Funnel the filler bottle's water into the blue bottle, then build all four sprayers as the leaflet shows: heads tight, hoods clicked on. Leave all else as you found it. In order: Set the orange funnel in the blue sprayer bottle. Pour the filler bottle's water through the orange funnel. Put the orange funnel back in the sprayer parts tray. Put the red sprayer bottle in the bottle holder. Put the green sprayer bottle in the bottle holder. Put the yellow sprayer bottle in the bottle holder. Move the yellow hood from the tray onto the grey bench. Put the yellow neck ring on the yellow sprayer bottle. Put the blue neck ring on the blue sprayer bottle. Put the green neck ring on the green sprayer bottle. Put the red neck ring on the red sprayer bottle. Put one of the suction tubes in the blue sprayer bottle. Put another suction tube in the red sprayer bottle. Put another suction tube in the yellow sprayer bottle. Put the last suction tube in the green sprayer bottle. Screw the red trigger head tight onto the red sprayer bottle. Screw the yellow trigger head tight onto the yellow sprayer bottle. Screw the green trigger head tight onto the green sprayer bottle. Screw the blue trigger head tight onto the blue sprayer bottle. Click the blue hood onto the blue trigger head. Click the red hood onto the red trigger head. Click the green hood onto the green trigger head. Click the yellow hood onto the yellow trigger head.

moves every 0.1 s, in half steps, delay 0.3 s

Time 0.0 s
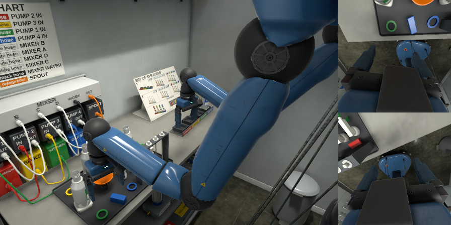C527 R521635476500600500576500565094e585601434 L449646382500600500576500565094e519609350

hold
R512498509509502506500 L493498488507498506500
R529494524520504518500 L481494470517496515500
R552488538530508526500 L470488447525496523500
R572482549540512531500 L462484429531496531500
R585480555535514525500 L457482417537494534500
R592482554521516516500 L454480414539494535500
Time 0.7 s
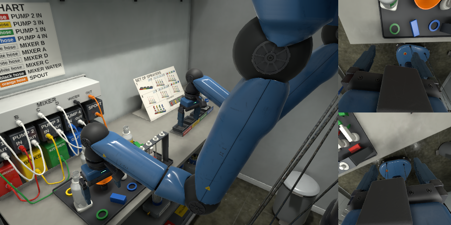C527 R525634480491599510577500563094e590604432 L446645378493599509575500567094e521610347

R592486550509516506500 L449482415536496536500
R593490548500518498500 L446484418534496536500
R595490547499520498500 L446484418534494536500
R596490543502518499500 L447482416536494538500
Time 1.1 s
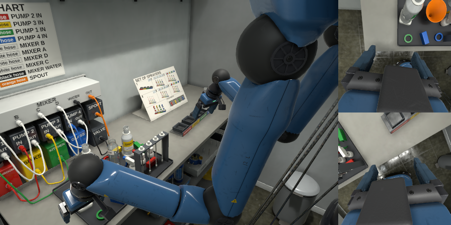C527 R545630491478592532584501554094e608611423 L436641359467588535572499569094e531612340

R599486542508518502500 L457482411531494533500
R599486542513518505500 L468486405521494524500
R596488543517516504500 L490492402503494505500
R596492545521516505500 L517498401485494484500
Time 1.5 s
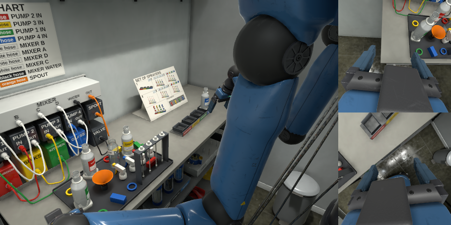C527 R566628502483592536591500542094e614612422 L424637340445563554570499572094e531612336

R581494539519514505500 L533500401476496473500
R559498529514510503500 L540498401472496470500
R534500519508506502500 L540496401473496468500
L542496399473496468500
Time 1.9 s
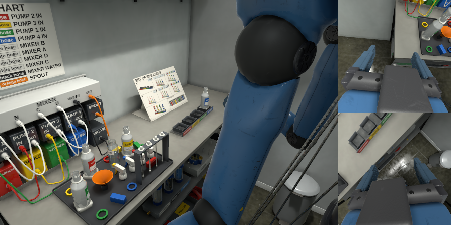C527 R589625512484584552595500530094e621613414 L425635315445567550567500574094e524611329

L542496399473496468500
L539494403475496469500
R500500500 L533494418480498474500
L525494440484498482500
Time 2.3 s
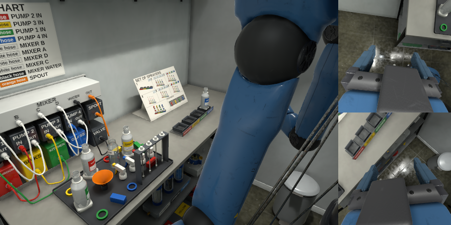C527 R593625514484582555596500528094e622613413 L433635296459584535565500576094e519609323

L515496465490498489500
hold
L502500500499500498500
hold
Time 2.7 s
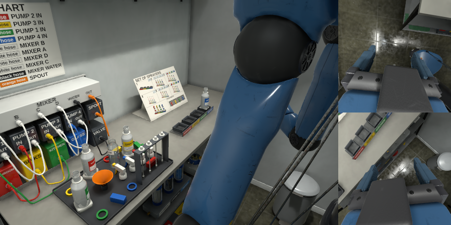C527 R593625514484582555596500527094e622613413 L440633279473594522563500577094e513605315

hold
B501499500
B505496498
B510492496
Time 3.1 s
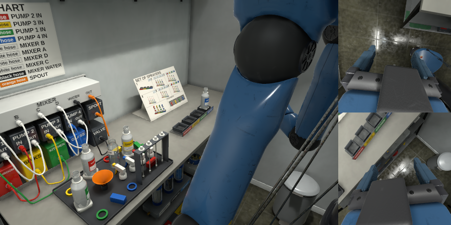C527 R593625514484582555596500527094e622613413 L440633279474594522563500577094e513605315

B514488494
B518484493
B523481491
B527478489
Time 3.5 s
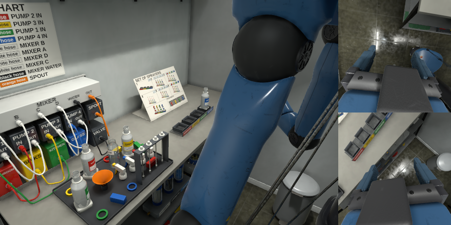C527 R595624518485582555596500526094e622613418 L439634285474594522564500577094e512605321

B530475488
B533472487
B535470486
B537469485
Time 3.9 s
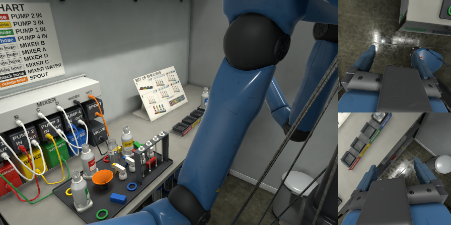C527 R600625534487582556597500523094e624613432 L437634306475594523567500574094e511605339

B539467484
B540466484
B541466484
B541466484
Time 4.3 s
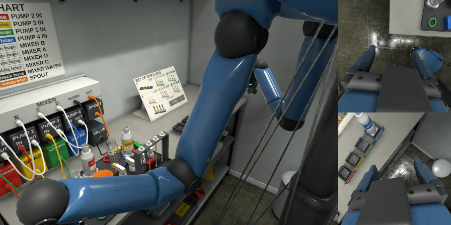C527 R607625553489582556598500519094e626613447 L435634331475594524570500572094e510605358

B540466484
B538467484
B537469485
B535470486
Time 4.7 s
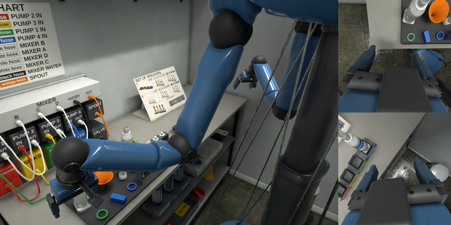C527 R617625576492582557599500514094e631613469 L433634363477594525573500568094e510605386

B533472487
B529475488
B525479490
B522482491
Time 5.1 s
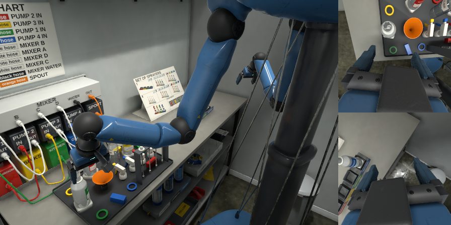C527 R628625598495582557600500509094e637613494 L434633395478594526577500564094e512605418

L500500494 B518485493
B513489495
B509493497
hold
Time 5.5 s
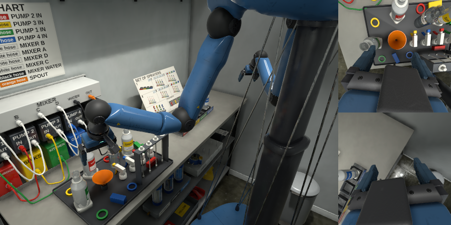C527 R634625610496582557600500507094e640613503 L435633412479594526578500562094e513605430

hold
hold
hold
hold
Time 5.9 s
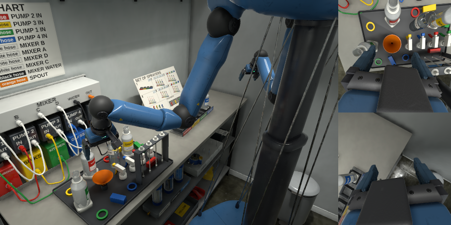C527 R636625614496582557600500506094e642613508 L435633417479594527579500562094e514605436

hold
L501522502
L500548500
L500566498500498500500
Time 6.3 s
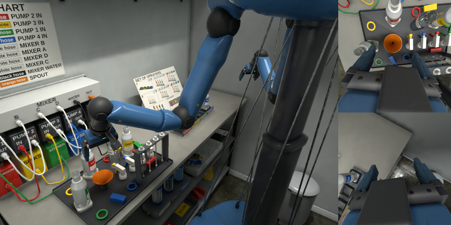C527 R636625613497582557600500506094e642613508 L435633416479594527579500562094e514605436

L501574496
L498578500
L495576503
L491568510
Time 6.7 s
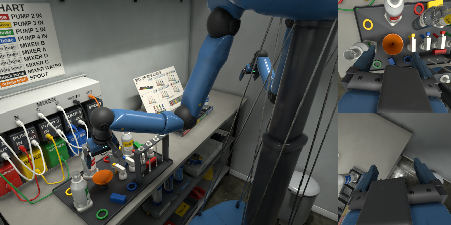C527 R636625613497582557600500506094e642613508 L435645416479594527578500562094e516606437

L488558514
L489546512
L492532508
L497516505
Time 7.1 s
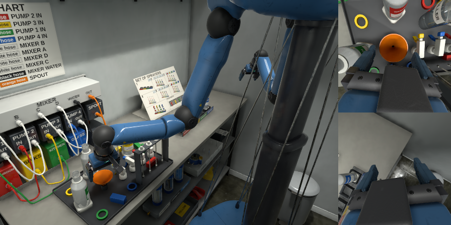C527 R636625613496582557600500506094e642613508 L434661418479594527578500562094e517606438

hold
L500500500
hold
L500500500500498500484
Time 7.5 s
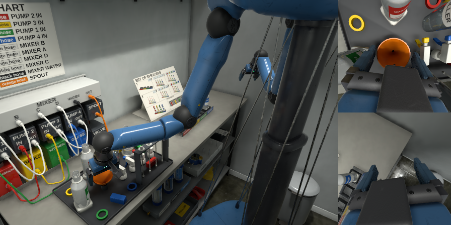C527 R636625613497582557600500506094e642613508 L432667419479594527578500562094e516606439

hold
hold
hold
hold
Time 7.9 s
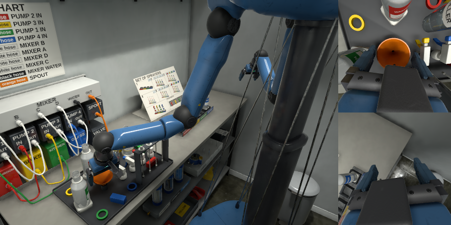C527 R636625613497582557600500506094e642613508 L432668419479594526578500563094e516606439

hold
L500494500
L500474498
L502450500
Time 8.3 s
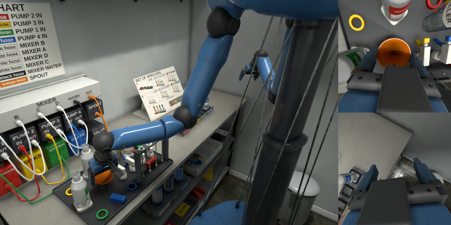C527 R636625613497582557600500506094e642613508 L432668419478594526578500563082e516606439

L509428513
L519418532
L531428555
L541442574
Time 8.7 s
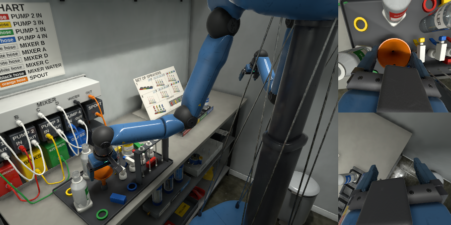C527 R636625613497582557600500506094e642613508 L433657420478594526578500563082e518607440

L545454584
L548460586
L548466588
L547472590
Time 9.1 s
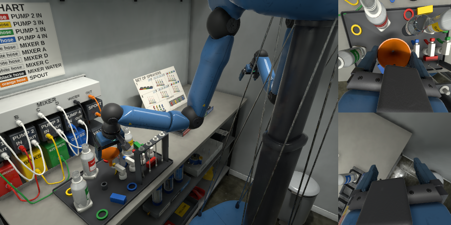C527 R636625613497582557600500506094e642613508 L441643435478594526578501563082e526610446

L549474591
L549476593
L546480594
L546480594
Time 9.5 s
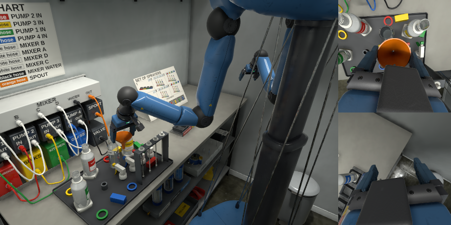C527 R636625613497582557600500506094e642613508 L451637452478594526577501563082e535612451

L544482596
L544484596
L543486598
L541488597
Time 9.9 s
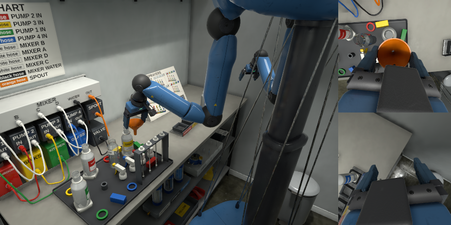C527 R636625613497582557600500506094e642613508 L461632473478594526577501563082e544613454

L543490598
L545490598
L546492596
L548494597
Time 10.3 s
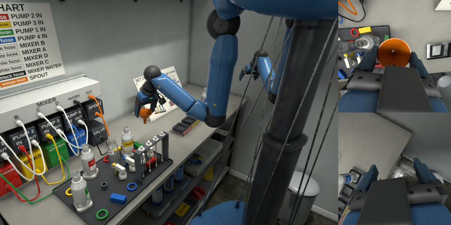C527 R636625613497582557600500506094e642613508 L471629494478594526577501563082e548613453

L550494595
L553494594
L555494592
L560496589
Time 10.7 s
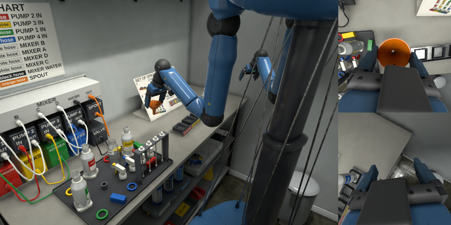C527 R636625613497582557600500506094e642613508 L481627515478594526577501563082e546613454

L562496588
L565496587
L568496583
L570494582
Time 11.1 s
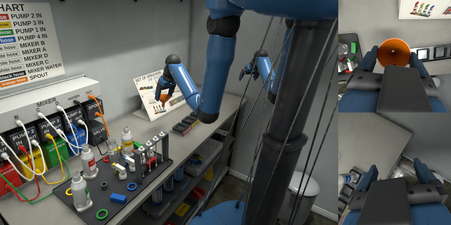C527 R636625613497582557600500506094e642613508 L494626535478594526577501563082e542612460

L573494580
L573494578
L573494576
L574494574
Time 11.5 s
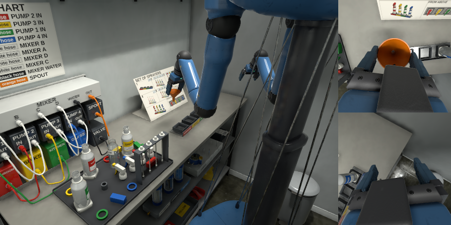C527 R636625613497582557600500506094e642613508 L509625553478594526577501563082e541611471

L576494573
L577494571
L577494571
L577494571
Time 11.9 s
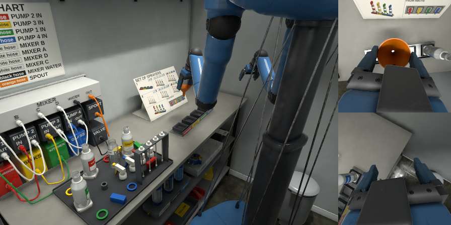C527 R636625613497582557600500506094e642613508 L525624570478594526578501563082e544608483

L579494570
L579494570
L578494567
L573494562
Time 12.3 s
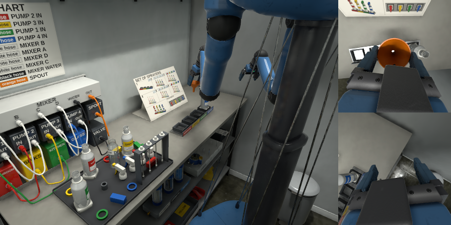C527 R636625613497582557600500506094e642613508 L543623586478594526577501563082e549602497

L558496550
L539498535
L521498516
L505498503
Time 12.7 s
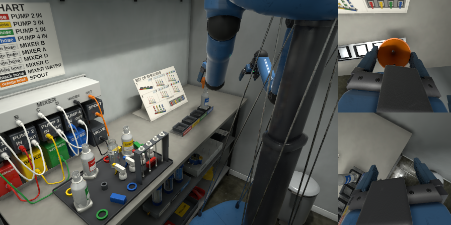C527 R636625613497582557600500506094e642613508 L559622601478594526578501563082e557593510

hold
hold
hold
hold
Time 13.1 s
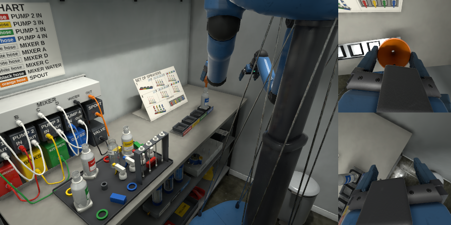C527 R636625613497582557600500506094e642613508 L563622604479594527578500563082e560589513

L500500502
L499500504
L499500504
L500504502
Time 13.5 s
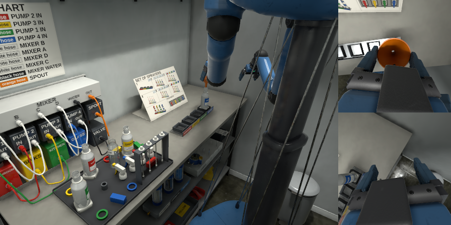C527 R636625613497582557600500506094e642613508 L563622604479594527578500563082e560589513

L500510500
L500512498
L500510498
L500510500
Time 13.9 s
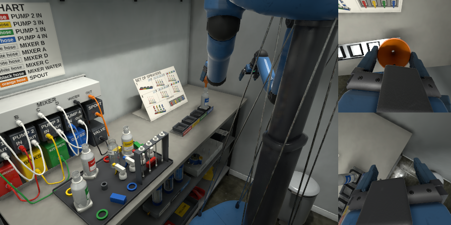C527 R636625613497582557600500506094e642613508 L563623605479594526578500563082e560589514

L500510500
L500510500
L500510498
L500510498
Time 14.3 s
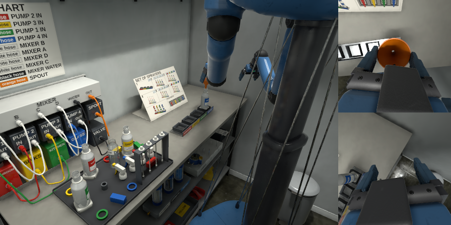C527 R636625613497582557600500506094e642613508 L563626605478594526578500563082e560589513

L500510500
L500510500
L500510500
L500510500
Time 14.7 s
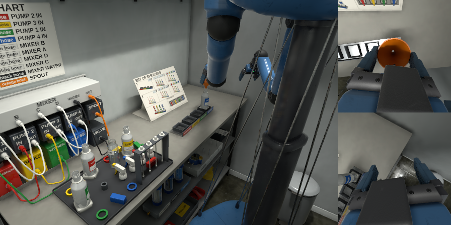C527 R636625613497582557600500506094e642613508 L563628605478594526578500563082e559590513

L500510500
hold
L500502498
hold
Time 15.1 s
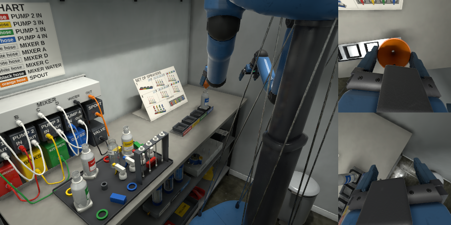C527 R636625613497582557600500506094e642613508 L563630605478594526578500563082e559590512

hold
L500500500500500500512
hold
hold
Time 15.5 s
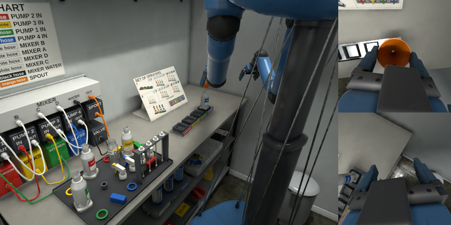C527 R636625613497582557600500506094e642613508 L563631605479594527578500563082e559590512

hold
hold
hold
L500496500
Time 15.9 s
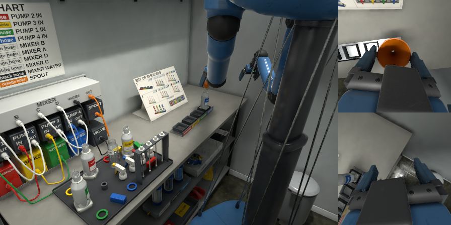C527 R636625613497582557600500506094e642613508 L563631605479594527578500563094e559590512

L503478495500502500500
L507454487501502502500
L492436473507508506500
L471428460512514509500
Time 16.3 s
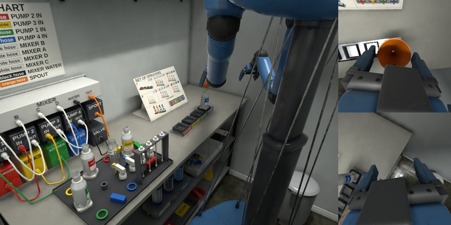C527 R636625613497582557600500506094e642613508 L563630605479594527578500563094e559590512

L440446452512516509500
L416476450511516507500
L403498451509514506500
L401508452507512506500
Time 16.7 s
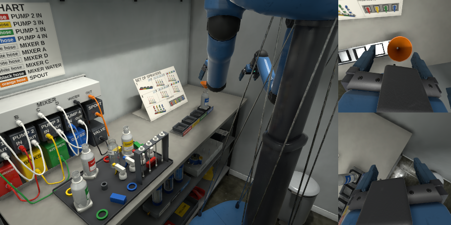C527 R636625613496582557600500506094e642613508 L560616598477591535583500557094e559594507

L403514453505510503500
L405516451505508503500
L408516448505508505500
L411516444507508504500
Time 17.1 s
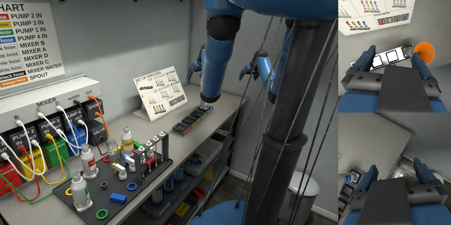C527 R636625613496582557600500506094e642613508 L536616586478587544588499547094e548605491

L410516440507506504500
L412514439505506503500
L415510435505506503500
L418508434507506504500
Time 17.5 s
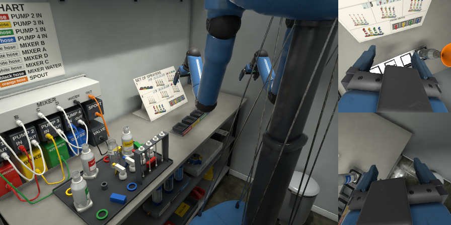C527 R636625613496582557600500506094e642613508 L518620575478585549591500541094e543609480

L421504430507504504500
L424502425507504504500
L427500422507506504500
L427500420507506504500
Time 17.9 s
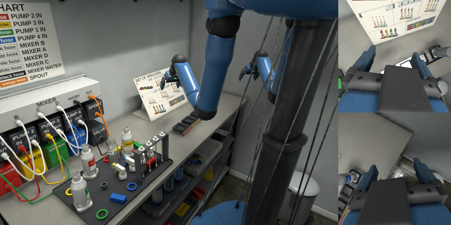C527 R636625613496582557600500506094e642613508 L496622558479581555593500536094e542612464

L429500420507504504500
L432498419507504504500
L437498416507504504500
L438500412510504502500
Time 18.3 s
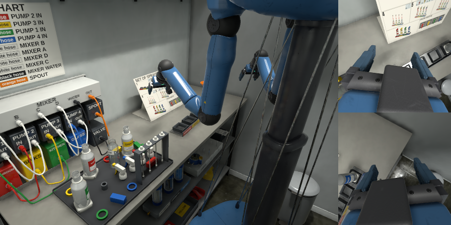C527 R636625613496582557600500506094e642613508 L480622540480577561595500532094e544613456

L440500411510504502500
L442502411507504504500
L444504410507504504500
L447506408508504502500
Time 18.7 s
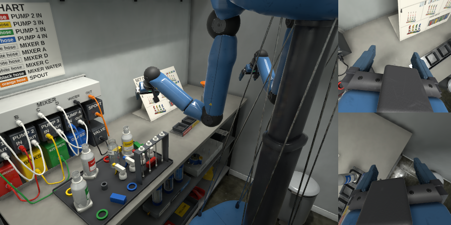C527 R636625613496582557600500506094e642613508 L466621521481571567596500528094e545613454

L449510407510506502500
L453514408510506502500
L456520406508506502500
L458524405508506502500
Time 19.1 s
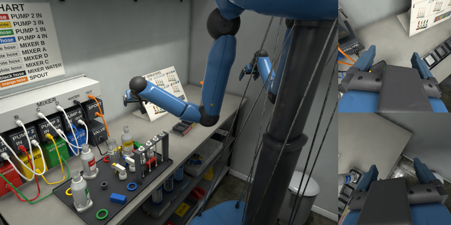C527 R636625613496582557600500506094e642613508 L454623500482566573597500524094e540612454

L464530406510506502500
L468538407510506501500
L470544408510508501500
L473548411510508502500
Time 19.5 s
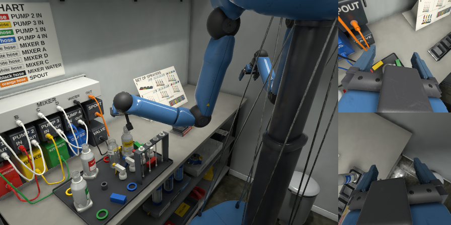C527 R636625613496582557600500506094e642613508 L446627481484560578598500520094e532612451

L477552412510508502500
L480556415510508501500
L484554424508508500500
L490550435508508502500
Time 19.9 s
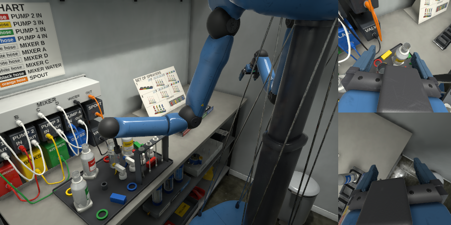C527 R636625613496582557600500506094e642613508 L439639458489552585599500513094e518607441

L493546445508508500500
L496536460506508500500
L497528470506508500500
L501520482504506499500
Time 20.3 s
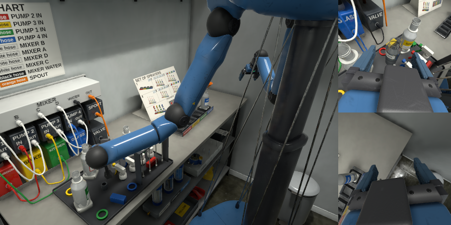C527 R636625613496582557600500506094e642613508 L436649444494545589600500507094e508601432

L502508492
hold
L502500500500500500500
hold
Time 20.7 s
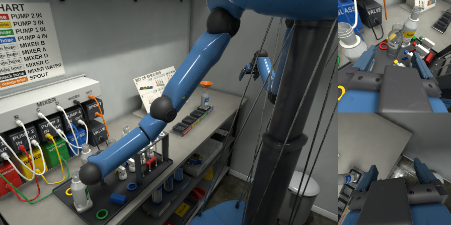C527 R636625613497582557600500506094e642613508 L436654438498541591600500502094e495590421

hold
hold
L498510522498500500473
L497518545
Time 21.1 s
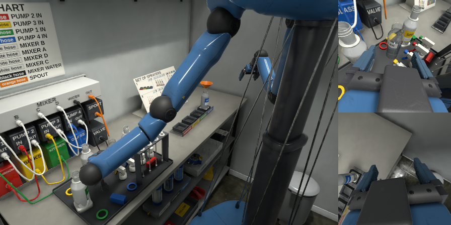C527 R636625613496582557600500506094e642613508 L436654439498541591600500502094e495589421

L497526561
L497530569
L496528565
L498524557
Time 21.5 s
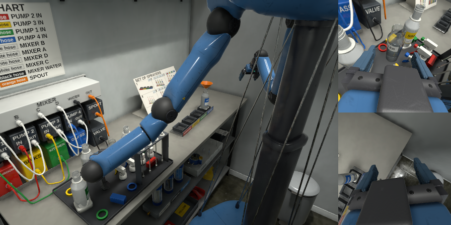C527 R636625613497582557600500506094e642613508 L436657445498541591600500502093e496592425

L499518543502500500500
L500514531
L498508516
L501502504
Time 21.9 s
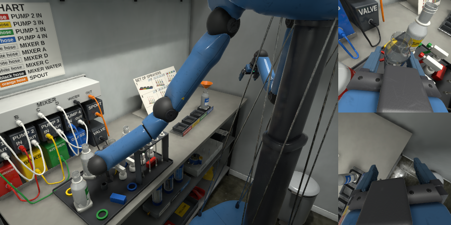C527 R636625613497582557600500506094e642613508 L435663460499541591600500501067e497595432

hold
hold
hold
hold
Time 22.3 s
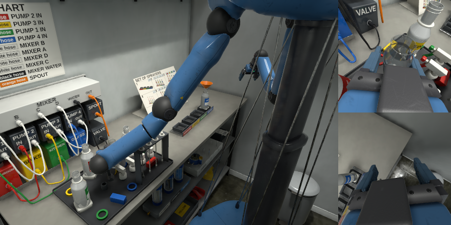C527 R636625613497582557600500506094e642613508 L435664462499541591600500501067e496595433

L500500500500500500476
hold
hold
hold
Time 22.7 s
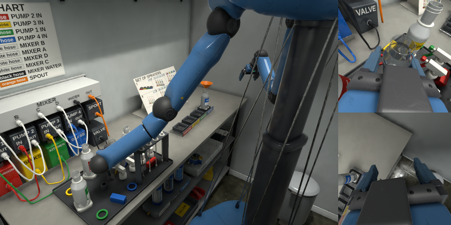C527 R636625613497582557600500506094e642613508 L435664462499541591600500502067e497595433

hold
hold
L500488500
L500466500
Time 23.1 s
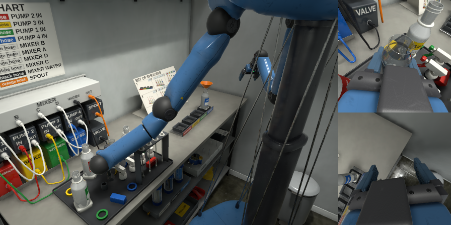C527 R636625613497582557600500506094e642613508 L435664462499541591600500502054e497595433

L500446500
L502436500500498500500
L503432505
L502432507
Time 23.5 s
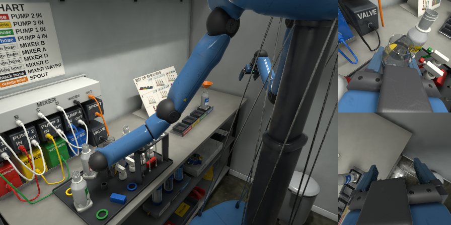C527 R636625613497582557600500506094e642613508 L435660462499541591600500502054e500598435

L500434508502500500500
L499436510
L500436515
L503438519502498500500
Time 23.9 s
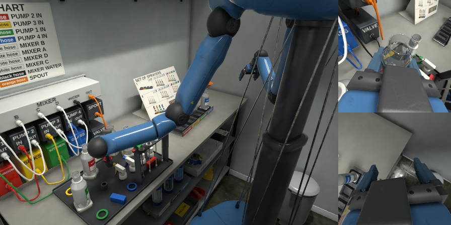C527 R636625613497582557600500506094e642613508 L435643463497541591600500503054e510604439

L504438526
L507442531
L507446537
L508452543500498500500
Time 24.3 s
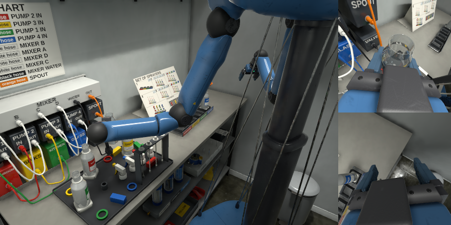C527 R636625613497582557600500506094e642613508 L435631467496541591600500504054e512605441

L509458548
L511464552
L515472555502498500500
L518478558
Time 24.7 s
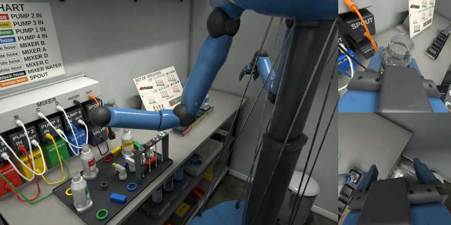C527 R636625613497582557600500506094e642613508 L437620476495542591600500505054e515607444

L520482559
L520488559
L522492559
L524494560500498500500
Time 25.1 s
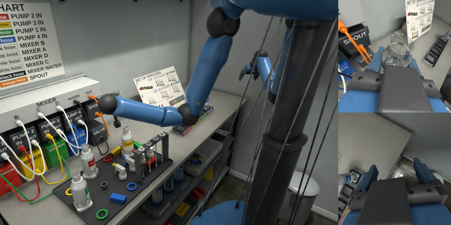C527 R636625613497582557600500506094e642613508 L441613490494541591600500506054e521609449

L526496558
L529496557
L531496555
L533498556500498500500
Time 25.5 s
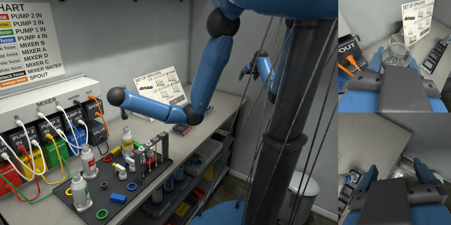C527 R636625613497582557600500506094e642613508 L446612502493541591600500507054e525610452

L536498554
L536496553
L537494551502500500500
L539496551
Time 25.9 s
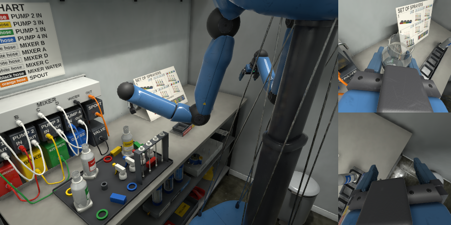C527 R636625613497582557600500506094e642613508 L454612517493541591600500508054e534612455

L531496539
hold
L502498500
hold
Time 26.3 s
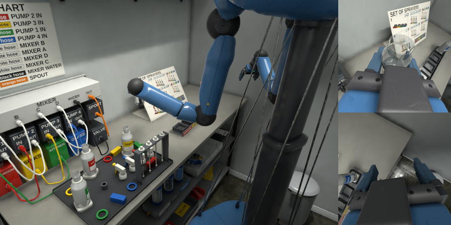C527 R636625613497582557600500506094e642613508 L461611527492541591600500508054e539612456

hold
hold
L519498521500498500500
L539496543
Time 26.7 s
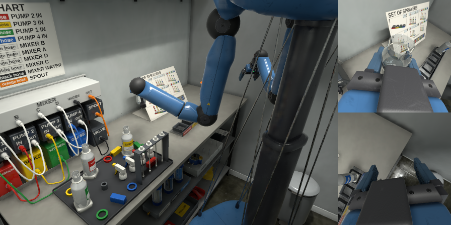C527 R636625613497582557600500506094e642613508 L462611528492541591600500508054e540613456

L545496551
L545496549
L544496546
L544496546500498500500
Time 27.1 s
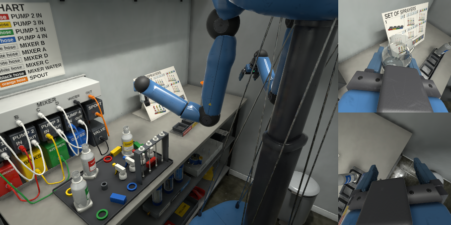C527 R636625613497582557600500506094e642613508 L467611534492541591600500509054e543613455

L544498544
L546498545
L546498545
L546498545
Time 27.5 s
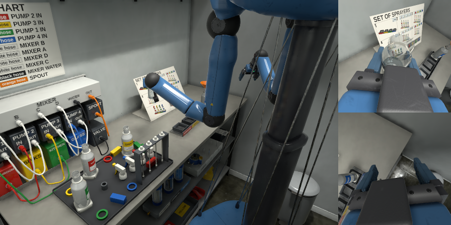C527 R636625613497582557600500506094e642613508 L478611546491541591599500510054e548613453

L546500545
L547502543500498500500
L547504543
L549504543
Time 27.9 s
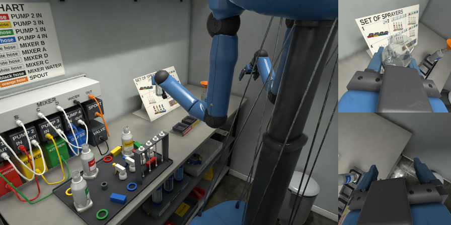C527 R636625613497582557600500506094e642613508 L487610555491541591599500510054e549613452

L547504543
L546506545
L546508545
L547510543
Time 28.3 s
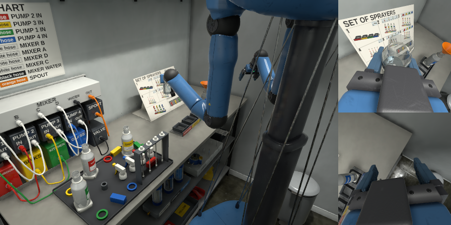C527 R636625613497582557600500506094e642613508 L498612565490541591599501511054e549613451

L545512542500498500500
L545512542
L545514542
L545516542
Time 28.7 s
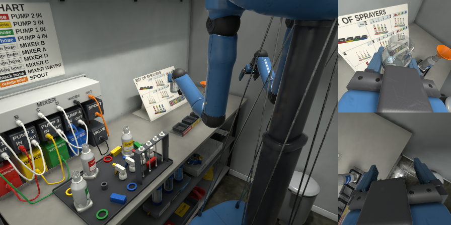C527 R636625613497582557600500506094e642613508 L508614575489541591599501512054e547613452

L544518544
L543520544500498498500
L541522541
L541522541
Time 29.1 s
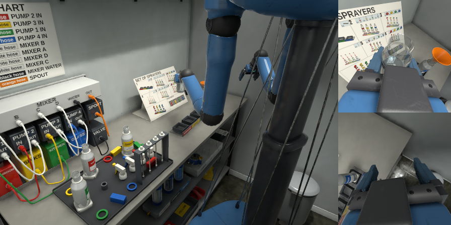C527 R636625613497582557600500506094e642613508 L518618585488541591599501512054e546613456

L543524542
L541524541
L539526541500498500500
L539528541
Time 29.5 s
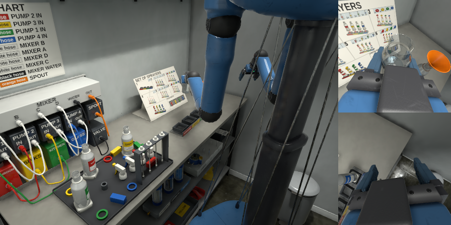C527 R636625613497582557600500506094e642613508 L529624597488541591599500513054e545612465

L534526536
L526522529
L515512514
hold
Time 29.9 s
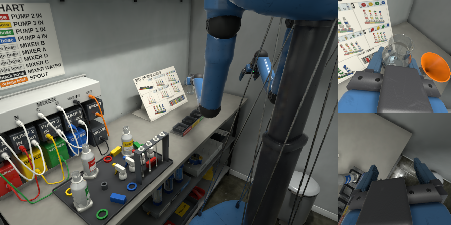C527 R636625613497582557600500506094e642613508 L537630606487540591599500514054e546611473

hold
hold
L500500500
hold
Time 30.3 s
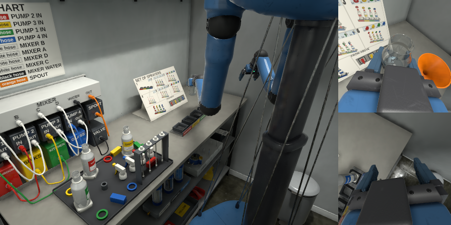C527 R636625613497582557600500506094e642613508 L539632608487541590599500514054e547610475

L500496500499498504500
L498490500497498512500
L496488499498500518500
L494490499496500526500
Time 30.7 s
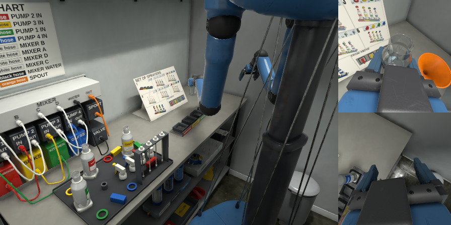C527 R636625613497582557600500506094e642613508 L539632608487541590599500515054e547610475

L494492499496500532500
L494490500495500536500
L494490499495500538500
L494488499495500538500
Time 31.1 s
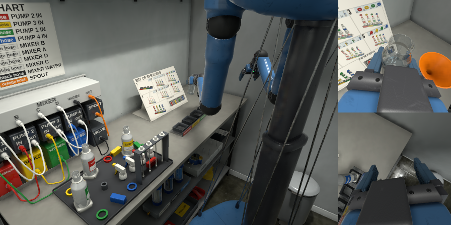C527 R636625613497582557600500506094e642613508 L538630608479540589597517515054e547610475

L496486499495500538500
L498486500495500538500
L500486500495500538500
L502486499495500538500
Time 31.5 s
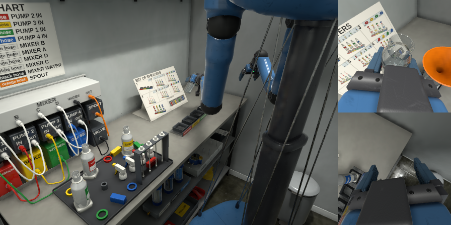C527 R636625613497582557600500506094e642613508 L537627608467536587586548513054e549610477

L504488499495500538500
L506486500495500538500
L506484501495498538500
L508484502495500538500
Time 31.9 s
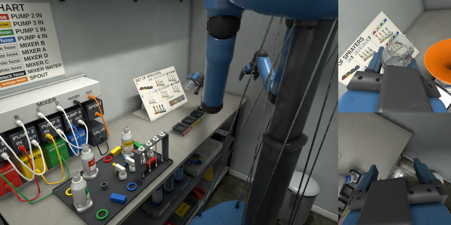C527 R636625613497582557600500506094e642613508 L537625608459529586571570510054e550610478

L506484500495500536500
L502490499495500530500
L500492500496500524500
L500494500497500520500
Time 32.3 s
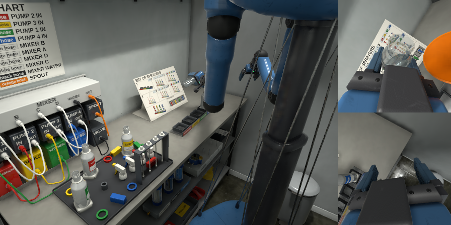C527 R636625613497582557600500506094e642613508 L538621608450518585545589507054e552609480

L502494499499500514500
L502496499500500508500
L500498500499500506500
L500496500498500508500
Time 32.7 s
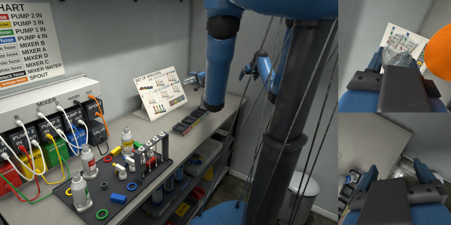C527 R636625613497582557600500506094e642613508 L539620608448512585530595505054e552609480

L500496500498500508500
L502498500499500506500
L502498500500500506500
L500496498500500506500
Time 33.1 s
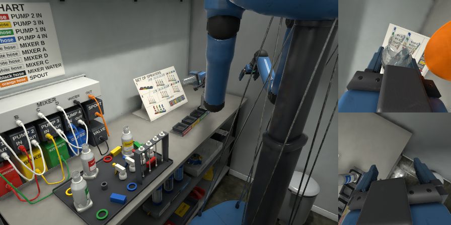C527 R636625613497582557600500506094e642613508 L539619608448511584526597504054e553609480

L500496498499500506500
L502496499498500508500
L502496500498500508500
L500496500499500506500
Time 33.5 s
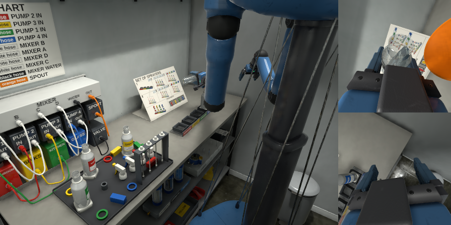C527 R636625613497582557600500506094e642613508 L539619608447509584521598503054e553609480

L500498500500500506500
L500498500500500506500
L502496500499500506500
L502496499499500506500
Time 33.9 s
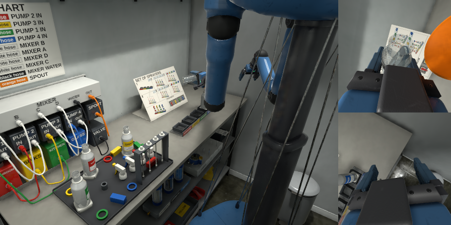C527 R636625613497582557600500506094e642613508 L539619608447507584516599502054e553608481

L500496498500500506500
L500498498500500508500
L500498500498500508500
L502496500499500506500
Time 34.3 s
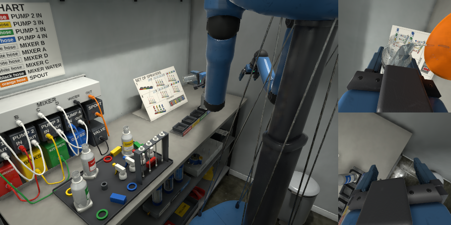C527 R636625613497582557600500506094e642613508 L539618608446505584512599502054e553608481

L500496500499500504500
hold
hold
L500500498
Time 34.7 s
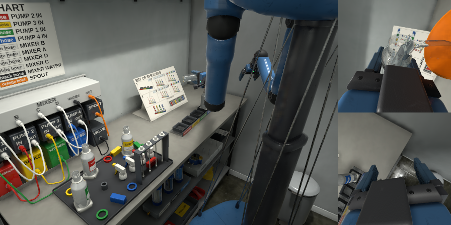C527 R636625613497582557600500506094e642613508 L540618608446503584507600501054e553608481

hold
hold
hold
hold
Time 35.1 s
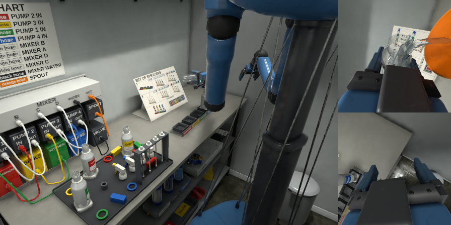C527 R636625613497582557600500506094e642613508 L539618608446503584506600501054e553608481

hold
L502496500499500504500
L502496499499500506500
L502496499500500506500
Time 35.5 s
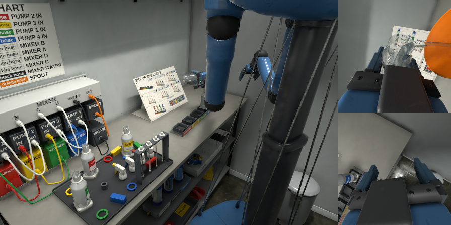C527 R636625613497582557600500506094e642613508 L540618608446503584506600501054e553608481

L502496499500500506500
L500496500499500506500
L500498500499500506500
L500498500500500508500
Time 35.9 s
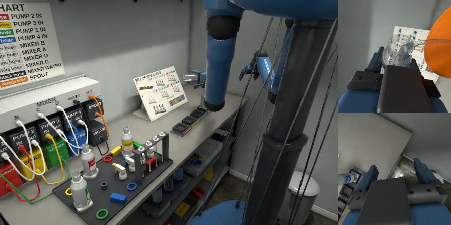C527 R636625613497582557600500506094e642613508 L540617608446501584502600500054e553608481

L502498500500500508500
L502496500499500506500
L502496499499500506500
L502498499499500506500
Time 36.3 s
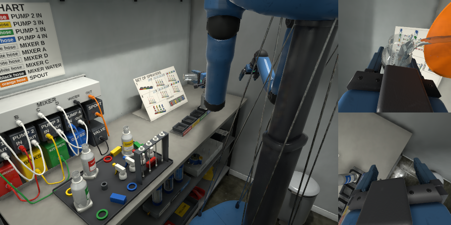C527 R636625613497582557600500506094e642613508 L540617608446498584496600500054e553608481

L500498500499500506500
L500496500500500506500
L502498499500500506500
L502498499499500506500
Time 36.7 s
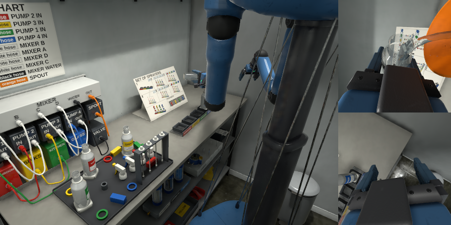C527 R636625613497582557600500506094e642613508 L541616608446497584492600499054e553608481

L502498500499500506500
L502498500499500506500
L502496500498500508500
L502494500499500510500
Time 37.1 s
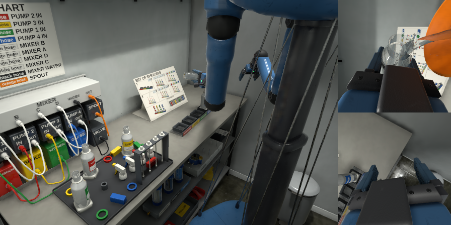C527 R636625613497582557600500506094e642613508 L541616608447495584487599498054e554608481

L504494499499500512500
L504494499499500514500
L504494499499500514500
L504492501497500514500
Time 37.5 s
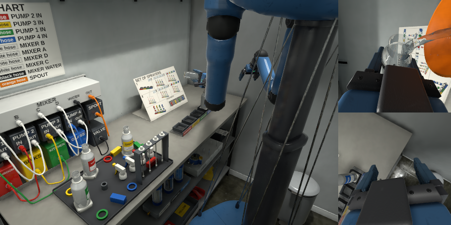C527 R636625613497582557600500506094e642613508 L541615608447492584481598497054e554608482

L506492501497500514500
L506492501499500514500
L506494500499500512500
L506492500499500512500
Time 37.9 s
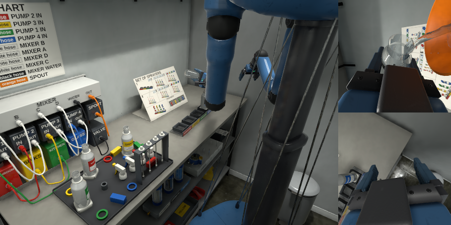C527 R636625613497582557600500506094e642613508 L542614608448488585470595495054e554608482

L506492500499500514500
L506494501499500514500
L506494501499500514500
L506494501497500514500
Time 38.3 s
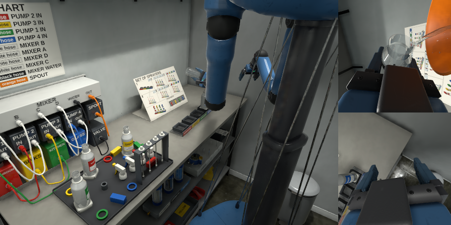C527 R636625613497582557600500506094e642613508 L544612609449484585460592494054e554608482

L506494500497500512500
hold
hold
L500498500500500502500
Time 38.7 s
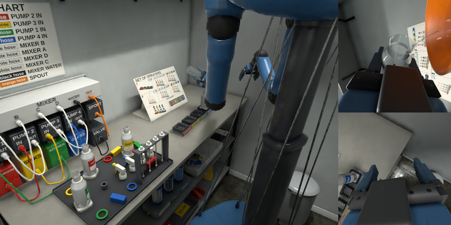C527 R636625613497582557600500506094e642613508 L545611609451480585451587492054e554608483

hold
hold
hold
hold
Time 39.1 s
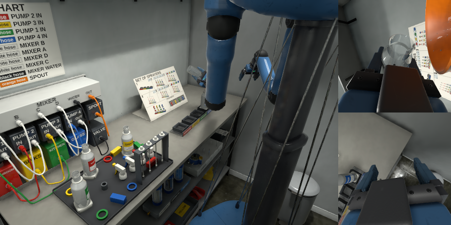C527 R636625613497582557600500506094e642613508 L545611609452479585449586492054e554608483

hold
hold
hold
hold
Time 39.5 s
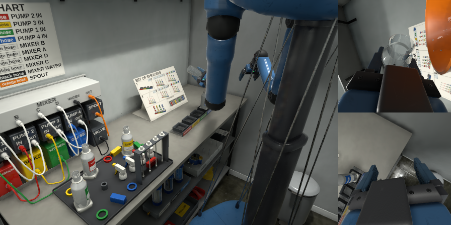C527 R636625613497582557600500506094e642613508 L545611609452479585449586492054e554608483

hold
hold
hold
hold
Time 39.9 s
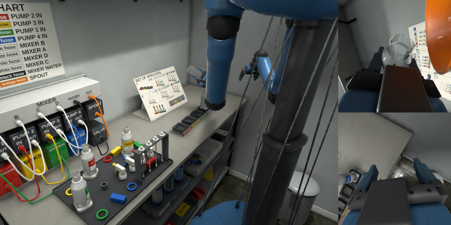C527 R636625613497582557600500506094e642613508 L545611609452479585449586492054e554608483

hold
hold
hold
hold
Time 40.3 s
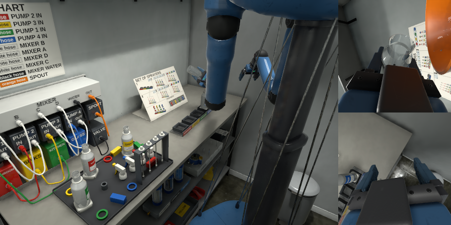C527 R636625613497582557600500506094e642613508 L545611609452479585449586492054e554608483

L494506499503500486500
L486512497505500470500
L480518497507500456500
L480524497507500446500
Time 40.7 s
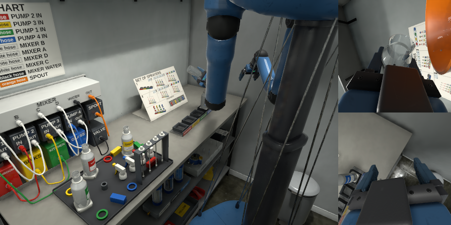C527 R636625613497582557600500506094e642613508 L545611609451480585450586492054e554608483

L483524496508500444500
L486520497508500444500
L488516499508500442500
L492516500508500442500
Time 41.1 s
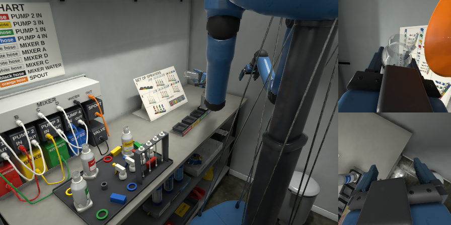C527 R636625613497582557600500506094e642613508 L541615608447493584484599498054e554608482

L496516499508500442500
L496516499508500442500
L494518499508500442500
L490522498508500442500
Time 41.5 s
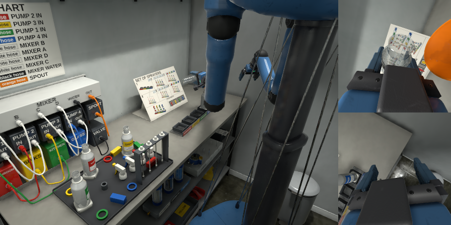C527 R636625613497582557600500506094e642613508 L539620608448511584528596504054e553609480

L490522498508500444500
L494518499508500444500
L498518500508500442500
L502518500508502442500
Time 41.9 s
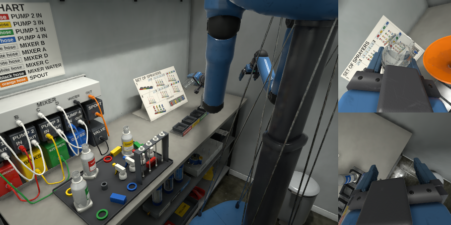C527 R636625613496582557600500506094e642613508 L537624608457528586567573510054e551609479

L506516500508502444500
L509512498510500445500
L504508493509500449500
L490502481506500458500
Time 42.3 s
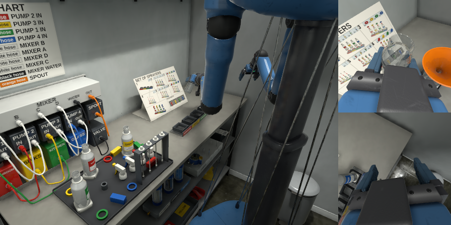C527 R636625613496582557600500506094e642613508 L537629608474539588594531514054e548610476

L464492456504500476500
L439482433
L427476424
L425474423
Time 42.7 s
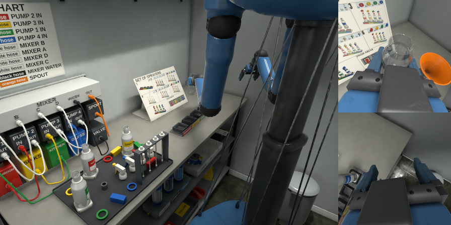C527 R636625613496582557600500506094e642613508 L534629603486540590599500515054e546611470

L427476424
L426476426
L426474426
L433474431
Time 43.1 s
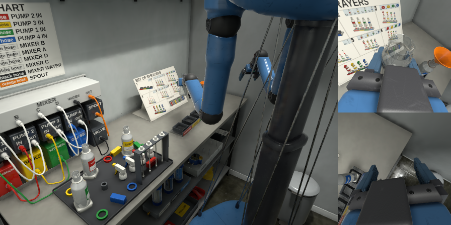C527 R636625613496582557600500506094e642613508 L518623585487540591599500515054e546613456

L459484459
L485496488
hold
hold
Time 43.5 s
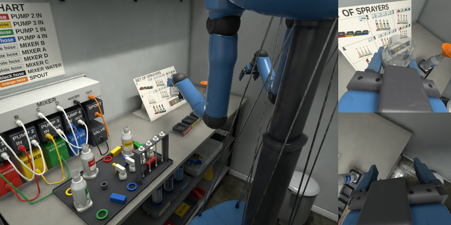C527 R636625613496582557600500506094e642613508 L505618572486540591599500515054e549613450

hold
hold
L470486465
L436472434
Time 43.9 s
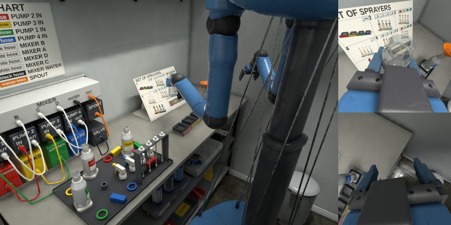C527 R636625613497582557600500506094e642613508 L504619572486540590599500515054e549613450

L427464424
L428462426
L429460428498498500500
L429456430
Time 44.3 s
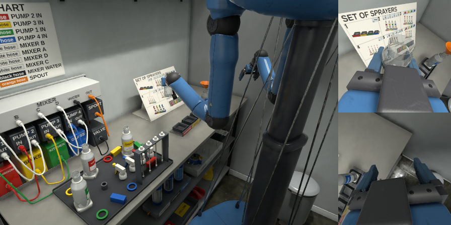C527 R636625613496582557600500506094e642613508 L494614560486540591599500515054e551613449

L429454428
L432456425
L435460422
L436464418
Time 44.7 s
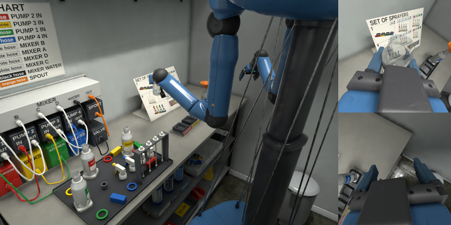C527 R636625613496582557600500506094e642613508 L478604544486541590599500516054e548613453

L439476414
L443490409
L445504406
L449514407
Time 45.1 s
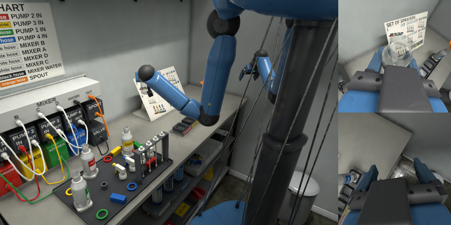C527 R636625613496582557600500506094e642613508 L466597528486541590599500516054e542613455

L452524405
L454532406
L457540409
L459546409
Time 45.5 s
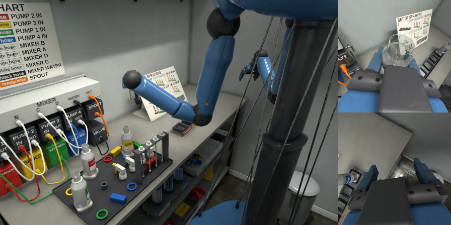C527 R636625613496582557600500506094e642613508 L453600505486541590599500516054e533612453

L460552412500498500500
L461558416
L464566421
L468570424
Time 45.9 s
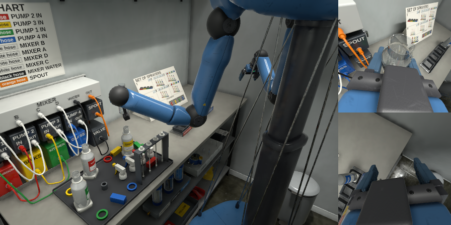C527 R636625613496582557600500506094e642613508 L443610485485540590599500516054e526610449

L471576429
L473584435
L477590445
L481594454
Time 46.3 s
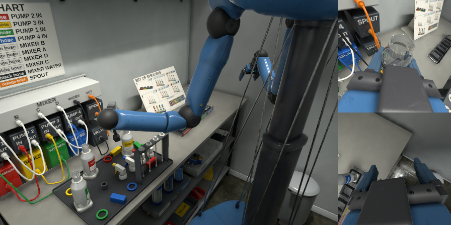C527 R636625613496582557600500506094e642613508 L437623469485540591599500516054e521609445

L486598466
L490596475
L493578486496498499500
L498556493
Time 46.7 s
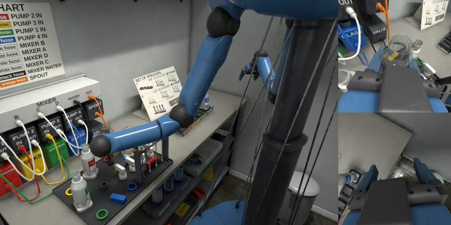C527 R636625613496582557600500506094e642613508 L432644458485540591599500516054e513605438

L502530499
hold
hold
hold
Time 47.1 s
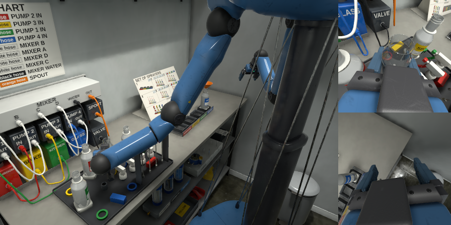C527 R636625613497582557600500506094e642613508 L431659455485541590599500517054e505600433

hold
L497500503
L497500505
L499504504
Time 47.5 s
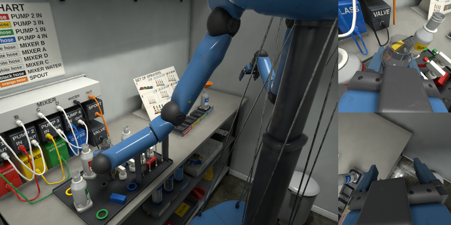C527 R636625613497582557600500506094e642613508 L431660455485541590599500517054e505600433

L501508502
L502510500
L500510498
L499510498
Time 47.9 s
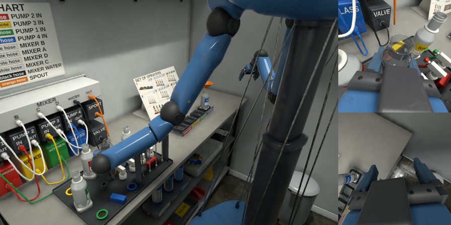C527 R636625613497582557600500506094e642613508 L431661456485541590599500517054e504599433

L498510500
L500512500
L502510500
L500506500
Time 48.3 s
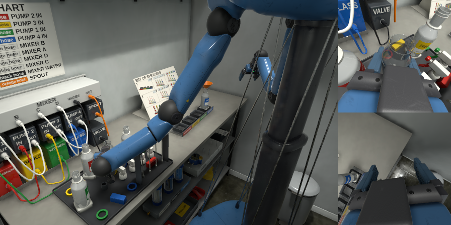C527 R636625613497582557600500506094e642613508 L430663456485541590599500517054e502598433

L500502500
hold
hold
hold
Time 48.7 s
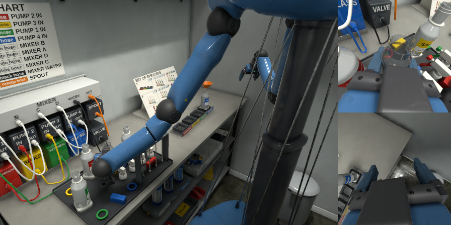C527 R636625613496582557600500506094e642613508 L431664456485541590599500517054e500597432

hold
hold
hold
hold
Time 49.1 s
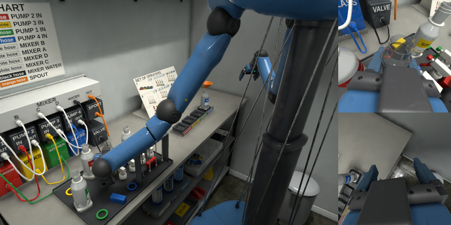C527 R636625613496582557600500506094e642613508 L431664456485541590599500517054e500597432

hold
hold
hold
hold
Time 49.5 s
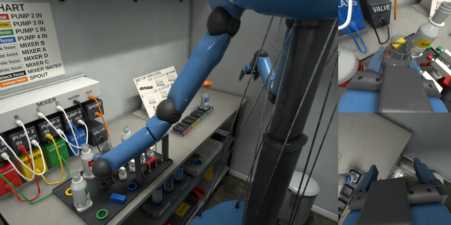C527 R636625613496582557600500506094e642613508 L431664456485541590599500517054e500597432

hold
hold
hold
hold
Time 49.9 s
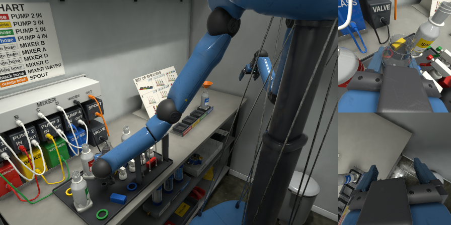C527 R636625613496582557600500506094e642613508 L431664456485541590599500517054e500597432

hold
hold
L500502500500500500513
hold
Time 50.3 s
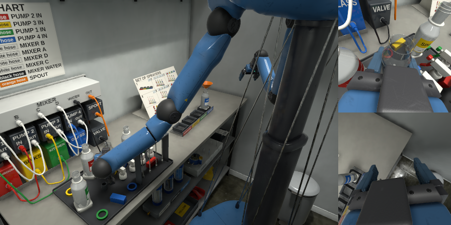C527 R636625613496582557600500506094e642613508 L431664456485541590599500517054e500597432

hold
hold
L501494486
L507482463
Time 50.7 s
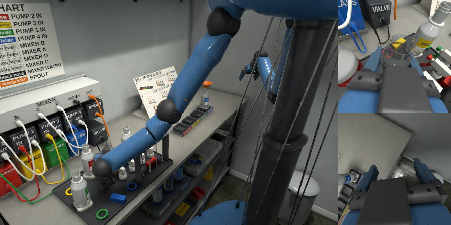C527 R636625613496582557600500506094e642613508 L431665456485541590599500517067e500597432

L512470437496498499500
L517462418492498498500
L522456423486496499500
L525454451483494496500
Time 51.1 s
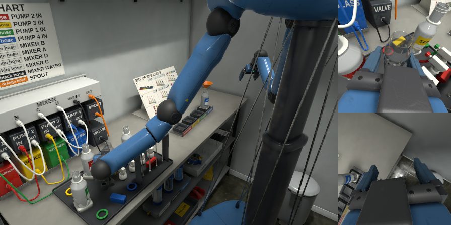C527 R636625613497582557600500506094e642613508 L432661448484542589598500518067e503598429

L527454474479494495500
L531452493479494495500
L534450527481494495500
L537450557481494495500
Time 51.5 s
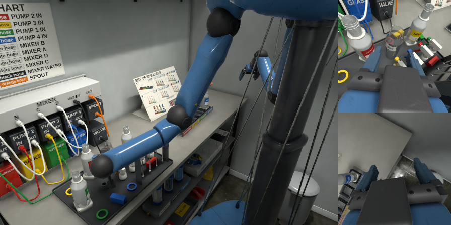C527 R636625613497582557600500506094e642613508 L437651435482554582598500522067e513603431

L538452578483494496500
L537454590486496497500
L536458596491498496500
L533462597493498496500
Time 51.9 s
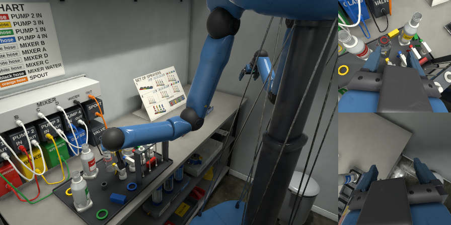C527 R636625613497582557600500506094e642613508 L444641443480566572596500527067e523608439

L531464599495498497500
L530464601496498499500
L530464601496498499500
L532462601497498497500
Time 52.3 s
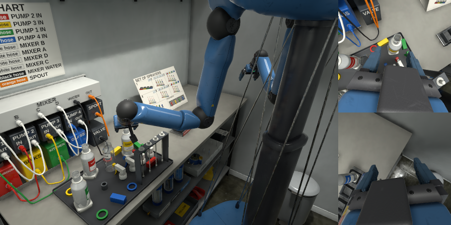C527 R636625613497582557600500506094e642613508 L453631467480573565596500530067e537612451

L532462601499498498500
L532464601
L535466600500500500500
L537466598
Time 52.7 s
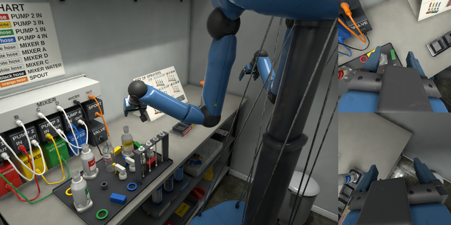C527 R636625613497582557600500506094e642613508 L459624486479576562595500532067e543613453

L543466600500500500500
L547468599
L552472596500500498500
L555476594
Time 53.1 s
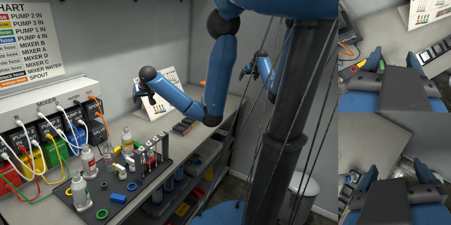C527 R636625613497582557600500506094e642613508 L468616510478576561594501533067e545613454

L559480593498500500500
L566484591
L571490588497500497500
L574494583497500497500
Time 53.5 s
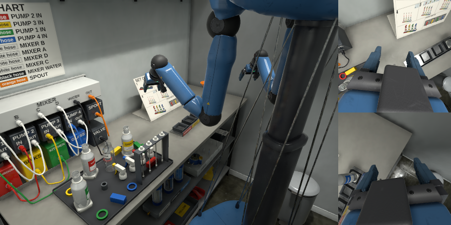C527 R636625613497582557600500506094e642613508 L478611528478577560594500534067e544613456

L579498580495500497500
L581500578495500497500
L582504574493500496500
L583506571493498496500
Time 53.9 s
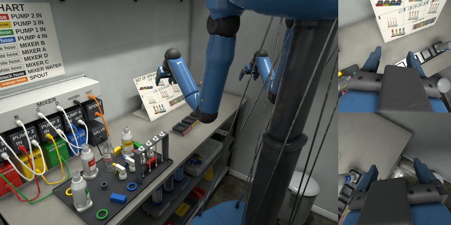C527 R636625613497582557600500506094e642613508 L494609547479579557594500535067e541612461

L586508569493498496500
L586510567491500496500
L587510565491500496500
L587512565491498496500
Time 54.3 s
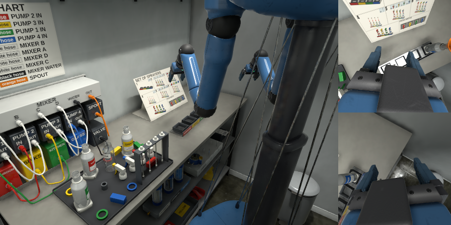C527 R636625613497582557600500506094e642613508 L515610565480583551593500536067e542610474

L589514564489498495500
L590514562489500495500
L588514559491498494500
L588516559491498494500
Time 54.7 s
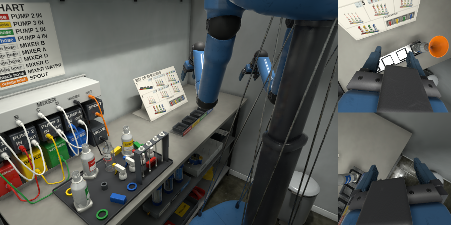C527 R636625613497582557600500506094e642613508 L532613578481587545593500538067e545607484

L589516558489500495500
L583516554489500495500
L568512542493498496500
L546508528495498497500
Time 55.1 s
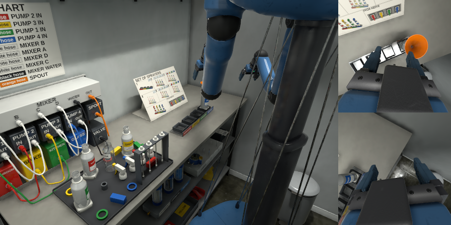C527 R636625613497582557600500506094e642613508 L554617594484592536592501539067e554599502

L523504514
hold
hold
hold
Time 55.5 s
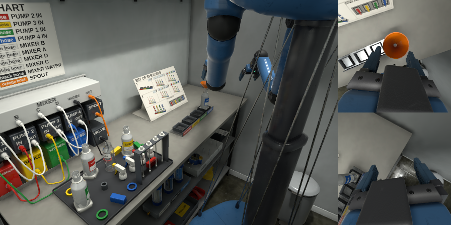C527 R636625613497582557600500506094e642613508 L565619601485594531591501540067e558593509

hold
hold
L500500500500500500527
L500500500
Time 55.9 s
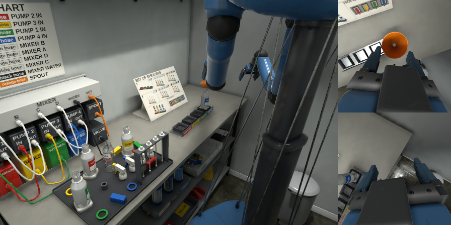C527 R636625613497582557600500506094e642613508 L565619600486594531592500540067e558593509

hold
hold
hold
hold
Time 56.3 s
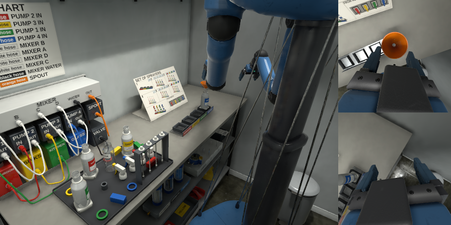C527 R636625613496582557600500506094e642613508 L565619601486594531592500540067e558593509

hold
hold
L499508504
L498524508
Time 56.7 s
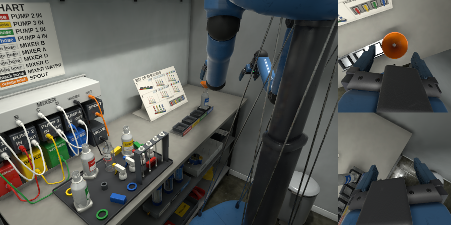C527 R636625613497582557600500506094e642613508 L565619601486594531592500540094e558593509

L495536511
L495542513
L495538513
L496530509
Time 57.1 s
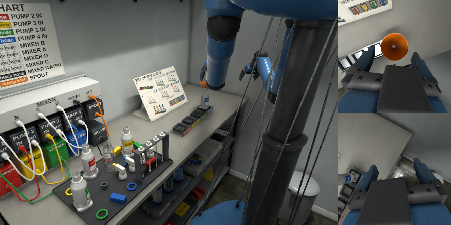C527 R636625613497582557600500506094e642613508 L565623602486594531592500540094e558593509

L497520505
hold
hold
hold
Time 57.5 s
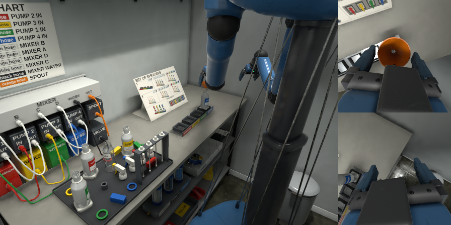C527 R636625613497582557600500506094e642613508 L564631605486594531592500540094e557593509

hold
L500500500500500498485
hold
hold
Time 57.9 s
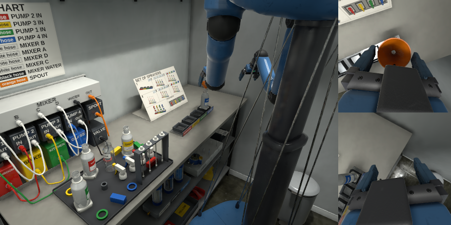C527 R636625613497582557600500506094e642613508 L564631605486594531592500540094e557593509

hold
hold
hold
L500486500
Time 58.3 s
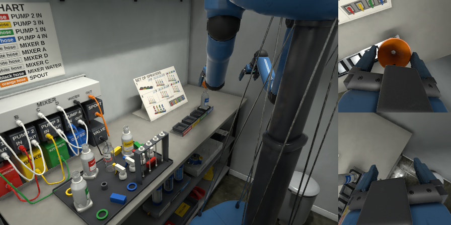C527 R636625613497582557600500506094e642613508 L564631605487594532592499540082e557593509

L500460500500500500496
L485454488
L457468466
L433488448
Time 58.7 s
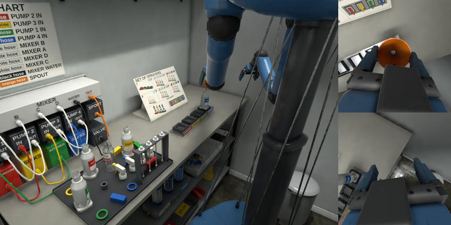C527 R636625613497582557600500506094e642613508 L564629605487594532592499540082e557593509

L421502437
L418512434
L420516434
L422518433
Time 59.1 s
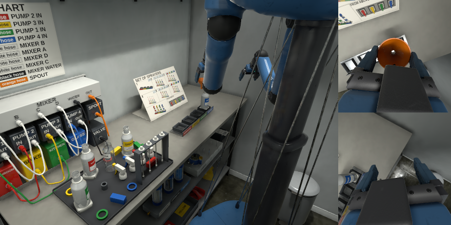C527 R636625613496582557600500506094e642613508 L553623596487594532592499540082e553597505

L423518431
L423516431
L423516429500500502500
L426516426
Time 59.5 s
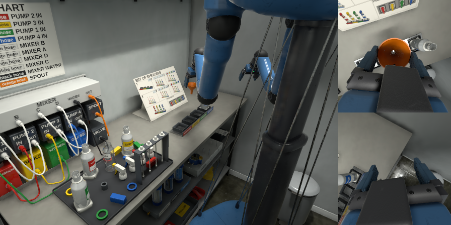C527 R636625613496582557600500506094e642613508 L535627581487594532592499540082e546604492

L428516424
L431514423
L433514421
L438514418
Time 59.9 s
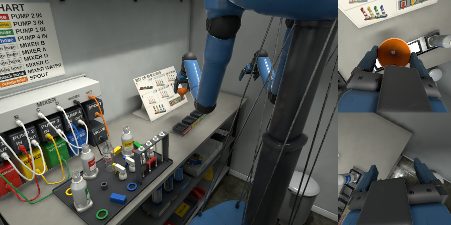C527 R636625613496582557600500506094e642613508 L518630565487594532592499540082e542609478

L442512413
L446510410
L449508409
L451506407
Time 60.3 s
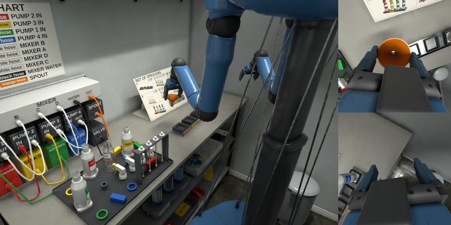C527 R636625613496582557600500506094e642613508 L503633547487594532592499540082e542612464

L454506406
L456506404
L458504405
L459504403
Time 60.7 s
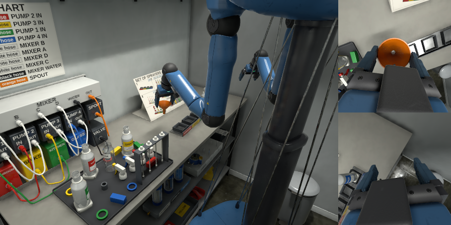C527 R636625613496582557600500506094e642613508 L492635526487594532592499540082e547613453

L457502402
L454504404
L454504406
L451502407
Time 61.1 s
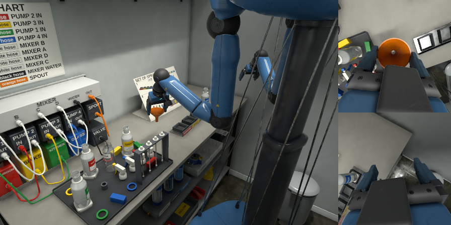C527 R636625613496582557600500506094e642613508 L482636504487594532592499540082e554612449

L449502407
L447504406
L445504408
L445504408
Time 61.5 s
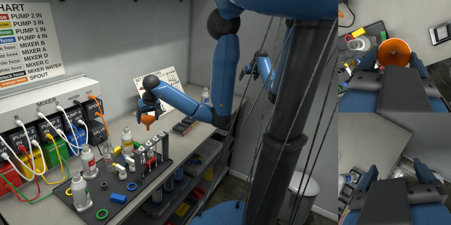C527 R636625613496582557600500506094e642613508 L472636483486594532592500540082e554613452

L443506407
L443508409
L442510411498502500500
L442514411
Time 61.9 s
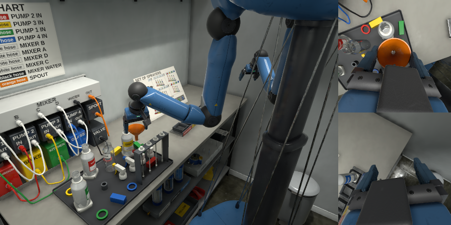C527 R636625613496582557600500506094e642613508 L460637462486594532592500540082e543613453

L442516411
L442522413
L443530415
L445540422
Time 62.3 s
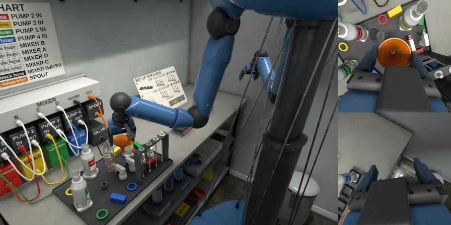C527 R636625613496582557600500506094e642613508 L448640442487594532592499539082e529611448

L451554432
L463558449
L480552472
L490536489
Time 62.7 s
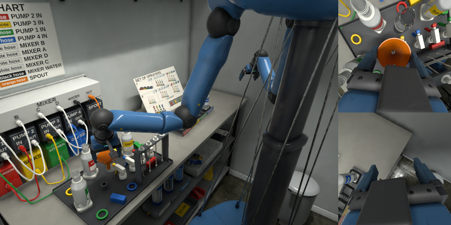C527 R636625613496582557600500506094e642613508 L436649425487594533592499539082e516606440

L496514499
L500502502
hold
hold
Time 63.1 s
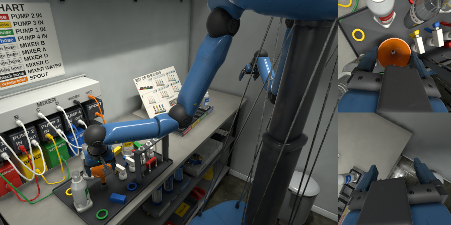C527 R636625613497582557600500506094e642613508 L432659419487594532592500539082e511604436

hold
hold
L500502502
L501506502
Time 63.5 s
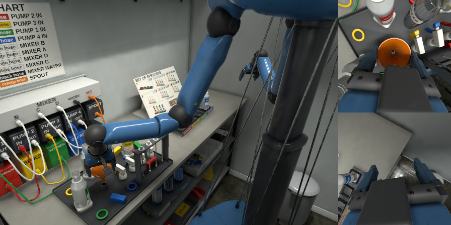C527 R636625613497582557600500506094e642613508 L432659419487594532592500539082e511604436

L502510500
L500510498
L499510498500500502500
L500510500
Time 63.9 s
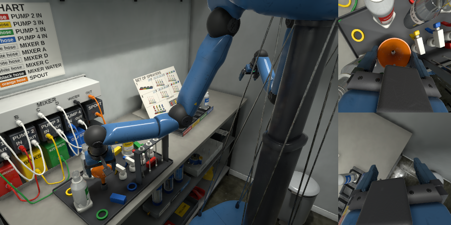C527 R636625613497582557600500506094e642613508 L432660419487594532592500539082e512604436

L502510500
L500500500
hold
hold
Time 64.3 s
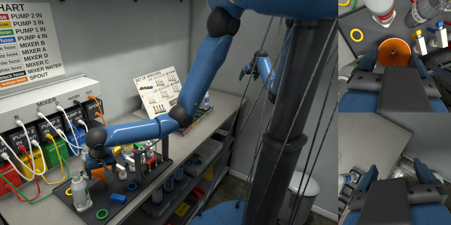C527 R636625613496582557600500506094e642613508 L432662419486594532592501539082e512604436

hold
hold
hold
L500494500
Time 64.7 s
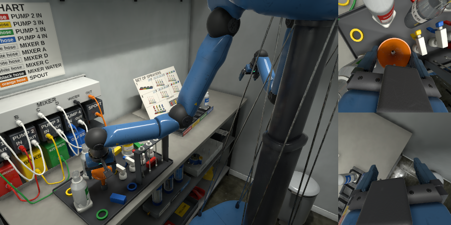C527 R636625613497582557600500506094e642613508 L432662419487594532592500539082e512604436

L500490500
hold
hold
L500498500
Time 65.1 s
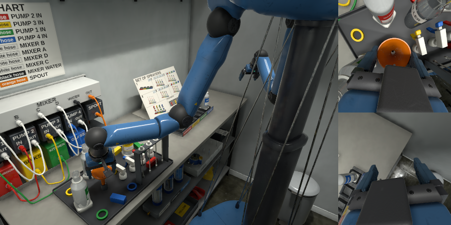C527 R636625613497582557600500506094e642613508 L432661419486594531592501539082e512604436

hold
hold
hold
hold
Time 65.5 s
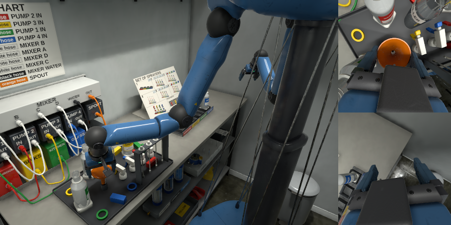C527 R636625613497582557600500506094e642613508 L432660419486594532592500539082e512604436

hold
L500504500
L500508500
L502510500
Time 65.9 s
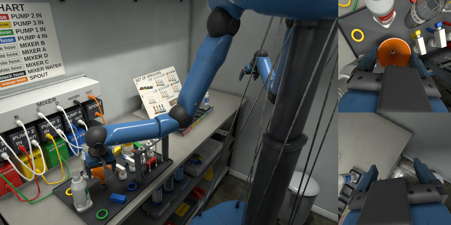C527 R636625613497582557600500506094e642613508 L432660419486594532592500539082e512604436

L502510499
L500500500
hold
hold
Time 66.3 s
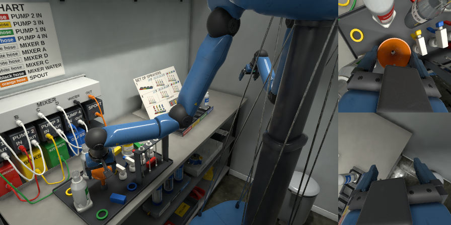C527 R636625613497582557600500506094e642613508 L432662419486594532592500539082e512604436

hold
hold
hold
L500494498
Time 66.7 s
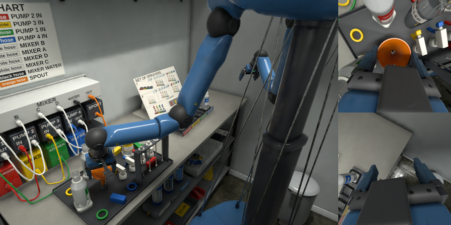C527 R636625613497582557600500506094e642613508 L432662419486594532592500539082e512604436

L500490498
hold
hold
hold
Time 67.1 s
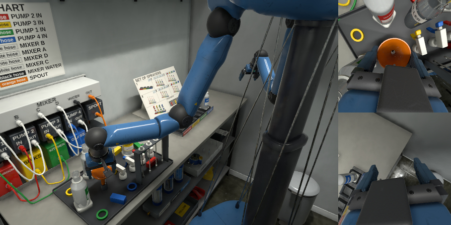C527 R636625613497582557600500506094e642613508 L432661419486594532592500539082e512604436

L500498502
L501498502498500500500
L501502502
L500508502
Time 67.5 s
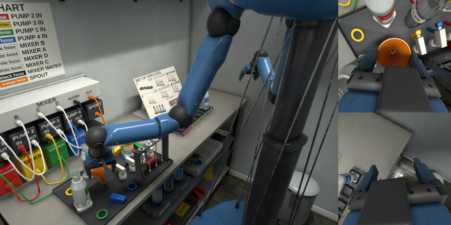C527 R636625613497582557600500506094e642613508 L432661419486594532592500539082e512604436

L500510500
L500510500
L500500500
hold
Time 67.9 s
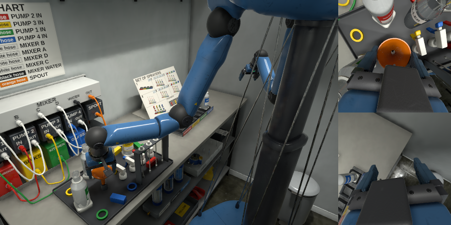C527 R636625613497582557600500506094e642613508 L432662420487594531592500539082e512604437

hold
hold
hold
hold
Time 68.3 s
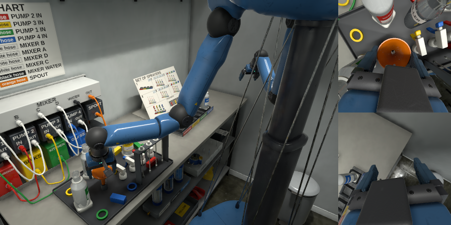C527 R636625613497582557600500506094e642613508 L432662420487594531592500539082e512604437

L500494498
L500490498
hold
hold
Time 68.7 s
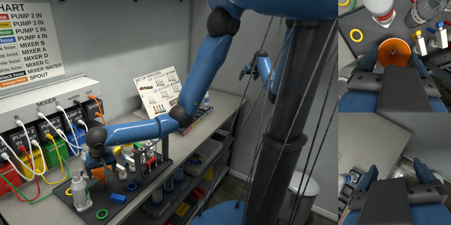C527 R636625613497582557600500506094e642613508 L432662420486594531592500539082e512604437

hold
L501496496
L502496492
hold
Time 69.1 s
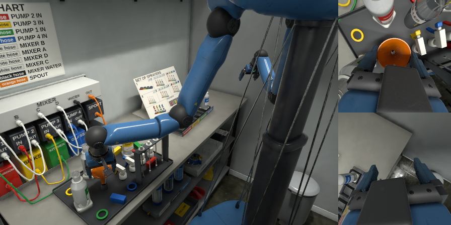C527 R636625613497582557600500506094e642613508 L432661419486594531592501539082e512604437

hold
hold
hold
hold
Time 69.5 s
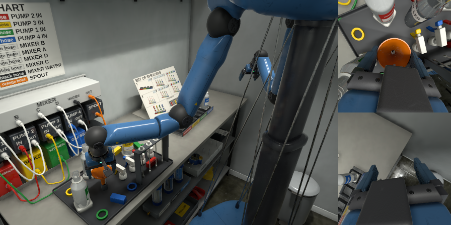C527 R636625613497582557600500506094e642613508 L432660418486594531592501539082e512604436

L502502500
L502506500
L500510498
L500510498
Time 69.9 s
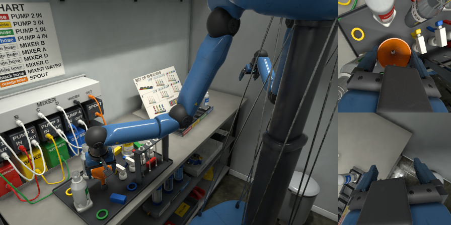C527 R636625613497582557600500506094e642613508 L432660419486594531592501539082e512604436

L500510500
L500514500
L500498500
hold
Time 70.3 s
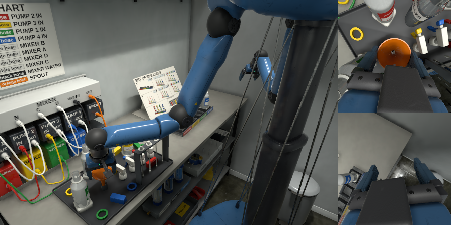C527 R636625613496582557600500506094e642613508 L433662418486594531592501539082e512604436

hold
hold
hold
hold
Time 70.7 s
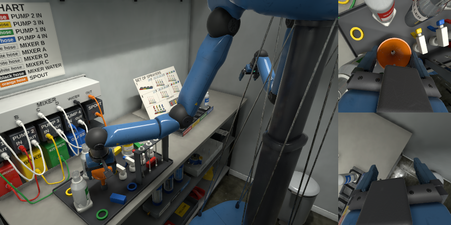C527 R636625613497582557600500506094e642613508 L433662418487594531592500539082e512604436

L500494500
L500492500
L500494500
hold
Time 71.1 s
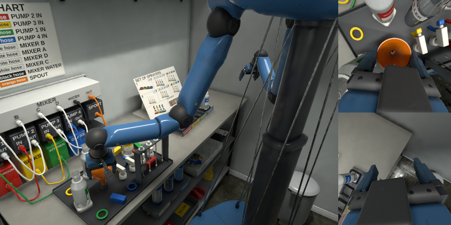C527 R636625613497582557600500506094e642613508 L433662418486594531592501539082e512604436

hold
hold
L502500500498500500500
L504502501
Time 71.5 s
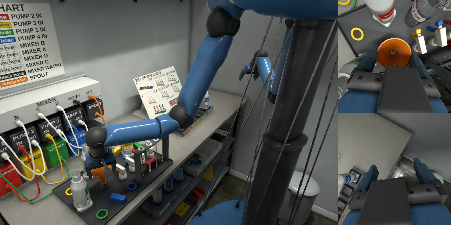C527 R636625613497582557600500506094e642613508 L433661418486594531592500539082e512604436

L504506501499500498500
L502508500
L500510500
L499510498
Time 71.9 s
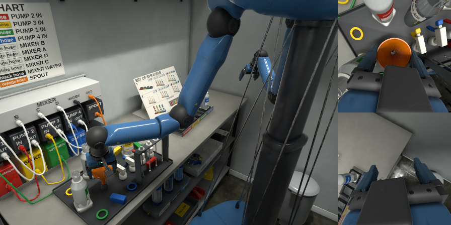C527 R636625613497582557600500506094e642613508 L433661419487595530592500539082e512604437

L500510498
L500516500
L500500500
hold
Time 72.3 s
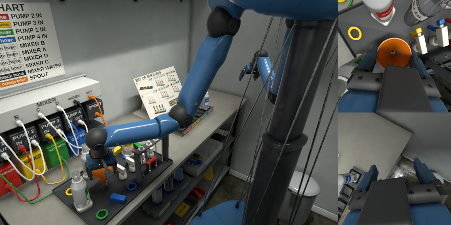C527 R636625613496582557600500506094e642613508 L433663419488595530592500539082e512604436

hold
hold
hold
hold
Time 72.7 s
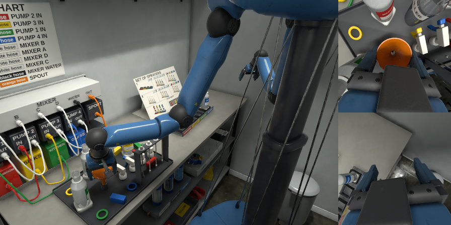C527 R636625613497582557600500506094e642613508 L433663419488595530592500539081e512604437

L502494500
L500490500
hold
hold
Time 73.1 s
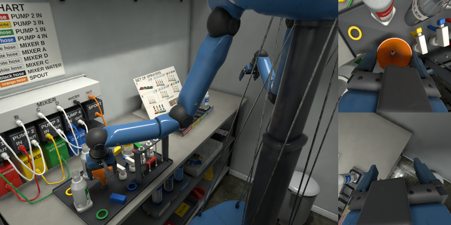C527 R636625613496582557600500506094e642613508 L433662419488595530592500539081e512604437

hold
L498492491498500500500
L497488487496500499500
L498492491
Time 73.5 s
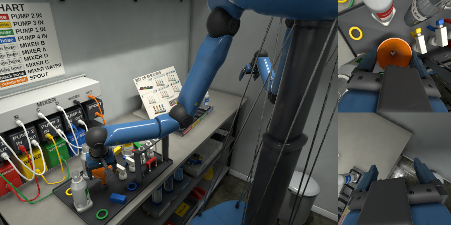C527 R636625613497582557600500506094e642613508 L433662419488595530592500539081e512604437

hold
hold
hold
L500500500
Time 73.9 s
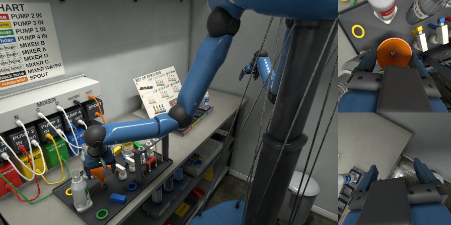C527 R636625613497582557600500506094e642613508 L433660417488595528592500539081e511604436

hold
L500502498
L500508500
L500510500
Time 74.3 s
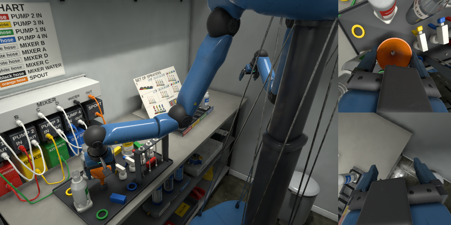C527 R636625613497582557600500506094e642613508 L433660417488595528592500539081e511604436

L500510500
L500510500
L500510500
L500510500
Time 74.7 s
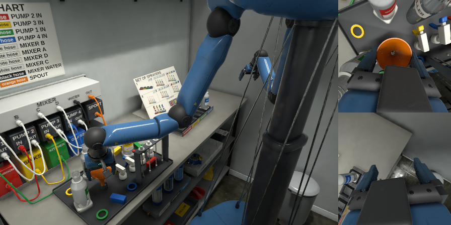C527 R636625613497582557600500506094e642613508 L433662417488595528592500539081e511604436

L500510500
L500500500
hold
hold
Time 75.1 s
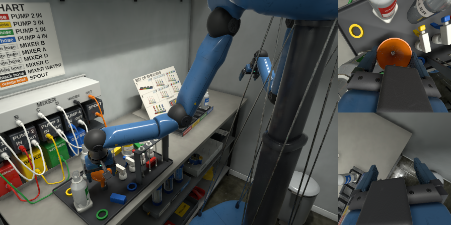C527 R636625613496582557600500506094e642613508 L432663417488595528592500539081e511603436

L500500500
hold
hold
L500494500
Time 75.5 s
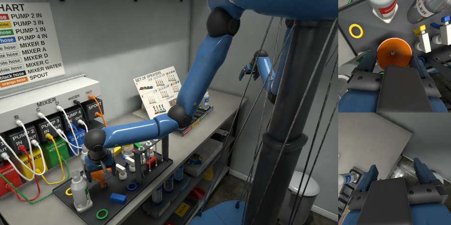C527 R636625613497582557600500506094e642613508 L432663417488595528592500539081e511603436

L500490500
hold
hold
hold
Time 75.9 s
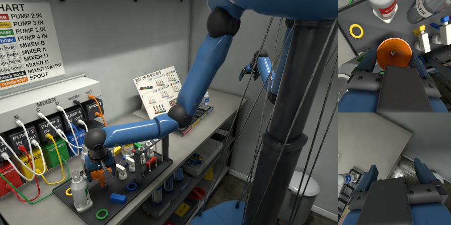C527 R636625613497582557600500506094e642613508 L432663417488595528592500539081e511604436

L503490497
L506484493498500500500
L505490495
hold
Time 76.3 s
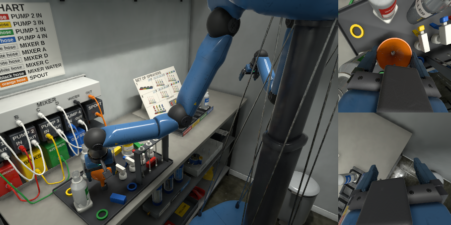C527 R636625613497582557600500506094e642613508 L433662417488595528592500539081e511604436

hold
hold
hold
hold
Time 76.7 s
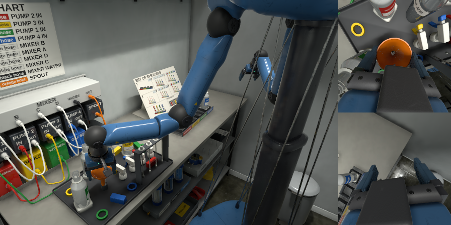C527 R636625613497582557600500506094e642613508 L433660416488596527592500539081e512604436

L500502500
L500506500
L500510500
L502512500
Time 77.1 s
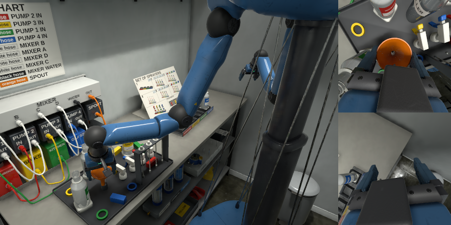C527 R636625613497582557600500506094e642613508 L433660416488596527592500539081e512604436

L502512500
L500510500
L500510500
L500500500
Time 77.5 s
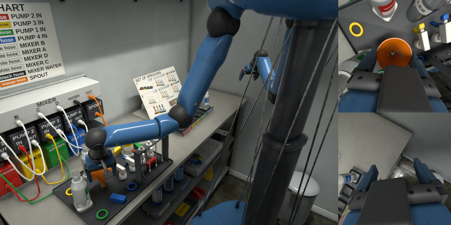C527 R636625613497582557600500506094e642613508 L433663416488595527592500539081e512604436

hold
L498500500
hold
hold
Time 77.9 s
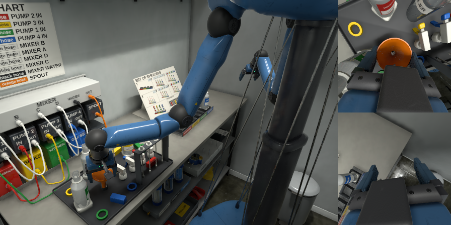C527 R636625613496582557600500506094e642613508 L434663416488596527592500539081e512604436

hold
L500494500
L500490500
hold
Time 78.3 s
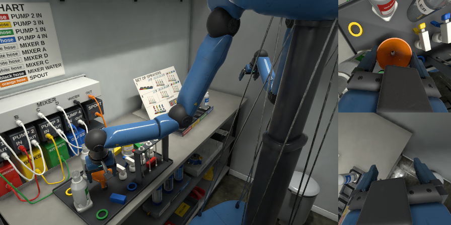C527 R636625613497582557600500506094e642613508 L433663416488596527592500539081e511604436

hold
hold
L498492508
L494484515
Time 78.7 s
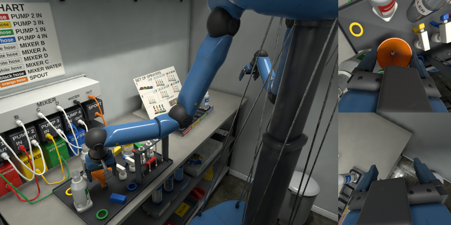C527 R636625613497582557600500506094e642613508 L433662416488596527592500539081e512604436

hold
hold
L500500500
hold
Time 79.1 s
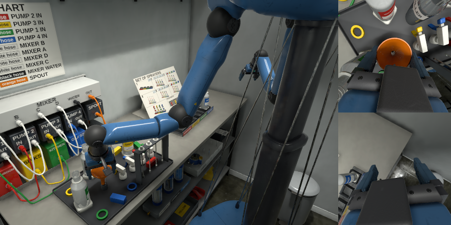C527 R636625613497582557600500506094e642613508 L433660418488596527592500539081e511604437

hold
hold
hold
L500504500
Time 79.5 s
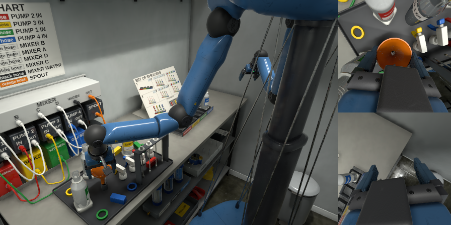C527 R636625613497582557600500506094e642613508 L433660418488596527592500539081e511604437

L500510500
L500510500
L500510500
L502510500
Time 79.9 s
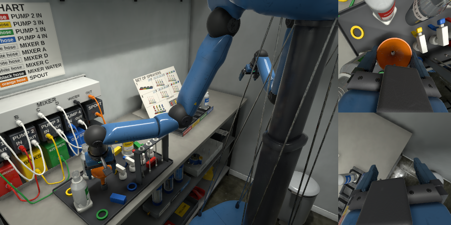C527 R636625613497582557600500506094e642613508 L433661418488596527592500539081e511604437

L502510500
L500510498
L500500500
hold
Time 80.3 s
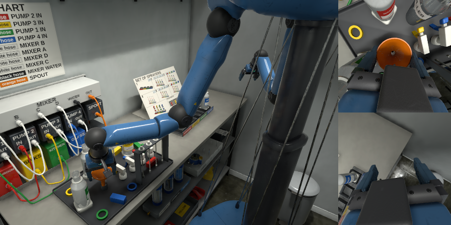C527 R636625613497582557600500506094e642613508 L433664418488595527592500539081e511604437

L498500500
hold
hold
hold
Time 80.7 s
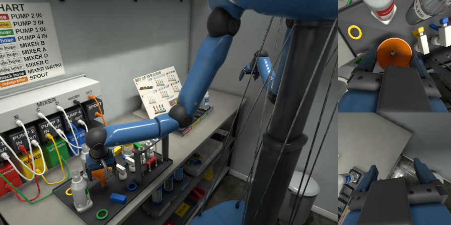C527 R636625613496582557600500506094e642613508 L433664418488596527592500539081e512604437

L500494500
L500490500
hold
hold
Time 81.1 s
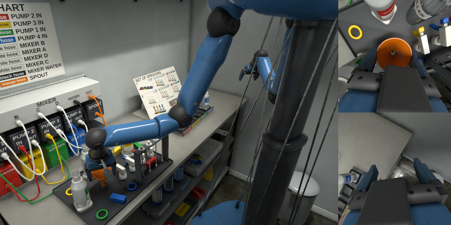C527 R636625613497582557600500506094e642613508 L433663418488596527592500539081e511604437

hold
L505490497
L510484494
L509488496
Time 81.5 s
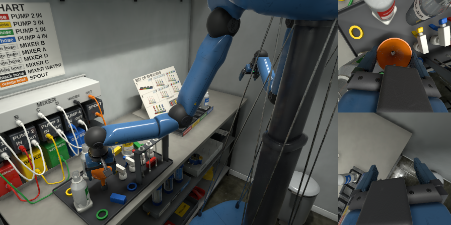C527 R636625613497582557600500506094e642613508 L433662418488596527592500539081e511604437

hold
hold
hold
L498500501
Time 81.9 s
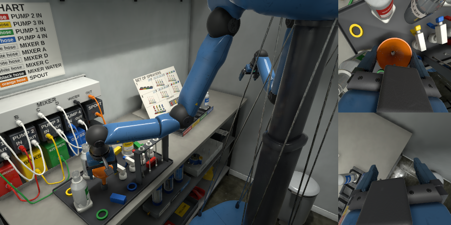C527 R636625613497582557600500506094e642613508 L434660417488596527592500539081e513604437

L498502501
L498504500
L498506500
L500510500
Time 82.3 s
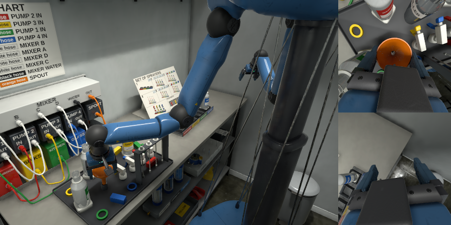C527 R636625613497582557600500506094e642613508 L434660418488596527592500539081e512604437

L502512500498500500500
L502510500
L500510500
L500510500
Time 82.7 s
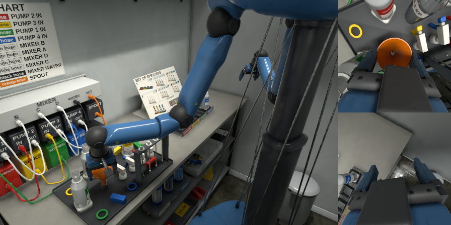C527 R636625613497582557600500506094e642613508 L434663418489596527592500539081e512604437

L500500500
hold
hold
hold
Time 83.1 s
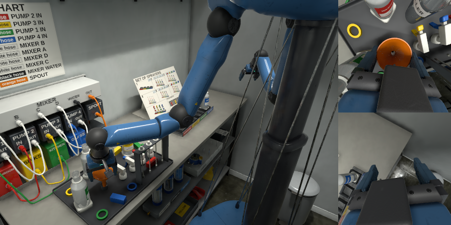C527 R636625613496582557600500506094e642613508 L434663418488596526592500539081e512604437

hold
hold
L500494498
L500490498
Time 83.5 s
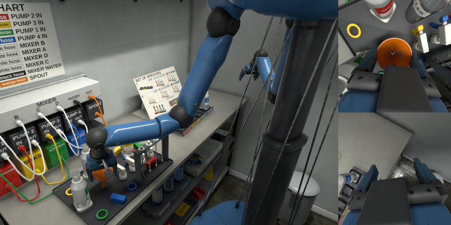C527 R636625613497582557600500506094e642613508 L434664418489596526592500539081e512604437

hold
hold
hold
L493490496
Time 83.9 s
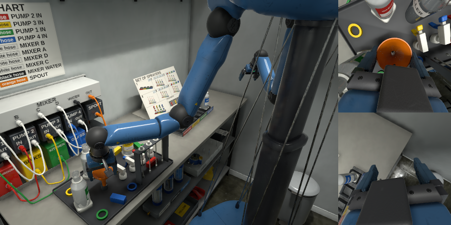C527 R636625613497582557600500506094e642613508 L434662417488596526592500539081e512604437

L488484491
L492490492
L499498498
hold
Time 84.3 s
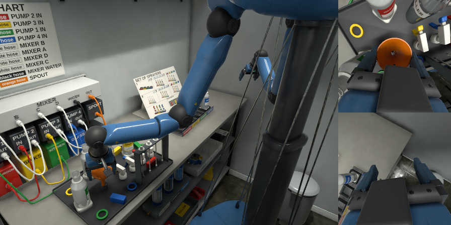C527 R636625613497582557600500506094e642613508 L433661417488596526592500539081e512604437

hold
hold
hold
hold
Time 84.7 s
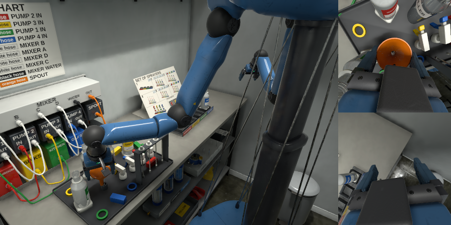C527 R636625613497582557600500506094e642613508 L432660416489596526592500539081e511603436

L500506500
L500510500
L500510500
L500510500
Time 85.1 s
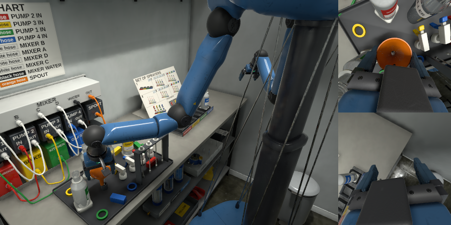C527 R636625613497582557600500506094e642613508 L432660416488596526592500539081e511603436

L500510498
L500510498
L500510500
L500500500
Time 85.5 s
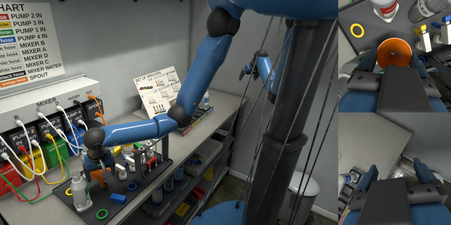C527 R636625613497582557600500506094e642613508 L432663416489596526592500539081e510603436

hold
hold
hold
hold
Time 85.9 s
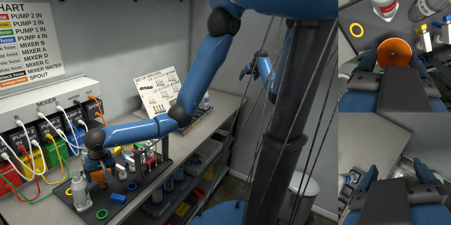C527 R636625613496582557600500506094e642613508 L432663416488596526592501539081e510603436

hold
L501496504502500500500
L500492506504500499500
L500494508509500498500
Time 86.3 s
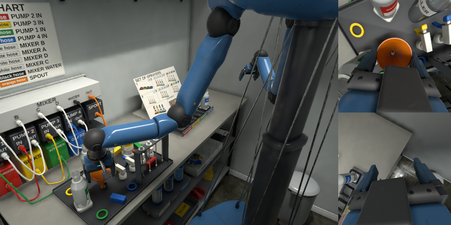C527 R636625613497582557600500506094e642613508 L432664416489596526592500539081e510603436

L499496510511500499500
L499498510509500498500
L499498510507500498500
hold
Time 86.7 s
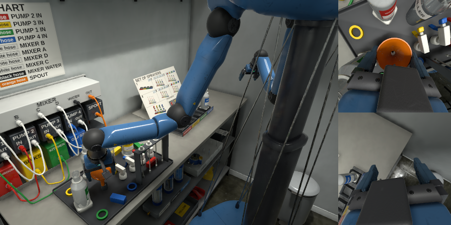C527 R636625613497582557600500506094e642613508 L432663418489594531592498539081e510603435

L501500502502500500500
hold
hold
hold
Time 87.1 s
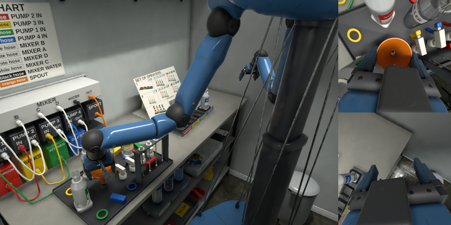C527 R636625613497582557600500506094e642613508 L432662419490593535592495539081e509602435

hold
L502500499
L502504499
L500508500
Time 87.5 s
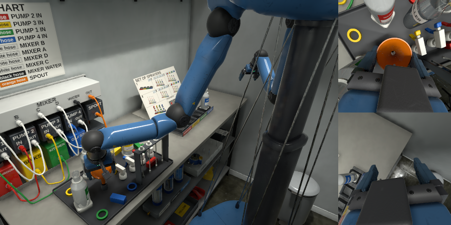C527 R636625613497582557600500506094e642613508 L432662419490593535592495539081e509602435

L500510500
L500510500
L500512500
L500512500
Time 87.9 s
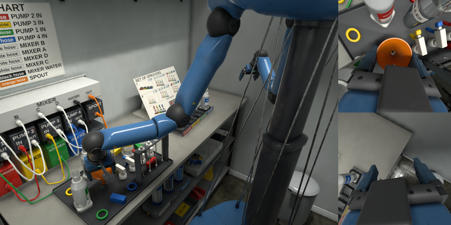C527 R636625613497582557600500506094e642613508 L432664419490593535592495539081e509602435

L500510500
L500510500
L500510500
L500510498
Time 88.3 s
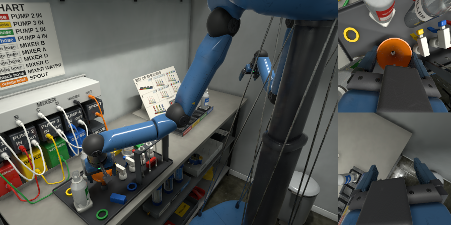C527 R636625613497582557600500506094e642613508 L432666419490593535592495539081e509602435

L500510498
L500508500
L500504500
hold
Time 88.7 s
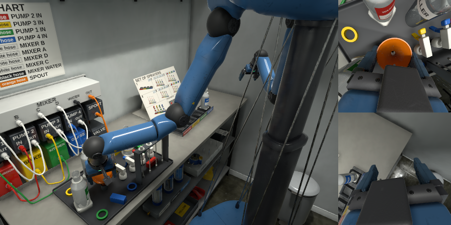C527 R636625613497582557600500506094e642613508 L432669419490593535592495539081e509602434

hold
hold
L500500500500500500513
hold
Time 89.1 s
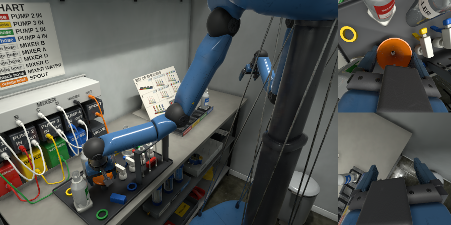C527 R636625613497582557600500506094e642613508 L432670419490593535592495539081e509602434

hold
hold
L500496498
L504476493
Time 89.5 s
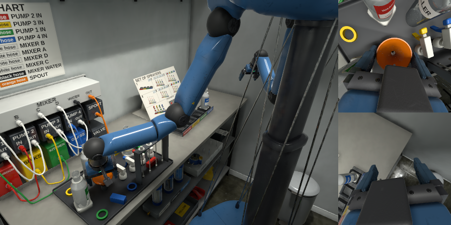C527 R636625613497582557600500506094e642613508 L432670419490593535592495539094e509602434

L505450489500498500500
L493430504500480502500
L477420527501458502500
L461414540503448505500
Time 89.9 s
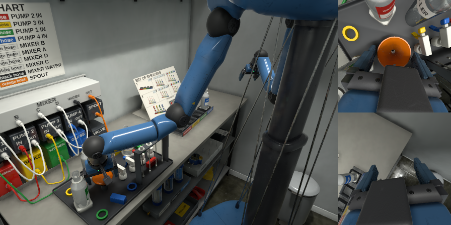C527 R636625613497582557600500506094e642613508 L433666418490593535592495539094e509602434

L451414545504442507500
L447422553509438515500
L450434558513438522500
L463452548510450519500
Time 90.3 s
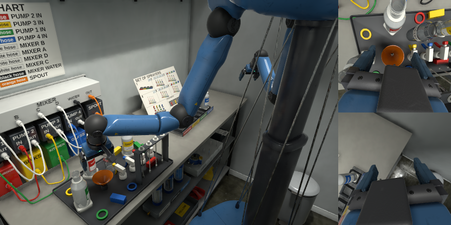C527 R636625613497582557600500506094e642613508 L426648424476592530575498566094e512605438

L478472531507464514500
L490488514504482507500
L497496503
hold
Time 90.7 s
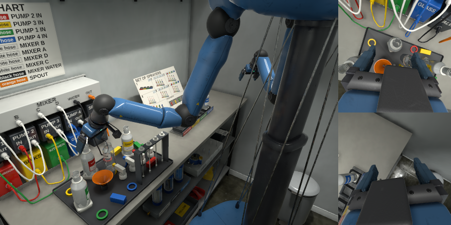C527 R636625613497582557600500506094e642613508 L417635435452585520539500592094e518608445

L500500500500500500500
L500500500
L500500500500500500460
L500500500500500500460
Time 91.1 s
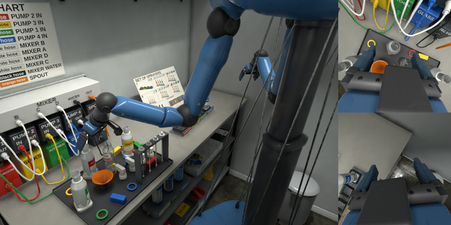C527 R636625613497582557600500506094e642613508 L416634436451585520537500593094e519608445

L500500500500500500460
L500500500500500500460
L500500500500500500470
hold
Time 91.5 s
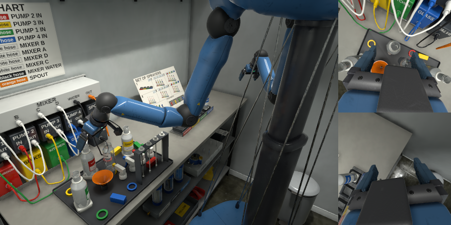C527 R636625613497582557600500506094e642613508 L416634436451585520537500593083e519608445

hold
hold
L500502500
L493514504
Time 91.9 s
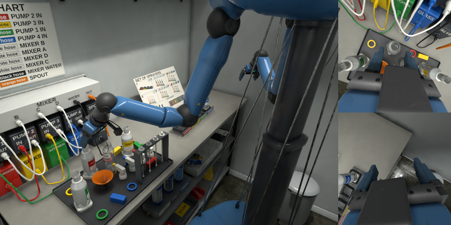C527 R636625613497582557600500506094e642613508 L416634436451585520537500593048e519608446

L485528509
L479534509
L479536509
L482530506
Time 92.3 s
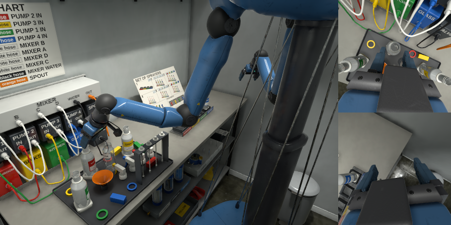C527 R636625613496582557600500506094e642613508 L415637436451585520537500593046e518608446

L486522505
L493512502
hold
hold
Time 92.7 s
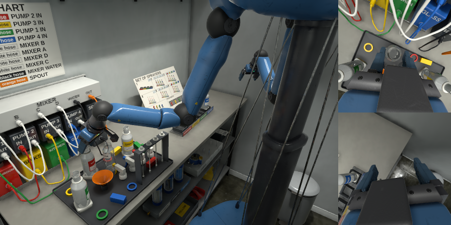C527 R636625613497582557600500506094e642613508 L411644438451585520537500593046e516607446

hold
hold
L500500500500500500460
L500500500500500500460
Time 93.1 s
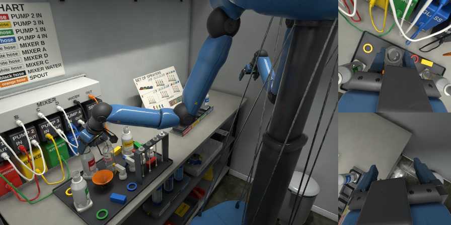C527 R636625613497582557600500506094e642613508 L410645438451585520537500593046e516607446

L500498500500500500460
hold
hold
L502500500500500500469
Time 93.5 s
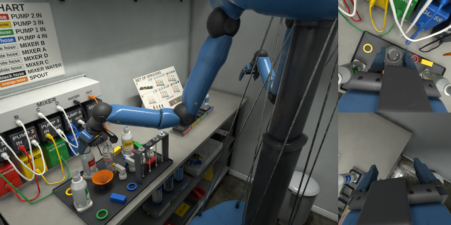C527 R636625613497582557600500506094e642613508 L410645438451585520537500593045e516607446

hold
L500500500
L500486500
L500460500
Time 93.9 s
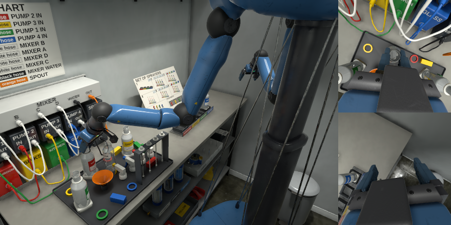C527 R636625613497582557600500506094e642613508 L411645438451585520537500593025e516607446

L501432502500502500500
L502410507500504500500
L507398514500508500500
L514396526500510500500
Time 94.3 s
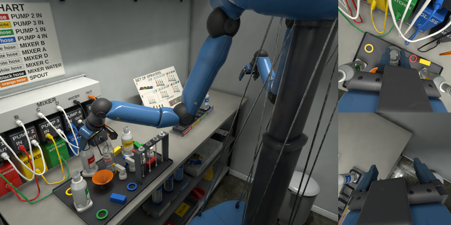C527 R636625613497582557600500506094e642613508 L411636438451585520537500593025e515607446

L521404538500510500500
L528412552500510500500
L535424567500510500500
L542440579500510498500
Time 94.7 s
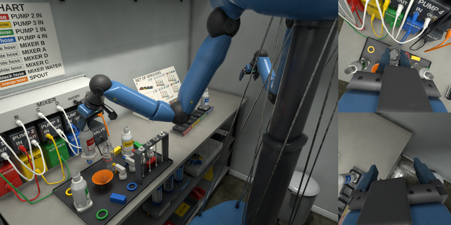C527 R636625613497582557600500506094e642613508 L413617443452585522542500591025e511605445

L548458586500510498500
L551472593502510500500
L552486596502510500500
L555496594500508498500
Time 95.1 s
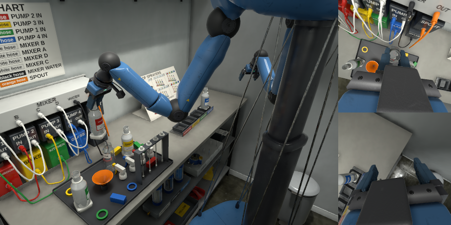C527 R636625613497582557600500506094e642613508 L421602458454585525549501587025e508604449

L555504594500508498500
L555512594500508500500
L553518594502508500500
L553522592502506499500
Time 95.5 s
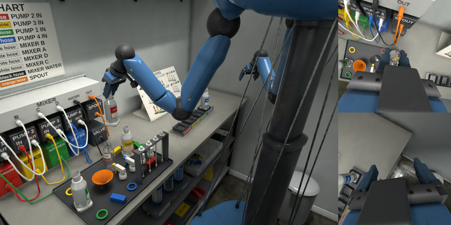C527 R636625613497582557600500506094e642613508 L435599482456585529555500584025e515607458

L554524590500506500500
L556528588
L560530581
L569534569502502499500
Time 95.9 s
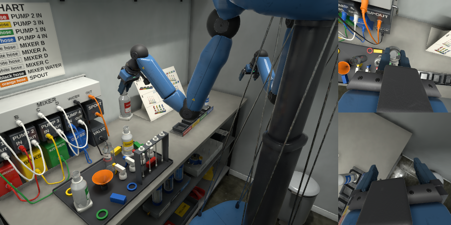C527 R636625613497582557600500506094e642613508 L447604503457585530559501581025e525610463

L580534551
L594532530502504500500
L602526522500508500500
L603522524500510500500
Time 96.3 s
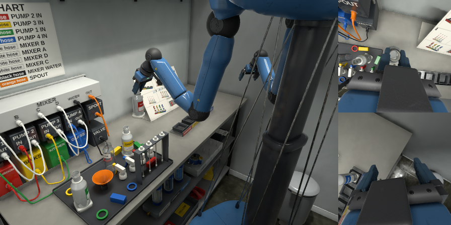C527 R636625613497582557600500506094e642613508 L462612518458585531559500580025e537612462

L602522530500510498500
L601524534500512498500
L598528537500514498500
L595530539500516498500
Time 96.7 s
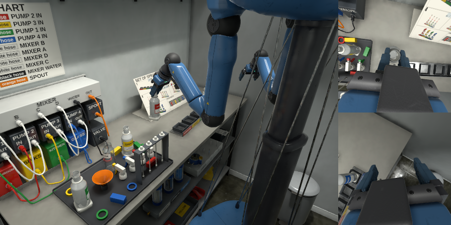C527 R636625613497582557600500506094e642613508 L485617524459585534564501577025e549613451

L594538536500520498500
L588548535500522498500
L569552528500522498500
L541550519500520498500
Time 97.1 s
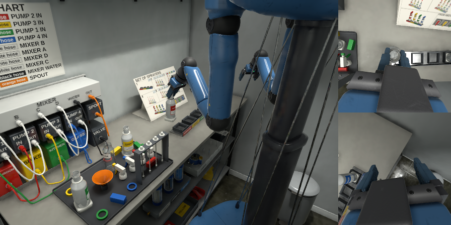C527 R636625613497582557600500506094e642613508 L507624532464585538573501568025e551612443

L518536509500514498500
L505516503
hold
hold
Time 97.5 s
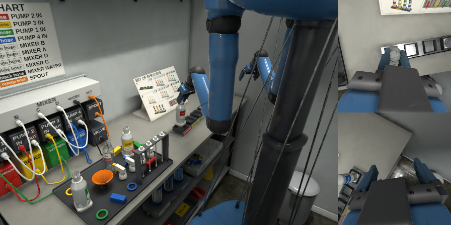C527 R636625613497582557600500506094e642613508 L517634536469585543581500558025e550611438

hold
L498498500
L496500499500498500500
L496502499500496500500
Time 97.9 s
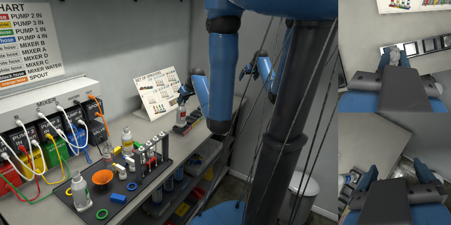C527 R636625613497582557600500506094e642613508 L517635537470585543582500557025e550611437

L498506500
L500510498
L500512498
L500510500
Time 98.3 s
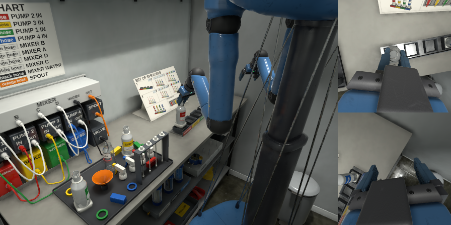C527 R636625613497582557600500506094e642613508 L517636536469585543581500559025e550611437

L500510500
L500510500
L500510500
L500510500
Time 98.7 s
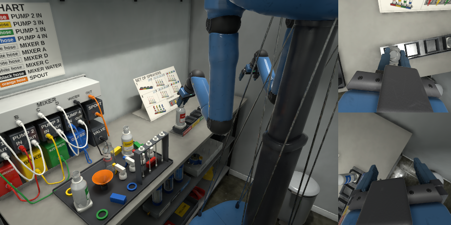C527 R636625613497582557600500506094e642613508 L517638536469585543581500559025e550611436

L500512500
L500512500
L500510498
L500510500
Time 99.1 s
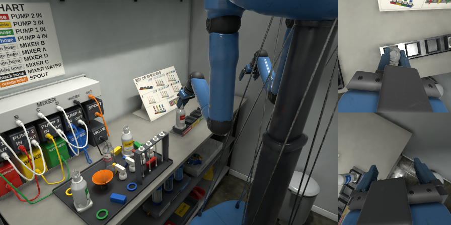C527 R636625613497582557600500506094e642613508 L517641536470585543581500559025e551611436

L500508500
hold
hold
hold
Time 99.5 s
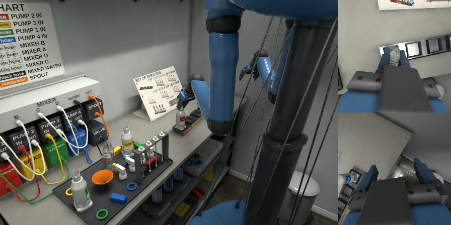C527 R636625613497582557600500506094e642613508 L517643536469585543581500559025e551611435

L498502500498500500521
hold
L500502500500500500500
hold
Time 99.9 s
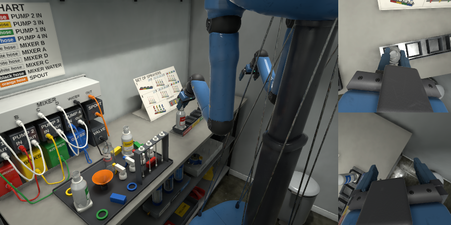C527 R636625613496582557600500506094e642613508 L517643536469585543581500559025e551611435

hold
hold
hold
L500500498
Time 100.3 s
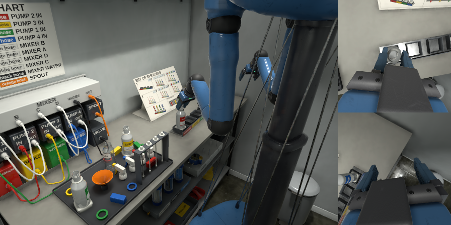C527 R636625613497582557600500506094e642613508 L517643536469585543581500559043e551611435

L501494494
L506472485
L500456469498500500500
L469456451495500497500
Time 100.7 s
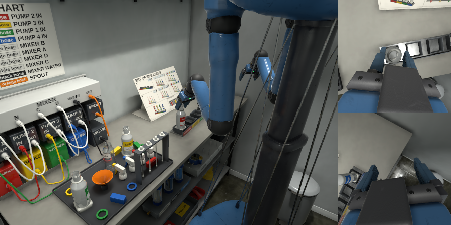C527 R636625613497582557600500506094e642613508 L517643536469585543581500559046e551611434

L439464439491498494500
L424472435490498491500
L417480436489496493500
L415486437489494493500
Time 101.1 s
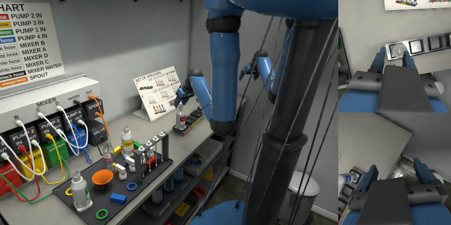C527 R636625613496582557600500506094e642613508 L513635528471587540581500559046e553610432

L413486435491494494500
L414486431493494496500
L417484429494492499500
L417484427496488499500
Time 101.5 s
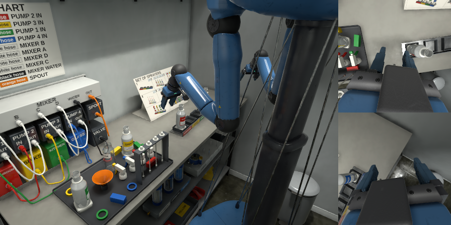C527 R636625613496582557600500506094e642613508 L495630513476591533579499561046e559611440

L422482425498486501500
L427480420501484504500
L433478415503482505500
L438476410506480508500
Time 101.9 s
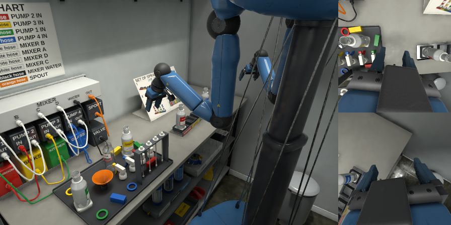C527 R636625613496582557600500506094e642613508 L476627497475592529575499566046e554612450

L443476407509476513500
L450478403510474517500
L455478400510472517500
L460480399510470517500
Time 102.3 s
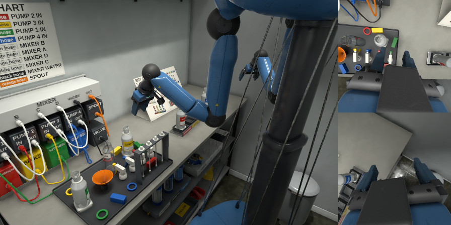C527 R636625613496582557600500506094e642613508 L462622478467590530565499576046e548613454

L462484396508468518500
L463490394506468518500
L463496392504470516500
L463504392503470513500
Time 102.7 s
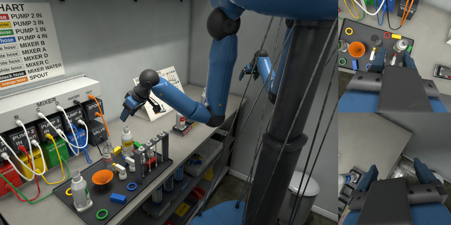C527 R636625613496582557600500506094e642613508 L452617453448581527545499589046e547613454

L461512393501470511500
L459520395500470506500
L456526398500472502500
L455534402498472500500
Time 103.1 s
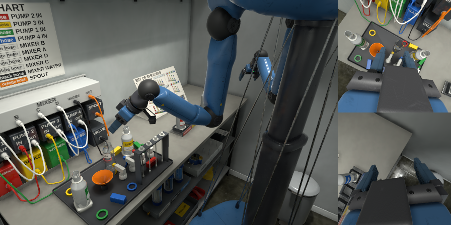C527 R636625613496582557600500506094e642613508 L445617432436575518527500596046e545613453

L451542407498472500500
L449550417499470498500
L449552431499472498500
L456546456500478500500
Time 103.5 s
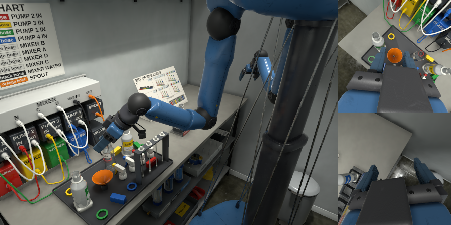C527 R636625613496582557600500506094e642613508 L435623410433574504506500600046e538612448

L469532478500484502500
L485516492
L496504499
L500500500500498500500
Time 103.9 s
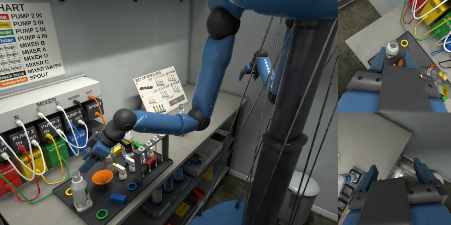C527 R636625613497582557600500506094e642613508 L425634397434575493488499599046e530611443

hold
hold
L488514499
L477526500
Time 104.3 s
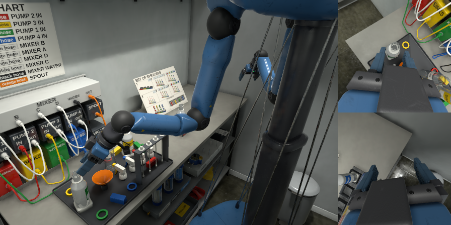C527 R636625613496582557600500506094e642613508 L424635397434574490485500599046e529610443

L471530499
L472530497
L476526496
L483520496
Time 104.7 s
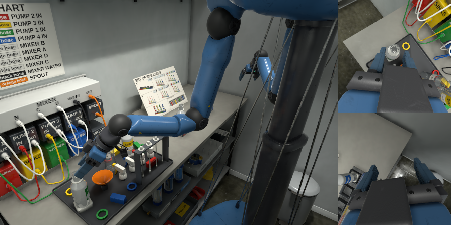C527 R636625613497582557600500506094e642613508 L420640397434574490485500599046e527610442

L490510498
hold
hold
hold
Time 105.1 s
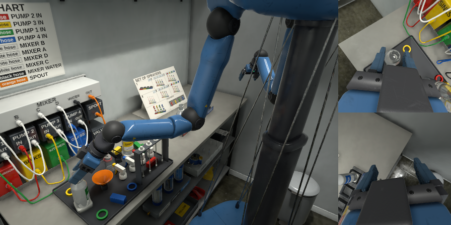C527 R636625613497582557600500506094e642613508 L416644396434574490485500599046e524609441

hold
L500500500500500500460
L500500500500500500460
L500500500500500500460
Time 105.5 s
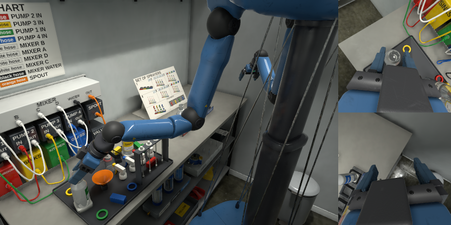C527 R636625613497582557600500506094e642613508 L416644396434574490485500599046e524609441

hold
L502498500500500500460
hold
hold
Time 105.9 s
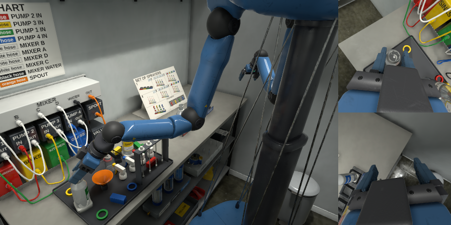C527 R636625613497582557600500506094e642613508 L416644396434574490485500599027e524609441

hold
L500486500
L500460500
L501430504500504500500
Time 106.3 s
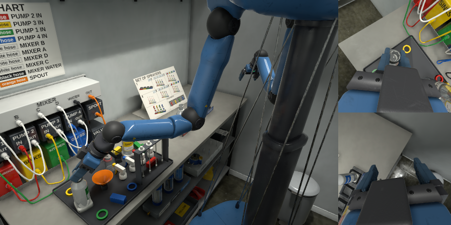C527 R636625613497582557600500506094e642613508 L416644396434574490485500599025e524609441

L503408513500512500500
L505400528500516500500
L509404548500518500500
L514414566500520500500
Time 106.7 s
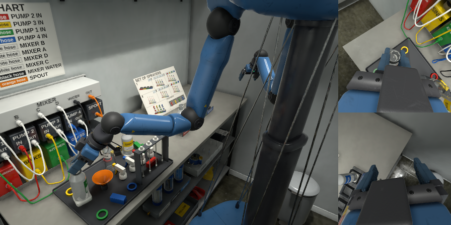C527 R636625613497582557600500506094e642613508 L416630398433574493489500599025e522608440

L519424581500522500500
L520438592500522500500
L522450599502520500500
L525460603502518499500
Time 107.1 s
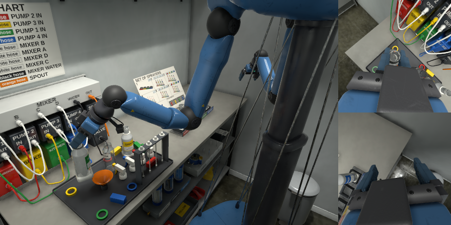C527 R636625613497582557600500506094e642613508 L419613409433574501501500600025e521608440

L526468608500518498500
L528474608500518500500
L528480608502518500500
L528484608502518500500
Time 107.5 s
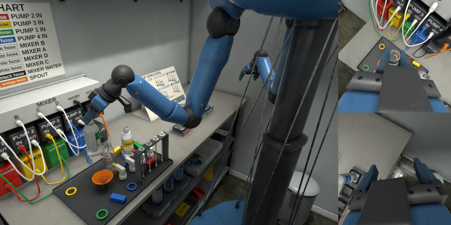C527 R636625613497582557600500506094e642613508 L424602430434574510516500599025e521609444

L530490611500518500500
L532492609500516500500
L533494607502516500500
L533496607502516499500
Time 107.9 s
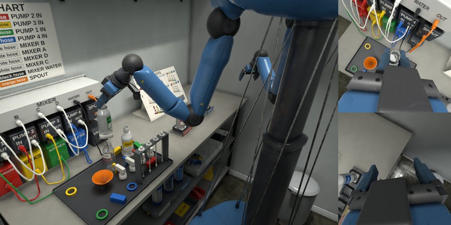C527 R636625613497582557600500506094e642613508 L431598454436574519528500596025e525610450

L535496608500516498500
L537498606500516500500
L539498605502514500500
L542498603502514500500
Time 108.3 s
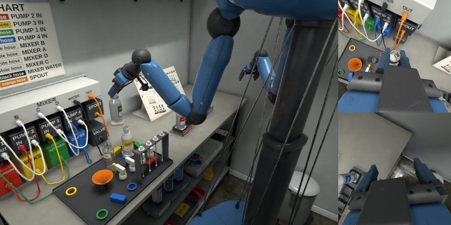C527 R636625613497582557600500506094e642613508 L439597482439575527541500591025e529611457

L544498602500516500500
L549498599500516500500
L556500595502514500500
L566502589502514499500
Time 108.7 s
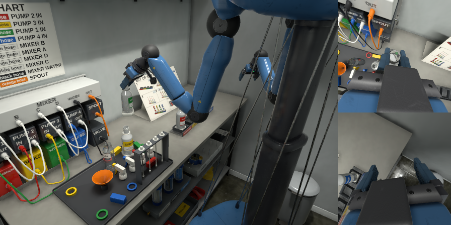C527 R636625613497582557600500506094e642613508 L448597505442574533550501586025e532611461

L574504581500514498500
L581510572500514500500
L587516565500514500500
L590520562500514500500
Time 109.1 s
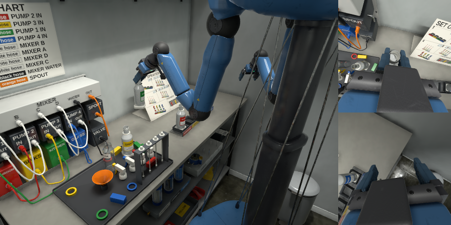C527 R636625613497582557600500506094e642613508 L461597523446574539558500581025e534611464

L591526558502516499500
L591532556502516499500
L589532556500514500500
L589534558500514500500
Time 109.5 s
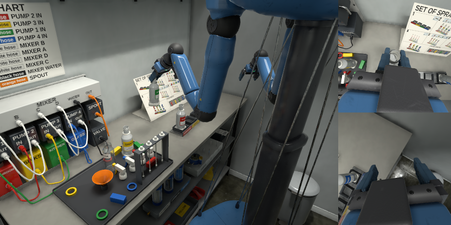C527 R636625613497582557600500506094e642613508 L480601538450574544566501575025e540612463

L586538559500516498500
L586540559500516498500
L586540559500516498500
L584540558500516498500
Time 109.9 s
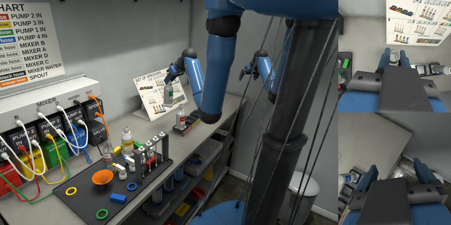C527 R636625613497582557600500506094e642613508 L503610552455574550575500566025e545613460

L585540557500516498500
L584542558500516500500
L584544560500516500500
L582544558500518498500
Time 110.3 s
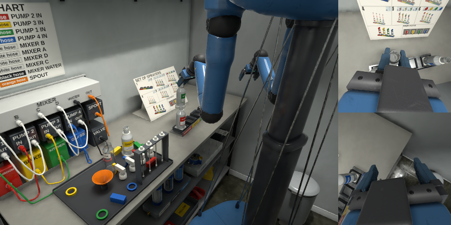C527 R636625613497582557600500506094e642613508 L522619565462574555582500557025e547612462

L580544557500518498500
L568544548500516498500
L549536535500514498500
L528524519500510500500
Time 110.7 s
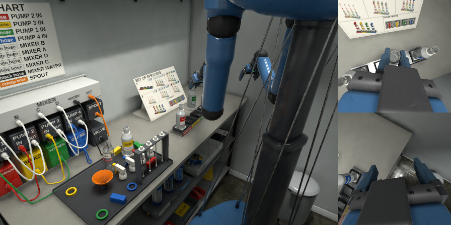C527 R636625613497582557600500506094e642613508 L538628576468574559588500547025e548612467

L508510508
hold
L498498500500500498500
hold
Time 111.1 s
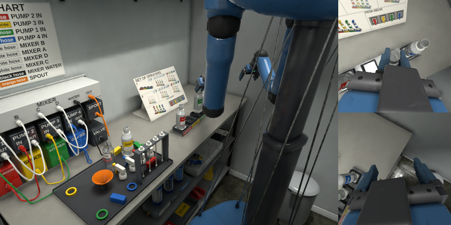C527 R636625613497582557600500506094e642613508 L548635583473574561592500540025e550611471

hold
hold
L500500498500498500500
L501502496
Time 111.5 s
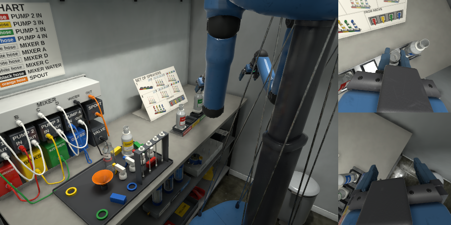C527 R636625613497582557600500506094e642613508 L548634583474574561592500539025e550611471

L500506498
L500510500
L500510500
L500510498
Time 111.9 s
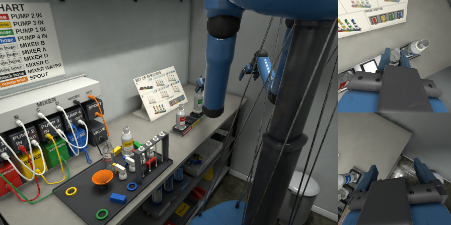C527 R636625613497582557600500506094e642613508 L548635583473574561592499540025e550611471

L500510500
L500510500
L500510500
L500512498
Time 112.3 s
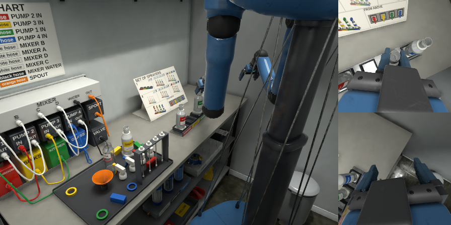C527 R636625613497582557600500506094e642613508 L548637583473575561592500540025e550611470

L500510498
L502510500
L502510500
L500510500
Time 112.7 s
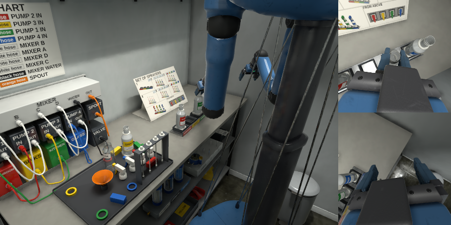C527 R636625613497582557600500506094e642613508 L548640583473574561592500540025e550611469

L500508500
hold
hold
L500500498500498500521
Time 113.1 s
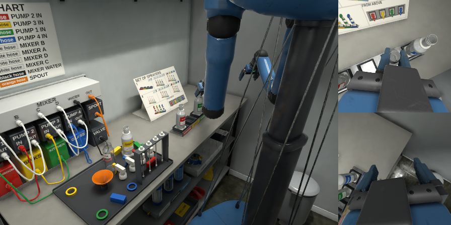C527 R636625613497582557600500506094e642613508 L548642583473574561592500540025e550611469

hold
L500500500500500500500
hold
hold
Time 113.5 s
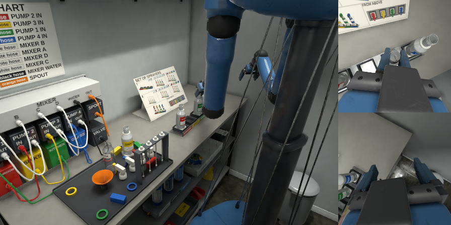C527 R636625613497582557600500506094e642613508 L548643583473574561591500541025e550611469

hold
hold
hold
hold
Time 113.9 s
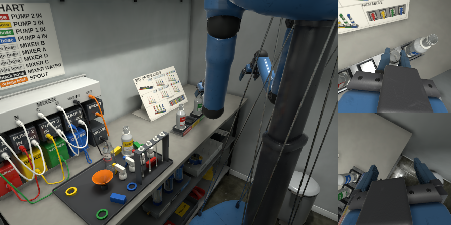C527 R636625613497582557600500506094e642613508 L548643583473574561591500541033e550611469

hold
L502490490
L506472475
L491462452500498500500
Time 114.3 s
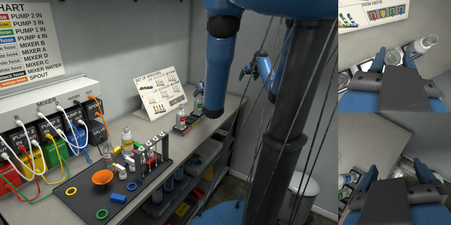C527 R636625613497582557600500506094e642613508 L548643583473574561591500541046e550611469

L463462435500496500500
L436474428500496502500
L418486432501494502500
L411496436502494500500
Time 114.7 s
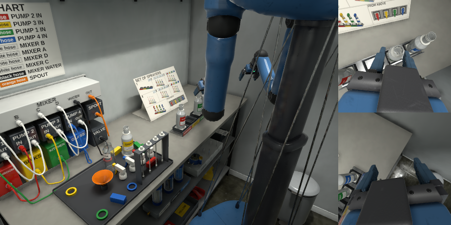C527 R636625613496582557600500506094e642613508 L547636575472574561591500542046e549612465

L410500440500496500500
L408502442498494500500
L409502442496494499500
L410500440494494499500
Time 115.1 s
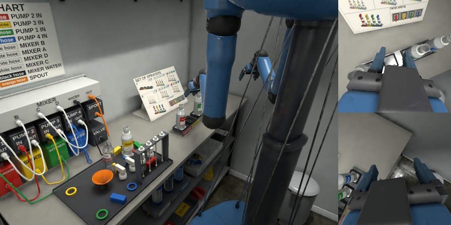C527 R636625613496582557600500506094e642613508 L529634560470574561589499545046e547613450

L410498438492494498500
L411494434491494496500
L414492433489494495500
L417488429487494495500
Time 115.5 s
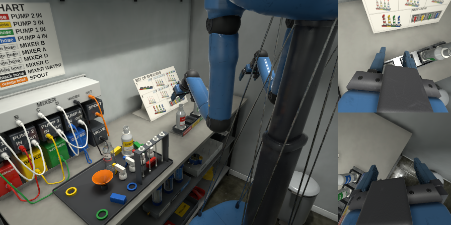C527 R636625613496582557600500506094e642613508 L506634545469577556587500549046e552612441

L422484427484494492500
L425482423482494489500
L429482420482494489500
L432482417482494491500
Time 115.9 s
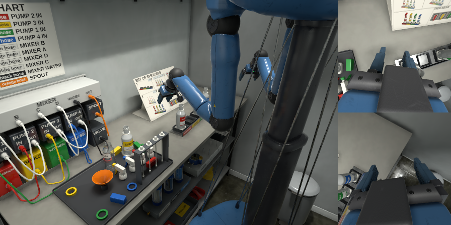C527 R636625613496582557600500506094e642613508 L489632531471582549586499552046e554612444

L436484412484494492500
L439488408487494493500
L443496407491494496500
L445504406496494499500
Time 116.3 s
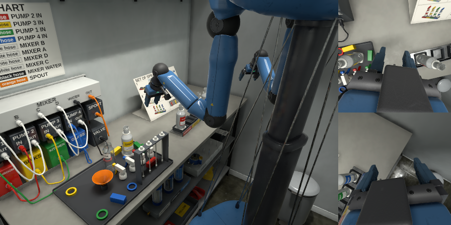C527 R636625613496582557600500506094e642613508 L474627513476590537584500555046e549613453

L450512405503494503500
L454520406508494508500
L455528410510494511500
L462528422510494511500
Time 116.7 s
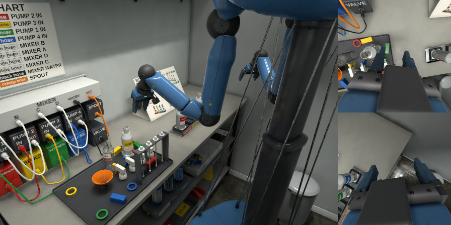C527 R636625613496582557600500506094e642613508 L461627492477591533581499558046e543613455

L474522442510494509500
L484516465507496506500
L493508486
hold
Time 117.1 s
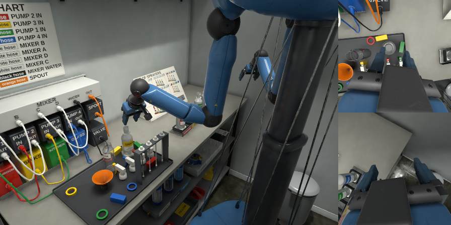C527 R636625613496582557600500506094e642613508 L453633474469586540579500561046e544613454

hold
L496514509
L490530516
L487536517
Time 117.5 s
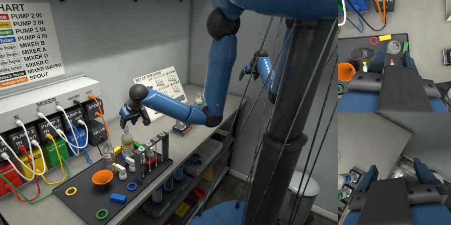C527 R636625613497582557600500506094e642613508 L451634471467585541578500562046e545613454

L485536517
L488530515
L491522512
hold
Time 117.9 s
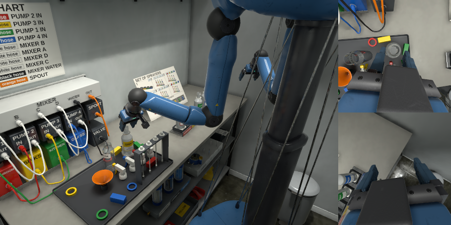C527 R636625613497582557600500506094e642613508 L449642474467585541578500562046e545613454

L500502502
hold
hold
L500500498500500500460
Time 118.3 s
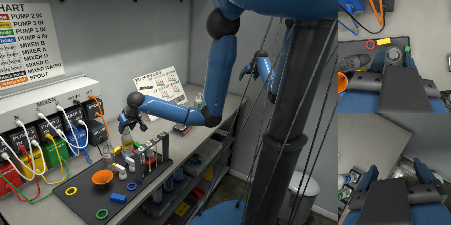C527 R636625613497582557600500506094e642613508 L447645476467585541578500562046e545613454

L500500500500500500460
L500500500500500500460
hold
L500498500500500500469
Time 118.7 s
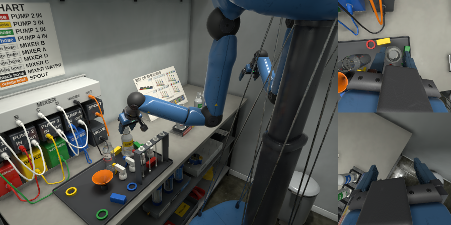C527 R636625613497582557600500506094e642613508 L447645476467585541578500562046e545613454

hold
L500494500
L500474500
L501452504
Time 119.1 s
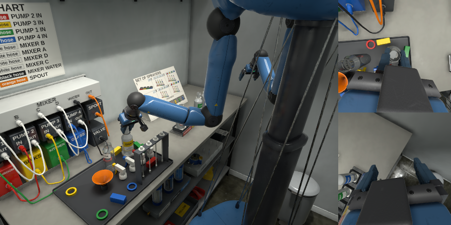C527 R636625613497582557600500506094e642613508 L447645476467585541578500562025e545613454

L507438529
L514434559500498500500
L521442580500496500500
L524452586502494500500
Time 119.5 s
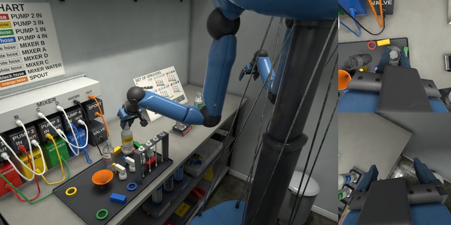C527 R636625613497582557600500506094e642613508 L448636479467585541578500563025e543613454

L526458591502494500500
L528464592502494500500
L530468592502494500500
L532472593500494498500
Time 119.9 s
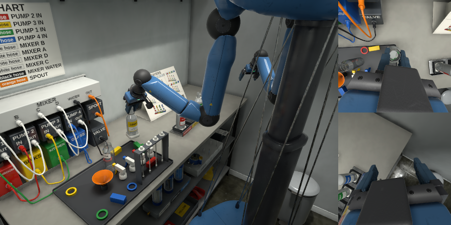C527 R636625613497582557600500506094e642613508 L452625495465585539575501566025e542613455

L537476592500492498500
L540478593502492500500
L545482590502492500500
L552486587500492500500
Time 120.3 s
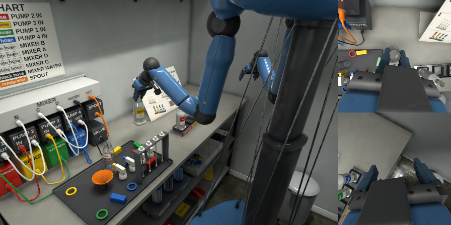C527 R636625613497582557600500506094e642613508 L461618519463585537571500570025e538612460

L557492583500492500500
L565498578500492498500
L573504570500492498500
L577510561500492500500
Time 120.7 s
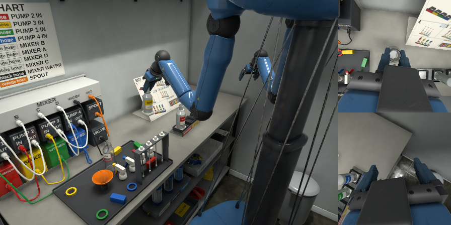C527 R636625613497582557600500506094e642613508 L470615536460585535567501575025e536611465

L584518550502492500500
L591524542502490500500
L593530532500492498500
L593534524500492498500
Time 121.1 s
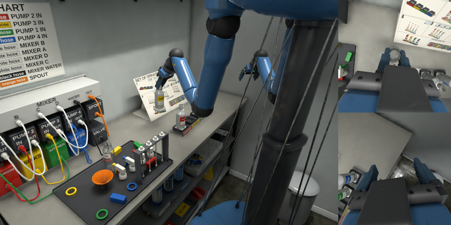C527 R636625613497582557600500506094e642613508 L490617552457585532560501580025e540611471

L593536515500492500500
L592538511500492500500
L591540507500492498500
L586540503500494498500
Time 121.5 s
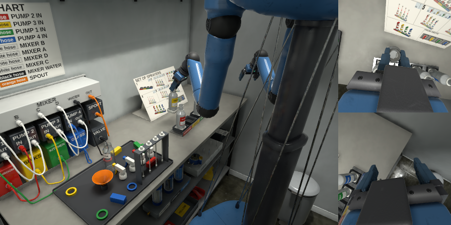C527 R636625613497582557600500506094e642613508 L508624558455585529555500583025e544611471

L566532498500496498500
L546522497499496498500
L523512498
hold
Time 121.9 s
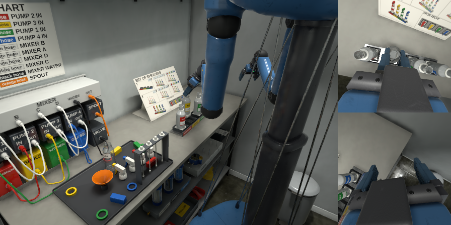C527 R636625613497582557600500506094e642613508 L529633559454585527550500587025e548612469

L500500500500500500500
hold
hold
hold
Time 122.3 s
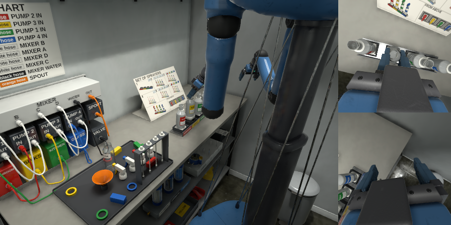C527 R636625613497582557600500506094e642613508 L532635559454585525549500587025e549611469

L500500498500498500500
L500504498
L500508500
L500512500
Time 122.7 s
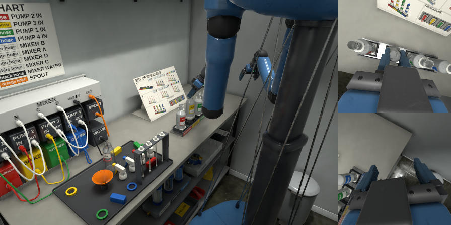C527 R636625613497582557600500506094e642613508 L532635559454585525549500587025e549611469

L500512498
L500510498
L500510500
L500510500
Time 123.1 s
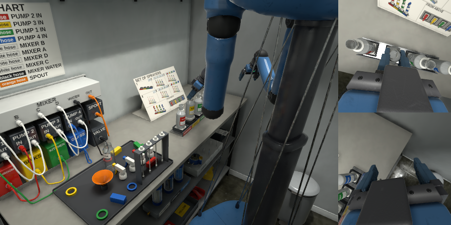C527 R636625613497582557600500506094e642613508 L532637559454585525548500588025e549611469

L500510500
L500510500
L500510500
L500510500
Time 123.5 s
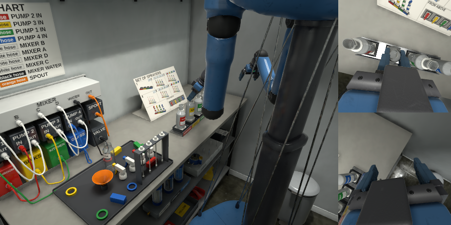C527 R636625613497582557600500506094e642613508 L532639559454585525548500588025e549612468

L500510500
L500510500
hold
hold
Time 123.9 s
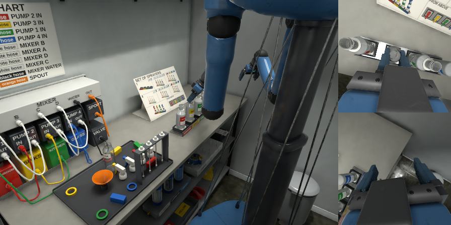C527 R636625613497582557600500506094e642613508 L532642559454585525548500588025e549612467

L500502500500500500540
L500502500500500500540
L500502500500500500540
L498500500500500500540
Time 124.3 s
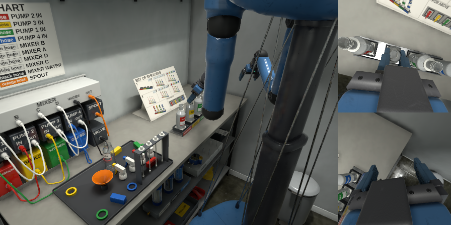C527 R636625613497582557600500506094e642613508 L532643559454585525548500588025e549612467

L498498500500500500531
hold
hold
hold
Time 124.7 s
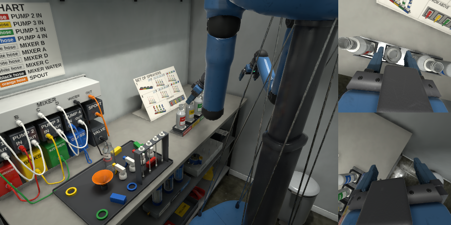C527 R636625613497582557600500506094e642613508 L532643559454585525548500588065e549612467

L502496499
L510480492
L513462483500500498500
L487454462497500495500
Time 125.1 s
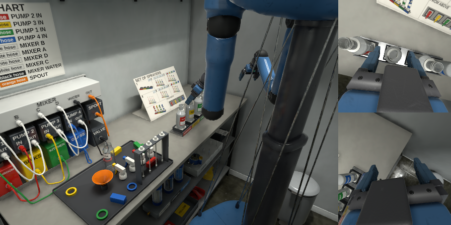C527 R636625613497582557600500506094e642613508 L532643559454585525548500588071e549612467

L457454442495500495500
L436466434496500493500
L426478434496500493500
L421486437496500493500
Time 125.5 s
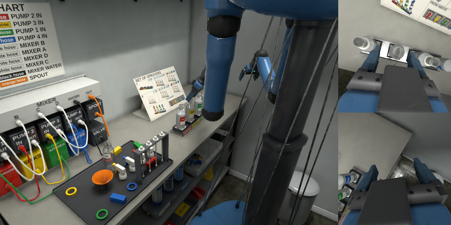C527 R636625613496582557600500506094e642613508 L529633551456587524548500588071e548612463

L421494437496500493500
L423498437496500493500
L424502435495498495500
L424508433493498494500
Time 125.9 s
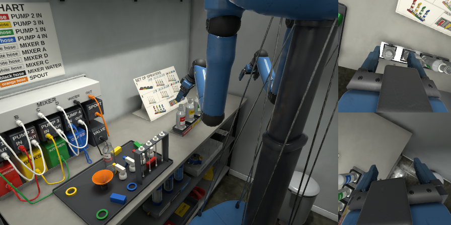C527 R636625613496582557600500506094e642613508 L512630536462590522549499587071e547613453

L424512435494500492500
L424518435494500492500
L424522433496500493500
L424524435496500493500
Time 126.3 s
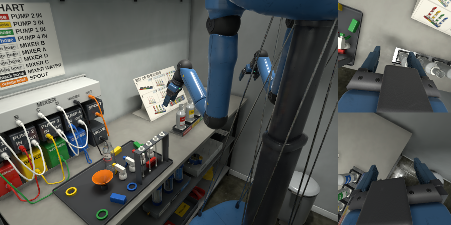C527 R636625613496582557600500506094e642613508 L495631522468593518549500587071e550613449

L425528436495500495500
L425530438495500495500
L423532439495500495500
L422534441
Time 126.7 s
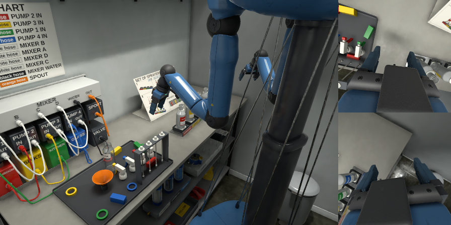C527 R636625613496582557600500506094e642613508 L478637507474595516549499587071e550613451

L422536441497500497500
L422536443
L423538445
L423542445498500500500
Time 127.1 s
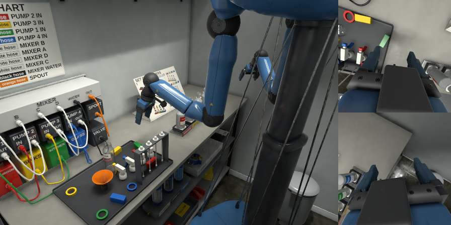C527 R636625613496582557600500506094e642613508 L464643495477596514550499587071e546613454

L424546448497500497500
L427552455
L434556461496500499500
L455550474497500497500
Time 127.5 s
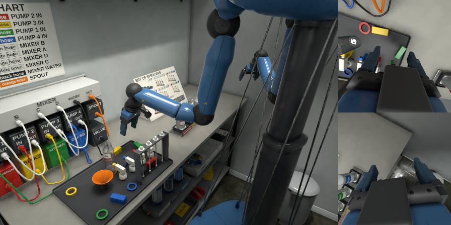C527 R636625613496582557600500506094e642613508 L447652483479597513550499587071e536612456

L474540489497500497500
L488522497
hold
hold
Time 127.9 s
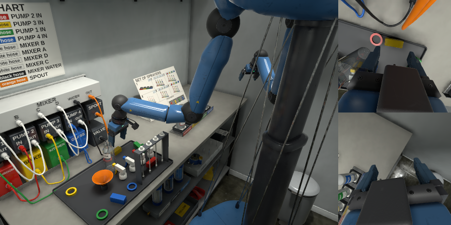C527 R636625613497582557600500506094e642613508 L435664476482598511550499587071e525610457

hold
L497516503
L494534507
L492542506
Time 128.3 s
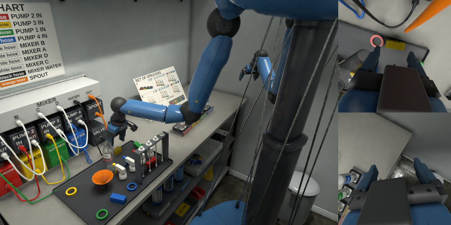C527 R636625613496582557600500506094e642613508 L434665476482598511550500586071e523610457

L492542506
L495536505
L495526503
L498512501
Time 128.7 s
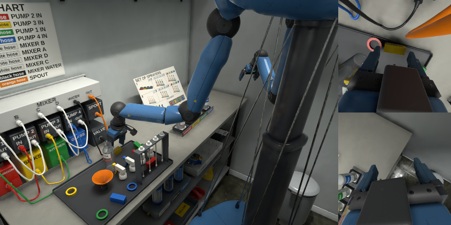C527 R636625613497582557600500506094e642613508 L432673477482598510550500587071e522609458

L500502500
hold
hold
L500500500500500500460
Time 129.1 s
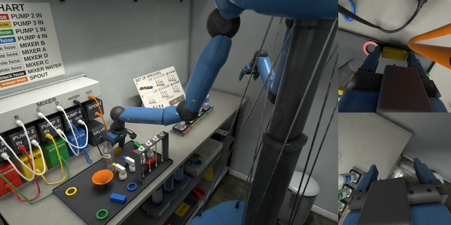C527 R636625613497582557600500506094e642613508 L431678477482598510550500586071e520609458

L500500500500500500460
L500500500500500500460
hold
L500500500500500500460
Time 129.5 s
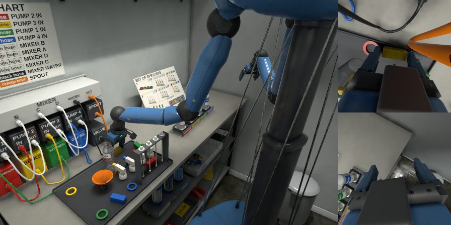C527 R636625613497582557600500506094e642613508 L431678477482598510550500586071e520609458

L500498500500500500490
L502496500500500500490
L511480505500498500490
L523462514500496500500
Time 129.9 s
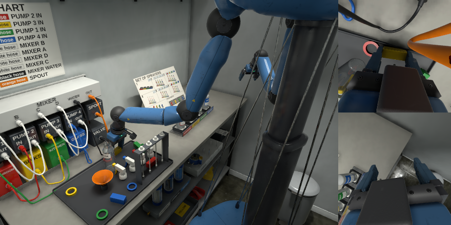C527 R636625613497582557600500506094e642613508 L431678477482598510550500586060e520609458

L548458529500490500500
L574460543500482498500
L586464551500478498500
L587472555500478500500
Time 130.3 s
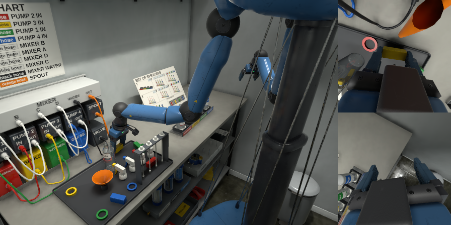C527 R636625613497582557600500506094e642613508 L435672480481598510548500588060e523610458

L586486559500476500500
L585500563500476498500
L580516566502476499500
L578526567502474500500
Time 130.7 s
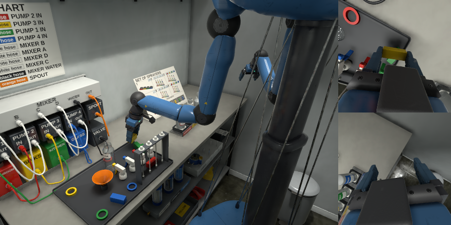C527 R636625613497582557600500506094e642613508 L454665491479598506533501595060e538612457

L576534565500474500500
L571536561500476498500
L556530549502482499500
L539522535502486500500
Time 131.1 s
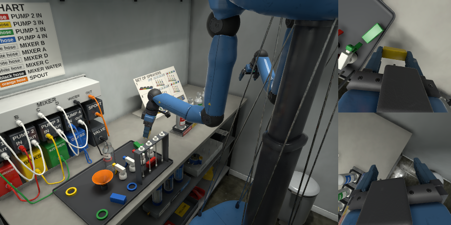C527 R636625613497582557600500506094e642613508 L474670507478598501511501599060e547613454

L520512518
L505502505500498498500
hold
hold
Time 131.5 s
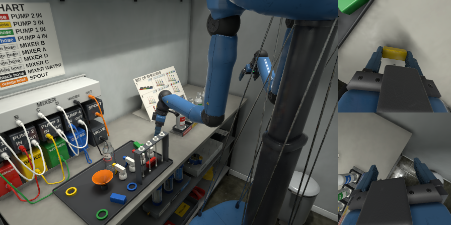C527 R636625613497582557600500506094e642613508 L483675515478598500500500600060e547613454

hold
hold
L502502500
L502506500
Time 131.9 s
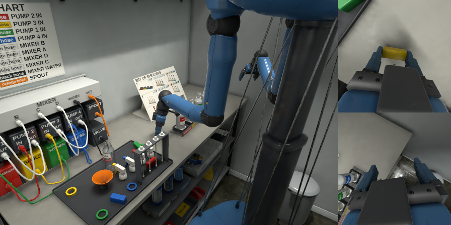C527 R636625613497582557600500506094e642613508 L483675515479598500500500600060e546613454

L500510498
L500510500
L500510500
L500510500
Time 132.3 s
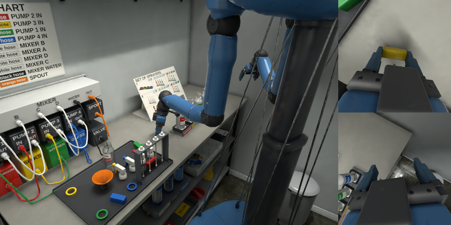C527 R636625613497582557600500506094e642613508 L483676515479598500500500600060e546613454

L500510500
L500506500
L500502500
hold
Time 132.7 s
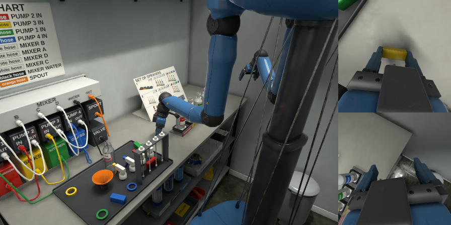C527 R636625613497582557600500506094e642613508 L483678515479598500500500600060e546613454

hold
L500500500500500500511
hold
hold
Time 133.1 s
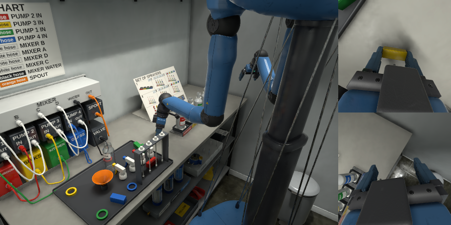C527 R636625613497582557600500506094e642613508 L483679515479598500500500600060e546613454

hold
L500490498
L503468495500504500500
L496452483497512497500
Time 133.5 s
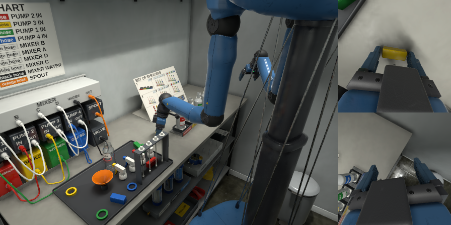C527 R636625613497582557600500506094e642613508 L483679515479598500500500600071e546613454

L474448456494526490500
L455448435491540485500
L447450425491544485500
L445454422493542488500
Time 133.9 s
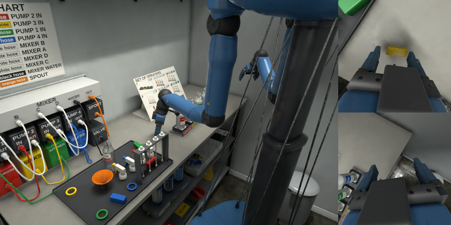C527 R636625613497582557600500506094e642613508 L482671512481598500507502600071e547613453

L448454421494540490500
L450452419495540495500
L453452416494538500500
L454454414492538506500
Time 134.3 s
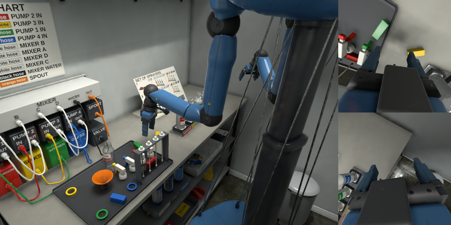C527 R636625613496582557600500506094e642613508 L470659493492600500543504590071e544613455

L452454414491538510500
L448456413488538514500
L444460413486540515500
L437464414482544514500
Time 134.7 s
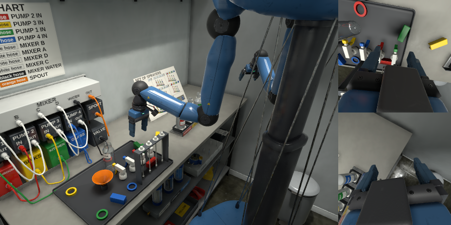C527 R636625613496582557600500506094e642613508 L459649475488599498567509573071e540613456

L433470415480546514500
L428478418479548511500
L424484419475552508500
L421496420471554507500
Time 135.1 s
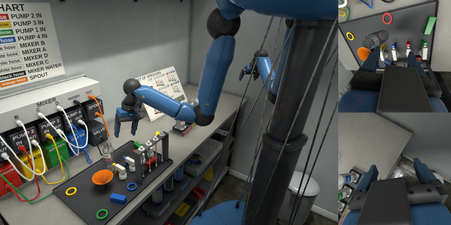C527 R636625613496582557600500506094e642613508 L448641458478597494584522550071e536612455

L423510423470556505500
L424524425467558502500
L425538429465558499500
L429552437464558497500
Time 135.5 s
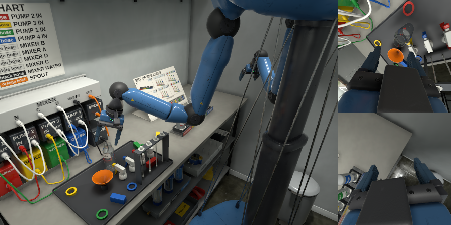C527 R636625613496582557600500506094e642613508 L429640438468594486594533501071e524610452

L434564442463556493500
L441572448465554491500
L447576456466550489500
L455574464469544490500
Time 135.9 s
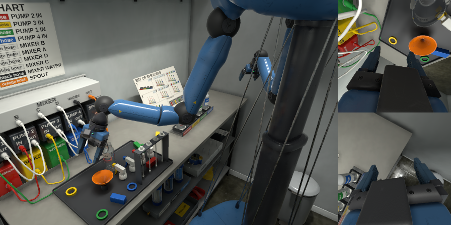C527 R636625613496582557600500506094e642613508 L413651423463590477585523453071e514606449

L468558473477534492500
L482538483485522494500
L493518494
hold
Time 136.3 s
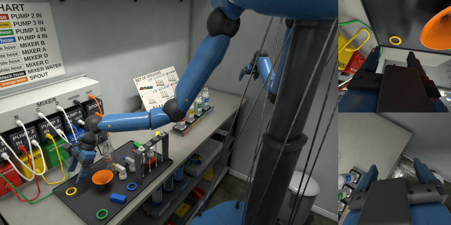C527 R636625613496582557600500506094e642613508 L404665415462587470567505426071e506603447

hold
hold
L492516498500500500483
L485530492
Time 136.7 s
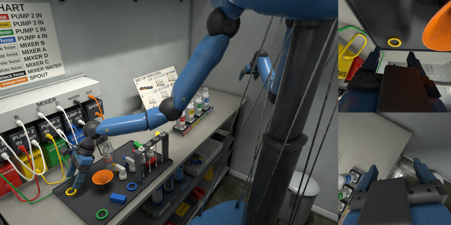C527 R636625613497582557600500506094e642613508 L403669414461587469562500422071e502601446

L481536487
L483536487
L486530490
L490522491
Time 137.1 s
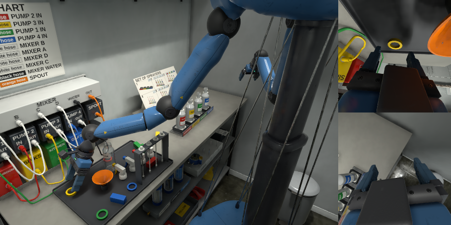C527 R636625613496582557600500506094e642613508 L401673413461587469562500422061e499599445

L495510495
hold
hold
hold
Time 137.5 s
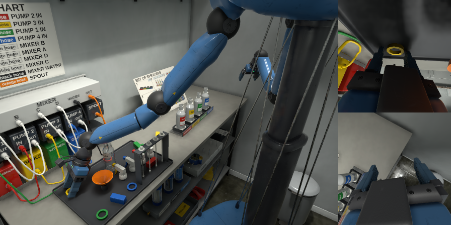C527 R636625613497582557600500506094e642613508 L398680411461587469562500422054e490592443

hold
L500500500500500500483
hold
hold
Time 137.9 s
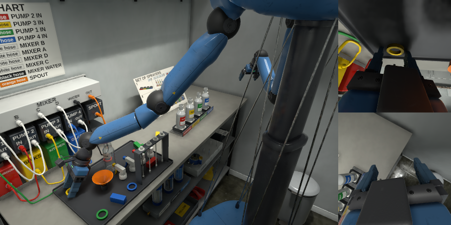C527 R636625613497582557600500506094e642613508 L398680411461587469562500422054e490592443

hold
hold
hold
L500486500
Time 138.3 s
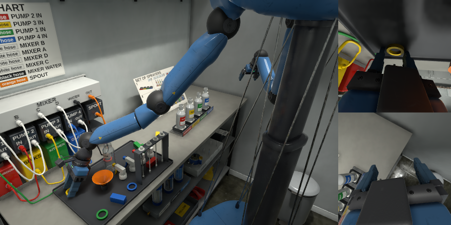C527 R636625613497582557600500506094e642613508 L398680411461587469562500422040e490592443

L500460500
L505434503500504500500
L510412509500506500500
L518402517500508500500
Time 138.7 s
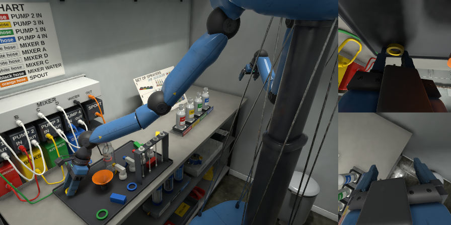C527 R636625613497582557600500506094e642613508 L397677411461587469562500422040e491593443

L528402530500510500500
L537412540500512500500
L547424551500514500500
L557438562500514498500
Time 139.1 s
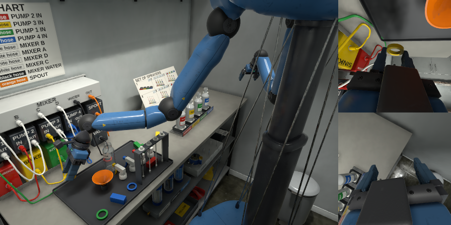C527 R636625613497582557600500506094e642613508 L402655415459586472557500418040e505602446

L563450570500514498500
L566462574500516500500
L567470579500518500500
L566478581500520498500
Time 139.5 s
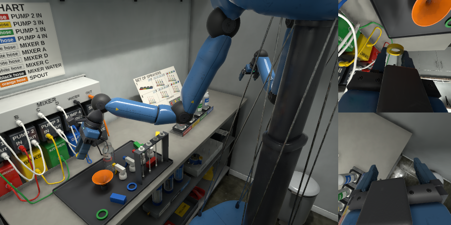C527 R636625613497582557600500506094e642613508 L414640428456586476548500412040e517608450

L565484585500520498500
L562488588500520498500
L560490589500522500500
L559490591500524500500
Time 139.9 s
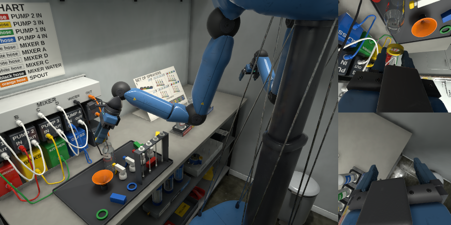C527 R636625613497582557600500506094e642613508 L429634446453586483535500406040e531611454

L557490593500524498500
L554490596500526498500
L552488598502530500500
L550490597502532500500
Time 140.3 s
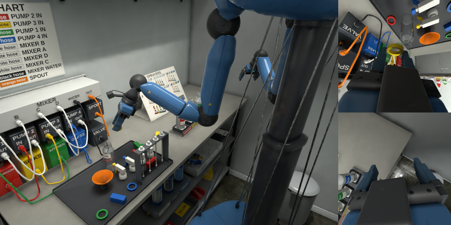C527 R636625613497582557600500506094e642613508 L441632463451586489520499402040e540613455

L552492598500532498500
L554494598500534498500
L558496597502534499500
L563498594502534499500
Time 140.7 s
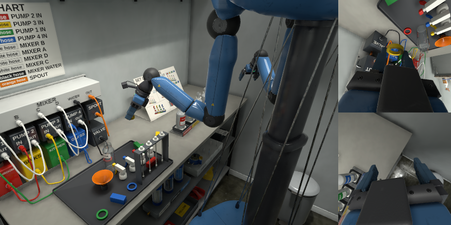C527 R636625613497582557600500506094e642613508 L454629487450586502495499400040e547613453

L566500591500534500500
L571502586500534500500
L575504585502534499500
L578506582502532499500
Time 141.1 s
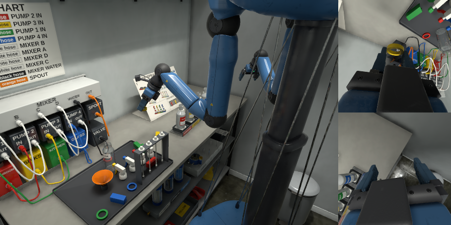C527 R636625613497582557600500506094e642613508 L466628506452586513472499404040e549613452

L581508578500532498500
L584510575500532498500
L585510573500530498500
L587512572500530498500
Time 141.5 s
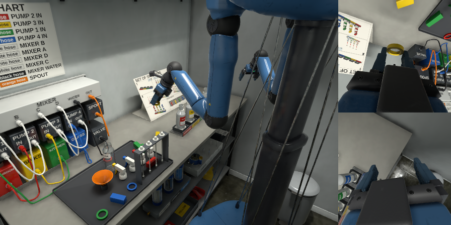C527 R636625613497582557600500506094e642613508 L485629526457586526447499415040e549613450

L588512570500530500500
L588510568500530500500
L591510566500530498500
L591514564500532498500
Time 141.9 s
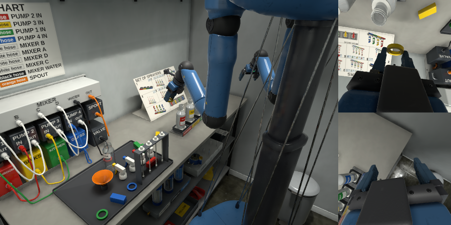C527 R636625613497582557600500506094e642613508 L504631541464587535429499429040e548613451

L591514564502534499500
L579512553500530498500
L557508537500526498500
L534506521500518498500
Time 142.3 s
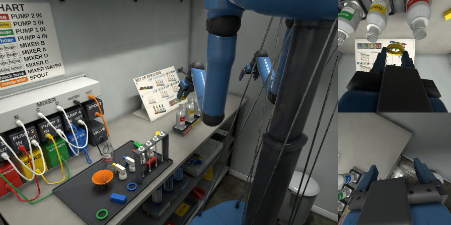C527 R636625613497582557600500506094e642613508 L524633555473587542414499448040e546613457

L512502509
L501500502500502500500
hold
hold
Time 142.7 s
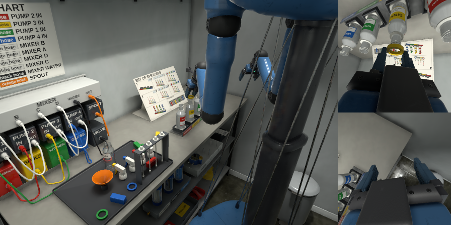C527 R636625613497582557600500506094e642613508 L532635561480587545408500460040e547613459

hold
hold
L498502500
L499506498
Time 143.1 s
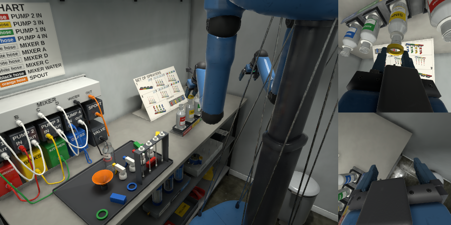C527 R636625613497582557600500506094e642613508 L532635561480587545408500460040e547613459

L500510498
L500512500
L500510500
L500510500
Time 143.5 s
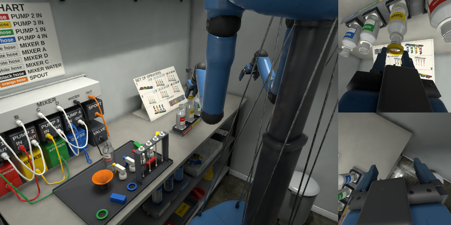C527 R636625613497582557600500506094e642613508 L532636560480587545408500460040e547613459

L500510500
L500512498
L500512498
L500510500
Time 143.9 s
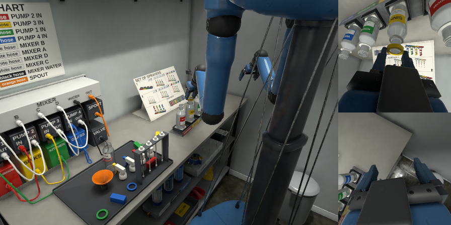C527 R636625613497582557600500506094e642613508 L532638561480587545408500460040e547613458

L500510500
L500510500
L500510500
L500510500
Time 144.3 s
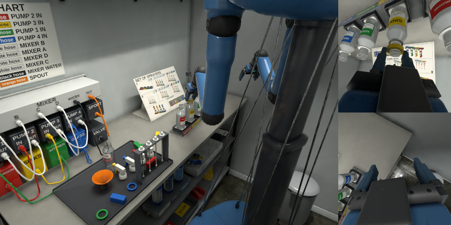C527 R636625613497582557600500506094e642613508 L532641561480587545408500460040e547613457

L500510500
L500506498
L500502498
hold
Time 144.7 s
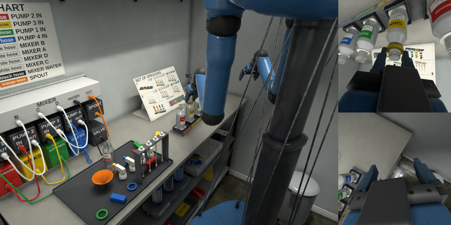C527 R636625613497582557600500506094e642613508 L532643561480587545408500460040e547613457

hold
L500500500500500500514
hold
hold
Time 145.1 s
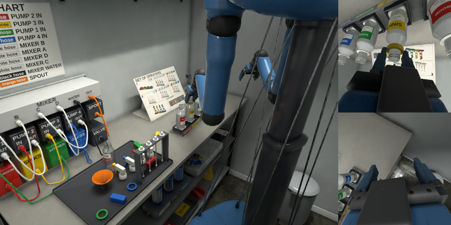C527 R636625613497582557600500506094e642613508 L532644560480587546408500460040e547613456

hold
hold
hold
hold
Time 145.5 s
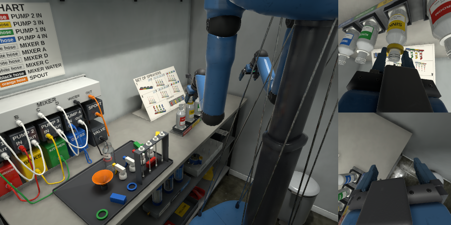C527 R636625613497582557600500506094e642613508 L532644560480587546408500460040e547613456

hold
hold
hold
L501492496500498498500
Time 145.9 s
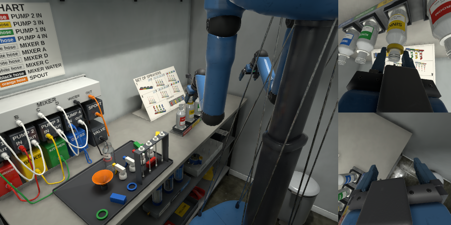C527 R636625613497582557600500506094e642613508 L532644560480587545408500460050e547613456

L506470485501494496500
L511448472503482488500
L517428459508460477500
L515420450508446469500
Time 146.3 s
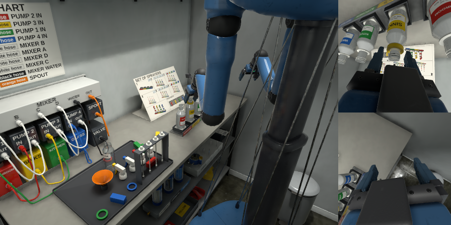C527 R636625613497582557600500506094e642613508 L533641559480587545409501458054e547613456

L508426451507438463500
L501440455507436463500
L490456458507434465500
L479476460505434464500
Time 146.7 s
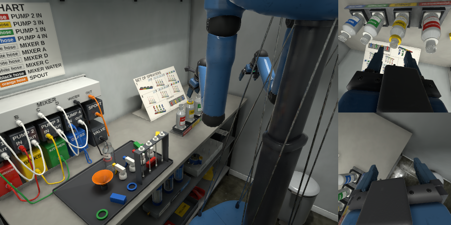C527 R636625613497582557600500506094e642613508 L535626550482588544428519433054e547613454

L469496461503434464500
L458512463503434466500
L444530461502432468500
L435544457500434467500
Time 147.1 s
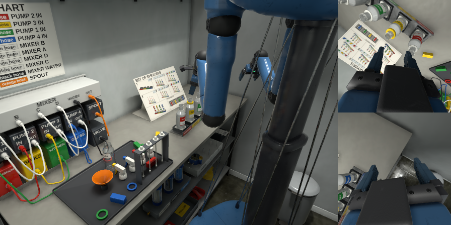C527 R636625613496582557600500506094e642613508 L531619540487591540485538409054e547613452

L427550453499436471500
L424552450498438475500
L425550446496442476500
L425546440495444478500
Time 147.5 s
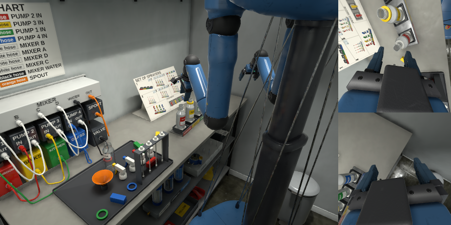C527 R636625613496582557600500506094e642613508 L519626532490593536535537414054e549613447

L425542436495446480500
L426538432494446482500
L427532428494446484500
L428530424494448484500
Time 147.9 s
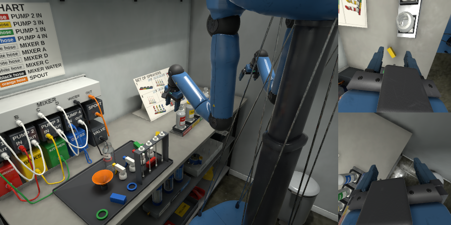C527 R636625613496582557600500506094e642613508 L502637519494595530575524438054e553612445

L431528421493448486500
L434526419493446488500
L434524417493444488500
L434520417493444488500
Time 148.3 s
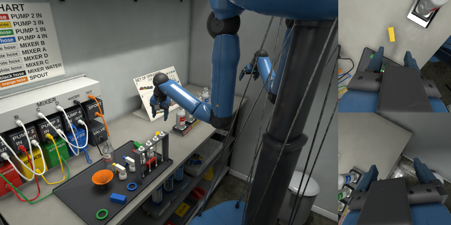C527 R636625613496582557600500506094e642613508 L486644503496597524596510474054e554612449

L437520414493444488500
L440518411493442488500
L444516410494438490500
L447516406494436490500
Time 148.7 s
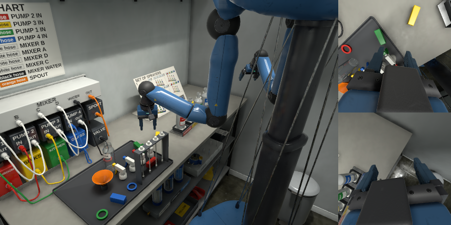C527 R636625613496582557600500506094e642613508 L470650482498598518597498523054e547613454

L452516405495434488500
L458514405497430489500
L468512407496428491500
L477510412498426491500
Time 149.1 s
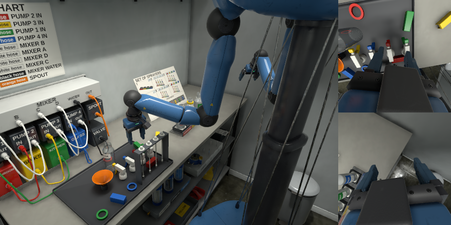C527 R636625613496582557600500506094e642613508 L459654461499599514574491567054e538612454

L488508418501426490500
L496508425501428490500
L505508433501428488500
L507508438503426488500
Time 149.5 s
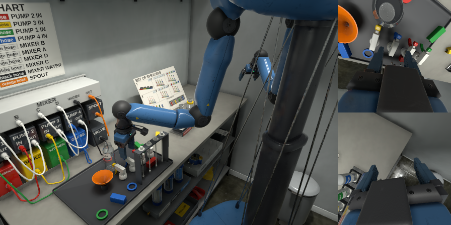C527 R636625613496582557600500506094e642613508 L454657441499599514525486596054e531611450

L512510445503426488500
L516512453503428486500
L516514461501428486500
L517516467501428486500
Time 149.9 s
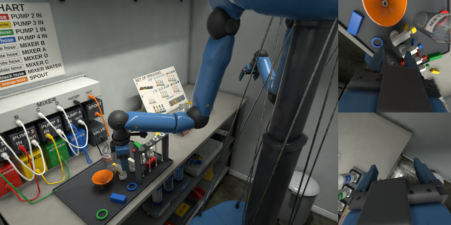C527 R636625613496582557600500506094e642613508 L455659427500599517468484593054e529611447

L517518473500428485500
L516520479500428485500
L512524486500430485500
L508522492497436487500
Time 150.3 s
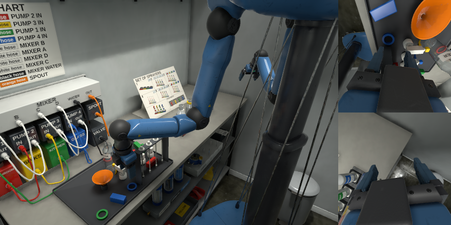C527 R636625613496582557600500506094e642613508 L459662420501598518426488566054e529611445

L505518497496450491500
L502514500498468493500
L501506502499486498500
L500500500
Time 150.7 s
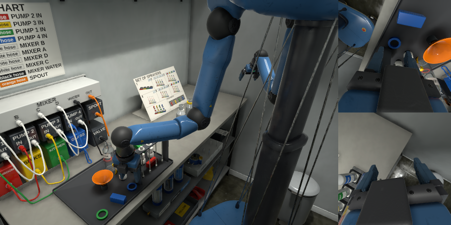C527 R636625613497582557600500506094e642613508 L461667417502598518402498521054e530611445

hold
hold
L499518504
L500534508
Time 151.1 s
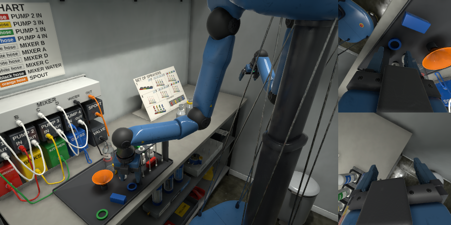C527 R636625613497582557600500506094e642613508 L461668418502599517401500511054e531611445

L502542509
L502542507
L500536506
L501526504
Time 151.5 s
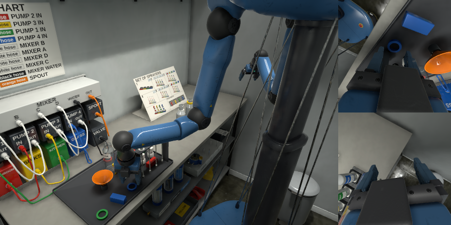C527 R636625613497582557600500506094e642613508 L461673419502598517401500511054e531611445

L501512502
hold
L500500500
hold
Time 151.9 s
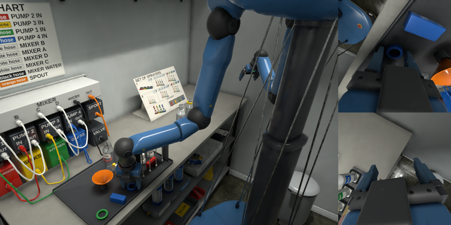C527 R636625613497582557600500506094e642613508 L461681420502598517401500511054e531611446

L500500500500500500483
hold
hold
hold
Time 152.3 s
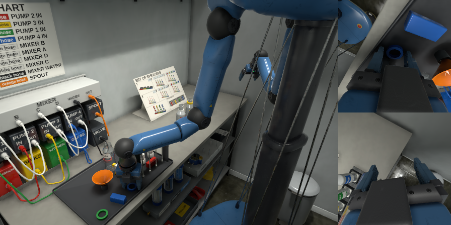C527 R636625613497582557600500506094e642613508 L462681420502599517401500511054e531611446

hold
hold
L500494500
L498474500500500500495
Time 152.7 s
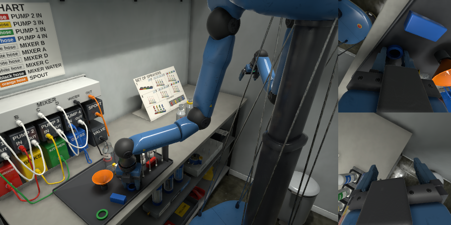C527 R636625613497582557600500506094e642613508 L461681420502599517401500511041e531611446

L496448501
L484424506
L471414515500502498500
L459424541
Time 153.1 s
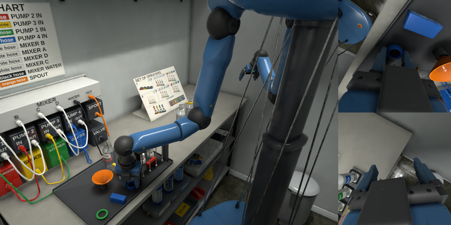C527 R636625613497582557600500506094e642613508 L461677420501599517401500511041e531611446

L454444567500504500500
L467464589
L487476602502502500500
L505482604502502500500
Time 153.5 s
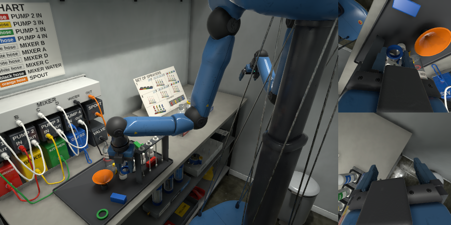C527 R636625613497582557600500506094e642613508 L453659429502599516401500513041e526610446

L519484604502502500500
L528486602502502500500
L532488601502502499500
L535488600502502499500
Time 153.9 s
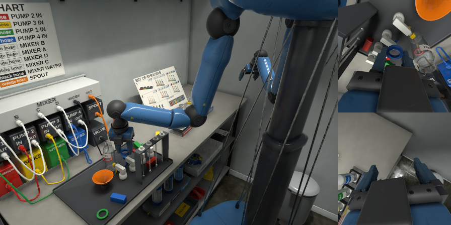C527 R636625613497582557600500506094e642613508 L453654452502599516401500515041e529611452

L537488598
L541488597502502500500
L543488598
L546486596502502500500
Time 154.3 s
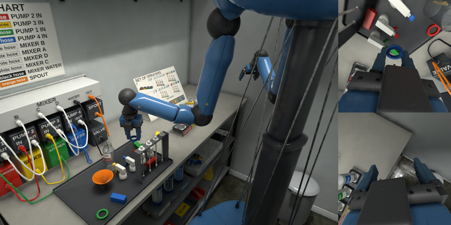C527 R636625613497582557600500506094e642613508 L459652472503599516401500516041e534612455

L548486595502504499500
L548488595
L548486595500502500500
L551486593500502500500
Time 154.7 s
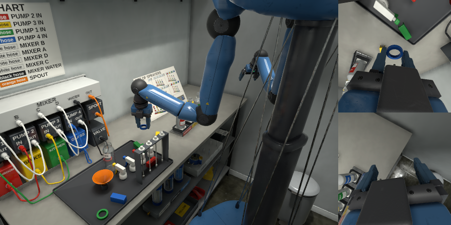C527 R636625613497582557600500506094e642613508 L471648496503599517402500518041e540612457

L553486592502502499500
L553484592502504499500
L555484592
L556486590502502500500
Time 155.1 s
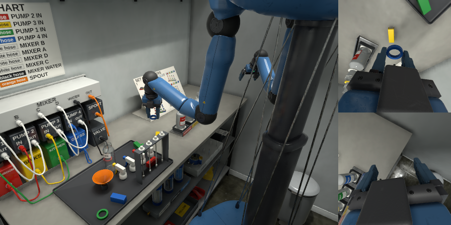C527 R636625613497582557600500506094e642613508 L482645517503599516402500520041e540612460

L556486590502504500500
L558484589
L560484588500504498500
L562482588500506498500
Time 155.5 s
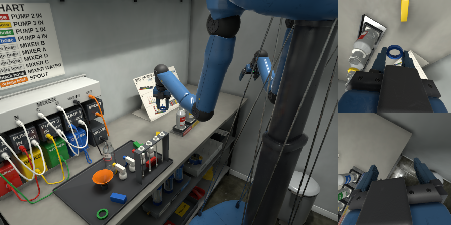C527 R636625613497582557600500506094e642613508 L493642534503599516402499522041e538612464

L563482586
L566482583502504500500
L568480581502506500500
L569478579502506499500
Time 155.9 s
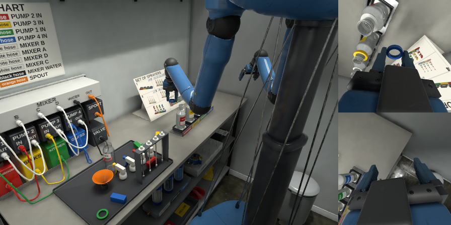C527 R636625613497582557600500506094e642613508 L507639554504599516403500526041e536610475

L571478578500508498500
L574480574500508500500
L577480571502508500500
L577480569502510499500
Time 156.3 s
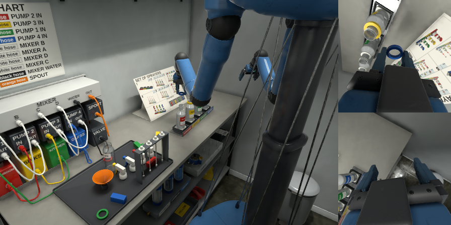C527 R636625613497582557600500506094e642613508 L524634574505599516405500531041e538604492

L580480568500512498500
L583484562500512500500
L586490561502516500500
L587502557502522499500
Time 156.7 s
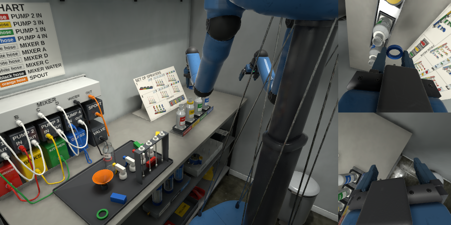C527 R636625613497582557600500506094e642613508 L542630590506599516407500538041e543597505

L581516547500524498500
L554530530500524500500
L526536513502520500500
L508524502502512499500
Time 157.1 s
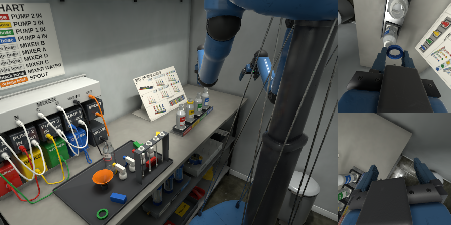C527 R636625613497582557600500506094e642613508 L559630601508599515413500549041e549590514

L500508498
L498500500500500500500
L498500500
hold
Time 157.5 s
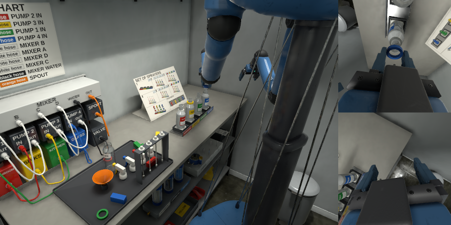C527 R636625613497582557600500506094e642613508 L565635604510598514420500560041e552587517

hold
L498502501
L498504501
L498508500
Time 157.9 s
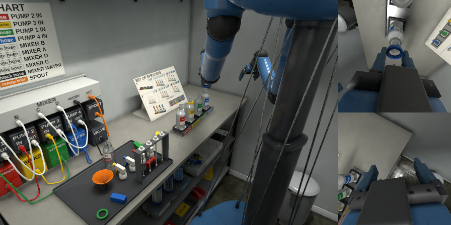C527 R636625613497582557600500506094e642613508 L565636604510599514420500560041e552587517

L499510498
L500512498
L500510500
L500510500
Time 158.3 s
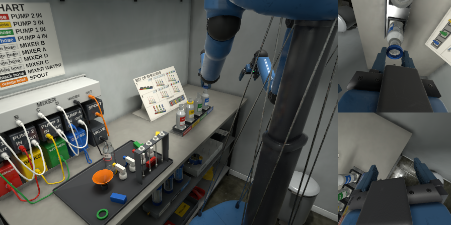C527 R636625613497582557600500506094e642613508 L564637604510599514420500560041e552587517

L500510500
L500510500
L500510500
L500510498
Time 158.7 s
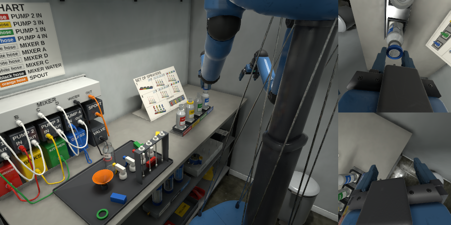C527 R636625613497582557600500506094e642613508 L564640604510599514420500559041e552587517

L500510498
L500510500
L500510500
L500510500
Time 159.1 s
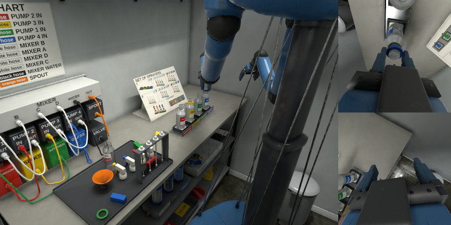C527 R636625613497582557600500506094e642613508 L564642604510599514420500559041e552588517

L500510500
L500506500
hold
hold
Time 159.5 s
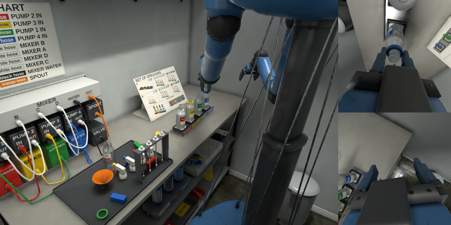C527 R636625613497582557600500506094e642613508 L564644604510599514420500559041e552588516

L500500498500500500513
hold
hold
hold
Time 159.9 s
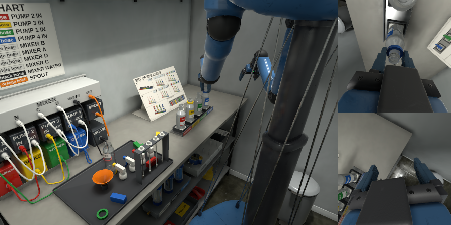C527 R636625613497582557600500506094e642613508 L564645604510599514420500560041e552588516

hold
hold
L497486497
L490464491
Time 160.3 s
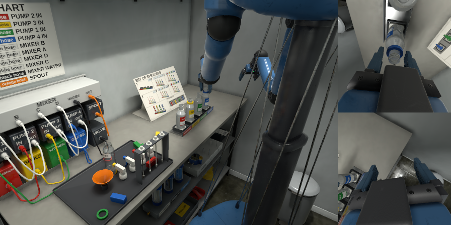C527 R636625613497582557600500506094e642613508 L564645604510599514420500560054e552588516

L474454473502494499500
L449456450507488496500
L432468433508486494500
L426478426508484494500
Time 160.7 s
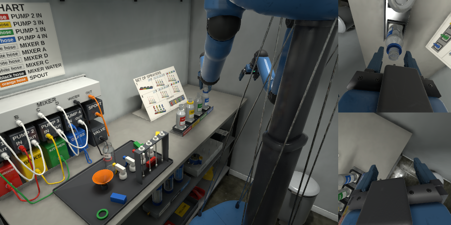C527 R636625613496582557600500506094e642613508 L561639602510598515419499558054e551591513

L424484425508484494500
L426488427510484494500
L426492427509482496500
L426494427509482496500
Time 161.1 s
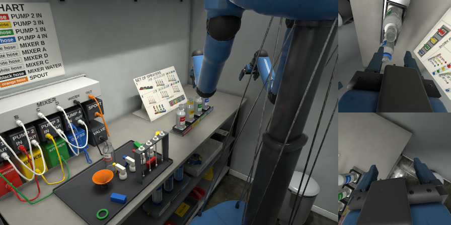C527 R636625613496582557600500506094e642613508 L545633586512596524412500548054e544602497

L424494425509482496500
L424496425509482496500
L424496425509482496500
L424496425509480496500
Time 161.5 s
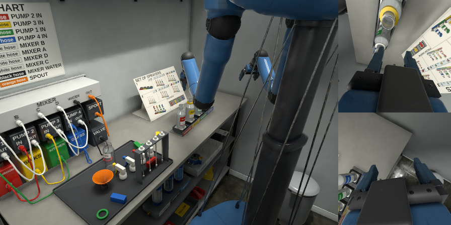C527 R636625613496582557600500506094e642613508 L529631570512594533406499535054e540609480

L424496425511480499500
L424496425511480499500
L426496426511480499500
L427496424511480499500
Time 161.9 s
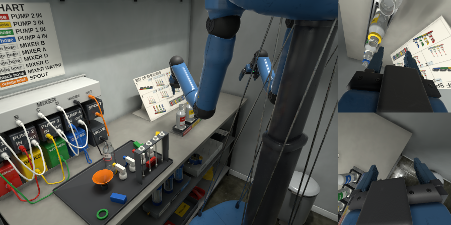C527 R636625613496582557600500506094e642613508 L514630555510591541403500523054e540611468

L425496423513480499500
L425494423512480501500
L425494421512478501500
L427494420512478501500
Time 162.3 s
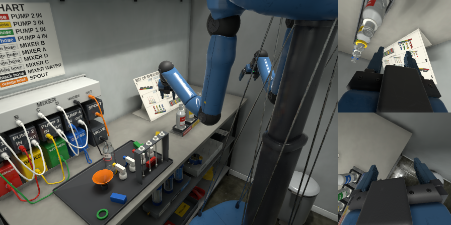C527 R636625613496582557600500506094e642613508 L495629536503586552400500506054e545613455

L427494420510478502500
L427494420510476502500
L446494437510482502500
L474498471504492501500
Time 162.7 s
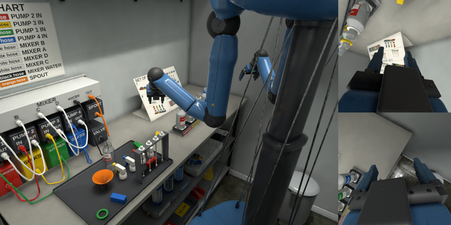C527 R636625613496582557600500506094e642613508 L481627520495581558400500492054e548613453

hold
hold
L500500500
L485498480502492500500
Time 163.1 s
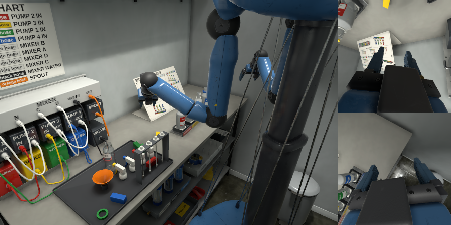C527 R636625613497582557600500506094e642613508 L471626509488578562402500481054e549613453

L457494444508482502500
L441494417512476503500
L437496408510474502500
L439498406507474504500
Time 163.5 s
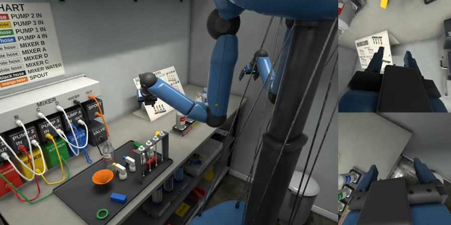C527 R636625613496582557600500506094e642613508 L469626506485577562403500477054e549613453

L444500405505472503500
L446502402505470503500
L451506401503470503500
L458512397500470502500
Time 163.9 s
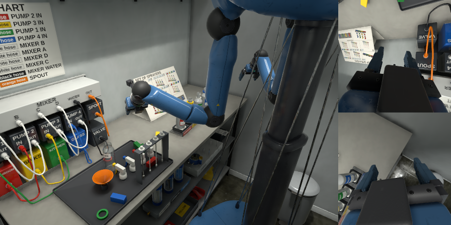C527 R636625613496582557600500506094e642613508 L455625486471572563409500458054e547613454

L463520394496470499500
L469526393495470497500
L475532395493470494500
L481536394492470492500
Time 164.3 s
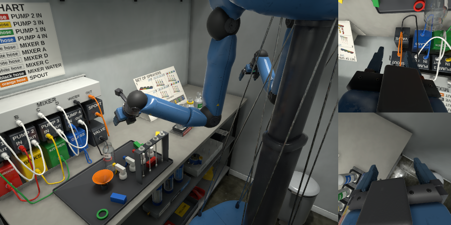C527 R636625613496582557600500506094e642613508 L444628460455570555423500437054e542613452

L485542395490470491500
L490546394490470489500
L495550396489470485500
L499554399490472483500
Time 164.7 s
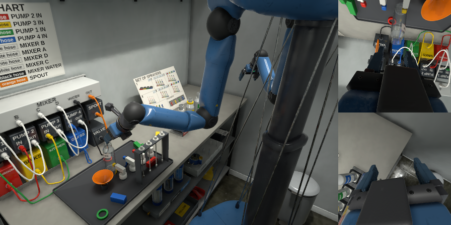C527 R636625613496582557600500506094e642613508 L440636437448575540439500421054e538612449

L501556399490472483500
L503556400490472483500
L504560402490472481500
L507562407491472479500
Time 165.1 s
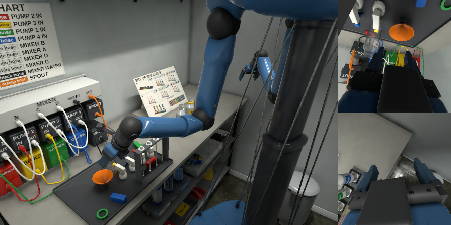C527 R636625613496582557600500506094e642613508 L439648414451584524457501410054e533611444

L509562409493472480500
L507556423494474482500
L504546445495478486500
L502528469496484491500
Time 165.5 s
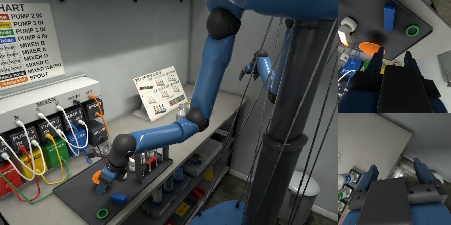C527 R636625613496582557600500506094e642613508 L441660395459590512474501403054e528610439

L501510488
hold
hold
hold
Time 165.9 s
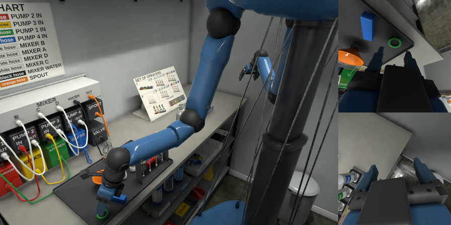C527 R636625613497582557600500506094e642613508 L441668385466594504489500401054e523607434

L493516502
L488534505
L484540506
L484540504
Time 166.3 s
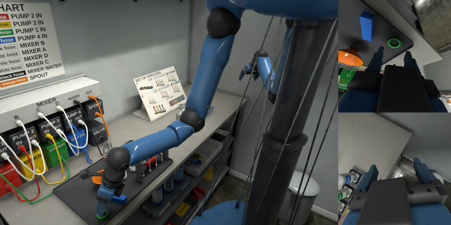C527 R636625613496582557600500506094e642613508 L441669385466594504489500401054e523607434

L487532501
L492524500
L496512499
hold
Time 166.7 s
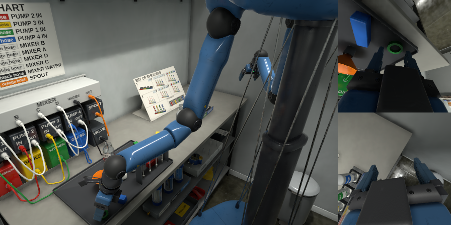C527 R636625613497582557600500506094e642613508 L438678386466594504489500401054e520606432

hold
L500500500500500500483
hold
hold
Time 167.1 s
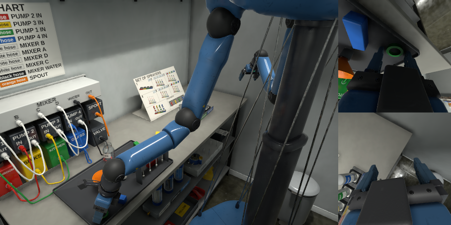C527 R636625613497582557600500506094e642613508 L437680386466594504489500401054e518605431

hold
hold
hold
L502494500
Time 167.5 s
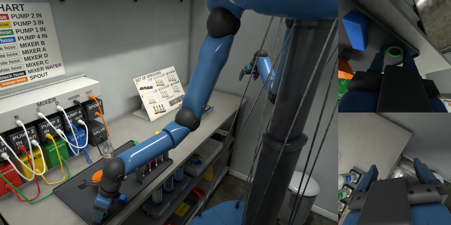C527 R636625613497582557600500506094e642613508 L437680386466594504488500401042e518605431

L500472502500502500496
L500446502500506500500
L500420508500516500500
L501402519500524500500
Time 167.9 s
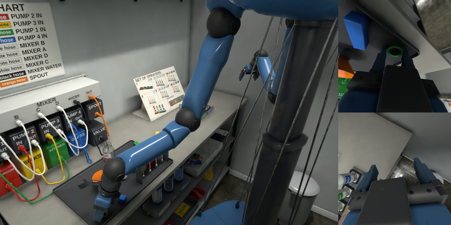C527 R636625613497582557600500506094e642613508 L437679386466594504488500401041e518605432

L504400534502528499500
L506406551502532499500
L507418570500536500500
L509434587500536500500
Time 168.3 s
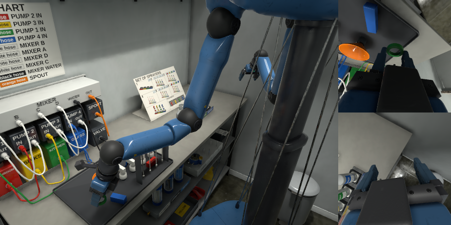C527 R636625613497582557600500506094e642613508 L437660389466594508475499403041e520606433

L512456600502534499500
L514470607502534499500
L517484612502532499500
L519496612502530500500
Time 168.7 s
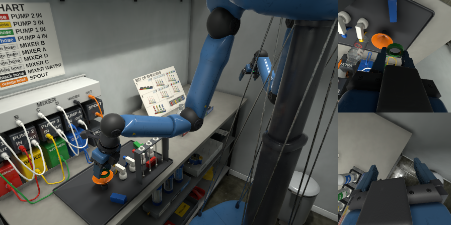C527 R636625613497582557600500506094e642613508 L440643408470594517448499414041e523608439

L521502611502528500500
L524506609500526500500
L526508610500524500500
L528508608502524499500
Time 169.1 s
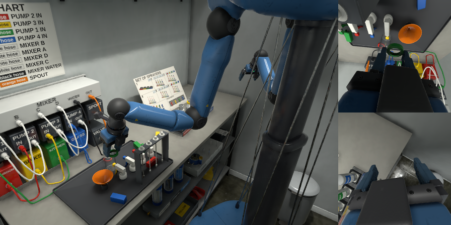C527 R636625613497582557600500506094e642613508 L444641433475594524430499429041e529611447

L533506605502524499500
L538502604502524500500
L544496604502524500500
L549492601502524500500
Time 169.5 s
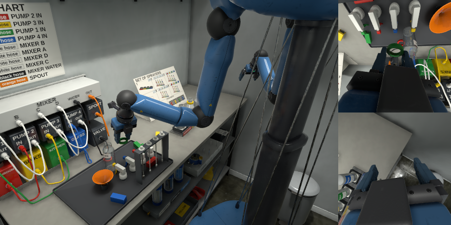C527 R636625613497582557600500506094e642613508 L450642457480594527418500443041e537612452

L554488596502524499500
L559484593502522499500
L564482588500522500500
L569480586500522500500
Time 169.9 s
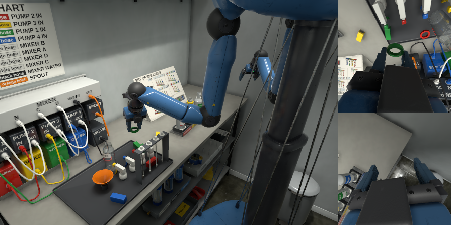C527 R636625613497582557600500506094e642613508 L459641477484594530410499457041e543613454

L569478586502522499500
L572480584502520499500
L574482581502520499500
L574482581502520499500
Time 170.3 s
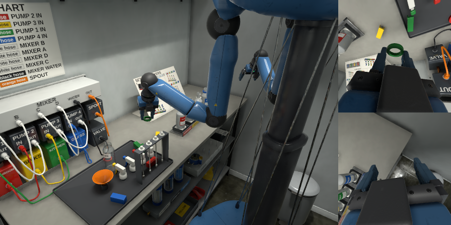C527 R636625613497582557600500506094e642613508 L474637496490594532404499472041e549613453

L574484581500520498500
L576488583500520498500
L573490585502518499500
L573492585502518499500
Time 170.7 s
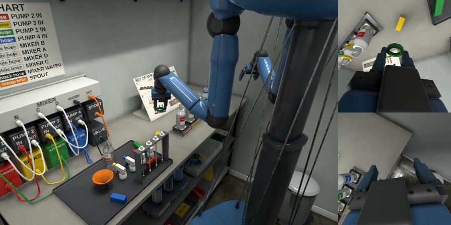C527 R636625613497582557600500506094e642613508 L493632517496594533401499489041e550613451

L573496585500518498500
L573498585500518498500
L573500585502518499500
L571502586502518500500
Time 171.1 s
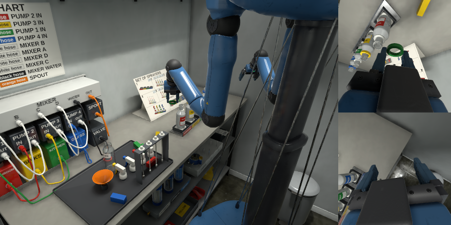C527 R636625613497582557600500506094e642613508 L509631535500594534400499503041e546613455

L571504586500518500500
L571504586500518498500
L571506586502516499500
L571508586502516499500
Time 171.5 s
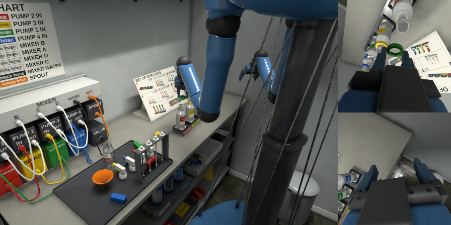C527 R636625613497582557600500506094e642613508 L523631551504594533401499515041e544612463

L569508586500518498500
L564510582500516500500
L552510565502512500500
L538508545502508499500
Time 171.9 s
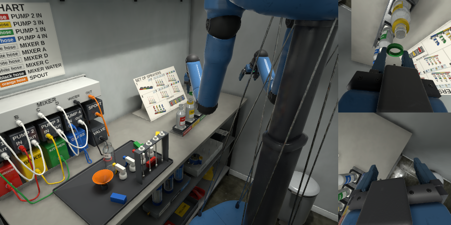C527 R636625613497582557600500506094e642613508 L539633570509594533404500528041e543610476

L519504523
L504500507500502500500
hold
hold
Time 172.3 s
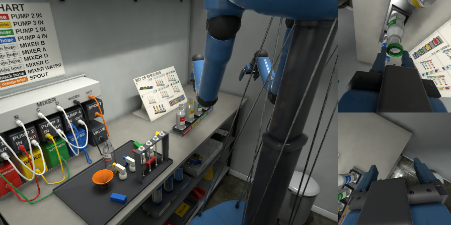C527 R636625613497582557600500506094e642613508 L549635583512594532407500536041e545606488

hold
hold
L500502500
L500506498
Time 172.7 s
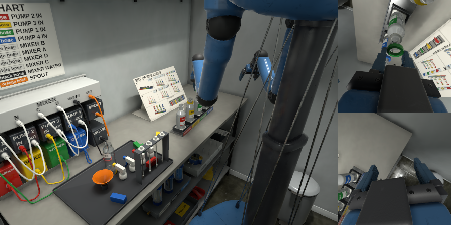C527 R636625613497582557600500506094e642613508 L549635583512594532407500537041e545606489

L500508498
L500510498
L500512498
L500512500
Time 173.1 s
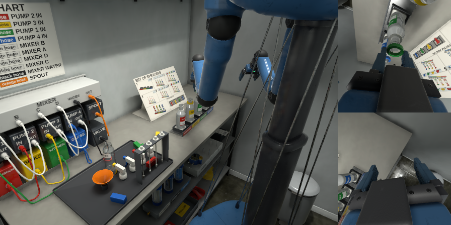C527 R636625613497582557600500506094e642613508 L549636583512594532407500537041e545606489

L500510500
L500510500
L500510500
L500510500
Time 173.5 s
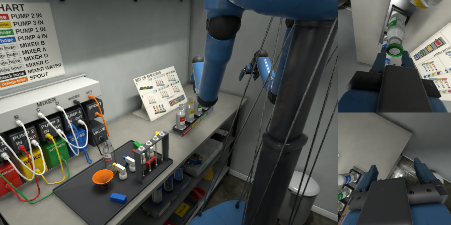C527 R636625613497582557600500506094e642613508 L550638583512594532407500537041e545606488

L500510500
L500510500
L500510500
L500510498
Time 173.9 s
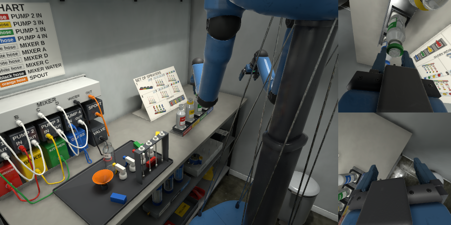C527 R636625613497582557600500506094e642613508 L550641583512594532407500537041e545606487

L500510498
L500510500
hold
hold
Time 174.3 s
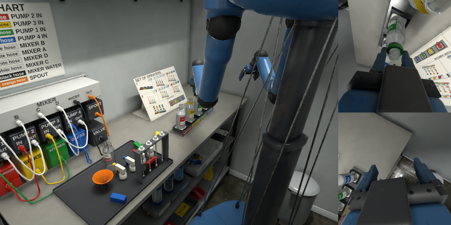C527 R636625613497582557600500506094e642613508 L550644583512594532407500537041e545607487

L500500500500500500513
hold
hold
hold
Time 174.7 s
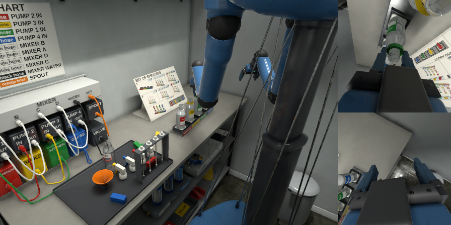C527 R636625613497582557600500506094e642613508 L550644583512594532407500537041e545607486

hold
hold
L500498500
L498480493501502502500
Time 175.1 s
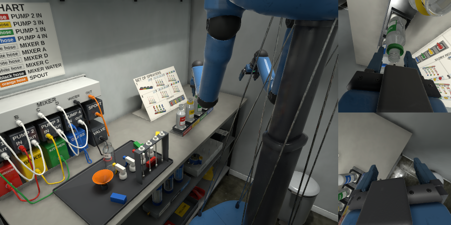C527 R636625613497582557600500506094e642613508 L550644583512594532407500537054e545607486

L492456483501506504500
L477440469501518511500
L459432457502528517500
L442442444503534519500
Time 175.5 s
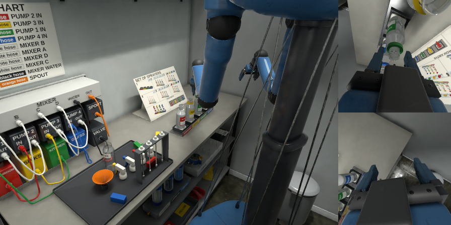C527 R636625613497582557600500506094e642613508 L549640581511594532408498539054e545607486

L429460439505534522500
L419478436505532522500
L415490435503532519500
L418500434501530519500
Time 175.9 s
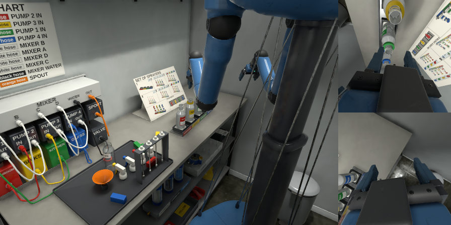C527 R636625613496582557600500506094e642613508 L537627570505594533421484559054e543609480

L418508434501528519500
L418514432499526518500
L421516430499524518500
L423518431498524518500
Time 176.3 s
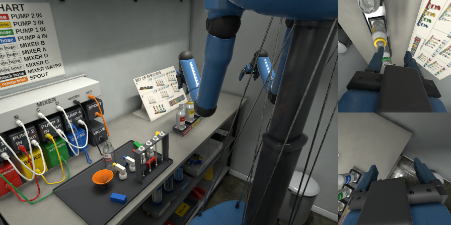C527 R636625613496582557600500506094e642613508 L518627555500594535440472575054e541611469

L423522429496524517500
L424522427496524517500
L426524426494524515500
L427526424492524515500
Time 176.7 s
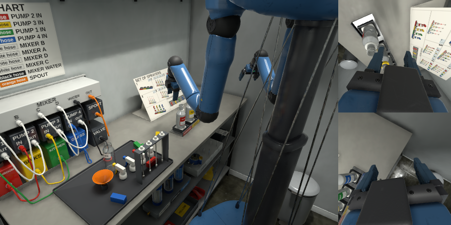C527 R636625613496582557600500506094e642613508 L503630542495594535457466584054e542612462

L428528426492524516500
L428530424490524514500
L428530424488524514500
L428530424487524511500
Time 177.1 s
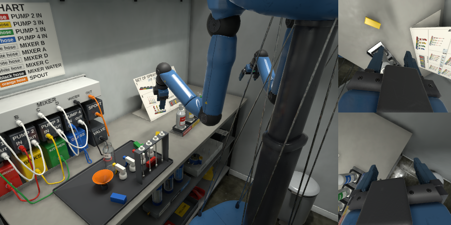C527 R636625613496582557600500506094e642613508 L486635525491594533477466591054e544613456

L428532424487524511500
L430534427487524509500
L430536427486524507500
L428538426484524506500
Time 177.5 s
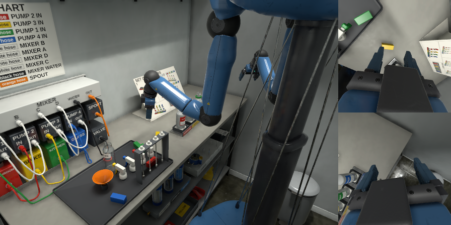C527 R636625613496582557600500506094e642613508 L471642508488596527498473596054e544613456

L428540426482526506500
L429540430483526502500
L429540430484526500500
L428542432484528498500
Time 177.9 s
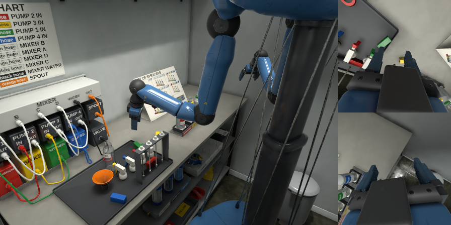C527 R636625613496582557600500506094e642613508 L455650492488597519518483597054e537612457

L428544434483530496500
L429544437485530494500
L431542439485528494500
L444534453487526493500
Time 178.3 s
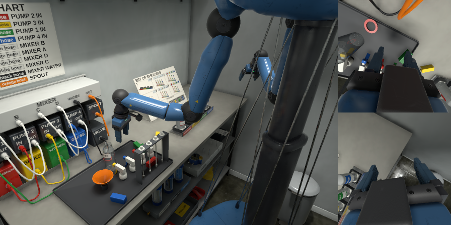C527 R636625613496582557600500506094e642613508 L440659477492599510539494592054e525610458

L461524467491520494500
L478514480495512497500
hold
hold
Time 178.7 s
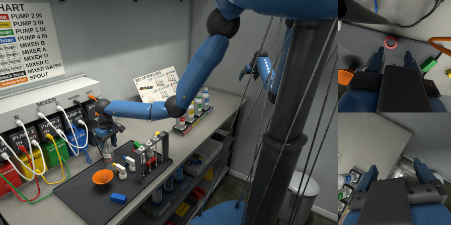C527 R636625613496582557600500506094e642613508 L426668465499600501557499582054e508604457

hold
L500516502
L499536504
L497542503
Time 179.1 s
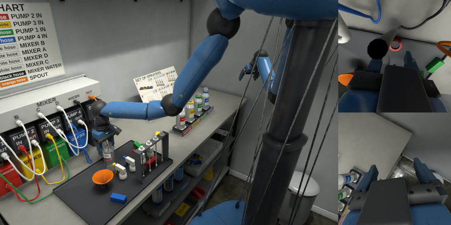C527 R636625613497582557600500506094e642613508 L424669464500600500560500580054e503602457

L498542501
L502536500
L502526500
L500512500
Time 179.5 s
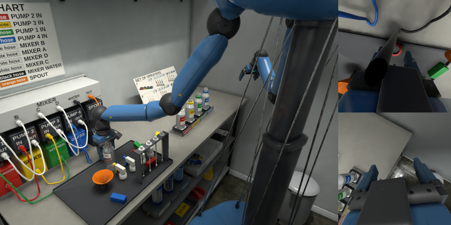C527 R636625613497582557600500506094e642613508 L424676464500600500559500580054e502601458

hold
hold
L500500500500500500483
hold
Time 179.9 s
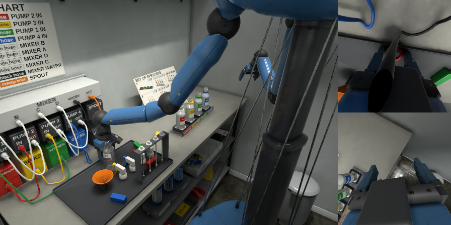C527 R636625613497582557600500506094e642613508 L424681464500600500559500580054e500600458

hold
hold
hold
hold
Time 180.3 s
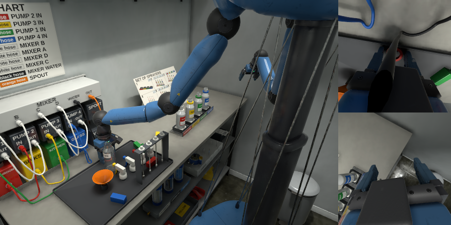C527 R636625613497582557600500506094e642613508 L424681464500600500559500580054e500600458

L502496500
L509482506500502500500
L518466517500504500500
L542462539500506500500
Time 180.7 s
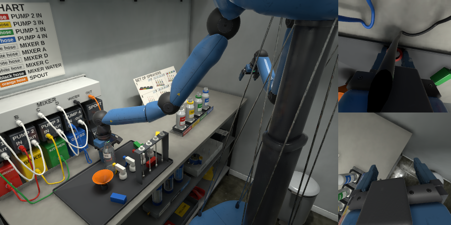C527 R636625613497582557600500506094e642613508 L424681464500600500559500580040e500600458

L563466561500506500500
L573468572500504500500
L576468575500504498500
L574470574500504498500
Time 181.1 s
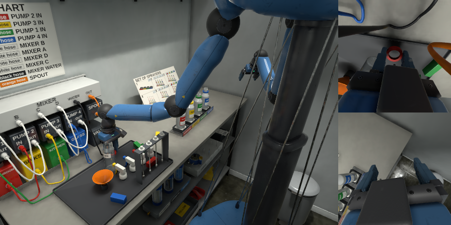C527 R636625613497582557600500506094e642613508 L431674471500600500562500578040e507604459

L572472574500504498500
L572472576502504499500
L571472578
L569474579500502500500
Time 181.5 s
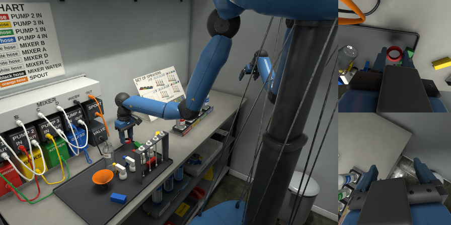C527 R636625613497582557600500506094e642613508 L447667487500600499565501576040e522609462

L568476581
L568480583500502498500
L565484587
L560488589
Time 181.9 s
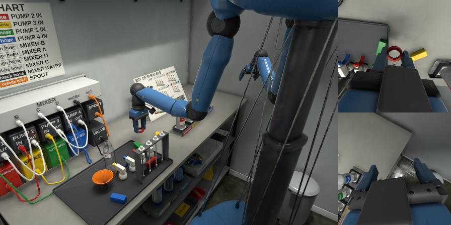C527 R636625613497582557600500506094e642613508 L463661505499600499566501575040e530611463

L557492591
L555494594502498499500
L552494598
L550494597500498500500
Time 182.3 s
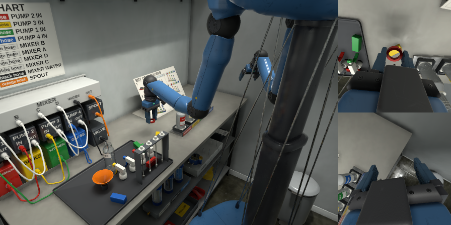C527 R636625613497582557600500506094e642613508 L478658526500600499567501575040e533610469

L550490595500498500500
L553484592
L558476589
L561470584
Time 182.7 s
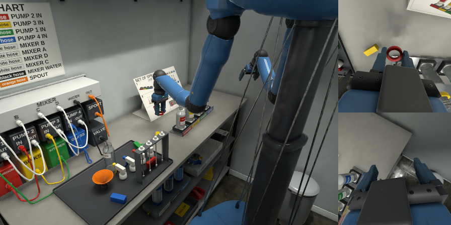C527 R636625613497582557600500506094e642613508 L488657545500600499565501576040e531608477

L562464580
L563458576502502499500
L566456572500504498500
L567456569500504500500
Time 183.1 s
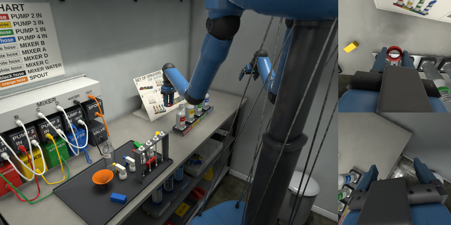C527 R636625613497582557600500506094e642613508 L503650567500600500565501576040e532603493

L567452569500504500500
L567452569500504498500
L568450567500506498500
L566452564500506500500
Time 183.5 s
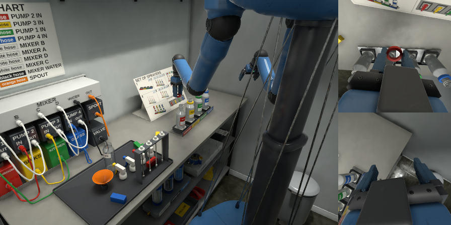C527 R636625613497582557600500506094e642613508 L516641581500600500567501574040e534598503

L563454561502506500500
L552464548502508500500
L535476534500506500500
L516486517500504498500
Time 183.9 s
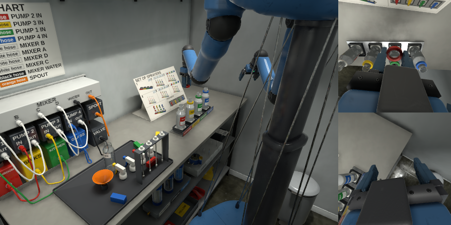C527 R636625613497582557600500506094e642613508 L531631596500600499570501571040e539588516

L505494505
hold
hold
B499500501
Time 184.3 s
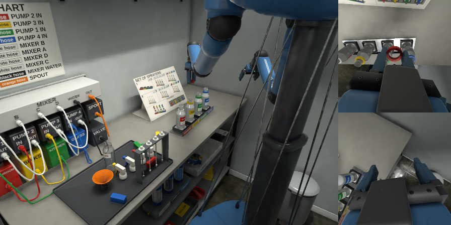C527 R636625613496582557600500506094e642613508 L538626602500600500573500568040e542580523

B494499508
B485496522
B475493538
L502494490 B466491550
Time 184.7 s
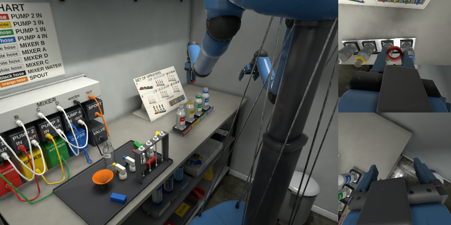C527 R635625613496582557600500507094e642613508 L537626601500600500572500569040e542580522

B460489559
B456487565
B455487567
B457488565
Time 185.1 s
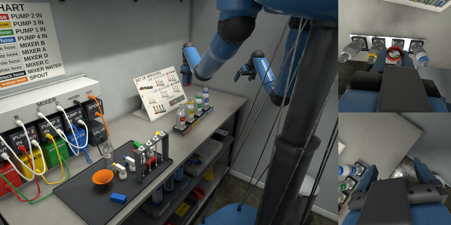C527 R622625605488582556598500522094e645613503 L527626579501600500561500579040e545580502

B462489559
B468490549
B476493536
B486497522
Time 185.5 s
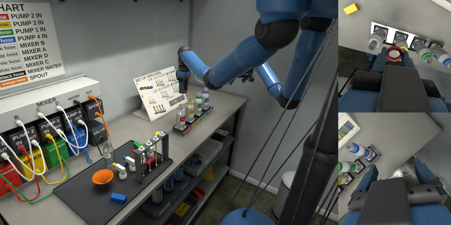C527 R610624593478582553592500539094e649613497 L521626550500600500546499589040e550581481

hold
hold
hold
hold
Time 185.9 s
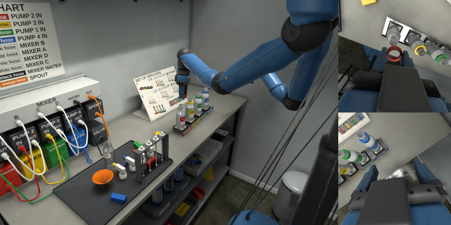C527 R604624586473582551588500547094e653613494 L520625535500600500538500593040e556581466

hold
hold
hold
hold
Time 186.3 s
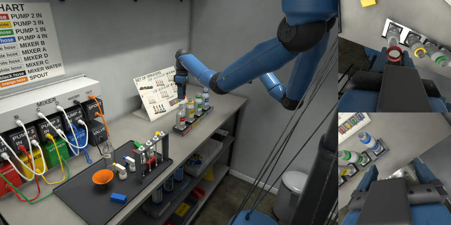C527 R603625587473582550588500547094e652613494 L518626536501600500538500593040e556580466

hold
hold
L496522501
L494540499500498500500
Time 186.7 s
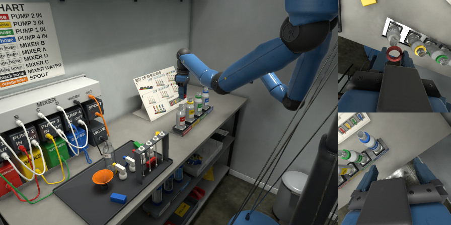C527 R604625587473582550588500547094e653613494 L519626536500600500538500593040e556581466

L495544497
L497538497500498500500
L499522498
hold
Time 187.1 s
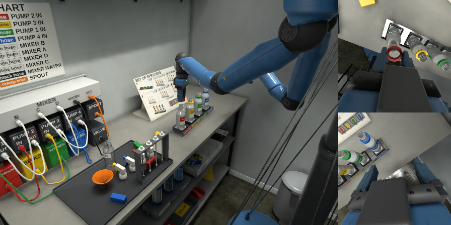C527 R604625587473582550588500547094e653613494 L518633536501600500537500593040e556581466

L500500500
hold
hold
hold
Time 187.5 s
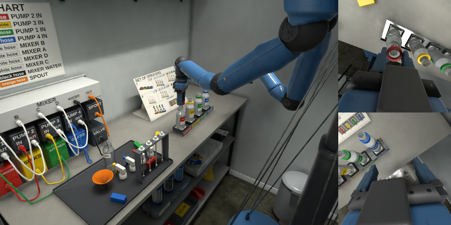C527 R604625587473582550588500547094e653613494 L518636536501600500536500593040e556581466

hold
hold
hold
L500498498
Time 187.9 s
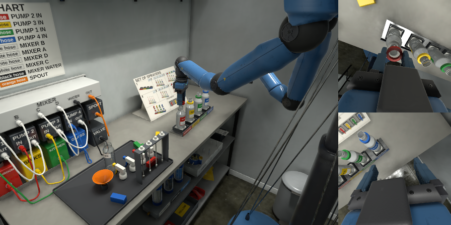C527 R604625587473582550588500547094e653613494 L518636536501600500536500593040e556581466

L501498496
L501502496
L501508496
L500510498
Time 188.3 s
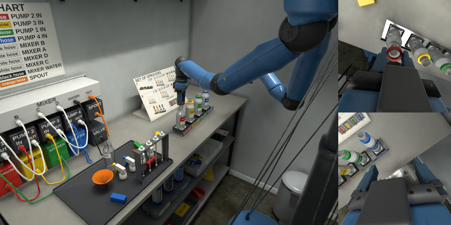C527 R604625587473582550588500547094e653613494 L518636535501600500536500593040e556581466

L500510500
L500510500
L500510500
L500510500
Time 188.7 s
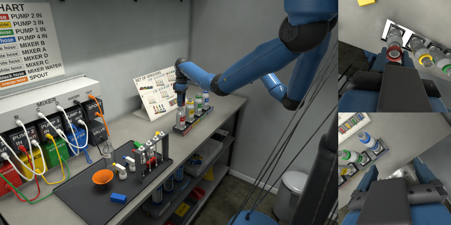C527 R604625587473582550588500547094e653613494 L518638535501600500536500593040e556582465

L500510500
L500510500
L500510498
L500510498
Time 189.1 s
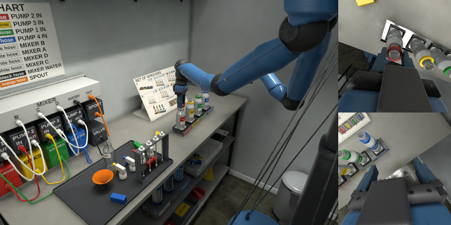C527 R604625587473582550588500547094e653613494 L518641535501600500536500593040e556582465

L500510500
L500510500
L500510500
L500510500
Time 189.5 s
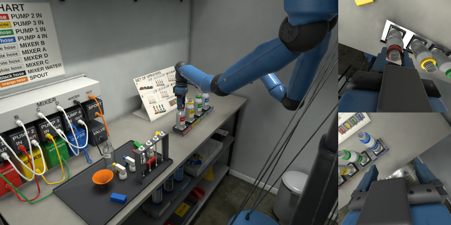C527 R604625587473582550588500547094e653613494 L518643535501600500536500593040e556582465

L500506500
hold
hold
hold
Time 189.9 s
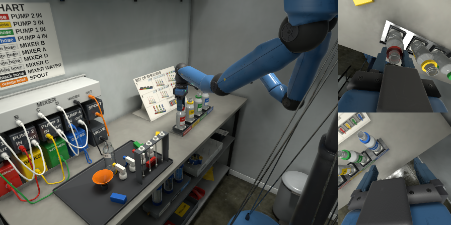C527 R604625587473582550588500547094e653613494 L518645535501600500536500593040e556582465

R500500500500500500460 L500500500500500500514
R500500500500500500460
R500498500500500500460
hold
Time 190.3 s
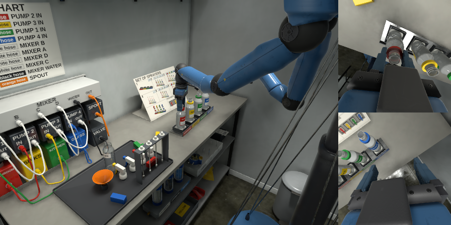C527 R604625587473582550588500547094e653613494 L518645535501600500536500593040e556582465

R500500498500500500460
R500500498500500500460
R500500500500500500464
hold
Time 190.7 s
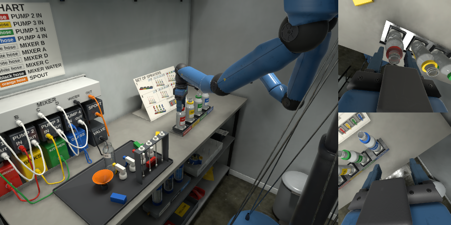C527 R604625587473582550588500547060e653613494 L518645535501600500536500593054e556581465

hold
hold
R491498487500494500500 L500486498
R473500468500486500500 L501462496
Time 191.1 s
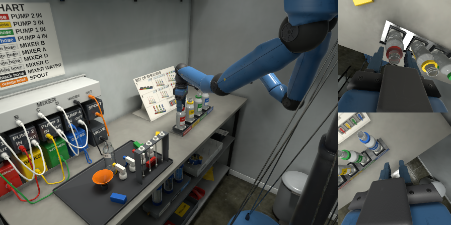C527 R604625587473582550588500547024e653613494 L518645535501600500536500593054e556581465

R456502447502478500500 L495444480503498505500
R441502431502472500500 L488440451503498511500
R433502421500470500500 L482448425504496516500
R431502414500470502500 L478462408506494518500
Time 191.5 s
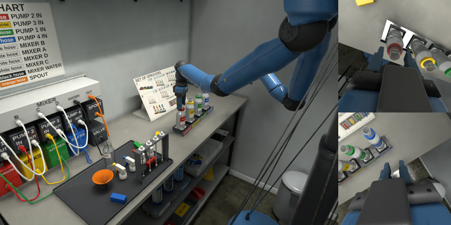C527 R598625581468582548583500556024e654613491 L517638534499600501536500593054e557584463

R428504411500470502500 L474474399507492520500
R427504413500470502500 L473484396505492520500
R427504413501470502500 L473490394503492519500
R427504413501470502500 L473492394503490519500
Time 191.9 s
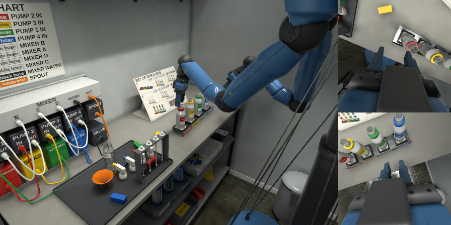C527 R584626565459582541570500571024e657613488 L513629517487599505533499594054e560594452

R428504411500470502500 L471494394504490517500
R428502411499470504500 L471496394502488517500
R428502411501470504500 L471498394502488515500
R428502410501472504500 L471496394501488513500
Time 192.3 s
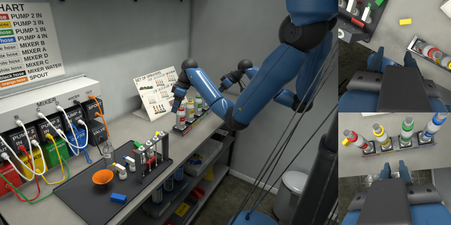C527 R566627543449581530550499587024e659613488 L506627491471595508526499597054e568607431

R428500411500472506500 L471496394499486510500
R428498411500472506500 L471498394499486510500
R428498411500472506500 L473500394500486508500
R426498411500472506500 L473498394500486508500
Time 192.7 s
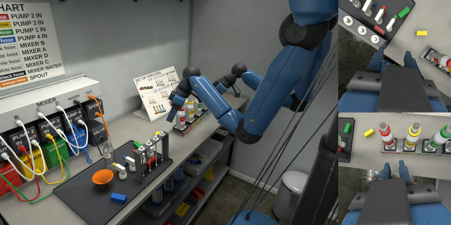C527 R552627525442579521533499594024e656613490 L501626470462592507517500598054e574610420

R425498413499472506500 L473498394500486508500
R425496413499472506500 L473498394500486508500
R427496413499472504500 L473500394498486508500
R425498413499472504500 L476500393498488508500
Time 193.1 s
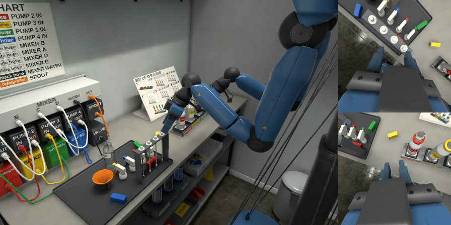C527 R536627505436576508512500599024e648613492 L495625446456590503507500600054e580612411

R425498415499472504500 L476498393500488508500
R427496415500470502500 L476498393500488508500
R427496415500470502500 L475498395498488508500
R426498417500472502500 L475498397498490510500
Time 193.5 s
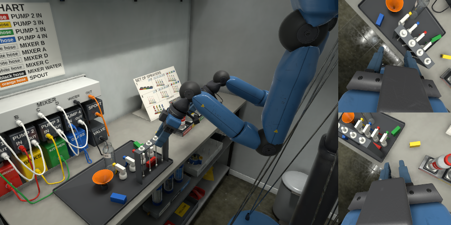C527 R519627486433574494491500600024e635611491 L489625422451587499497500600054e586613406

R432498425498474501500 L477498405498492510500
R449496442498478501500 L484498426499492506500
R468496463500486502500 L489498452499494504500
R485498486 L495498480
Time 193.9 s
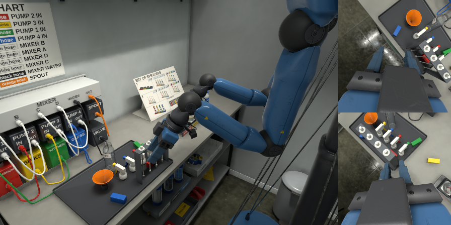C527 R501627465436574478467500594024e616604487 L483625397445583494489500599054e587613405

R496498499500498500500
hold
L502500500
hold
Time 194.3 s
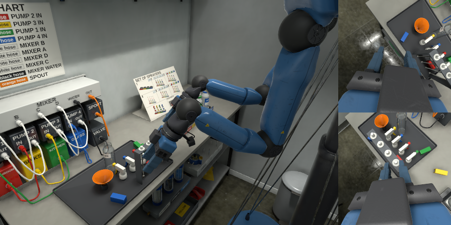C527 R497627460437573474461500592024e611602486 L481625390443582493486499599054e585613405

R500500500
L498502500
hold
hold
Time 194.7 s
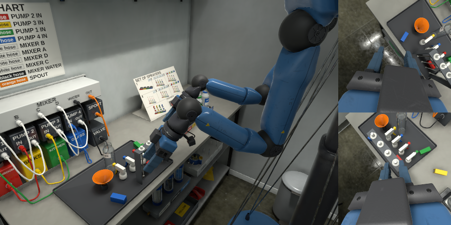C527 R497627460438573473461500592024e611602486 L482625390443582492486500599054e585613405

R492512498
R485526494
R480532491
R476532490
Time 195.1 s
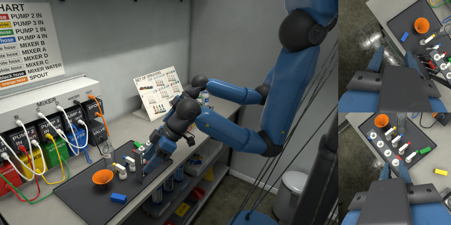C527 R497627460437573473461500592024e611602486 L481625390443582492486500599054e585613405

R480524491
R485516492
R493508496
hold
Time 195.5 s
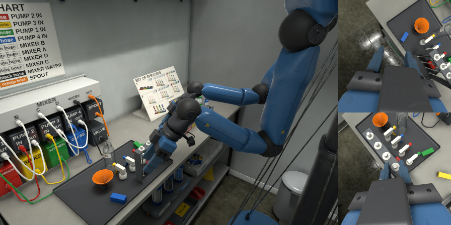C527 R491635458438573473461500592024e607599485 L481625390443582492486500599054e585613405

hold
hold
hold
R500500500500500500494
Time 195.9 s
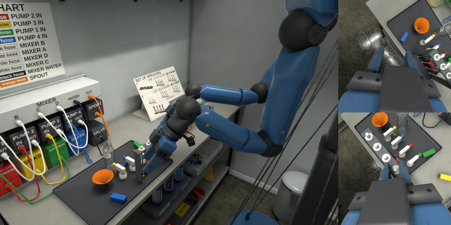C527 R490636458438573473461500592024e606599484 L481625390443582492486500599054e585613405

hold
hold
hold
R500500500500500500494
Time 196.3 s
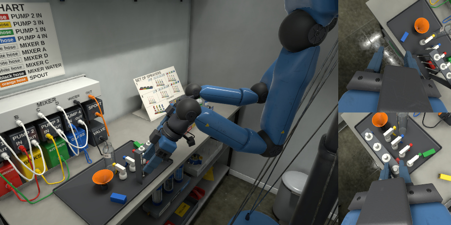C527 R490636458438573473461500592024e606599484 L481625390443582492486500599054e585613405

hold
R500498500500500500496
hold
R500500500500500500496
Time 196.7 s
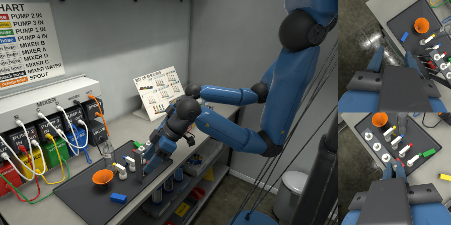C527 R490636458438573473461500592012e606599484 L481625390443582492486500599054e585613405

hold
R500488500
R500468500
R500452500
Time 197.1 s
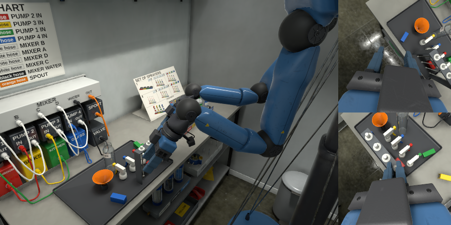C527 R490636458438573473461500592011e606599484 L481625390443582492486500599054e585613405

R500444500
R502438500
R500432500
R500426500
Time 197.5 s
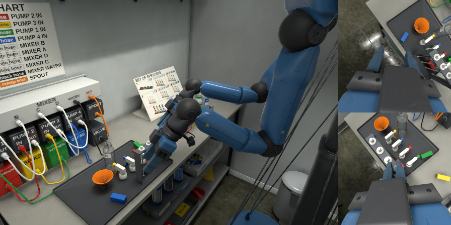C527 R490628458437573473461500592011e605598484 L481625390443582492486500599054e585613405

R500422500
R500416500
R498406500
R508422517500508500500
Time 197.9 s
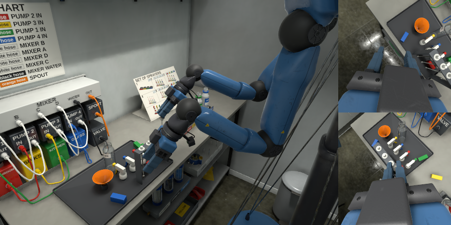C527 R490610458437573473461500592011e601595484 L481625390443582492486500599054e585613405

R525458550500522500500
R539488576500532500500
R547502592500534500500
R551506600500532500500 L502498500
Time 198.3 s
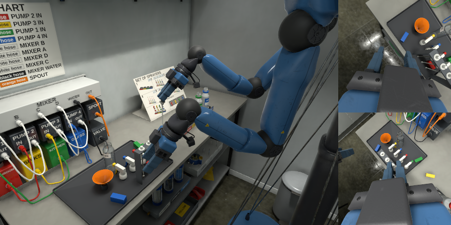C527 R492595461436573477465500594011e597592483 L481625390444582492486500599054e585613405

R553508602500528500500
R553506600500526500500
R554504598500526500500
R554504598500524498500
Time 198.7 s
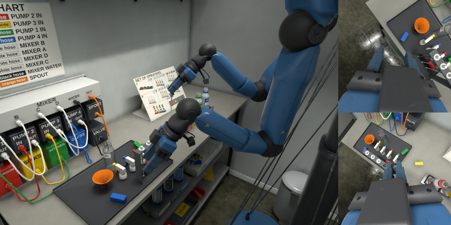C527 R502595481432573492489500599011e605598488 L482625390443582492486500599054e585613405

R555500599500522498500
R555496599502520500500
R555492599502518500500
R556490597500516498500
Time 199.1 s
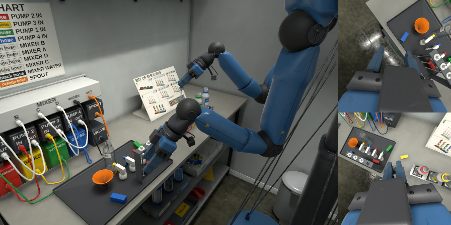C527 R514595503432573505508501600011e614603494 L481625390443582492486500599054e585613405

R554488596500516498500
R552488598500516500500
R549488599500516500500
R547490601500518498500
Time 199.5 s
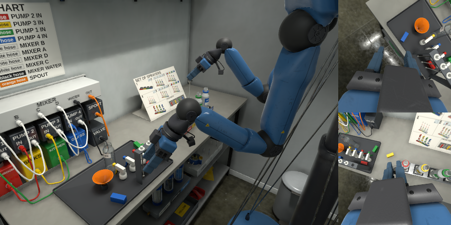C527 R528593527434573515522500597011e621606501 L482625390443582492486500599054e585613405

R547492601500520498500
R546496602502520500500
R544498604502522500500
R542500603500526500500
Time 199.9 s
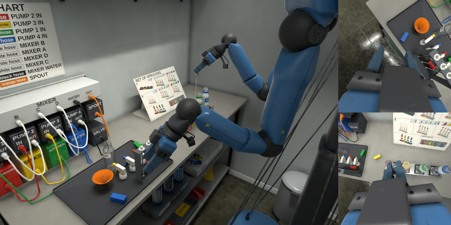C527 R538591547436574522533501594011e623606507 L481625390443582492486500599054e585613405

R542502603500526500500
R542502603502526500500
R541504605502528499500
R542506603500530498500
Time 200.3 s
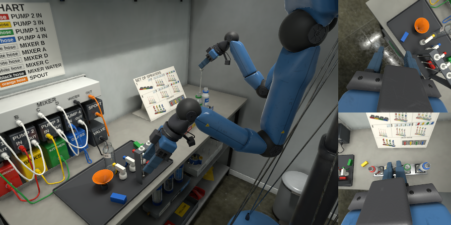C527 R548591570441573533550501587011e625605514 L482625390443582492486500599054e585613405

R542506602500532500500
R536504587502530500500
R526504560502526500500
R514504533500518500500
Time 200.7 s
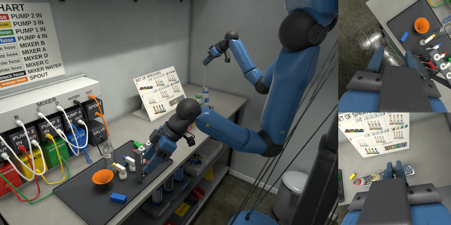C527 R557592594450574545567500574011e626603522 L481625390443582492486500599054e585613405

R505502512500508500500
hold
hold
R500498500
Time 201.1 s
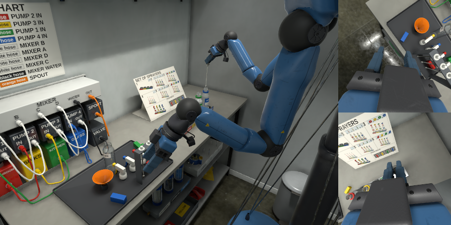C527 R562593606458574553578500562011e626601526 L481625390443582492486500599054e585613405

hold
R500502500
R502520499
R502542499
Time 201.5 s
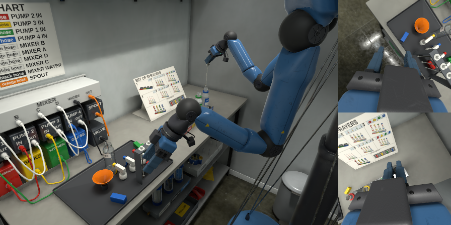C527 R562593606458573553579500562011e626601526 L481625390443582492486500599054e585613405

R502568499
R502588499
R500598500
R500598500
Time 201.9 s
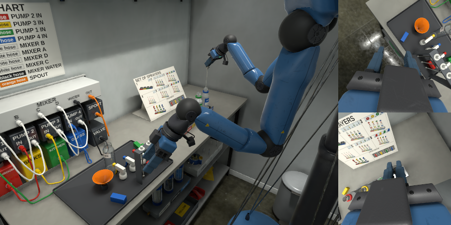C527 R562600606458573553578500562011e628602524 L481625390443582492486500599054e585613405

R500592498
R500584498
R500564498
R502540499
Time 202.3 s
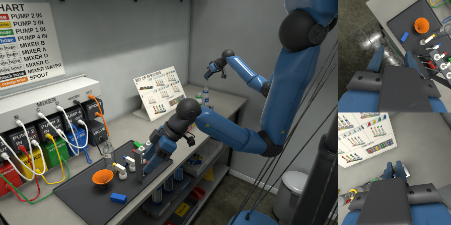C527 R563622606458574553578500562011e633607517 L482625390443582492486500599054e585613405

R502518500
R500504500
hold
hold
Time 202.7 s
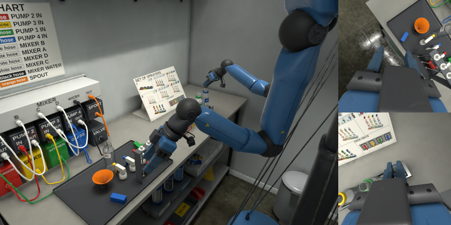C527 R563634605458573553578500562011e636608513 L481625390443582492486500599054e585613405

R500500500500500498513 L500500500500500500470
hold
hold
hold
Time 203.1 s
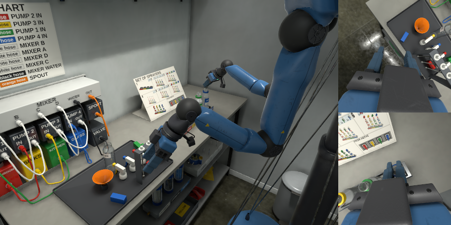C527 R563634605458574553578500562011e636608513 L481625390443582492486500599054e585613405

hold
hold
R504496499 L499498504500502502500
R518486492498500500500 L493498519499508506500
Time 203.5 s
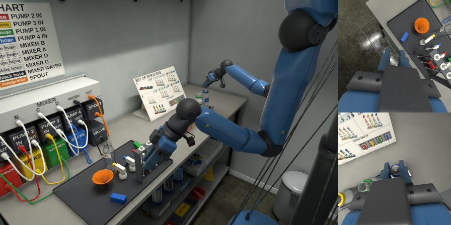C527 R563634605458574553578499562024e636608513 L481625390443582492486500599024e585613405

R536476488496498499500 L486500540499514510500
R565474496493496496500 L478502563499522514500
R593478509493496494500 L474500578498530516500
R602480520497496497500 L482502588500534508500
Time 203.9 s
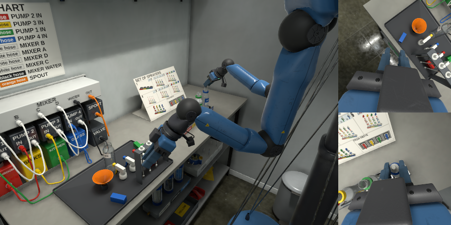C527 R565632604459574553578500562024e637608513 L480625393441580494490500600024e586613405

R601480524498496500500 L495504594502538500500
R603482518497496497500 L504504590502536500500
R603486510495496495500 L510504581501532502500
R603492508493496494500 L511504561503524505500
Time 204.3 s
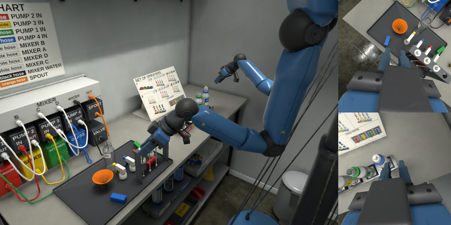C527 R588626607458577548576500565024e645610512 L476626414436576511518500598024e587613405

R599498507494496492500 L510504542503518505500
R579500508495498495500 L507502522
R554502507497500497500
R528502505499500498500
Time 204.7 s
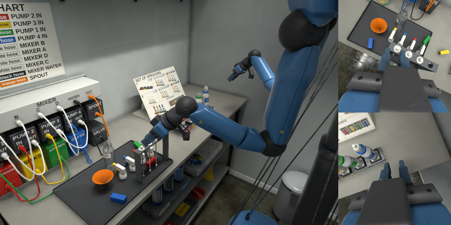C527 R611625609460581543574500568024e650610512 L478627428437574524536500593024e589613405

hold
hold
hold
L489512503
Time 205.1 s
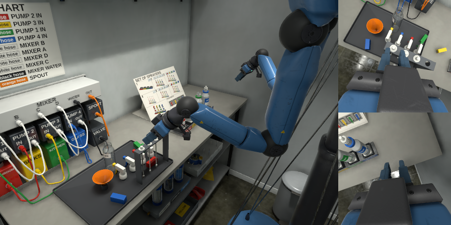C527 R619625610461582542573500568024e651610513 L478627429437573525537500593024e589613405

L480524507
L473528510
R500500500 L473530510
L477526509
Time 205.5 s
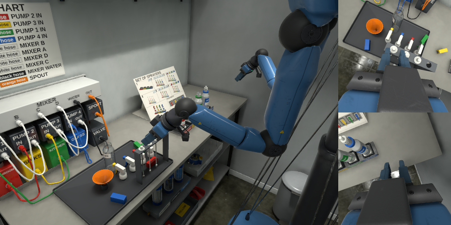C527 R618625610461582542573500568024e651610513 L476629430437573525537500593024e588613405

L483520508
L491510504
hold
hold
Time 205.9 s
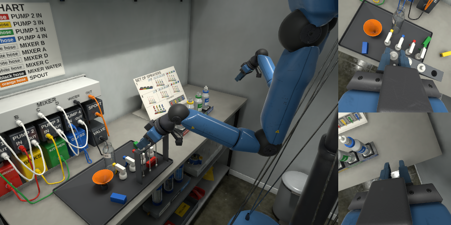C527 R618625610461582542573500568024e651610513 L471635432437574525537500593024e585613406

hold
L500500500500500500494
hold
hold
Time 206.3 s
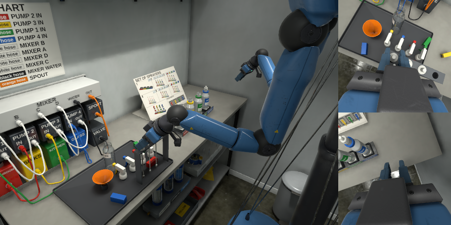C527 R618625610461582542573500568024e651610513 L470636432437573525537500593024e584613406

L502500500500500500494
hold
L500498500500500502495
hold
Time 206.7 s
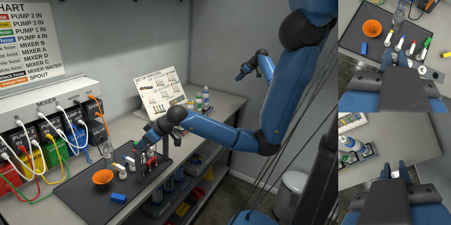C527 R618625610461582542573500568024e651610513 L470636432437573525537500593013e584613406

hold
L500496500
L500480500500500500496
L500462500500502500504
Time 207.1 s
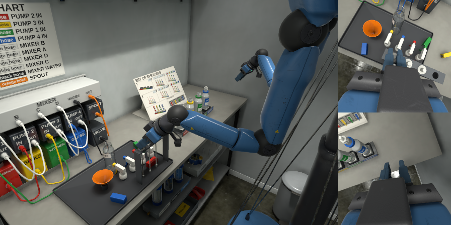C527 R618625610461582542573500568024e651610513 L470636432436573525537500593011e584613406

L500450500
L500444498
L500440500
L500434500
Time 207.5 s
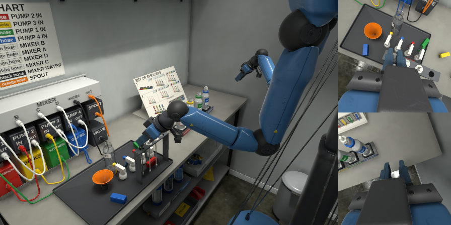C527 R618625610461582542573500568024e651610513 L470630432436573525538501593011e583613406

L500428500
L498424500
L500418500
L501416504
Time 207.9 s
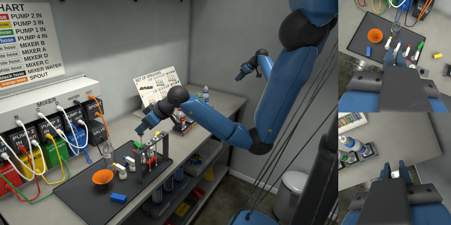C527 R618625610461582542573500568024e651610513 L470616432436573525538501593011e578612407

L501434527
L501458552500502498500
L505480580500504500500
L508498597500508500500
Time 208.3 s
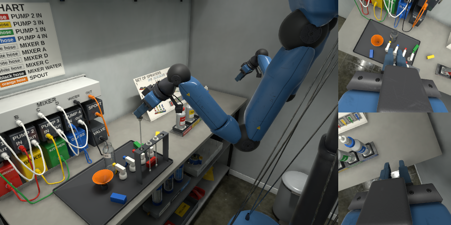C527 R618625610461582542573500568024e651610513 L470598433436573525538500593011e567610409

L511504604500508500500
L515504605502508500500
L520500602502510500500
L524498599500510500500
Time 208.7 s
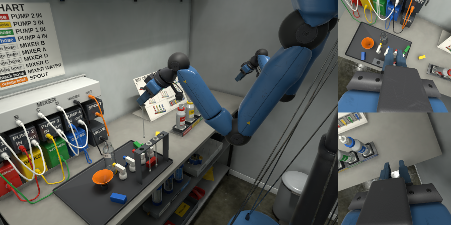C527 R618625610461582542573500568024e651610513 L472595455438573528542501591011e561608417

L531496599500512500500
L537492598502512500500
L544492596502512499500
L549492593500512498500
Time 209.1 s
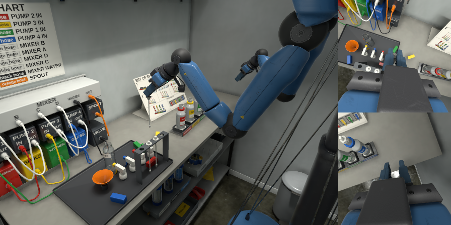C527 R618625610461582542573500568024e651610513 L476595475440573532547501588011e561606423

L552492589500510500500
L556492588500508500500
L558494587500506500500
L559496583500506500500
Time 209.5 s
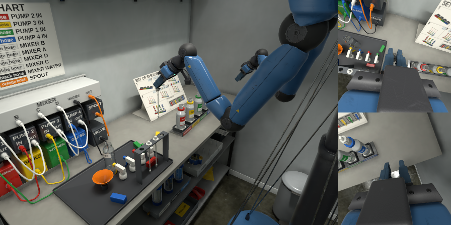C527 R618625610461582542573500568024e651610513 L487593496443573537555500584011e561604431

L559498583
L561500584500504500500
L562500580
L557502574
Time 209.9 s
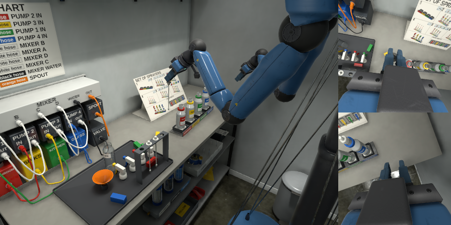C527 R618625610461582542573500568024e651610513 L501592518445573539558500581011e566601443

L545502559502502500500
L533500541
L516502518
L503500503
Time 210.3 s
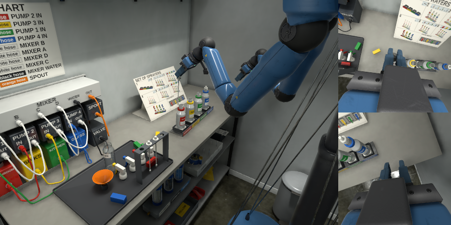C527 R618625610461582542573500568024e651610513 L513593533445573540560501580011e569598450

hold
hold
hold
hold
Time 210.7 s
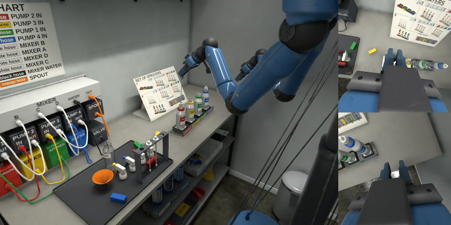C527 R618625610461582542573500568024e651610513 L516593537445573541560500580011e571597453

hold
L501498502
hold
hold
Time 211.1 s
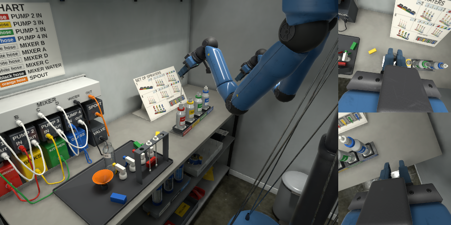C527 R618625610461582542573500568024e651610513 L516593537445573541560500580011e571597452

hold
L499522498
L499548496
L499572498
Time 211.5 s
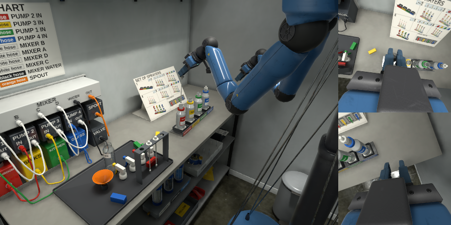C527 R618625610461582542573500568024e651610513 L516593537445573541560500580011e571597453

L500588498
L500596498
L500598498
L500592500
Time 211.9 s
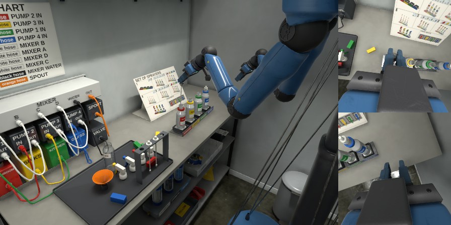C527 R618625610461582542573500568024e651610513 L515605537445573541560500580011e572600448

L502582500
L502562499
L500540498
L500518498
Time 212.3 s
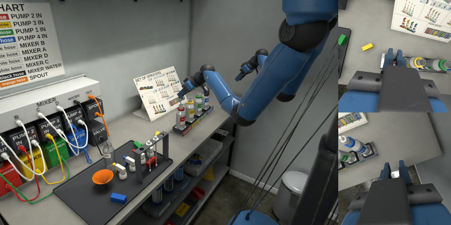C527 R618625610461582542573500568024e651610513 L515626537445573541560500580011e575604441

hold
hold
L500500500
hold
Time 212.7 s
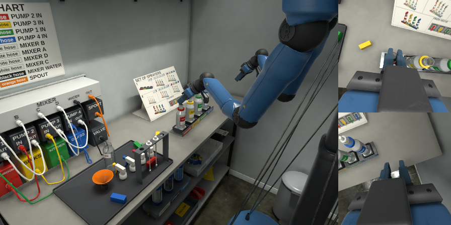C527 R618625610461582542573500568024e651610513 L516634536445573541560500580011e576605439

hold
L502498500
hold
hold
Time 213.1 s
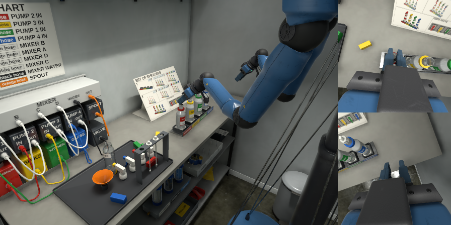C527 R618625610461582542573500568024e651610513 L516634536445573541560500580011e576605439

hold
L500500500500500498513
hold
hold
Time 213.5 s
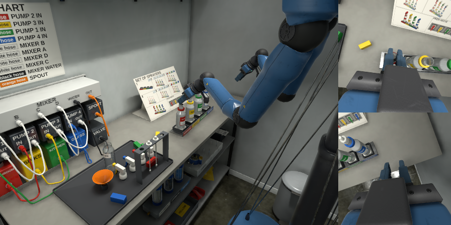C527 R618625610461582542573500568024e651610513 L516634537445573541560500580011e576605439

hold
hold
hold
L504494491498500500500
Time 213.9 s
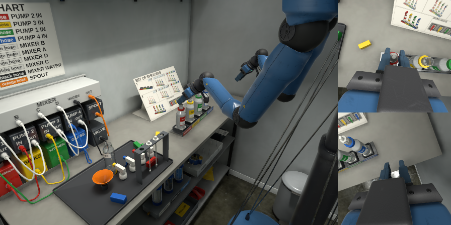C527 R618625610461582542573500568024e651610513 L516634537446573541560499580024e576605439

L511482474498498500500
L507482446497496497500
L496490417496494493500
L487496398494492490500
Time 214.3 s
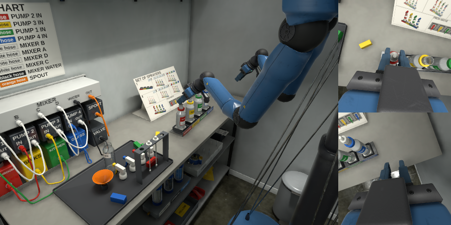C527 R618625610461582542573500568024e651610513 L516633535446574540560500580024e576605439

L484498393494490492500
L482500392494490492500
L482500392495490495500
L479500394498490500500
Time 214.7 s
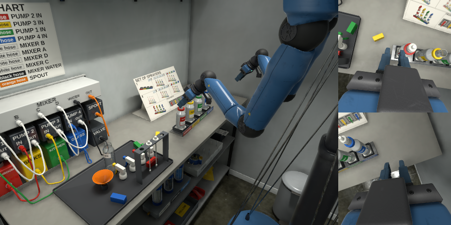C527 R618625610461582542573500568024e651610513 L515631516448578535556500583024e578609429

L475500395501492504500
L468500397506492510500
L462498399509490515500
L455496402508490517500
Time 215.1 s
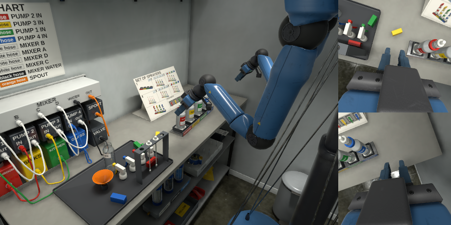C527 R618625610461582542573500568024e651610513 L510631490447579530550500587024e585613411

L450494405505490514500
L449492407502492509500
L447490406501494504500
L449490409500494500500
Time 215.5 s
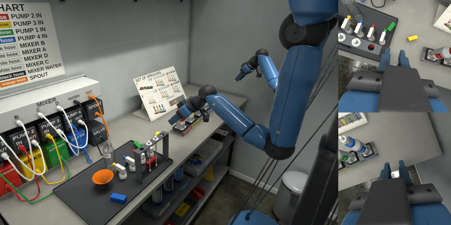C527 R618625610461582542573500568024e651610513 L502630470438572531544499590024e593613401

L451490409497492497500
L458490421497494495500
L468492440497496495500
L480496464
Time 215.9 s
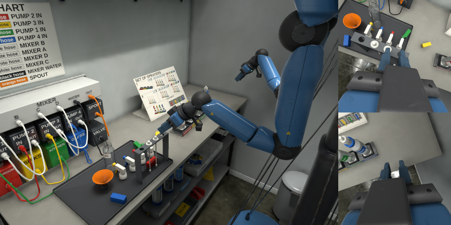C527 R618625610461582542573500568024e651610513 L489628447436571528539500592024e597612402

L493498486
hold
hold
hold
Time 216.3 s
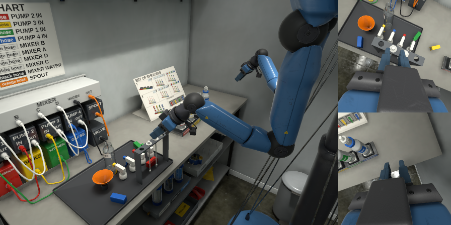C527 R618625610461582542573500568024e651610513 L485627438437573526538500593024e594613404

L488512505
L475526508
L471532509
L472530512
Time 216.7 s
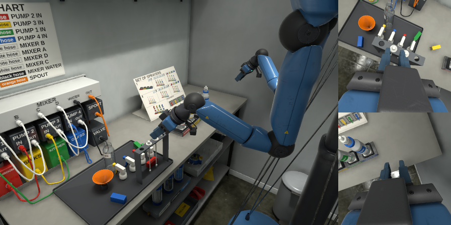C527 R618625610461582542573500568024e651610513 L485627438437573526538500593024e594613404

L477526511
L484518506
L493508502
hold
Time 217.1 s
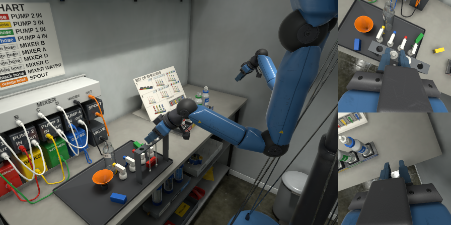C527 R618625610461582542573500568024e651610513 L478634441437573526538500593024e590613405

hold
L500500500500500500494
hold
hold
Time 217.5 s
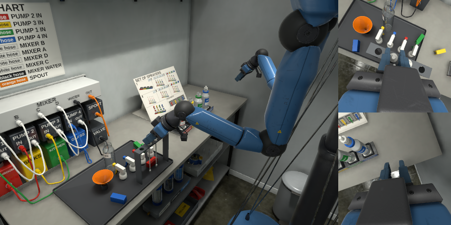C527 R618625610461582542573500568024e651610513 L477636441437573526538500593024e589613405

L500500498500500500494
hold
L500500500500500500495
hold
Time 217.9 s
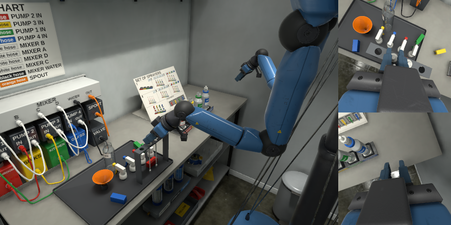C527 R618625610461582542573500568024e651610513 L477636441437573526538500593013e589613405

hold
L500496500
L500480500500498500496
L500460500500498500504
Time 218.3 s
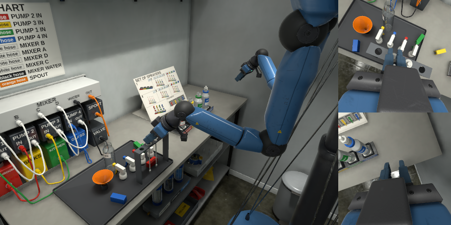C527 R618625610461582542573500568024e651610513 L477636441437573526538500593011e589613405

L502448500
L502442500
L500436500
L498432500
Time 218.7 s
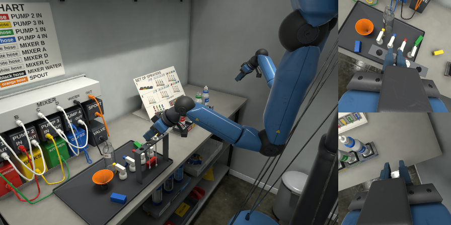C527 R618625610461582542573500568024e651610513 L477628441436573525537500593011e587613406

L498428500
L500424500
L500416500
L501412504500502500500
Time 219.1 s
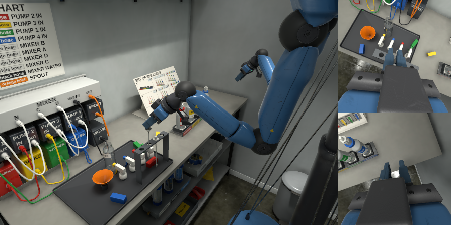C527 R618625610461582542573500568024e651610513 L477615441436573525537500593011e582612407

L506430533500510498500
L511454563500516498500
L517472587500518500500
L524484601500520500500
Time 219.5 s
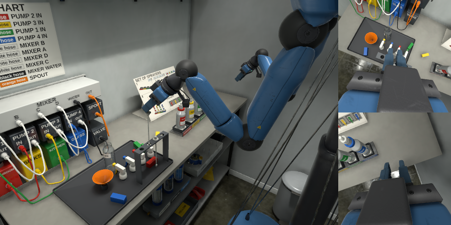C527 R618625610461582542573500568024e651610513 L477597443437573526538500592011e570611411

L529488604500518500500
L532486603502516500500
L539484599502514500500
L544482594500512500500
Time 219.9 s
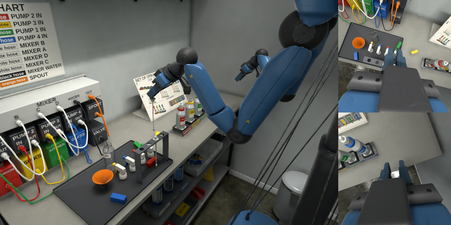C527 R618625610461582542573500568024e651610513 L482591462441573534551500586011e563608417

L555482586500510500500
L564482580
L568486581500506500500
L565492585500510500500
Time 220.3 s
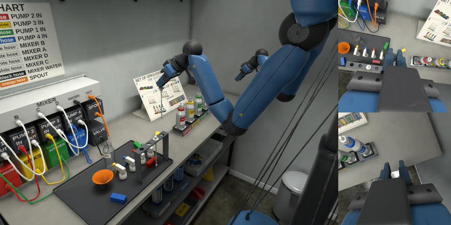C527 R618625610461582542573500568024e651610513 L493587487445573540560500580011e563606429

L560500588500514500500
L553506592502516500500
L548510595502518499500
L546510596500518498500
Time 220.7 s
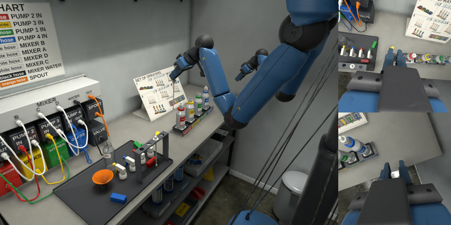C527 R619625610461582542573500568024e651610513 L507586506448573544565501576011e567604438

L545510598500520500500
L543512598502520500500
L543512598502522500500
L543512598500524500500
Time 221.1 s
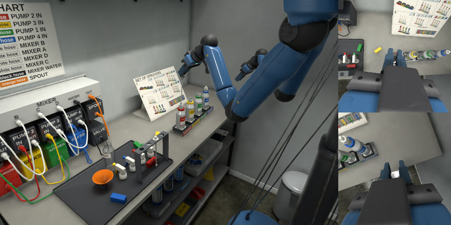C527 R618625610461582542573500568024e651610513 L517588525454573550573500568011e569602444

L539512597500524500500
L537512592502526500500
L528510569502526499500
L518506542502522499500
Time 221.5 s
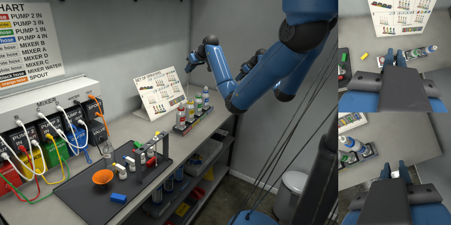C527 R618625610461582542573500568024e651610513 L526591547462573556584501555011e571597453

L508502518
L501500504500504500500
hold
hold
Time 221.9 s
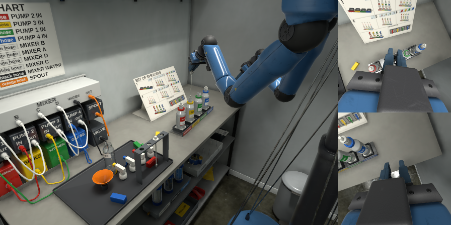C527 R618625610461582542573500568024e651610513 L532593560473573562592500540011e570592459

hold
hold
L498522500
L500548498
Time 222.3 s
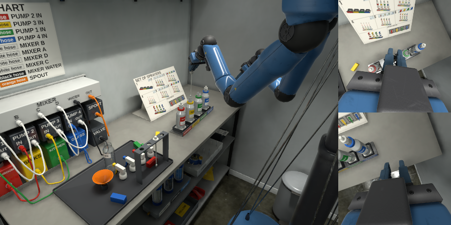C527 R618625610461582542573500568024e651610513 L532593560473573563592500539011e570592460

L500570498
L500586498
L500596498
L500598500
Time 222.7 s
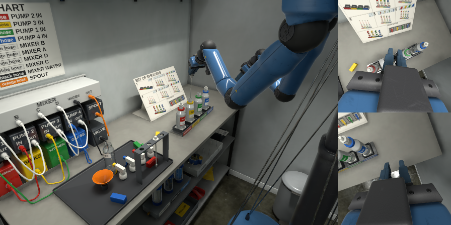C527 R618625610461582542573500568024e651610513 L532602561473573562592500539011e571595456

L500594500
L500584498
L500560498
L500538498
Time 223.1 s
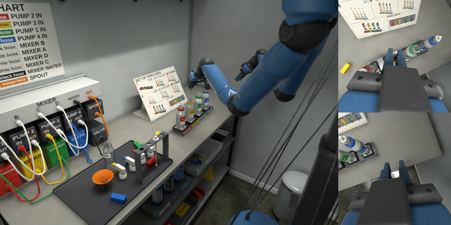C527 R618625610461582542573500568024e651610513 L532622561473573562592500539011e573598451

L500518498
hold
L500500500
hold
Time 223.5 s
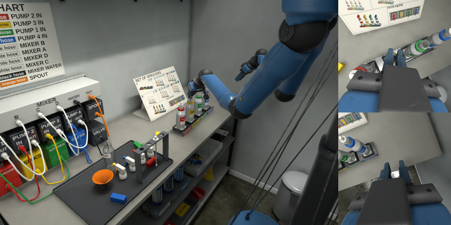C527 R618625610461582542573500568024e651610513 L532634560473573563592500539011e574600449

L500498500500500500513
hold
hold
hold
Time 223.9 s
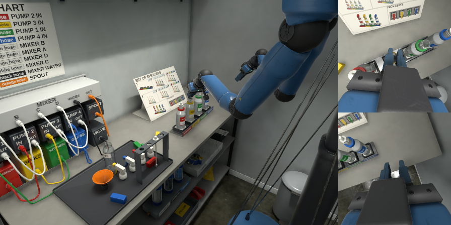C527 R618625610461582542573500568024e651610513 L532634560473573563592500539011e574600449

hold
hold
L501498496
L503486480500498500500
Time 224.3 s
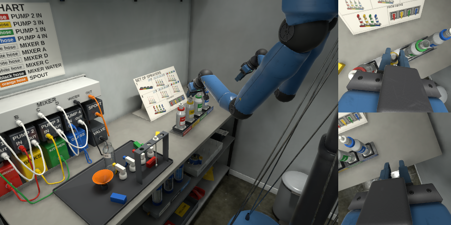C527 R618625610461582542573500568024e651610513 L532634560473573563592500539024e574600449

L503472457502496500500
L491474428502494500500
L479482404502490500500
L471486394504486501500
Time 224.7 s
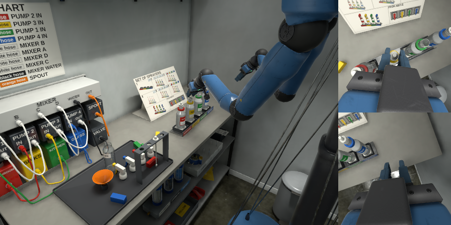C527 R618625610461582542573500568024e651610513 L532632557472573562592500540024e574601447

L467490393501486502500
L467492395500486502500
L467494395500486500500
L465496392497486497500
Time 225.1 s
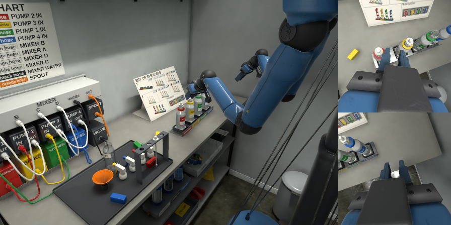C527 R618625610461582542573500568024e651610513 L527627533466571561587500549024e579609428

L465496392495484497500
L465496392491482494500
L463498392486482490500
L462502391481480485500
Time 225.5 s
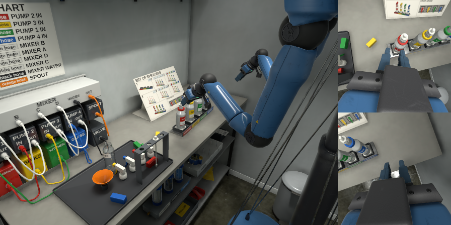C527 R618625610461582542573500568024e651610513 L520626512461573557583500556024e582612417

L457504392480480482500
L454504396485482488500
L452504397493484496500
L449504398501486502500
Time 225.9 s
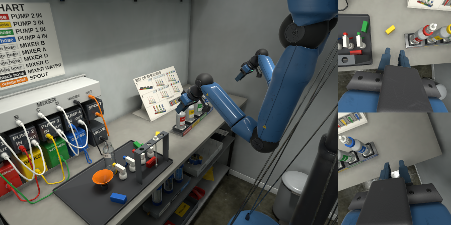C527 R618625610461582542573500568024e651610513 L512626488461581543574499567024e584613411

L449504400508486508500
L448502402511488515500
L449500407512490518500
L461500426511492515500
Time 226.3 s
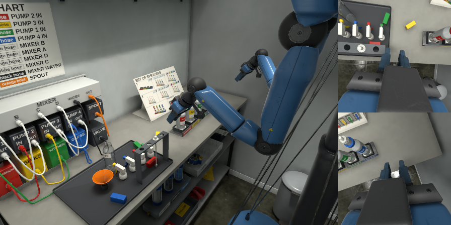C527 R618625610461582542573500568024e651610513 L501627466459583537566499575024e586613407

L472500449507494512500
L484500473502496507500
hold
hold
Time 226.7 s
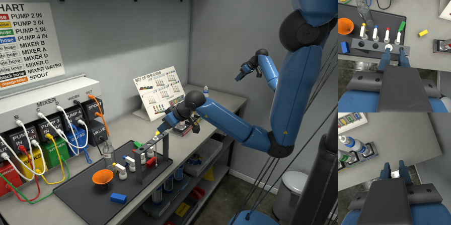C527 R618625610461582542573500568024e651610513 L492627448448575541561499579024e594613404

hold
L490514506
L481526512
L475530516
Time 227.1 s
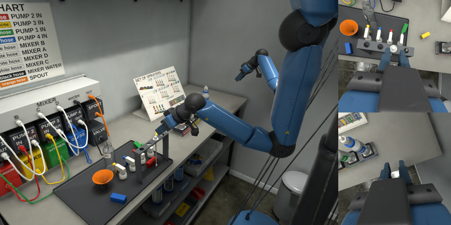C527 R618625610461582542573500568024e651610513 L491627446446573541560500580024e595613404

L475530516
L480526515
L487520511
L495510505
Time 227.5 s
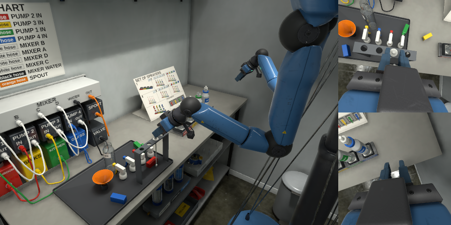C527 R618625610461582542573500568024e651610513 L486633449446574541560500580024e591613405

hold
L500498500
hold
L500500500500500500494
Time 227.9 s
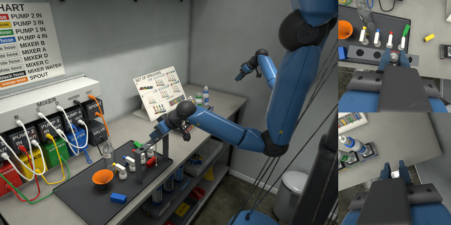C527 R618625610461582542573500568024e651610513 L484636451446574541560500580024e590613405

hold
hold
hold
L500498500502500500494
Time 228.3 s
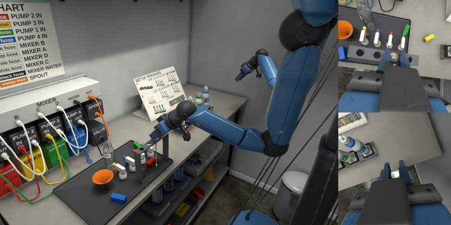C527 R618625610461582542573500568024e651610513 L484636451446573541560500580024e590613405

L500498500500500500494
L500500500500500500495
L500500500500500500496
hold
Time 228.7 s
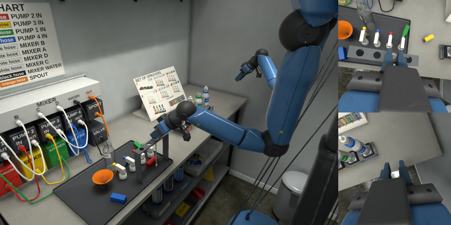C527 R618625610461582542573500568024e651610513 L484636451446573541560500580012e590613405

L500500500500500500496
L500496500500500500504
L500480500
L500460500
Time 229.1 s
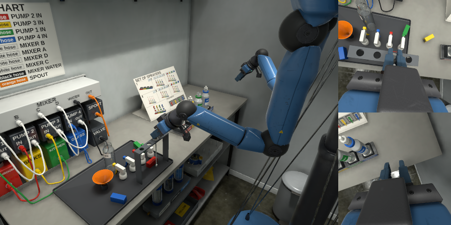C527 R618625610461582542573500568024e651610513 L484636451446573541560500580011e590613405

L500450500
L500444500
L500438500
L498432500
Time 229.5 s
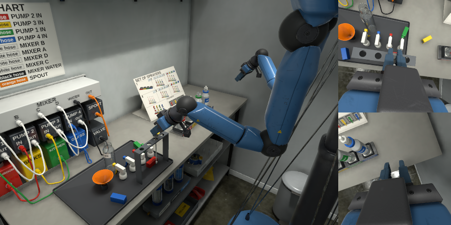C527 R618625610461582542573500568024e651610513 L484628451446573541560500580011e588613406

L500428500
L500422500
L500416500
L499414504
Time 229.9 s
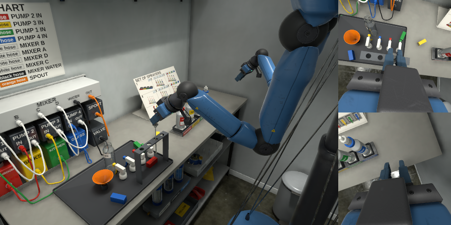C527 R618625610461582542573500568024e651610513 L484615451445573541560500580011e583613407

L501430529500502500500
L506450559500504500500
L510472583500506500500
L512486598500506500500
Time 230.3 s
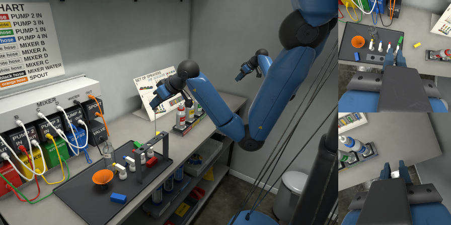C527 R618625610461582542573500568024e651610513 L484596453446573541560500580011e569610412

L515488605502506500500
L517484605502508500500
L518482601500508500500
L521480598500506500500
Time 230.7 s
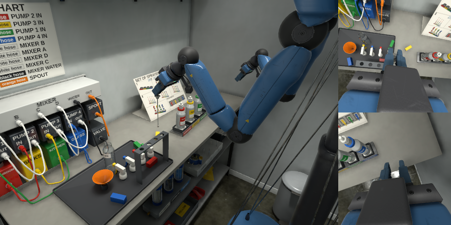C527 R618625610461582542573500568024e651610513 L486592471447573543563500578011e564608418

L527476598500506500500
L531472597502506500500
L536468594502506500500
L543470591500508500500
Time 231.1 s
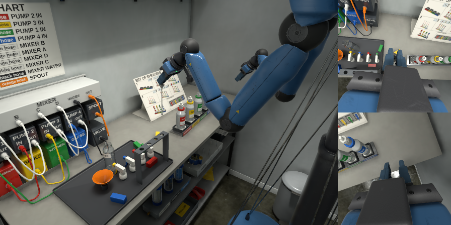C527 R618625610461582542573500568024e651610513 L491587494449573545567500574011e560604430

L550474589500510500500
L554480588500512500500
L556488587500512500500
L558494587502514500500
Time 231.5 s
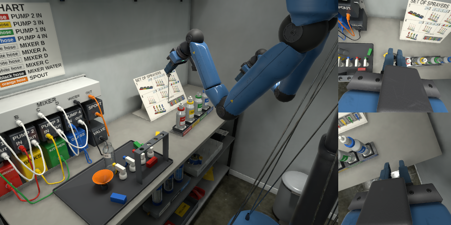C527 R618625610461582542573500568024e651610513 L499581515452573548571500571011e559599443

L560502588502516500500
L563506586500518500500
L563512586500520500500
L563514586502520499500
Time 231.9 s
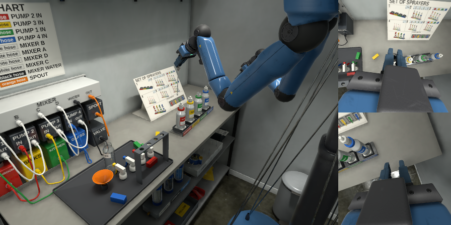C527 R618625610461582542573500568024e651610513 L512579535457573552577501563011e563594454

L563518584500520498500
L564520582500522500500
L564524582502524500500
L562526582502526500500
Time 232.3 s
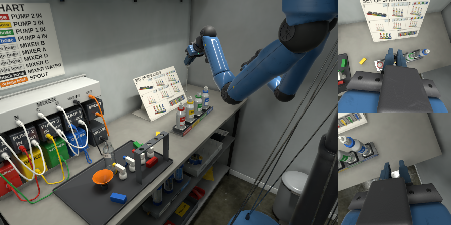C527 R618625610461582542573500568024e651610513 L526582555465573558586500552011e568590462

L560528579500530500500
L558530572500534498500
L541526550502530499500
L522518526502524500500
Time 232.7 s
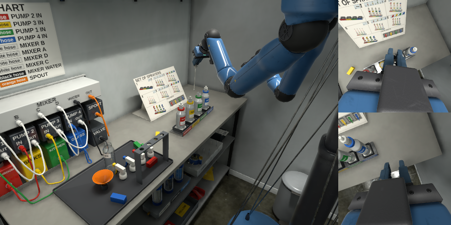C527 R618625610461582542573500568024e651610513 L541588574476574563594501534011e572585468

L508510508500514500500
hold
hold
hold
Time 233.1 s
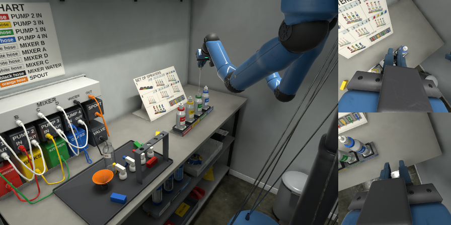C527 R618625610461582542573500568024e651610513 L549593583490573567599501515011e573581472

L500522500
L500546500
L500570500
L500588500
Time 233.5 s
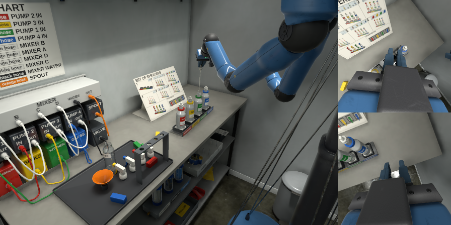C527 R618625610461582542573500568024e651610513 L548593583490573567599500514011e572581472

L500598498
L500596498
L500590498
L500582498
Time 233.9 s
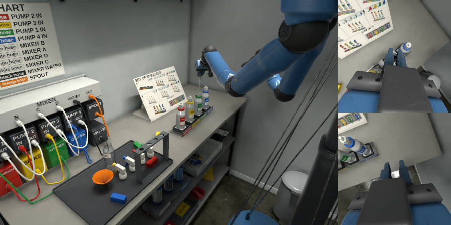C527 R618625610461582542573500568024e651610513 L549614583490574567599500514011e573586468

L500562498
L500540498
L500518500
hold
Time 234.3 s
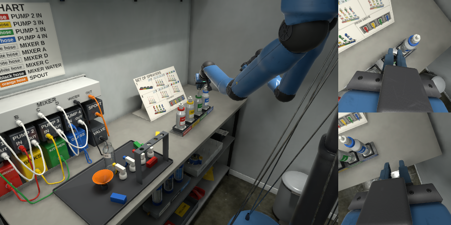C527 R618625610461582542573500568024e651610513 L549631583490573567599500514011e574588466

hold
hold
L500500498500500500520
hold
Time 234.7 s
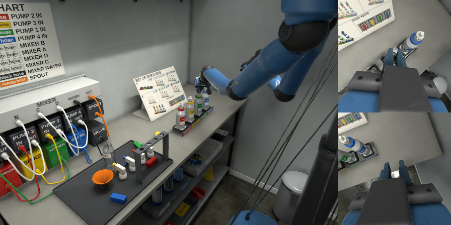C527 R618625610461582542573500568024e651610513 L549634583490573567599500514011e574587466

hold
L500498500
hold
hold
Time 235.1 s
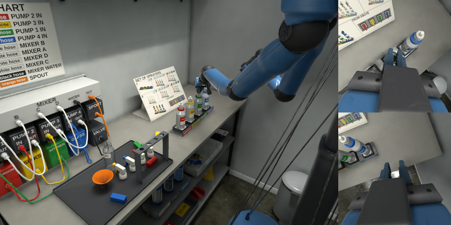C527 R618625610461582542573500568024e651610513 L549634583490574567599500514011e574588466

L496492491500496498500
L492480473501490494500
L477472453502476484500
L450470436503456470500
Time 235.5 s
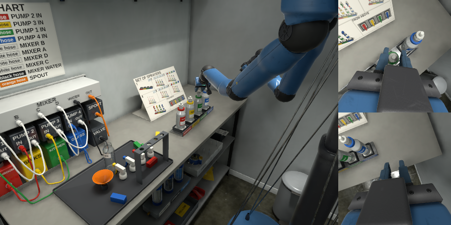C527 R618625610461582542573500568024e651610513 L549634583490574567599500515031e574588466

L434472426508444461500
L429476420508440459500
L429476420508438459500
L429476422510438459500
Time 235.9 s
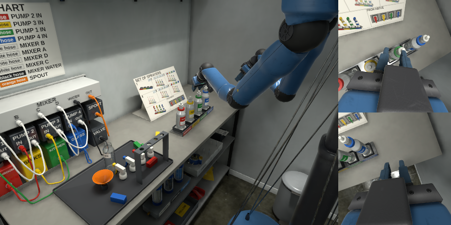C527 R619625610461582542573500568024e651610513 L541628572486574566591483538031e573594459

L431480423510438459500
L433482421510436459500
L433486421512436462500
L435492422512438462500
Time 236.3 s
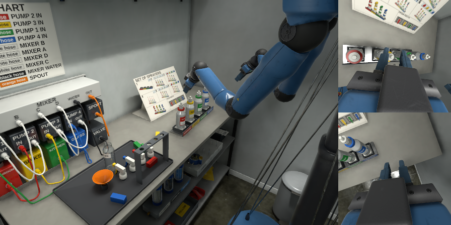C527 R618625610461582542573500568024e651610513 L525622554479574563554455571031e570600448

L437498422510438461500
L441506425508436461500
L444518426507436463500
L447528423505436464500
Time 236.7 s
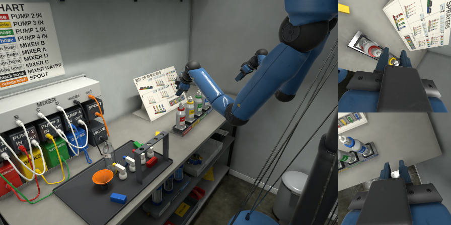C527 R618625610461582542573500568024e651610513 L511620536472577558500440580031e568603440

L452534422503436464500
L454538420501436463500
L455542418499436463500
L457544419499436465500
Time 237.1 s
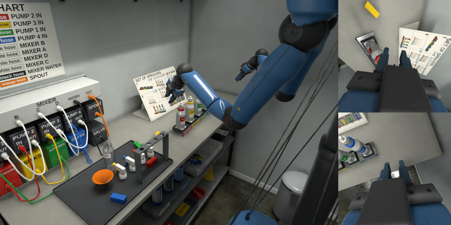C527 R618625610461582542573500568024e651610513 L498624519469583547446444563031e565604435

L457544419496434468500
L457546417496434468500
L457546417495432470500
L457546417493432471500
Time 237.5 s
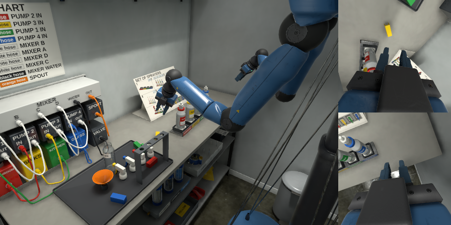C527 R618625610461582542573500568024e651610513 L488634501474591533410465525031e561604431

L457544417492432473500
L458544415492432475500
L459544417491432477500
L460542420489432479500
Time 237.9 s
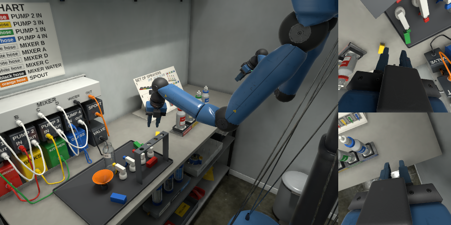C527 R618625610461582542573500568024e651610513 L479645482483597517404488476031e555603429

L468536430488442482500
L476528449491456487500
L485518469494474492500
L495506486497490497500
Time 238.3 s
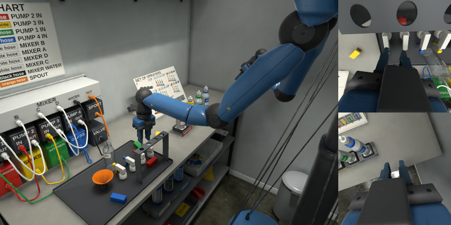C527 R618625610461582542573500568024e651610513 L469655464496600504428500431031e545599427

L499498498500498502500
hold
L502500500
L500510500
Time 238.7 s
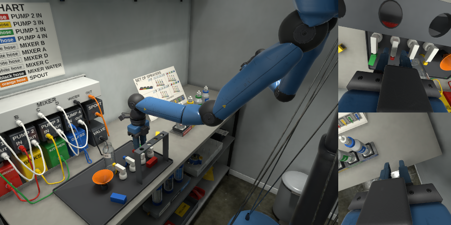C527 R618625610461582542573500568024e651610513 L467658458500600500441500419031e540595426

L496526499500498500500
L496536499
L500542500
L500540500
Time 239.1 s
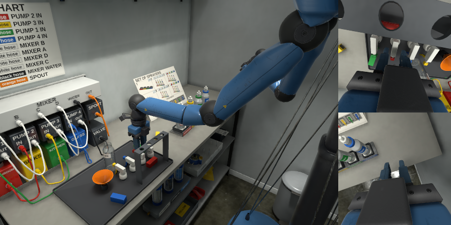C527 R618625610461582542573500568024e651610513 L467661458500600500441500419031e540595427

L500532500
L500520500
hold
hold
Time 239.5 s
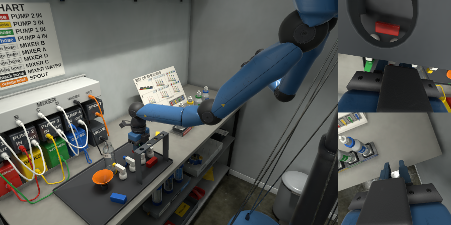C527 R618625610461582542573500568024e651610513 L466669458500600500441500419031e538594427

hold
hold
L500500500500500500469
hold
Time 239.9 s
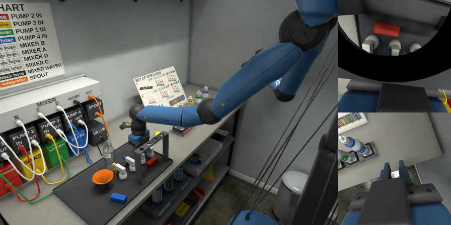C527 R618625610461582542573500568024e651610513 L466670458500600500441500419031e538594427

hold
hold
hold
hold
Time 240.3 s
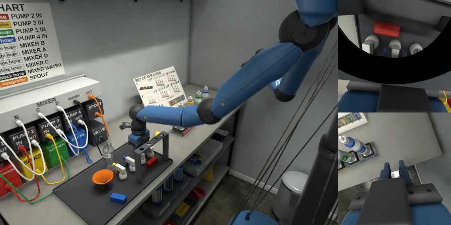C527 R618625610461582542573500568024e651610513 L466670458500600500441500419016e538594427

L500484498
L500460498
L500446506500512500500
L499448520500530500500
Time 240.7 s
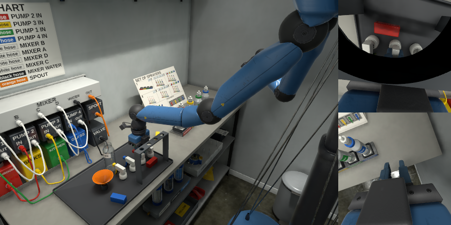C527 R618625610461582542573500568024e651610513 L466669458500600500441500419015e538594427

L498454531500544498500
L501456537500548498500
L502458542500550500500
L501460544500550500500
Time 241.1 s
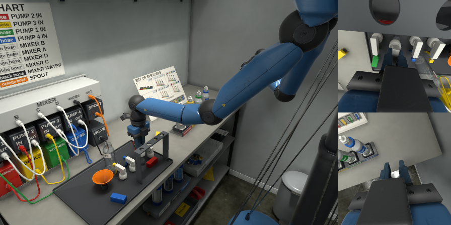C527 R618625610461582542573500568024e651610513 L466659461500600500429500429015e539595428

L505464545500550500500
L510470544500550500500
L514476543500550500500
L515480545500550500500
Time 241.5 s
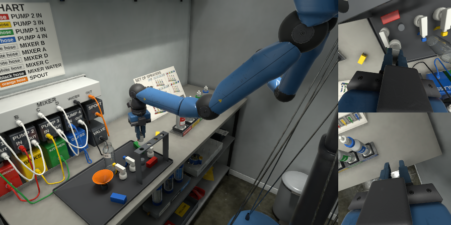C527 R618625610461582542573500568024e651610513 L466650470500600500408500461015e537592432

L519486546500550500500
L526492546500548498500
L530494545500548498500
L534494546502550500500
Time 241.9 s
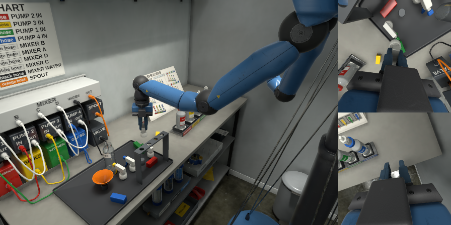C527 R618625610461582542573500568024e651610513 L470645482500600500400500505015e537589439

L538492547502550500500
L542492546500550500500
L544490544500550500500
L544488544500548500500
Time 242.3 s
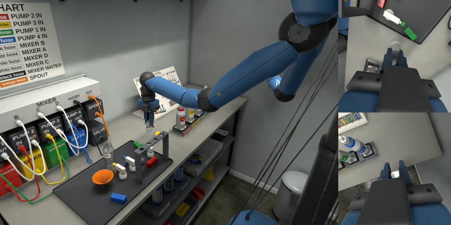C527 R618625610461582542573500568024e651610513 L476644491500600500407500538015e540589442

L546484545500548500500
L548480545500550500500
L549478543500550498500
L549476543500550498500
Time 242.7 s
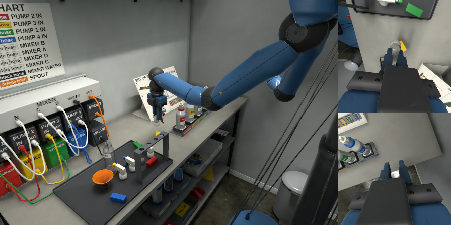C527 R618625610461582542573500568024e651610513 L486641501500600500429500570015e544590446

L549474543500550500500
L551472544500550500500
L551470544500550500500
L551470544500548500500
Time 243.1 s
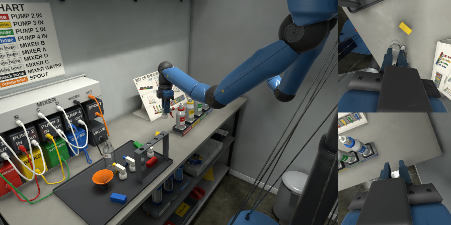C527 R618625610461582542573500568024e651610513 L499635512500600500466500594015e550589452

L551470542500548500500
L549470541500548498500
L545472536500542498500
L532478527500532500500
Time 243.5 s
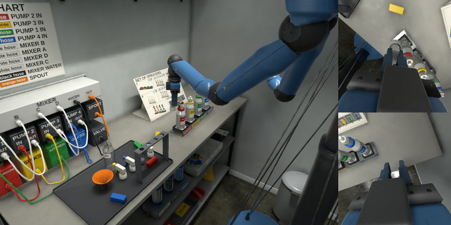C527 R618625610461582542573500568024e651610513 L509630521500600500499500600015e553588456

L520486518500520500500
hold
hold
hold
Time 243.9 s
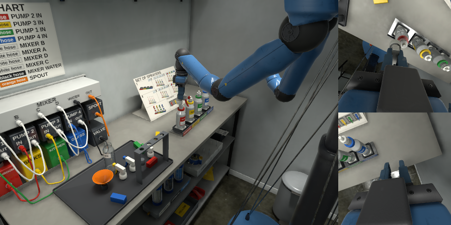C527 R618625610461582542573500568024e651610513 L517624528500600500528500596015e556586461

hold
L505504514
L509508529
L509516529500500502500
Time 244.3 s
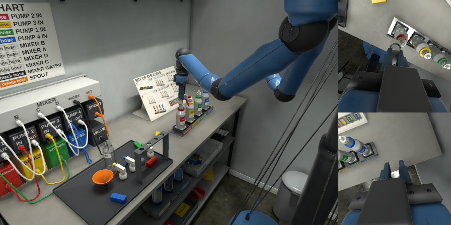C527 R618625610461582542573500568024e651610513 L518624529500600500529500596015e556585462

L505522520
L504514509
L501502502
hold
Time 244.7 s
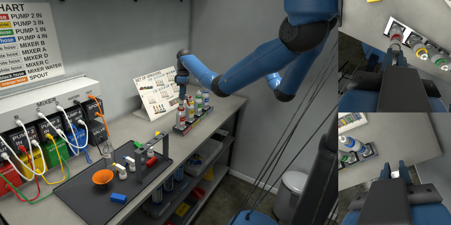C527 R618625610461582542573500568024e651610513 L520627534500600499529501596015e557583465

hold
hold
L500500500
L500502500
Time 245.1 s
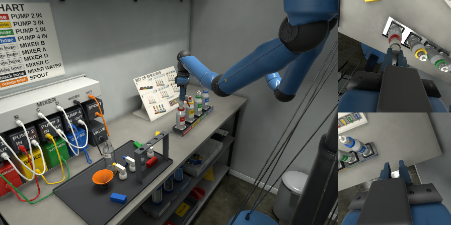C527 R618625610461582542573500568024e651610513 L520628535500600500529500596015e557582465

L500506500
L500508498
L500510498
L500510500
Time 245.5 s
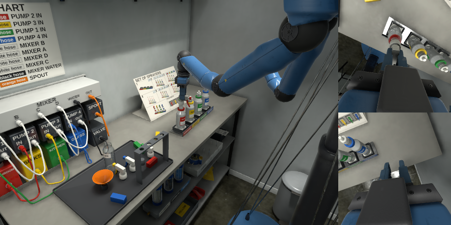C527 R618625610461582542573500568024e651610513 L520629535500600500529500596015e557583465

L500510500
L500506500
L500500500
hold
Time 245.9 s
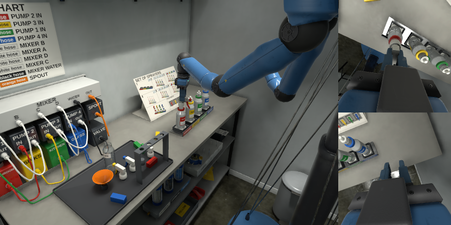C527 R618625610461582542573500568024e651610513 L520631535500600500529500596015e557583465

hold
hold
hold
hold
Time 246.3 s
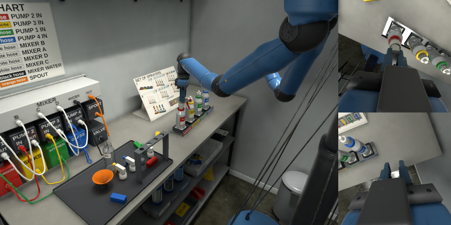C527 R618625610461582542573500568024e651610513 L520631535500600500529500596015e557583465

L500500500500502500500
L500502498500510500500
L500504498500520500500
L499504498500536500500
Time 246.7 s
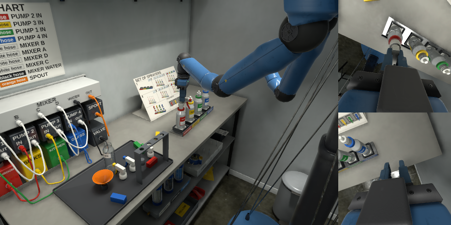C527 R618625610461582542573500568024e651610513 L520631535500600500529500596015e557583465

L497504497500554500500
L497504495500576500500
L495504495500594500500
L493504496500600500500
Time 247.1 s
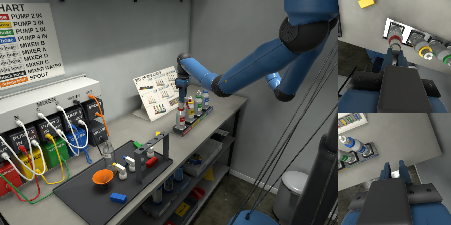C527 R618625610461582542573500568024e651610513 L519631534500600500554500584015e557583464

L493504496500602500500
L492504498500604500500
L492504500500604500500
L494504500500602500500
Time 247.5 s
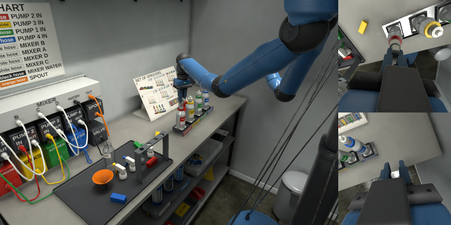C527 R618625610461582542573500568024e651610513 L518631533500600500597500525015e557583464

L493504502500602500500
L493504504500602500500
L495504505500604500500
L497504505500604500500
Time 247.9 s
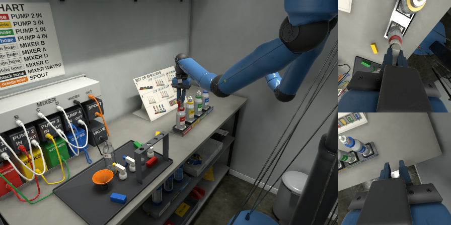C527 R618625610461582542573500568024e651610513 L517632533500600500591500458015e556583464

L496504507500602500500
L498504508500604500500
L500504506500604500500
L502504507500602500500
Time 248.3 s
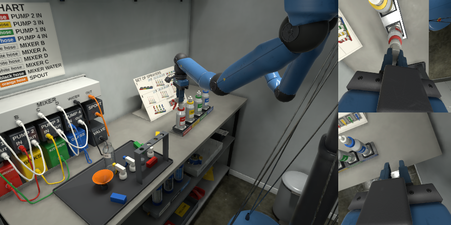C527 R618625610461582542573500568024e651610513 L516632535500600500524500403015e555581466

L502504507500600500500
L503504505500582500500
L503504503500558500500
L502504500500532500500
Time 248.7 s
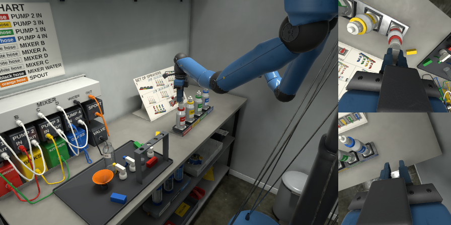C527 R618625610461582542573500568024e651610513 L516632536500600500449500414015e555579467

L500504500
hold
hold
L500500500
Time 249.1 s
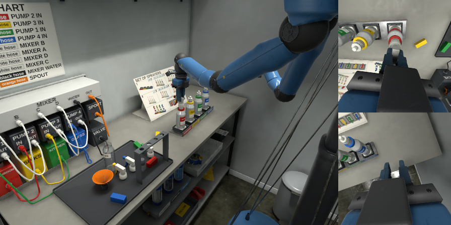C527 R618625610461582542573500568024e651610513 L516632537500600500427500431015e555579467

hold
hold
hold
L500500500500500500529
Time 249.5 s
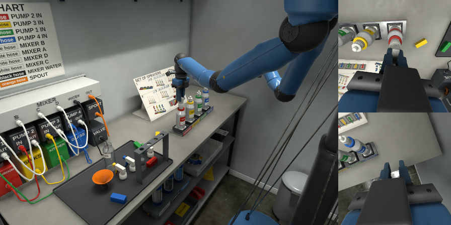C527 R618625610461582542573500568024e651610513 L516632537500600500427500431015e555579467

hold
hold
hold
hold
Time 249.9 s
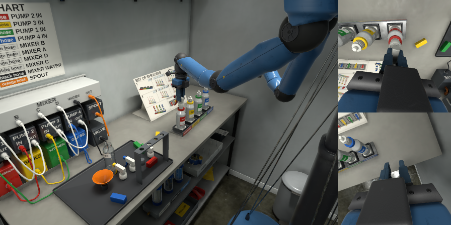C527 R618625610461582542573500568024e651610513 L516632537500600500427500431015e555579467

hold
L500490498
L500464498
L500452498500492500500
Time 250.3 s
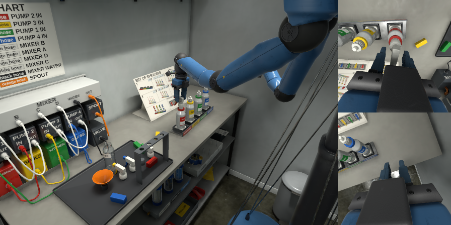C527 R618625610461582542573500568024e651610513 L516632537500600500427500431044e555579467

L500472498500472500500
L500494498500448500500
L500500498500424500500
L500500498500406500500
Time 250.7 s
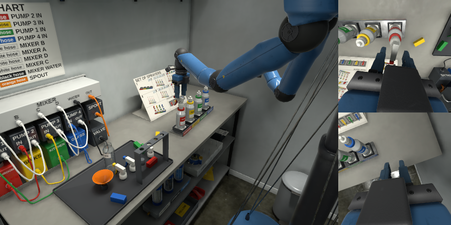C527 R618625610461582542573500568024e651610513 L516625537500600500431500427044e555579467

L500500498500402500500
L502498499500402500500
L502498499500402500500
L503500497500402500500
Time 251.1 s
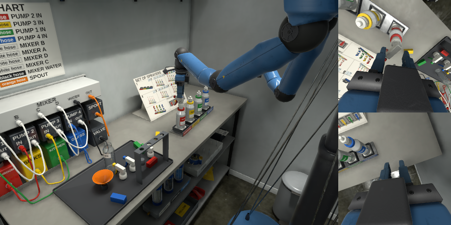C527 R618625610461582542573500568024e651610513 L516625536500600500486500401044e555579467

L501500496500400500500
L500500498500402500500
L500500498500402500500
L500500498500400500500
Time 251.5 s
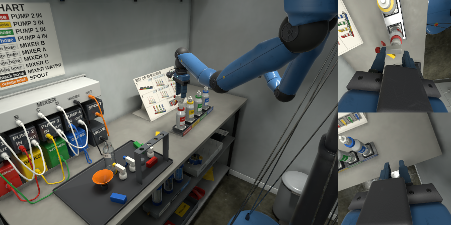C527 R618625610461582542573500568024e651610513 L517625536500600500559500419044e555579467

L500498498500402500500
L502498499500402500500
L502500499500402500500
L501500496500402500500
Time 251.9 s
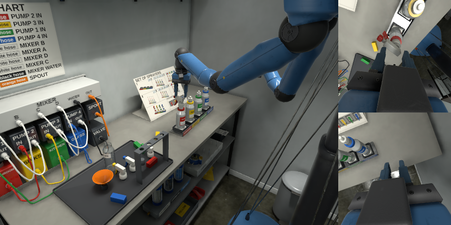C527 R618625610461582542573500568024e651610513 L517625535500600500600500492044e555580467

L501498496500400500500
L500498498500400500500
L502500499500402500500
L502500499500402500500
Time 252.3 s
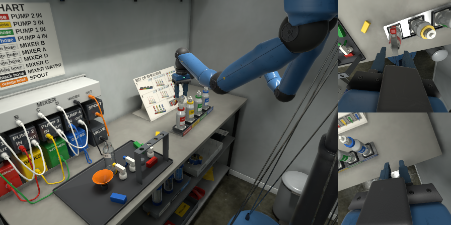C527 R618625610461582542573500568024e651610513 L517625535500600500583500555044e555580466

L500500498500402500500
L501500496500402500500
L501500496500400500500
L500498498500400500500
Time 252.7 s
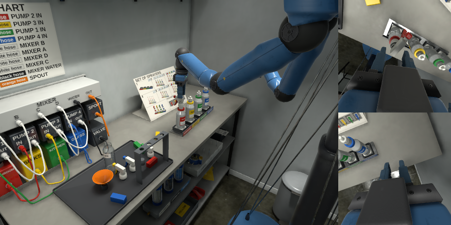C527 R618625610461582542573500568024e651610513 L517625535500600500522500598044e555581466

L502498499500402500500
L502500499500402500500
L503500497500402500500
L501500496500402500500
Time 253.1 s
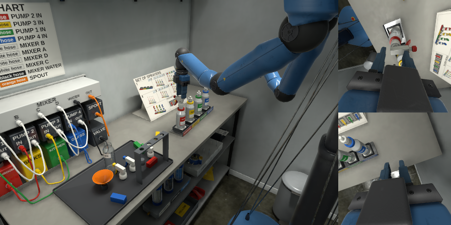C527 R618625610461582542573500568024e651610513 L518625534500600500448500585044e556581466

L500500498500402500500
L500500498500410502500
L500500498500428502500
L502510499500450500500
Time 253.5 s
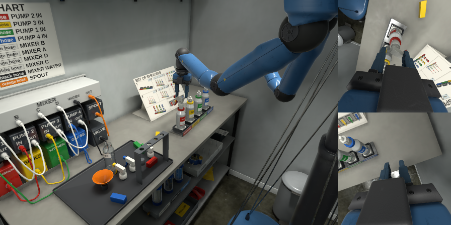C527 R618625610461582542573500568024e651610513 L518625534501600500403501526044e556582465

L500538500500476500500
L500558500
L500556500
L500544500
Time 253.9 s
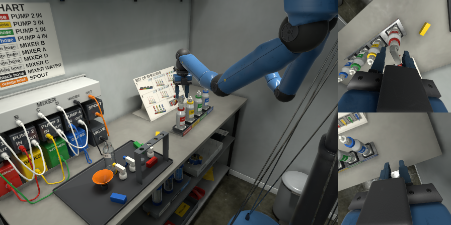C527 R618625610461582542573500568024e651610513 L518627534500600500403500477044e556582465

L500526498
L500512498
hold
hold
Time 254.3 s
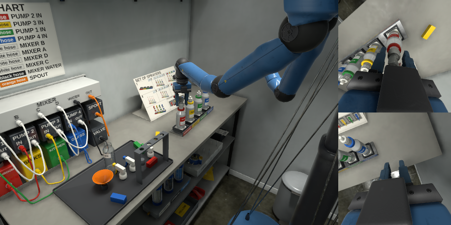C527 R618625610461582542573500568024e651610513 L518639534500600499403500477044e557583464

L500498500502500500460
L500500500502500500460
L500500500500500500460
L500498500500500500464
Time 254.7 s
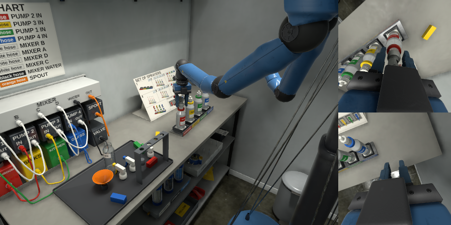C527 R618625610461582542573500568024e651610513 L518639533500600500403500477044e557584464

L500498500500502500500
L500500500500518500500
L498500500500540500500
L496500499500566500500
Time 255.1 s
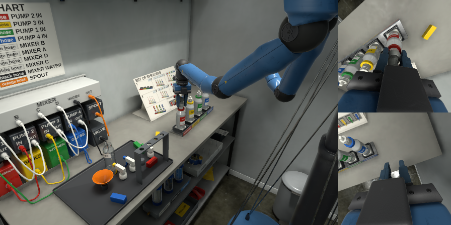C527 R618625610461582542573500568024e651610513 L518640533500600500403500478032e557584463

L494500500500586500500
L494500500500596500500
L493500502500598500500
L495500503500598502500
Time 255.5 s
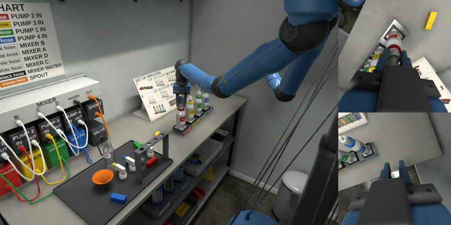C527 R618625610461582542573500568024e651610513 L517640534500600500403500525032e556583464

L497500503500598502500
L497500505500598502500
L497500505500600500500
L499500506500600500500
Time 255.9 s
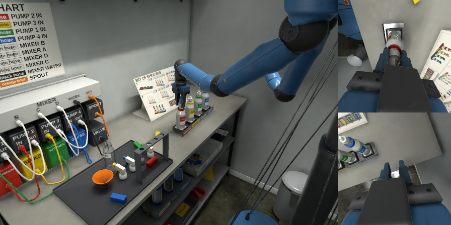C527 R618625610461582542573500568024e651610513 L516640534500600500447500585032e556582465

L499500504501598502500
L501500504501598502500
L501500504500598502500
L503500505500600502500
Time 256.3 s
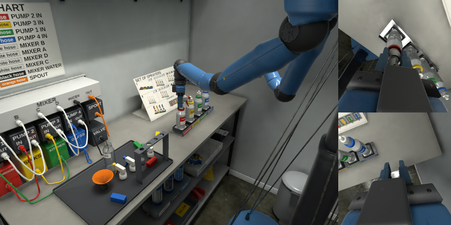C527 R618625610461582542573500568024e651610513 L516640535501600500512500599032e555581466

L503500505500600500500
L503500503500598500500
L504500501501598502500
L506500501501598502500
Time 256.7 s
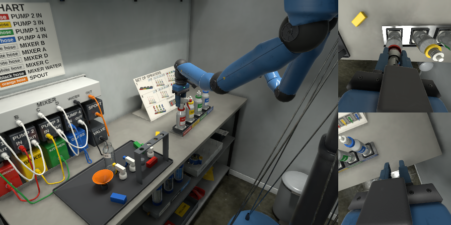C527 R618625610461582542573500568024e651610513 L517640536500600500578500563032e555580466

L504500501500598502500
L504500499500600500500
L505500497502600500500
L505500497501598502500
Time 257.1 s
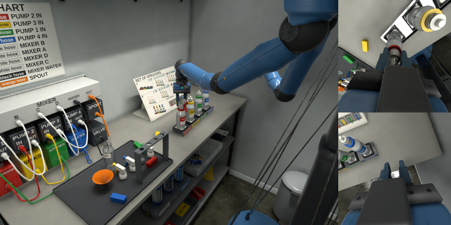C527 R618625610461582542573500568024e651610513 L518640537500600500600500493032e556580466

L503500497501598502500
L503500497500600500500
L501500494500600500500
L501500494502598500500
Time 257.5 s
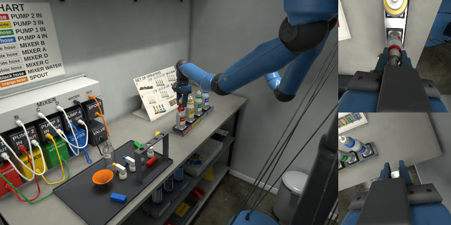C527 R618625610461582542573500568024e651610513 L519640536500600500567500425032e557581466

L500500494502598500500
L499500496500600500500
L497500495500596500500
L497500495502582500500
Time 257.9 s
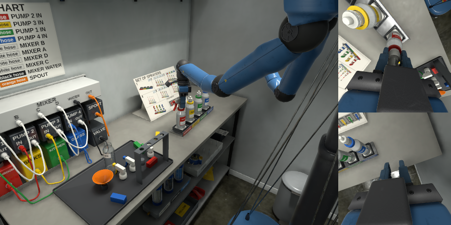C527 R618625610461582542573500568024e651610513 L519640535500600500496500400032e557583465

L499500496502562500500
L499500498500536502500
hold
L500500500
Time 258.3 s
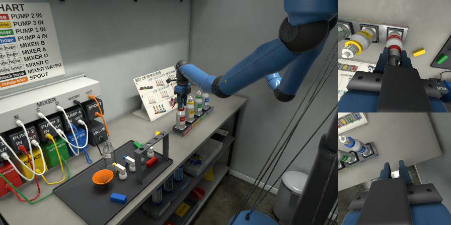C527 R618625610461582542573500568024e651610513 L519640534501600500435500424032e557583464

hold
L500500500500500500512
hold
hold
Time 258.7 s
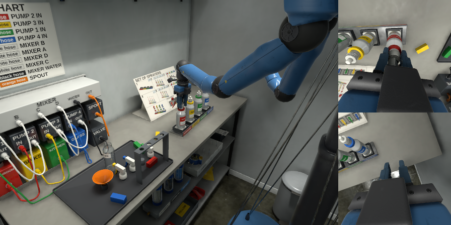C527 R618625610461582542573500568024e651610513 L519641534500600500427500431032e557584464

hold
hold
hold
L500498498
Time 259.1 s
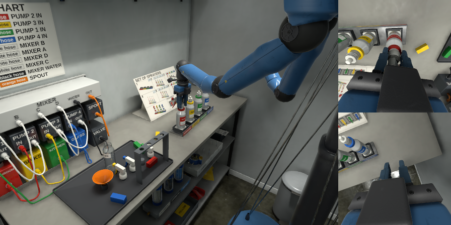C527 R618625610461582542573500568024e651610513 L519641534500600500427500431041e557583464

L500478498
L500454500
L500438500
L500432500500498500500
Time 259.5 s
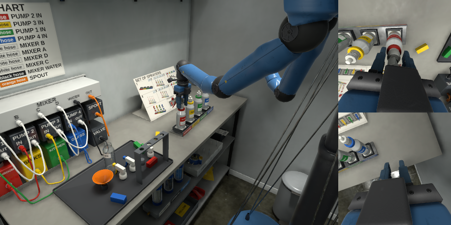C527 R618625610461582542573500568024e651610513 L519640534500600500427500431044e557584464

L500454500500482500500
L498484500500460500500
L498498501500432500500
L498498501500408500500
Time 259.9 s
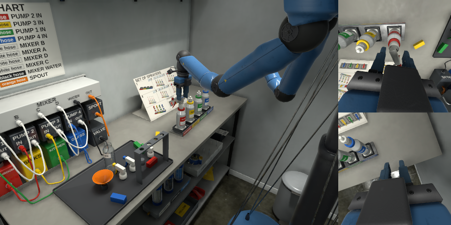C527 R618625610461582542573500568024e651610513 L519627534500600500429500430044e557583465

L498500501500398500500
L498500501500396500500
L498500501500394500500
L498500501500394500500
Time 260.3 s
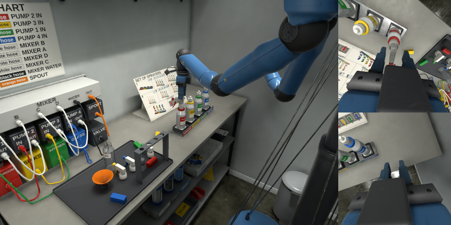C527 R618625610461582542573500568024e651610513 L518626534500600500479500402044e556582465

L496500501500394500500
L496498501500394500500
L498498501500396500500
L498500501500396500500
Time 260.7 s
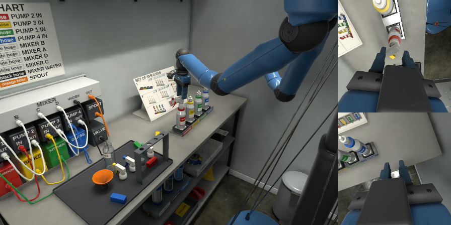C527 R618625610461582542573500568024e651610513 L518626535500600500557500418044e556581466

L498500501500394500500
L498500501500394500500
L498498501502396500500
L496498501502396500500
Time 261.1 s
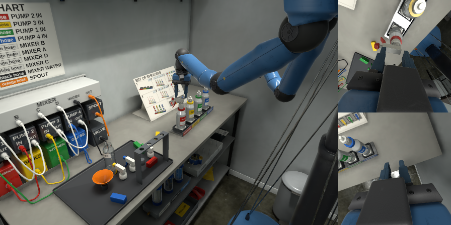C527 R618625610461582542573500568024e651610513 L517626535500600500599500485044e555580466

L496500501500394498500
L498500501500396498500
L498498501500414500500
L500500500500438500500
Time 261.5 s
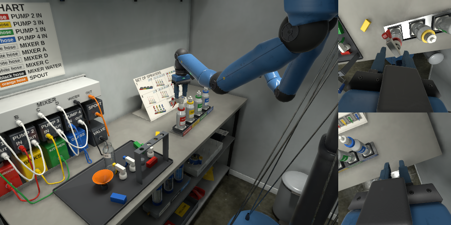C527 R618625610461582542573500568024e651610513 L516626535500600500572500570044e555580466

L500516500500464500500
L500534500
L500532500500498500500
L500520498
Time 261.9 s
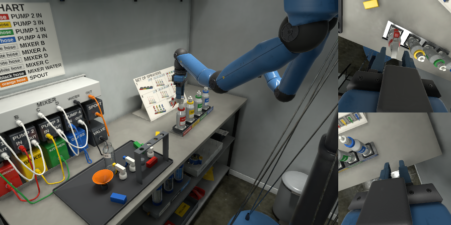C527 R618625610461582542573500568024e651610513 L516626536500600500531500595044e555579467

L500510500
hold
hold
L500498500500500500460
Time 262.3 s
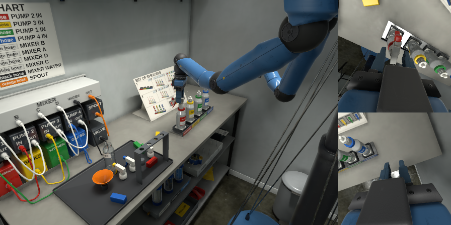C527 R618625610461582542573500568024e651610513 L516633536500600500528500596044e555580466

L500500498500500500460
L500500498500500500460
hold
L500498500500500500461
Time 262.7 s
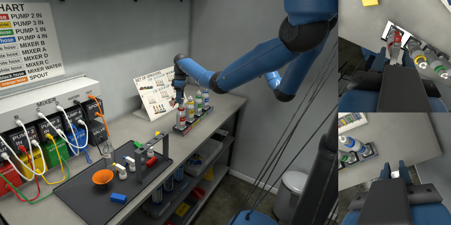C527 R618625610461582542573500568024e651610513 L516633536500600500528500596044e555580466

hold
hold
hold
L500498500500502500500
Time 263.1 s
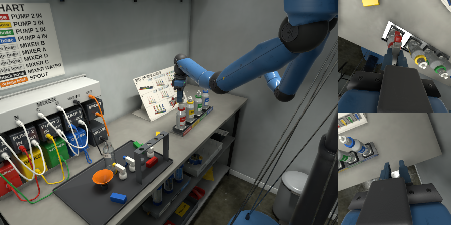C527 R618625610461582542573500568024e651610513 L516633536500600500528500596015e555580466

L501498502500518500500
L501500502500540500500
L503500503502564500500
L503500503502584500500
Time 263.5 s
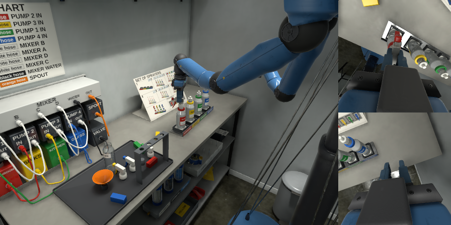C527 R618625610461582542573500568024e651610513 L516633536500600500531500595015e555580466

L505500505500594500500
L505500503500596500500
L506500501500596500500
L506500501500596500500
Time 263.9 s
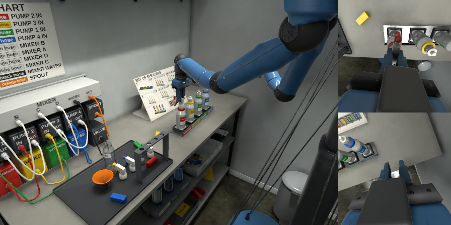C527 R618625610461582542573500568024e651610513 L516633537500600500576500565015e555580467

L506500500500594500500
L507500498500594500500
L507500498500596502500
L505500495500596502500
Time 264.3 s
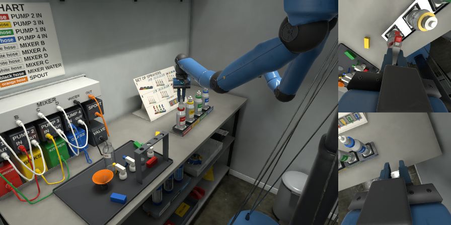C527 R618625610461582542573500568024e651610513 L518633537500600500600500497015e555580467

L503500495500596500500
L503500495500596502500
L504500493500596502500
L502500492500594502500
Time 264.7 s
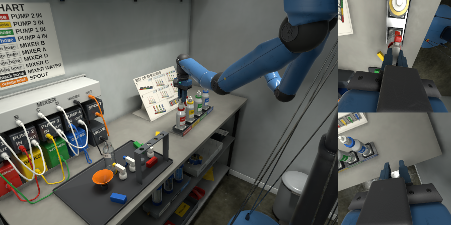C527 R618625610461582542573500568024e651610513 L519633537501600500572500431015e556581466

L500500494500580502500
L499500496500562502500
L497500497500542502500
L499500498500526502500
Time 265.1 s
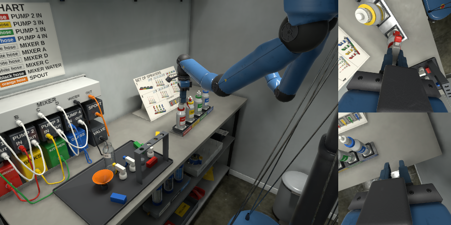C527 R618625610461582542573500568024e651610513 L520633535501600500508500400015e557582465

L499500498500518502500
L499500498500518502500
L499500498500518502500
L499500498500518502500
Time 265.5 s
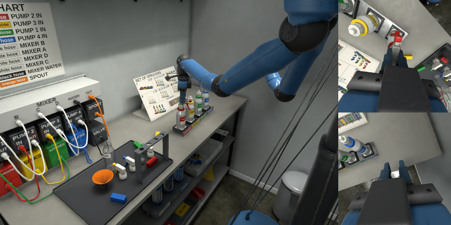C527 R618625610461582542573500568024e651610513 L520633535501600500479500402015e557583465

L498500500500518502500
L498500500500518502500
L499500498501518502500
L499500498501518502500
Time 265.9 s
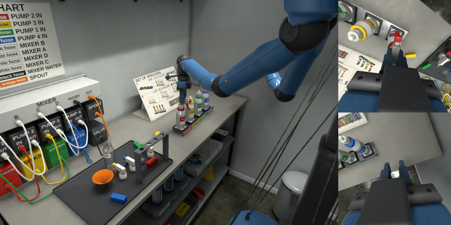C527 R618625610461582542573500568024e651610513 L520633534501600500465500406015e557583464

L496500499500518502500
L496500499500518502500
L498500500500520502500
L498500500500522502500
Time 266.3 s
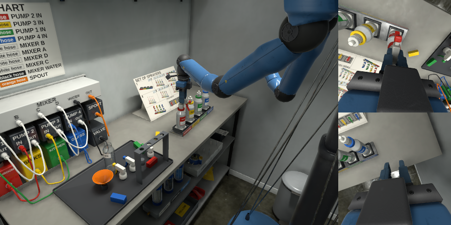C527 R618625610461582542573500568024e651610513 L520633534501600500453500412015e557583464

L500500500500498500500
hold
hold
hold
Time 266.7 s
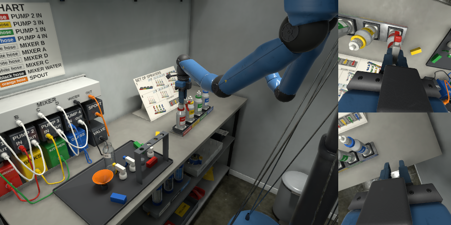C527 R618625610461582542573500568024e651610513 L519633534501600500447500415015e557583464

hold
L500500500500500500516
hold
hold
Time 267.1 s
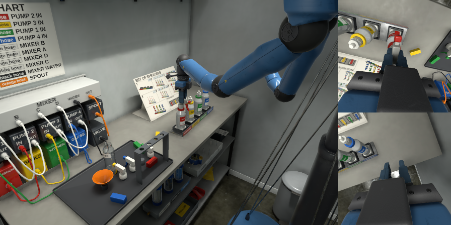C527 R618625610461582542573500568024e651610513 L519633534501600500448500415015e557583464

hold
hold
hold
L500498498
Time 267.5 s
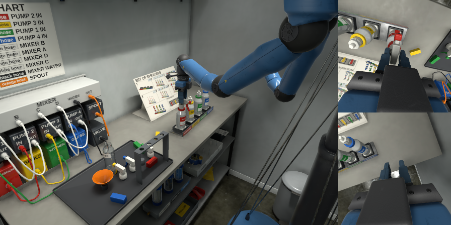C527 R618625610461582542573500568024e651610513 L519633534501600500448500415031e557583464

L500482498500496500500
L500462500500490500500
L494460500500468500500
L490470498499444496500
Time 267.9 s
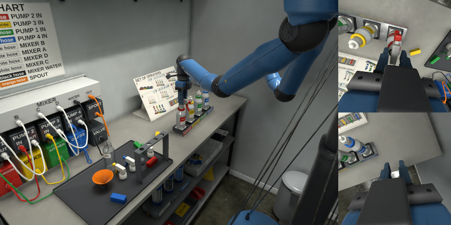C527 R618625610461582542573500568024e651610513 L519633534501600500448500415031e557583464

L483478496498430491500
L477482494497426489500
L473484493500428485500
L467484492501428486500
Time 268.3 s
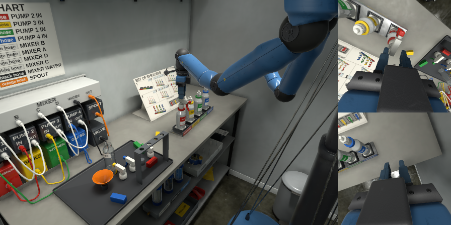C527 R618625610461582542573500568024e651610513 L518625534503600500477501403031e556581465

L466488489503426486500
L465490485507428487500
L462492480507428487500
L458494477509426490500
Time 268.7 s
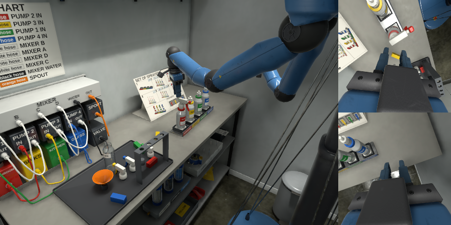C527 R618625610461582542573500568024e651610513 L511622532512599504533500406031e549578465

L457498473508426492500
L456500470510428494500
L455502464509428496500
L457504458507426498500
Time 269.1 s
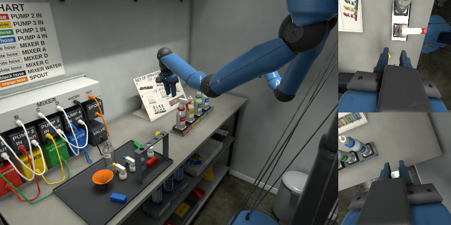C527 R618625610461582542573500568024e651610513 L501621527514597520583500445031e544582456

L456506452504426499500
L458508446502426500500
L458510440502426500500
L458512436500426500500
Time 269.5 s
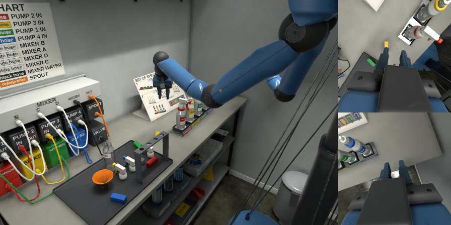C527 R618625610461582542573500568024e651610513 L491621518501595531600500499031e546590447

L459514432498426500500
L462514431498426500500
L465516427499426498500
L465518425497426497500
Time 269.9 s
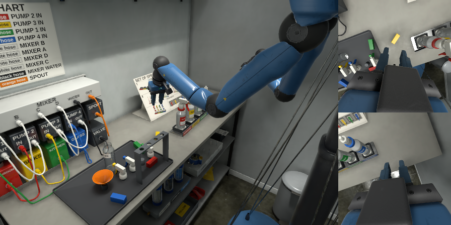C527 R618625610461582542573500568024e651610513 L483624506486595527588500547031e548594441

L468520424497426497500
L470520422497426495500
L474522423498426493500
L474522423498426493500
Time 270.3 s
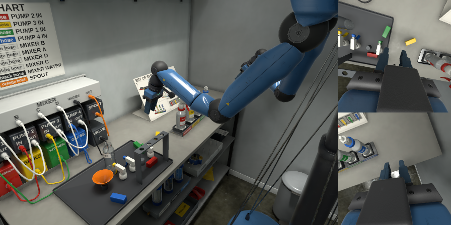C527 R618625610461582542573500568024e651610513 L475627489475596514548500588031e549598436

L475524426500428494500
L479524429500428492500
L481526429502426492500
L480526433504426493500
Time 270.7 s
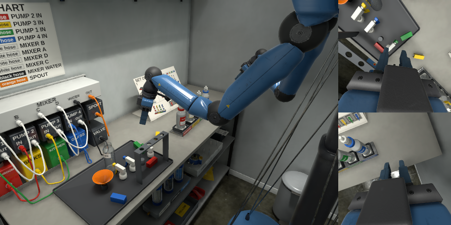C527 R618625610461582542573500568024e651610513 L468632472476597498492500600031e548598432

L483526436504426493500
L484526440506426493500
L486530443507428496500
L485530447507428498500
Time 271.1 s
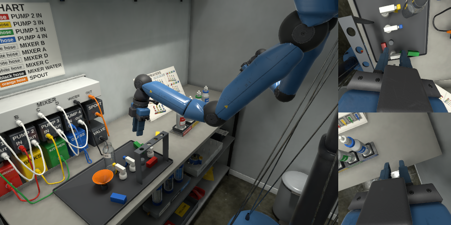C527 R618625610461582542573500568024e651610513 L463639455488599489434500575031e542596427

L486528451507426498500
L487528455507426498500
L488530458508426500500
L489528462508428502500
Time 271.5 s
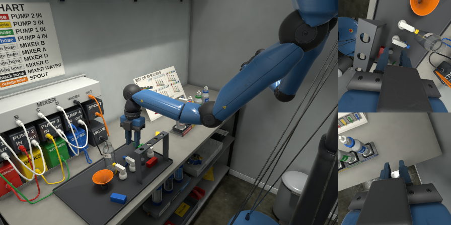C527 R618625610461582542573500568024e651610513 L460645444496599490406500534031e538595424

L490528465508428502500
L489526470508426502500
L492524475505426503500
L493520480503430503500
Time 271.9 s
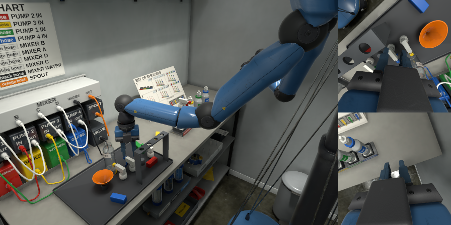C527 R618625610461582542573500568024e651610513 L458652435501600495403500477031e535594419

L497514487501442502500
L498504493501458502500
L500502498500478500500
L500500500500492500500
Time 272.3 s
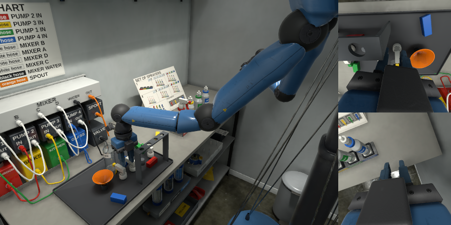C527 R618625610461582542573500568024e651610513 L456657429501600500429500430031e534594415

hold
hold
B501500500
B507500500
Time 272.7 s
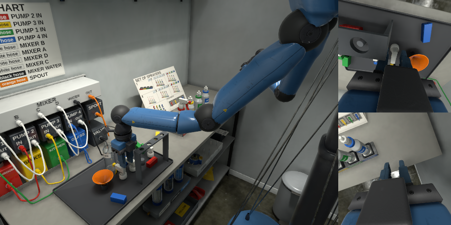C527 R618625610461582542573500568024e651610513 L456658429500600500441500420031e534594415

B515500500
B521501499
B522501499
B520501499
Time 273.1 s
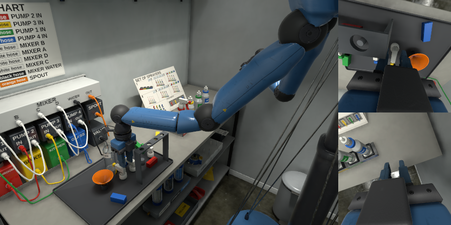C527 R617624611461582542573500568024e650610514 L455657430500600500440500420031e533594416

B513500500
hold
hold
hold
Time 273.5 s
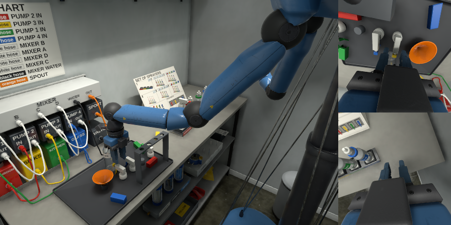C527 R609625617462582542574500568024e643610519 L446659437500600500440500420031e526594421

hold
hold
hold
hold
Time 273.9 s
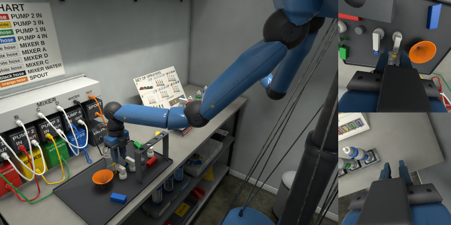C527 R611624616461582542574500568024e642610520 L447657435500600500440500420031e525594422

hold
hold
hold
L502514492500498500500
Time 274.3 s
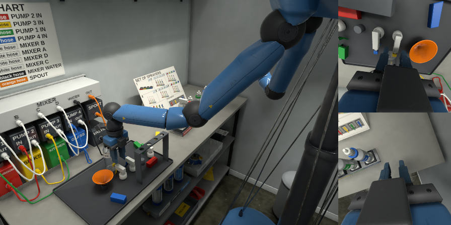C527 R609625617461582542574500568024e642610520 L446658436500600500440500420031e525594422

L499532489
L498542493
L499542498
L500534498
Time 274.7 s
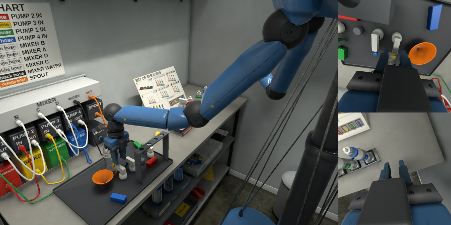C527 R610625617461582542574500568024e642610520 L447660435500600500441500419031e525594422

L502524499
L502512499
hold
L500500500
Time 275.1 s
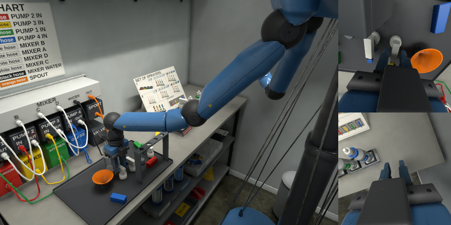C527 R609625617461582542574500568024e642610520 L446669434501600500441500419031e523593421

hold
hold
hold
L500498500
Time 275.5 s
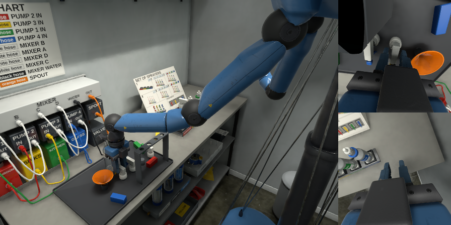C527 R610625617461582542574500568024e642610520 L447670434500600500441500419031e523592421

hold
L498500501
hold
L500500500
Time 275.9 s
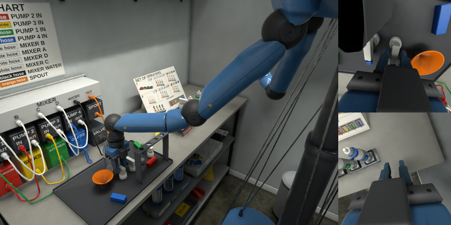C527 R609625617461582542574500568024e642610520 L447670434500600500441500419031e523592421

hold
L500498500500500500469
L500498500
hold
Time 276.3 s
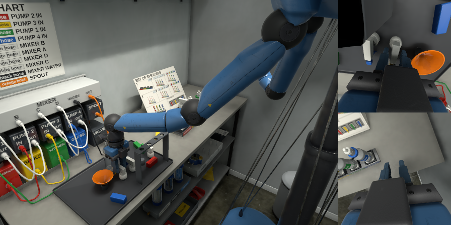C527 R609625617461582542574500568024e642610520 L446670434500600500441500419031e523592422

hold
hold
hold
L500486500
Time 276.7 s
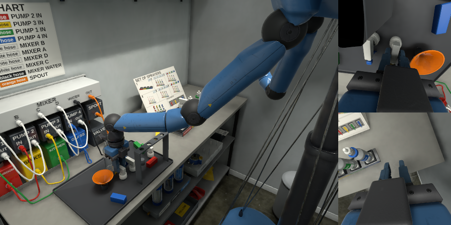C527 R609625617461582542574500568024e642610520 L446670435500600500441500419015e523592422

L500462500
L503436503500506500500
L508414508500518500500
L522410520500528500500
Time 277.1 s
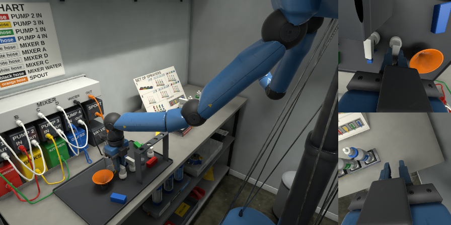C527 R609625617461582542574500568024e642610520 L446666435500600500441500419015e524593421

L540418539500538500500
L554440557500542498500
L565464570499542498500
L569486579499542498500
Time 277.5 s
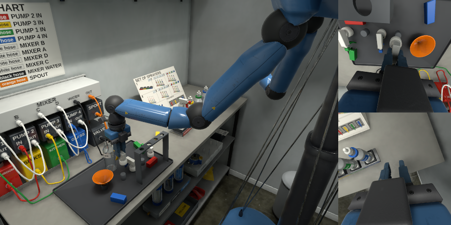C527 R609625617461582542574500568024e642610520 L450649438499600500429499430015e527596422

L568502583500538498500
L566510583500534498500
L561516584500532498500
L556518587502530500500
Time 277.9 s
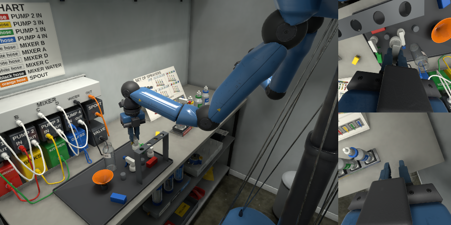C527 R609625617461582542574500568024e642610520 L464642454500600500410499456015e536600427

L554518588502530500500
L547514592500528500500
L539508597500526500500
L526496600500524498500
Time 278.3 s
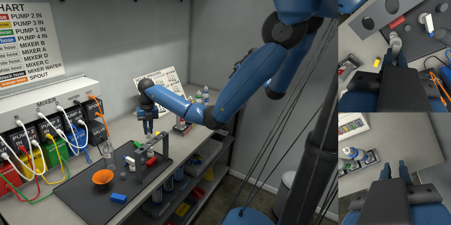C527 R609625617461582542574500568024e642610520 L477646473500600500402500479015e544603432

L511484602502522499500
L498470598502520500500
L485458593502518500500
L476446587500516500500
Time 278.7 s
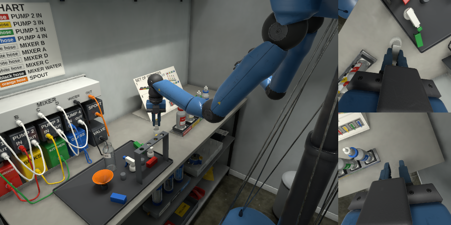C527 R610625617461582542574500568024e642610520 L485646498500600500400500501015e543598445

L474438580500516500500
L475432576502518500500
L481428576502522500500
L500430572500528500500
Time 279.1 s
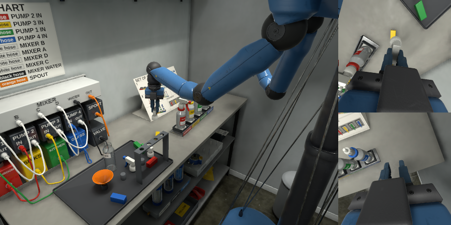C527 R609625617461582542574500568024e642610520 L481637515500600499401500513015e537589456

L526436568500538500500
L551450560502546500500
L571468547502548500500
L582482535500548500500
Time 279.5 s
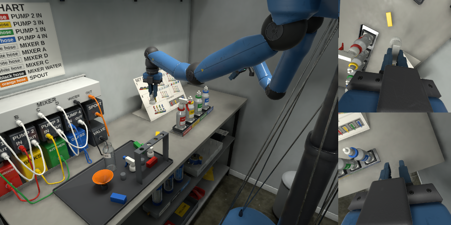C527 R609625617461582542574500568024e642610520 L480620534500600500407500537015e530569472

L587492530500548500500
L587500524500548500500
L586504520500548500500
L582508519498550500500
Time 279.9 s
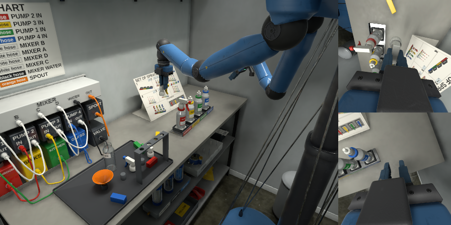C527 R610625617461582542574500568024e642610520 L495615542500600500424499565015e537570476

L579510516498550500500
L573510512500548498500
L567512511500548498500
L560514509500548500500
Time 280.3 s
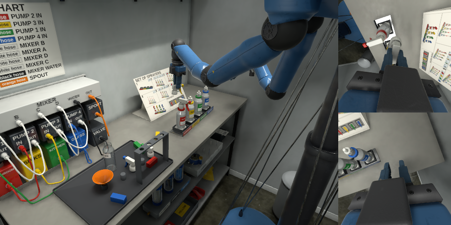C527 R609625617461582542574500568024e642610520 L516616548499600500459500591015e549577477

L552516507500548500500
L542516506500548500500
L532516504500548500500
L520514503500540500500
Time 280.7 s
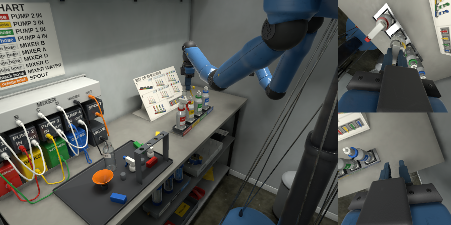C527 R609625617461582542574500568024e642610520 L530620550500600500495500600015e556581477

L510510502500530500500
L504506499500518500500
hold
L500500500500502500500
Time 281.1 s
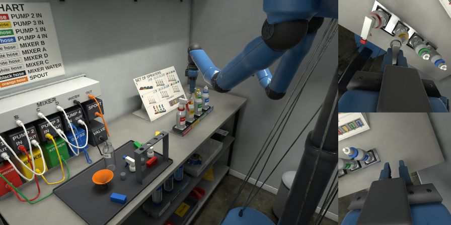C527 R610625617461582542574500568024e642610520 L535623551500600500524500597015e559583476

hold
L500498500
L502500509
L508506525
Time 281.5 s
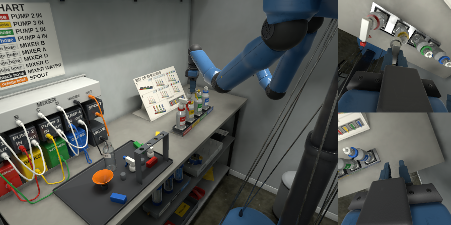C527 R609625617461582542574500568024e642610520 L535623551500600500530500596015e559583476

L511512530
L508520525
L506520516
L503510505
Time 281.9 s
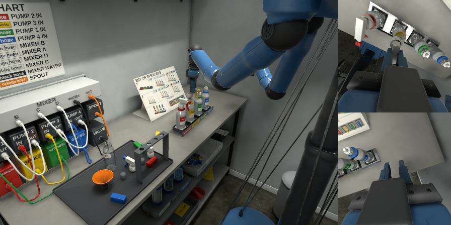C527 R609625617461582542574500568024e642610520 L536624554500600500529500596015e559581478

hold
hold
hold
L500500500
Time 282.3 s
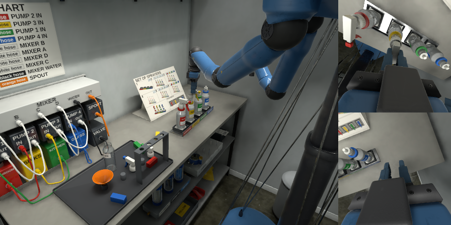C527 R609625617461582542574500568024e642610520 L537628557499600500529500596015e560578481

hold
L500502500
L500506500
L500510498
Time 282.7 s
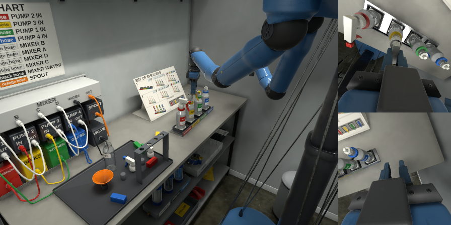C527 R609625617461582542574500568024e642610520 L537628557500600500529500596015e560578480

L500512498
L500512500
L500508500
hold
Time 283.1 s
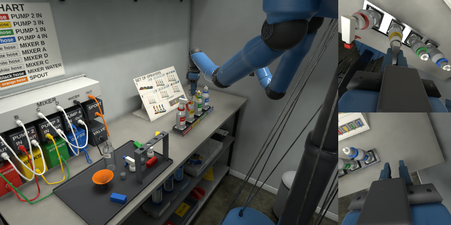C527 R609625617461582542574500568024e642610520 L537629557500600500529500596015e560579480

hold
L499502498500510500500
L499502498500522498500
L497502495500536500500
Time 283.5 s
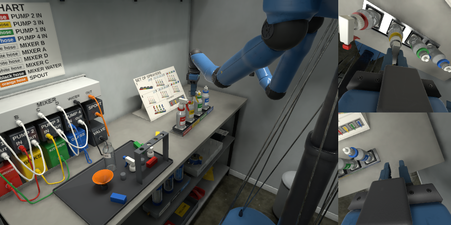C527 R610625617461582542574500568024e642610520 L537631557500600500529500596015e560578480

L496504493502552500500
L494504490502572500500
L490504491500590500500
L487504493500596500500
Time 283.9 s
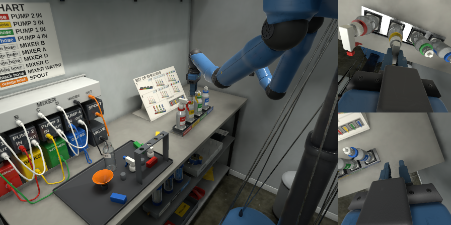C527 R610625617461582542574500568024e642610520 L537631556500600500549500587015e560579480

L487504495500596500500
L486504497500598500500
L486504499500598500500
L485504500500598500500
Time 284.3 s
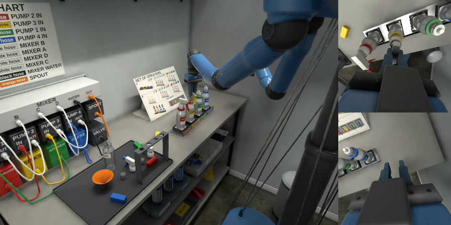C527 R610625617461582542574500568024e642610520 L535631554500600500593500537015e559580478

L486504505500598500500
L488504507500596500500
L490504508500598500500
L491504510500598500500
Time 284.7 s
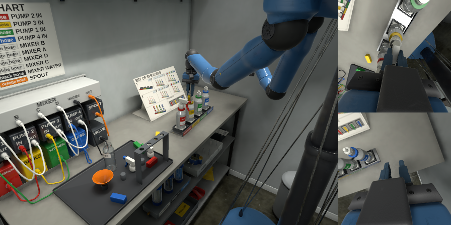C527 R610625617461582542574500568024e642610520 L532631554500600500593500464015e557580478

L493504511500596500500
L495504511500598500500
L497504514500598502500
L501504513500598502500
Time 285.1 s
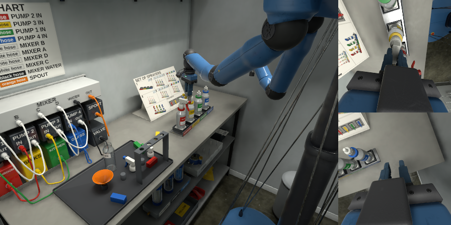C527 R610625617461582542574500568024e642610520 L529631556500600500544500410015e556577481

L503504513500598500500
L505504512500596500500
L506504510501594502500
L506504508500578502500
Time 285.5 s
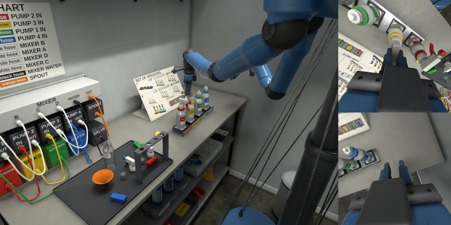C527 R610625617461582542574500568024e642610520 L529631559500600500471500404015e555573483

L505504505500556500500
L501504502500530500500
L500504500502510500500
hold
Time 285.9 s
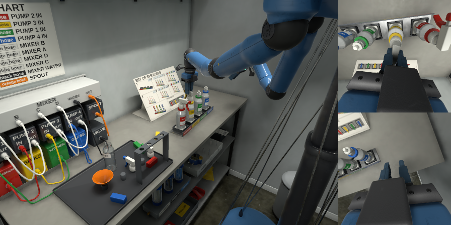C527 R610625617461582542574500568024e642610520 L531631561500600500420500440015e555570485

hold
L500500500500500500500
hold
hold
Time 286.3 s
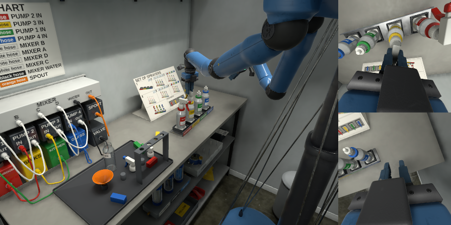C527 R610625617461582542574500568024e642610520 L531631561500600500415501448015e556570485

hold
L500500500500500500529
hold
hold
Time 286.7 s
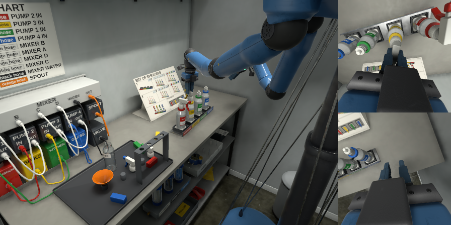C527 R609625617461582542574500568024e642610520 L531631562500600500415500448015e556570485

hold
hold
hold
hold
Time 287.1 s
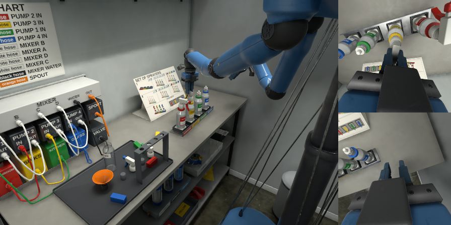C527 R609625617461582542574500568024e642610520 L531631562500600500415500448018e556570486

hold
L500498500
L498478500
L498456500500498502500
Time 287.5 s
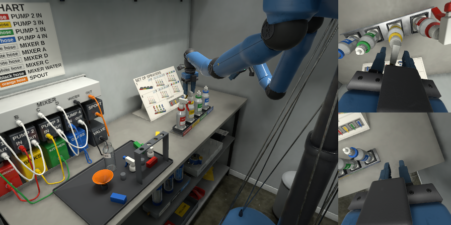C527 R609625617461582542574500568024e642610520 L531631562501600500415500448044e556570486

L498464500500482502500
L500486498500460500500
L501498496500434500500
L501500496500412500500
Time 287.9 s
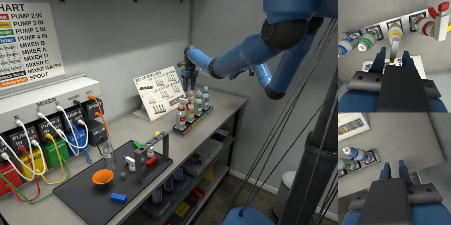C527 R609625617461582542574500568024e642610520 L531625562500600500416500446044e556570486

L503500497500404500500
L503500497500402500500
L501498496500402500500
L501498496500402500500
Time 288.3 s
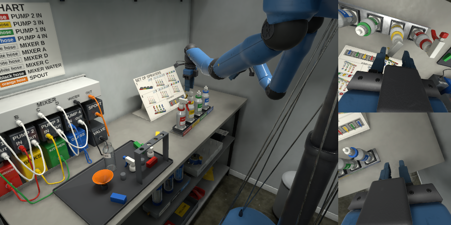C527 R609625617461582542574500568024e642610520 L531625561500600500457500410044e556570485

L501500496500402500500
L503500497500402500500
L503500497500400500500
L501500496500400500500
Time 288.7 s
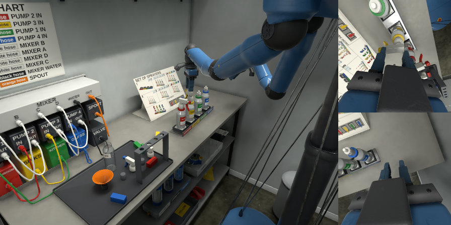C527 R609625617461582542574500568024e642610520 L531625560500600500532500405044e556571484

L501500496500402500500
L501498496500402500500
L501498496500402500500
L501500496500402500500
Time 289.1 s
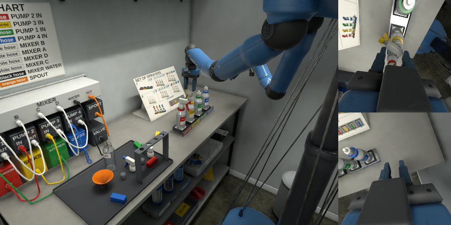C527 R609625617461582542574500568024e642610520 L532625560500600500589500454044e556572484

L501500496500402500500
L503498497500402500500
L503498497500400500500
L501500496502400500500
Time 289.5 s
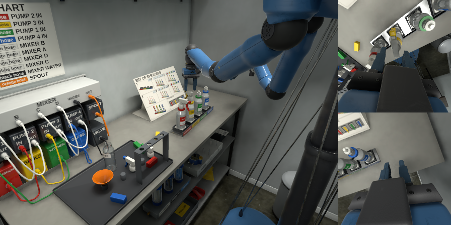C527 R609625617461582542574500568024e642610520 L532625559500600500596500528044e557573483

L501500496502402500500
L501500496500402498500
L501500496500402498500
L501500496500402500500
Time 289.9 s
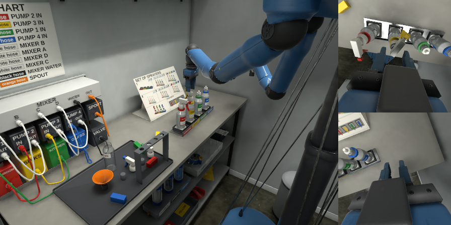C527 R609625617461582542574500568024e642610520 L532625558499600500550500587044e557575483

L503500497500402500500
L503498497500402500500
L501498496500402500500
L501500496500400500500
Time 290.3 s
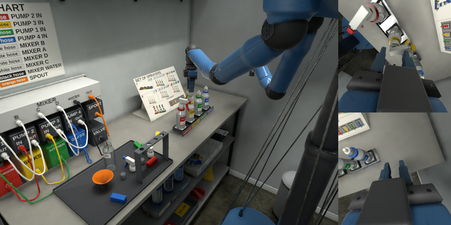C527 R609625617461582542574500568024e642610520 L532625557500600500467500594044e557576482

L501500496500400500500
L501500496500404500500
L502500499500418500500
L502502499500438500500
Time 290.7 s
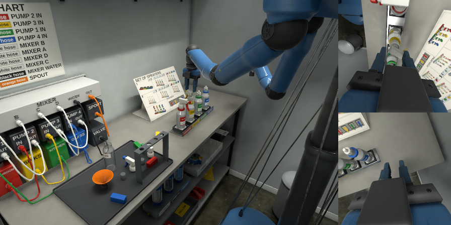C527 R609625617461582542574500568024e642610520 L533625557500600500411500545044e557576481

L500524498500464500500
L500552498
L500560498
L500552500
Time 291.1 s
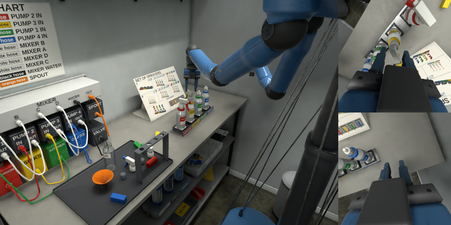C527 R609625617461582542574500568024e642610520 L533625556500600500400500500044e557577481

L500534502
L500516500
L500506500
hold
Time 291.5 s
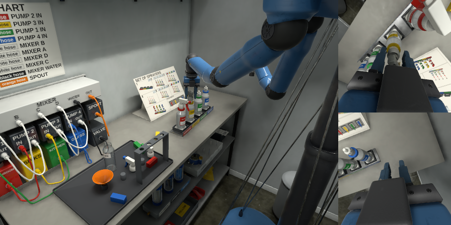C527 R609625617461582542574500568024e642610520 L533638556500600500400500498044e558578480

hold
L500498500500500500460
L500498500500500500460
L500498500500500500460
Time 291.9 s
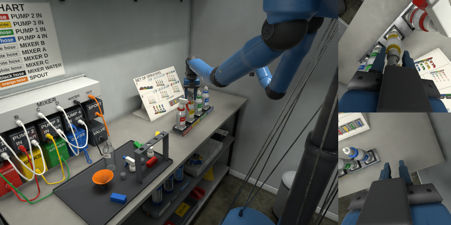C527 R609625617461582542574500568024e642610520 L533639556500600500400500498044e558578480

L500500498500500500460
hold
hold
hold
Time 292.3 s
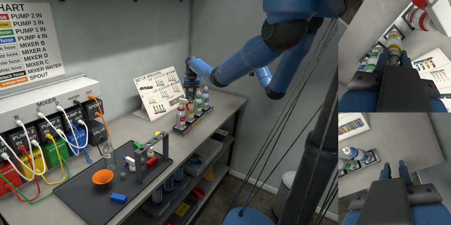C527 R609625617461582542574500568024e642610520 L533639556500600500400500498032e558578480

L498500500500518500500
L498500500500540500500
L496500501500566500500
L496502501500586500500
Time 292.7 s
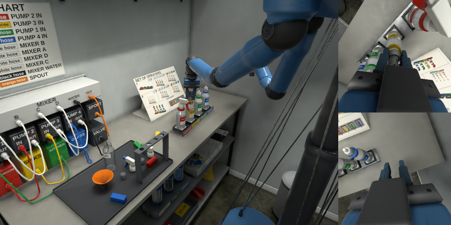C527 R610625617461582542574500568024e642610520 L533639556500600500400500500032e558578480

L495502503500596500500
L495502503500598500500
L495502503500598500500
L497502503500600500500
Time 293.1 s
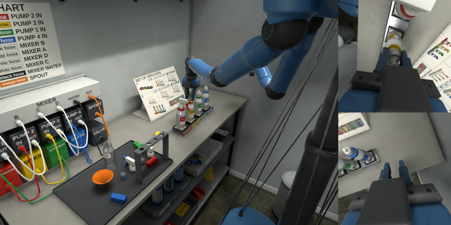C527 R610625617461582542574500568024e642610520 L532639557500600501415500552032e557577480

L497502503500600502500
L499502506500598502500
L499502506500598502500
L499502504500600502500
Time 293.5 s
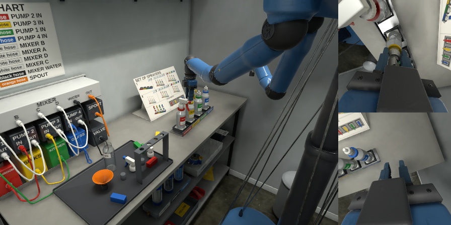C527 R610625617461582542574500568024e642610520 L531639558500600501475499597032e556576481

L501502504500600502500
L501502504500598502500
L503502503500598502500
L503502503500598502500
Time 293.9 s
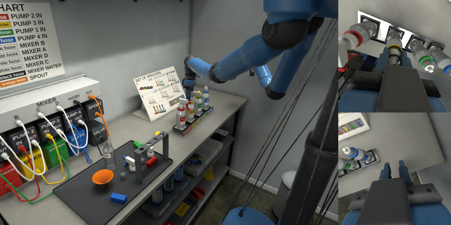C527 R610625617461582542574500568024e642610520 L532639559501600501549499587032e556574483

L503500503500600502500
L504502501501600502500
L504502499501598502500
L504502499501598502500
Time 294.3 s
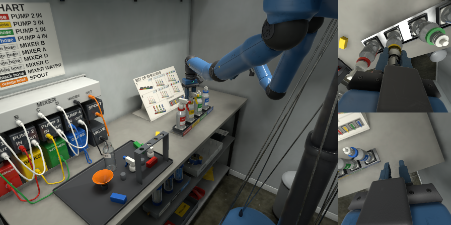C527 R610625617461582542574500568024e642610520 L533640560501600500598499519032e557572484

L502502499501600502500
L502502499501600502500
L503502497501598502500
L501502496501598502500
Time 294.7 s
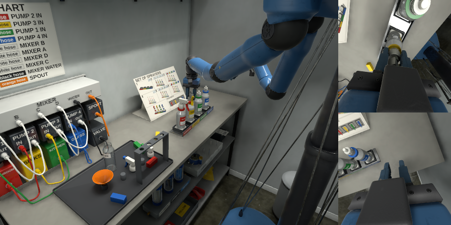C527 R610625617461582542574500568024e642610520 L534640559501600500589499454032e557573484

L501502496501598502500
L501502496501598502500
L499502496502600500500
L497502495502600500500
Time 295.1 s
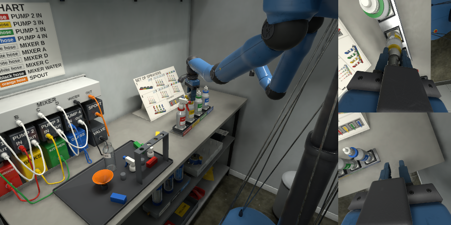C527 R610625617461582542574500568024e642610520 L535640558501600500533499405032e558575483

L497502495502598500500
L497502497502596500500
L497502497502582500500
L499502498500562500500
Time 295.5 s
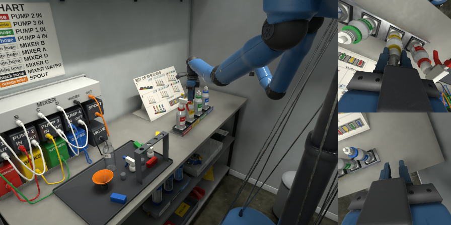C527 R610625617461582542574500568024e642610520 L534640557500600500458500409032e558577481

L498502500500536500500
hold
L500500500500502500500
hold
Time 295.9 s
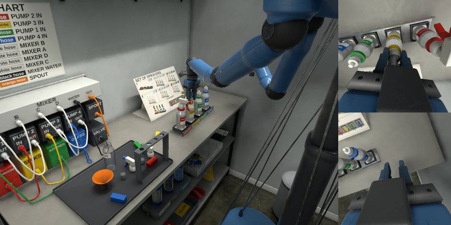C527 R610625617461582542574500568024e642610520 L534640556500600500416500446032e558578480

L500500500500500500512
hold
hold
hold
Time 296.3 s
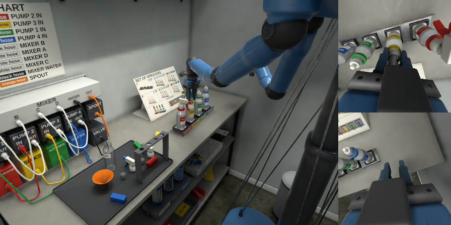C527 R610625617461582542574500568024e642610520 L534640556500600500415500448032e558578480

hold
L500480500
L500454500
L500436500
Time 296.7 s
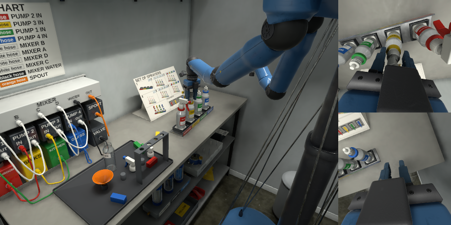C527 R609625617461582542574500568024e642610520 L534640556500600500415500448044e558578480

L500432498500498500500
L500454500500482500500
L500484500500460500500
L498498501500432500500
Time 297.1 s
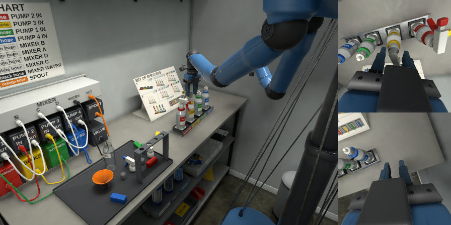C527 R609625617461582542574500568024e642610520 L534630557500600500415500448044e558578480

L498500501500408498500
L498500501500398498500
L498500501500396500500
L498500501500394500500
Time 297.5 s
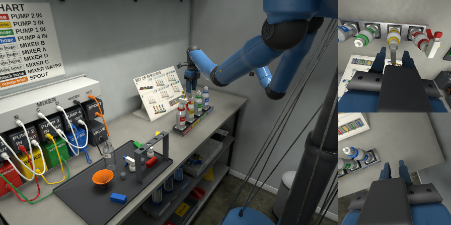C527 R609625617461582542574500568024e642610520 L533626557500600501451501413044e558577481

L498500501500394500500
L498500501500394500500
L497498503500396500500
L497498503500396500500
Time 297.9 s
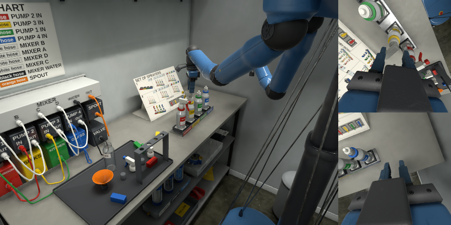C527 R609625617461582542574500568024e642610520 L533626557500600501520501402044e557576481

L498500501500394498500
L498500501500394498500
L498498501500396500500
L498498501500394500500
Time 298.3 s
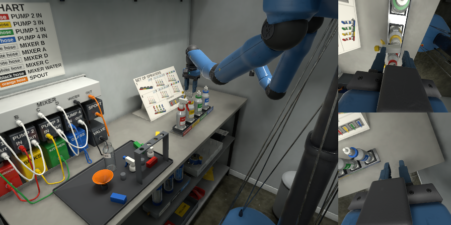C527 R609625617461582542574500568024e642610520 L532626558500600500585500447044e557575482

L498500501500394500500
L498500501500396500500
L498500501500398500500
L498500501500414500500
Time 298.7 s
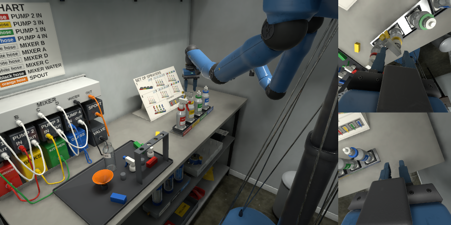C527 R609625617461582542574500568024e642610520 L532626558500600500597500526044e557575482

L500500502500436498500
L500514502500464498500
L500532500500488500500
L500532498
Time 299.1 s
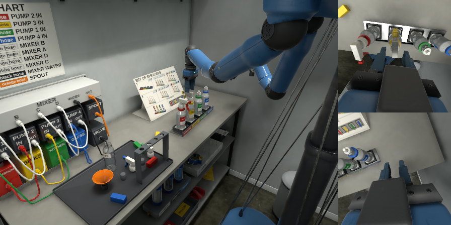C527 R609625617461582542574500568024e642610520 L531626559500600500557500582044e556574483

L500522500
L500510500
hold
hold
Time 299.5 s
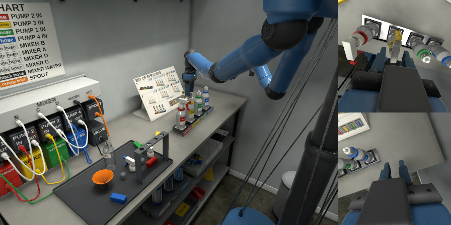C527 R609625617461582542574500568024e642610520 L531632559500600500548500588044e556574483

hold
L500500500500500500460
L500500500500500500460
L500498500500500500460
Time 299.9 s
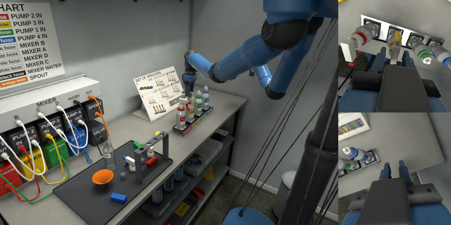C527 R609625617461582542574500568024e642610520 L531632559500600500548500588044e556574483

hold
L500500500500500500465
hold
hold
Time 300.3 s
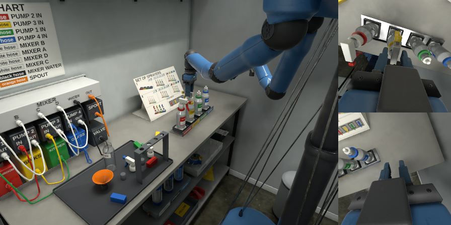C527 R609625617461582542574500568024e642610520 L531632559500600500548500588020e556574483

L502500500500518500500
L502500500500542500500
L503502503500568500500
L505502503500590500500
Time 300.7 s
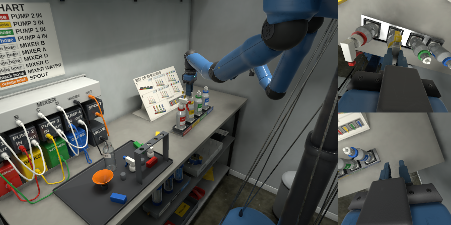C527 R609625617461582542574500568024e642610520 L531632559500600500553500585015e556573483

L506502501500600500500
L506502501500602500500
L506502500500602500500
L507502498500602500500
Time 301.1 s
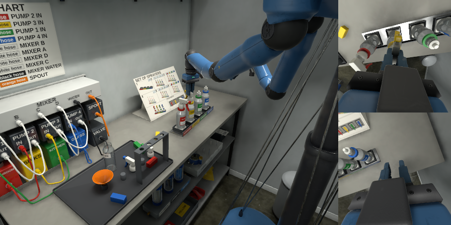C527 R610625617461582542574500568024e642610520 L532632560500600500593500537015e557573484

L507502498500602502500
L505502495500604502500
L503502495500604502500
L503502495500602502500
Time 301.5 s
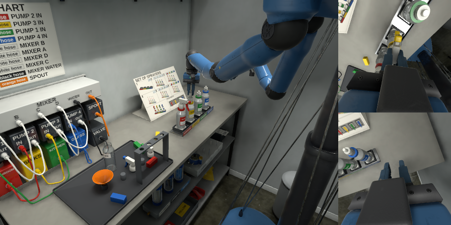C527 R610625617461582542574500568024e642610520 L534633560500600501595500469015e557573483

L501502494500602502500
L500502494500602502500
L500502494500586502500
L497502495500562502500
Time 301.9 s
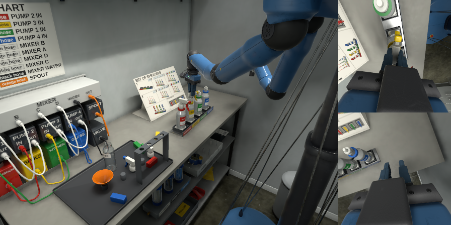C527 R610625617461582542574500568024e642610520 L535633559501600500544500410015e558575482

L497502497500542502500
L497502497501526502500
L499502498501518502500
L498502500500518502500
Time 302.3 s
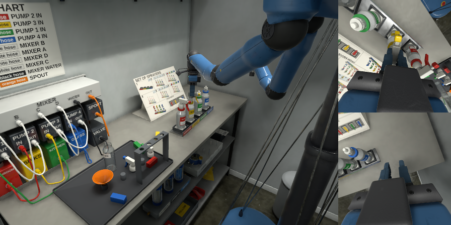C527 R610625617461582542574500568024e642610520 L535633558501600500484500401015e558576482

L498502500500518502500
L496502499500518502500
L496502499501518502500
L496502499501516502500
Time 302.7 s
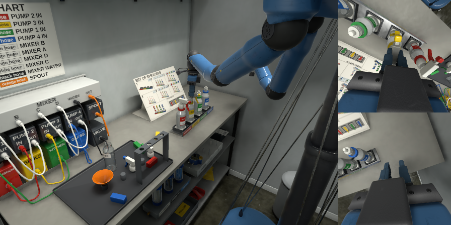C527 R610625617461582542574500568024e642610520 L535633557501600500472500404015e558577481

L498502500501516502500
L498502500501518502500
L496502499500518502500
L496502499500518502500
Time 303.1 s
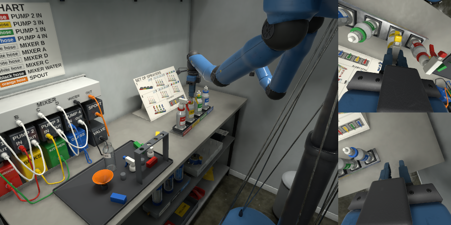C527 R610625617461582542574500568024e642610520 L535633557501600500459500409015e558577481

L496502499500516502500
L498502500501512502500
L500500500500498500500
hold
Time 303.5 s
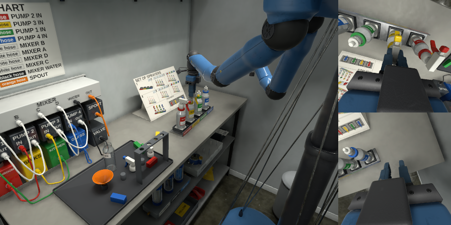C527 R610625617461582542574500568024e642610520 L535633557501600500448500415015e558577481

hold
hold
hold
L500500500500500500516
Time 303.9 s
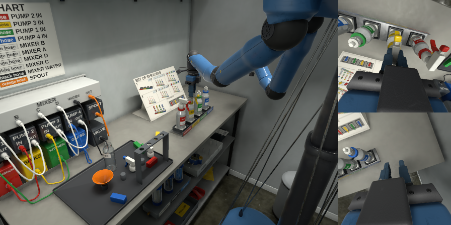C527 R609625617461582542574500568024e642610520 L535633557501600500448500414015e558578481

hold
hold
hold
hold
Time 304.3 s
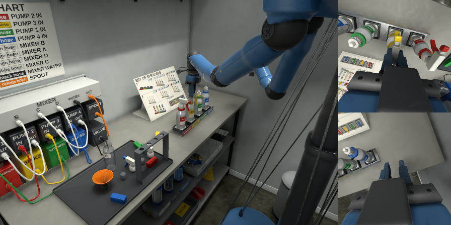C527 R610625617461582542574500568024e642610520 L535633557501600500448500414015e558577481

hold
L500496500
L500482500
L498462500
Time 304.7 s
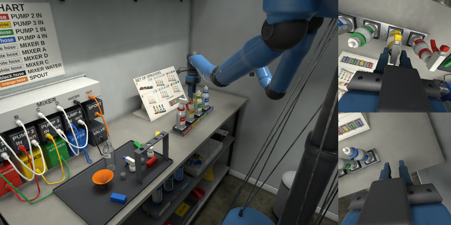C527 R609625617461582542574500568024e642610520 L535633557501600500448500414031e558577481

L500444498500500502500
L500432498
L500442498500500500500
L500458500
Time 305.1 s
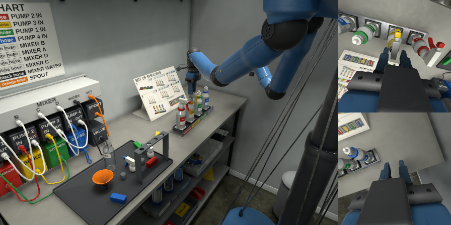C527 R609625617461582542574500568024e642610520 L535627557500600500448500414031e558577481

L500478500
L500492500
hold
hold
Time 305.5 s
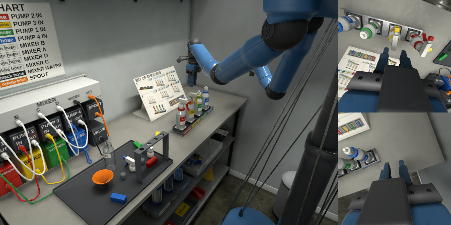C527 R610625617461582542574500568024e642610520 L535616557500600500448500414031e558575482

hold
B504494500
B512483500
B519473500
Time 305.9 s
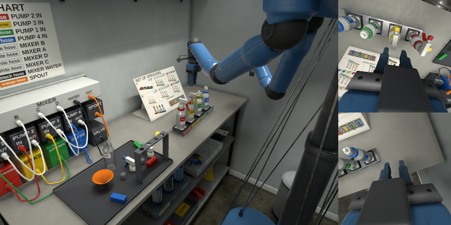C527 R609625617461582542574500568024e642610520 L535615557500600500448500414031e558575482

B522468499
B522468499
B517475500
B509488500
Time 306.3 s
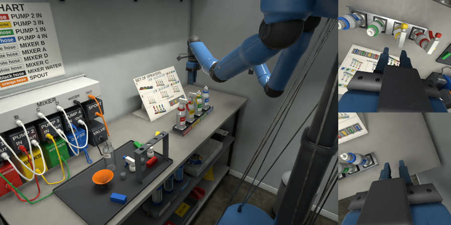C527 R610624626461582543574499568024e642610528 L535615566500600501448501414031e558575491

hold
hold
hold
hold
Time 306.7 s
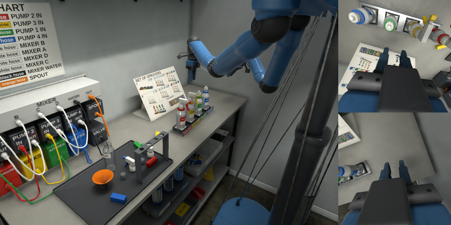C527 R611627641461582541574501568024e643610541 L536617581500600499448499415031e559575504

hold
hold
hold
hold
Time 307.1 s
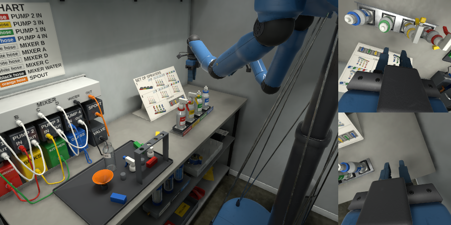C527 R610624636461582543574500568024e643610540 L535615576500600501448501414031e559575503

hold
L485506484500482498500 B500500500
L469520482500462498500
L455530480499446498500
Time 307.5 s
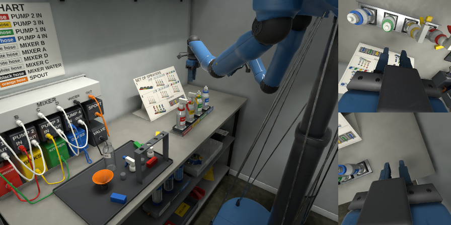C527 R611625638461582542574500568024e643610541 L536616578500600500448500414031e559575504

L448534478497434495500
L444536469497428495500
L443534465497426495500
L443530463498426493500
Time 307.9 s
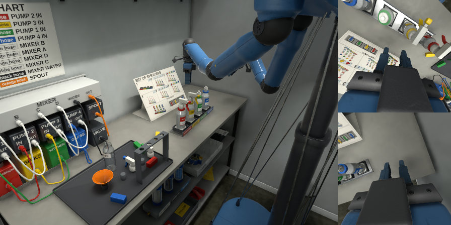C527 R611625638461582542574500568024e643610541 L527621574503600500485500401031e554577500

L445530463496428491500
L447532466496428491500
L448530468496428491500
L448528468497428489500
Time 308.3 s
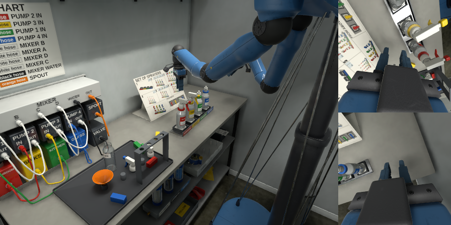C527 R611625638461582542574500568024e643610541 L515628567507600500535497406031e549578497

L447526466497428489500
L450524462497428487500
L450522462498428485500
L450520461499428481500
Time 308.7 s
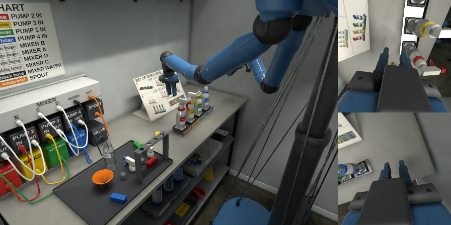C527 R611625638461582542574500568024e643610541 L502636558516599504583489445031e539579491

L452516461499430479500
L455516460500432477500
L455512460502432476500
L457506456503432472500
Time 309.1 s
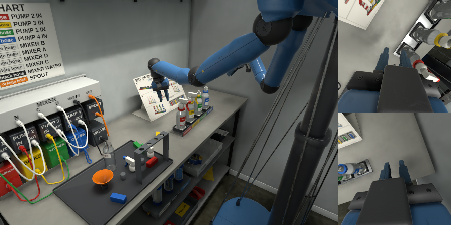C527 R611625638461582542574500568024e643610541 L492640551524596513597477491031e533579486

L460500455505432470500
L462498453508434469500
L465496450508436469500
L466492446510436468500
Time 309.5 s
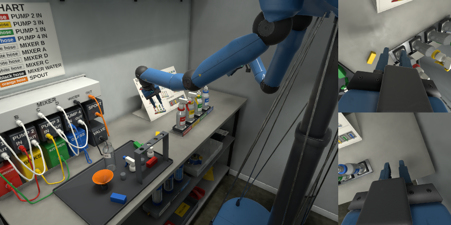C527 R611625638461582542574500568024e643610541 L481642540533589532578455545031e526582474

L471492445510436468500
L475492442508434467500
L478490439508434467500
L481494435503434470500
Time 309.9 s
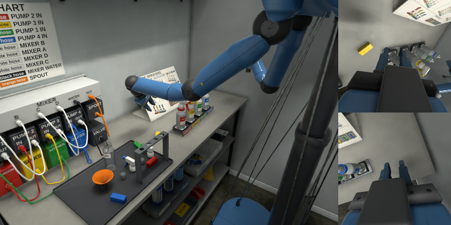C527 R611625638461582542574500568024e643610541 L474641528532577555534437570031e526590460

L486498434499434471500
L491504436495434472500
L496510435488432472500
L499514438482434473500
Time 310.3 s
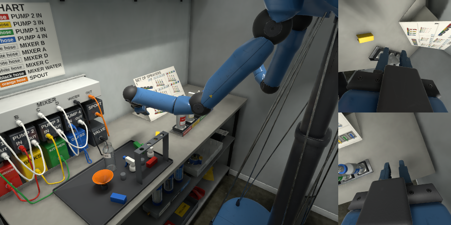C527 R611625638461582542574500568024e643610541 L470639516519570569487432573031e533597451

L501518440480434474500
L502522443477434476500
L506524444475436475500
L507524446476436473500
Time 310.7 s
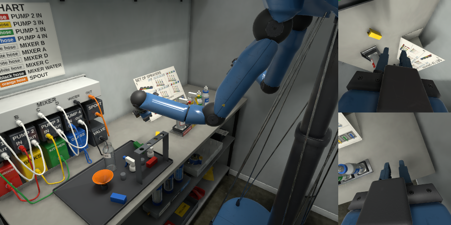C527 R611625638461582542574500568024e643610541 L469642501498575566439447559031e545605443

L509524449476434473500
L511524449475436475500
L512524452477436476500
L514524454478434474500
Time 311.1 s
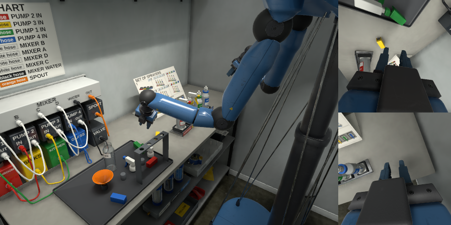C527 R611625638461582542574500568024e643610541 L470647489486588546408471527031e554608440

L513524456477434476500
L512522460479434476500
L514520462481432477500
L514518469483432479500
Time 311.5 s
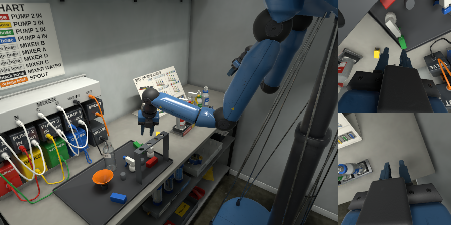C527 R611625638461582542574500568024e643610541 L473653477487597519404492475031e556609441

L512514476486436482500
L508508484490448489500
L504504491495464495500
L502502499499482498500
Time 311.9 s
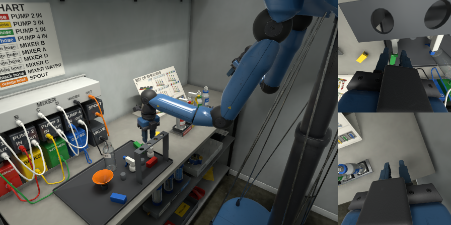C527 R611625638461582542574500568024e643610541 L476657470497600504424500435031e553608442

L500500500500494500500
hold
hold
L496516507
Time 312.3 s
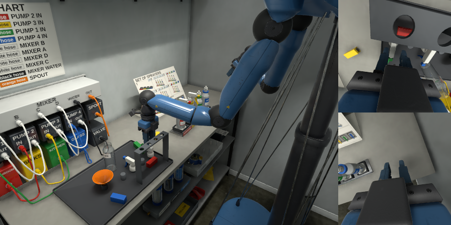C527 R611625638461582542574500568024e643610541 L477658469500600500441500419031e552608443

L495532513
L495540511
L499542504
L500536500
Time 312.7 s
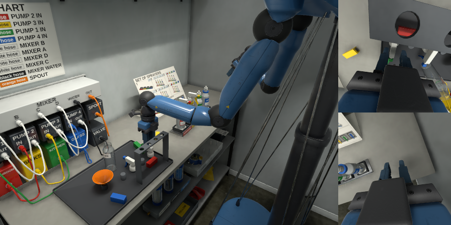C527 R611625638461582542574500568024e643610541 L476661470500600500442500419031e551607443

L502528499
L500514498
hold
hold
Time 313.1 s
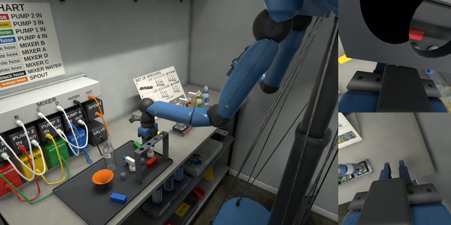C527 R611625638461582542574500568024e643610541 L475669471500600500442500419031e551607444

hold
L502500500500500500469
hold
hold
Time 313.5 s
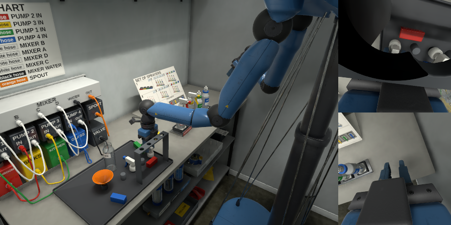C527 R611625638461582542574500568024e643610541 L475670471500600500442500419031e551607444

hold
hold
hold
L500494500
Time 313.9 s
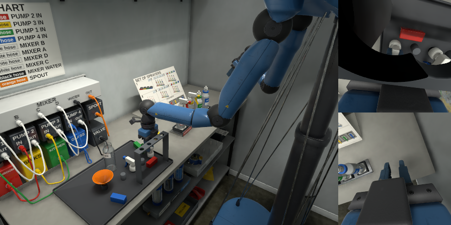C527 R611625638461582542574500568024e643610541 L476670471500600500442500419015e551607444

L498472500
L500450506500504500500
L504438532500520500500
L510434560500538500500
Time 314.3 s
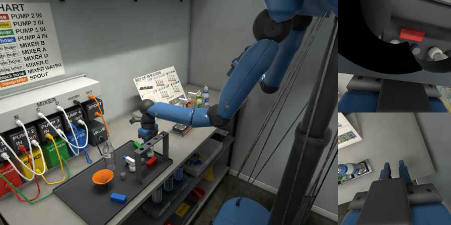C527 R611625638461582542574500568024e643610541 L476669471500600500442500419015e551607444

L515440578500548500500
L518452585500550498500
L519460587500550498500
L519464587500550500500
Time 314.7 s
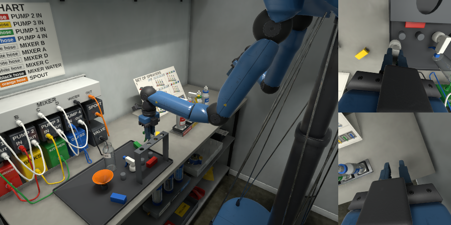C527 R611625638461582542574500568024e643610541 L477655480499600500426500432015e550606446

L522468586500550500500
L524472586500550500500
L524474586502550500500
L525476587502550499500
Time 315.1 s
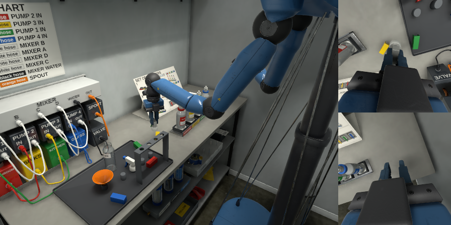C527 R611625638461582542574500568024e643610541 L481647500500600500406500466015e547604455

L528478585500550500500
L530480584500550500500
L531480582502550500500
L533480581502550500500
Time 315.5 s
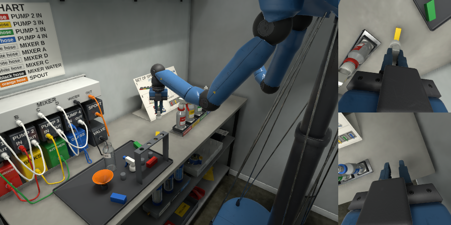C527 R611625638461582542574500568024e643610541 L488641522500600500400500510015e544598468

L536480577500550500500
L537480575500548500500
L540482572502548499500
L544482569502550499500
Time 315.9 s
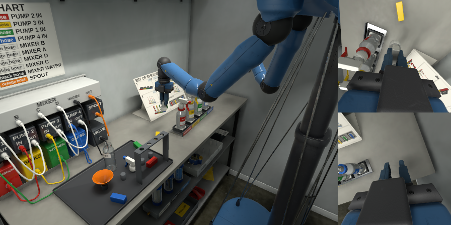C527 R611625638461582542574500568024e643610541 L494637538500600500410500543015e544594476

L547482566500550500500
L551482560500550500500
L556484555502550500500
L561484551502550500500
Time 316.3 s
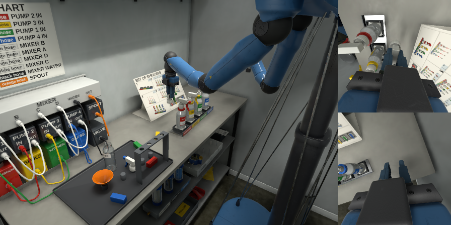C527 R611625638461582542574500568024e643610541 L504633554500600500433500574015e546587486

L567482544500550500500
L573482537500550500500
L579484530500550500500
L582484525500550500500
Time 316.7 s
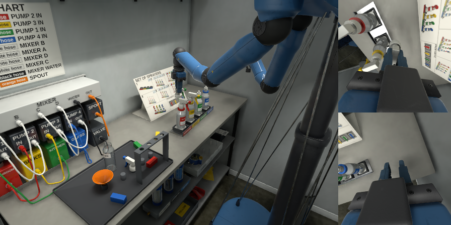C527 R611625638461582542574500568024e643610541 L517629566500600500466500594015e550583494

L586484520500548498500
L588484512500546498500
L575488507500536500500
L553492501500524500500
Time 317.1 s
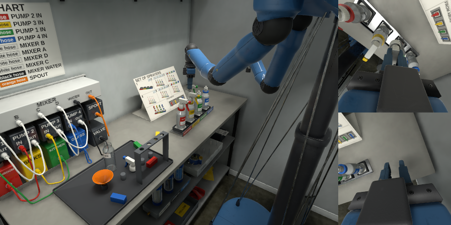C527 R611625638461582542574500568024e643610541 L535626573500600501505499600015e558582498

L527496499500514500500
hold
hold
hold
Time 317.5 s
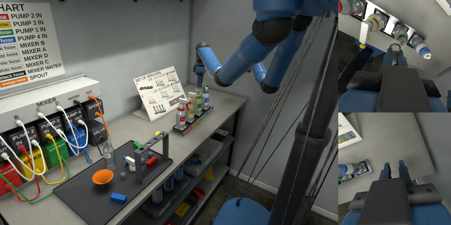C527 R611625638461582542574500568024e643610541 L550623574500600501530499595015e566584498

L502504515498498500500
L507510531
L507518531500498500500
L505524522
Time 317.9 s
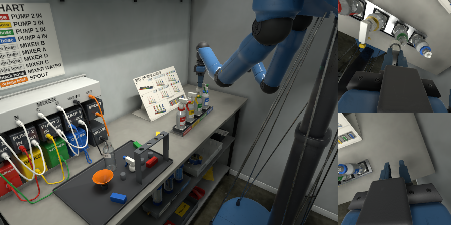C527 R611625638461582542574500568024e643610541 L549624574500600500530500595015e566584498

L503516511
hold
hold
hold
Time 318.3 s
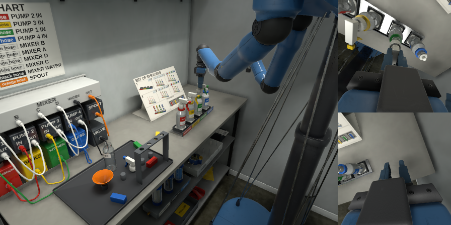C527 R611625638461582542574500568024e643610541 L551628580500600499529500596015e566579502

hold
hold
hold
L500502500
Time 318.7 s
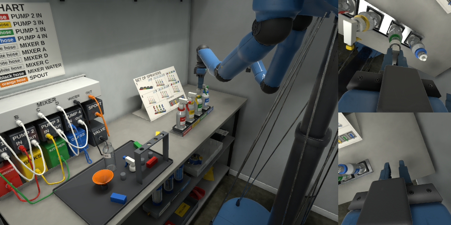C527 R611625638461582542574500568024e643610541 L551628580500600500529500596015e566579502

L500506500
L500510498
L500510498
L500510500
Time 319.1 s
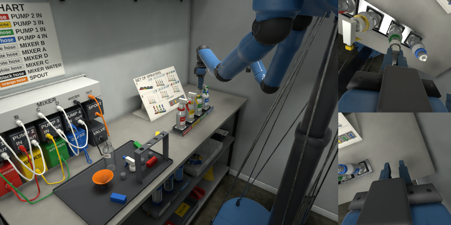C527 R611625638461582542574500568024e643610541 L551629580500600500529500596015e566579502

L500508500
L500504500
hold
hold
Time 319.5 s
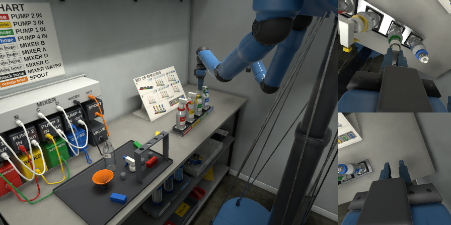C527 R611625638461582542574500568024e643610541 L551631580500600500529500596015e566579502

L498502500500508500500
L499504498500520500500
L499504498500536500500
L499504498500554500500
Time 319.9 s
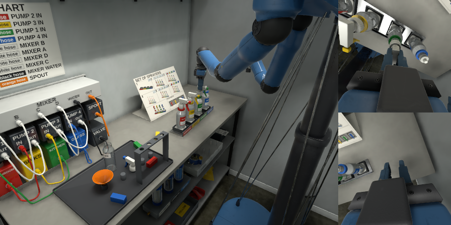C527 R611625638461582542574500568024e643610541 L551631580500600500530500595015e566579502

L497504495500574500500
L495504495500592498500
L495504497500598498500
L495504497500600500500
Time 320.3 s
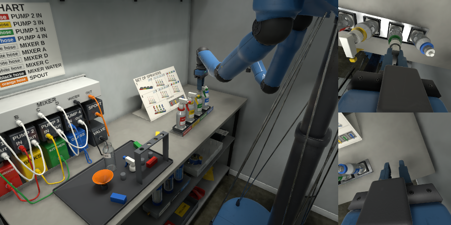C527 R611625638461582542574500568024e643610541 L550631580500600500566500575015e566580502

L494504499500600500500
L494504500500600498500
L494504500500600498500
L493504502500600500500
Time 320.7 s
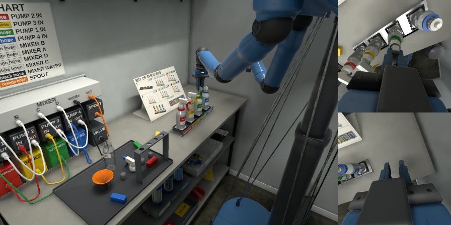C527 R611625638461582542574500568024e643610541 L549631579500600500598500518015e566580501

L495504503500600498500
L495504503500600498500
L497504505500600500500
L497504505500602498500
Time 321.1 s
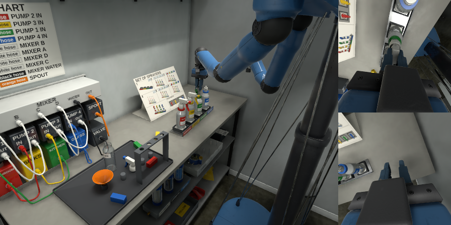C527 R611625638461582542574500568024e643610541 L548631579500600500583500445015e565580502

L499504506500602498500
L500504506500600500500
L502504507500600500500
L503504505500600498500
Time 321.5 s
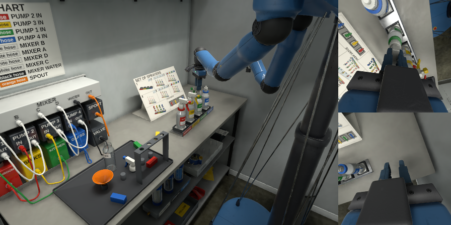C527 R611625638461582542574500568024e643610541 L547632580500600500521500402015e565578503

L503504505500600498500
L505504505500596500500
L505504503500580500500
L504504501500560498500
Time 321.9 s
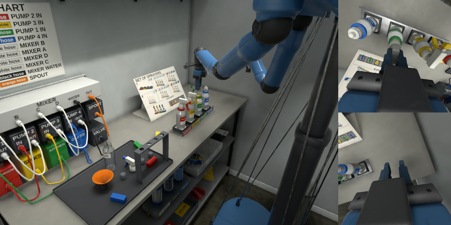C527 R611625638461582542574500568024e643610541 L547632582500600500440500420015e565577504

L502504500500532498500
hold
L500504500500502500500
hold
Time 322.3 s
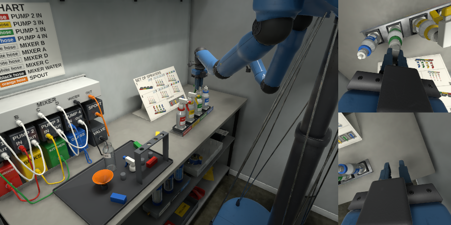C527 R611625638461582542574500568024e643610541 L548632583500600500412500453015e565576504

L500500500
hold
hold
hold
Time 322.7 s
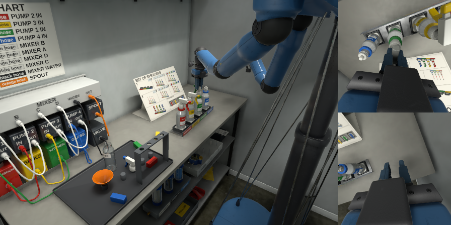C527 R611625638461582542574500568024e643610541 L548632583500600500411500455015e565576505

hold
hold
hold
hold
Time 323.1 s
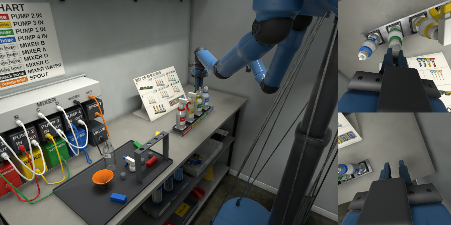C527 R611625638461582542574500568024e643610541 L548632583500600500411500455015e565576504

L500500500500500500529
hold
hold
hold
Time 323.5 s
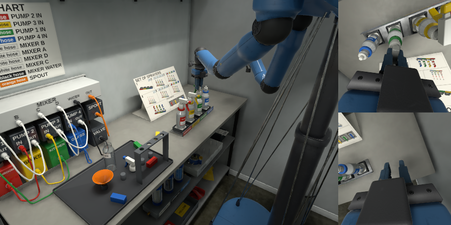C527 R611625638461582542574500568024e643610541 L548632583500600500411500455015e565576504

hold
hold
hold
L500482498
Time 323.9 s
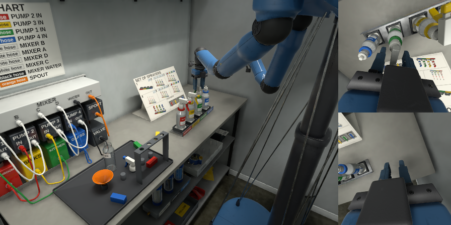C527 R611625638461582542574500568024e643610541 L548632583500600500411500455044e565576504

L500456498
L500458500500486500500
L500480500498464500500
L500496498498440500500
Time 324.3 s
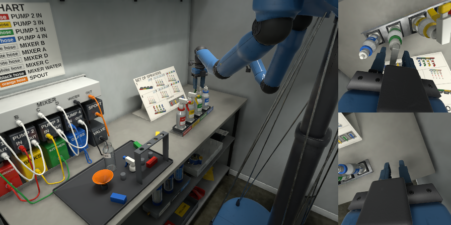C527 R611625638461582542574500568024e643610541 L548629583500600500411500455044e565576504

L500500498500418500500
L501500496500406500500
L501500496500402500500
L500500498500400500500
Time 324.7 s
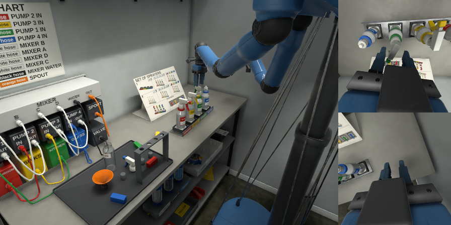C527 R611625638461582542574500568024e643610541 L548625582500600500432500427044e565575505

L500500498500400500500
L500498498500402500500
L501500496500402500500
L501500496500402500500
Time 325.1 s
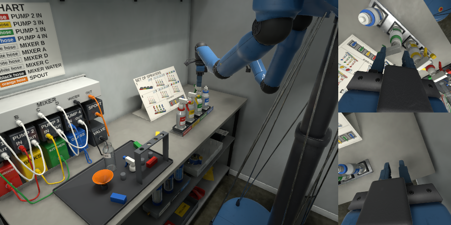C527 R611625638461582542574500568024e643610541 L548625582500600500501500400044e565576504

L500500498498402500500
L500500498498402500500
L500500498500402500500
L501500496500400500500
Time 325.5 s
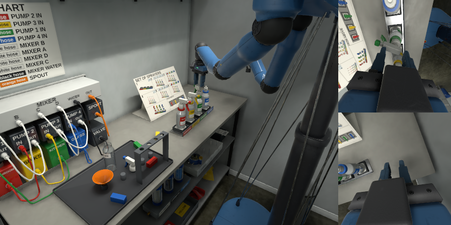C527 R611625638461582542574500568024e643610541 L548625581500600500570500429044e565577504

L501500496500402500500
L500498498500402500500
L500498498500400500500
L500498498500402500500
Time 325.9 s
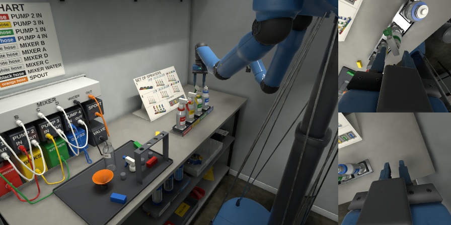C527 R611625638461582542574500568024e643610541 L548625581500600500600500497044e565577504

L500500498500402500500
L500500498500400500500
L501500496500402500500
L501500496500402500500
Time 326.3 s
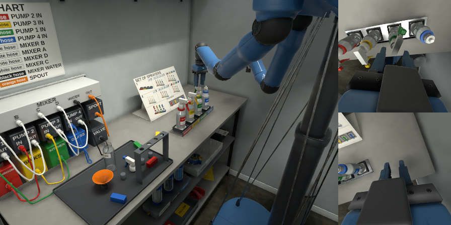C527 R611625638461582542574500568024e643610541 L548625581500600500574500567044e565578503

L500498498500402500500
L500498498500402500500
L500500498500402500500
L501500496500402500500
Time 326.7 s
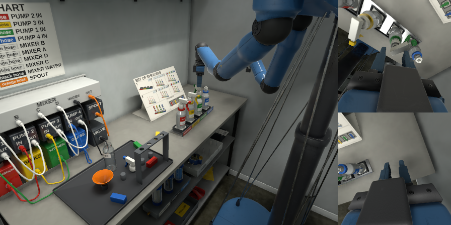C527 R611625638461582542574500568024e643610541 L548625580500600500507500600044e565578503

L501500496500400500500
L500500498500402500500
L500500498500402500500
L500498498500414500500
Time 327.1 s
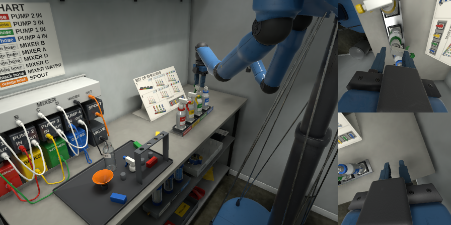C527 R611625638461582542574500568024e643610541 L549625580500600500429500570044e565579502

L500500498500434500500
L500520498500458500500
L500548498
L500560498
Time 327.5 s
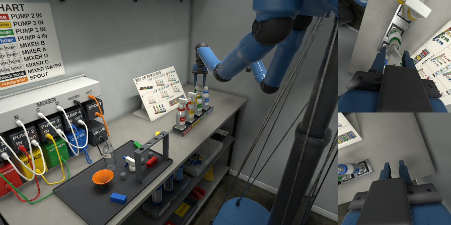C527 R611625638461582542574500568024e643610541 L549625579500600500401500513044e565579502

L500554500500500500500
L500538500
L500520500
L500508500
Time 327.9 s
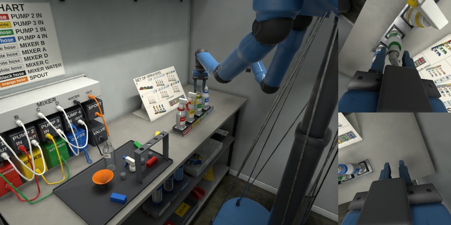C527 R611625638461582542574500568024e643610541 L549635579500600500400500506044e566580501

hold
hold
hold
L500500500500500500460
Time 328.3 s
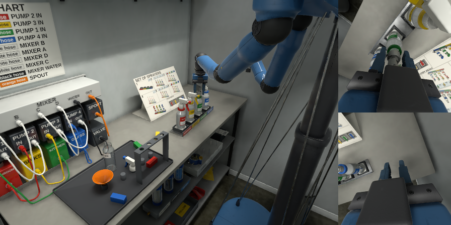C527 R611625638461582542574500568024e643610541 L549640579500600500400500506044e566580501

L500500500500500500460
L500498500500500500460
L500498500500500500464
hold
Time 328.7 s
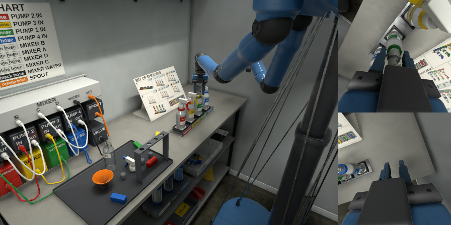C527 R611625638461582542574500568024e643610541 L549640579500600500400500506043e566580501

L500500500500514500500
L500500500500536500500
L498500500500562500500
L498500501500584498500
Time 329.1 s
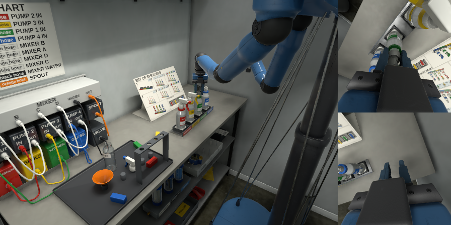C527 R611625638461582542574500568024e643610541 L549640579500600500400500507032e566580501

L495500503500594498500
L497500503500598498500
L499500504500598498500
L499500504500598498500
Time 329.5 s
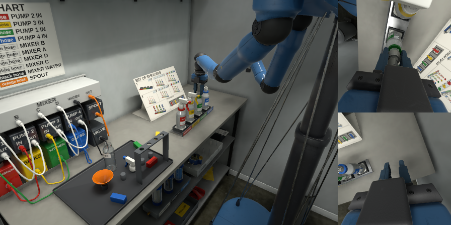C527 R611625638461582542574500568024e643610541 L548640579500600500418500557032e565580501

L501500504500600498500
L500500506500600498500
L502500507500598498500
L503500505500598498500
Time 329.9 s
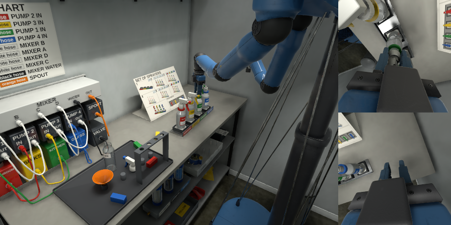C527 R611625638461582542574500568024e643610541 L547640580500600500479500598032e565579503

L505500505500600498500
L505500503500600498500
L507500504500598498500
L508500502500598498500
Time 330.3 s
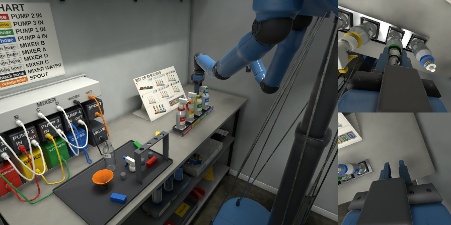C527 R611625638461582542574500568024e643610541 L547640582500600500553500585032e565577504

L508500502500598498500
L508500500500598498500
L509500498500600498500
L507500498500600498500
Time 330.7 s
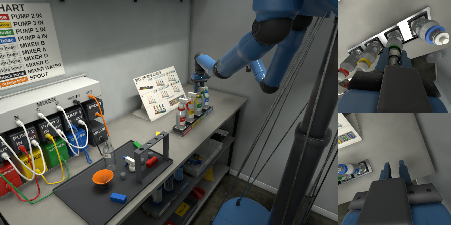C527 R611625638461582542574500568024e643610541 L548640583500600500597500524032e565576505

L507500498500598498500
L507500496500598498500
L505500495500598500500
L505500495500598498500
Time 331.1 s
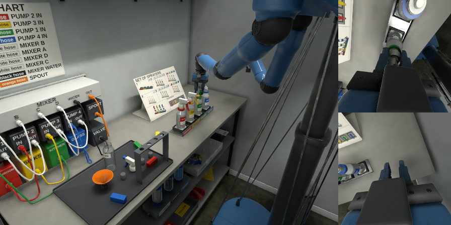C527 R611625638461582542574500568024e643610541 L550640582500600500587500450032e566577504

L503500495500598498500
L501500494500600500500
L500500494500600500500
L500500494500598498500
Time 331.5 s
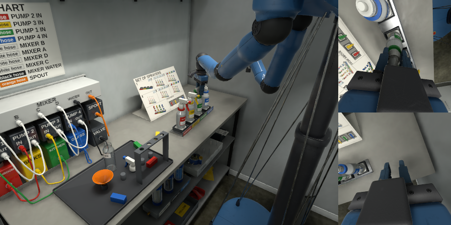C527 R611625638461582542574500568024e643610541 L550640581500600500528500404032e566578503

L498500493500598498500
L497500495500598500500
L499500498500586500500
L499500498500566500500
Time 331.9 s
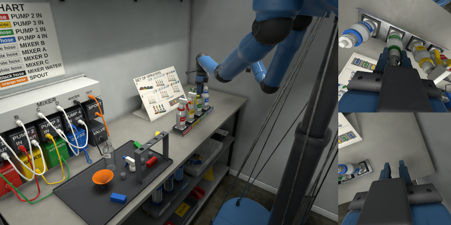C527 R611625638461582542574500568024e643610541 L550640580500600500454500411032e566580502

L499500498500542498500
hold
hold
L502500500500500500500
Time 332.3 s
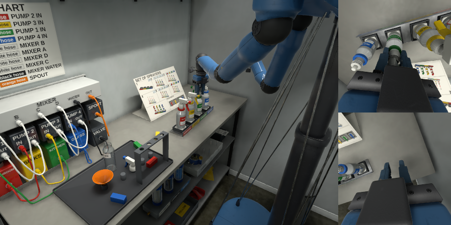C527 R611625638461582542574500568024e643610541 L550641579500600500412500452032e566580501

hold
L502500500500500500512
hold
hold
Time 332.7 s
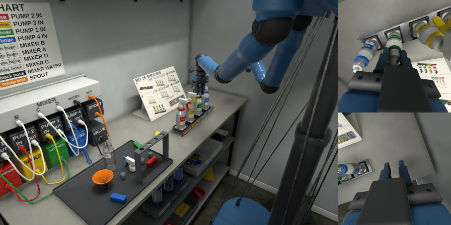C527 R611625638461582542574500568024e643610541 L550641579500600500411500455032e566580501

hold
hold
hold
L499492498
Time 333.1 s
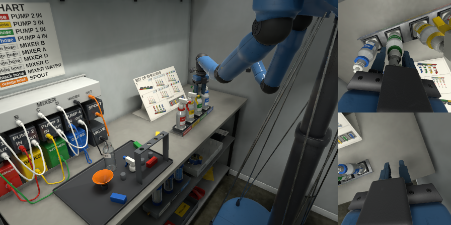C527 R611625638461582542574500568024e643610541 L550641579500600500411500455044e566580501

L499470498
L500450500
L500436500
L500436500500496500500
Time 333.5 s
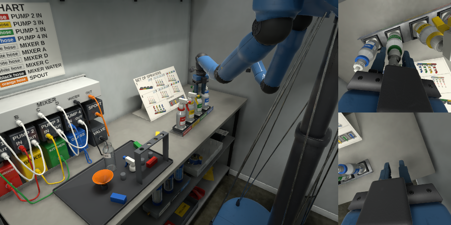C527 R611625638461582542574500568024e643610541 L550639579500600500411500455044e566581501

L500462500500476500500
L500490502500452500500
L498500501498424500500
L498500501498404500500
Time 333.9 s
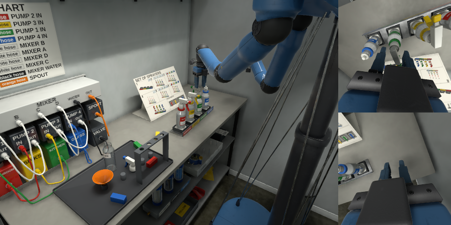C527 R611625638461582542574500568024e643610541 L550626579500600501413500451044e566580502

L498500501500396500500
L498500501500394500500
L498500501500394500500
L500498502500396500500
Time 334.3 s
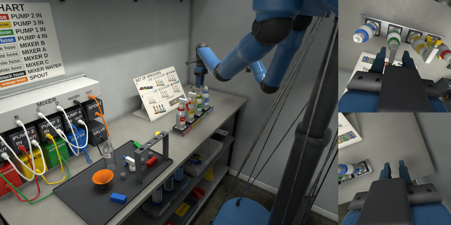C527 R611625638461582542574500568024e643610541 L549626580500600500467500406044e566579503

L497498503500396500500
L497500503500394500500
L497500503500394500500
L498498501500396500500
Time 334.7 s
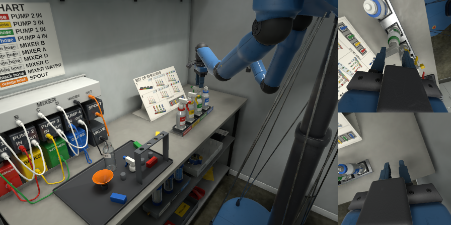C527 R611625638461582542574500568024e643610541 L549626580500600500537500407044e565578503

L498498501500396500500
L498500501500394500500
L498500501500394500500
L498500501500394500500
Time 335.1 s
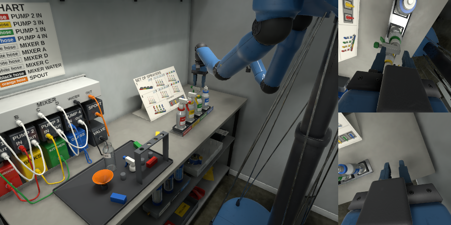C527 R611625638461582542574500568024e643610541 L548626581500600500593500463044e565577503

L498500501500394500500
L498500501500400500500
L500498502500420500500
L500502502500446500500
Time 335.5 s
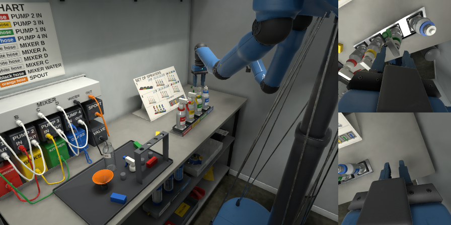C527 R611625638461582542574500568024e643610541 L548626582500600500590500543044e565577504

L500520500500472500500
L500536500
L500530500
L500518500
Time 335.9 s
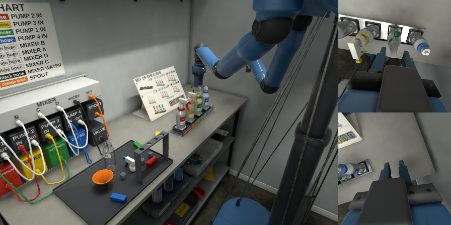C527 R611625638461582542574500568024e643610541 L547627582500600500556500583044e565576504

hold
hold
hold
hold
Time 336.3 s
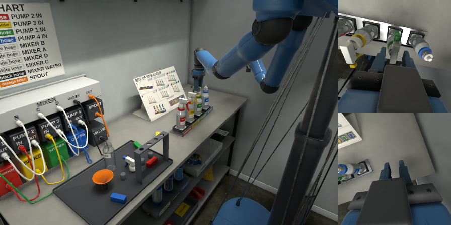C527 R611625638461582542574500568024e643610541 L547633582500600500555500584044e565576504

L500500498500500500460
L500500498500500500460
L500500500500500500460
hold
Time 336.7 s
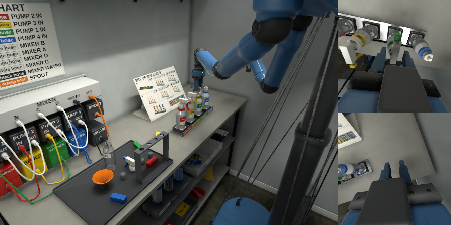C527 R611625638461582542574500568024e643610541 L547633582500600500555500584044e565577504

L500498500500500500468
hold
L500498500500506500500
L502500500500524500500
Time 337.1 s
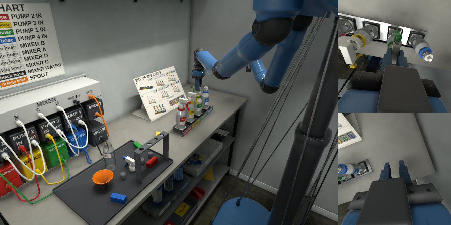C527 R611625638461582542574500568024e643610541 L547633582500600500555500584016e565577504

L502500500500548500500
L503500503500574500500
L505500503500590500500
L508500502500596500500
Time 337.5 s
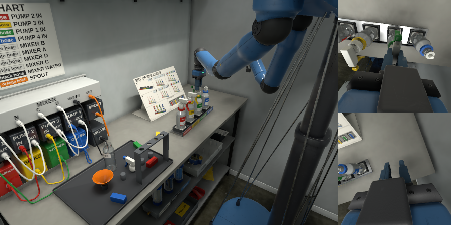C527 R611625638461582542574500568024e643610541 L547633582500600500565500576015e565577504

L508500502500598500500
L508500500500600500500
L506500500500600498500
L507500498500598498500
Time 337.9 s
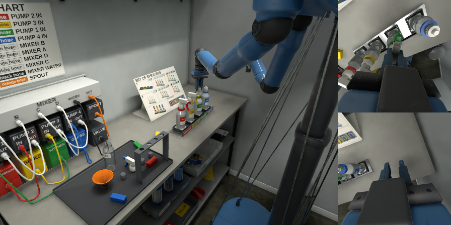C527 R611625638461582542574500568024e643610541 L549633583500600500600500507015e565576505

L507500496500598498500
L507500496502600500500
L505500495500600498500
L503500495500598498500
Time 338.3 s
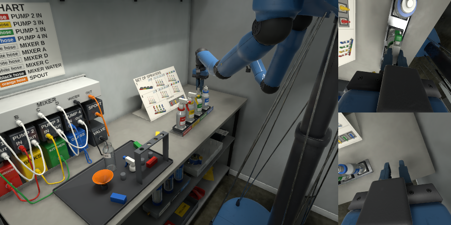C527 R611625638461582542574500568024e643610541 L550633582500600500577500436015e566577504

L503500495500594498500
L503500495500576498500
L501500496500556498500
L501500496500536498500
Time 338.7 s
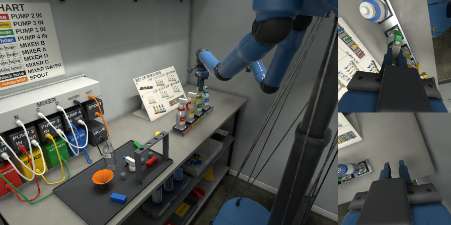C527 R611625638461582542574500568024e643610541 L551633581500600499512500401015e567578503

L500500498500522498500
L502500499500518498500
L502500499500518498500
L502500499500518498500
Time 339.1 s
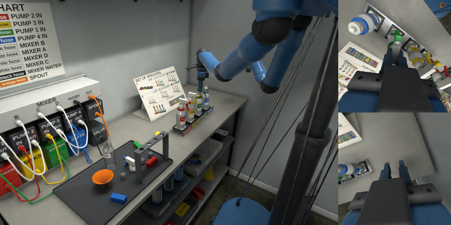C527 R611625638461582542574500568024e643610541 L551633580499600500482500402015e567579502

L500500498500518498500
L500500498500518498500
L500500498500518498500
L502500499500518498500
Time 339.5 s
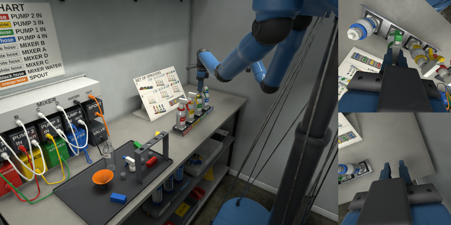C527 R611625638461582542574500568024e643610541 L551633580499600500469499405015e567579502

L502500499500518498500
L502500499500518498500
L500500498500520498500
L500500498500520498500
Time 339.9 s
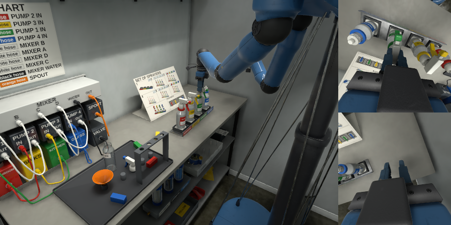C527 R611625638461582542574500568024e643610541 L551633580499600500456500410015e567580502

L500500498499520498500
L500500498499522498500
L500500500500496500500
hold
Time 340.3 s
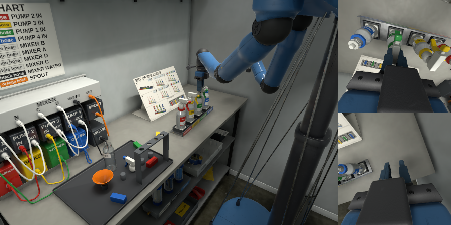C527 R611625638461582542574500568024e643610541 L550633580499600500446500416015e567580501

hold
hold
hold
L500500500500500500516
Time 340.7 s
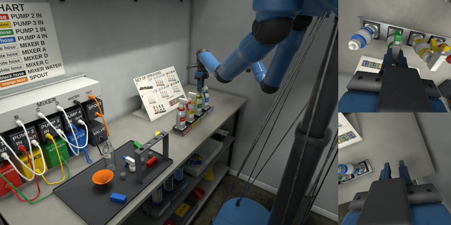C527 R611625638461582542574500568024e643610541 L550633580500600500446500416015e567580501

hold
hold
hold
hold
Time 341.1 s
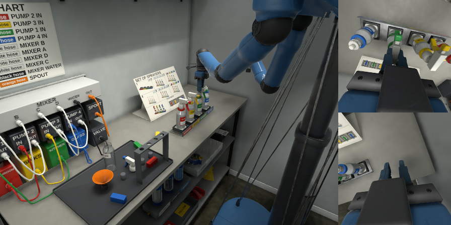C527 R611625638461582542574500568024e643610541 L550633580500600500446500416015e567580502

hold
L500492500
L500468498
L495444497503496505500
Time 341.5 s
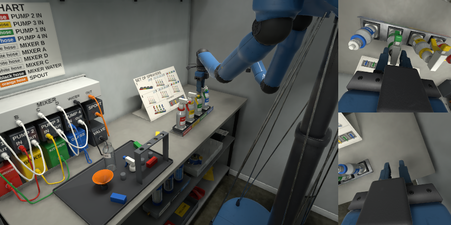C527 R611625638461582542574500568024e643610541 L550634580500600500446500416031e567580501

L475432485512482518500
L454426470521466532500
L440426458527456542500
L434432452529450547500
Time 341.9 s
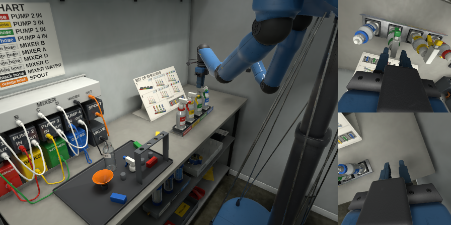C527 R611625638461582542574500568024e643610541 L548623579493600504451500413031e567583499

L430438449531446547500
L428444449531446547500
L426450450530444545500
L426454448530444545500
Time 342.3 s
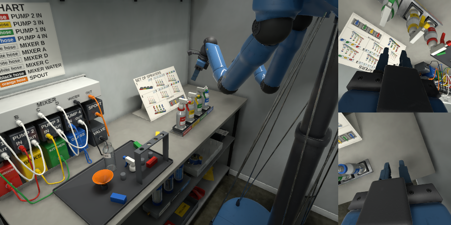C527 R611625638461582542574500568024e643610541 L536609570462591516479509403031e570591492

L425462446530444545500
L424470442530442543500
L422482441531440541500
L424498442532438537500
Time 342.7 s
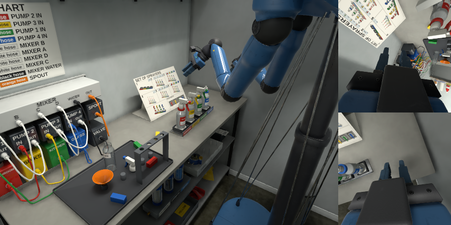C527 R611625638461582542574500568024e643610541 L520598558428569512514531406031e573597484

L425514444533438531500
L425528444536438528500
L429544445537436524500
L435556446539436518500
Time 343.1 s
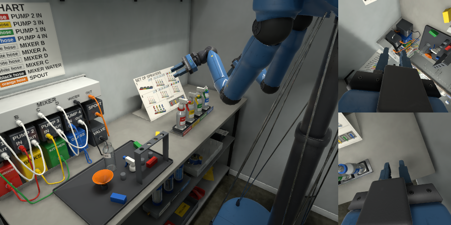C527 R611625638461582542574500568024e643610541 L503596545412545487540560431031e571599480

L441564446540438514500
L448570446542438513500
L454570445543436511500
L460568447543436511500
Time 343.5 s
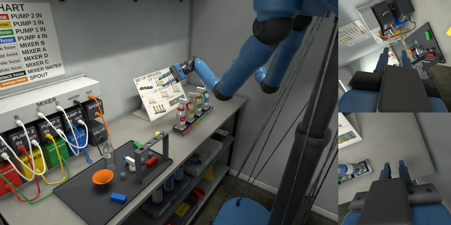C527 R611625638461582542574500568024e643610541 L486608532421540453552583482031e561594485

L464566446543438511500
L469564445542438513500
L472560441542436515500
L476556440540436514500
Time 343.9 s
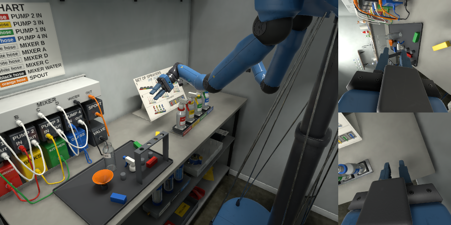C527 R611625638461582542574500568024e643610541 L477622521442550436543586527031e551588489

L478550441539436516500
L480546439537434518500
L483542438535434517500
L483536436532434519500
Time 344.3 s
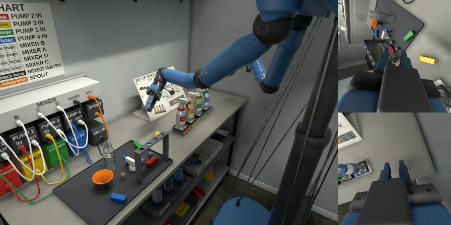C527 R611625638461582542574500568024e643610541 L470637506472568432504572570031e537582486

L484532434530434520500
L486530433530432520500
L486528434528432519500
L488526435526432519500
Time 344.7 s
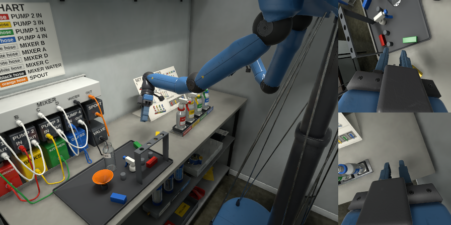C527 R611625638461582542574500568024e643610541 L467645494492580440462553576031e531584478

L488522435524430519500
L488520433522430520500
L488518435520430519500
L488516435520428519500
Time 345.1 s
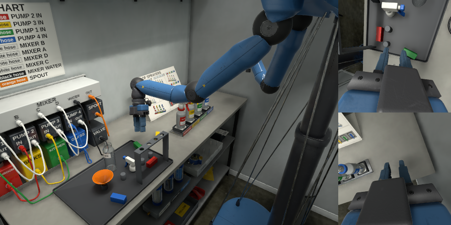C527 R611625638461582542574500568024e643610541 L464651479507591459420529552031e529590465

L487512437518428519500
L489512437516428517500
L488512441516428517500
L488510443515428516500
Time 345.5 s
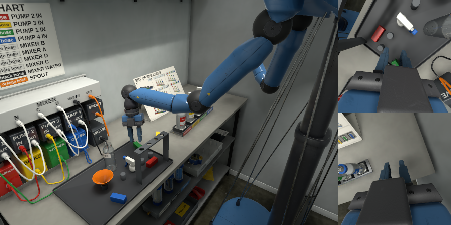C527 R611625638461582542574500568024e643610541 L461655464510597479401511503031e530595452

L490508448511428513500
L492504457509430513500
L495502472506442510500
L498502485503460505500
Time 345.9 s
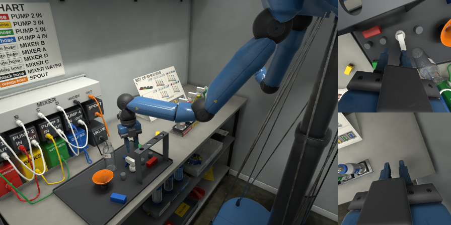C527 R611625638461582542574500568024e643610541 L458657451505600495413502450031e534600442

L500502494502478500500
hold
hold
hold
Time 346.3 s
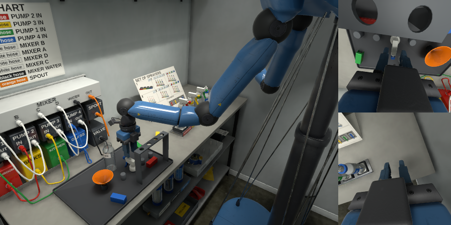C527 R611625638461582542574500568024e643610541 L457658446500600501440501420031e537602437

L500516500498500500500
L500532500
L500540500
L500542500500498502500
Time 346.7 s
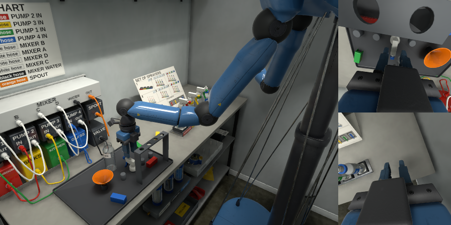C527 R611625638461582542574500568024e643610541 L457659446500600501440500420031e537601437

L502536500
L502526500500500500500
L500514500
hold
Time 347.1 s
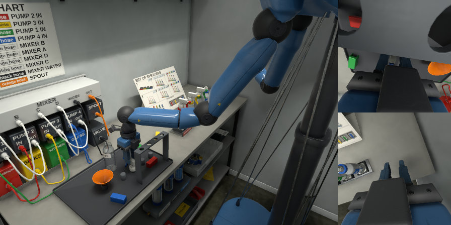C527 R611625638461582542574500568024e643610541 L457669446500600500441500419031e536601438

hold
hold
L502500500500500500469
hold
hold
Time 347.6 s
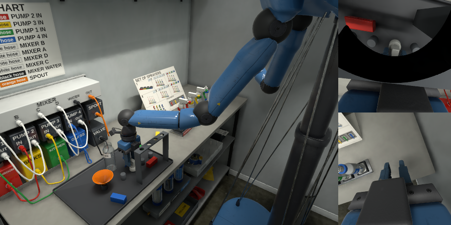C527 R611625638461582542574500568024e643610541 L457670446500600500441500419031e536601438

hold
hold
hold
L500496500
L500476500
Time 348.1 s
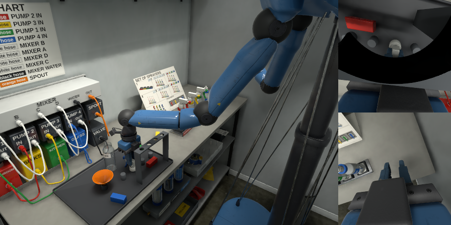C527 R611625638461582542574500568024e643610541 L457670446500600500441500419015e536601438

L500454500
L500434500
L500424500
L500434500
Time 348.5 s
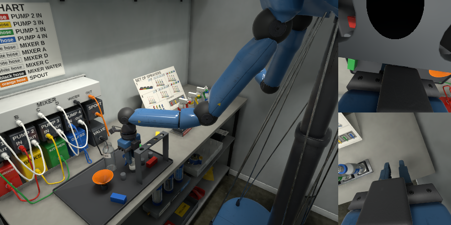C527 R611625638461582542574500568024e643610541 L457665446500600500441500419015e537601438

L500454500
L500476500
L500492500
hold
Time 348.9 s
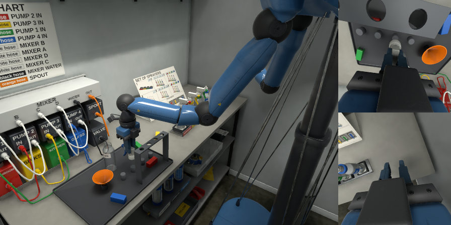C527 R611625638461582542574500568024e643610541 L457652446500600500441500419015e537601438

hold
B501499500
B505492500
L500500500 B513479500
B520468501
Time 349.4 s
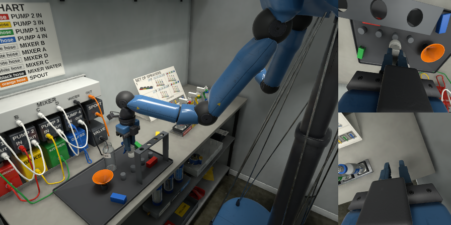C527 R611625638461582542574500568024e643610541 L457650446500600500441500419015e536601438

B522465501
B520469500
B513480500
hold
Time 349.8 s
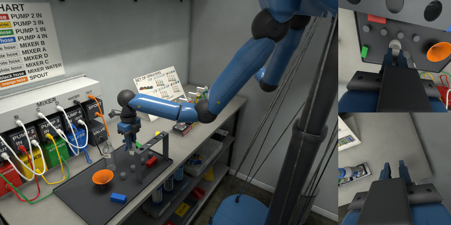C527 R611624648461582543574499568024e644610555 L458651456500600501441500419015e538601452

hold
hold
hold
hold
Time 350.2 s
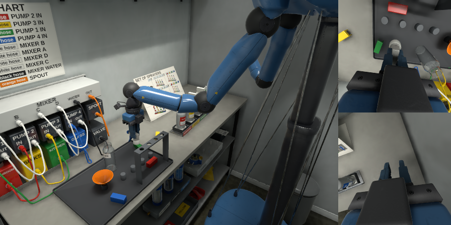C527 R612627662461583541574501568024e645610562 L459650469500600498441498419015e538601458

hold
hold
hold
hold
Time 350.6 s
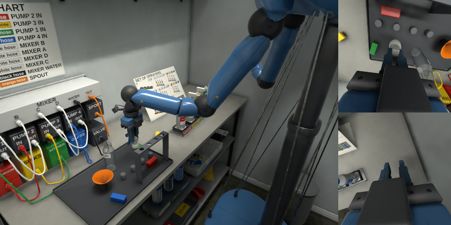C527 R612624656461582543573499568024e644610561 L459651464500600501441501419015e538601457

hold
L501488521502506500500 B500500500
L503476554502512500500
L504468583500524500500
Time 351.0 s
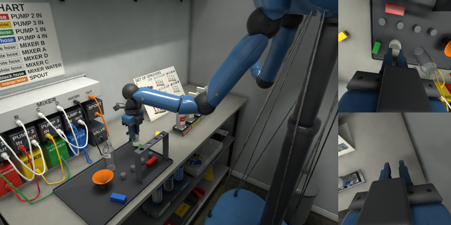C527 R612625658461582542574500568024e645610561 L459650466500600500441500419015e538601458

L502464599500536500500
L505468602500544500500
L511478602500548498500
L516484601500550498500
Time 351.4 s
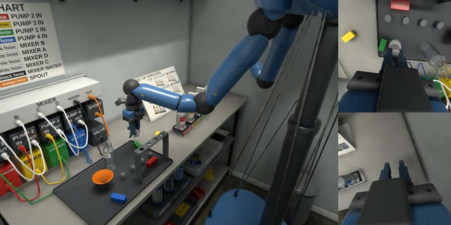C527 R612625658461582542574500568024e645610561 L459646476500600501433500426015e537600462

L520488602502550500500
L525488603502550500500
L529490604500550500500
L530492601502550500500
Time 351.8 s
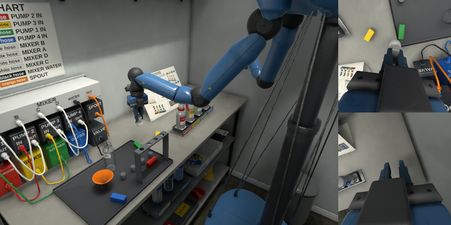C527 R612625658461582542574500568024e645610562 L462641500501600500411501455015e535597472

L533494597502550500500
L536494594502552500500
L539494592502550500500
L543494591500550500500
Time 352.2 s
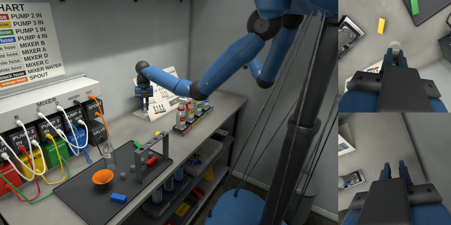C527 R612625658461582542574500568024e645610561 L468639523500600500400500493015e535594482

L545492590500550500500
L550492589502550500500
L554494588502550500500
L557492583500550500500
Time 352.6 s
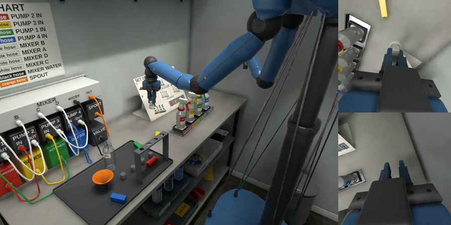C527 R612625658461582542574500568024e645610561 L477638544500600500405500532015e537590492

L563490578500550500500
L570488575502550500500
L577488571500550500500
L585486565500550500500
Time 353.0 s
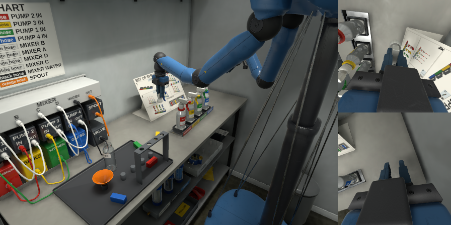C527 R612625658461582542574500568024e645610561 L489636563500600500425500566015e540586503

L591486558500548498500
L594484551500544498500
L598482545500542500500
L600482538500542500500
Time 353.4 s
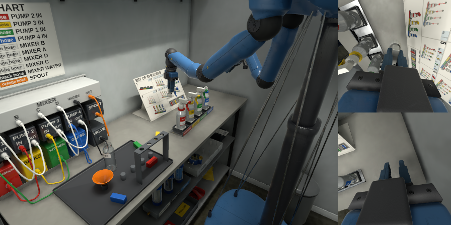C527 R612625658461582542574500568024e645610561 L506634580500600500456500590015e547583511

L602480530500540500500
L603480526500536498500
L604482520500534498500
L603482516500534500500
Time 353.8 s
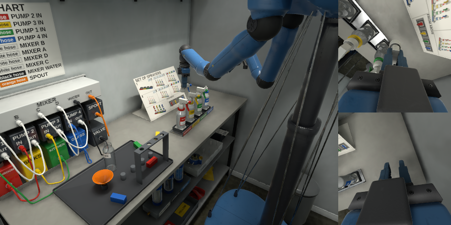C527 R612625658461582542574500568024e645610561 L528630590500600500489500599015e557583516

L600482511500530500500
L581484506500522500500
L555488502500516498500
L527494501
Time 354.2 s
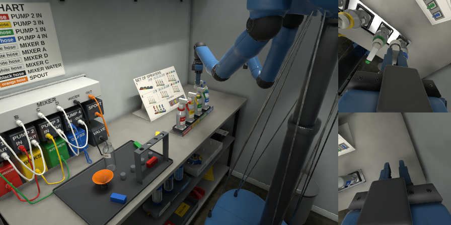C527 R612625658461582542574500568024e645610561 L551626595500600500517500599015e568584518

hold
L498500500500500500500
hold
L501500504
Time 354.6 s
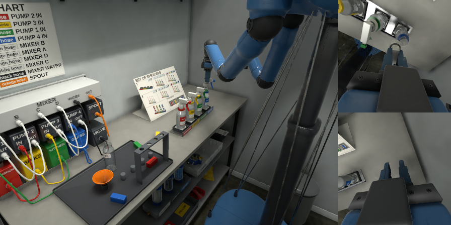C527 R612625658461582542574500568024e645610561 L564623596500600501529499596015e574585519

L505504520
L510512535500500502500
L508520533
L507524522
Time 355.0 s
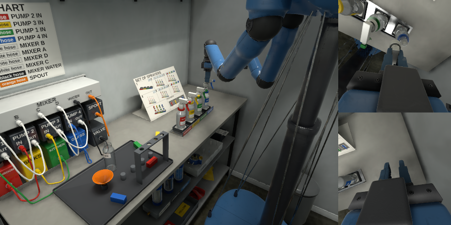C527 R612625658461582542574500568024e645610561 L564624596500600501529499596015e574584519

L503514511
hold
hold
L500500498
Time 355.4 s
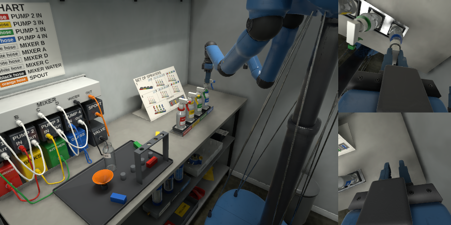C527 R612625658461582542574500568024e645610561 L566628603500600500529500596015e575579524

hold
L500502500
L500502498
L500506498
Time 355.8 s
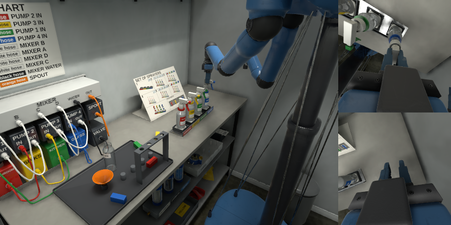C527 R612625658461582542574500568024e645610561 L566628603500600500529500596015e575579524

L500508498
L500510500
L500510500
L500510500
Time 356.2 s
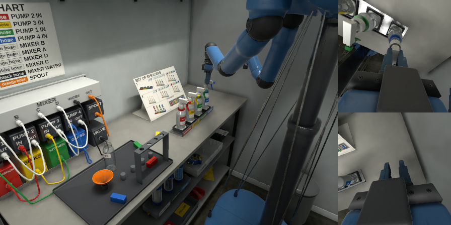C527 R612625658461582542574500568024e645610561 L566629603500600500529500596015e575579524

hold
L500500500
hold
hold
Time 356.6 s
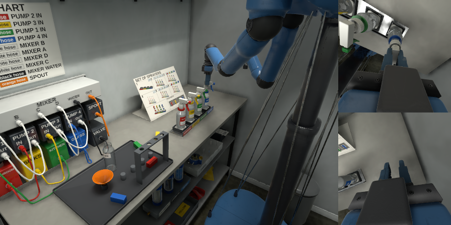C527 R612625658461582542574500568024e645610561 L566631603500600500529500596015e575579524

hold
hold
hold
L500502498500510500500
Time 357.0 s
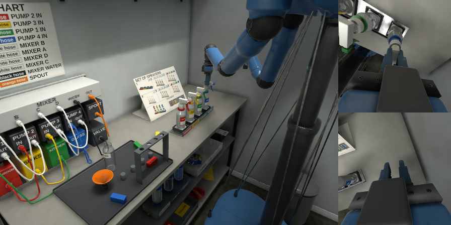C527 R612625658461582542574500568024e645610561 L566631603500600500529500596015e575579524

L500504498500520500500
L499504498500536500500
L497504495500554500500
L495504495500576500500
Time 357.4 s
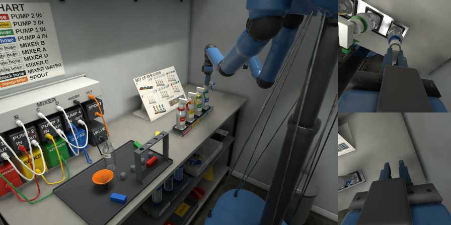C527 R612625658461582542574500568024e645610561 L566631603500600500532500595015e575579524

L493504494500592500500
L493504494500600500500
L493504496500602502500
L492504498500602502500
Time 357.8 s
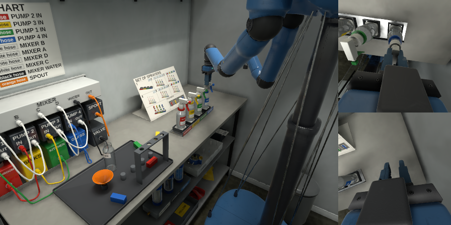C527 R612625658461582542574500568024e645610561 L566631602500600500567500574015e574580523

L490504499500604500500
L490504499500604500500
L491504502500602502500
L493504504500602502500
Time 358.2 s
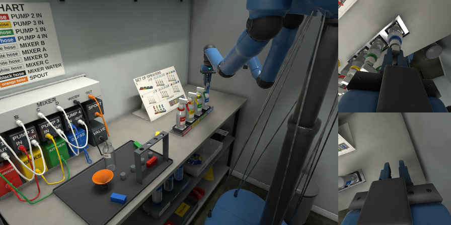C527 R612625658461582542574500568024e645610561 L564631602500600500600500496015e574580523

L493504504500602500500
L493504504500602500500
L495504505500604500500
L497504505500604502500
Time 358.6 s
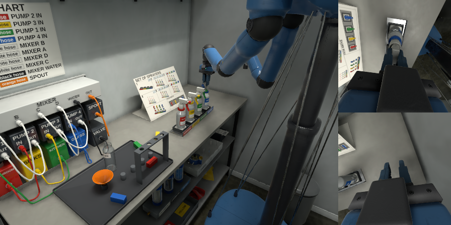C527 R612625658461582542574500568024e645610561 L563632602500600500574500433015e573579523

L499504506500602502500
L500504506500602500500
L502504507500602500500
L502504507500602500500
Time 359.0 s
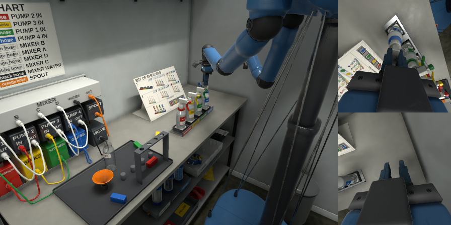C527 R612625658461582542574500568024e645610561 L562632604500600500495500400015e573577525

L505504505500600500500
L503504503500582500500
L503504503500558500500
L502504500500532500500
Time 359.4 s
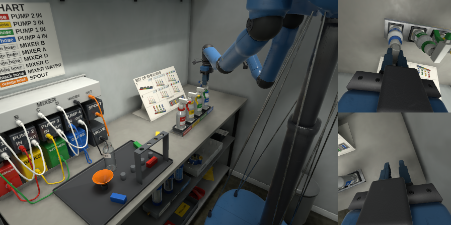C527 R612625658461582542574500568024e645610561 L562632605500600500427500432015e573576526

L500504500
hold
hold
L500500500
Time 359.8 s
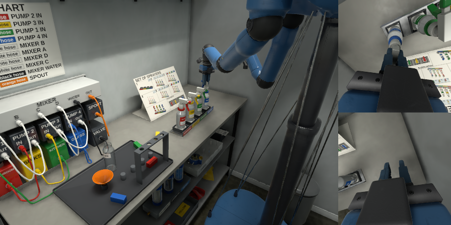C527 R612625658461582542574500568024e645610561 L563632606500600500407500463015e573575526

hold
hold
hold
hold
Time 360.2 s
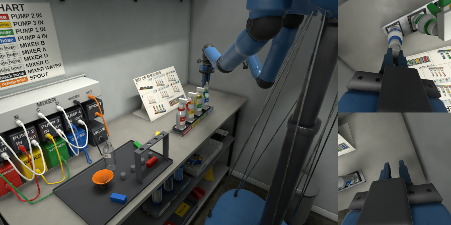C527 R612625658461582542574500568024e645610561 L563632606500600500407500463015e573576526

hold
hold
hold
L500500500500500500529
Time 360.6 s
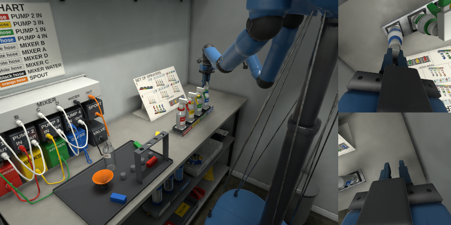C527 R612625658461582542574500568024e645610561 L563632606500600500407500463015e573575526

hold
hold
hold
hold
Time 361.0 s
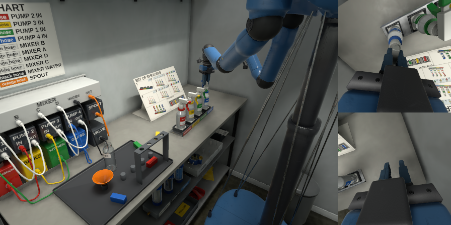C527 R612625658461582542574500568024e645610561 L563632606500600500407500463015e573575526

hold
L500492500
L500468500
L500452500500496500500
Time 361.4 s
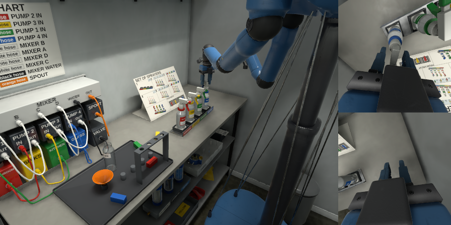C527 R612625658461582542574500568024e645610561 L563632606500600500407500463044e573575526

L500468498500476500500
L500490498500452500500
L500500498500428500500
L500500498500410500500
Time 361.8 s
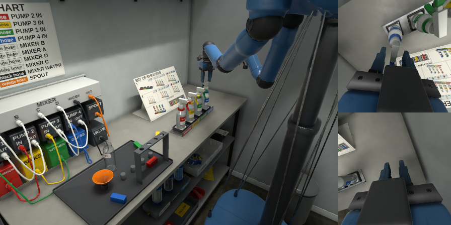C527 R612625658461582542574500568024e645610561 L563626606500600500407500462044e573575527

L501500496500402500500
L501500496500402500500
L501500496500402500500
L500498498500402500500
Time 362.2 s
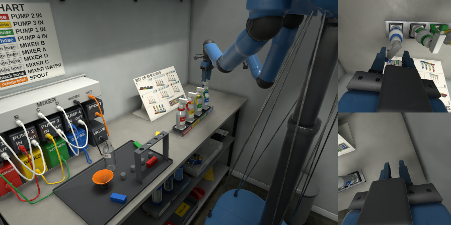C527 R612625658461582542574500568024e645610561 L563625605500600500439500421044e573575526

L500498498500402500500
L499500498500400500500
L499500498500400500500
L501500496500402500500
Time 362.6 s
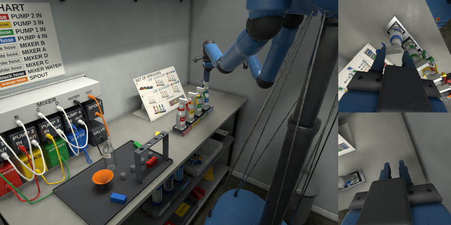C527 R612625658461582542574500568024e645610561 L563625605500600500520500402044e573576526

L501500496500402500500
L500500498500402500500
L500500498500402500500
L501500496500402500500
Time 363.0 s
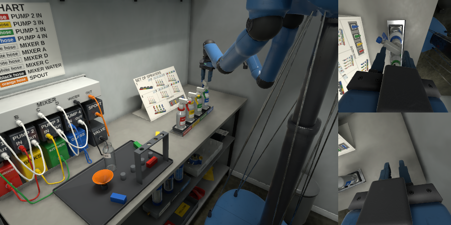C527 R612625658461582542574500568024e645610561 L563625604500600500583500444044e573577525

L501500496500402500500
L500500498500400500500
L500498498500402498500
L500498498502402500500
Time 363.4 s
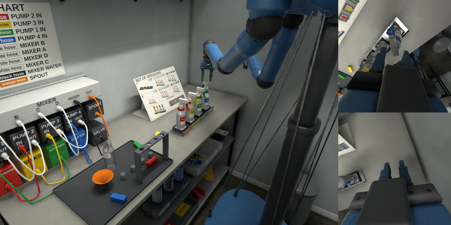C527 R612625658461582542574500568024e645610561 L563625604499600500600501507044e573577525

L499500498500402500500
L500500498500402500500
L500498498500402500500
L501498496500400500500
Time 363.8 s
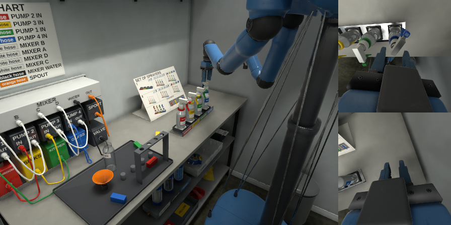C527 R612625658461582542574500568024e645610561 L563625603500600500567500574044e573578525

L501500496500400500500
L501500496500402500500
L500500498502402500500
L500500498502402500500
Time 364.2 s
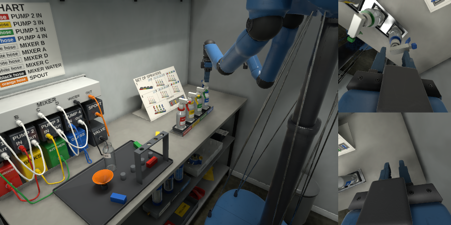C527 R612625658461582542574500568024e645610561 L563625603500600500497500600044e573578525

L500498498500402500500
L501498496500406500500
L500500498500424500500
L500508498500446500500
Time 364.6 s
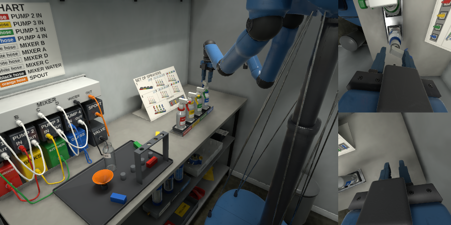C527 R612625658461582542574500568024e645610561 L564625602500600500422500563044e574579524

L500534498500472500500
L499558498500492500500
L500558500
L500546500
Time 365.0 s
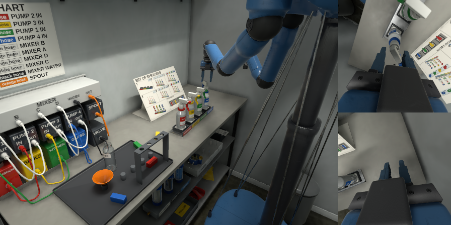C527 R612625658461582542574500568024e645610561 L564626602500600500401500517044e574580523

L500528500
L500514500
hold
hold
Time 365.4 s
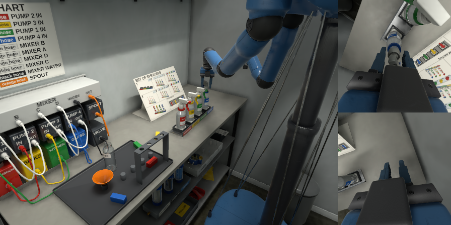C527 R612625658461582542574500568024e645610561 L564638602500600500401500515044e574580523

hold
L500500500500500500460
L500500500500500500460
L500498500500500500460
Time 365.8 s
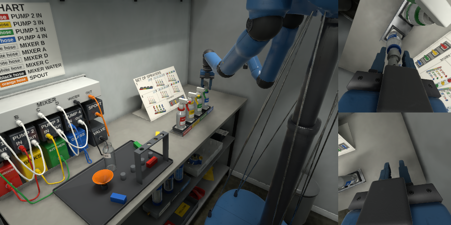C527 R612625658461582542574500568024e645610561 L564639602500600500401500515044e574580523

L500498500500500500460
L500498500500500500467
hold
hold
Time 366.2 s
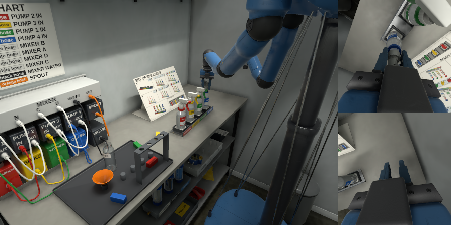C527 R612625658461582542574500568024e645610561 L564639602500600500401500515033e574580523

L500500500500514500500
L498500500500536500500
L496500499500560500500
L496500501500582500500
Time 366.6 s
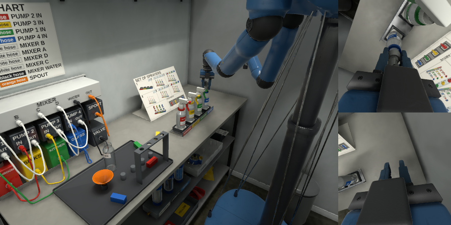C527 R612625658461582542574500568024e645610561 L564639602500600500401500515032e574580523

L495500503500594500500
L495500503500598500500
L497500503500600500500
L499500506500600500500
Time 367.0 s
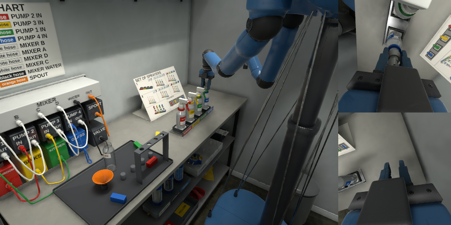C527 R612625658461582542574500568024e645610561 L563640602500600500417500556032e573580523

L499500506500598500500
L499500504500598500500
L501500504500598500500
L503500505500598502500
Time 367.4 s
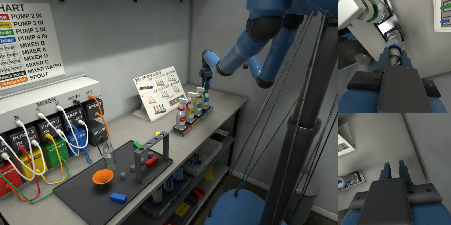C527 R612625658461582542574500568024e645610561 L562640603500600500480500598032e573579524

L503500505500600502500
L503500503500600500500
L503500503500580500500
L502500500500554502500
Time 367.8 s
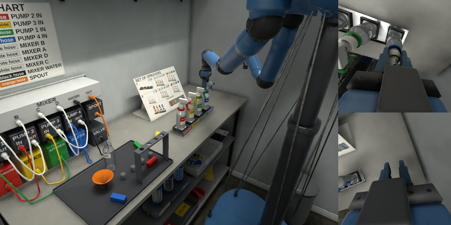C527 R612625658461582542574500568024e645610561 L562640605500600500553500585032e573577525

L502500500500538500500
L502500500500532500500
L502500500500532502500
L502500500500534500500
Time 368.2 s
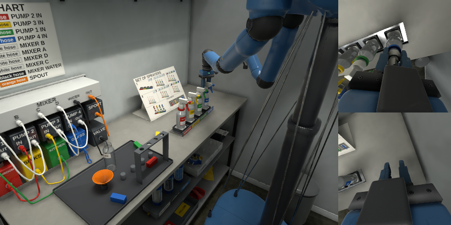C527 R612625658461582542574500568024e645610561 L563640605500600500592500540032e573576526

L502500500500550500500
L504500499500576500500
L504500499500576500500
L502500499500554502500
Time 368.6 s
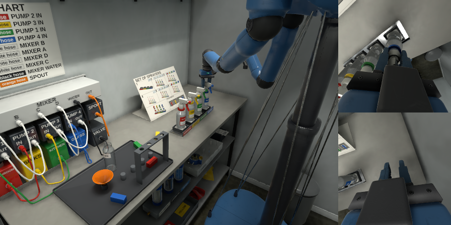C527 R612625658461582542574500568024e645610561 L564640605500600500599500515032e573576526

L502500499500538500500
L500500498500532500500
L502500499500532500500
L502500499500532500500
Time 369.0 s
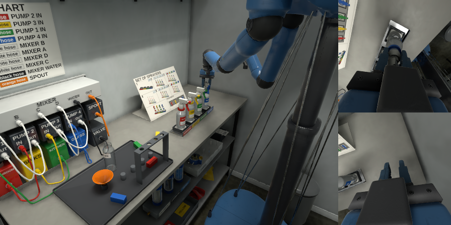C527 R612625658461582542574500568024e645610561 L565640605500600500592500462032e574576526

L502500499502550500500
L503500497500578500500
L503500495500594500500
L503500495502598500500
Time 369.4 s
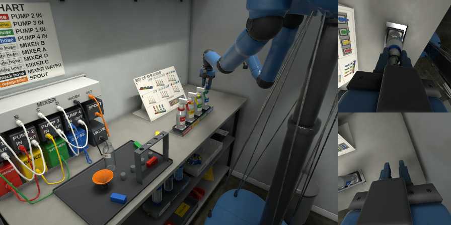C527 R612625658461582542574500568024e645610561 L565640605500600500579500439032e574577526

L501502494502598500500
L500502494500598500500
L500502494500600500500
L500502494500600500500
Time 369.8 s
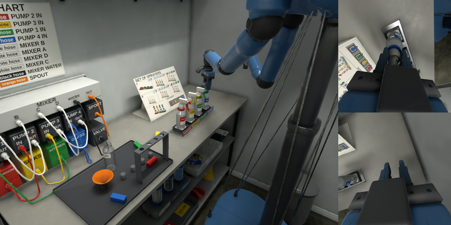C527 R612625658461582542574500568024e645610561 L565640604500600500528500404032e574578525

L497502495500598500500
L495502495500598500500
L497500495500586500500
L497500497500566500500
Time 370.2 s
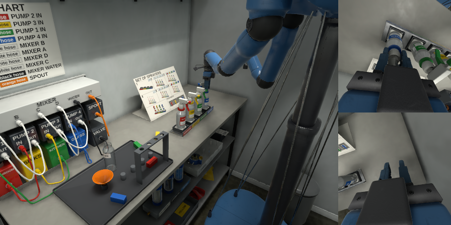C527 R612625658461582542574500568024e645610561 L565640603500600500454500411032e574579524

L498500500500542500500
L498500500
hold
hold
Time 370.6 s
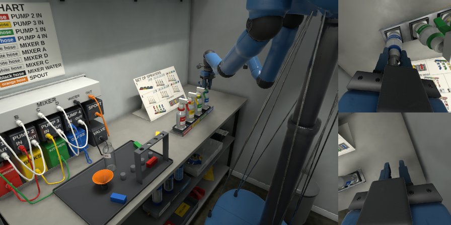C527 R612625658461582542574500568024e645610561 L565641602500600500410500457032e574580523

L500500500500500500512
hold
hold
hold
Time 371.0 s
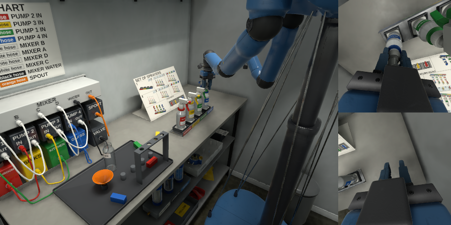C527 R612625658461582542574500568024e645610561 L564641602500600500407500464032e574580523

hold
hold
L500494498
L500472498
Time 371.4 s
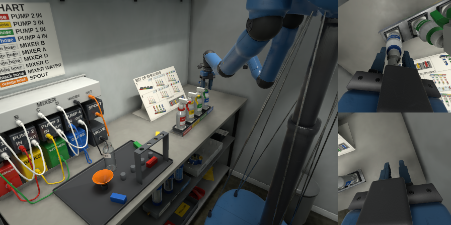C527 R612625658461582542574500568024e645610561 L564641602500600500407500464044e574580523

L500448500
L500434500
L500436500500496500500
L500462500500476500500
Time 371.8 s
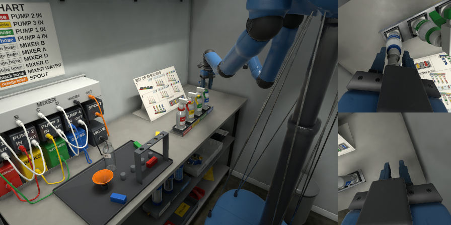C527 R612625658461582542574500568024e645610561 L564636602500600500407500464044e574580523

L500490500500452500500
L498500501498424500500
L498500501498404500500
L498500501500396500500
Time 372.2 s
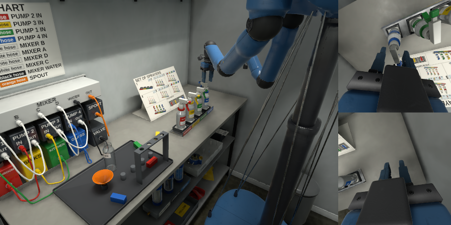C527 R612625658461582542574500568024e645610561 L564626602500600501410500456044e574579523

L500500502500394500500
L499500504500394500500
L497500503500394500500
L497498503502394500500
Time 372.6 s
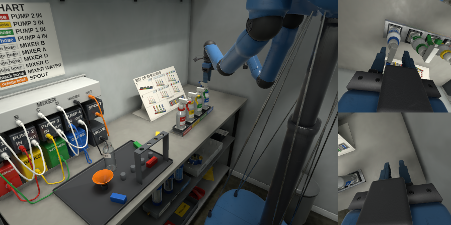C527 R612625658461582542574500568024e645610561 L564626603500600500458500409044e574579524

L497498503502396500500
L498500501500396500500
L498500501500394500500
L498500501500394500500
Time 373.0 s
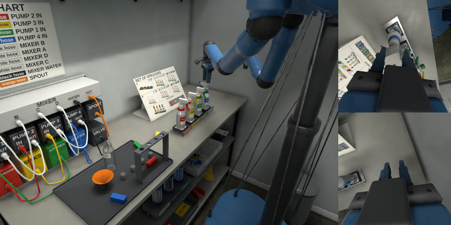C527 R612625658461582542574500568024e645610561 L563626604500600500547501412044e573578525

L498500501500396500500
L500498502500396500500
L500498502500394498500
L497500503500394498500
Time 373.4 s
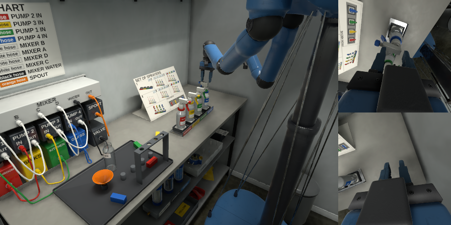C527 R612625658461582542574500568024e645610561 L563626604500600500593500464044e573577525

L497500503500400500500
L500500502500420500500
L500504500500446500500
L500520500500472500500
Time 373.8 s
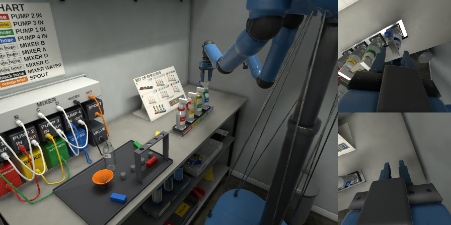C527 R612625658461582542574500568024e645610561 L562626605500600500590500544044e573576526

L500534500
L500530500
L500516500
L500506500
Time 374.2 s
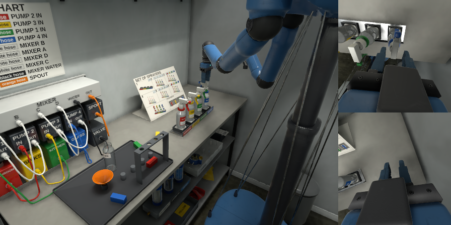C527 R612625658461582542574500568024e645610561 L562628605500600500562500578044e573576526

L500502498
hold
hold
L500498500500500500460
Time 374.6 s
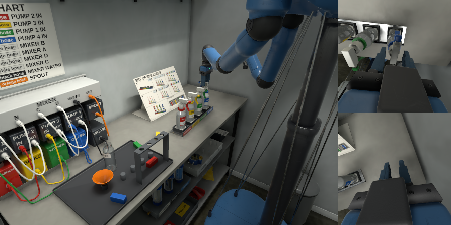C527 R612625658461582542574500568024e645610561 L562633605500600500562500578044e573576526

L500500500500500500460
L500500500500500500460
hold
L500498500500500500464
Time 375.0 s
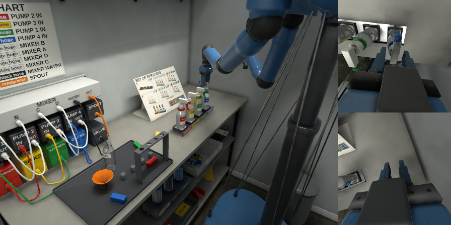C527 R612625658461582542574500568024e645610561 L562633605500600500562500578044e573576526

hold
hold
hold
L500498500500506500500
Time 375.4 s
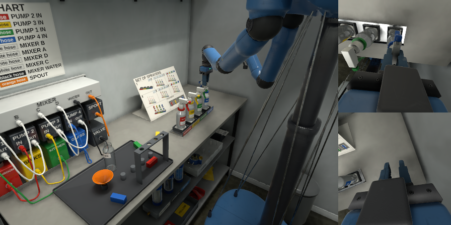C527 R612625658461582542574500568024e645610561 L562633605500600500562500578016e573576526

L502500500500524500500
L502500500500546500500
L504500501500570500500
L506500501500588500500
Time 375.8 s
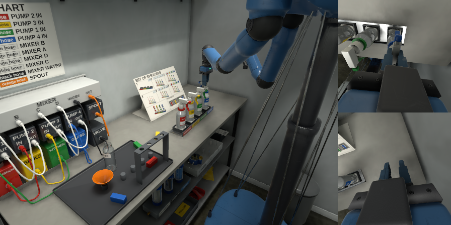C527 R612625658461582542574500568024e645610561 L562633605500600500566500575015e573576526

L506500501500594500500
L506500501500594500500
L506500500500594500500
L507500498500596500500
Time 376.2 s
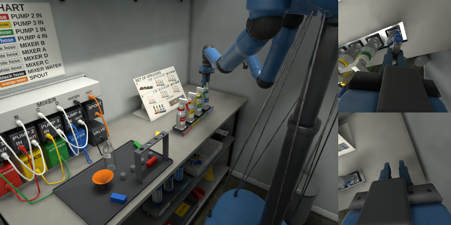C527 R612625658461582542574500568024e645610561 L563633606500600500593500536015e573576526

L507500498500596500500
L505500495500594500500
L505500495500594500500
L503500495500594500500
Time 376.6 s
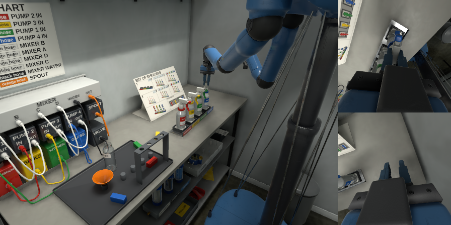C527 R612625658461582542574500568024e645610561 L565633606500600500590500455015e574576526

L504500493500596500500
L502500492500592500500
L501500494500574500500
L499500496500554500500
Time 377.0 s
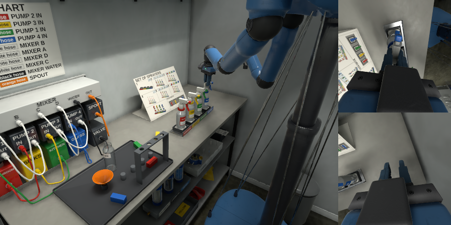C527 R612625658461582542574500568024e645610561 L566633605500600500546500411015e574577525

L499500498500536500500
L500500498500524500500
L500500498500520500500
L500500498500518500500
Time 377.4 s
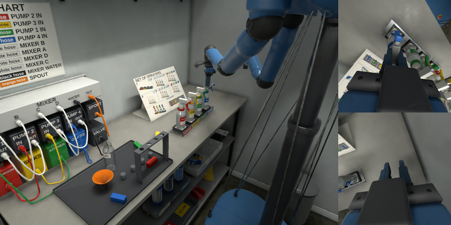C527 R612625658461582542574500568024e645610561 L566633603500600500490500401015e575579524

L499500498500516500500
L499500498500518500500
L500500498500518500500
L500500498500518500500
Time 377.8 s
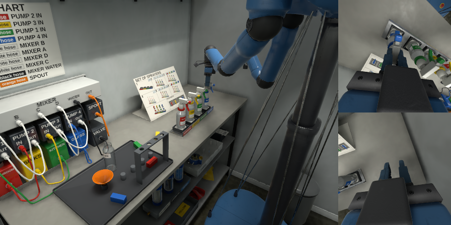C527 R612625658461582542574500568024e645610561 L566633603500600500473500404015e575579524

L500500498500518500500
L499500498500518500500
L499500498500518500500
L499500498500520500500
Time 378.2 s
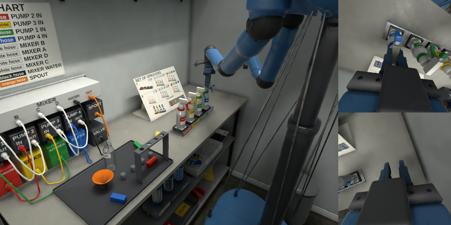C527 R612625658461582542574500568024e645610561 L566633603500600500460500408015e575579523

L500500498500520500500
L500500498500520500500
L500500498500518500500
L500500500500496500500
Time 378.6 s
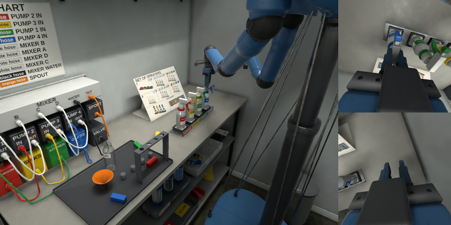C527 R612625658461582542574500568024e645610561 L566633603500600500448500415015e574580523

hold
hold
hold
hold
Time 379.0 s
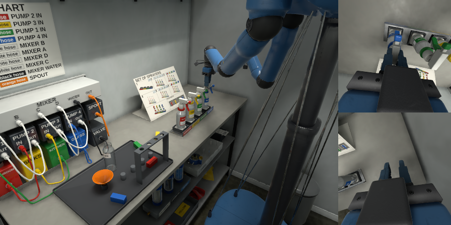C527 R612625658461582542574500568024e645610561 L565633603500600500446500416015e574580523

L500500500500498500521
hold
hold
hold
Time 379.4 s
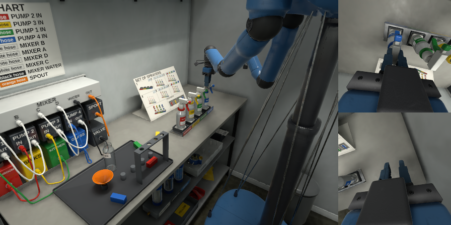C527 R612625658461582542574500568024e645610561 L565633603500600500446500416015e574580523

hold
hold
hold
hold
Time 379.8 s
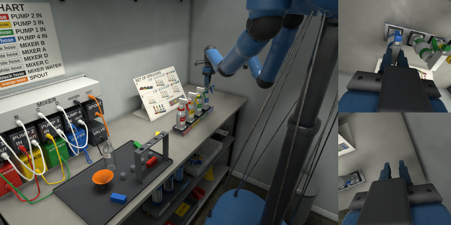C527 R612625658461582542574500568024e645610561 L566633603500600500446500416033e574580523

L500490498
L500470498500496500500
L493456496499480498500
L476460490496454491500
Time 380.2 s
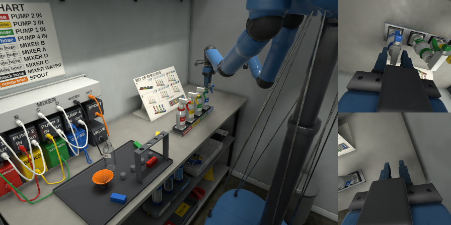C527 R612625658461582542574500568024e645610561 L565634603500600500446500416036e574580523

L455472482494436484500
L433484473495430478500
L418490467498432475500
L412496463501436473500
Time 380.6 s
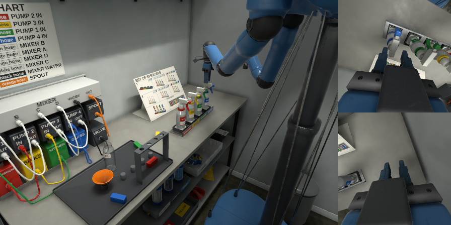C527 R612625658461582542574500568024e645610561 L562625601505600499469501405036e570579523

L408498462503440472500
L409502460507444473500
L409502460508446475500
L409504458510450476500
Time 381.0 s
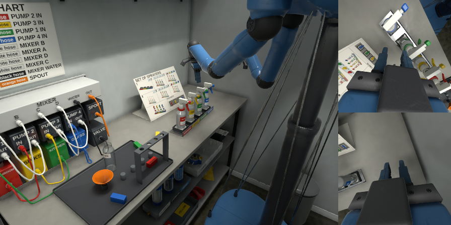C527 R612625658461582542574500568024e645610561 L546623595521598504514501401036e560581518

L409502458514452479500
L408502456515452481500
L408502454517454484500
L409500450518456486500
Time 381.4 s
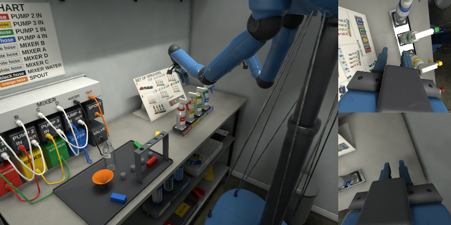C527 R612625658461582542574500568024e645610561 L525624586535591522554500416036e547586507

L410500448519458488500
L411498444519458490500
L414494441517458492500
L417492436516458494500
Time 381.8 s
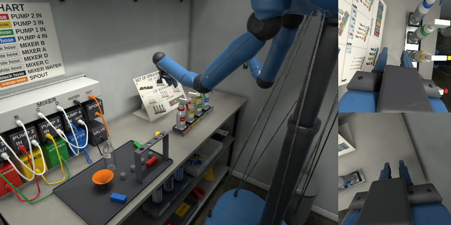C527 R612625658461582542574500568024e645610561 L505624576535582546580500440036e541592494

L419492430516460494500
L424488425516462496500
L429486420513464499500
L435486415510464501500
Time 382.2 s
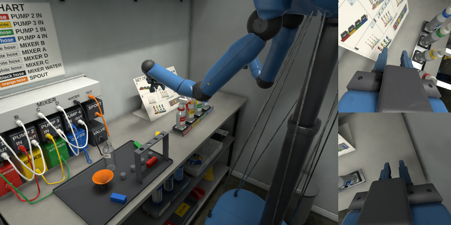C527 R612625658461582542574500568024e645610561 L483623560519571568596500473036e539598478

L448486427508470500500
L474492463
L494500492500496500500
hold
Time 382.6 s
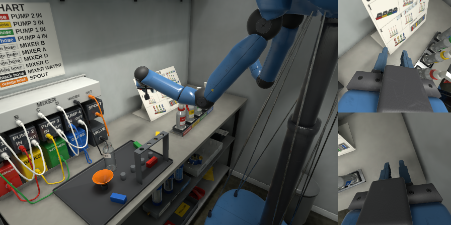C527 R612625658461582542574500568024e645610561 L467620542499563577600500501036e541601468

L501500502
L491496485500496502500
L470490449501484502500
L455486416504474501500
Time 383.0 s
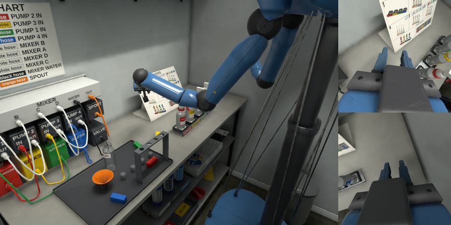C527 R612625658461582542574500568024e645610561 L465620539496563578600500505036e541601468

L455488400502470500500
L460492397498470500500
L466494397496472499500
L473498396494472499500
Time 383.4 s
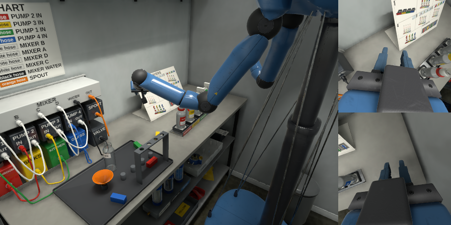C527 R612625658461582542574500568024e645610561 L459618529487562578599500516036e542602464

L477504395493472496500
L480508392491472496500
L485516389489474493500
L488522392487474493500
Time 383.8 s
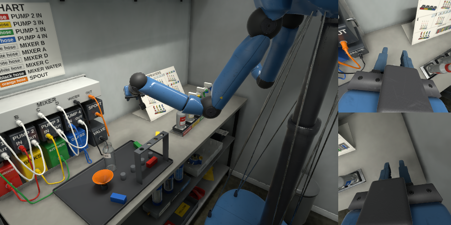C527 R612625658461582542574500568024e645610561 L452616505471564571593501538036e544604457

L490528392486474490500
L494534393486474490500
L495540396486474488500
L499546399485474486500
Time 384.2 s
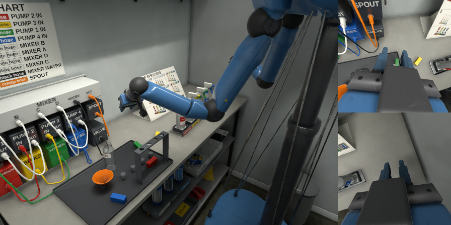C527 R612625658461582542574500568024e645610561 L448621478459572557581500558036e547605450

L501550399485474486500
L503554400485474484500
L504556402485476484500
L506558404486476482500
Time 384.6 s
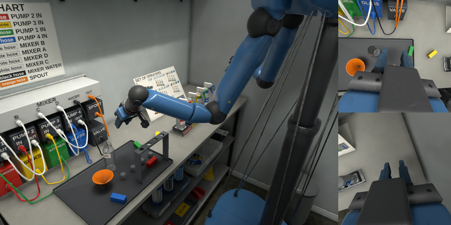C527 R612625658461582542574500568024e645610561 L447629457457580542570500572036e547605447

L509562407486474480500
L510562410488474481500
L510564410488476481500
L510566412489478479500
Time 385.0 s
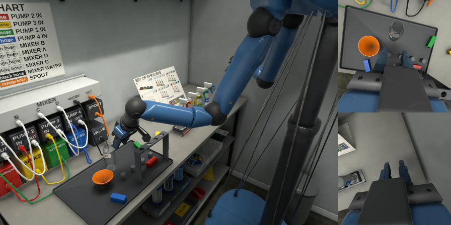C527 R612625658461582542574500568024e645610561 L448641435461589526555500584036e546604442

L511566416491478479500
L512560427492478482500
L510548445493484486500
L504530466494490490500
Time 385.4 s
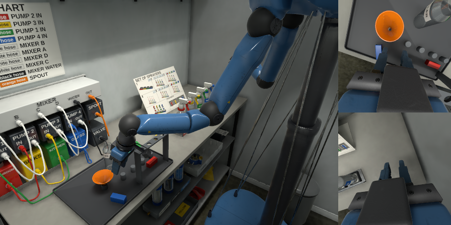C527 R612625658461582542574500568024e645610561 L450656415473595512538499592036e541601437

L503512486
hold
hold
hold
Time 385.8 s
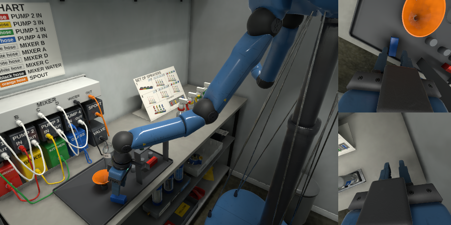C527 R612625658461582542574500568024e645610561 L452667402483598505526500597036e534596432

L498518501
L494536500
L492542500
L491542502
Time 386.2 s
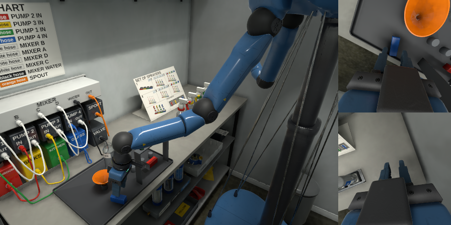C527 R612625658461582542574500568024e645610561 L452667402483598504526501597036e534596432

L493534502
L498524501
L500512500
L500504500
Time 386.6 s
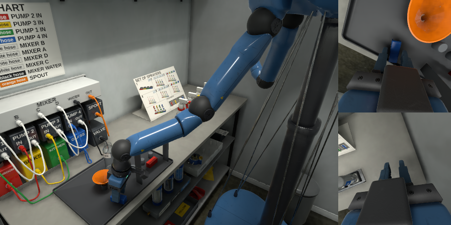C527 R612625658461582542574500568024e645610561 L451676402483598504526500597036e530592430

hold
hold
L500498500500498500464
hold
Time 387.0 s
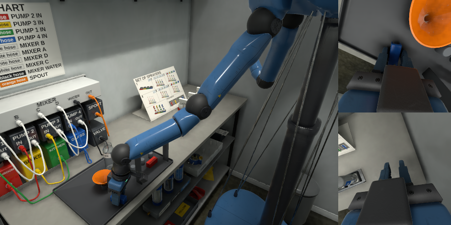C527 R612625658461582542574500568024e645610561 L450680402483598504526501597036e527590429

hold
hold
hold
hold
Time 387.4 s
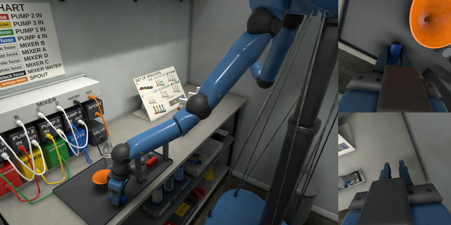C527 R612625658461582542574500568024e645610561 L450680402483598504525501597036e528591430

L500496498
L500474500
L501446502
L499422510
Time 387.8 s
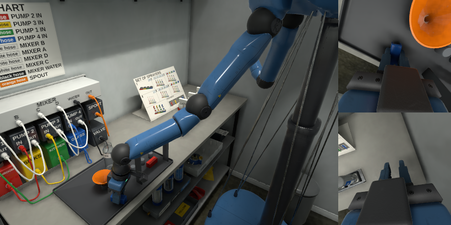C527 R612625658461582542574500568024e645610561 L450680402483598504525500597023e528591430

L499404520500502498500
L497402536500504498500
L494408554502506500500
L494422571502510500500
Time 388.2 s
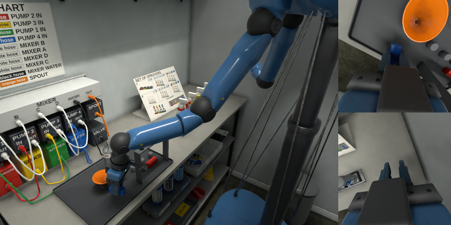C527 R612625658461582542574500568024e645610561 L450666404483598504525501597023e532595432

L497434586500514498500
L498446597500518498500
L501458601502522499500
L505466604502524499500
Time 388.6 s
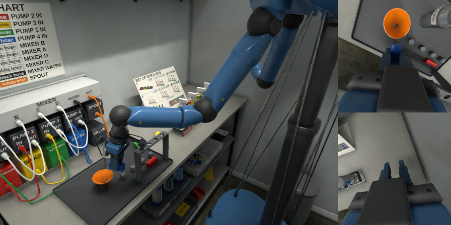C527 R612625658461582542574500568024e645610561 L449645419483598505533501595023e535598439

L508472607500526500500
L510478608500528500500
L512482608502530499500
L514484609502532499500
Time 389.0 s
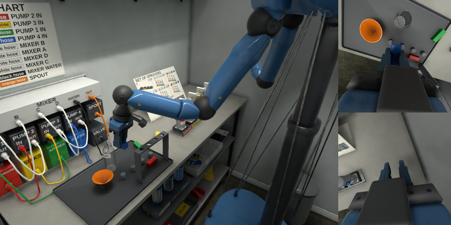C527 R612625658461582542574500568024e645610561 L450638439484598508547501588023e535599445

L516488607500534500500
L519490606500534500500
L521490606500534500500
L522490607502536500500
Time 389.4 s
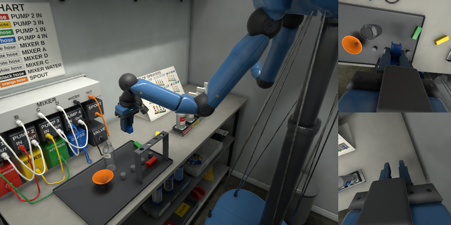C527 R612625658461582542574500568024e645610561 L453634464487598511566500575023e536600454

L525492605502538500500
L525492603500538500500
L529494604500540498500
L531496605502540499500
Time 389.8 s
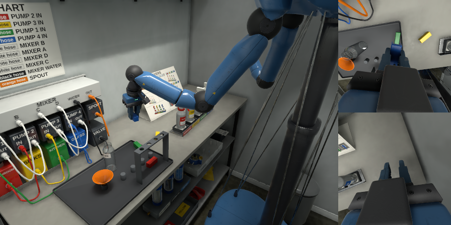C527 R612625658461582542574500568024e645610561 L457632488490598514584501554023e537600462

L532496595502538500500
L521496557500524500500
L508498517
hold
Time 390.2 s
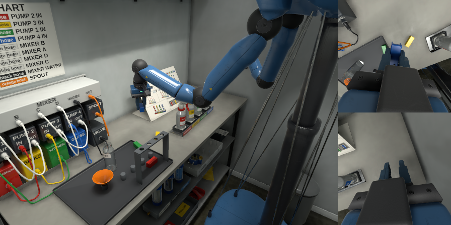C527 R612625658461582542574500568024e645610561 L465631514496598517598500522023e537598473

hold
L499500498
hold
L508498525500510500500
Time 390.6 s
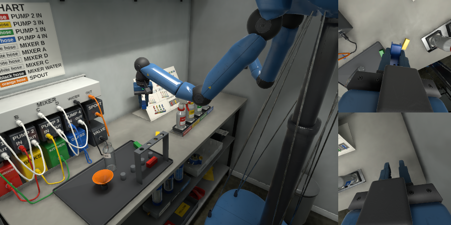C527 R612625658461582542574500568024e645610561 L466630516497599517598500519023e537598474

L526496567500528500500
L540494593500538500500
L547494601500542500500
L549496599502544500500
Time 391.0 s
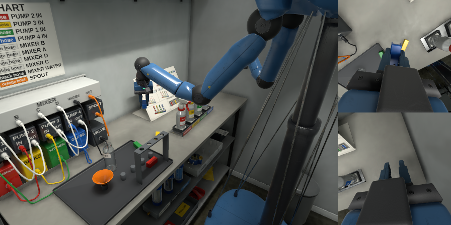C527 R612625658461582542574500568024e645610561 L467630520498598517599500513023e537597475

L552494596502546500500
L556494590500546500500
L560494588500546500500
L565494585502546500500
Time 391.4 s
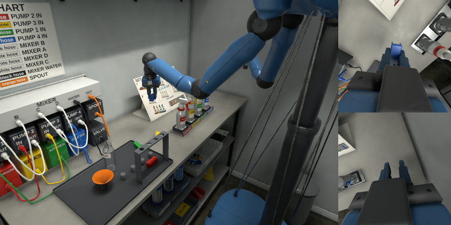C527 R612625658461582542574500568024e645610561 L479629545504599517597500475023e538593488

L570494584502548500500
L573492578500548500500
L579492572500548498500
L584492569500548498500
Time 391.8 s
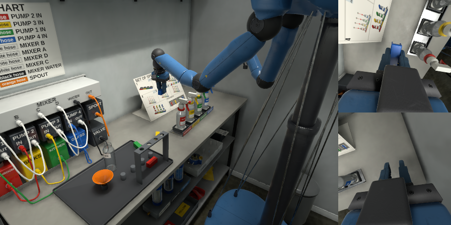C527 R612625658461582542574500568024e645610561 L492628562509599515584500446023e540590496

L587492563500548500500
L589490558502548500500
L592492554500548500500
L594490551500548500500
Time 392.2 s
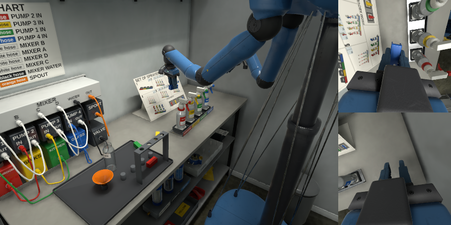C527 R612625658461582542574500568024e645610561 L510627578514599510558500418023e545586506

L596490545500550498500
L597492541500550498500
L596494537500550500500
L593492534500550500500
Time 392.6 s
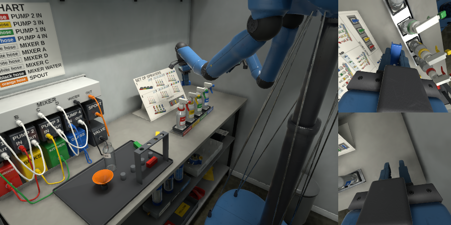C527 R612625658461582542574500568024e645610561 L531625590517599504523500403023e553582515

L590494529500548500500
L583496523502548499500
L572500518500548498500
L553504511500542500500
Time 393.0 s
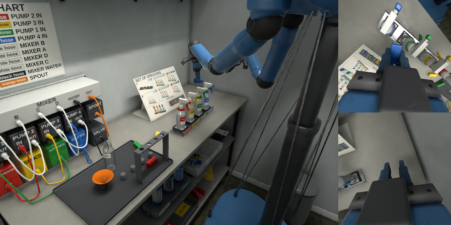C527 R612625658461582542574500568024e645610561 L552624598517599497484499401023e562577523

L530506505500532500500
L510506501500520500500
L502502500
hold
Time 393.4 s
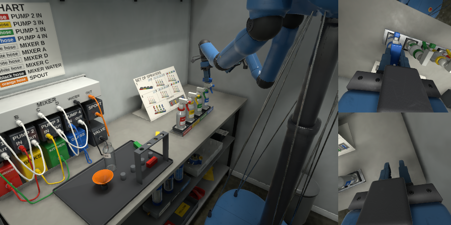C527 R612625658461582542574500568024e645610561 L566624602515598491451500413023e570573528

hold
hold
L500498498
L499498498
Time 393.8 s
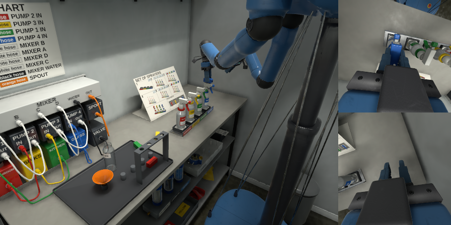C527 R612625658461582542574500568024e645610561 L567625602514598490446500416023e571572529

L499502498
L499506498
L500510498
L500510500
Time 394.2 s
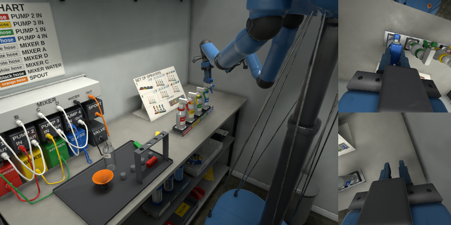C527 R612625658461582542574500568024e645610561 L567625602514598490446500416023e571572528

L500510500
L500510500
L500512498
L500510498
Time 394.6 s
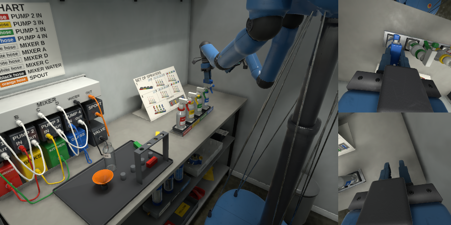C527 R612625658461582542574500568024e645610561 L567627602514598490446500416023e571572528

L500510500
L500510500
L500510500
L500510500
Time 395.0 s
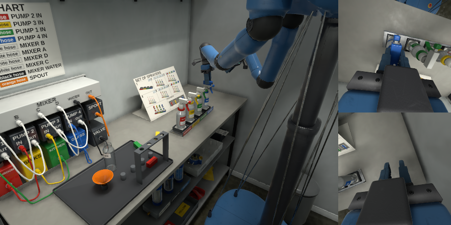C527 R612625658461582542574500568024e645610561 L567630602515598490447500416023e571572528

L500508500
hold
hold
hold
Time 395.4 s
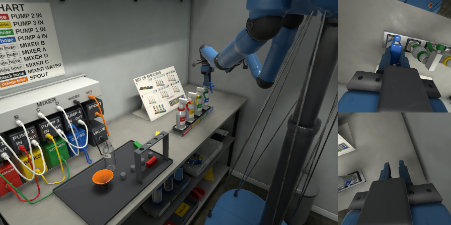C527 R612625658461582542574500568024e645610561 L567631602514598490446500416023e571572528

L499512498
L499518498
L500522498
L499526498
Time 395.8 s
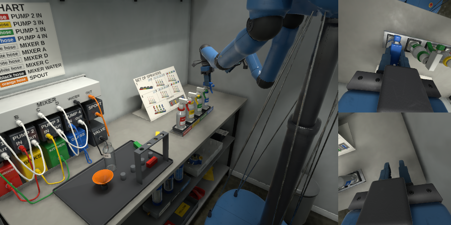C527 R612625658461582542574500568024e645610561 L567632602514599491446500416023e571572528

hold
L499524498
L499516498
L499508498
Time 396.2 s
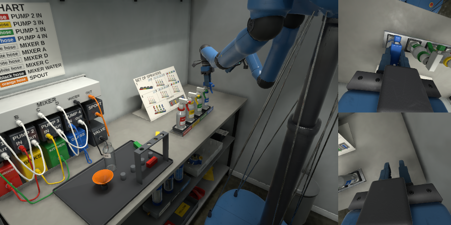C527 R613624658461582542574500568024e645610561 L567632602514599491446500416023e570571529

L499504498
L499500498
L499500498500500500500
hold
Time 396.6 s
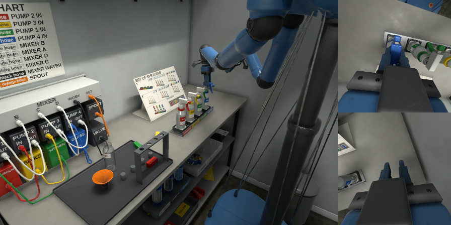C527 R612625658461582542574500568024e645610561 L567632602515598491446500416023e571572528

hold
hold
L500500500500500500540
L500500500500500500540
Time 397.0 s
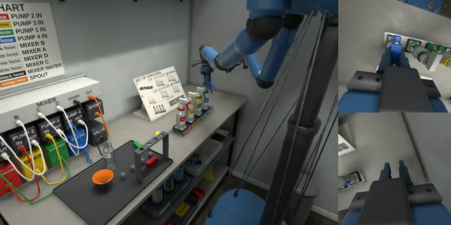C527 R612625658461582542574500568024e645610562 L567632602515598491446500416023e570573528

L500500500500500502540
L500500500500500502540
L500500500500500500536
hold
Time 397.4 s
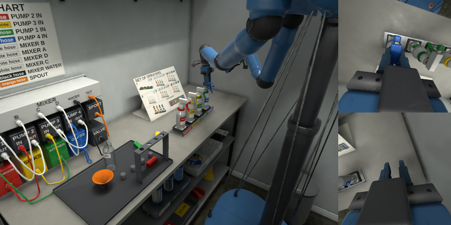C527 R612625658461582542574500568024e645610562 L567632602515598491447500416028e570573528

hold
hold
L500494500
L496474501500498500500
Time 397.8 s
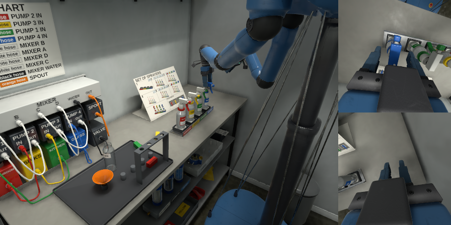C527 R612625658461582542574500568024e645610561 L567632602515598491447500416071e571572528

L487454501500492498500
L459456492504468493500
L429470480509444488500
L409482467513438489500
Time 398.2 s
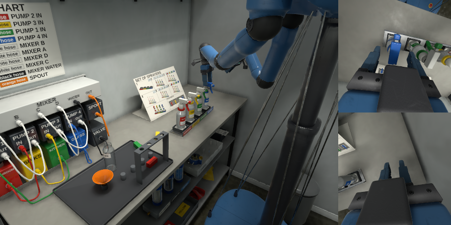C527 R612625658461582542574500568024e645610561 L565626602516598491449500414071e570572528

L401492458515442491500
L402498455516444496500
L405500451516446500500
L408500446516450504500
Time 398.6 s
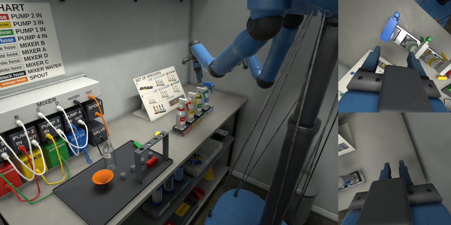C527 R612625658461582542574500568024e645610562 L547622596523597509491512401071e560583517

L412500441513452507500
L413502435510452511500
L415504427509454515500
L421504420506456516500
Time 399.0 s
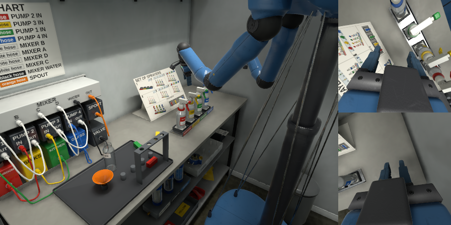C527 R612625658461582542574500568024e645610561 L526621584513595529529524407071e555594502

L427502413502456515500
L435504407500458515500
L440506404498458516500
L445508401494458515500
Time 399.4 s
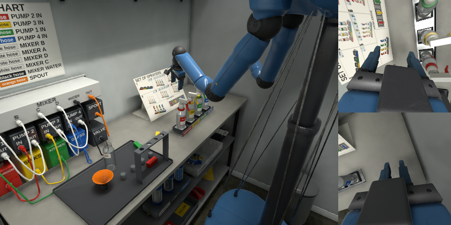C527 R612625658461582542574500568024e645610562 L510622568494594535554532422071e556600491

L449508398491460512500
L452512395489460512500
L457514392489460512500
L462518391485460509500
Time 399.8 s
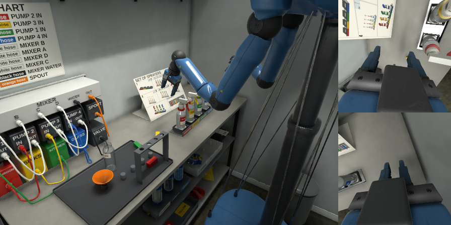C527 R612625658461582542574500568024e645610561 L495623544472592526574538444071e560607477

L463522392483460508500
L468528391482458506500
L472532392481456503500
L473538394480454499500
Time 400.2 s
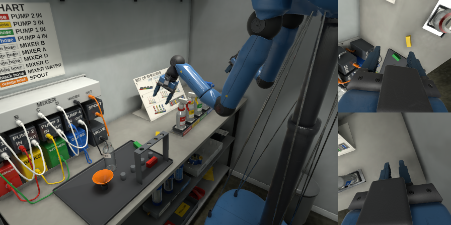C527 R612625658461582542574500568024e645610561 L487627522461592509584540463071e563609471

L475544395478452497500
L477550397477448492500
L481556402478446488500
L484562409481444485500
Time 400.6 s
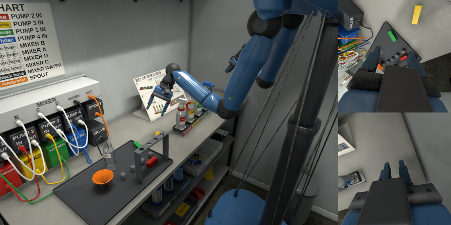C527 R612625658461582542574500568024e645610561 L481634498461590483592537489071e565610466

L487566414483442479500
L489568421486440474500
L493566430492440473500
L497558448498444475500
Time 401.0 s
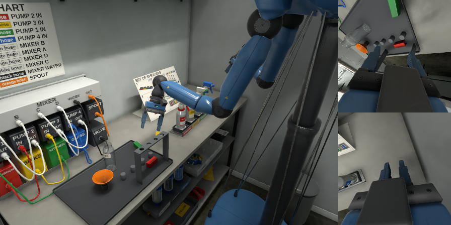C527 R612625658461582542574500568024e645610561 L476649474488588455592527529071e555607467

L500550461504448476500
L501540471507452479500
L502526482509460482500
L504514493509470488500
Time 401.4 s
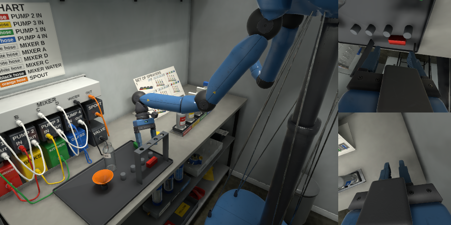C527 R612625658461582542574500568024e645610561 L475662463523586454577513562071e540601467

L502506499505484495500
hold
hold
hold
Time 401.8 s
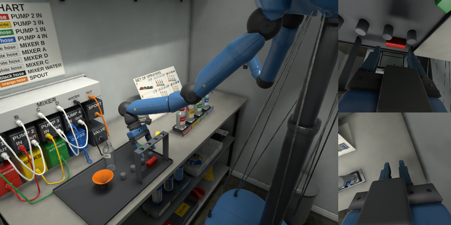C527 R612625658461582542574500568024e645610561 L476667459544584468558500581071e524591464

L509514496
L517530490
L520536486
L520536486
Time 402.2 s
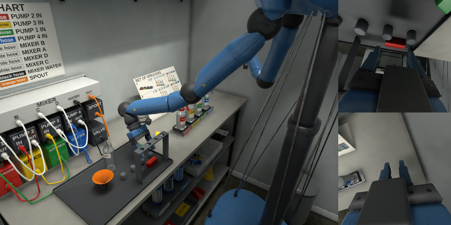C527 R612625658461582542574500568024e645610561 L476668459544584469558500582071e524591464

L517530490
L512522493
L505512495
hold
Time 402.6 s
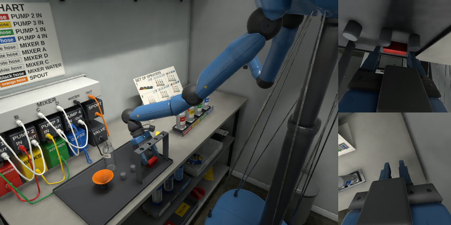C527 R612625658461582542574500568024e645610561 L480676456544584469558500582071e526592463

hold
L502498500500500500460
L502500500500500500460
L500500500500502500460
hold
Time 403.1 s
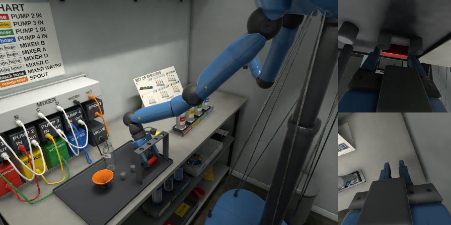C527 R612625658461582542574500568024e645610561 L481678456544584469558500582071e526593463

L500500500500500500460
L502500500500500498490
L500496500500500500490
L500478500500504500490
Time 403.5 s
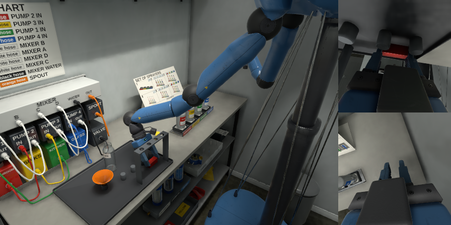C527 R612625658461582542574500568024e645610561 L481678456544584468558500581060e526593463

L500460502500512500500
L498456518500526500500
L495460536498540500500
L496472555498546500500
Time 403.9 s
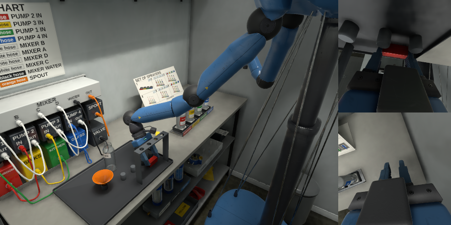C527 R612625658461582542574500568024e645610561 L481676456544584468559500580060e528594463

L500486572500548500500
L515496580500548500500
L527500579500548500500
L543510575500548498500
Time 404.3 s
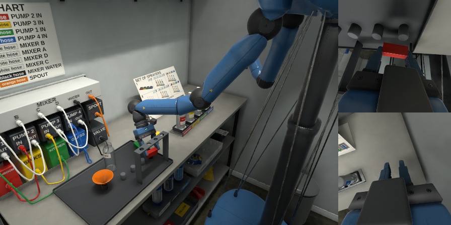C527 R612625658461582542574500568024e645610561 L480667463533584457579500562060e535598467

L550518572500548500500
L550526570502546500500
L545530567502544500500
L534526552500534500500
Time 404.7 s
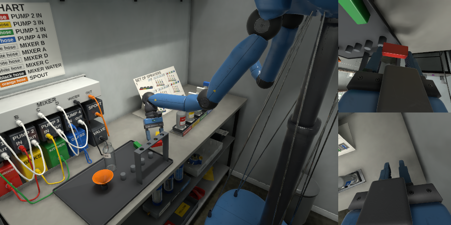C527 R612625658461582542574500568024e645610561 L488668483513584447597500523060e549604475

L521518532500522498500
L511510515502512499500
hold
L500500500500500500500
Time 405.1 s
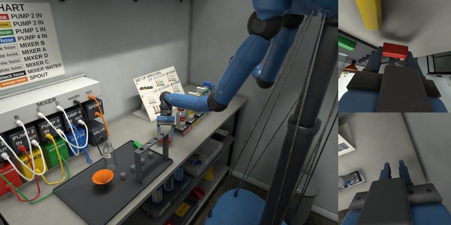C527 R612625658461582542574500568024e645610561 L497674496496584445600500493060e557606477

hold
hold
hold
L498500500
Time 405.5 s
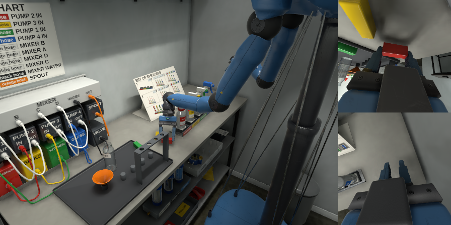C527 R612625658461582542574500568024e645610561 L497675497495584446600500490060e557606476

L496502499
L498506500
L500508498
L500510500
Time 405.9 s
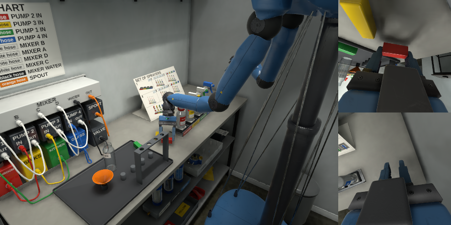C527 R612625658461582542574500568024e645610561 L497675498495584446600500490060e557606477

L500510500
L500510500
L500510500
L500506500
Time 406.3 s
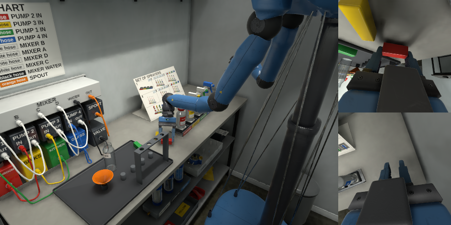C527 R612625658461582542574500568024e645610561 L497677497495584446600500490060e556606477

hold
hold
L500502500500500500511
hold
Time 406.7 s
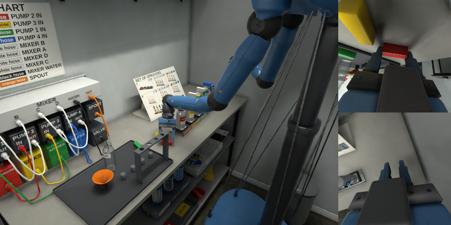C527 R612625658461582542574500568024e645610561 L497679497495584446600500490060e556606477

hold
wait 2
L500498500
L501490504
L502472517501500502500
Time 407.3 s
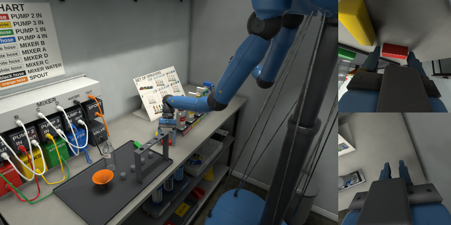C527 R612625658461582542574500568024e645610561 L497679497495584446600500490071e556606478

L502462523508492510500
L504470517522474528500
L506480508533460539500
L509480504542454537500
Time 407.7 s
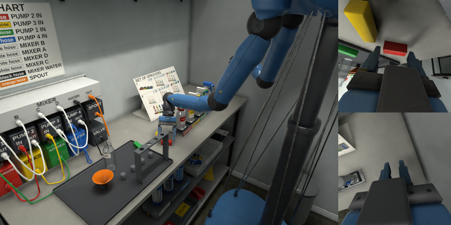C527 R612625658461582542574500568024e645610561 L497675500493585447600502491071e557606478

L510476502544448530500
L512476503544442523500
L512478501540440520500
L509482496533440523500
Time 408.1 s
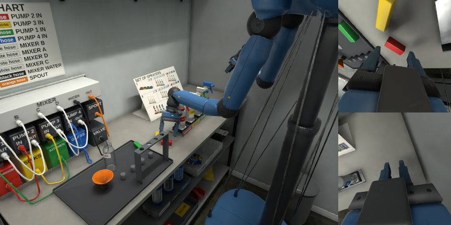C527 R612625658461582542574500568024e645610561 L499669502483594471591527533071e568611466

L506486491528440530500
L505496487528442538500
L503506486531446541500
L503512488539450535500
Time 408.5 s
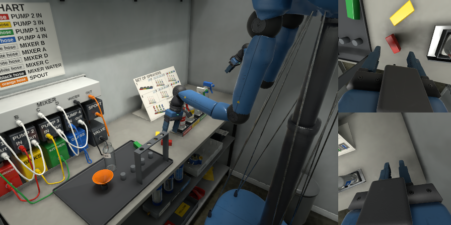C527 R612625658461582542574500568024e645610561 L501665502473595487559527576071e578613457

L502516490543458525500
L501518494538468514500
L502514499528480505500
L502506499512492501500
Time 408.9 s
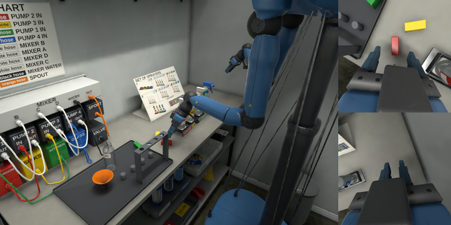C527 R612625658461582542574500568024e645610561 L502666499454589497523516596071e587613449

L500500500
L500500500500500500500
hold
L498506500500500500465
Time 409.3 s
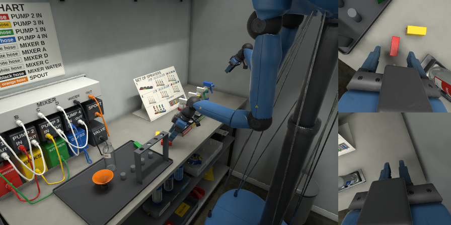C527 R612625658461582542574500568024e645610561 L502669499450587505510500599071e593612445

L490520499
L481532501
L479536503
L479534503
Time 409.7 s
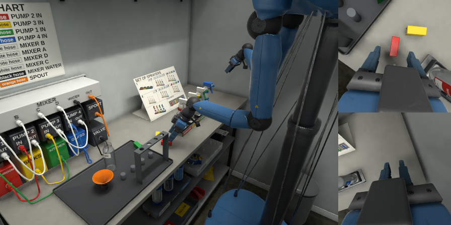C527 R612625658461582542574500568024e645610561 L501670499450586505510500599071e592612445

L483530502
L489520501
L496508499
hold
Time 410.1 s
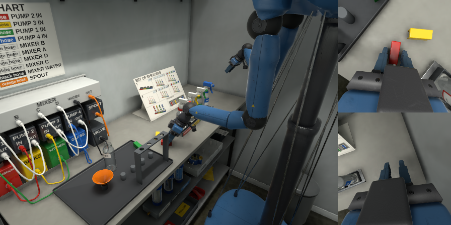C527 R612625658461582542574500568024e645610561 L497678499450587505510500599036e589612448

hold
L502500500500500500464
hold
L500500500
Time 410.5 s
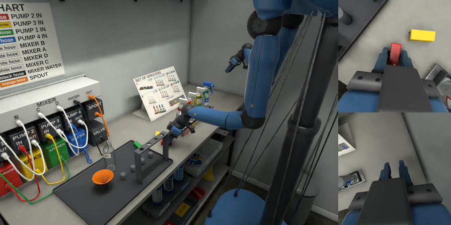C527 R612625658461582542574500568024e645610561 L496680499450586505510500599036e588613449

hold
hold
hold
L500498500
L500480500
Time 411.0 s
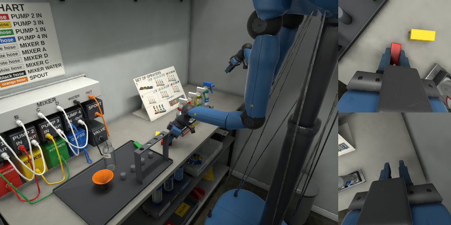C527 R612625658461582542574500568024e645610561 L496680499450587505510500599023e588613449

L500456500500502500500
L503432505500508500500
L505414512500514500500
L509406521500516500500
L513408530500516500500
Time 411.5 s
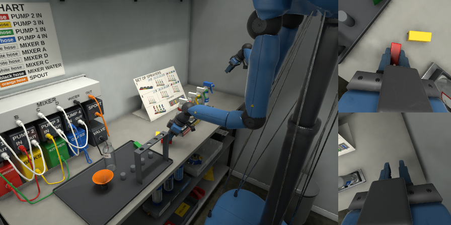C527 R612625658461582542574500568024e645610561 L496675499450586506511500599023e589612449

L521412538498516500500
L528414542498516500500
L534418546500516500500
L540420547500516498500
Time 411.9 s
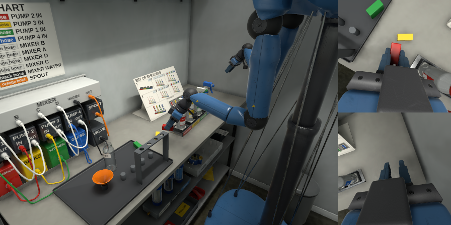C527 R612625658461582542574500568024e645610561 L498655504451586511522500597023e589612448

L543424552500514498500
L545430557500514500500
L545444565500518500500
L543460573500518498500
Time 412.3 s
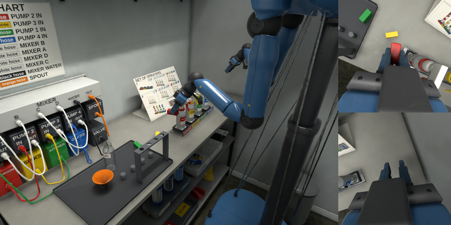C527 R612625658461582542574500568024e645610561 L507634515453587517535500594023e584613451

L533480566500516498500
L520496551500514500500
L510502527502508500500
L504502507
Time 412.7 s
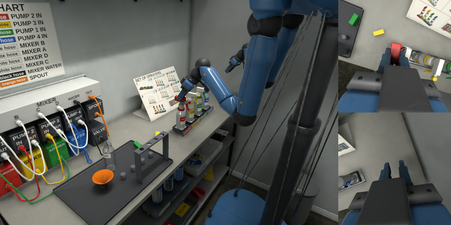C527 R612625658461582542574500568024e645610561 L516624528455587522546501589023e580613457

hold
hold
hold
L502500500
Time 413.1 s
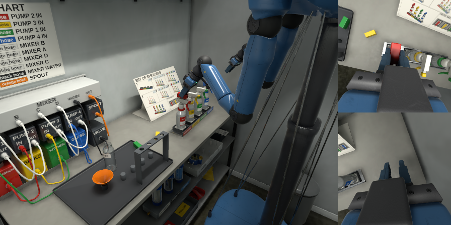C527 R612625658461582542574500568024e645610561 L519623535457586526551500586023e579613460

L504500499
L504504499
L502508499500502500500
L500510498
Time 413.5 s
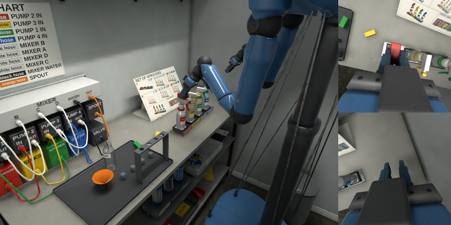C527 R612625658461582542574500568024e645610561 L519623535457586526551500586023e579613459

L500510500
L500510500
L500512500
L500512500
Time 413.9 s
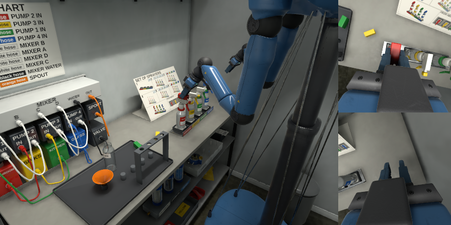C527 R612625658461582542574500568024e645610561 L519625534457586526552500585023e580613458

L500510500
L500510500
L500510498
L500510498
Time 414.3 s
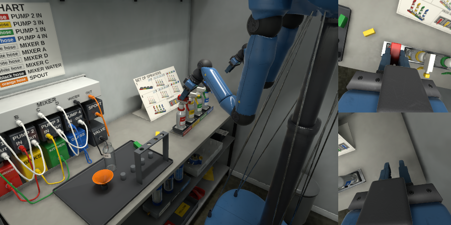C527 R612625658461582542574500568024e645610561 L519628534457586526552500586023e580613457

L500512500
L500508500
hold
L500500500
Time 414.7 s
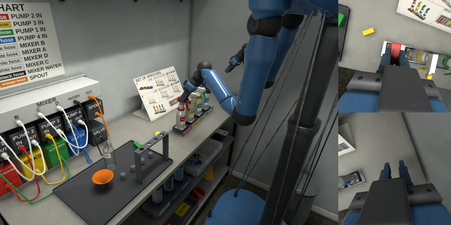C527 R612625658461582542574500568024e645610561 L519630534457586526552500585023e581613456

hold
L498500501
hold
hold
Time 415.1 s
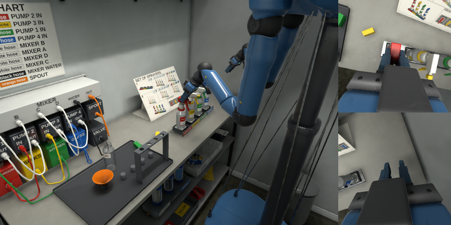C527 R612625658461582542574500568024e645610561 L520630534457586526552500586023e581613456

hold
L500510500
L500518500
L502524499
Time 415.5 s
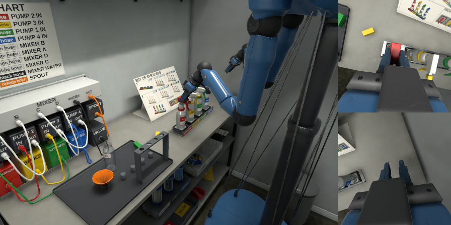C527 R612625658461582542574500568024e645610561 L519630534457586526552500585023e581613456

L500526500
hold
hold
L498516501
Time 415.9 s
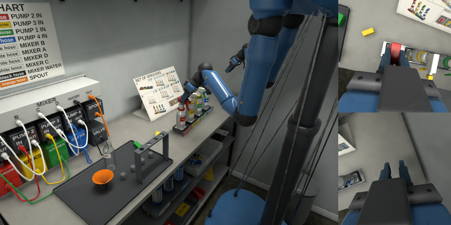C527 R613625658461582542574500568024e645610561 L520631534456585527552500586023e581613455

L498508500
L498504500
L498502500
L500500500
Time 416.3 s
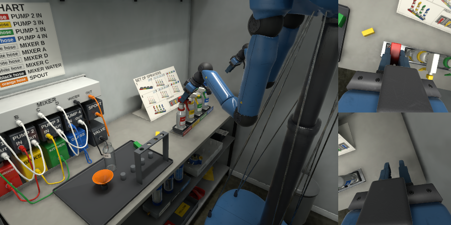C527 R613625658461582542574500568024e645610561 L520631534456586527552500586023e581613455

hold
hold
L498500500498500500513
hold
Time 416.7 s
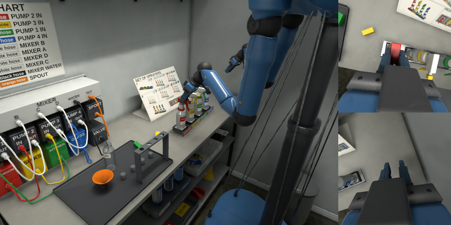C527 R612625658461582542574500568024e645610562 L520631534457586526552500585023e581613456

L500500500
hold
hold
L500500500
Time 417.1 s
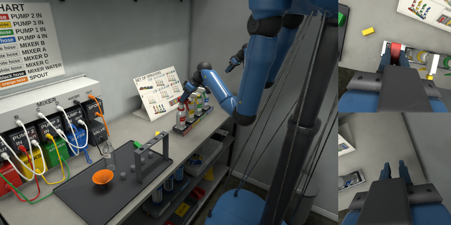C527 R612625658461582542574500568024e645610562 L519631534457587526552500585023e581613456

L502496499
L510480494
L514464485
L488462464499504498500
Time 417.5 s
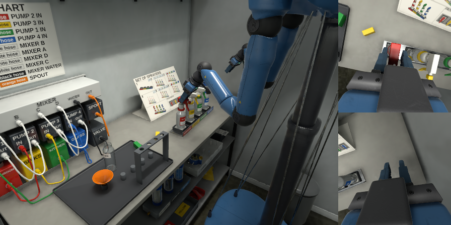C527 R612625658461582542574500568024e645610561 L519631534457587526552500586036e581613456

L457470444497508495500
L432492442496510493500
L420514449494512490500
L416530456494512492500
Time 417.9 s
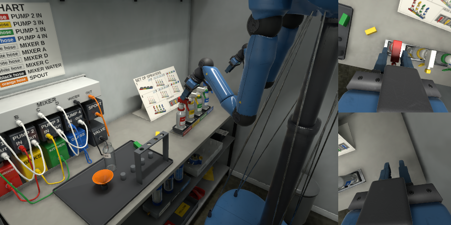C527 R612625658461582542574500568024e645610561 L520625530458587526553500585036e581613456

L419540463493512494500
L422546466495510495500
L422548466495510497500
L424550464497512497500
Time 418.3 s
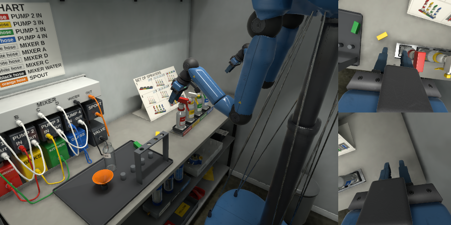C527 R612625658461582542574500568024e645610561 L503626518466590526561500580036e576612458

L426554465498512500500
L427558461500510502500
L430558460501510502500
L434558459505510505500
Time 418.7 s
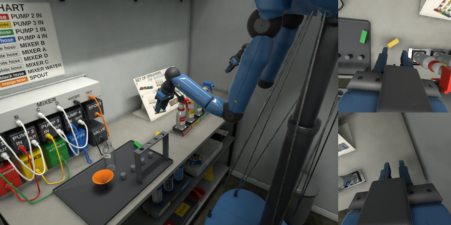C527 R612625658461582542574500568024e645610561 L486637511473593526568499574036e568611461

L439560456506508508500
L444560453508508510500
L450558454510508511500
L462546464508506508500
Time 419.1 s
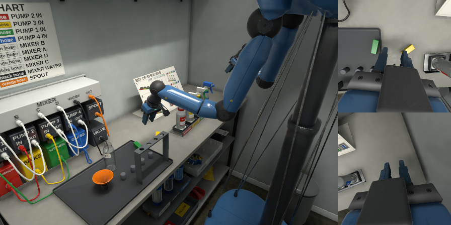C527 R612625658461582542574500568024e645610561 L470650502474592530574499568036e561610460

L475532475505504505500
L486516488
L497504497501500502500
hold
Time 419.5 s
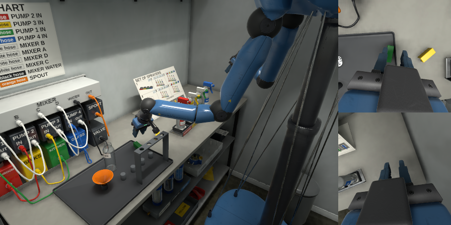C527 R612625658461582542574500568024e645610561 L459662492470588538578499563036e555609458

hold
hold
hold
L502518500498502500500
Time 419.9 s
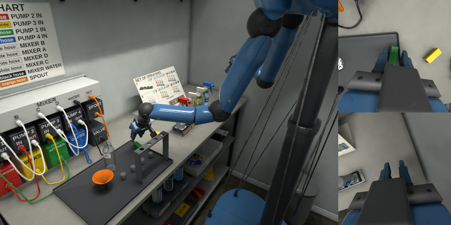C527 R612625658461582542574500568024e645610561 L457665490469586539578500562036e554608457

L506536501498504500500
L504542501
L502542500
L500534500
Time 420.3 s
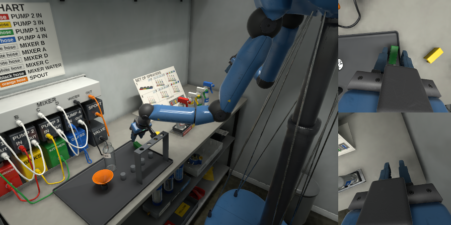C527 R612625658461582542574500568024e645610561 L457667491469587539579500562036e554608457

L500526498
L500514498
hold
hold
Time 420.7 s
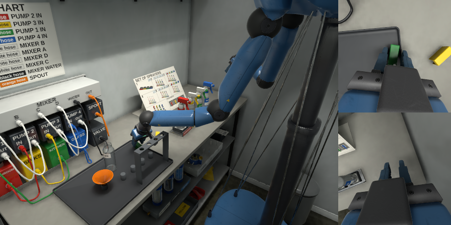C527 R612625658461582542574500568024e645610561 L458676491470587539579500561036e553608457

L500500500500500500464
hold
hold
L500498500
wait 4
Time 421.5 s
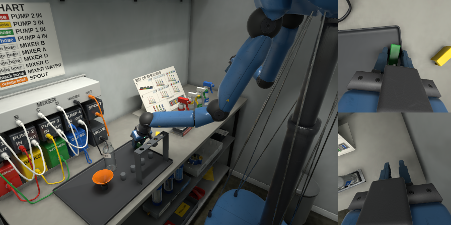C527 R612625658461582542574500568024e645610561 L458677491470587539579500561036e553608457

L501496502
L504480509
L509464521500496500500
L525454550500494500500
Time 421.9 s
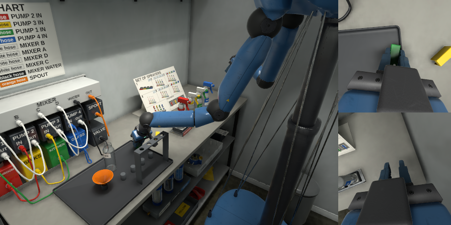C527 R612625658461582542574500568024e645610561 L458677491470587539579500561023e553608457

L537450575502492500500
L541446583502492500500
L542440579500494500500
L544436571500494500500
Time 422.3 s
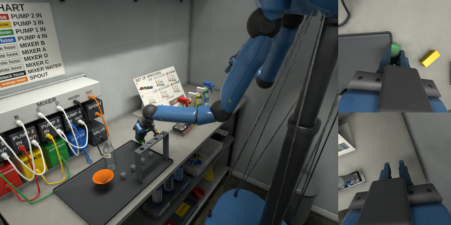C527 R612625658461582542574500568024e645610561 L461669499468587538577500564023e557609459

L545430567502494499500
L545424559500496498500
L547420551500498500500
L550418548500498500500
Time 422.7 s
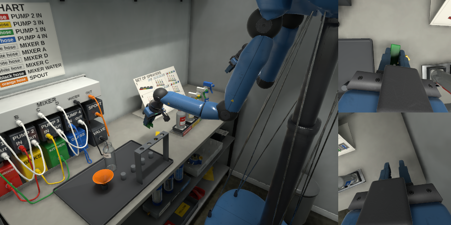C527 R612625658461582542574500568024e645610561 L471655516465587536573501568023e563610461

L553418544500496498500
L557422545500496498500
L560426546500496500500
L566434548500496500500
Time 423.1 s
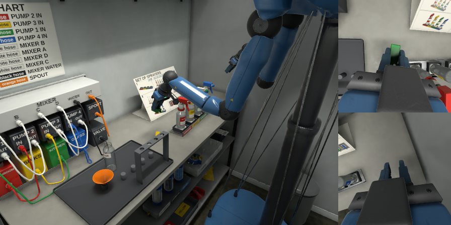C527 R612625658461582542574500568024e645610561 L484635528465587535571500571023e566611465

L574444552500496498500
L578456557500496498500
L581468562500496500500
L583482564500494500500
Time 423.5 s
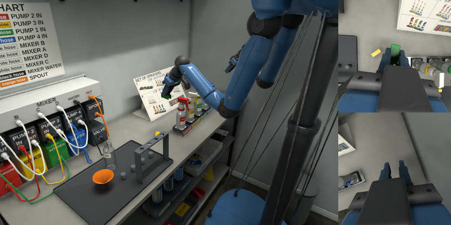C527 R612625658461582542574500568024e645610561 L497621538463587534568500573023e567610468

L582492566500494500500
L582500566500494498500
L582506566500494498500
L580512568500492500500
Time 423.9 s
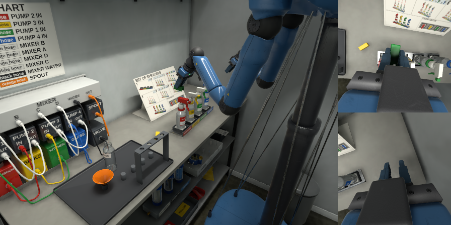C527 R612625658461582542574500568024e645610561 L515615551462587532565501576023e570609474

L580516568500492500500
L580518566500492498500
L575520562502492499500
L558516550502492500500
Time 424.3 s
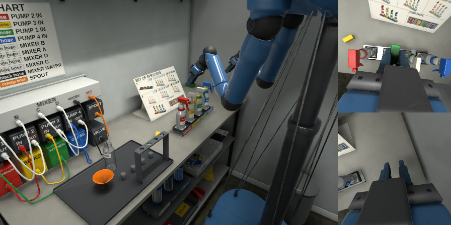C527 R612625658461582542574500568024e645610561 L533617567460587529560501580023e574608482

L539512533500494500500
L521506516
hold
hold
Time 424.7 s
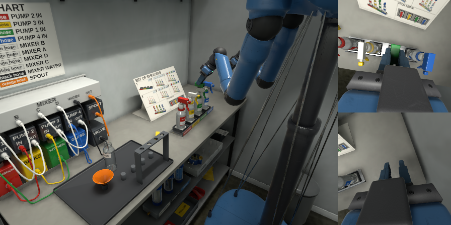C527 R612625658461582542574500568024e645610561 L548621579458587527555500584023e579605490

hold
hold
L498502500
L496502501
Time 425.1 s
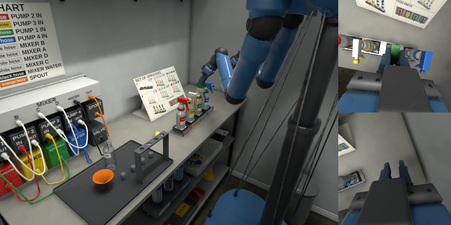C527 R612625658461582542574500568024e645610561 L550622580458587527554500584023e580604492

L496506501
L498508500
L500510498
L500510498
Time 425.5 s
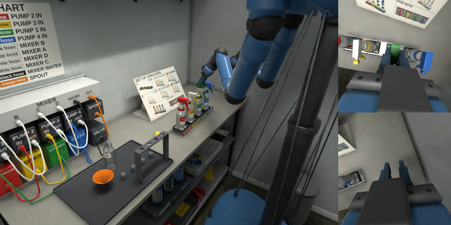C527 R612625658461582542574500568024e645610561 L549622580458587527554500584023e579604492

L502510500
L502510500
L500512500
L500512500
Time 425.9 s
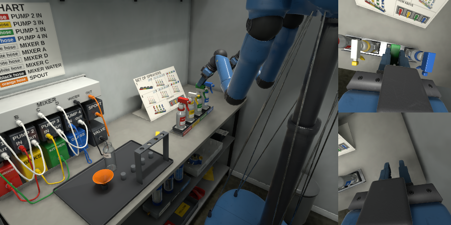C527 R612625658461582542574500568024e645610561 L549625580458587527554500584023e579605491

L500510498
L500510498
L500510500
L500510500
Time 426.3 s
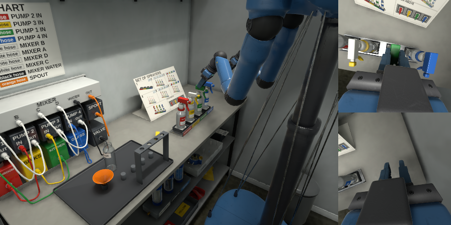C527 R612625658461582542574500568024e645610561 L549627580458587527554500584023e579605490

hold
L500500500500500500500
hold
hold
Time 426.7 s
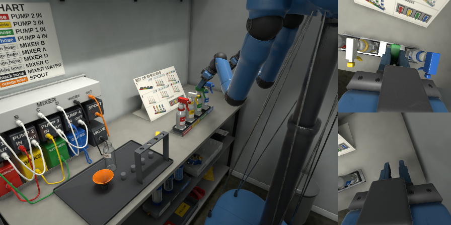C527 R612625658461582542574500568024e645610561 L549629580458587527554500584023e580605490

hold
hold
hold
L498502500
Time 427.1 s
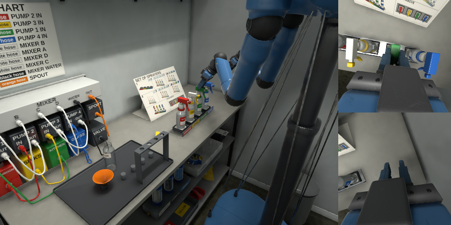C527 R612625658461582542574500568024e645610561 L549629580458587527554500584023e580605490

L498510500
L500520498499500498500
L500524498
L498526500
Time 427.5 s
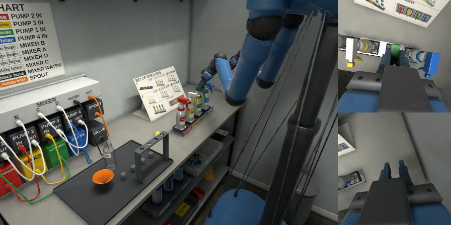C527 R612625658461582542574500568024e645610561 L549629580458586527554500584023e580605489

hold
hold
L498518500
L498508500
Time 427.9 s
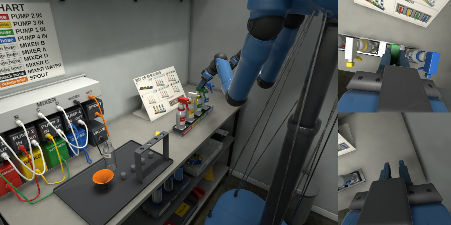C527 R613624658461582542574500568024e645610561 L549629580458586528554499584023e580605489

L498504500
L498502500
hold
hold
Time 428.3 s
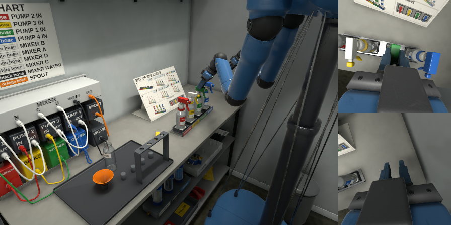C527 R612625658461582542574500568024e645610561 L549629580458587527554500584023e580605489

L498502500500500500513
hold
hold
hold
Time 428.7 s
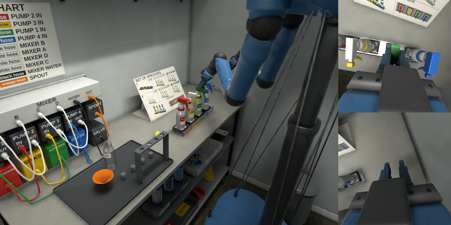C527 R612625658461582542574500568024e645610562 L549629580459587527554500584023e579605490

hold
hold
L503486495
L509466488501504502500
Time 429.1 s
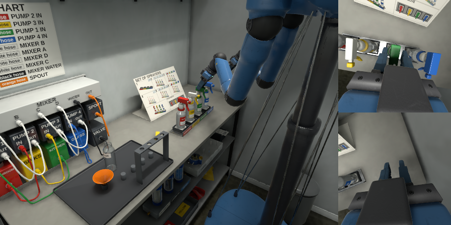C527 R612625658461582542574500568024e645610561 L549629580459587527554500584036e579605490

L489460477506510508500
L447466464511518515500
L415474454514522520500
L405482451516518518500
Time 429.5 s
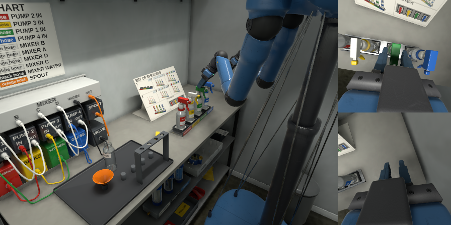C527 R612625658461582542574500568024e645610561 L550625579458586529556500583036e580605489

L406490449515516516500
L408498448511514513500
L412506449510510511500
L415512445508508510500
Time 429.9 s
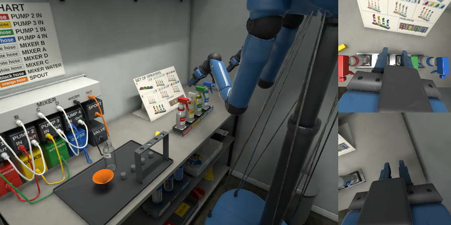C527 R612625658461582542574500568024e645610562 L531619569453576544568499574036e577610475

L418520442506508508500
L421528439503508503500
L427538438500510500500
L433546438498512500500
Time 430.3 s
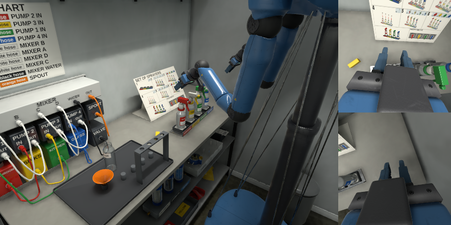C527 R612625658461582542574500568024e645610561 L509622555452569554575500567036e578612461

L440556435495514497500
L449562433491516494500
L459566434489520493500
L467574434487526495500
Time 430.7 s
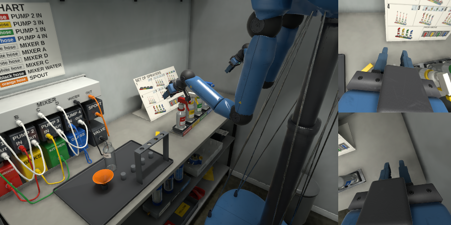C527 R612625658461582542574500568024e645610561 L495631542457570557580500560036e578613458

L472578433485530494500
L477580434483532494500
L483582436481538493500
L487582439481544495500
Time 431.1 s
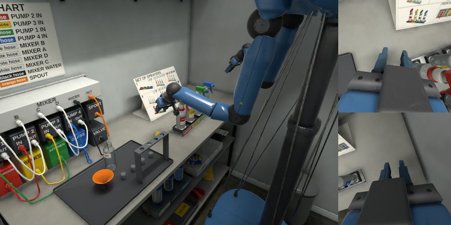C527 R612625658461582542574500568024e645610561 L487647528471576558589500545036e575612457

L492568450484544498500
L499542471488540499500
L501520486494528500500
hold
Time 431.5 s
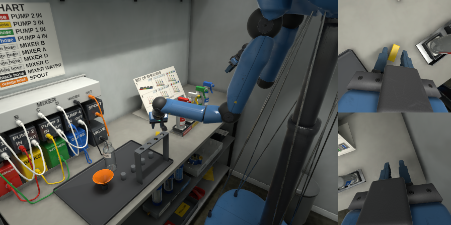C527 R612625658461582542574500568024e645610561 L483666513494585552599500512036e563610459

L502500499498502500500
hold
hold
L502516509
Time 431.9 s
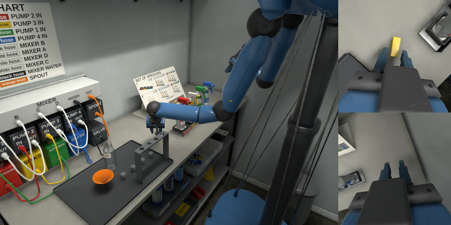C527 R612625658461582542574500568024e645610561 L483669511501587550600500499036e559610460

L504530516
L503536519
L501536521
L500530516
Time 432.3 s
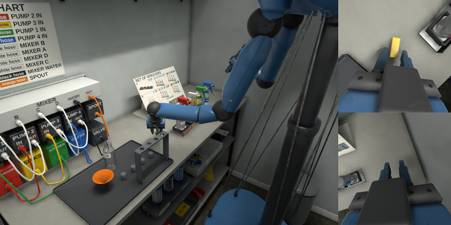C527 R612625658461582542574500568024e645610561 L484672512501587550600500499036e559609460

L501522513
L500512506
hold
hold
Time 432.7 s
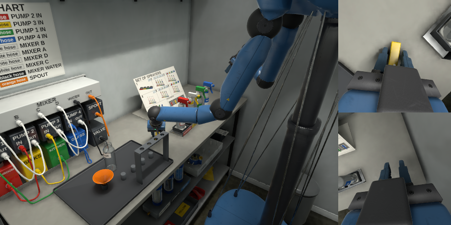C527 R612625658461582542574500568024e645610561 L484679516501587550600500499036e557609462

hold
L500500500500500500464
hold
hold
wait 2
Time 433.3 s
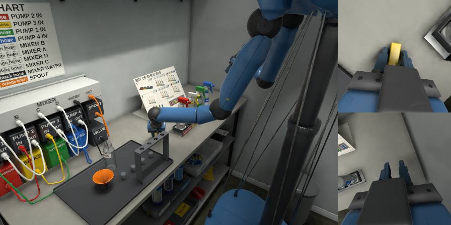C527 R612625658461582542574500568024e645610561 L484680517501587550600500499036e556609462

hold
L500494500
L500476500500498500500
L502452500500494500500
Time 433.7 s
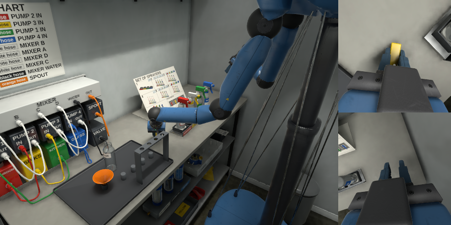C527 R612625658461582542574500568024e645610561 L484680517501587550600500499023e556609462

L503428503500486500500
L503412503500480500500
L509404506500478500500
L514402512500476500500
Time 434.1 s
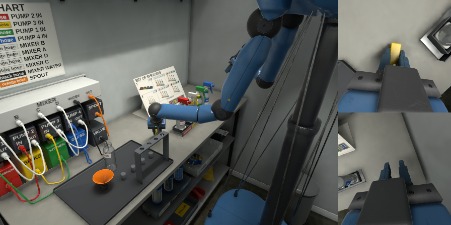C527 R612625658461582542574500568024e645610561 L484670517497587550600500505023e560610461

L521406516500474498500
L526408521500474498500
L534414527500474498500
L543420536500476500500
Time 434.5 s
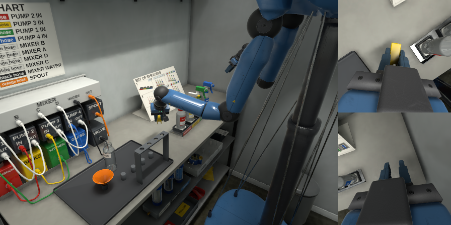C527 R612625658461582542574500568024e645610561 L486651519489587548598501521023e565611460

L549426541500476500500
L554432547500474498500
L557442554500474498500
L558450558502474500500
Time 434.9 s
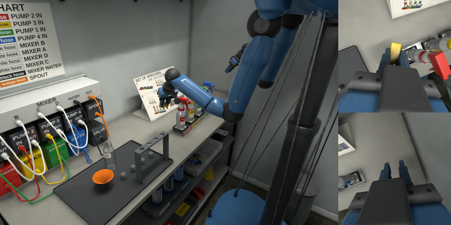C527 R612625658461582542574500568024e645610561 L494632525480587545592501540023e569612461

L561466561502472500500
L567482562500470500500
L572496559500470500500
L576508557500470498500
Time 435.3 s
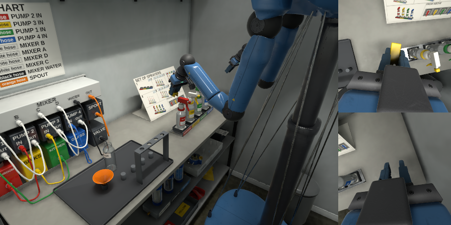C527 R612625658461582542574500568024e645610561 L509619539469587539579500561023e572611466

L576518552500470498500
L569522546500470500500
L553518536502476500500
L535512523502482499500
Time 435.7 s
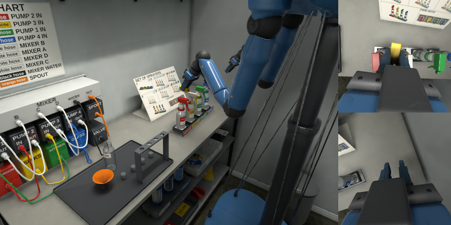C527 R612625658461582542574500568024e645610561 L526620552461587531563501578023e575611471

L518508511500490498500
hold
hold
hold
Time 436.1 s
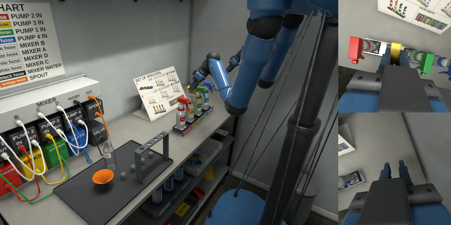C527 R612625658461582542574500568024e645610561 L534623558457586526551500586023e577610474

hold
L502500499
L503500497
L501504496
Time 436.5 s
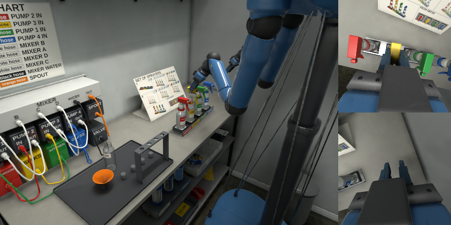C527 R612625658461582542574500568024e645610561 L534624558457587525551500586023e577610474

L500508498
L500512498
L500512500
L500510500
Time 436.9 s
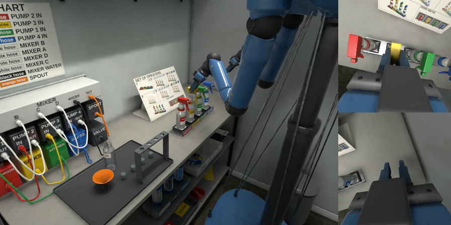C527 R612625658461582542574500568024e645610561 L534624557457587525551500586023e577610474

L500510500
L500510500
L500510500
L500510500
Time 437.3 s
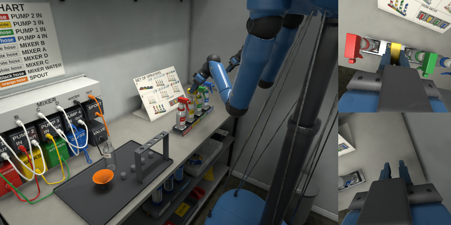C527 R612625658461582542574500568024e645610561 L534627557457587525551500586023e577611473

L500510500
L500510498
L500510498
L500506500
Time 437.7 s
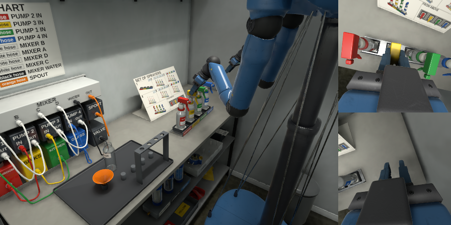C527 R612625658461582542574500568024e645610561 L534630557457587525551500586023e578611472

hold
hold
hold
L500512500
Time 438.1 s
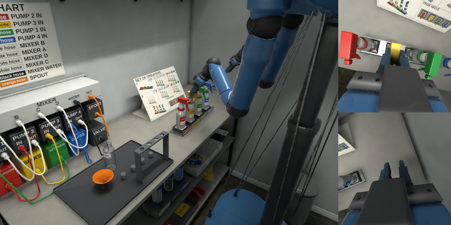C527 R612625658461582542574500568024e645610561 L535630557457586526551500586023e578611471

L500518500
L500524498
L498524500
L498526500
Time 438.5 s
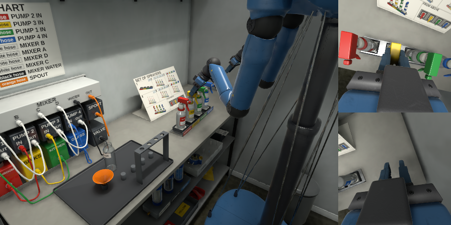C527 R612625658461582542574500568024e645610561 L535631557456586526551500586023e578611471

L498524500
L498516500
L498508500
L498504500
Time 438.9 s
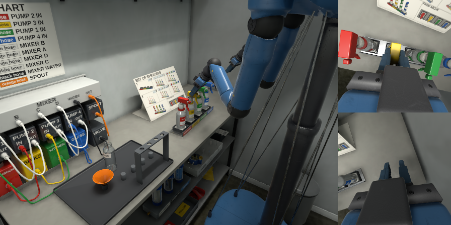C527 R613625658461582542574500568024e645610561 L535631557456586526551500586023e578611470

L498500500
hold
hold
L500500500500500500513
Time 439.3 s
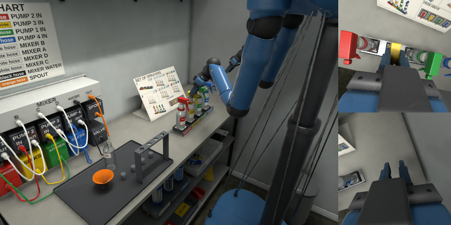C527 R612625658461582542574500568024e645610561 L535631557457587525551500586023e578611471

hold
hold
hold
hold
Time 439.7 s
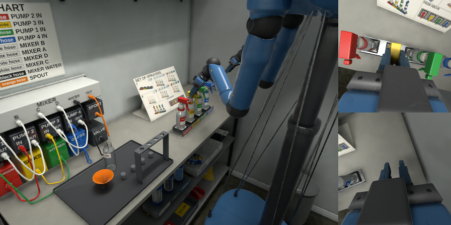C527 R612625658461582542574500568024e645610562 L535631557457587525551500586023e578611471

hold
L505488495
L515468489
L500452475501502502500
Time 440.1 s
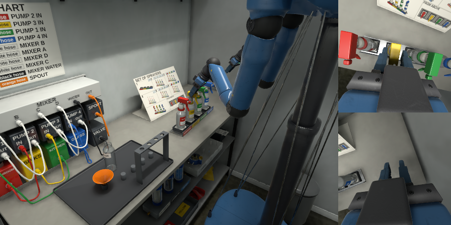C527 R612625658461582542574500568024e645610561 L535631557457587525551500586036e578611471

L465446458504506507500
L440446445506508510500
L430446441506508510500
L431448439501510504500
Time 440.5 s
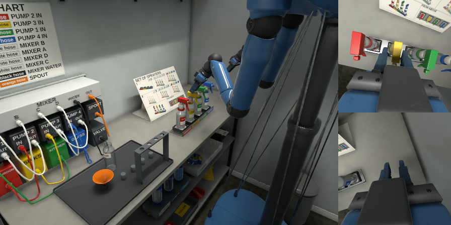C527 R612625658461582542574500568024e645610561 L533621552455585528553500585036e578611469

L431452437497512497500
L431458437499512498500
L431460439503514505500
L429458439509512513500
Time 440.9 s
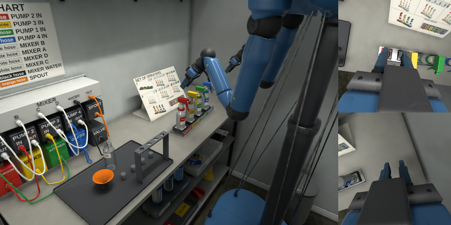C527 R612625658461582542574500568024e645610561 L517610538456584533560500580036e575612466

L427454436516510518500
L429452437517508521500
L429450439519508521500
L428452441519508521500
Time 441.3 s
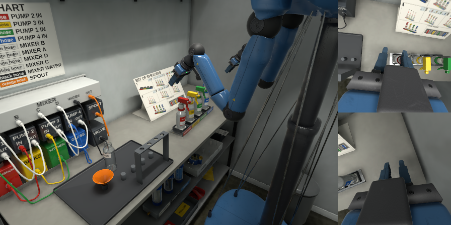C527 R612625658461582542574500568024e645610561 L503601526454579541567499575036e572612464

L430454441516506518500
L439462447513504514500
L454474462508504508500
L473484477505502505500
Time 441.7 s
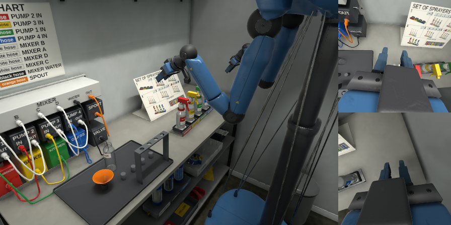C527 R612625658461582542574500568024e645610561 L486589510446562556572500569036e568611459

L490492489
hold
L502500500
hold
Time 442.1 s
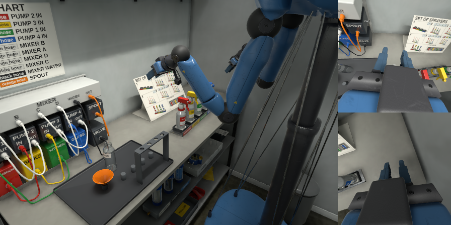C527 R612625658461582542574500568024e645610561 L479586504445557560574500568036e564611458

hold
hold
hold
hold
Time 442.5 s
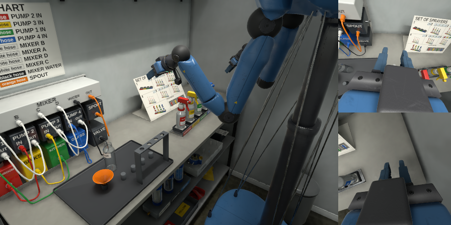C527 R612625658461582542574500568024e645610561 L479585505444557560573500568036e564611457

hold
hold
hold
hold
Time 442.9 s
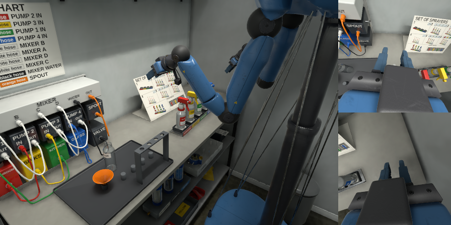C527 R612625658461582542574500568024e645610561 L479586504444557560573500568036e564611457

hold
hold
hold
hold
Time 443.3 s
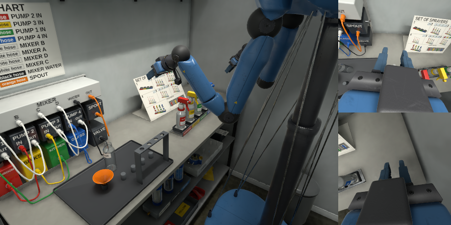C527 R612625658461582542574500568024e645610561 L479586504444557560573500568036e564611457

hold
hold
hold
hold
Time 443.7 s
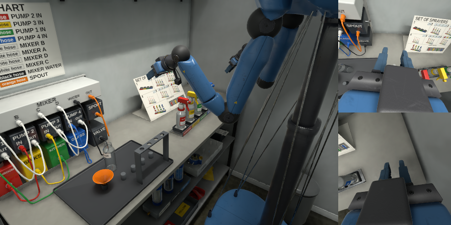C527 R612625658461582542574500568024e645610561 L479586504444557560573500568036e564611457

done
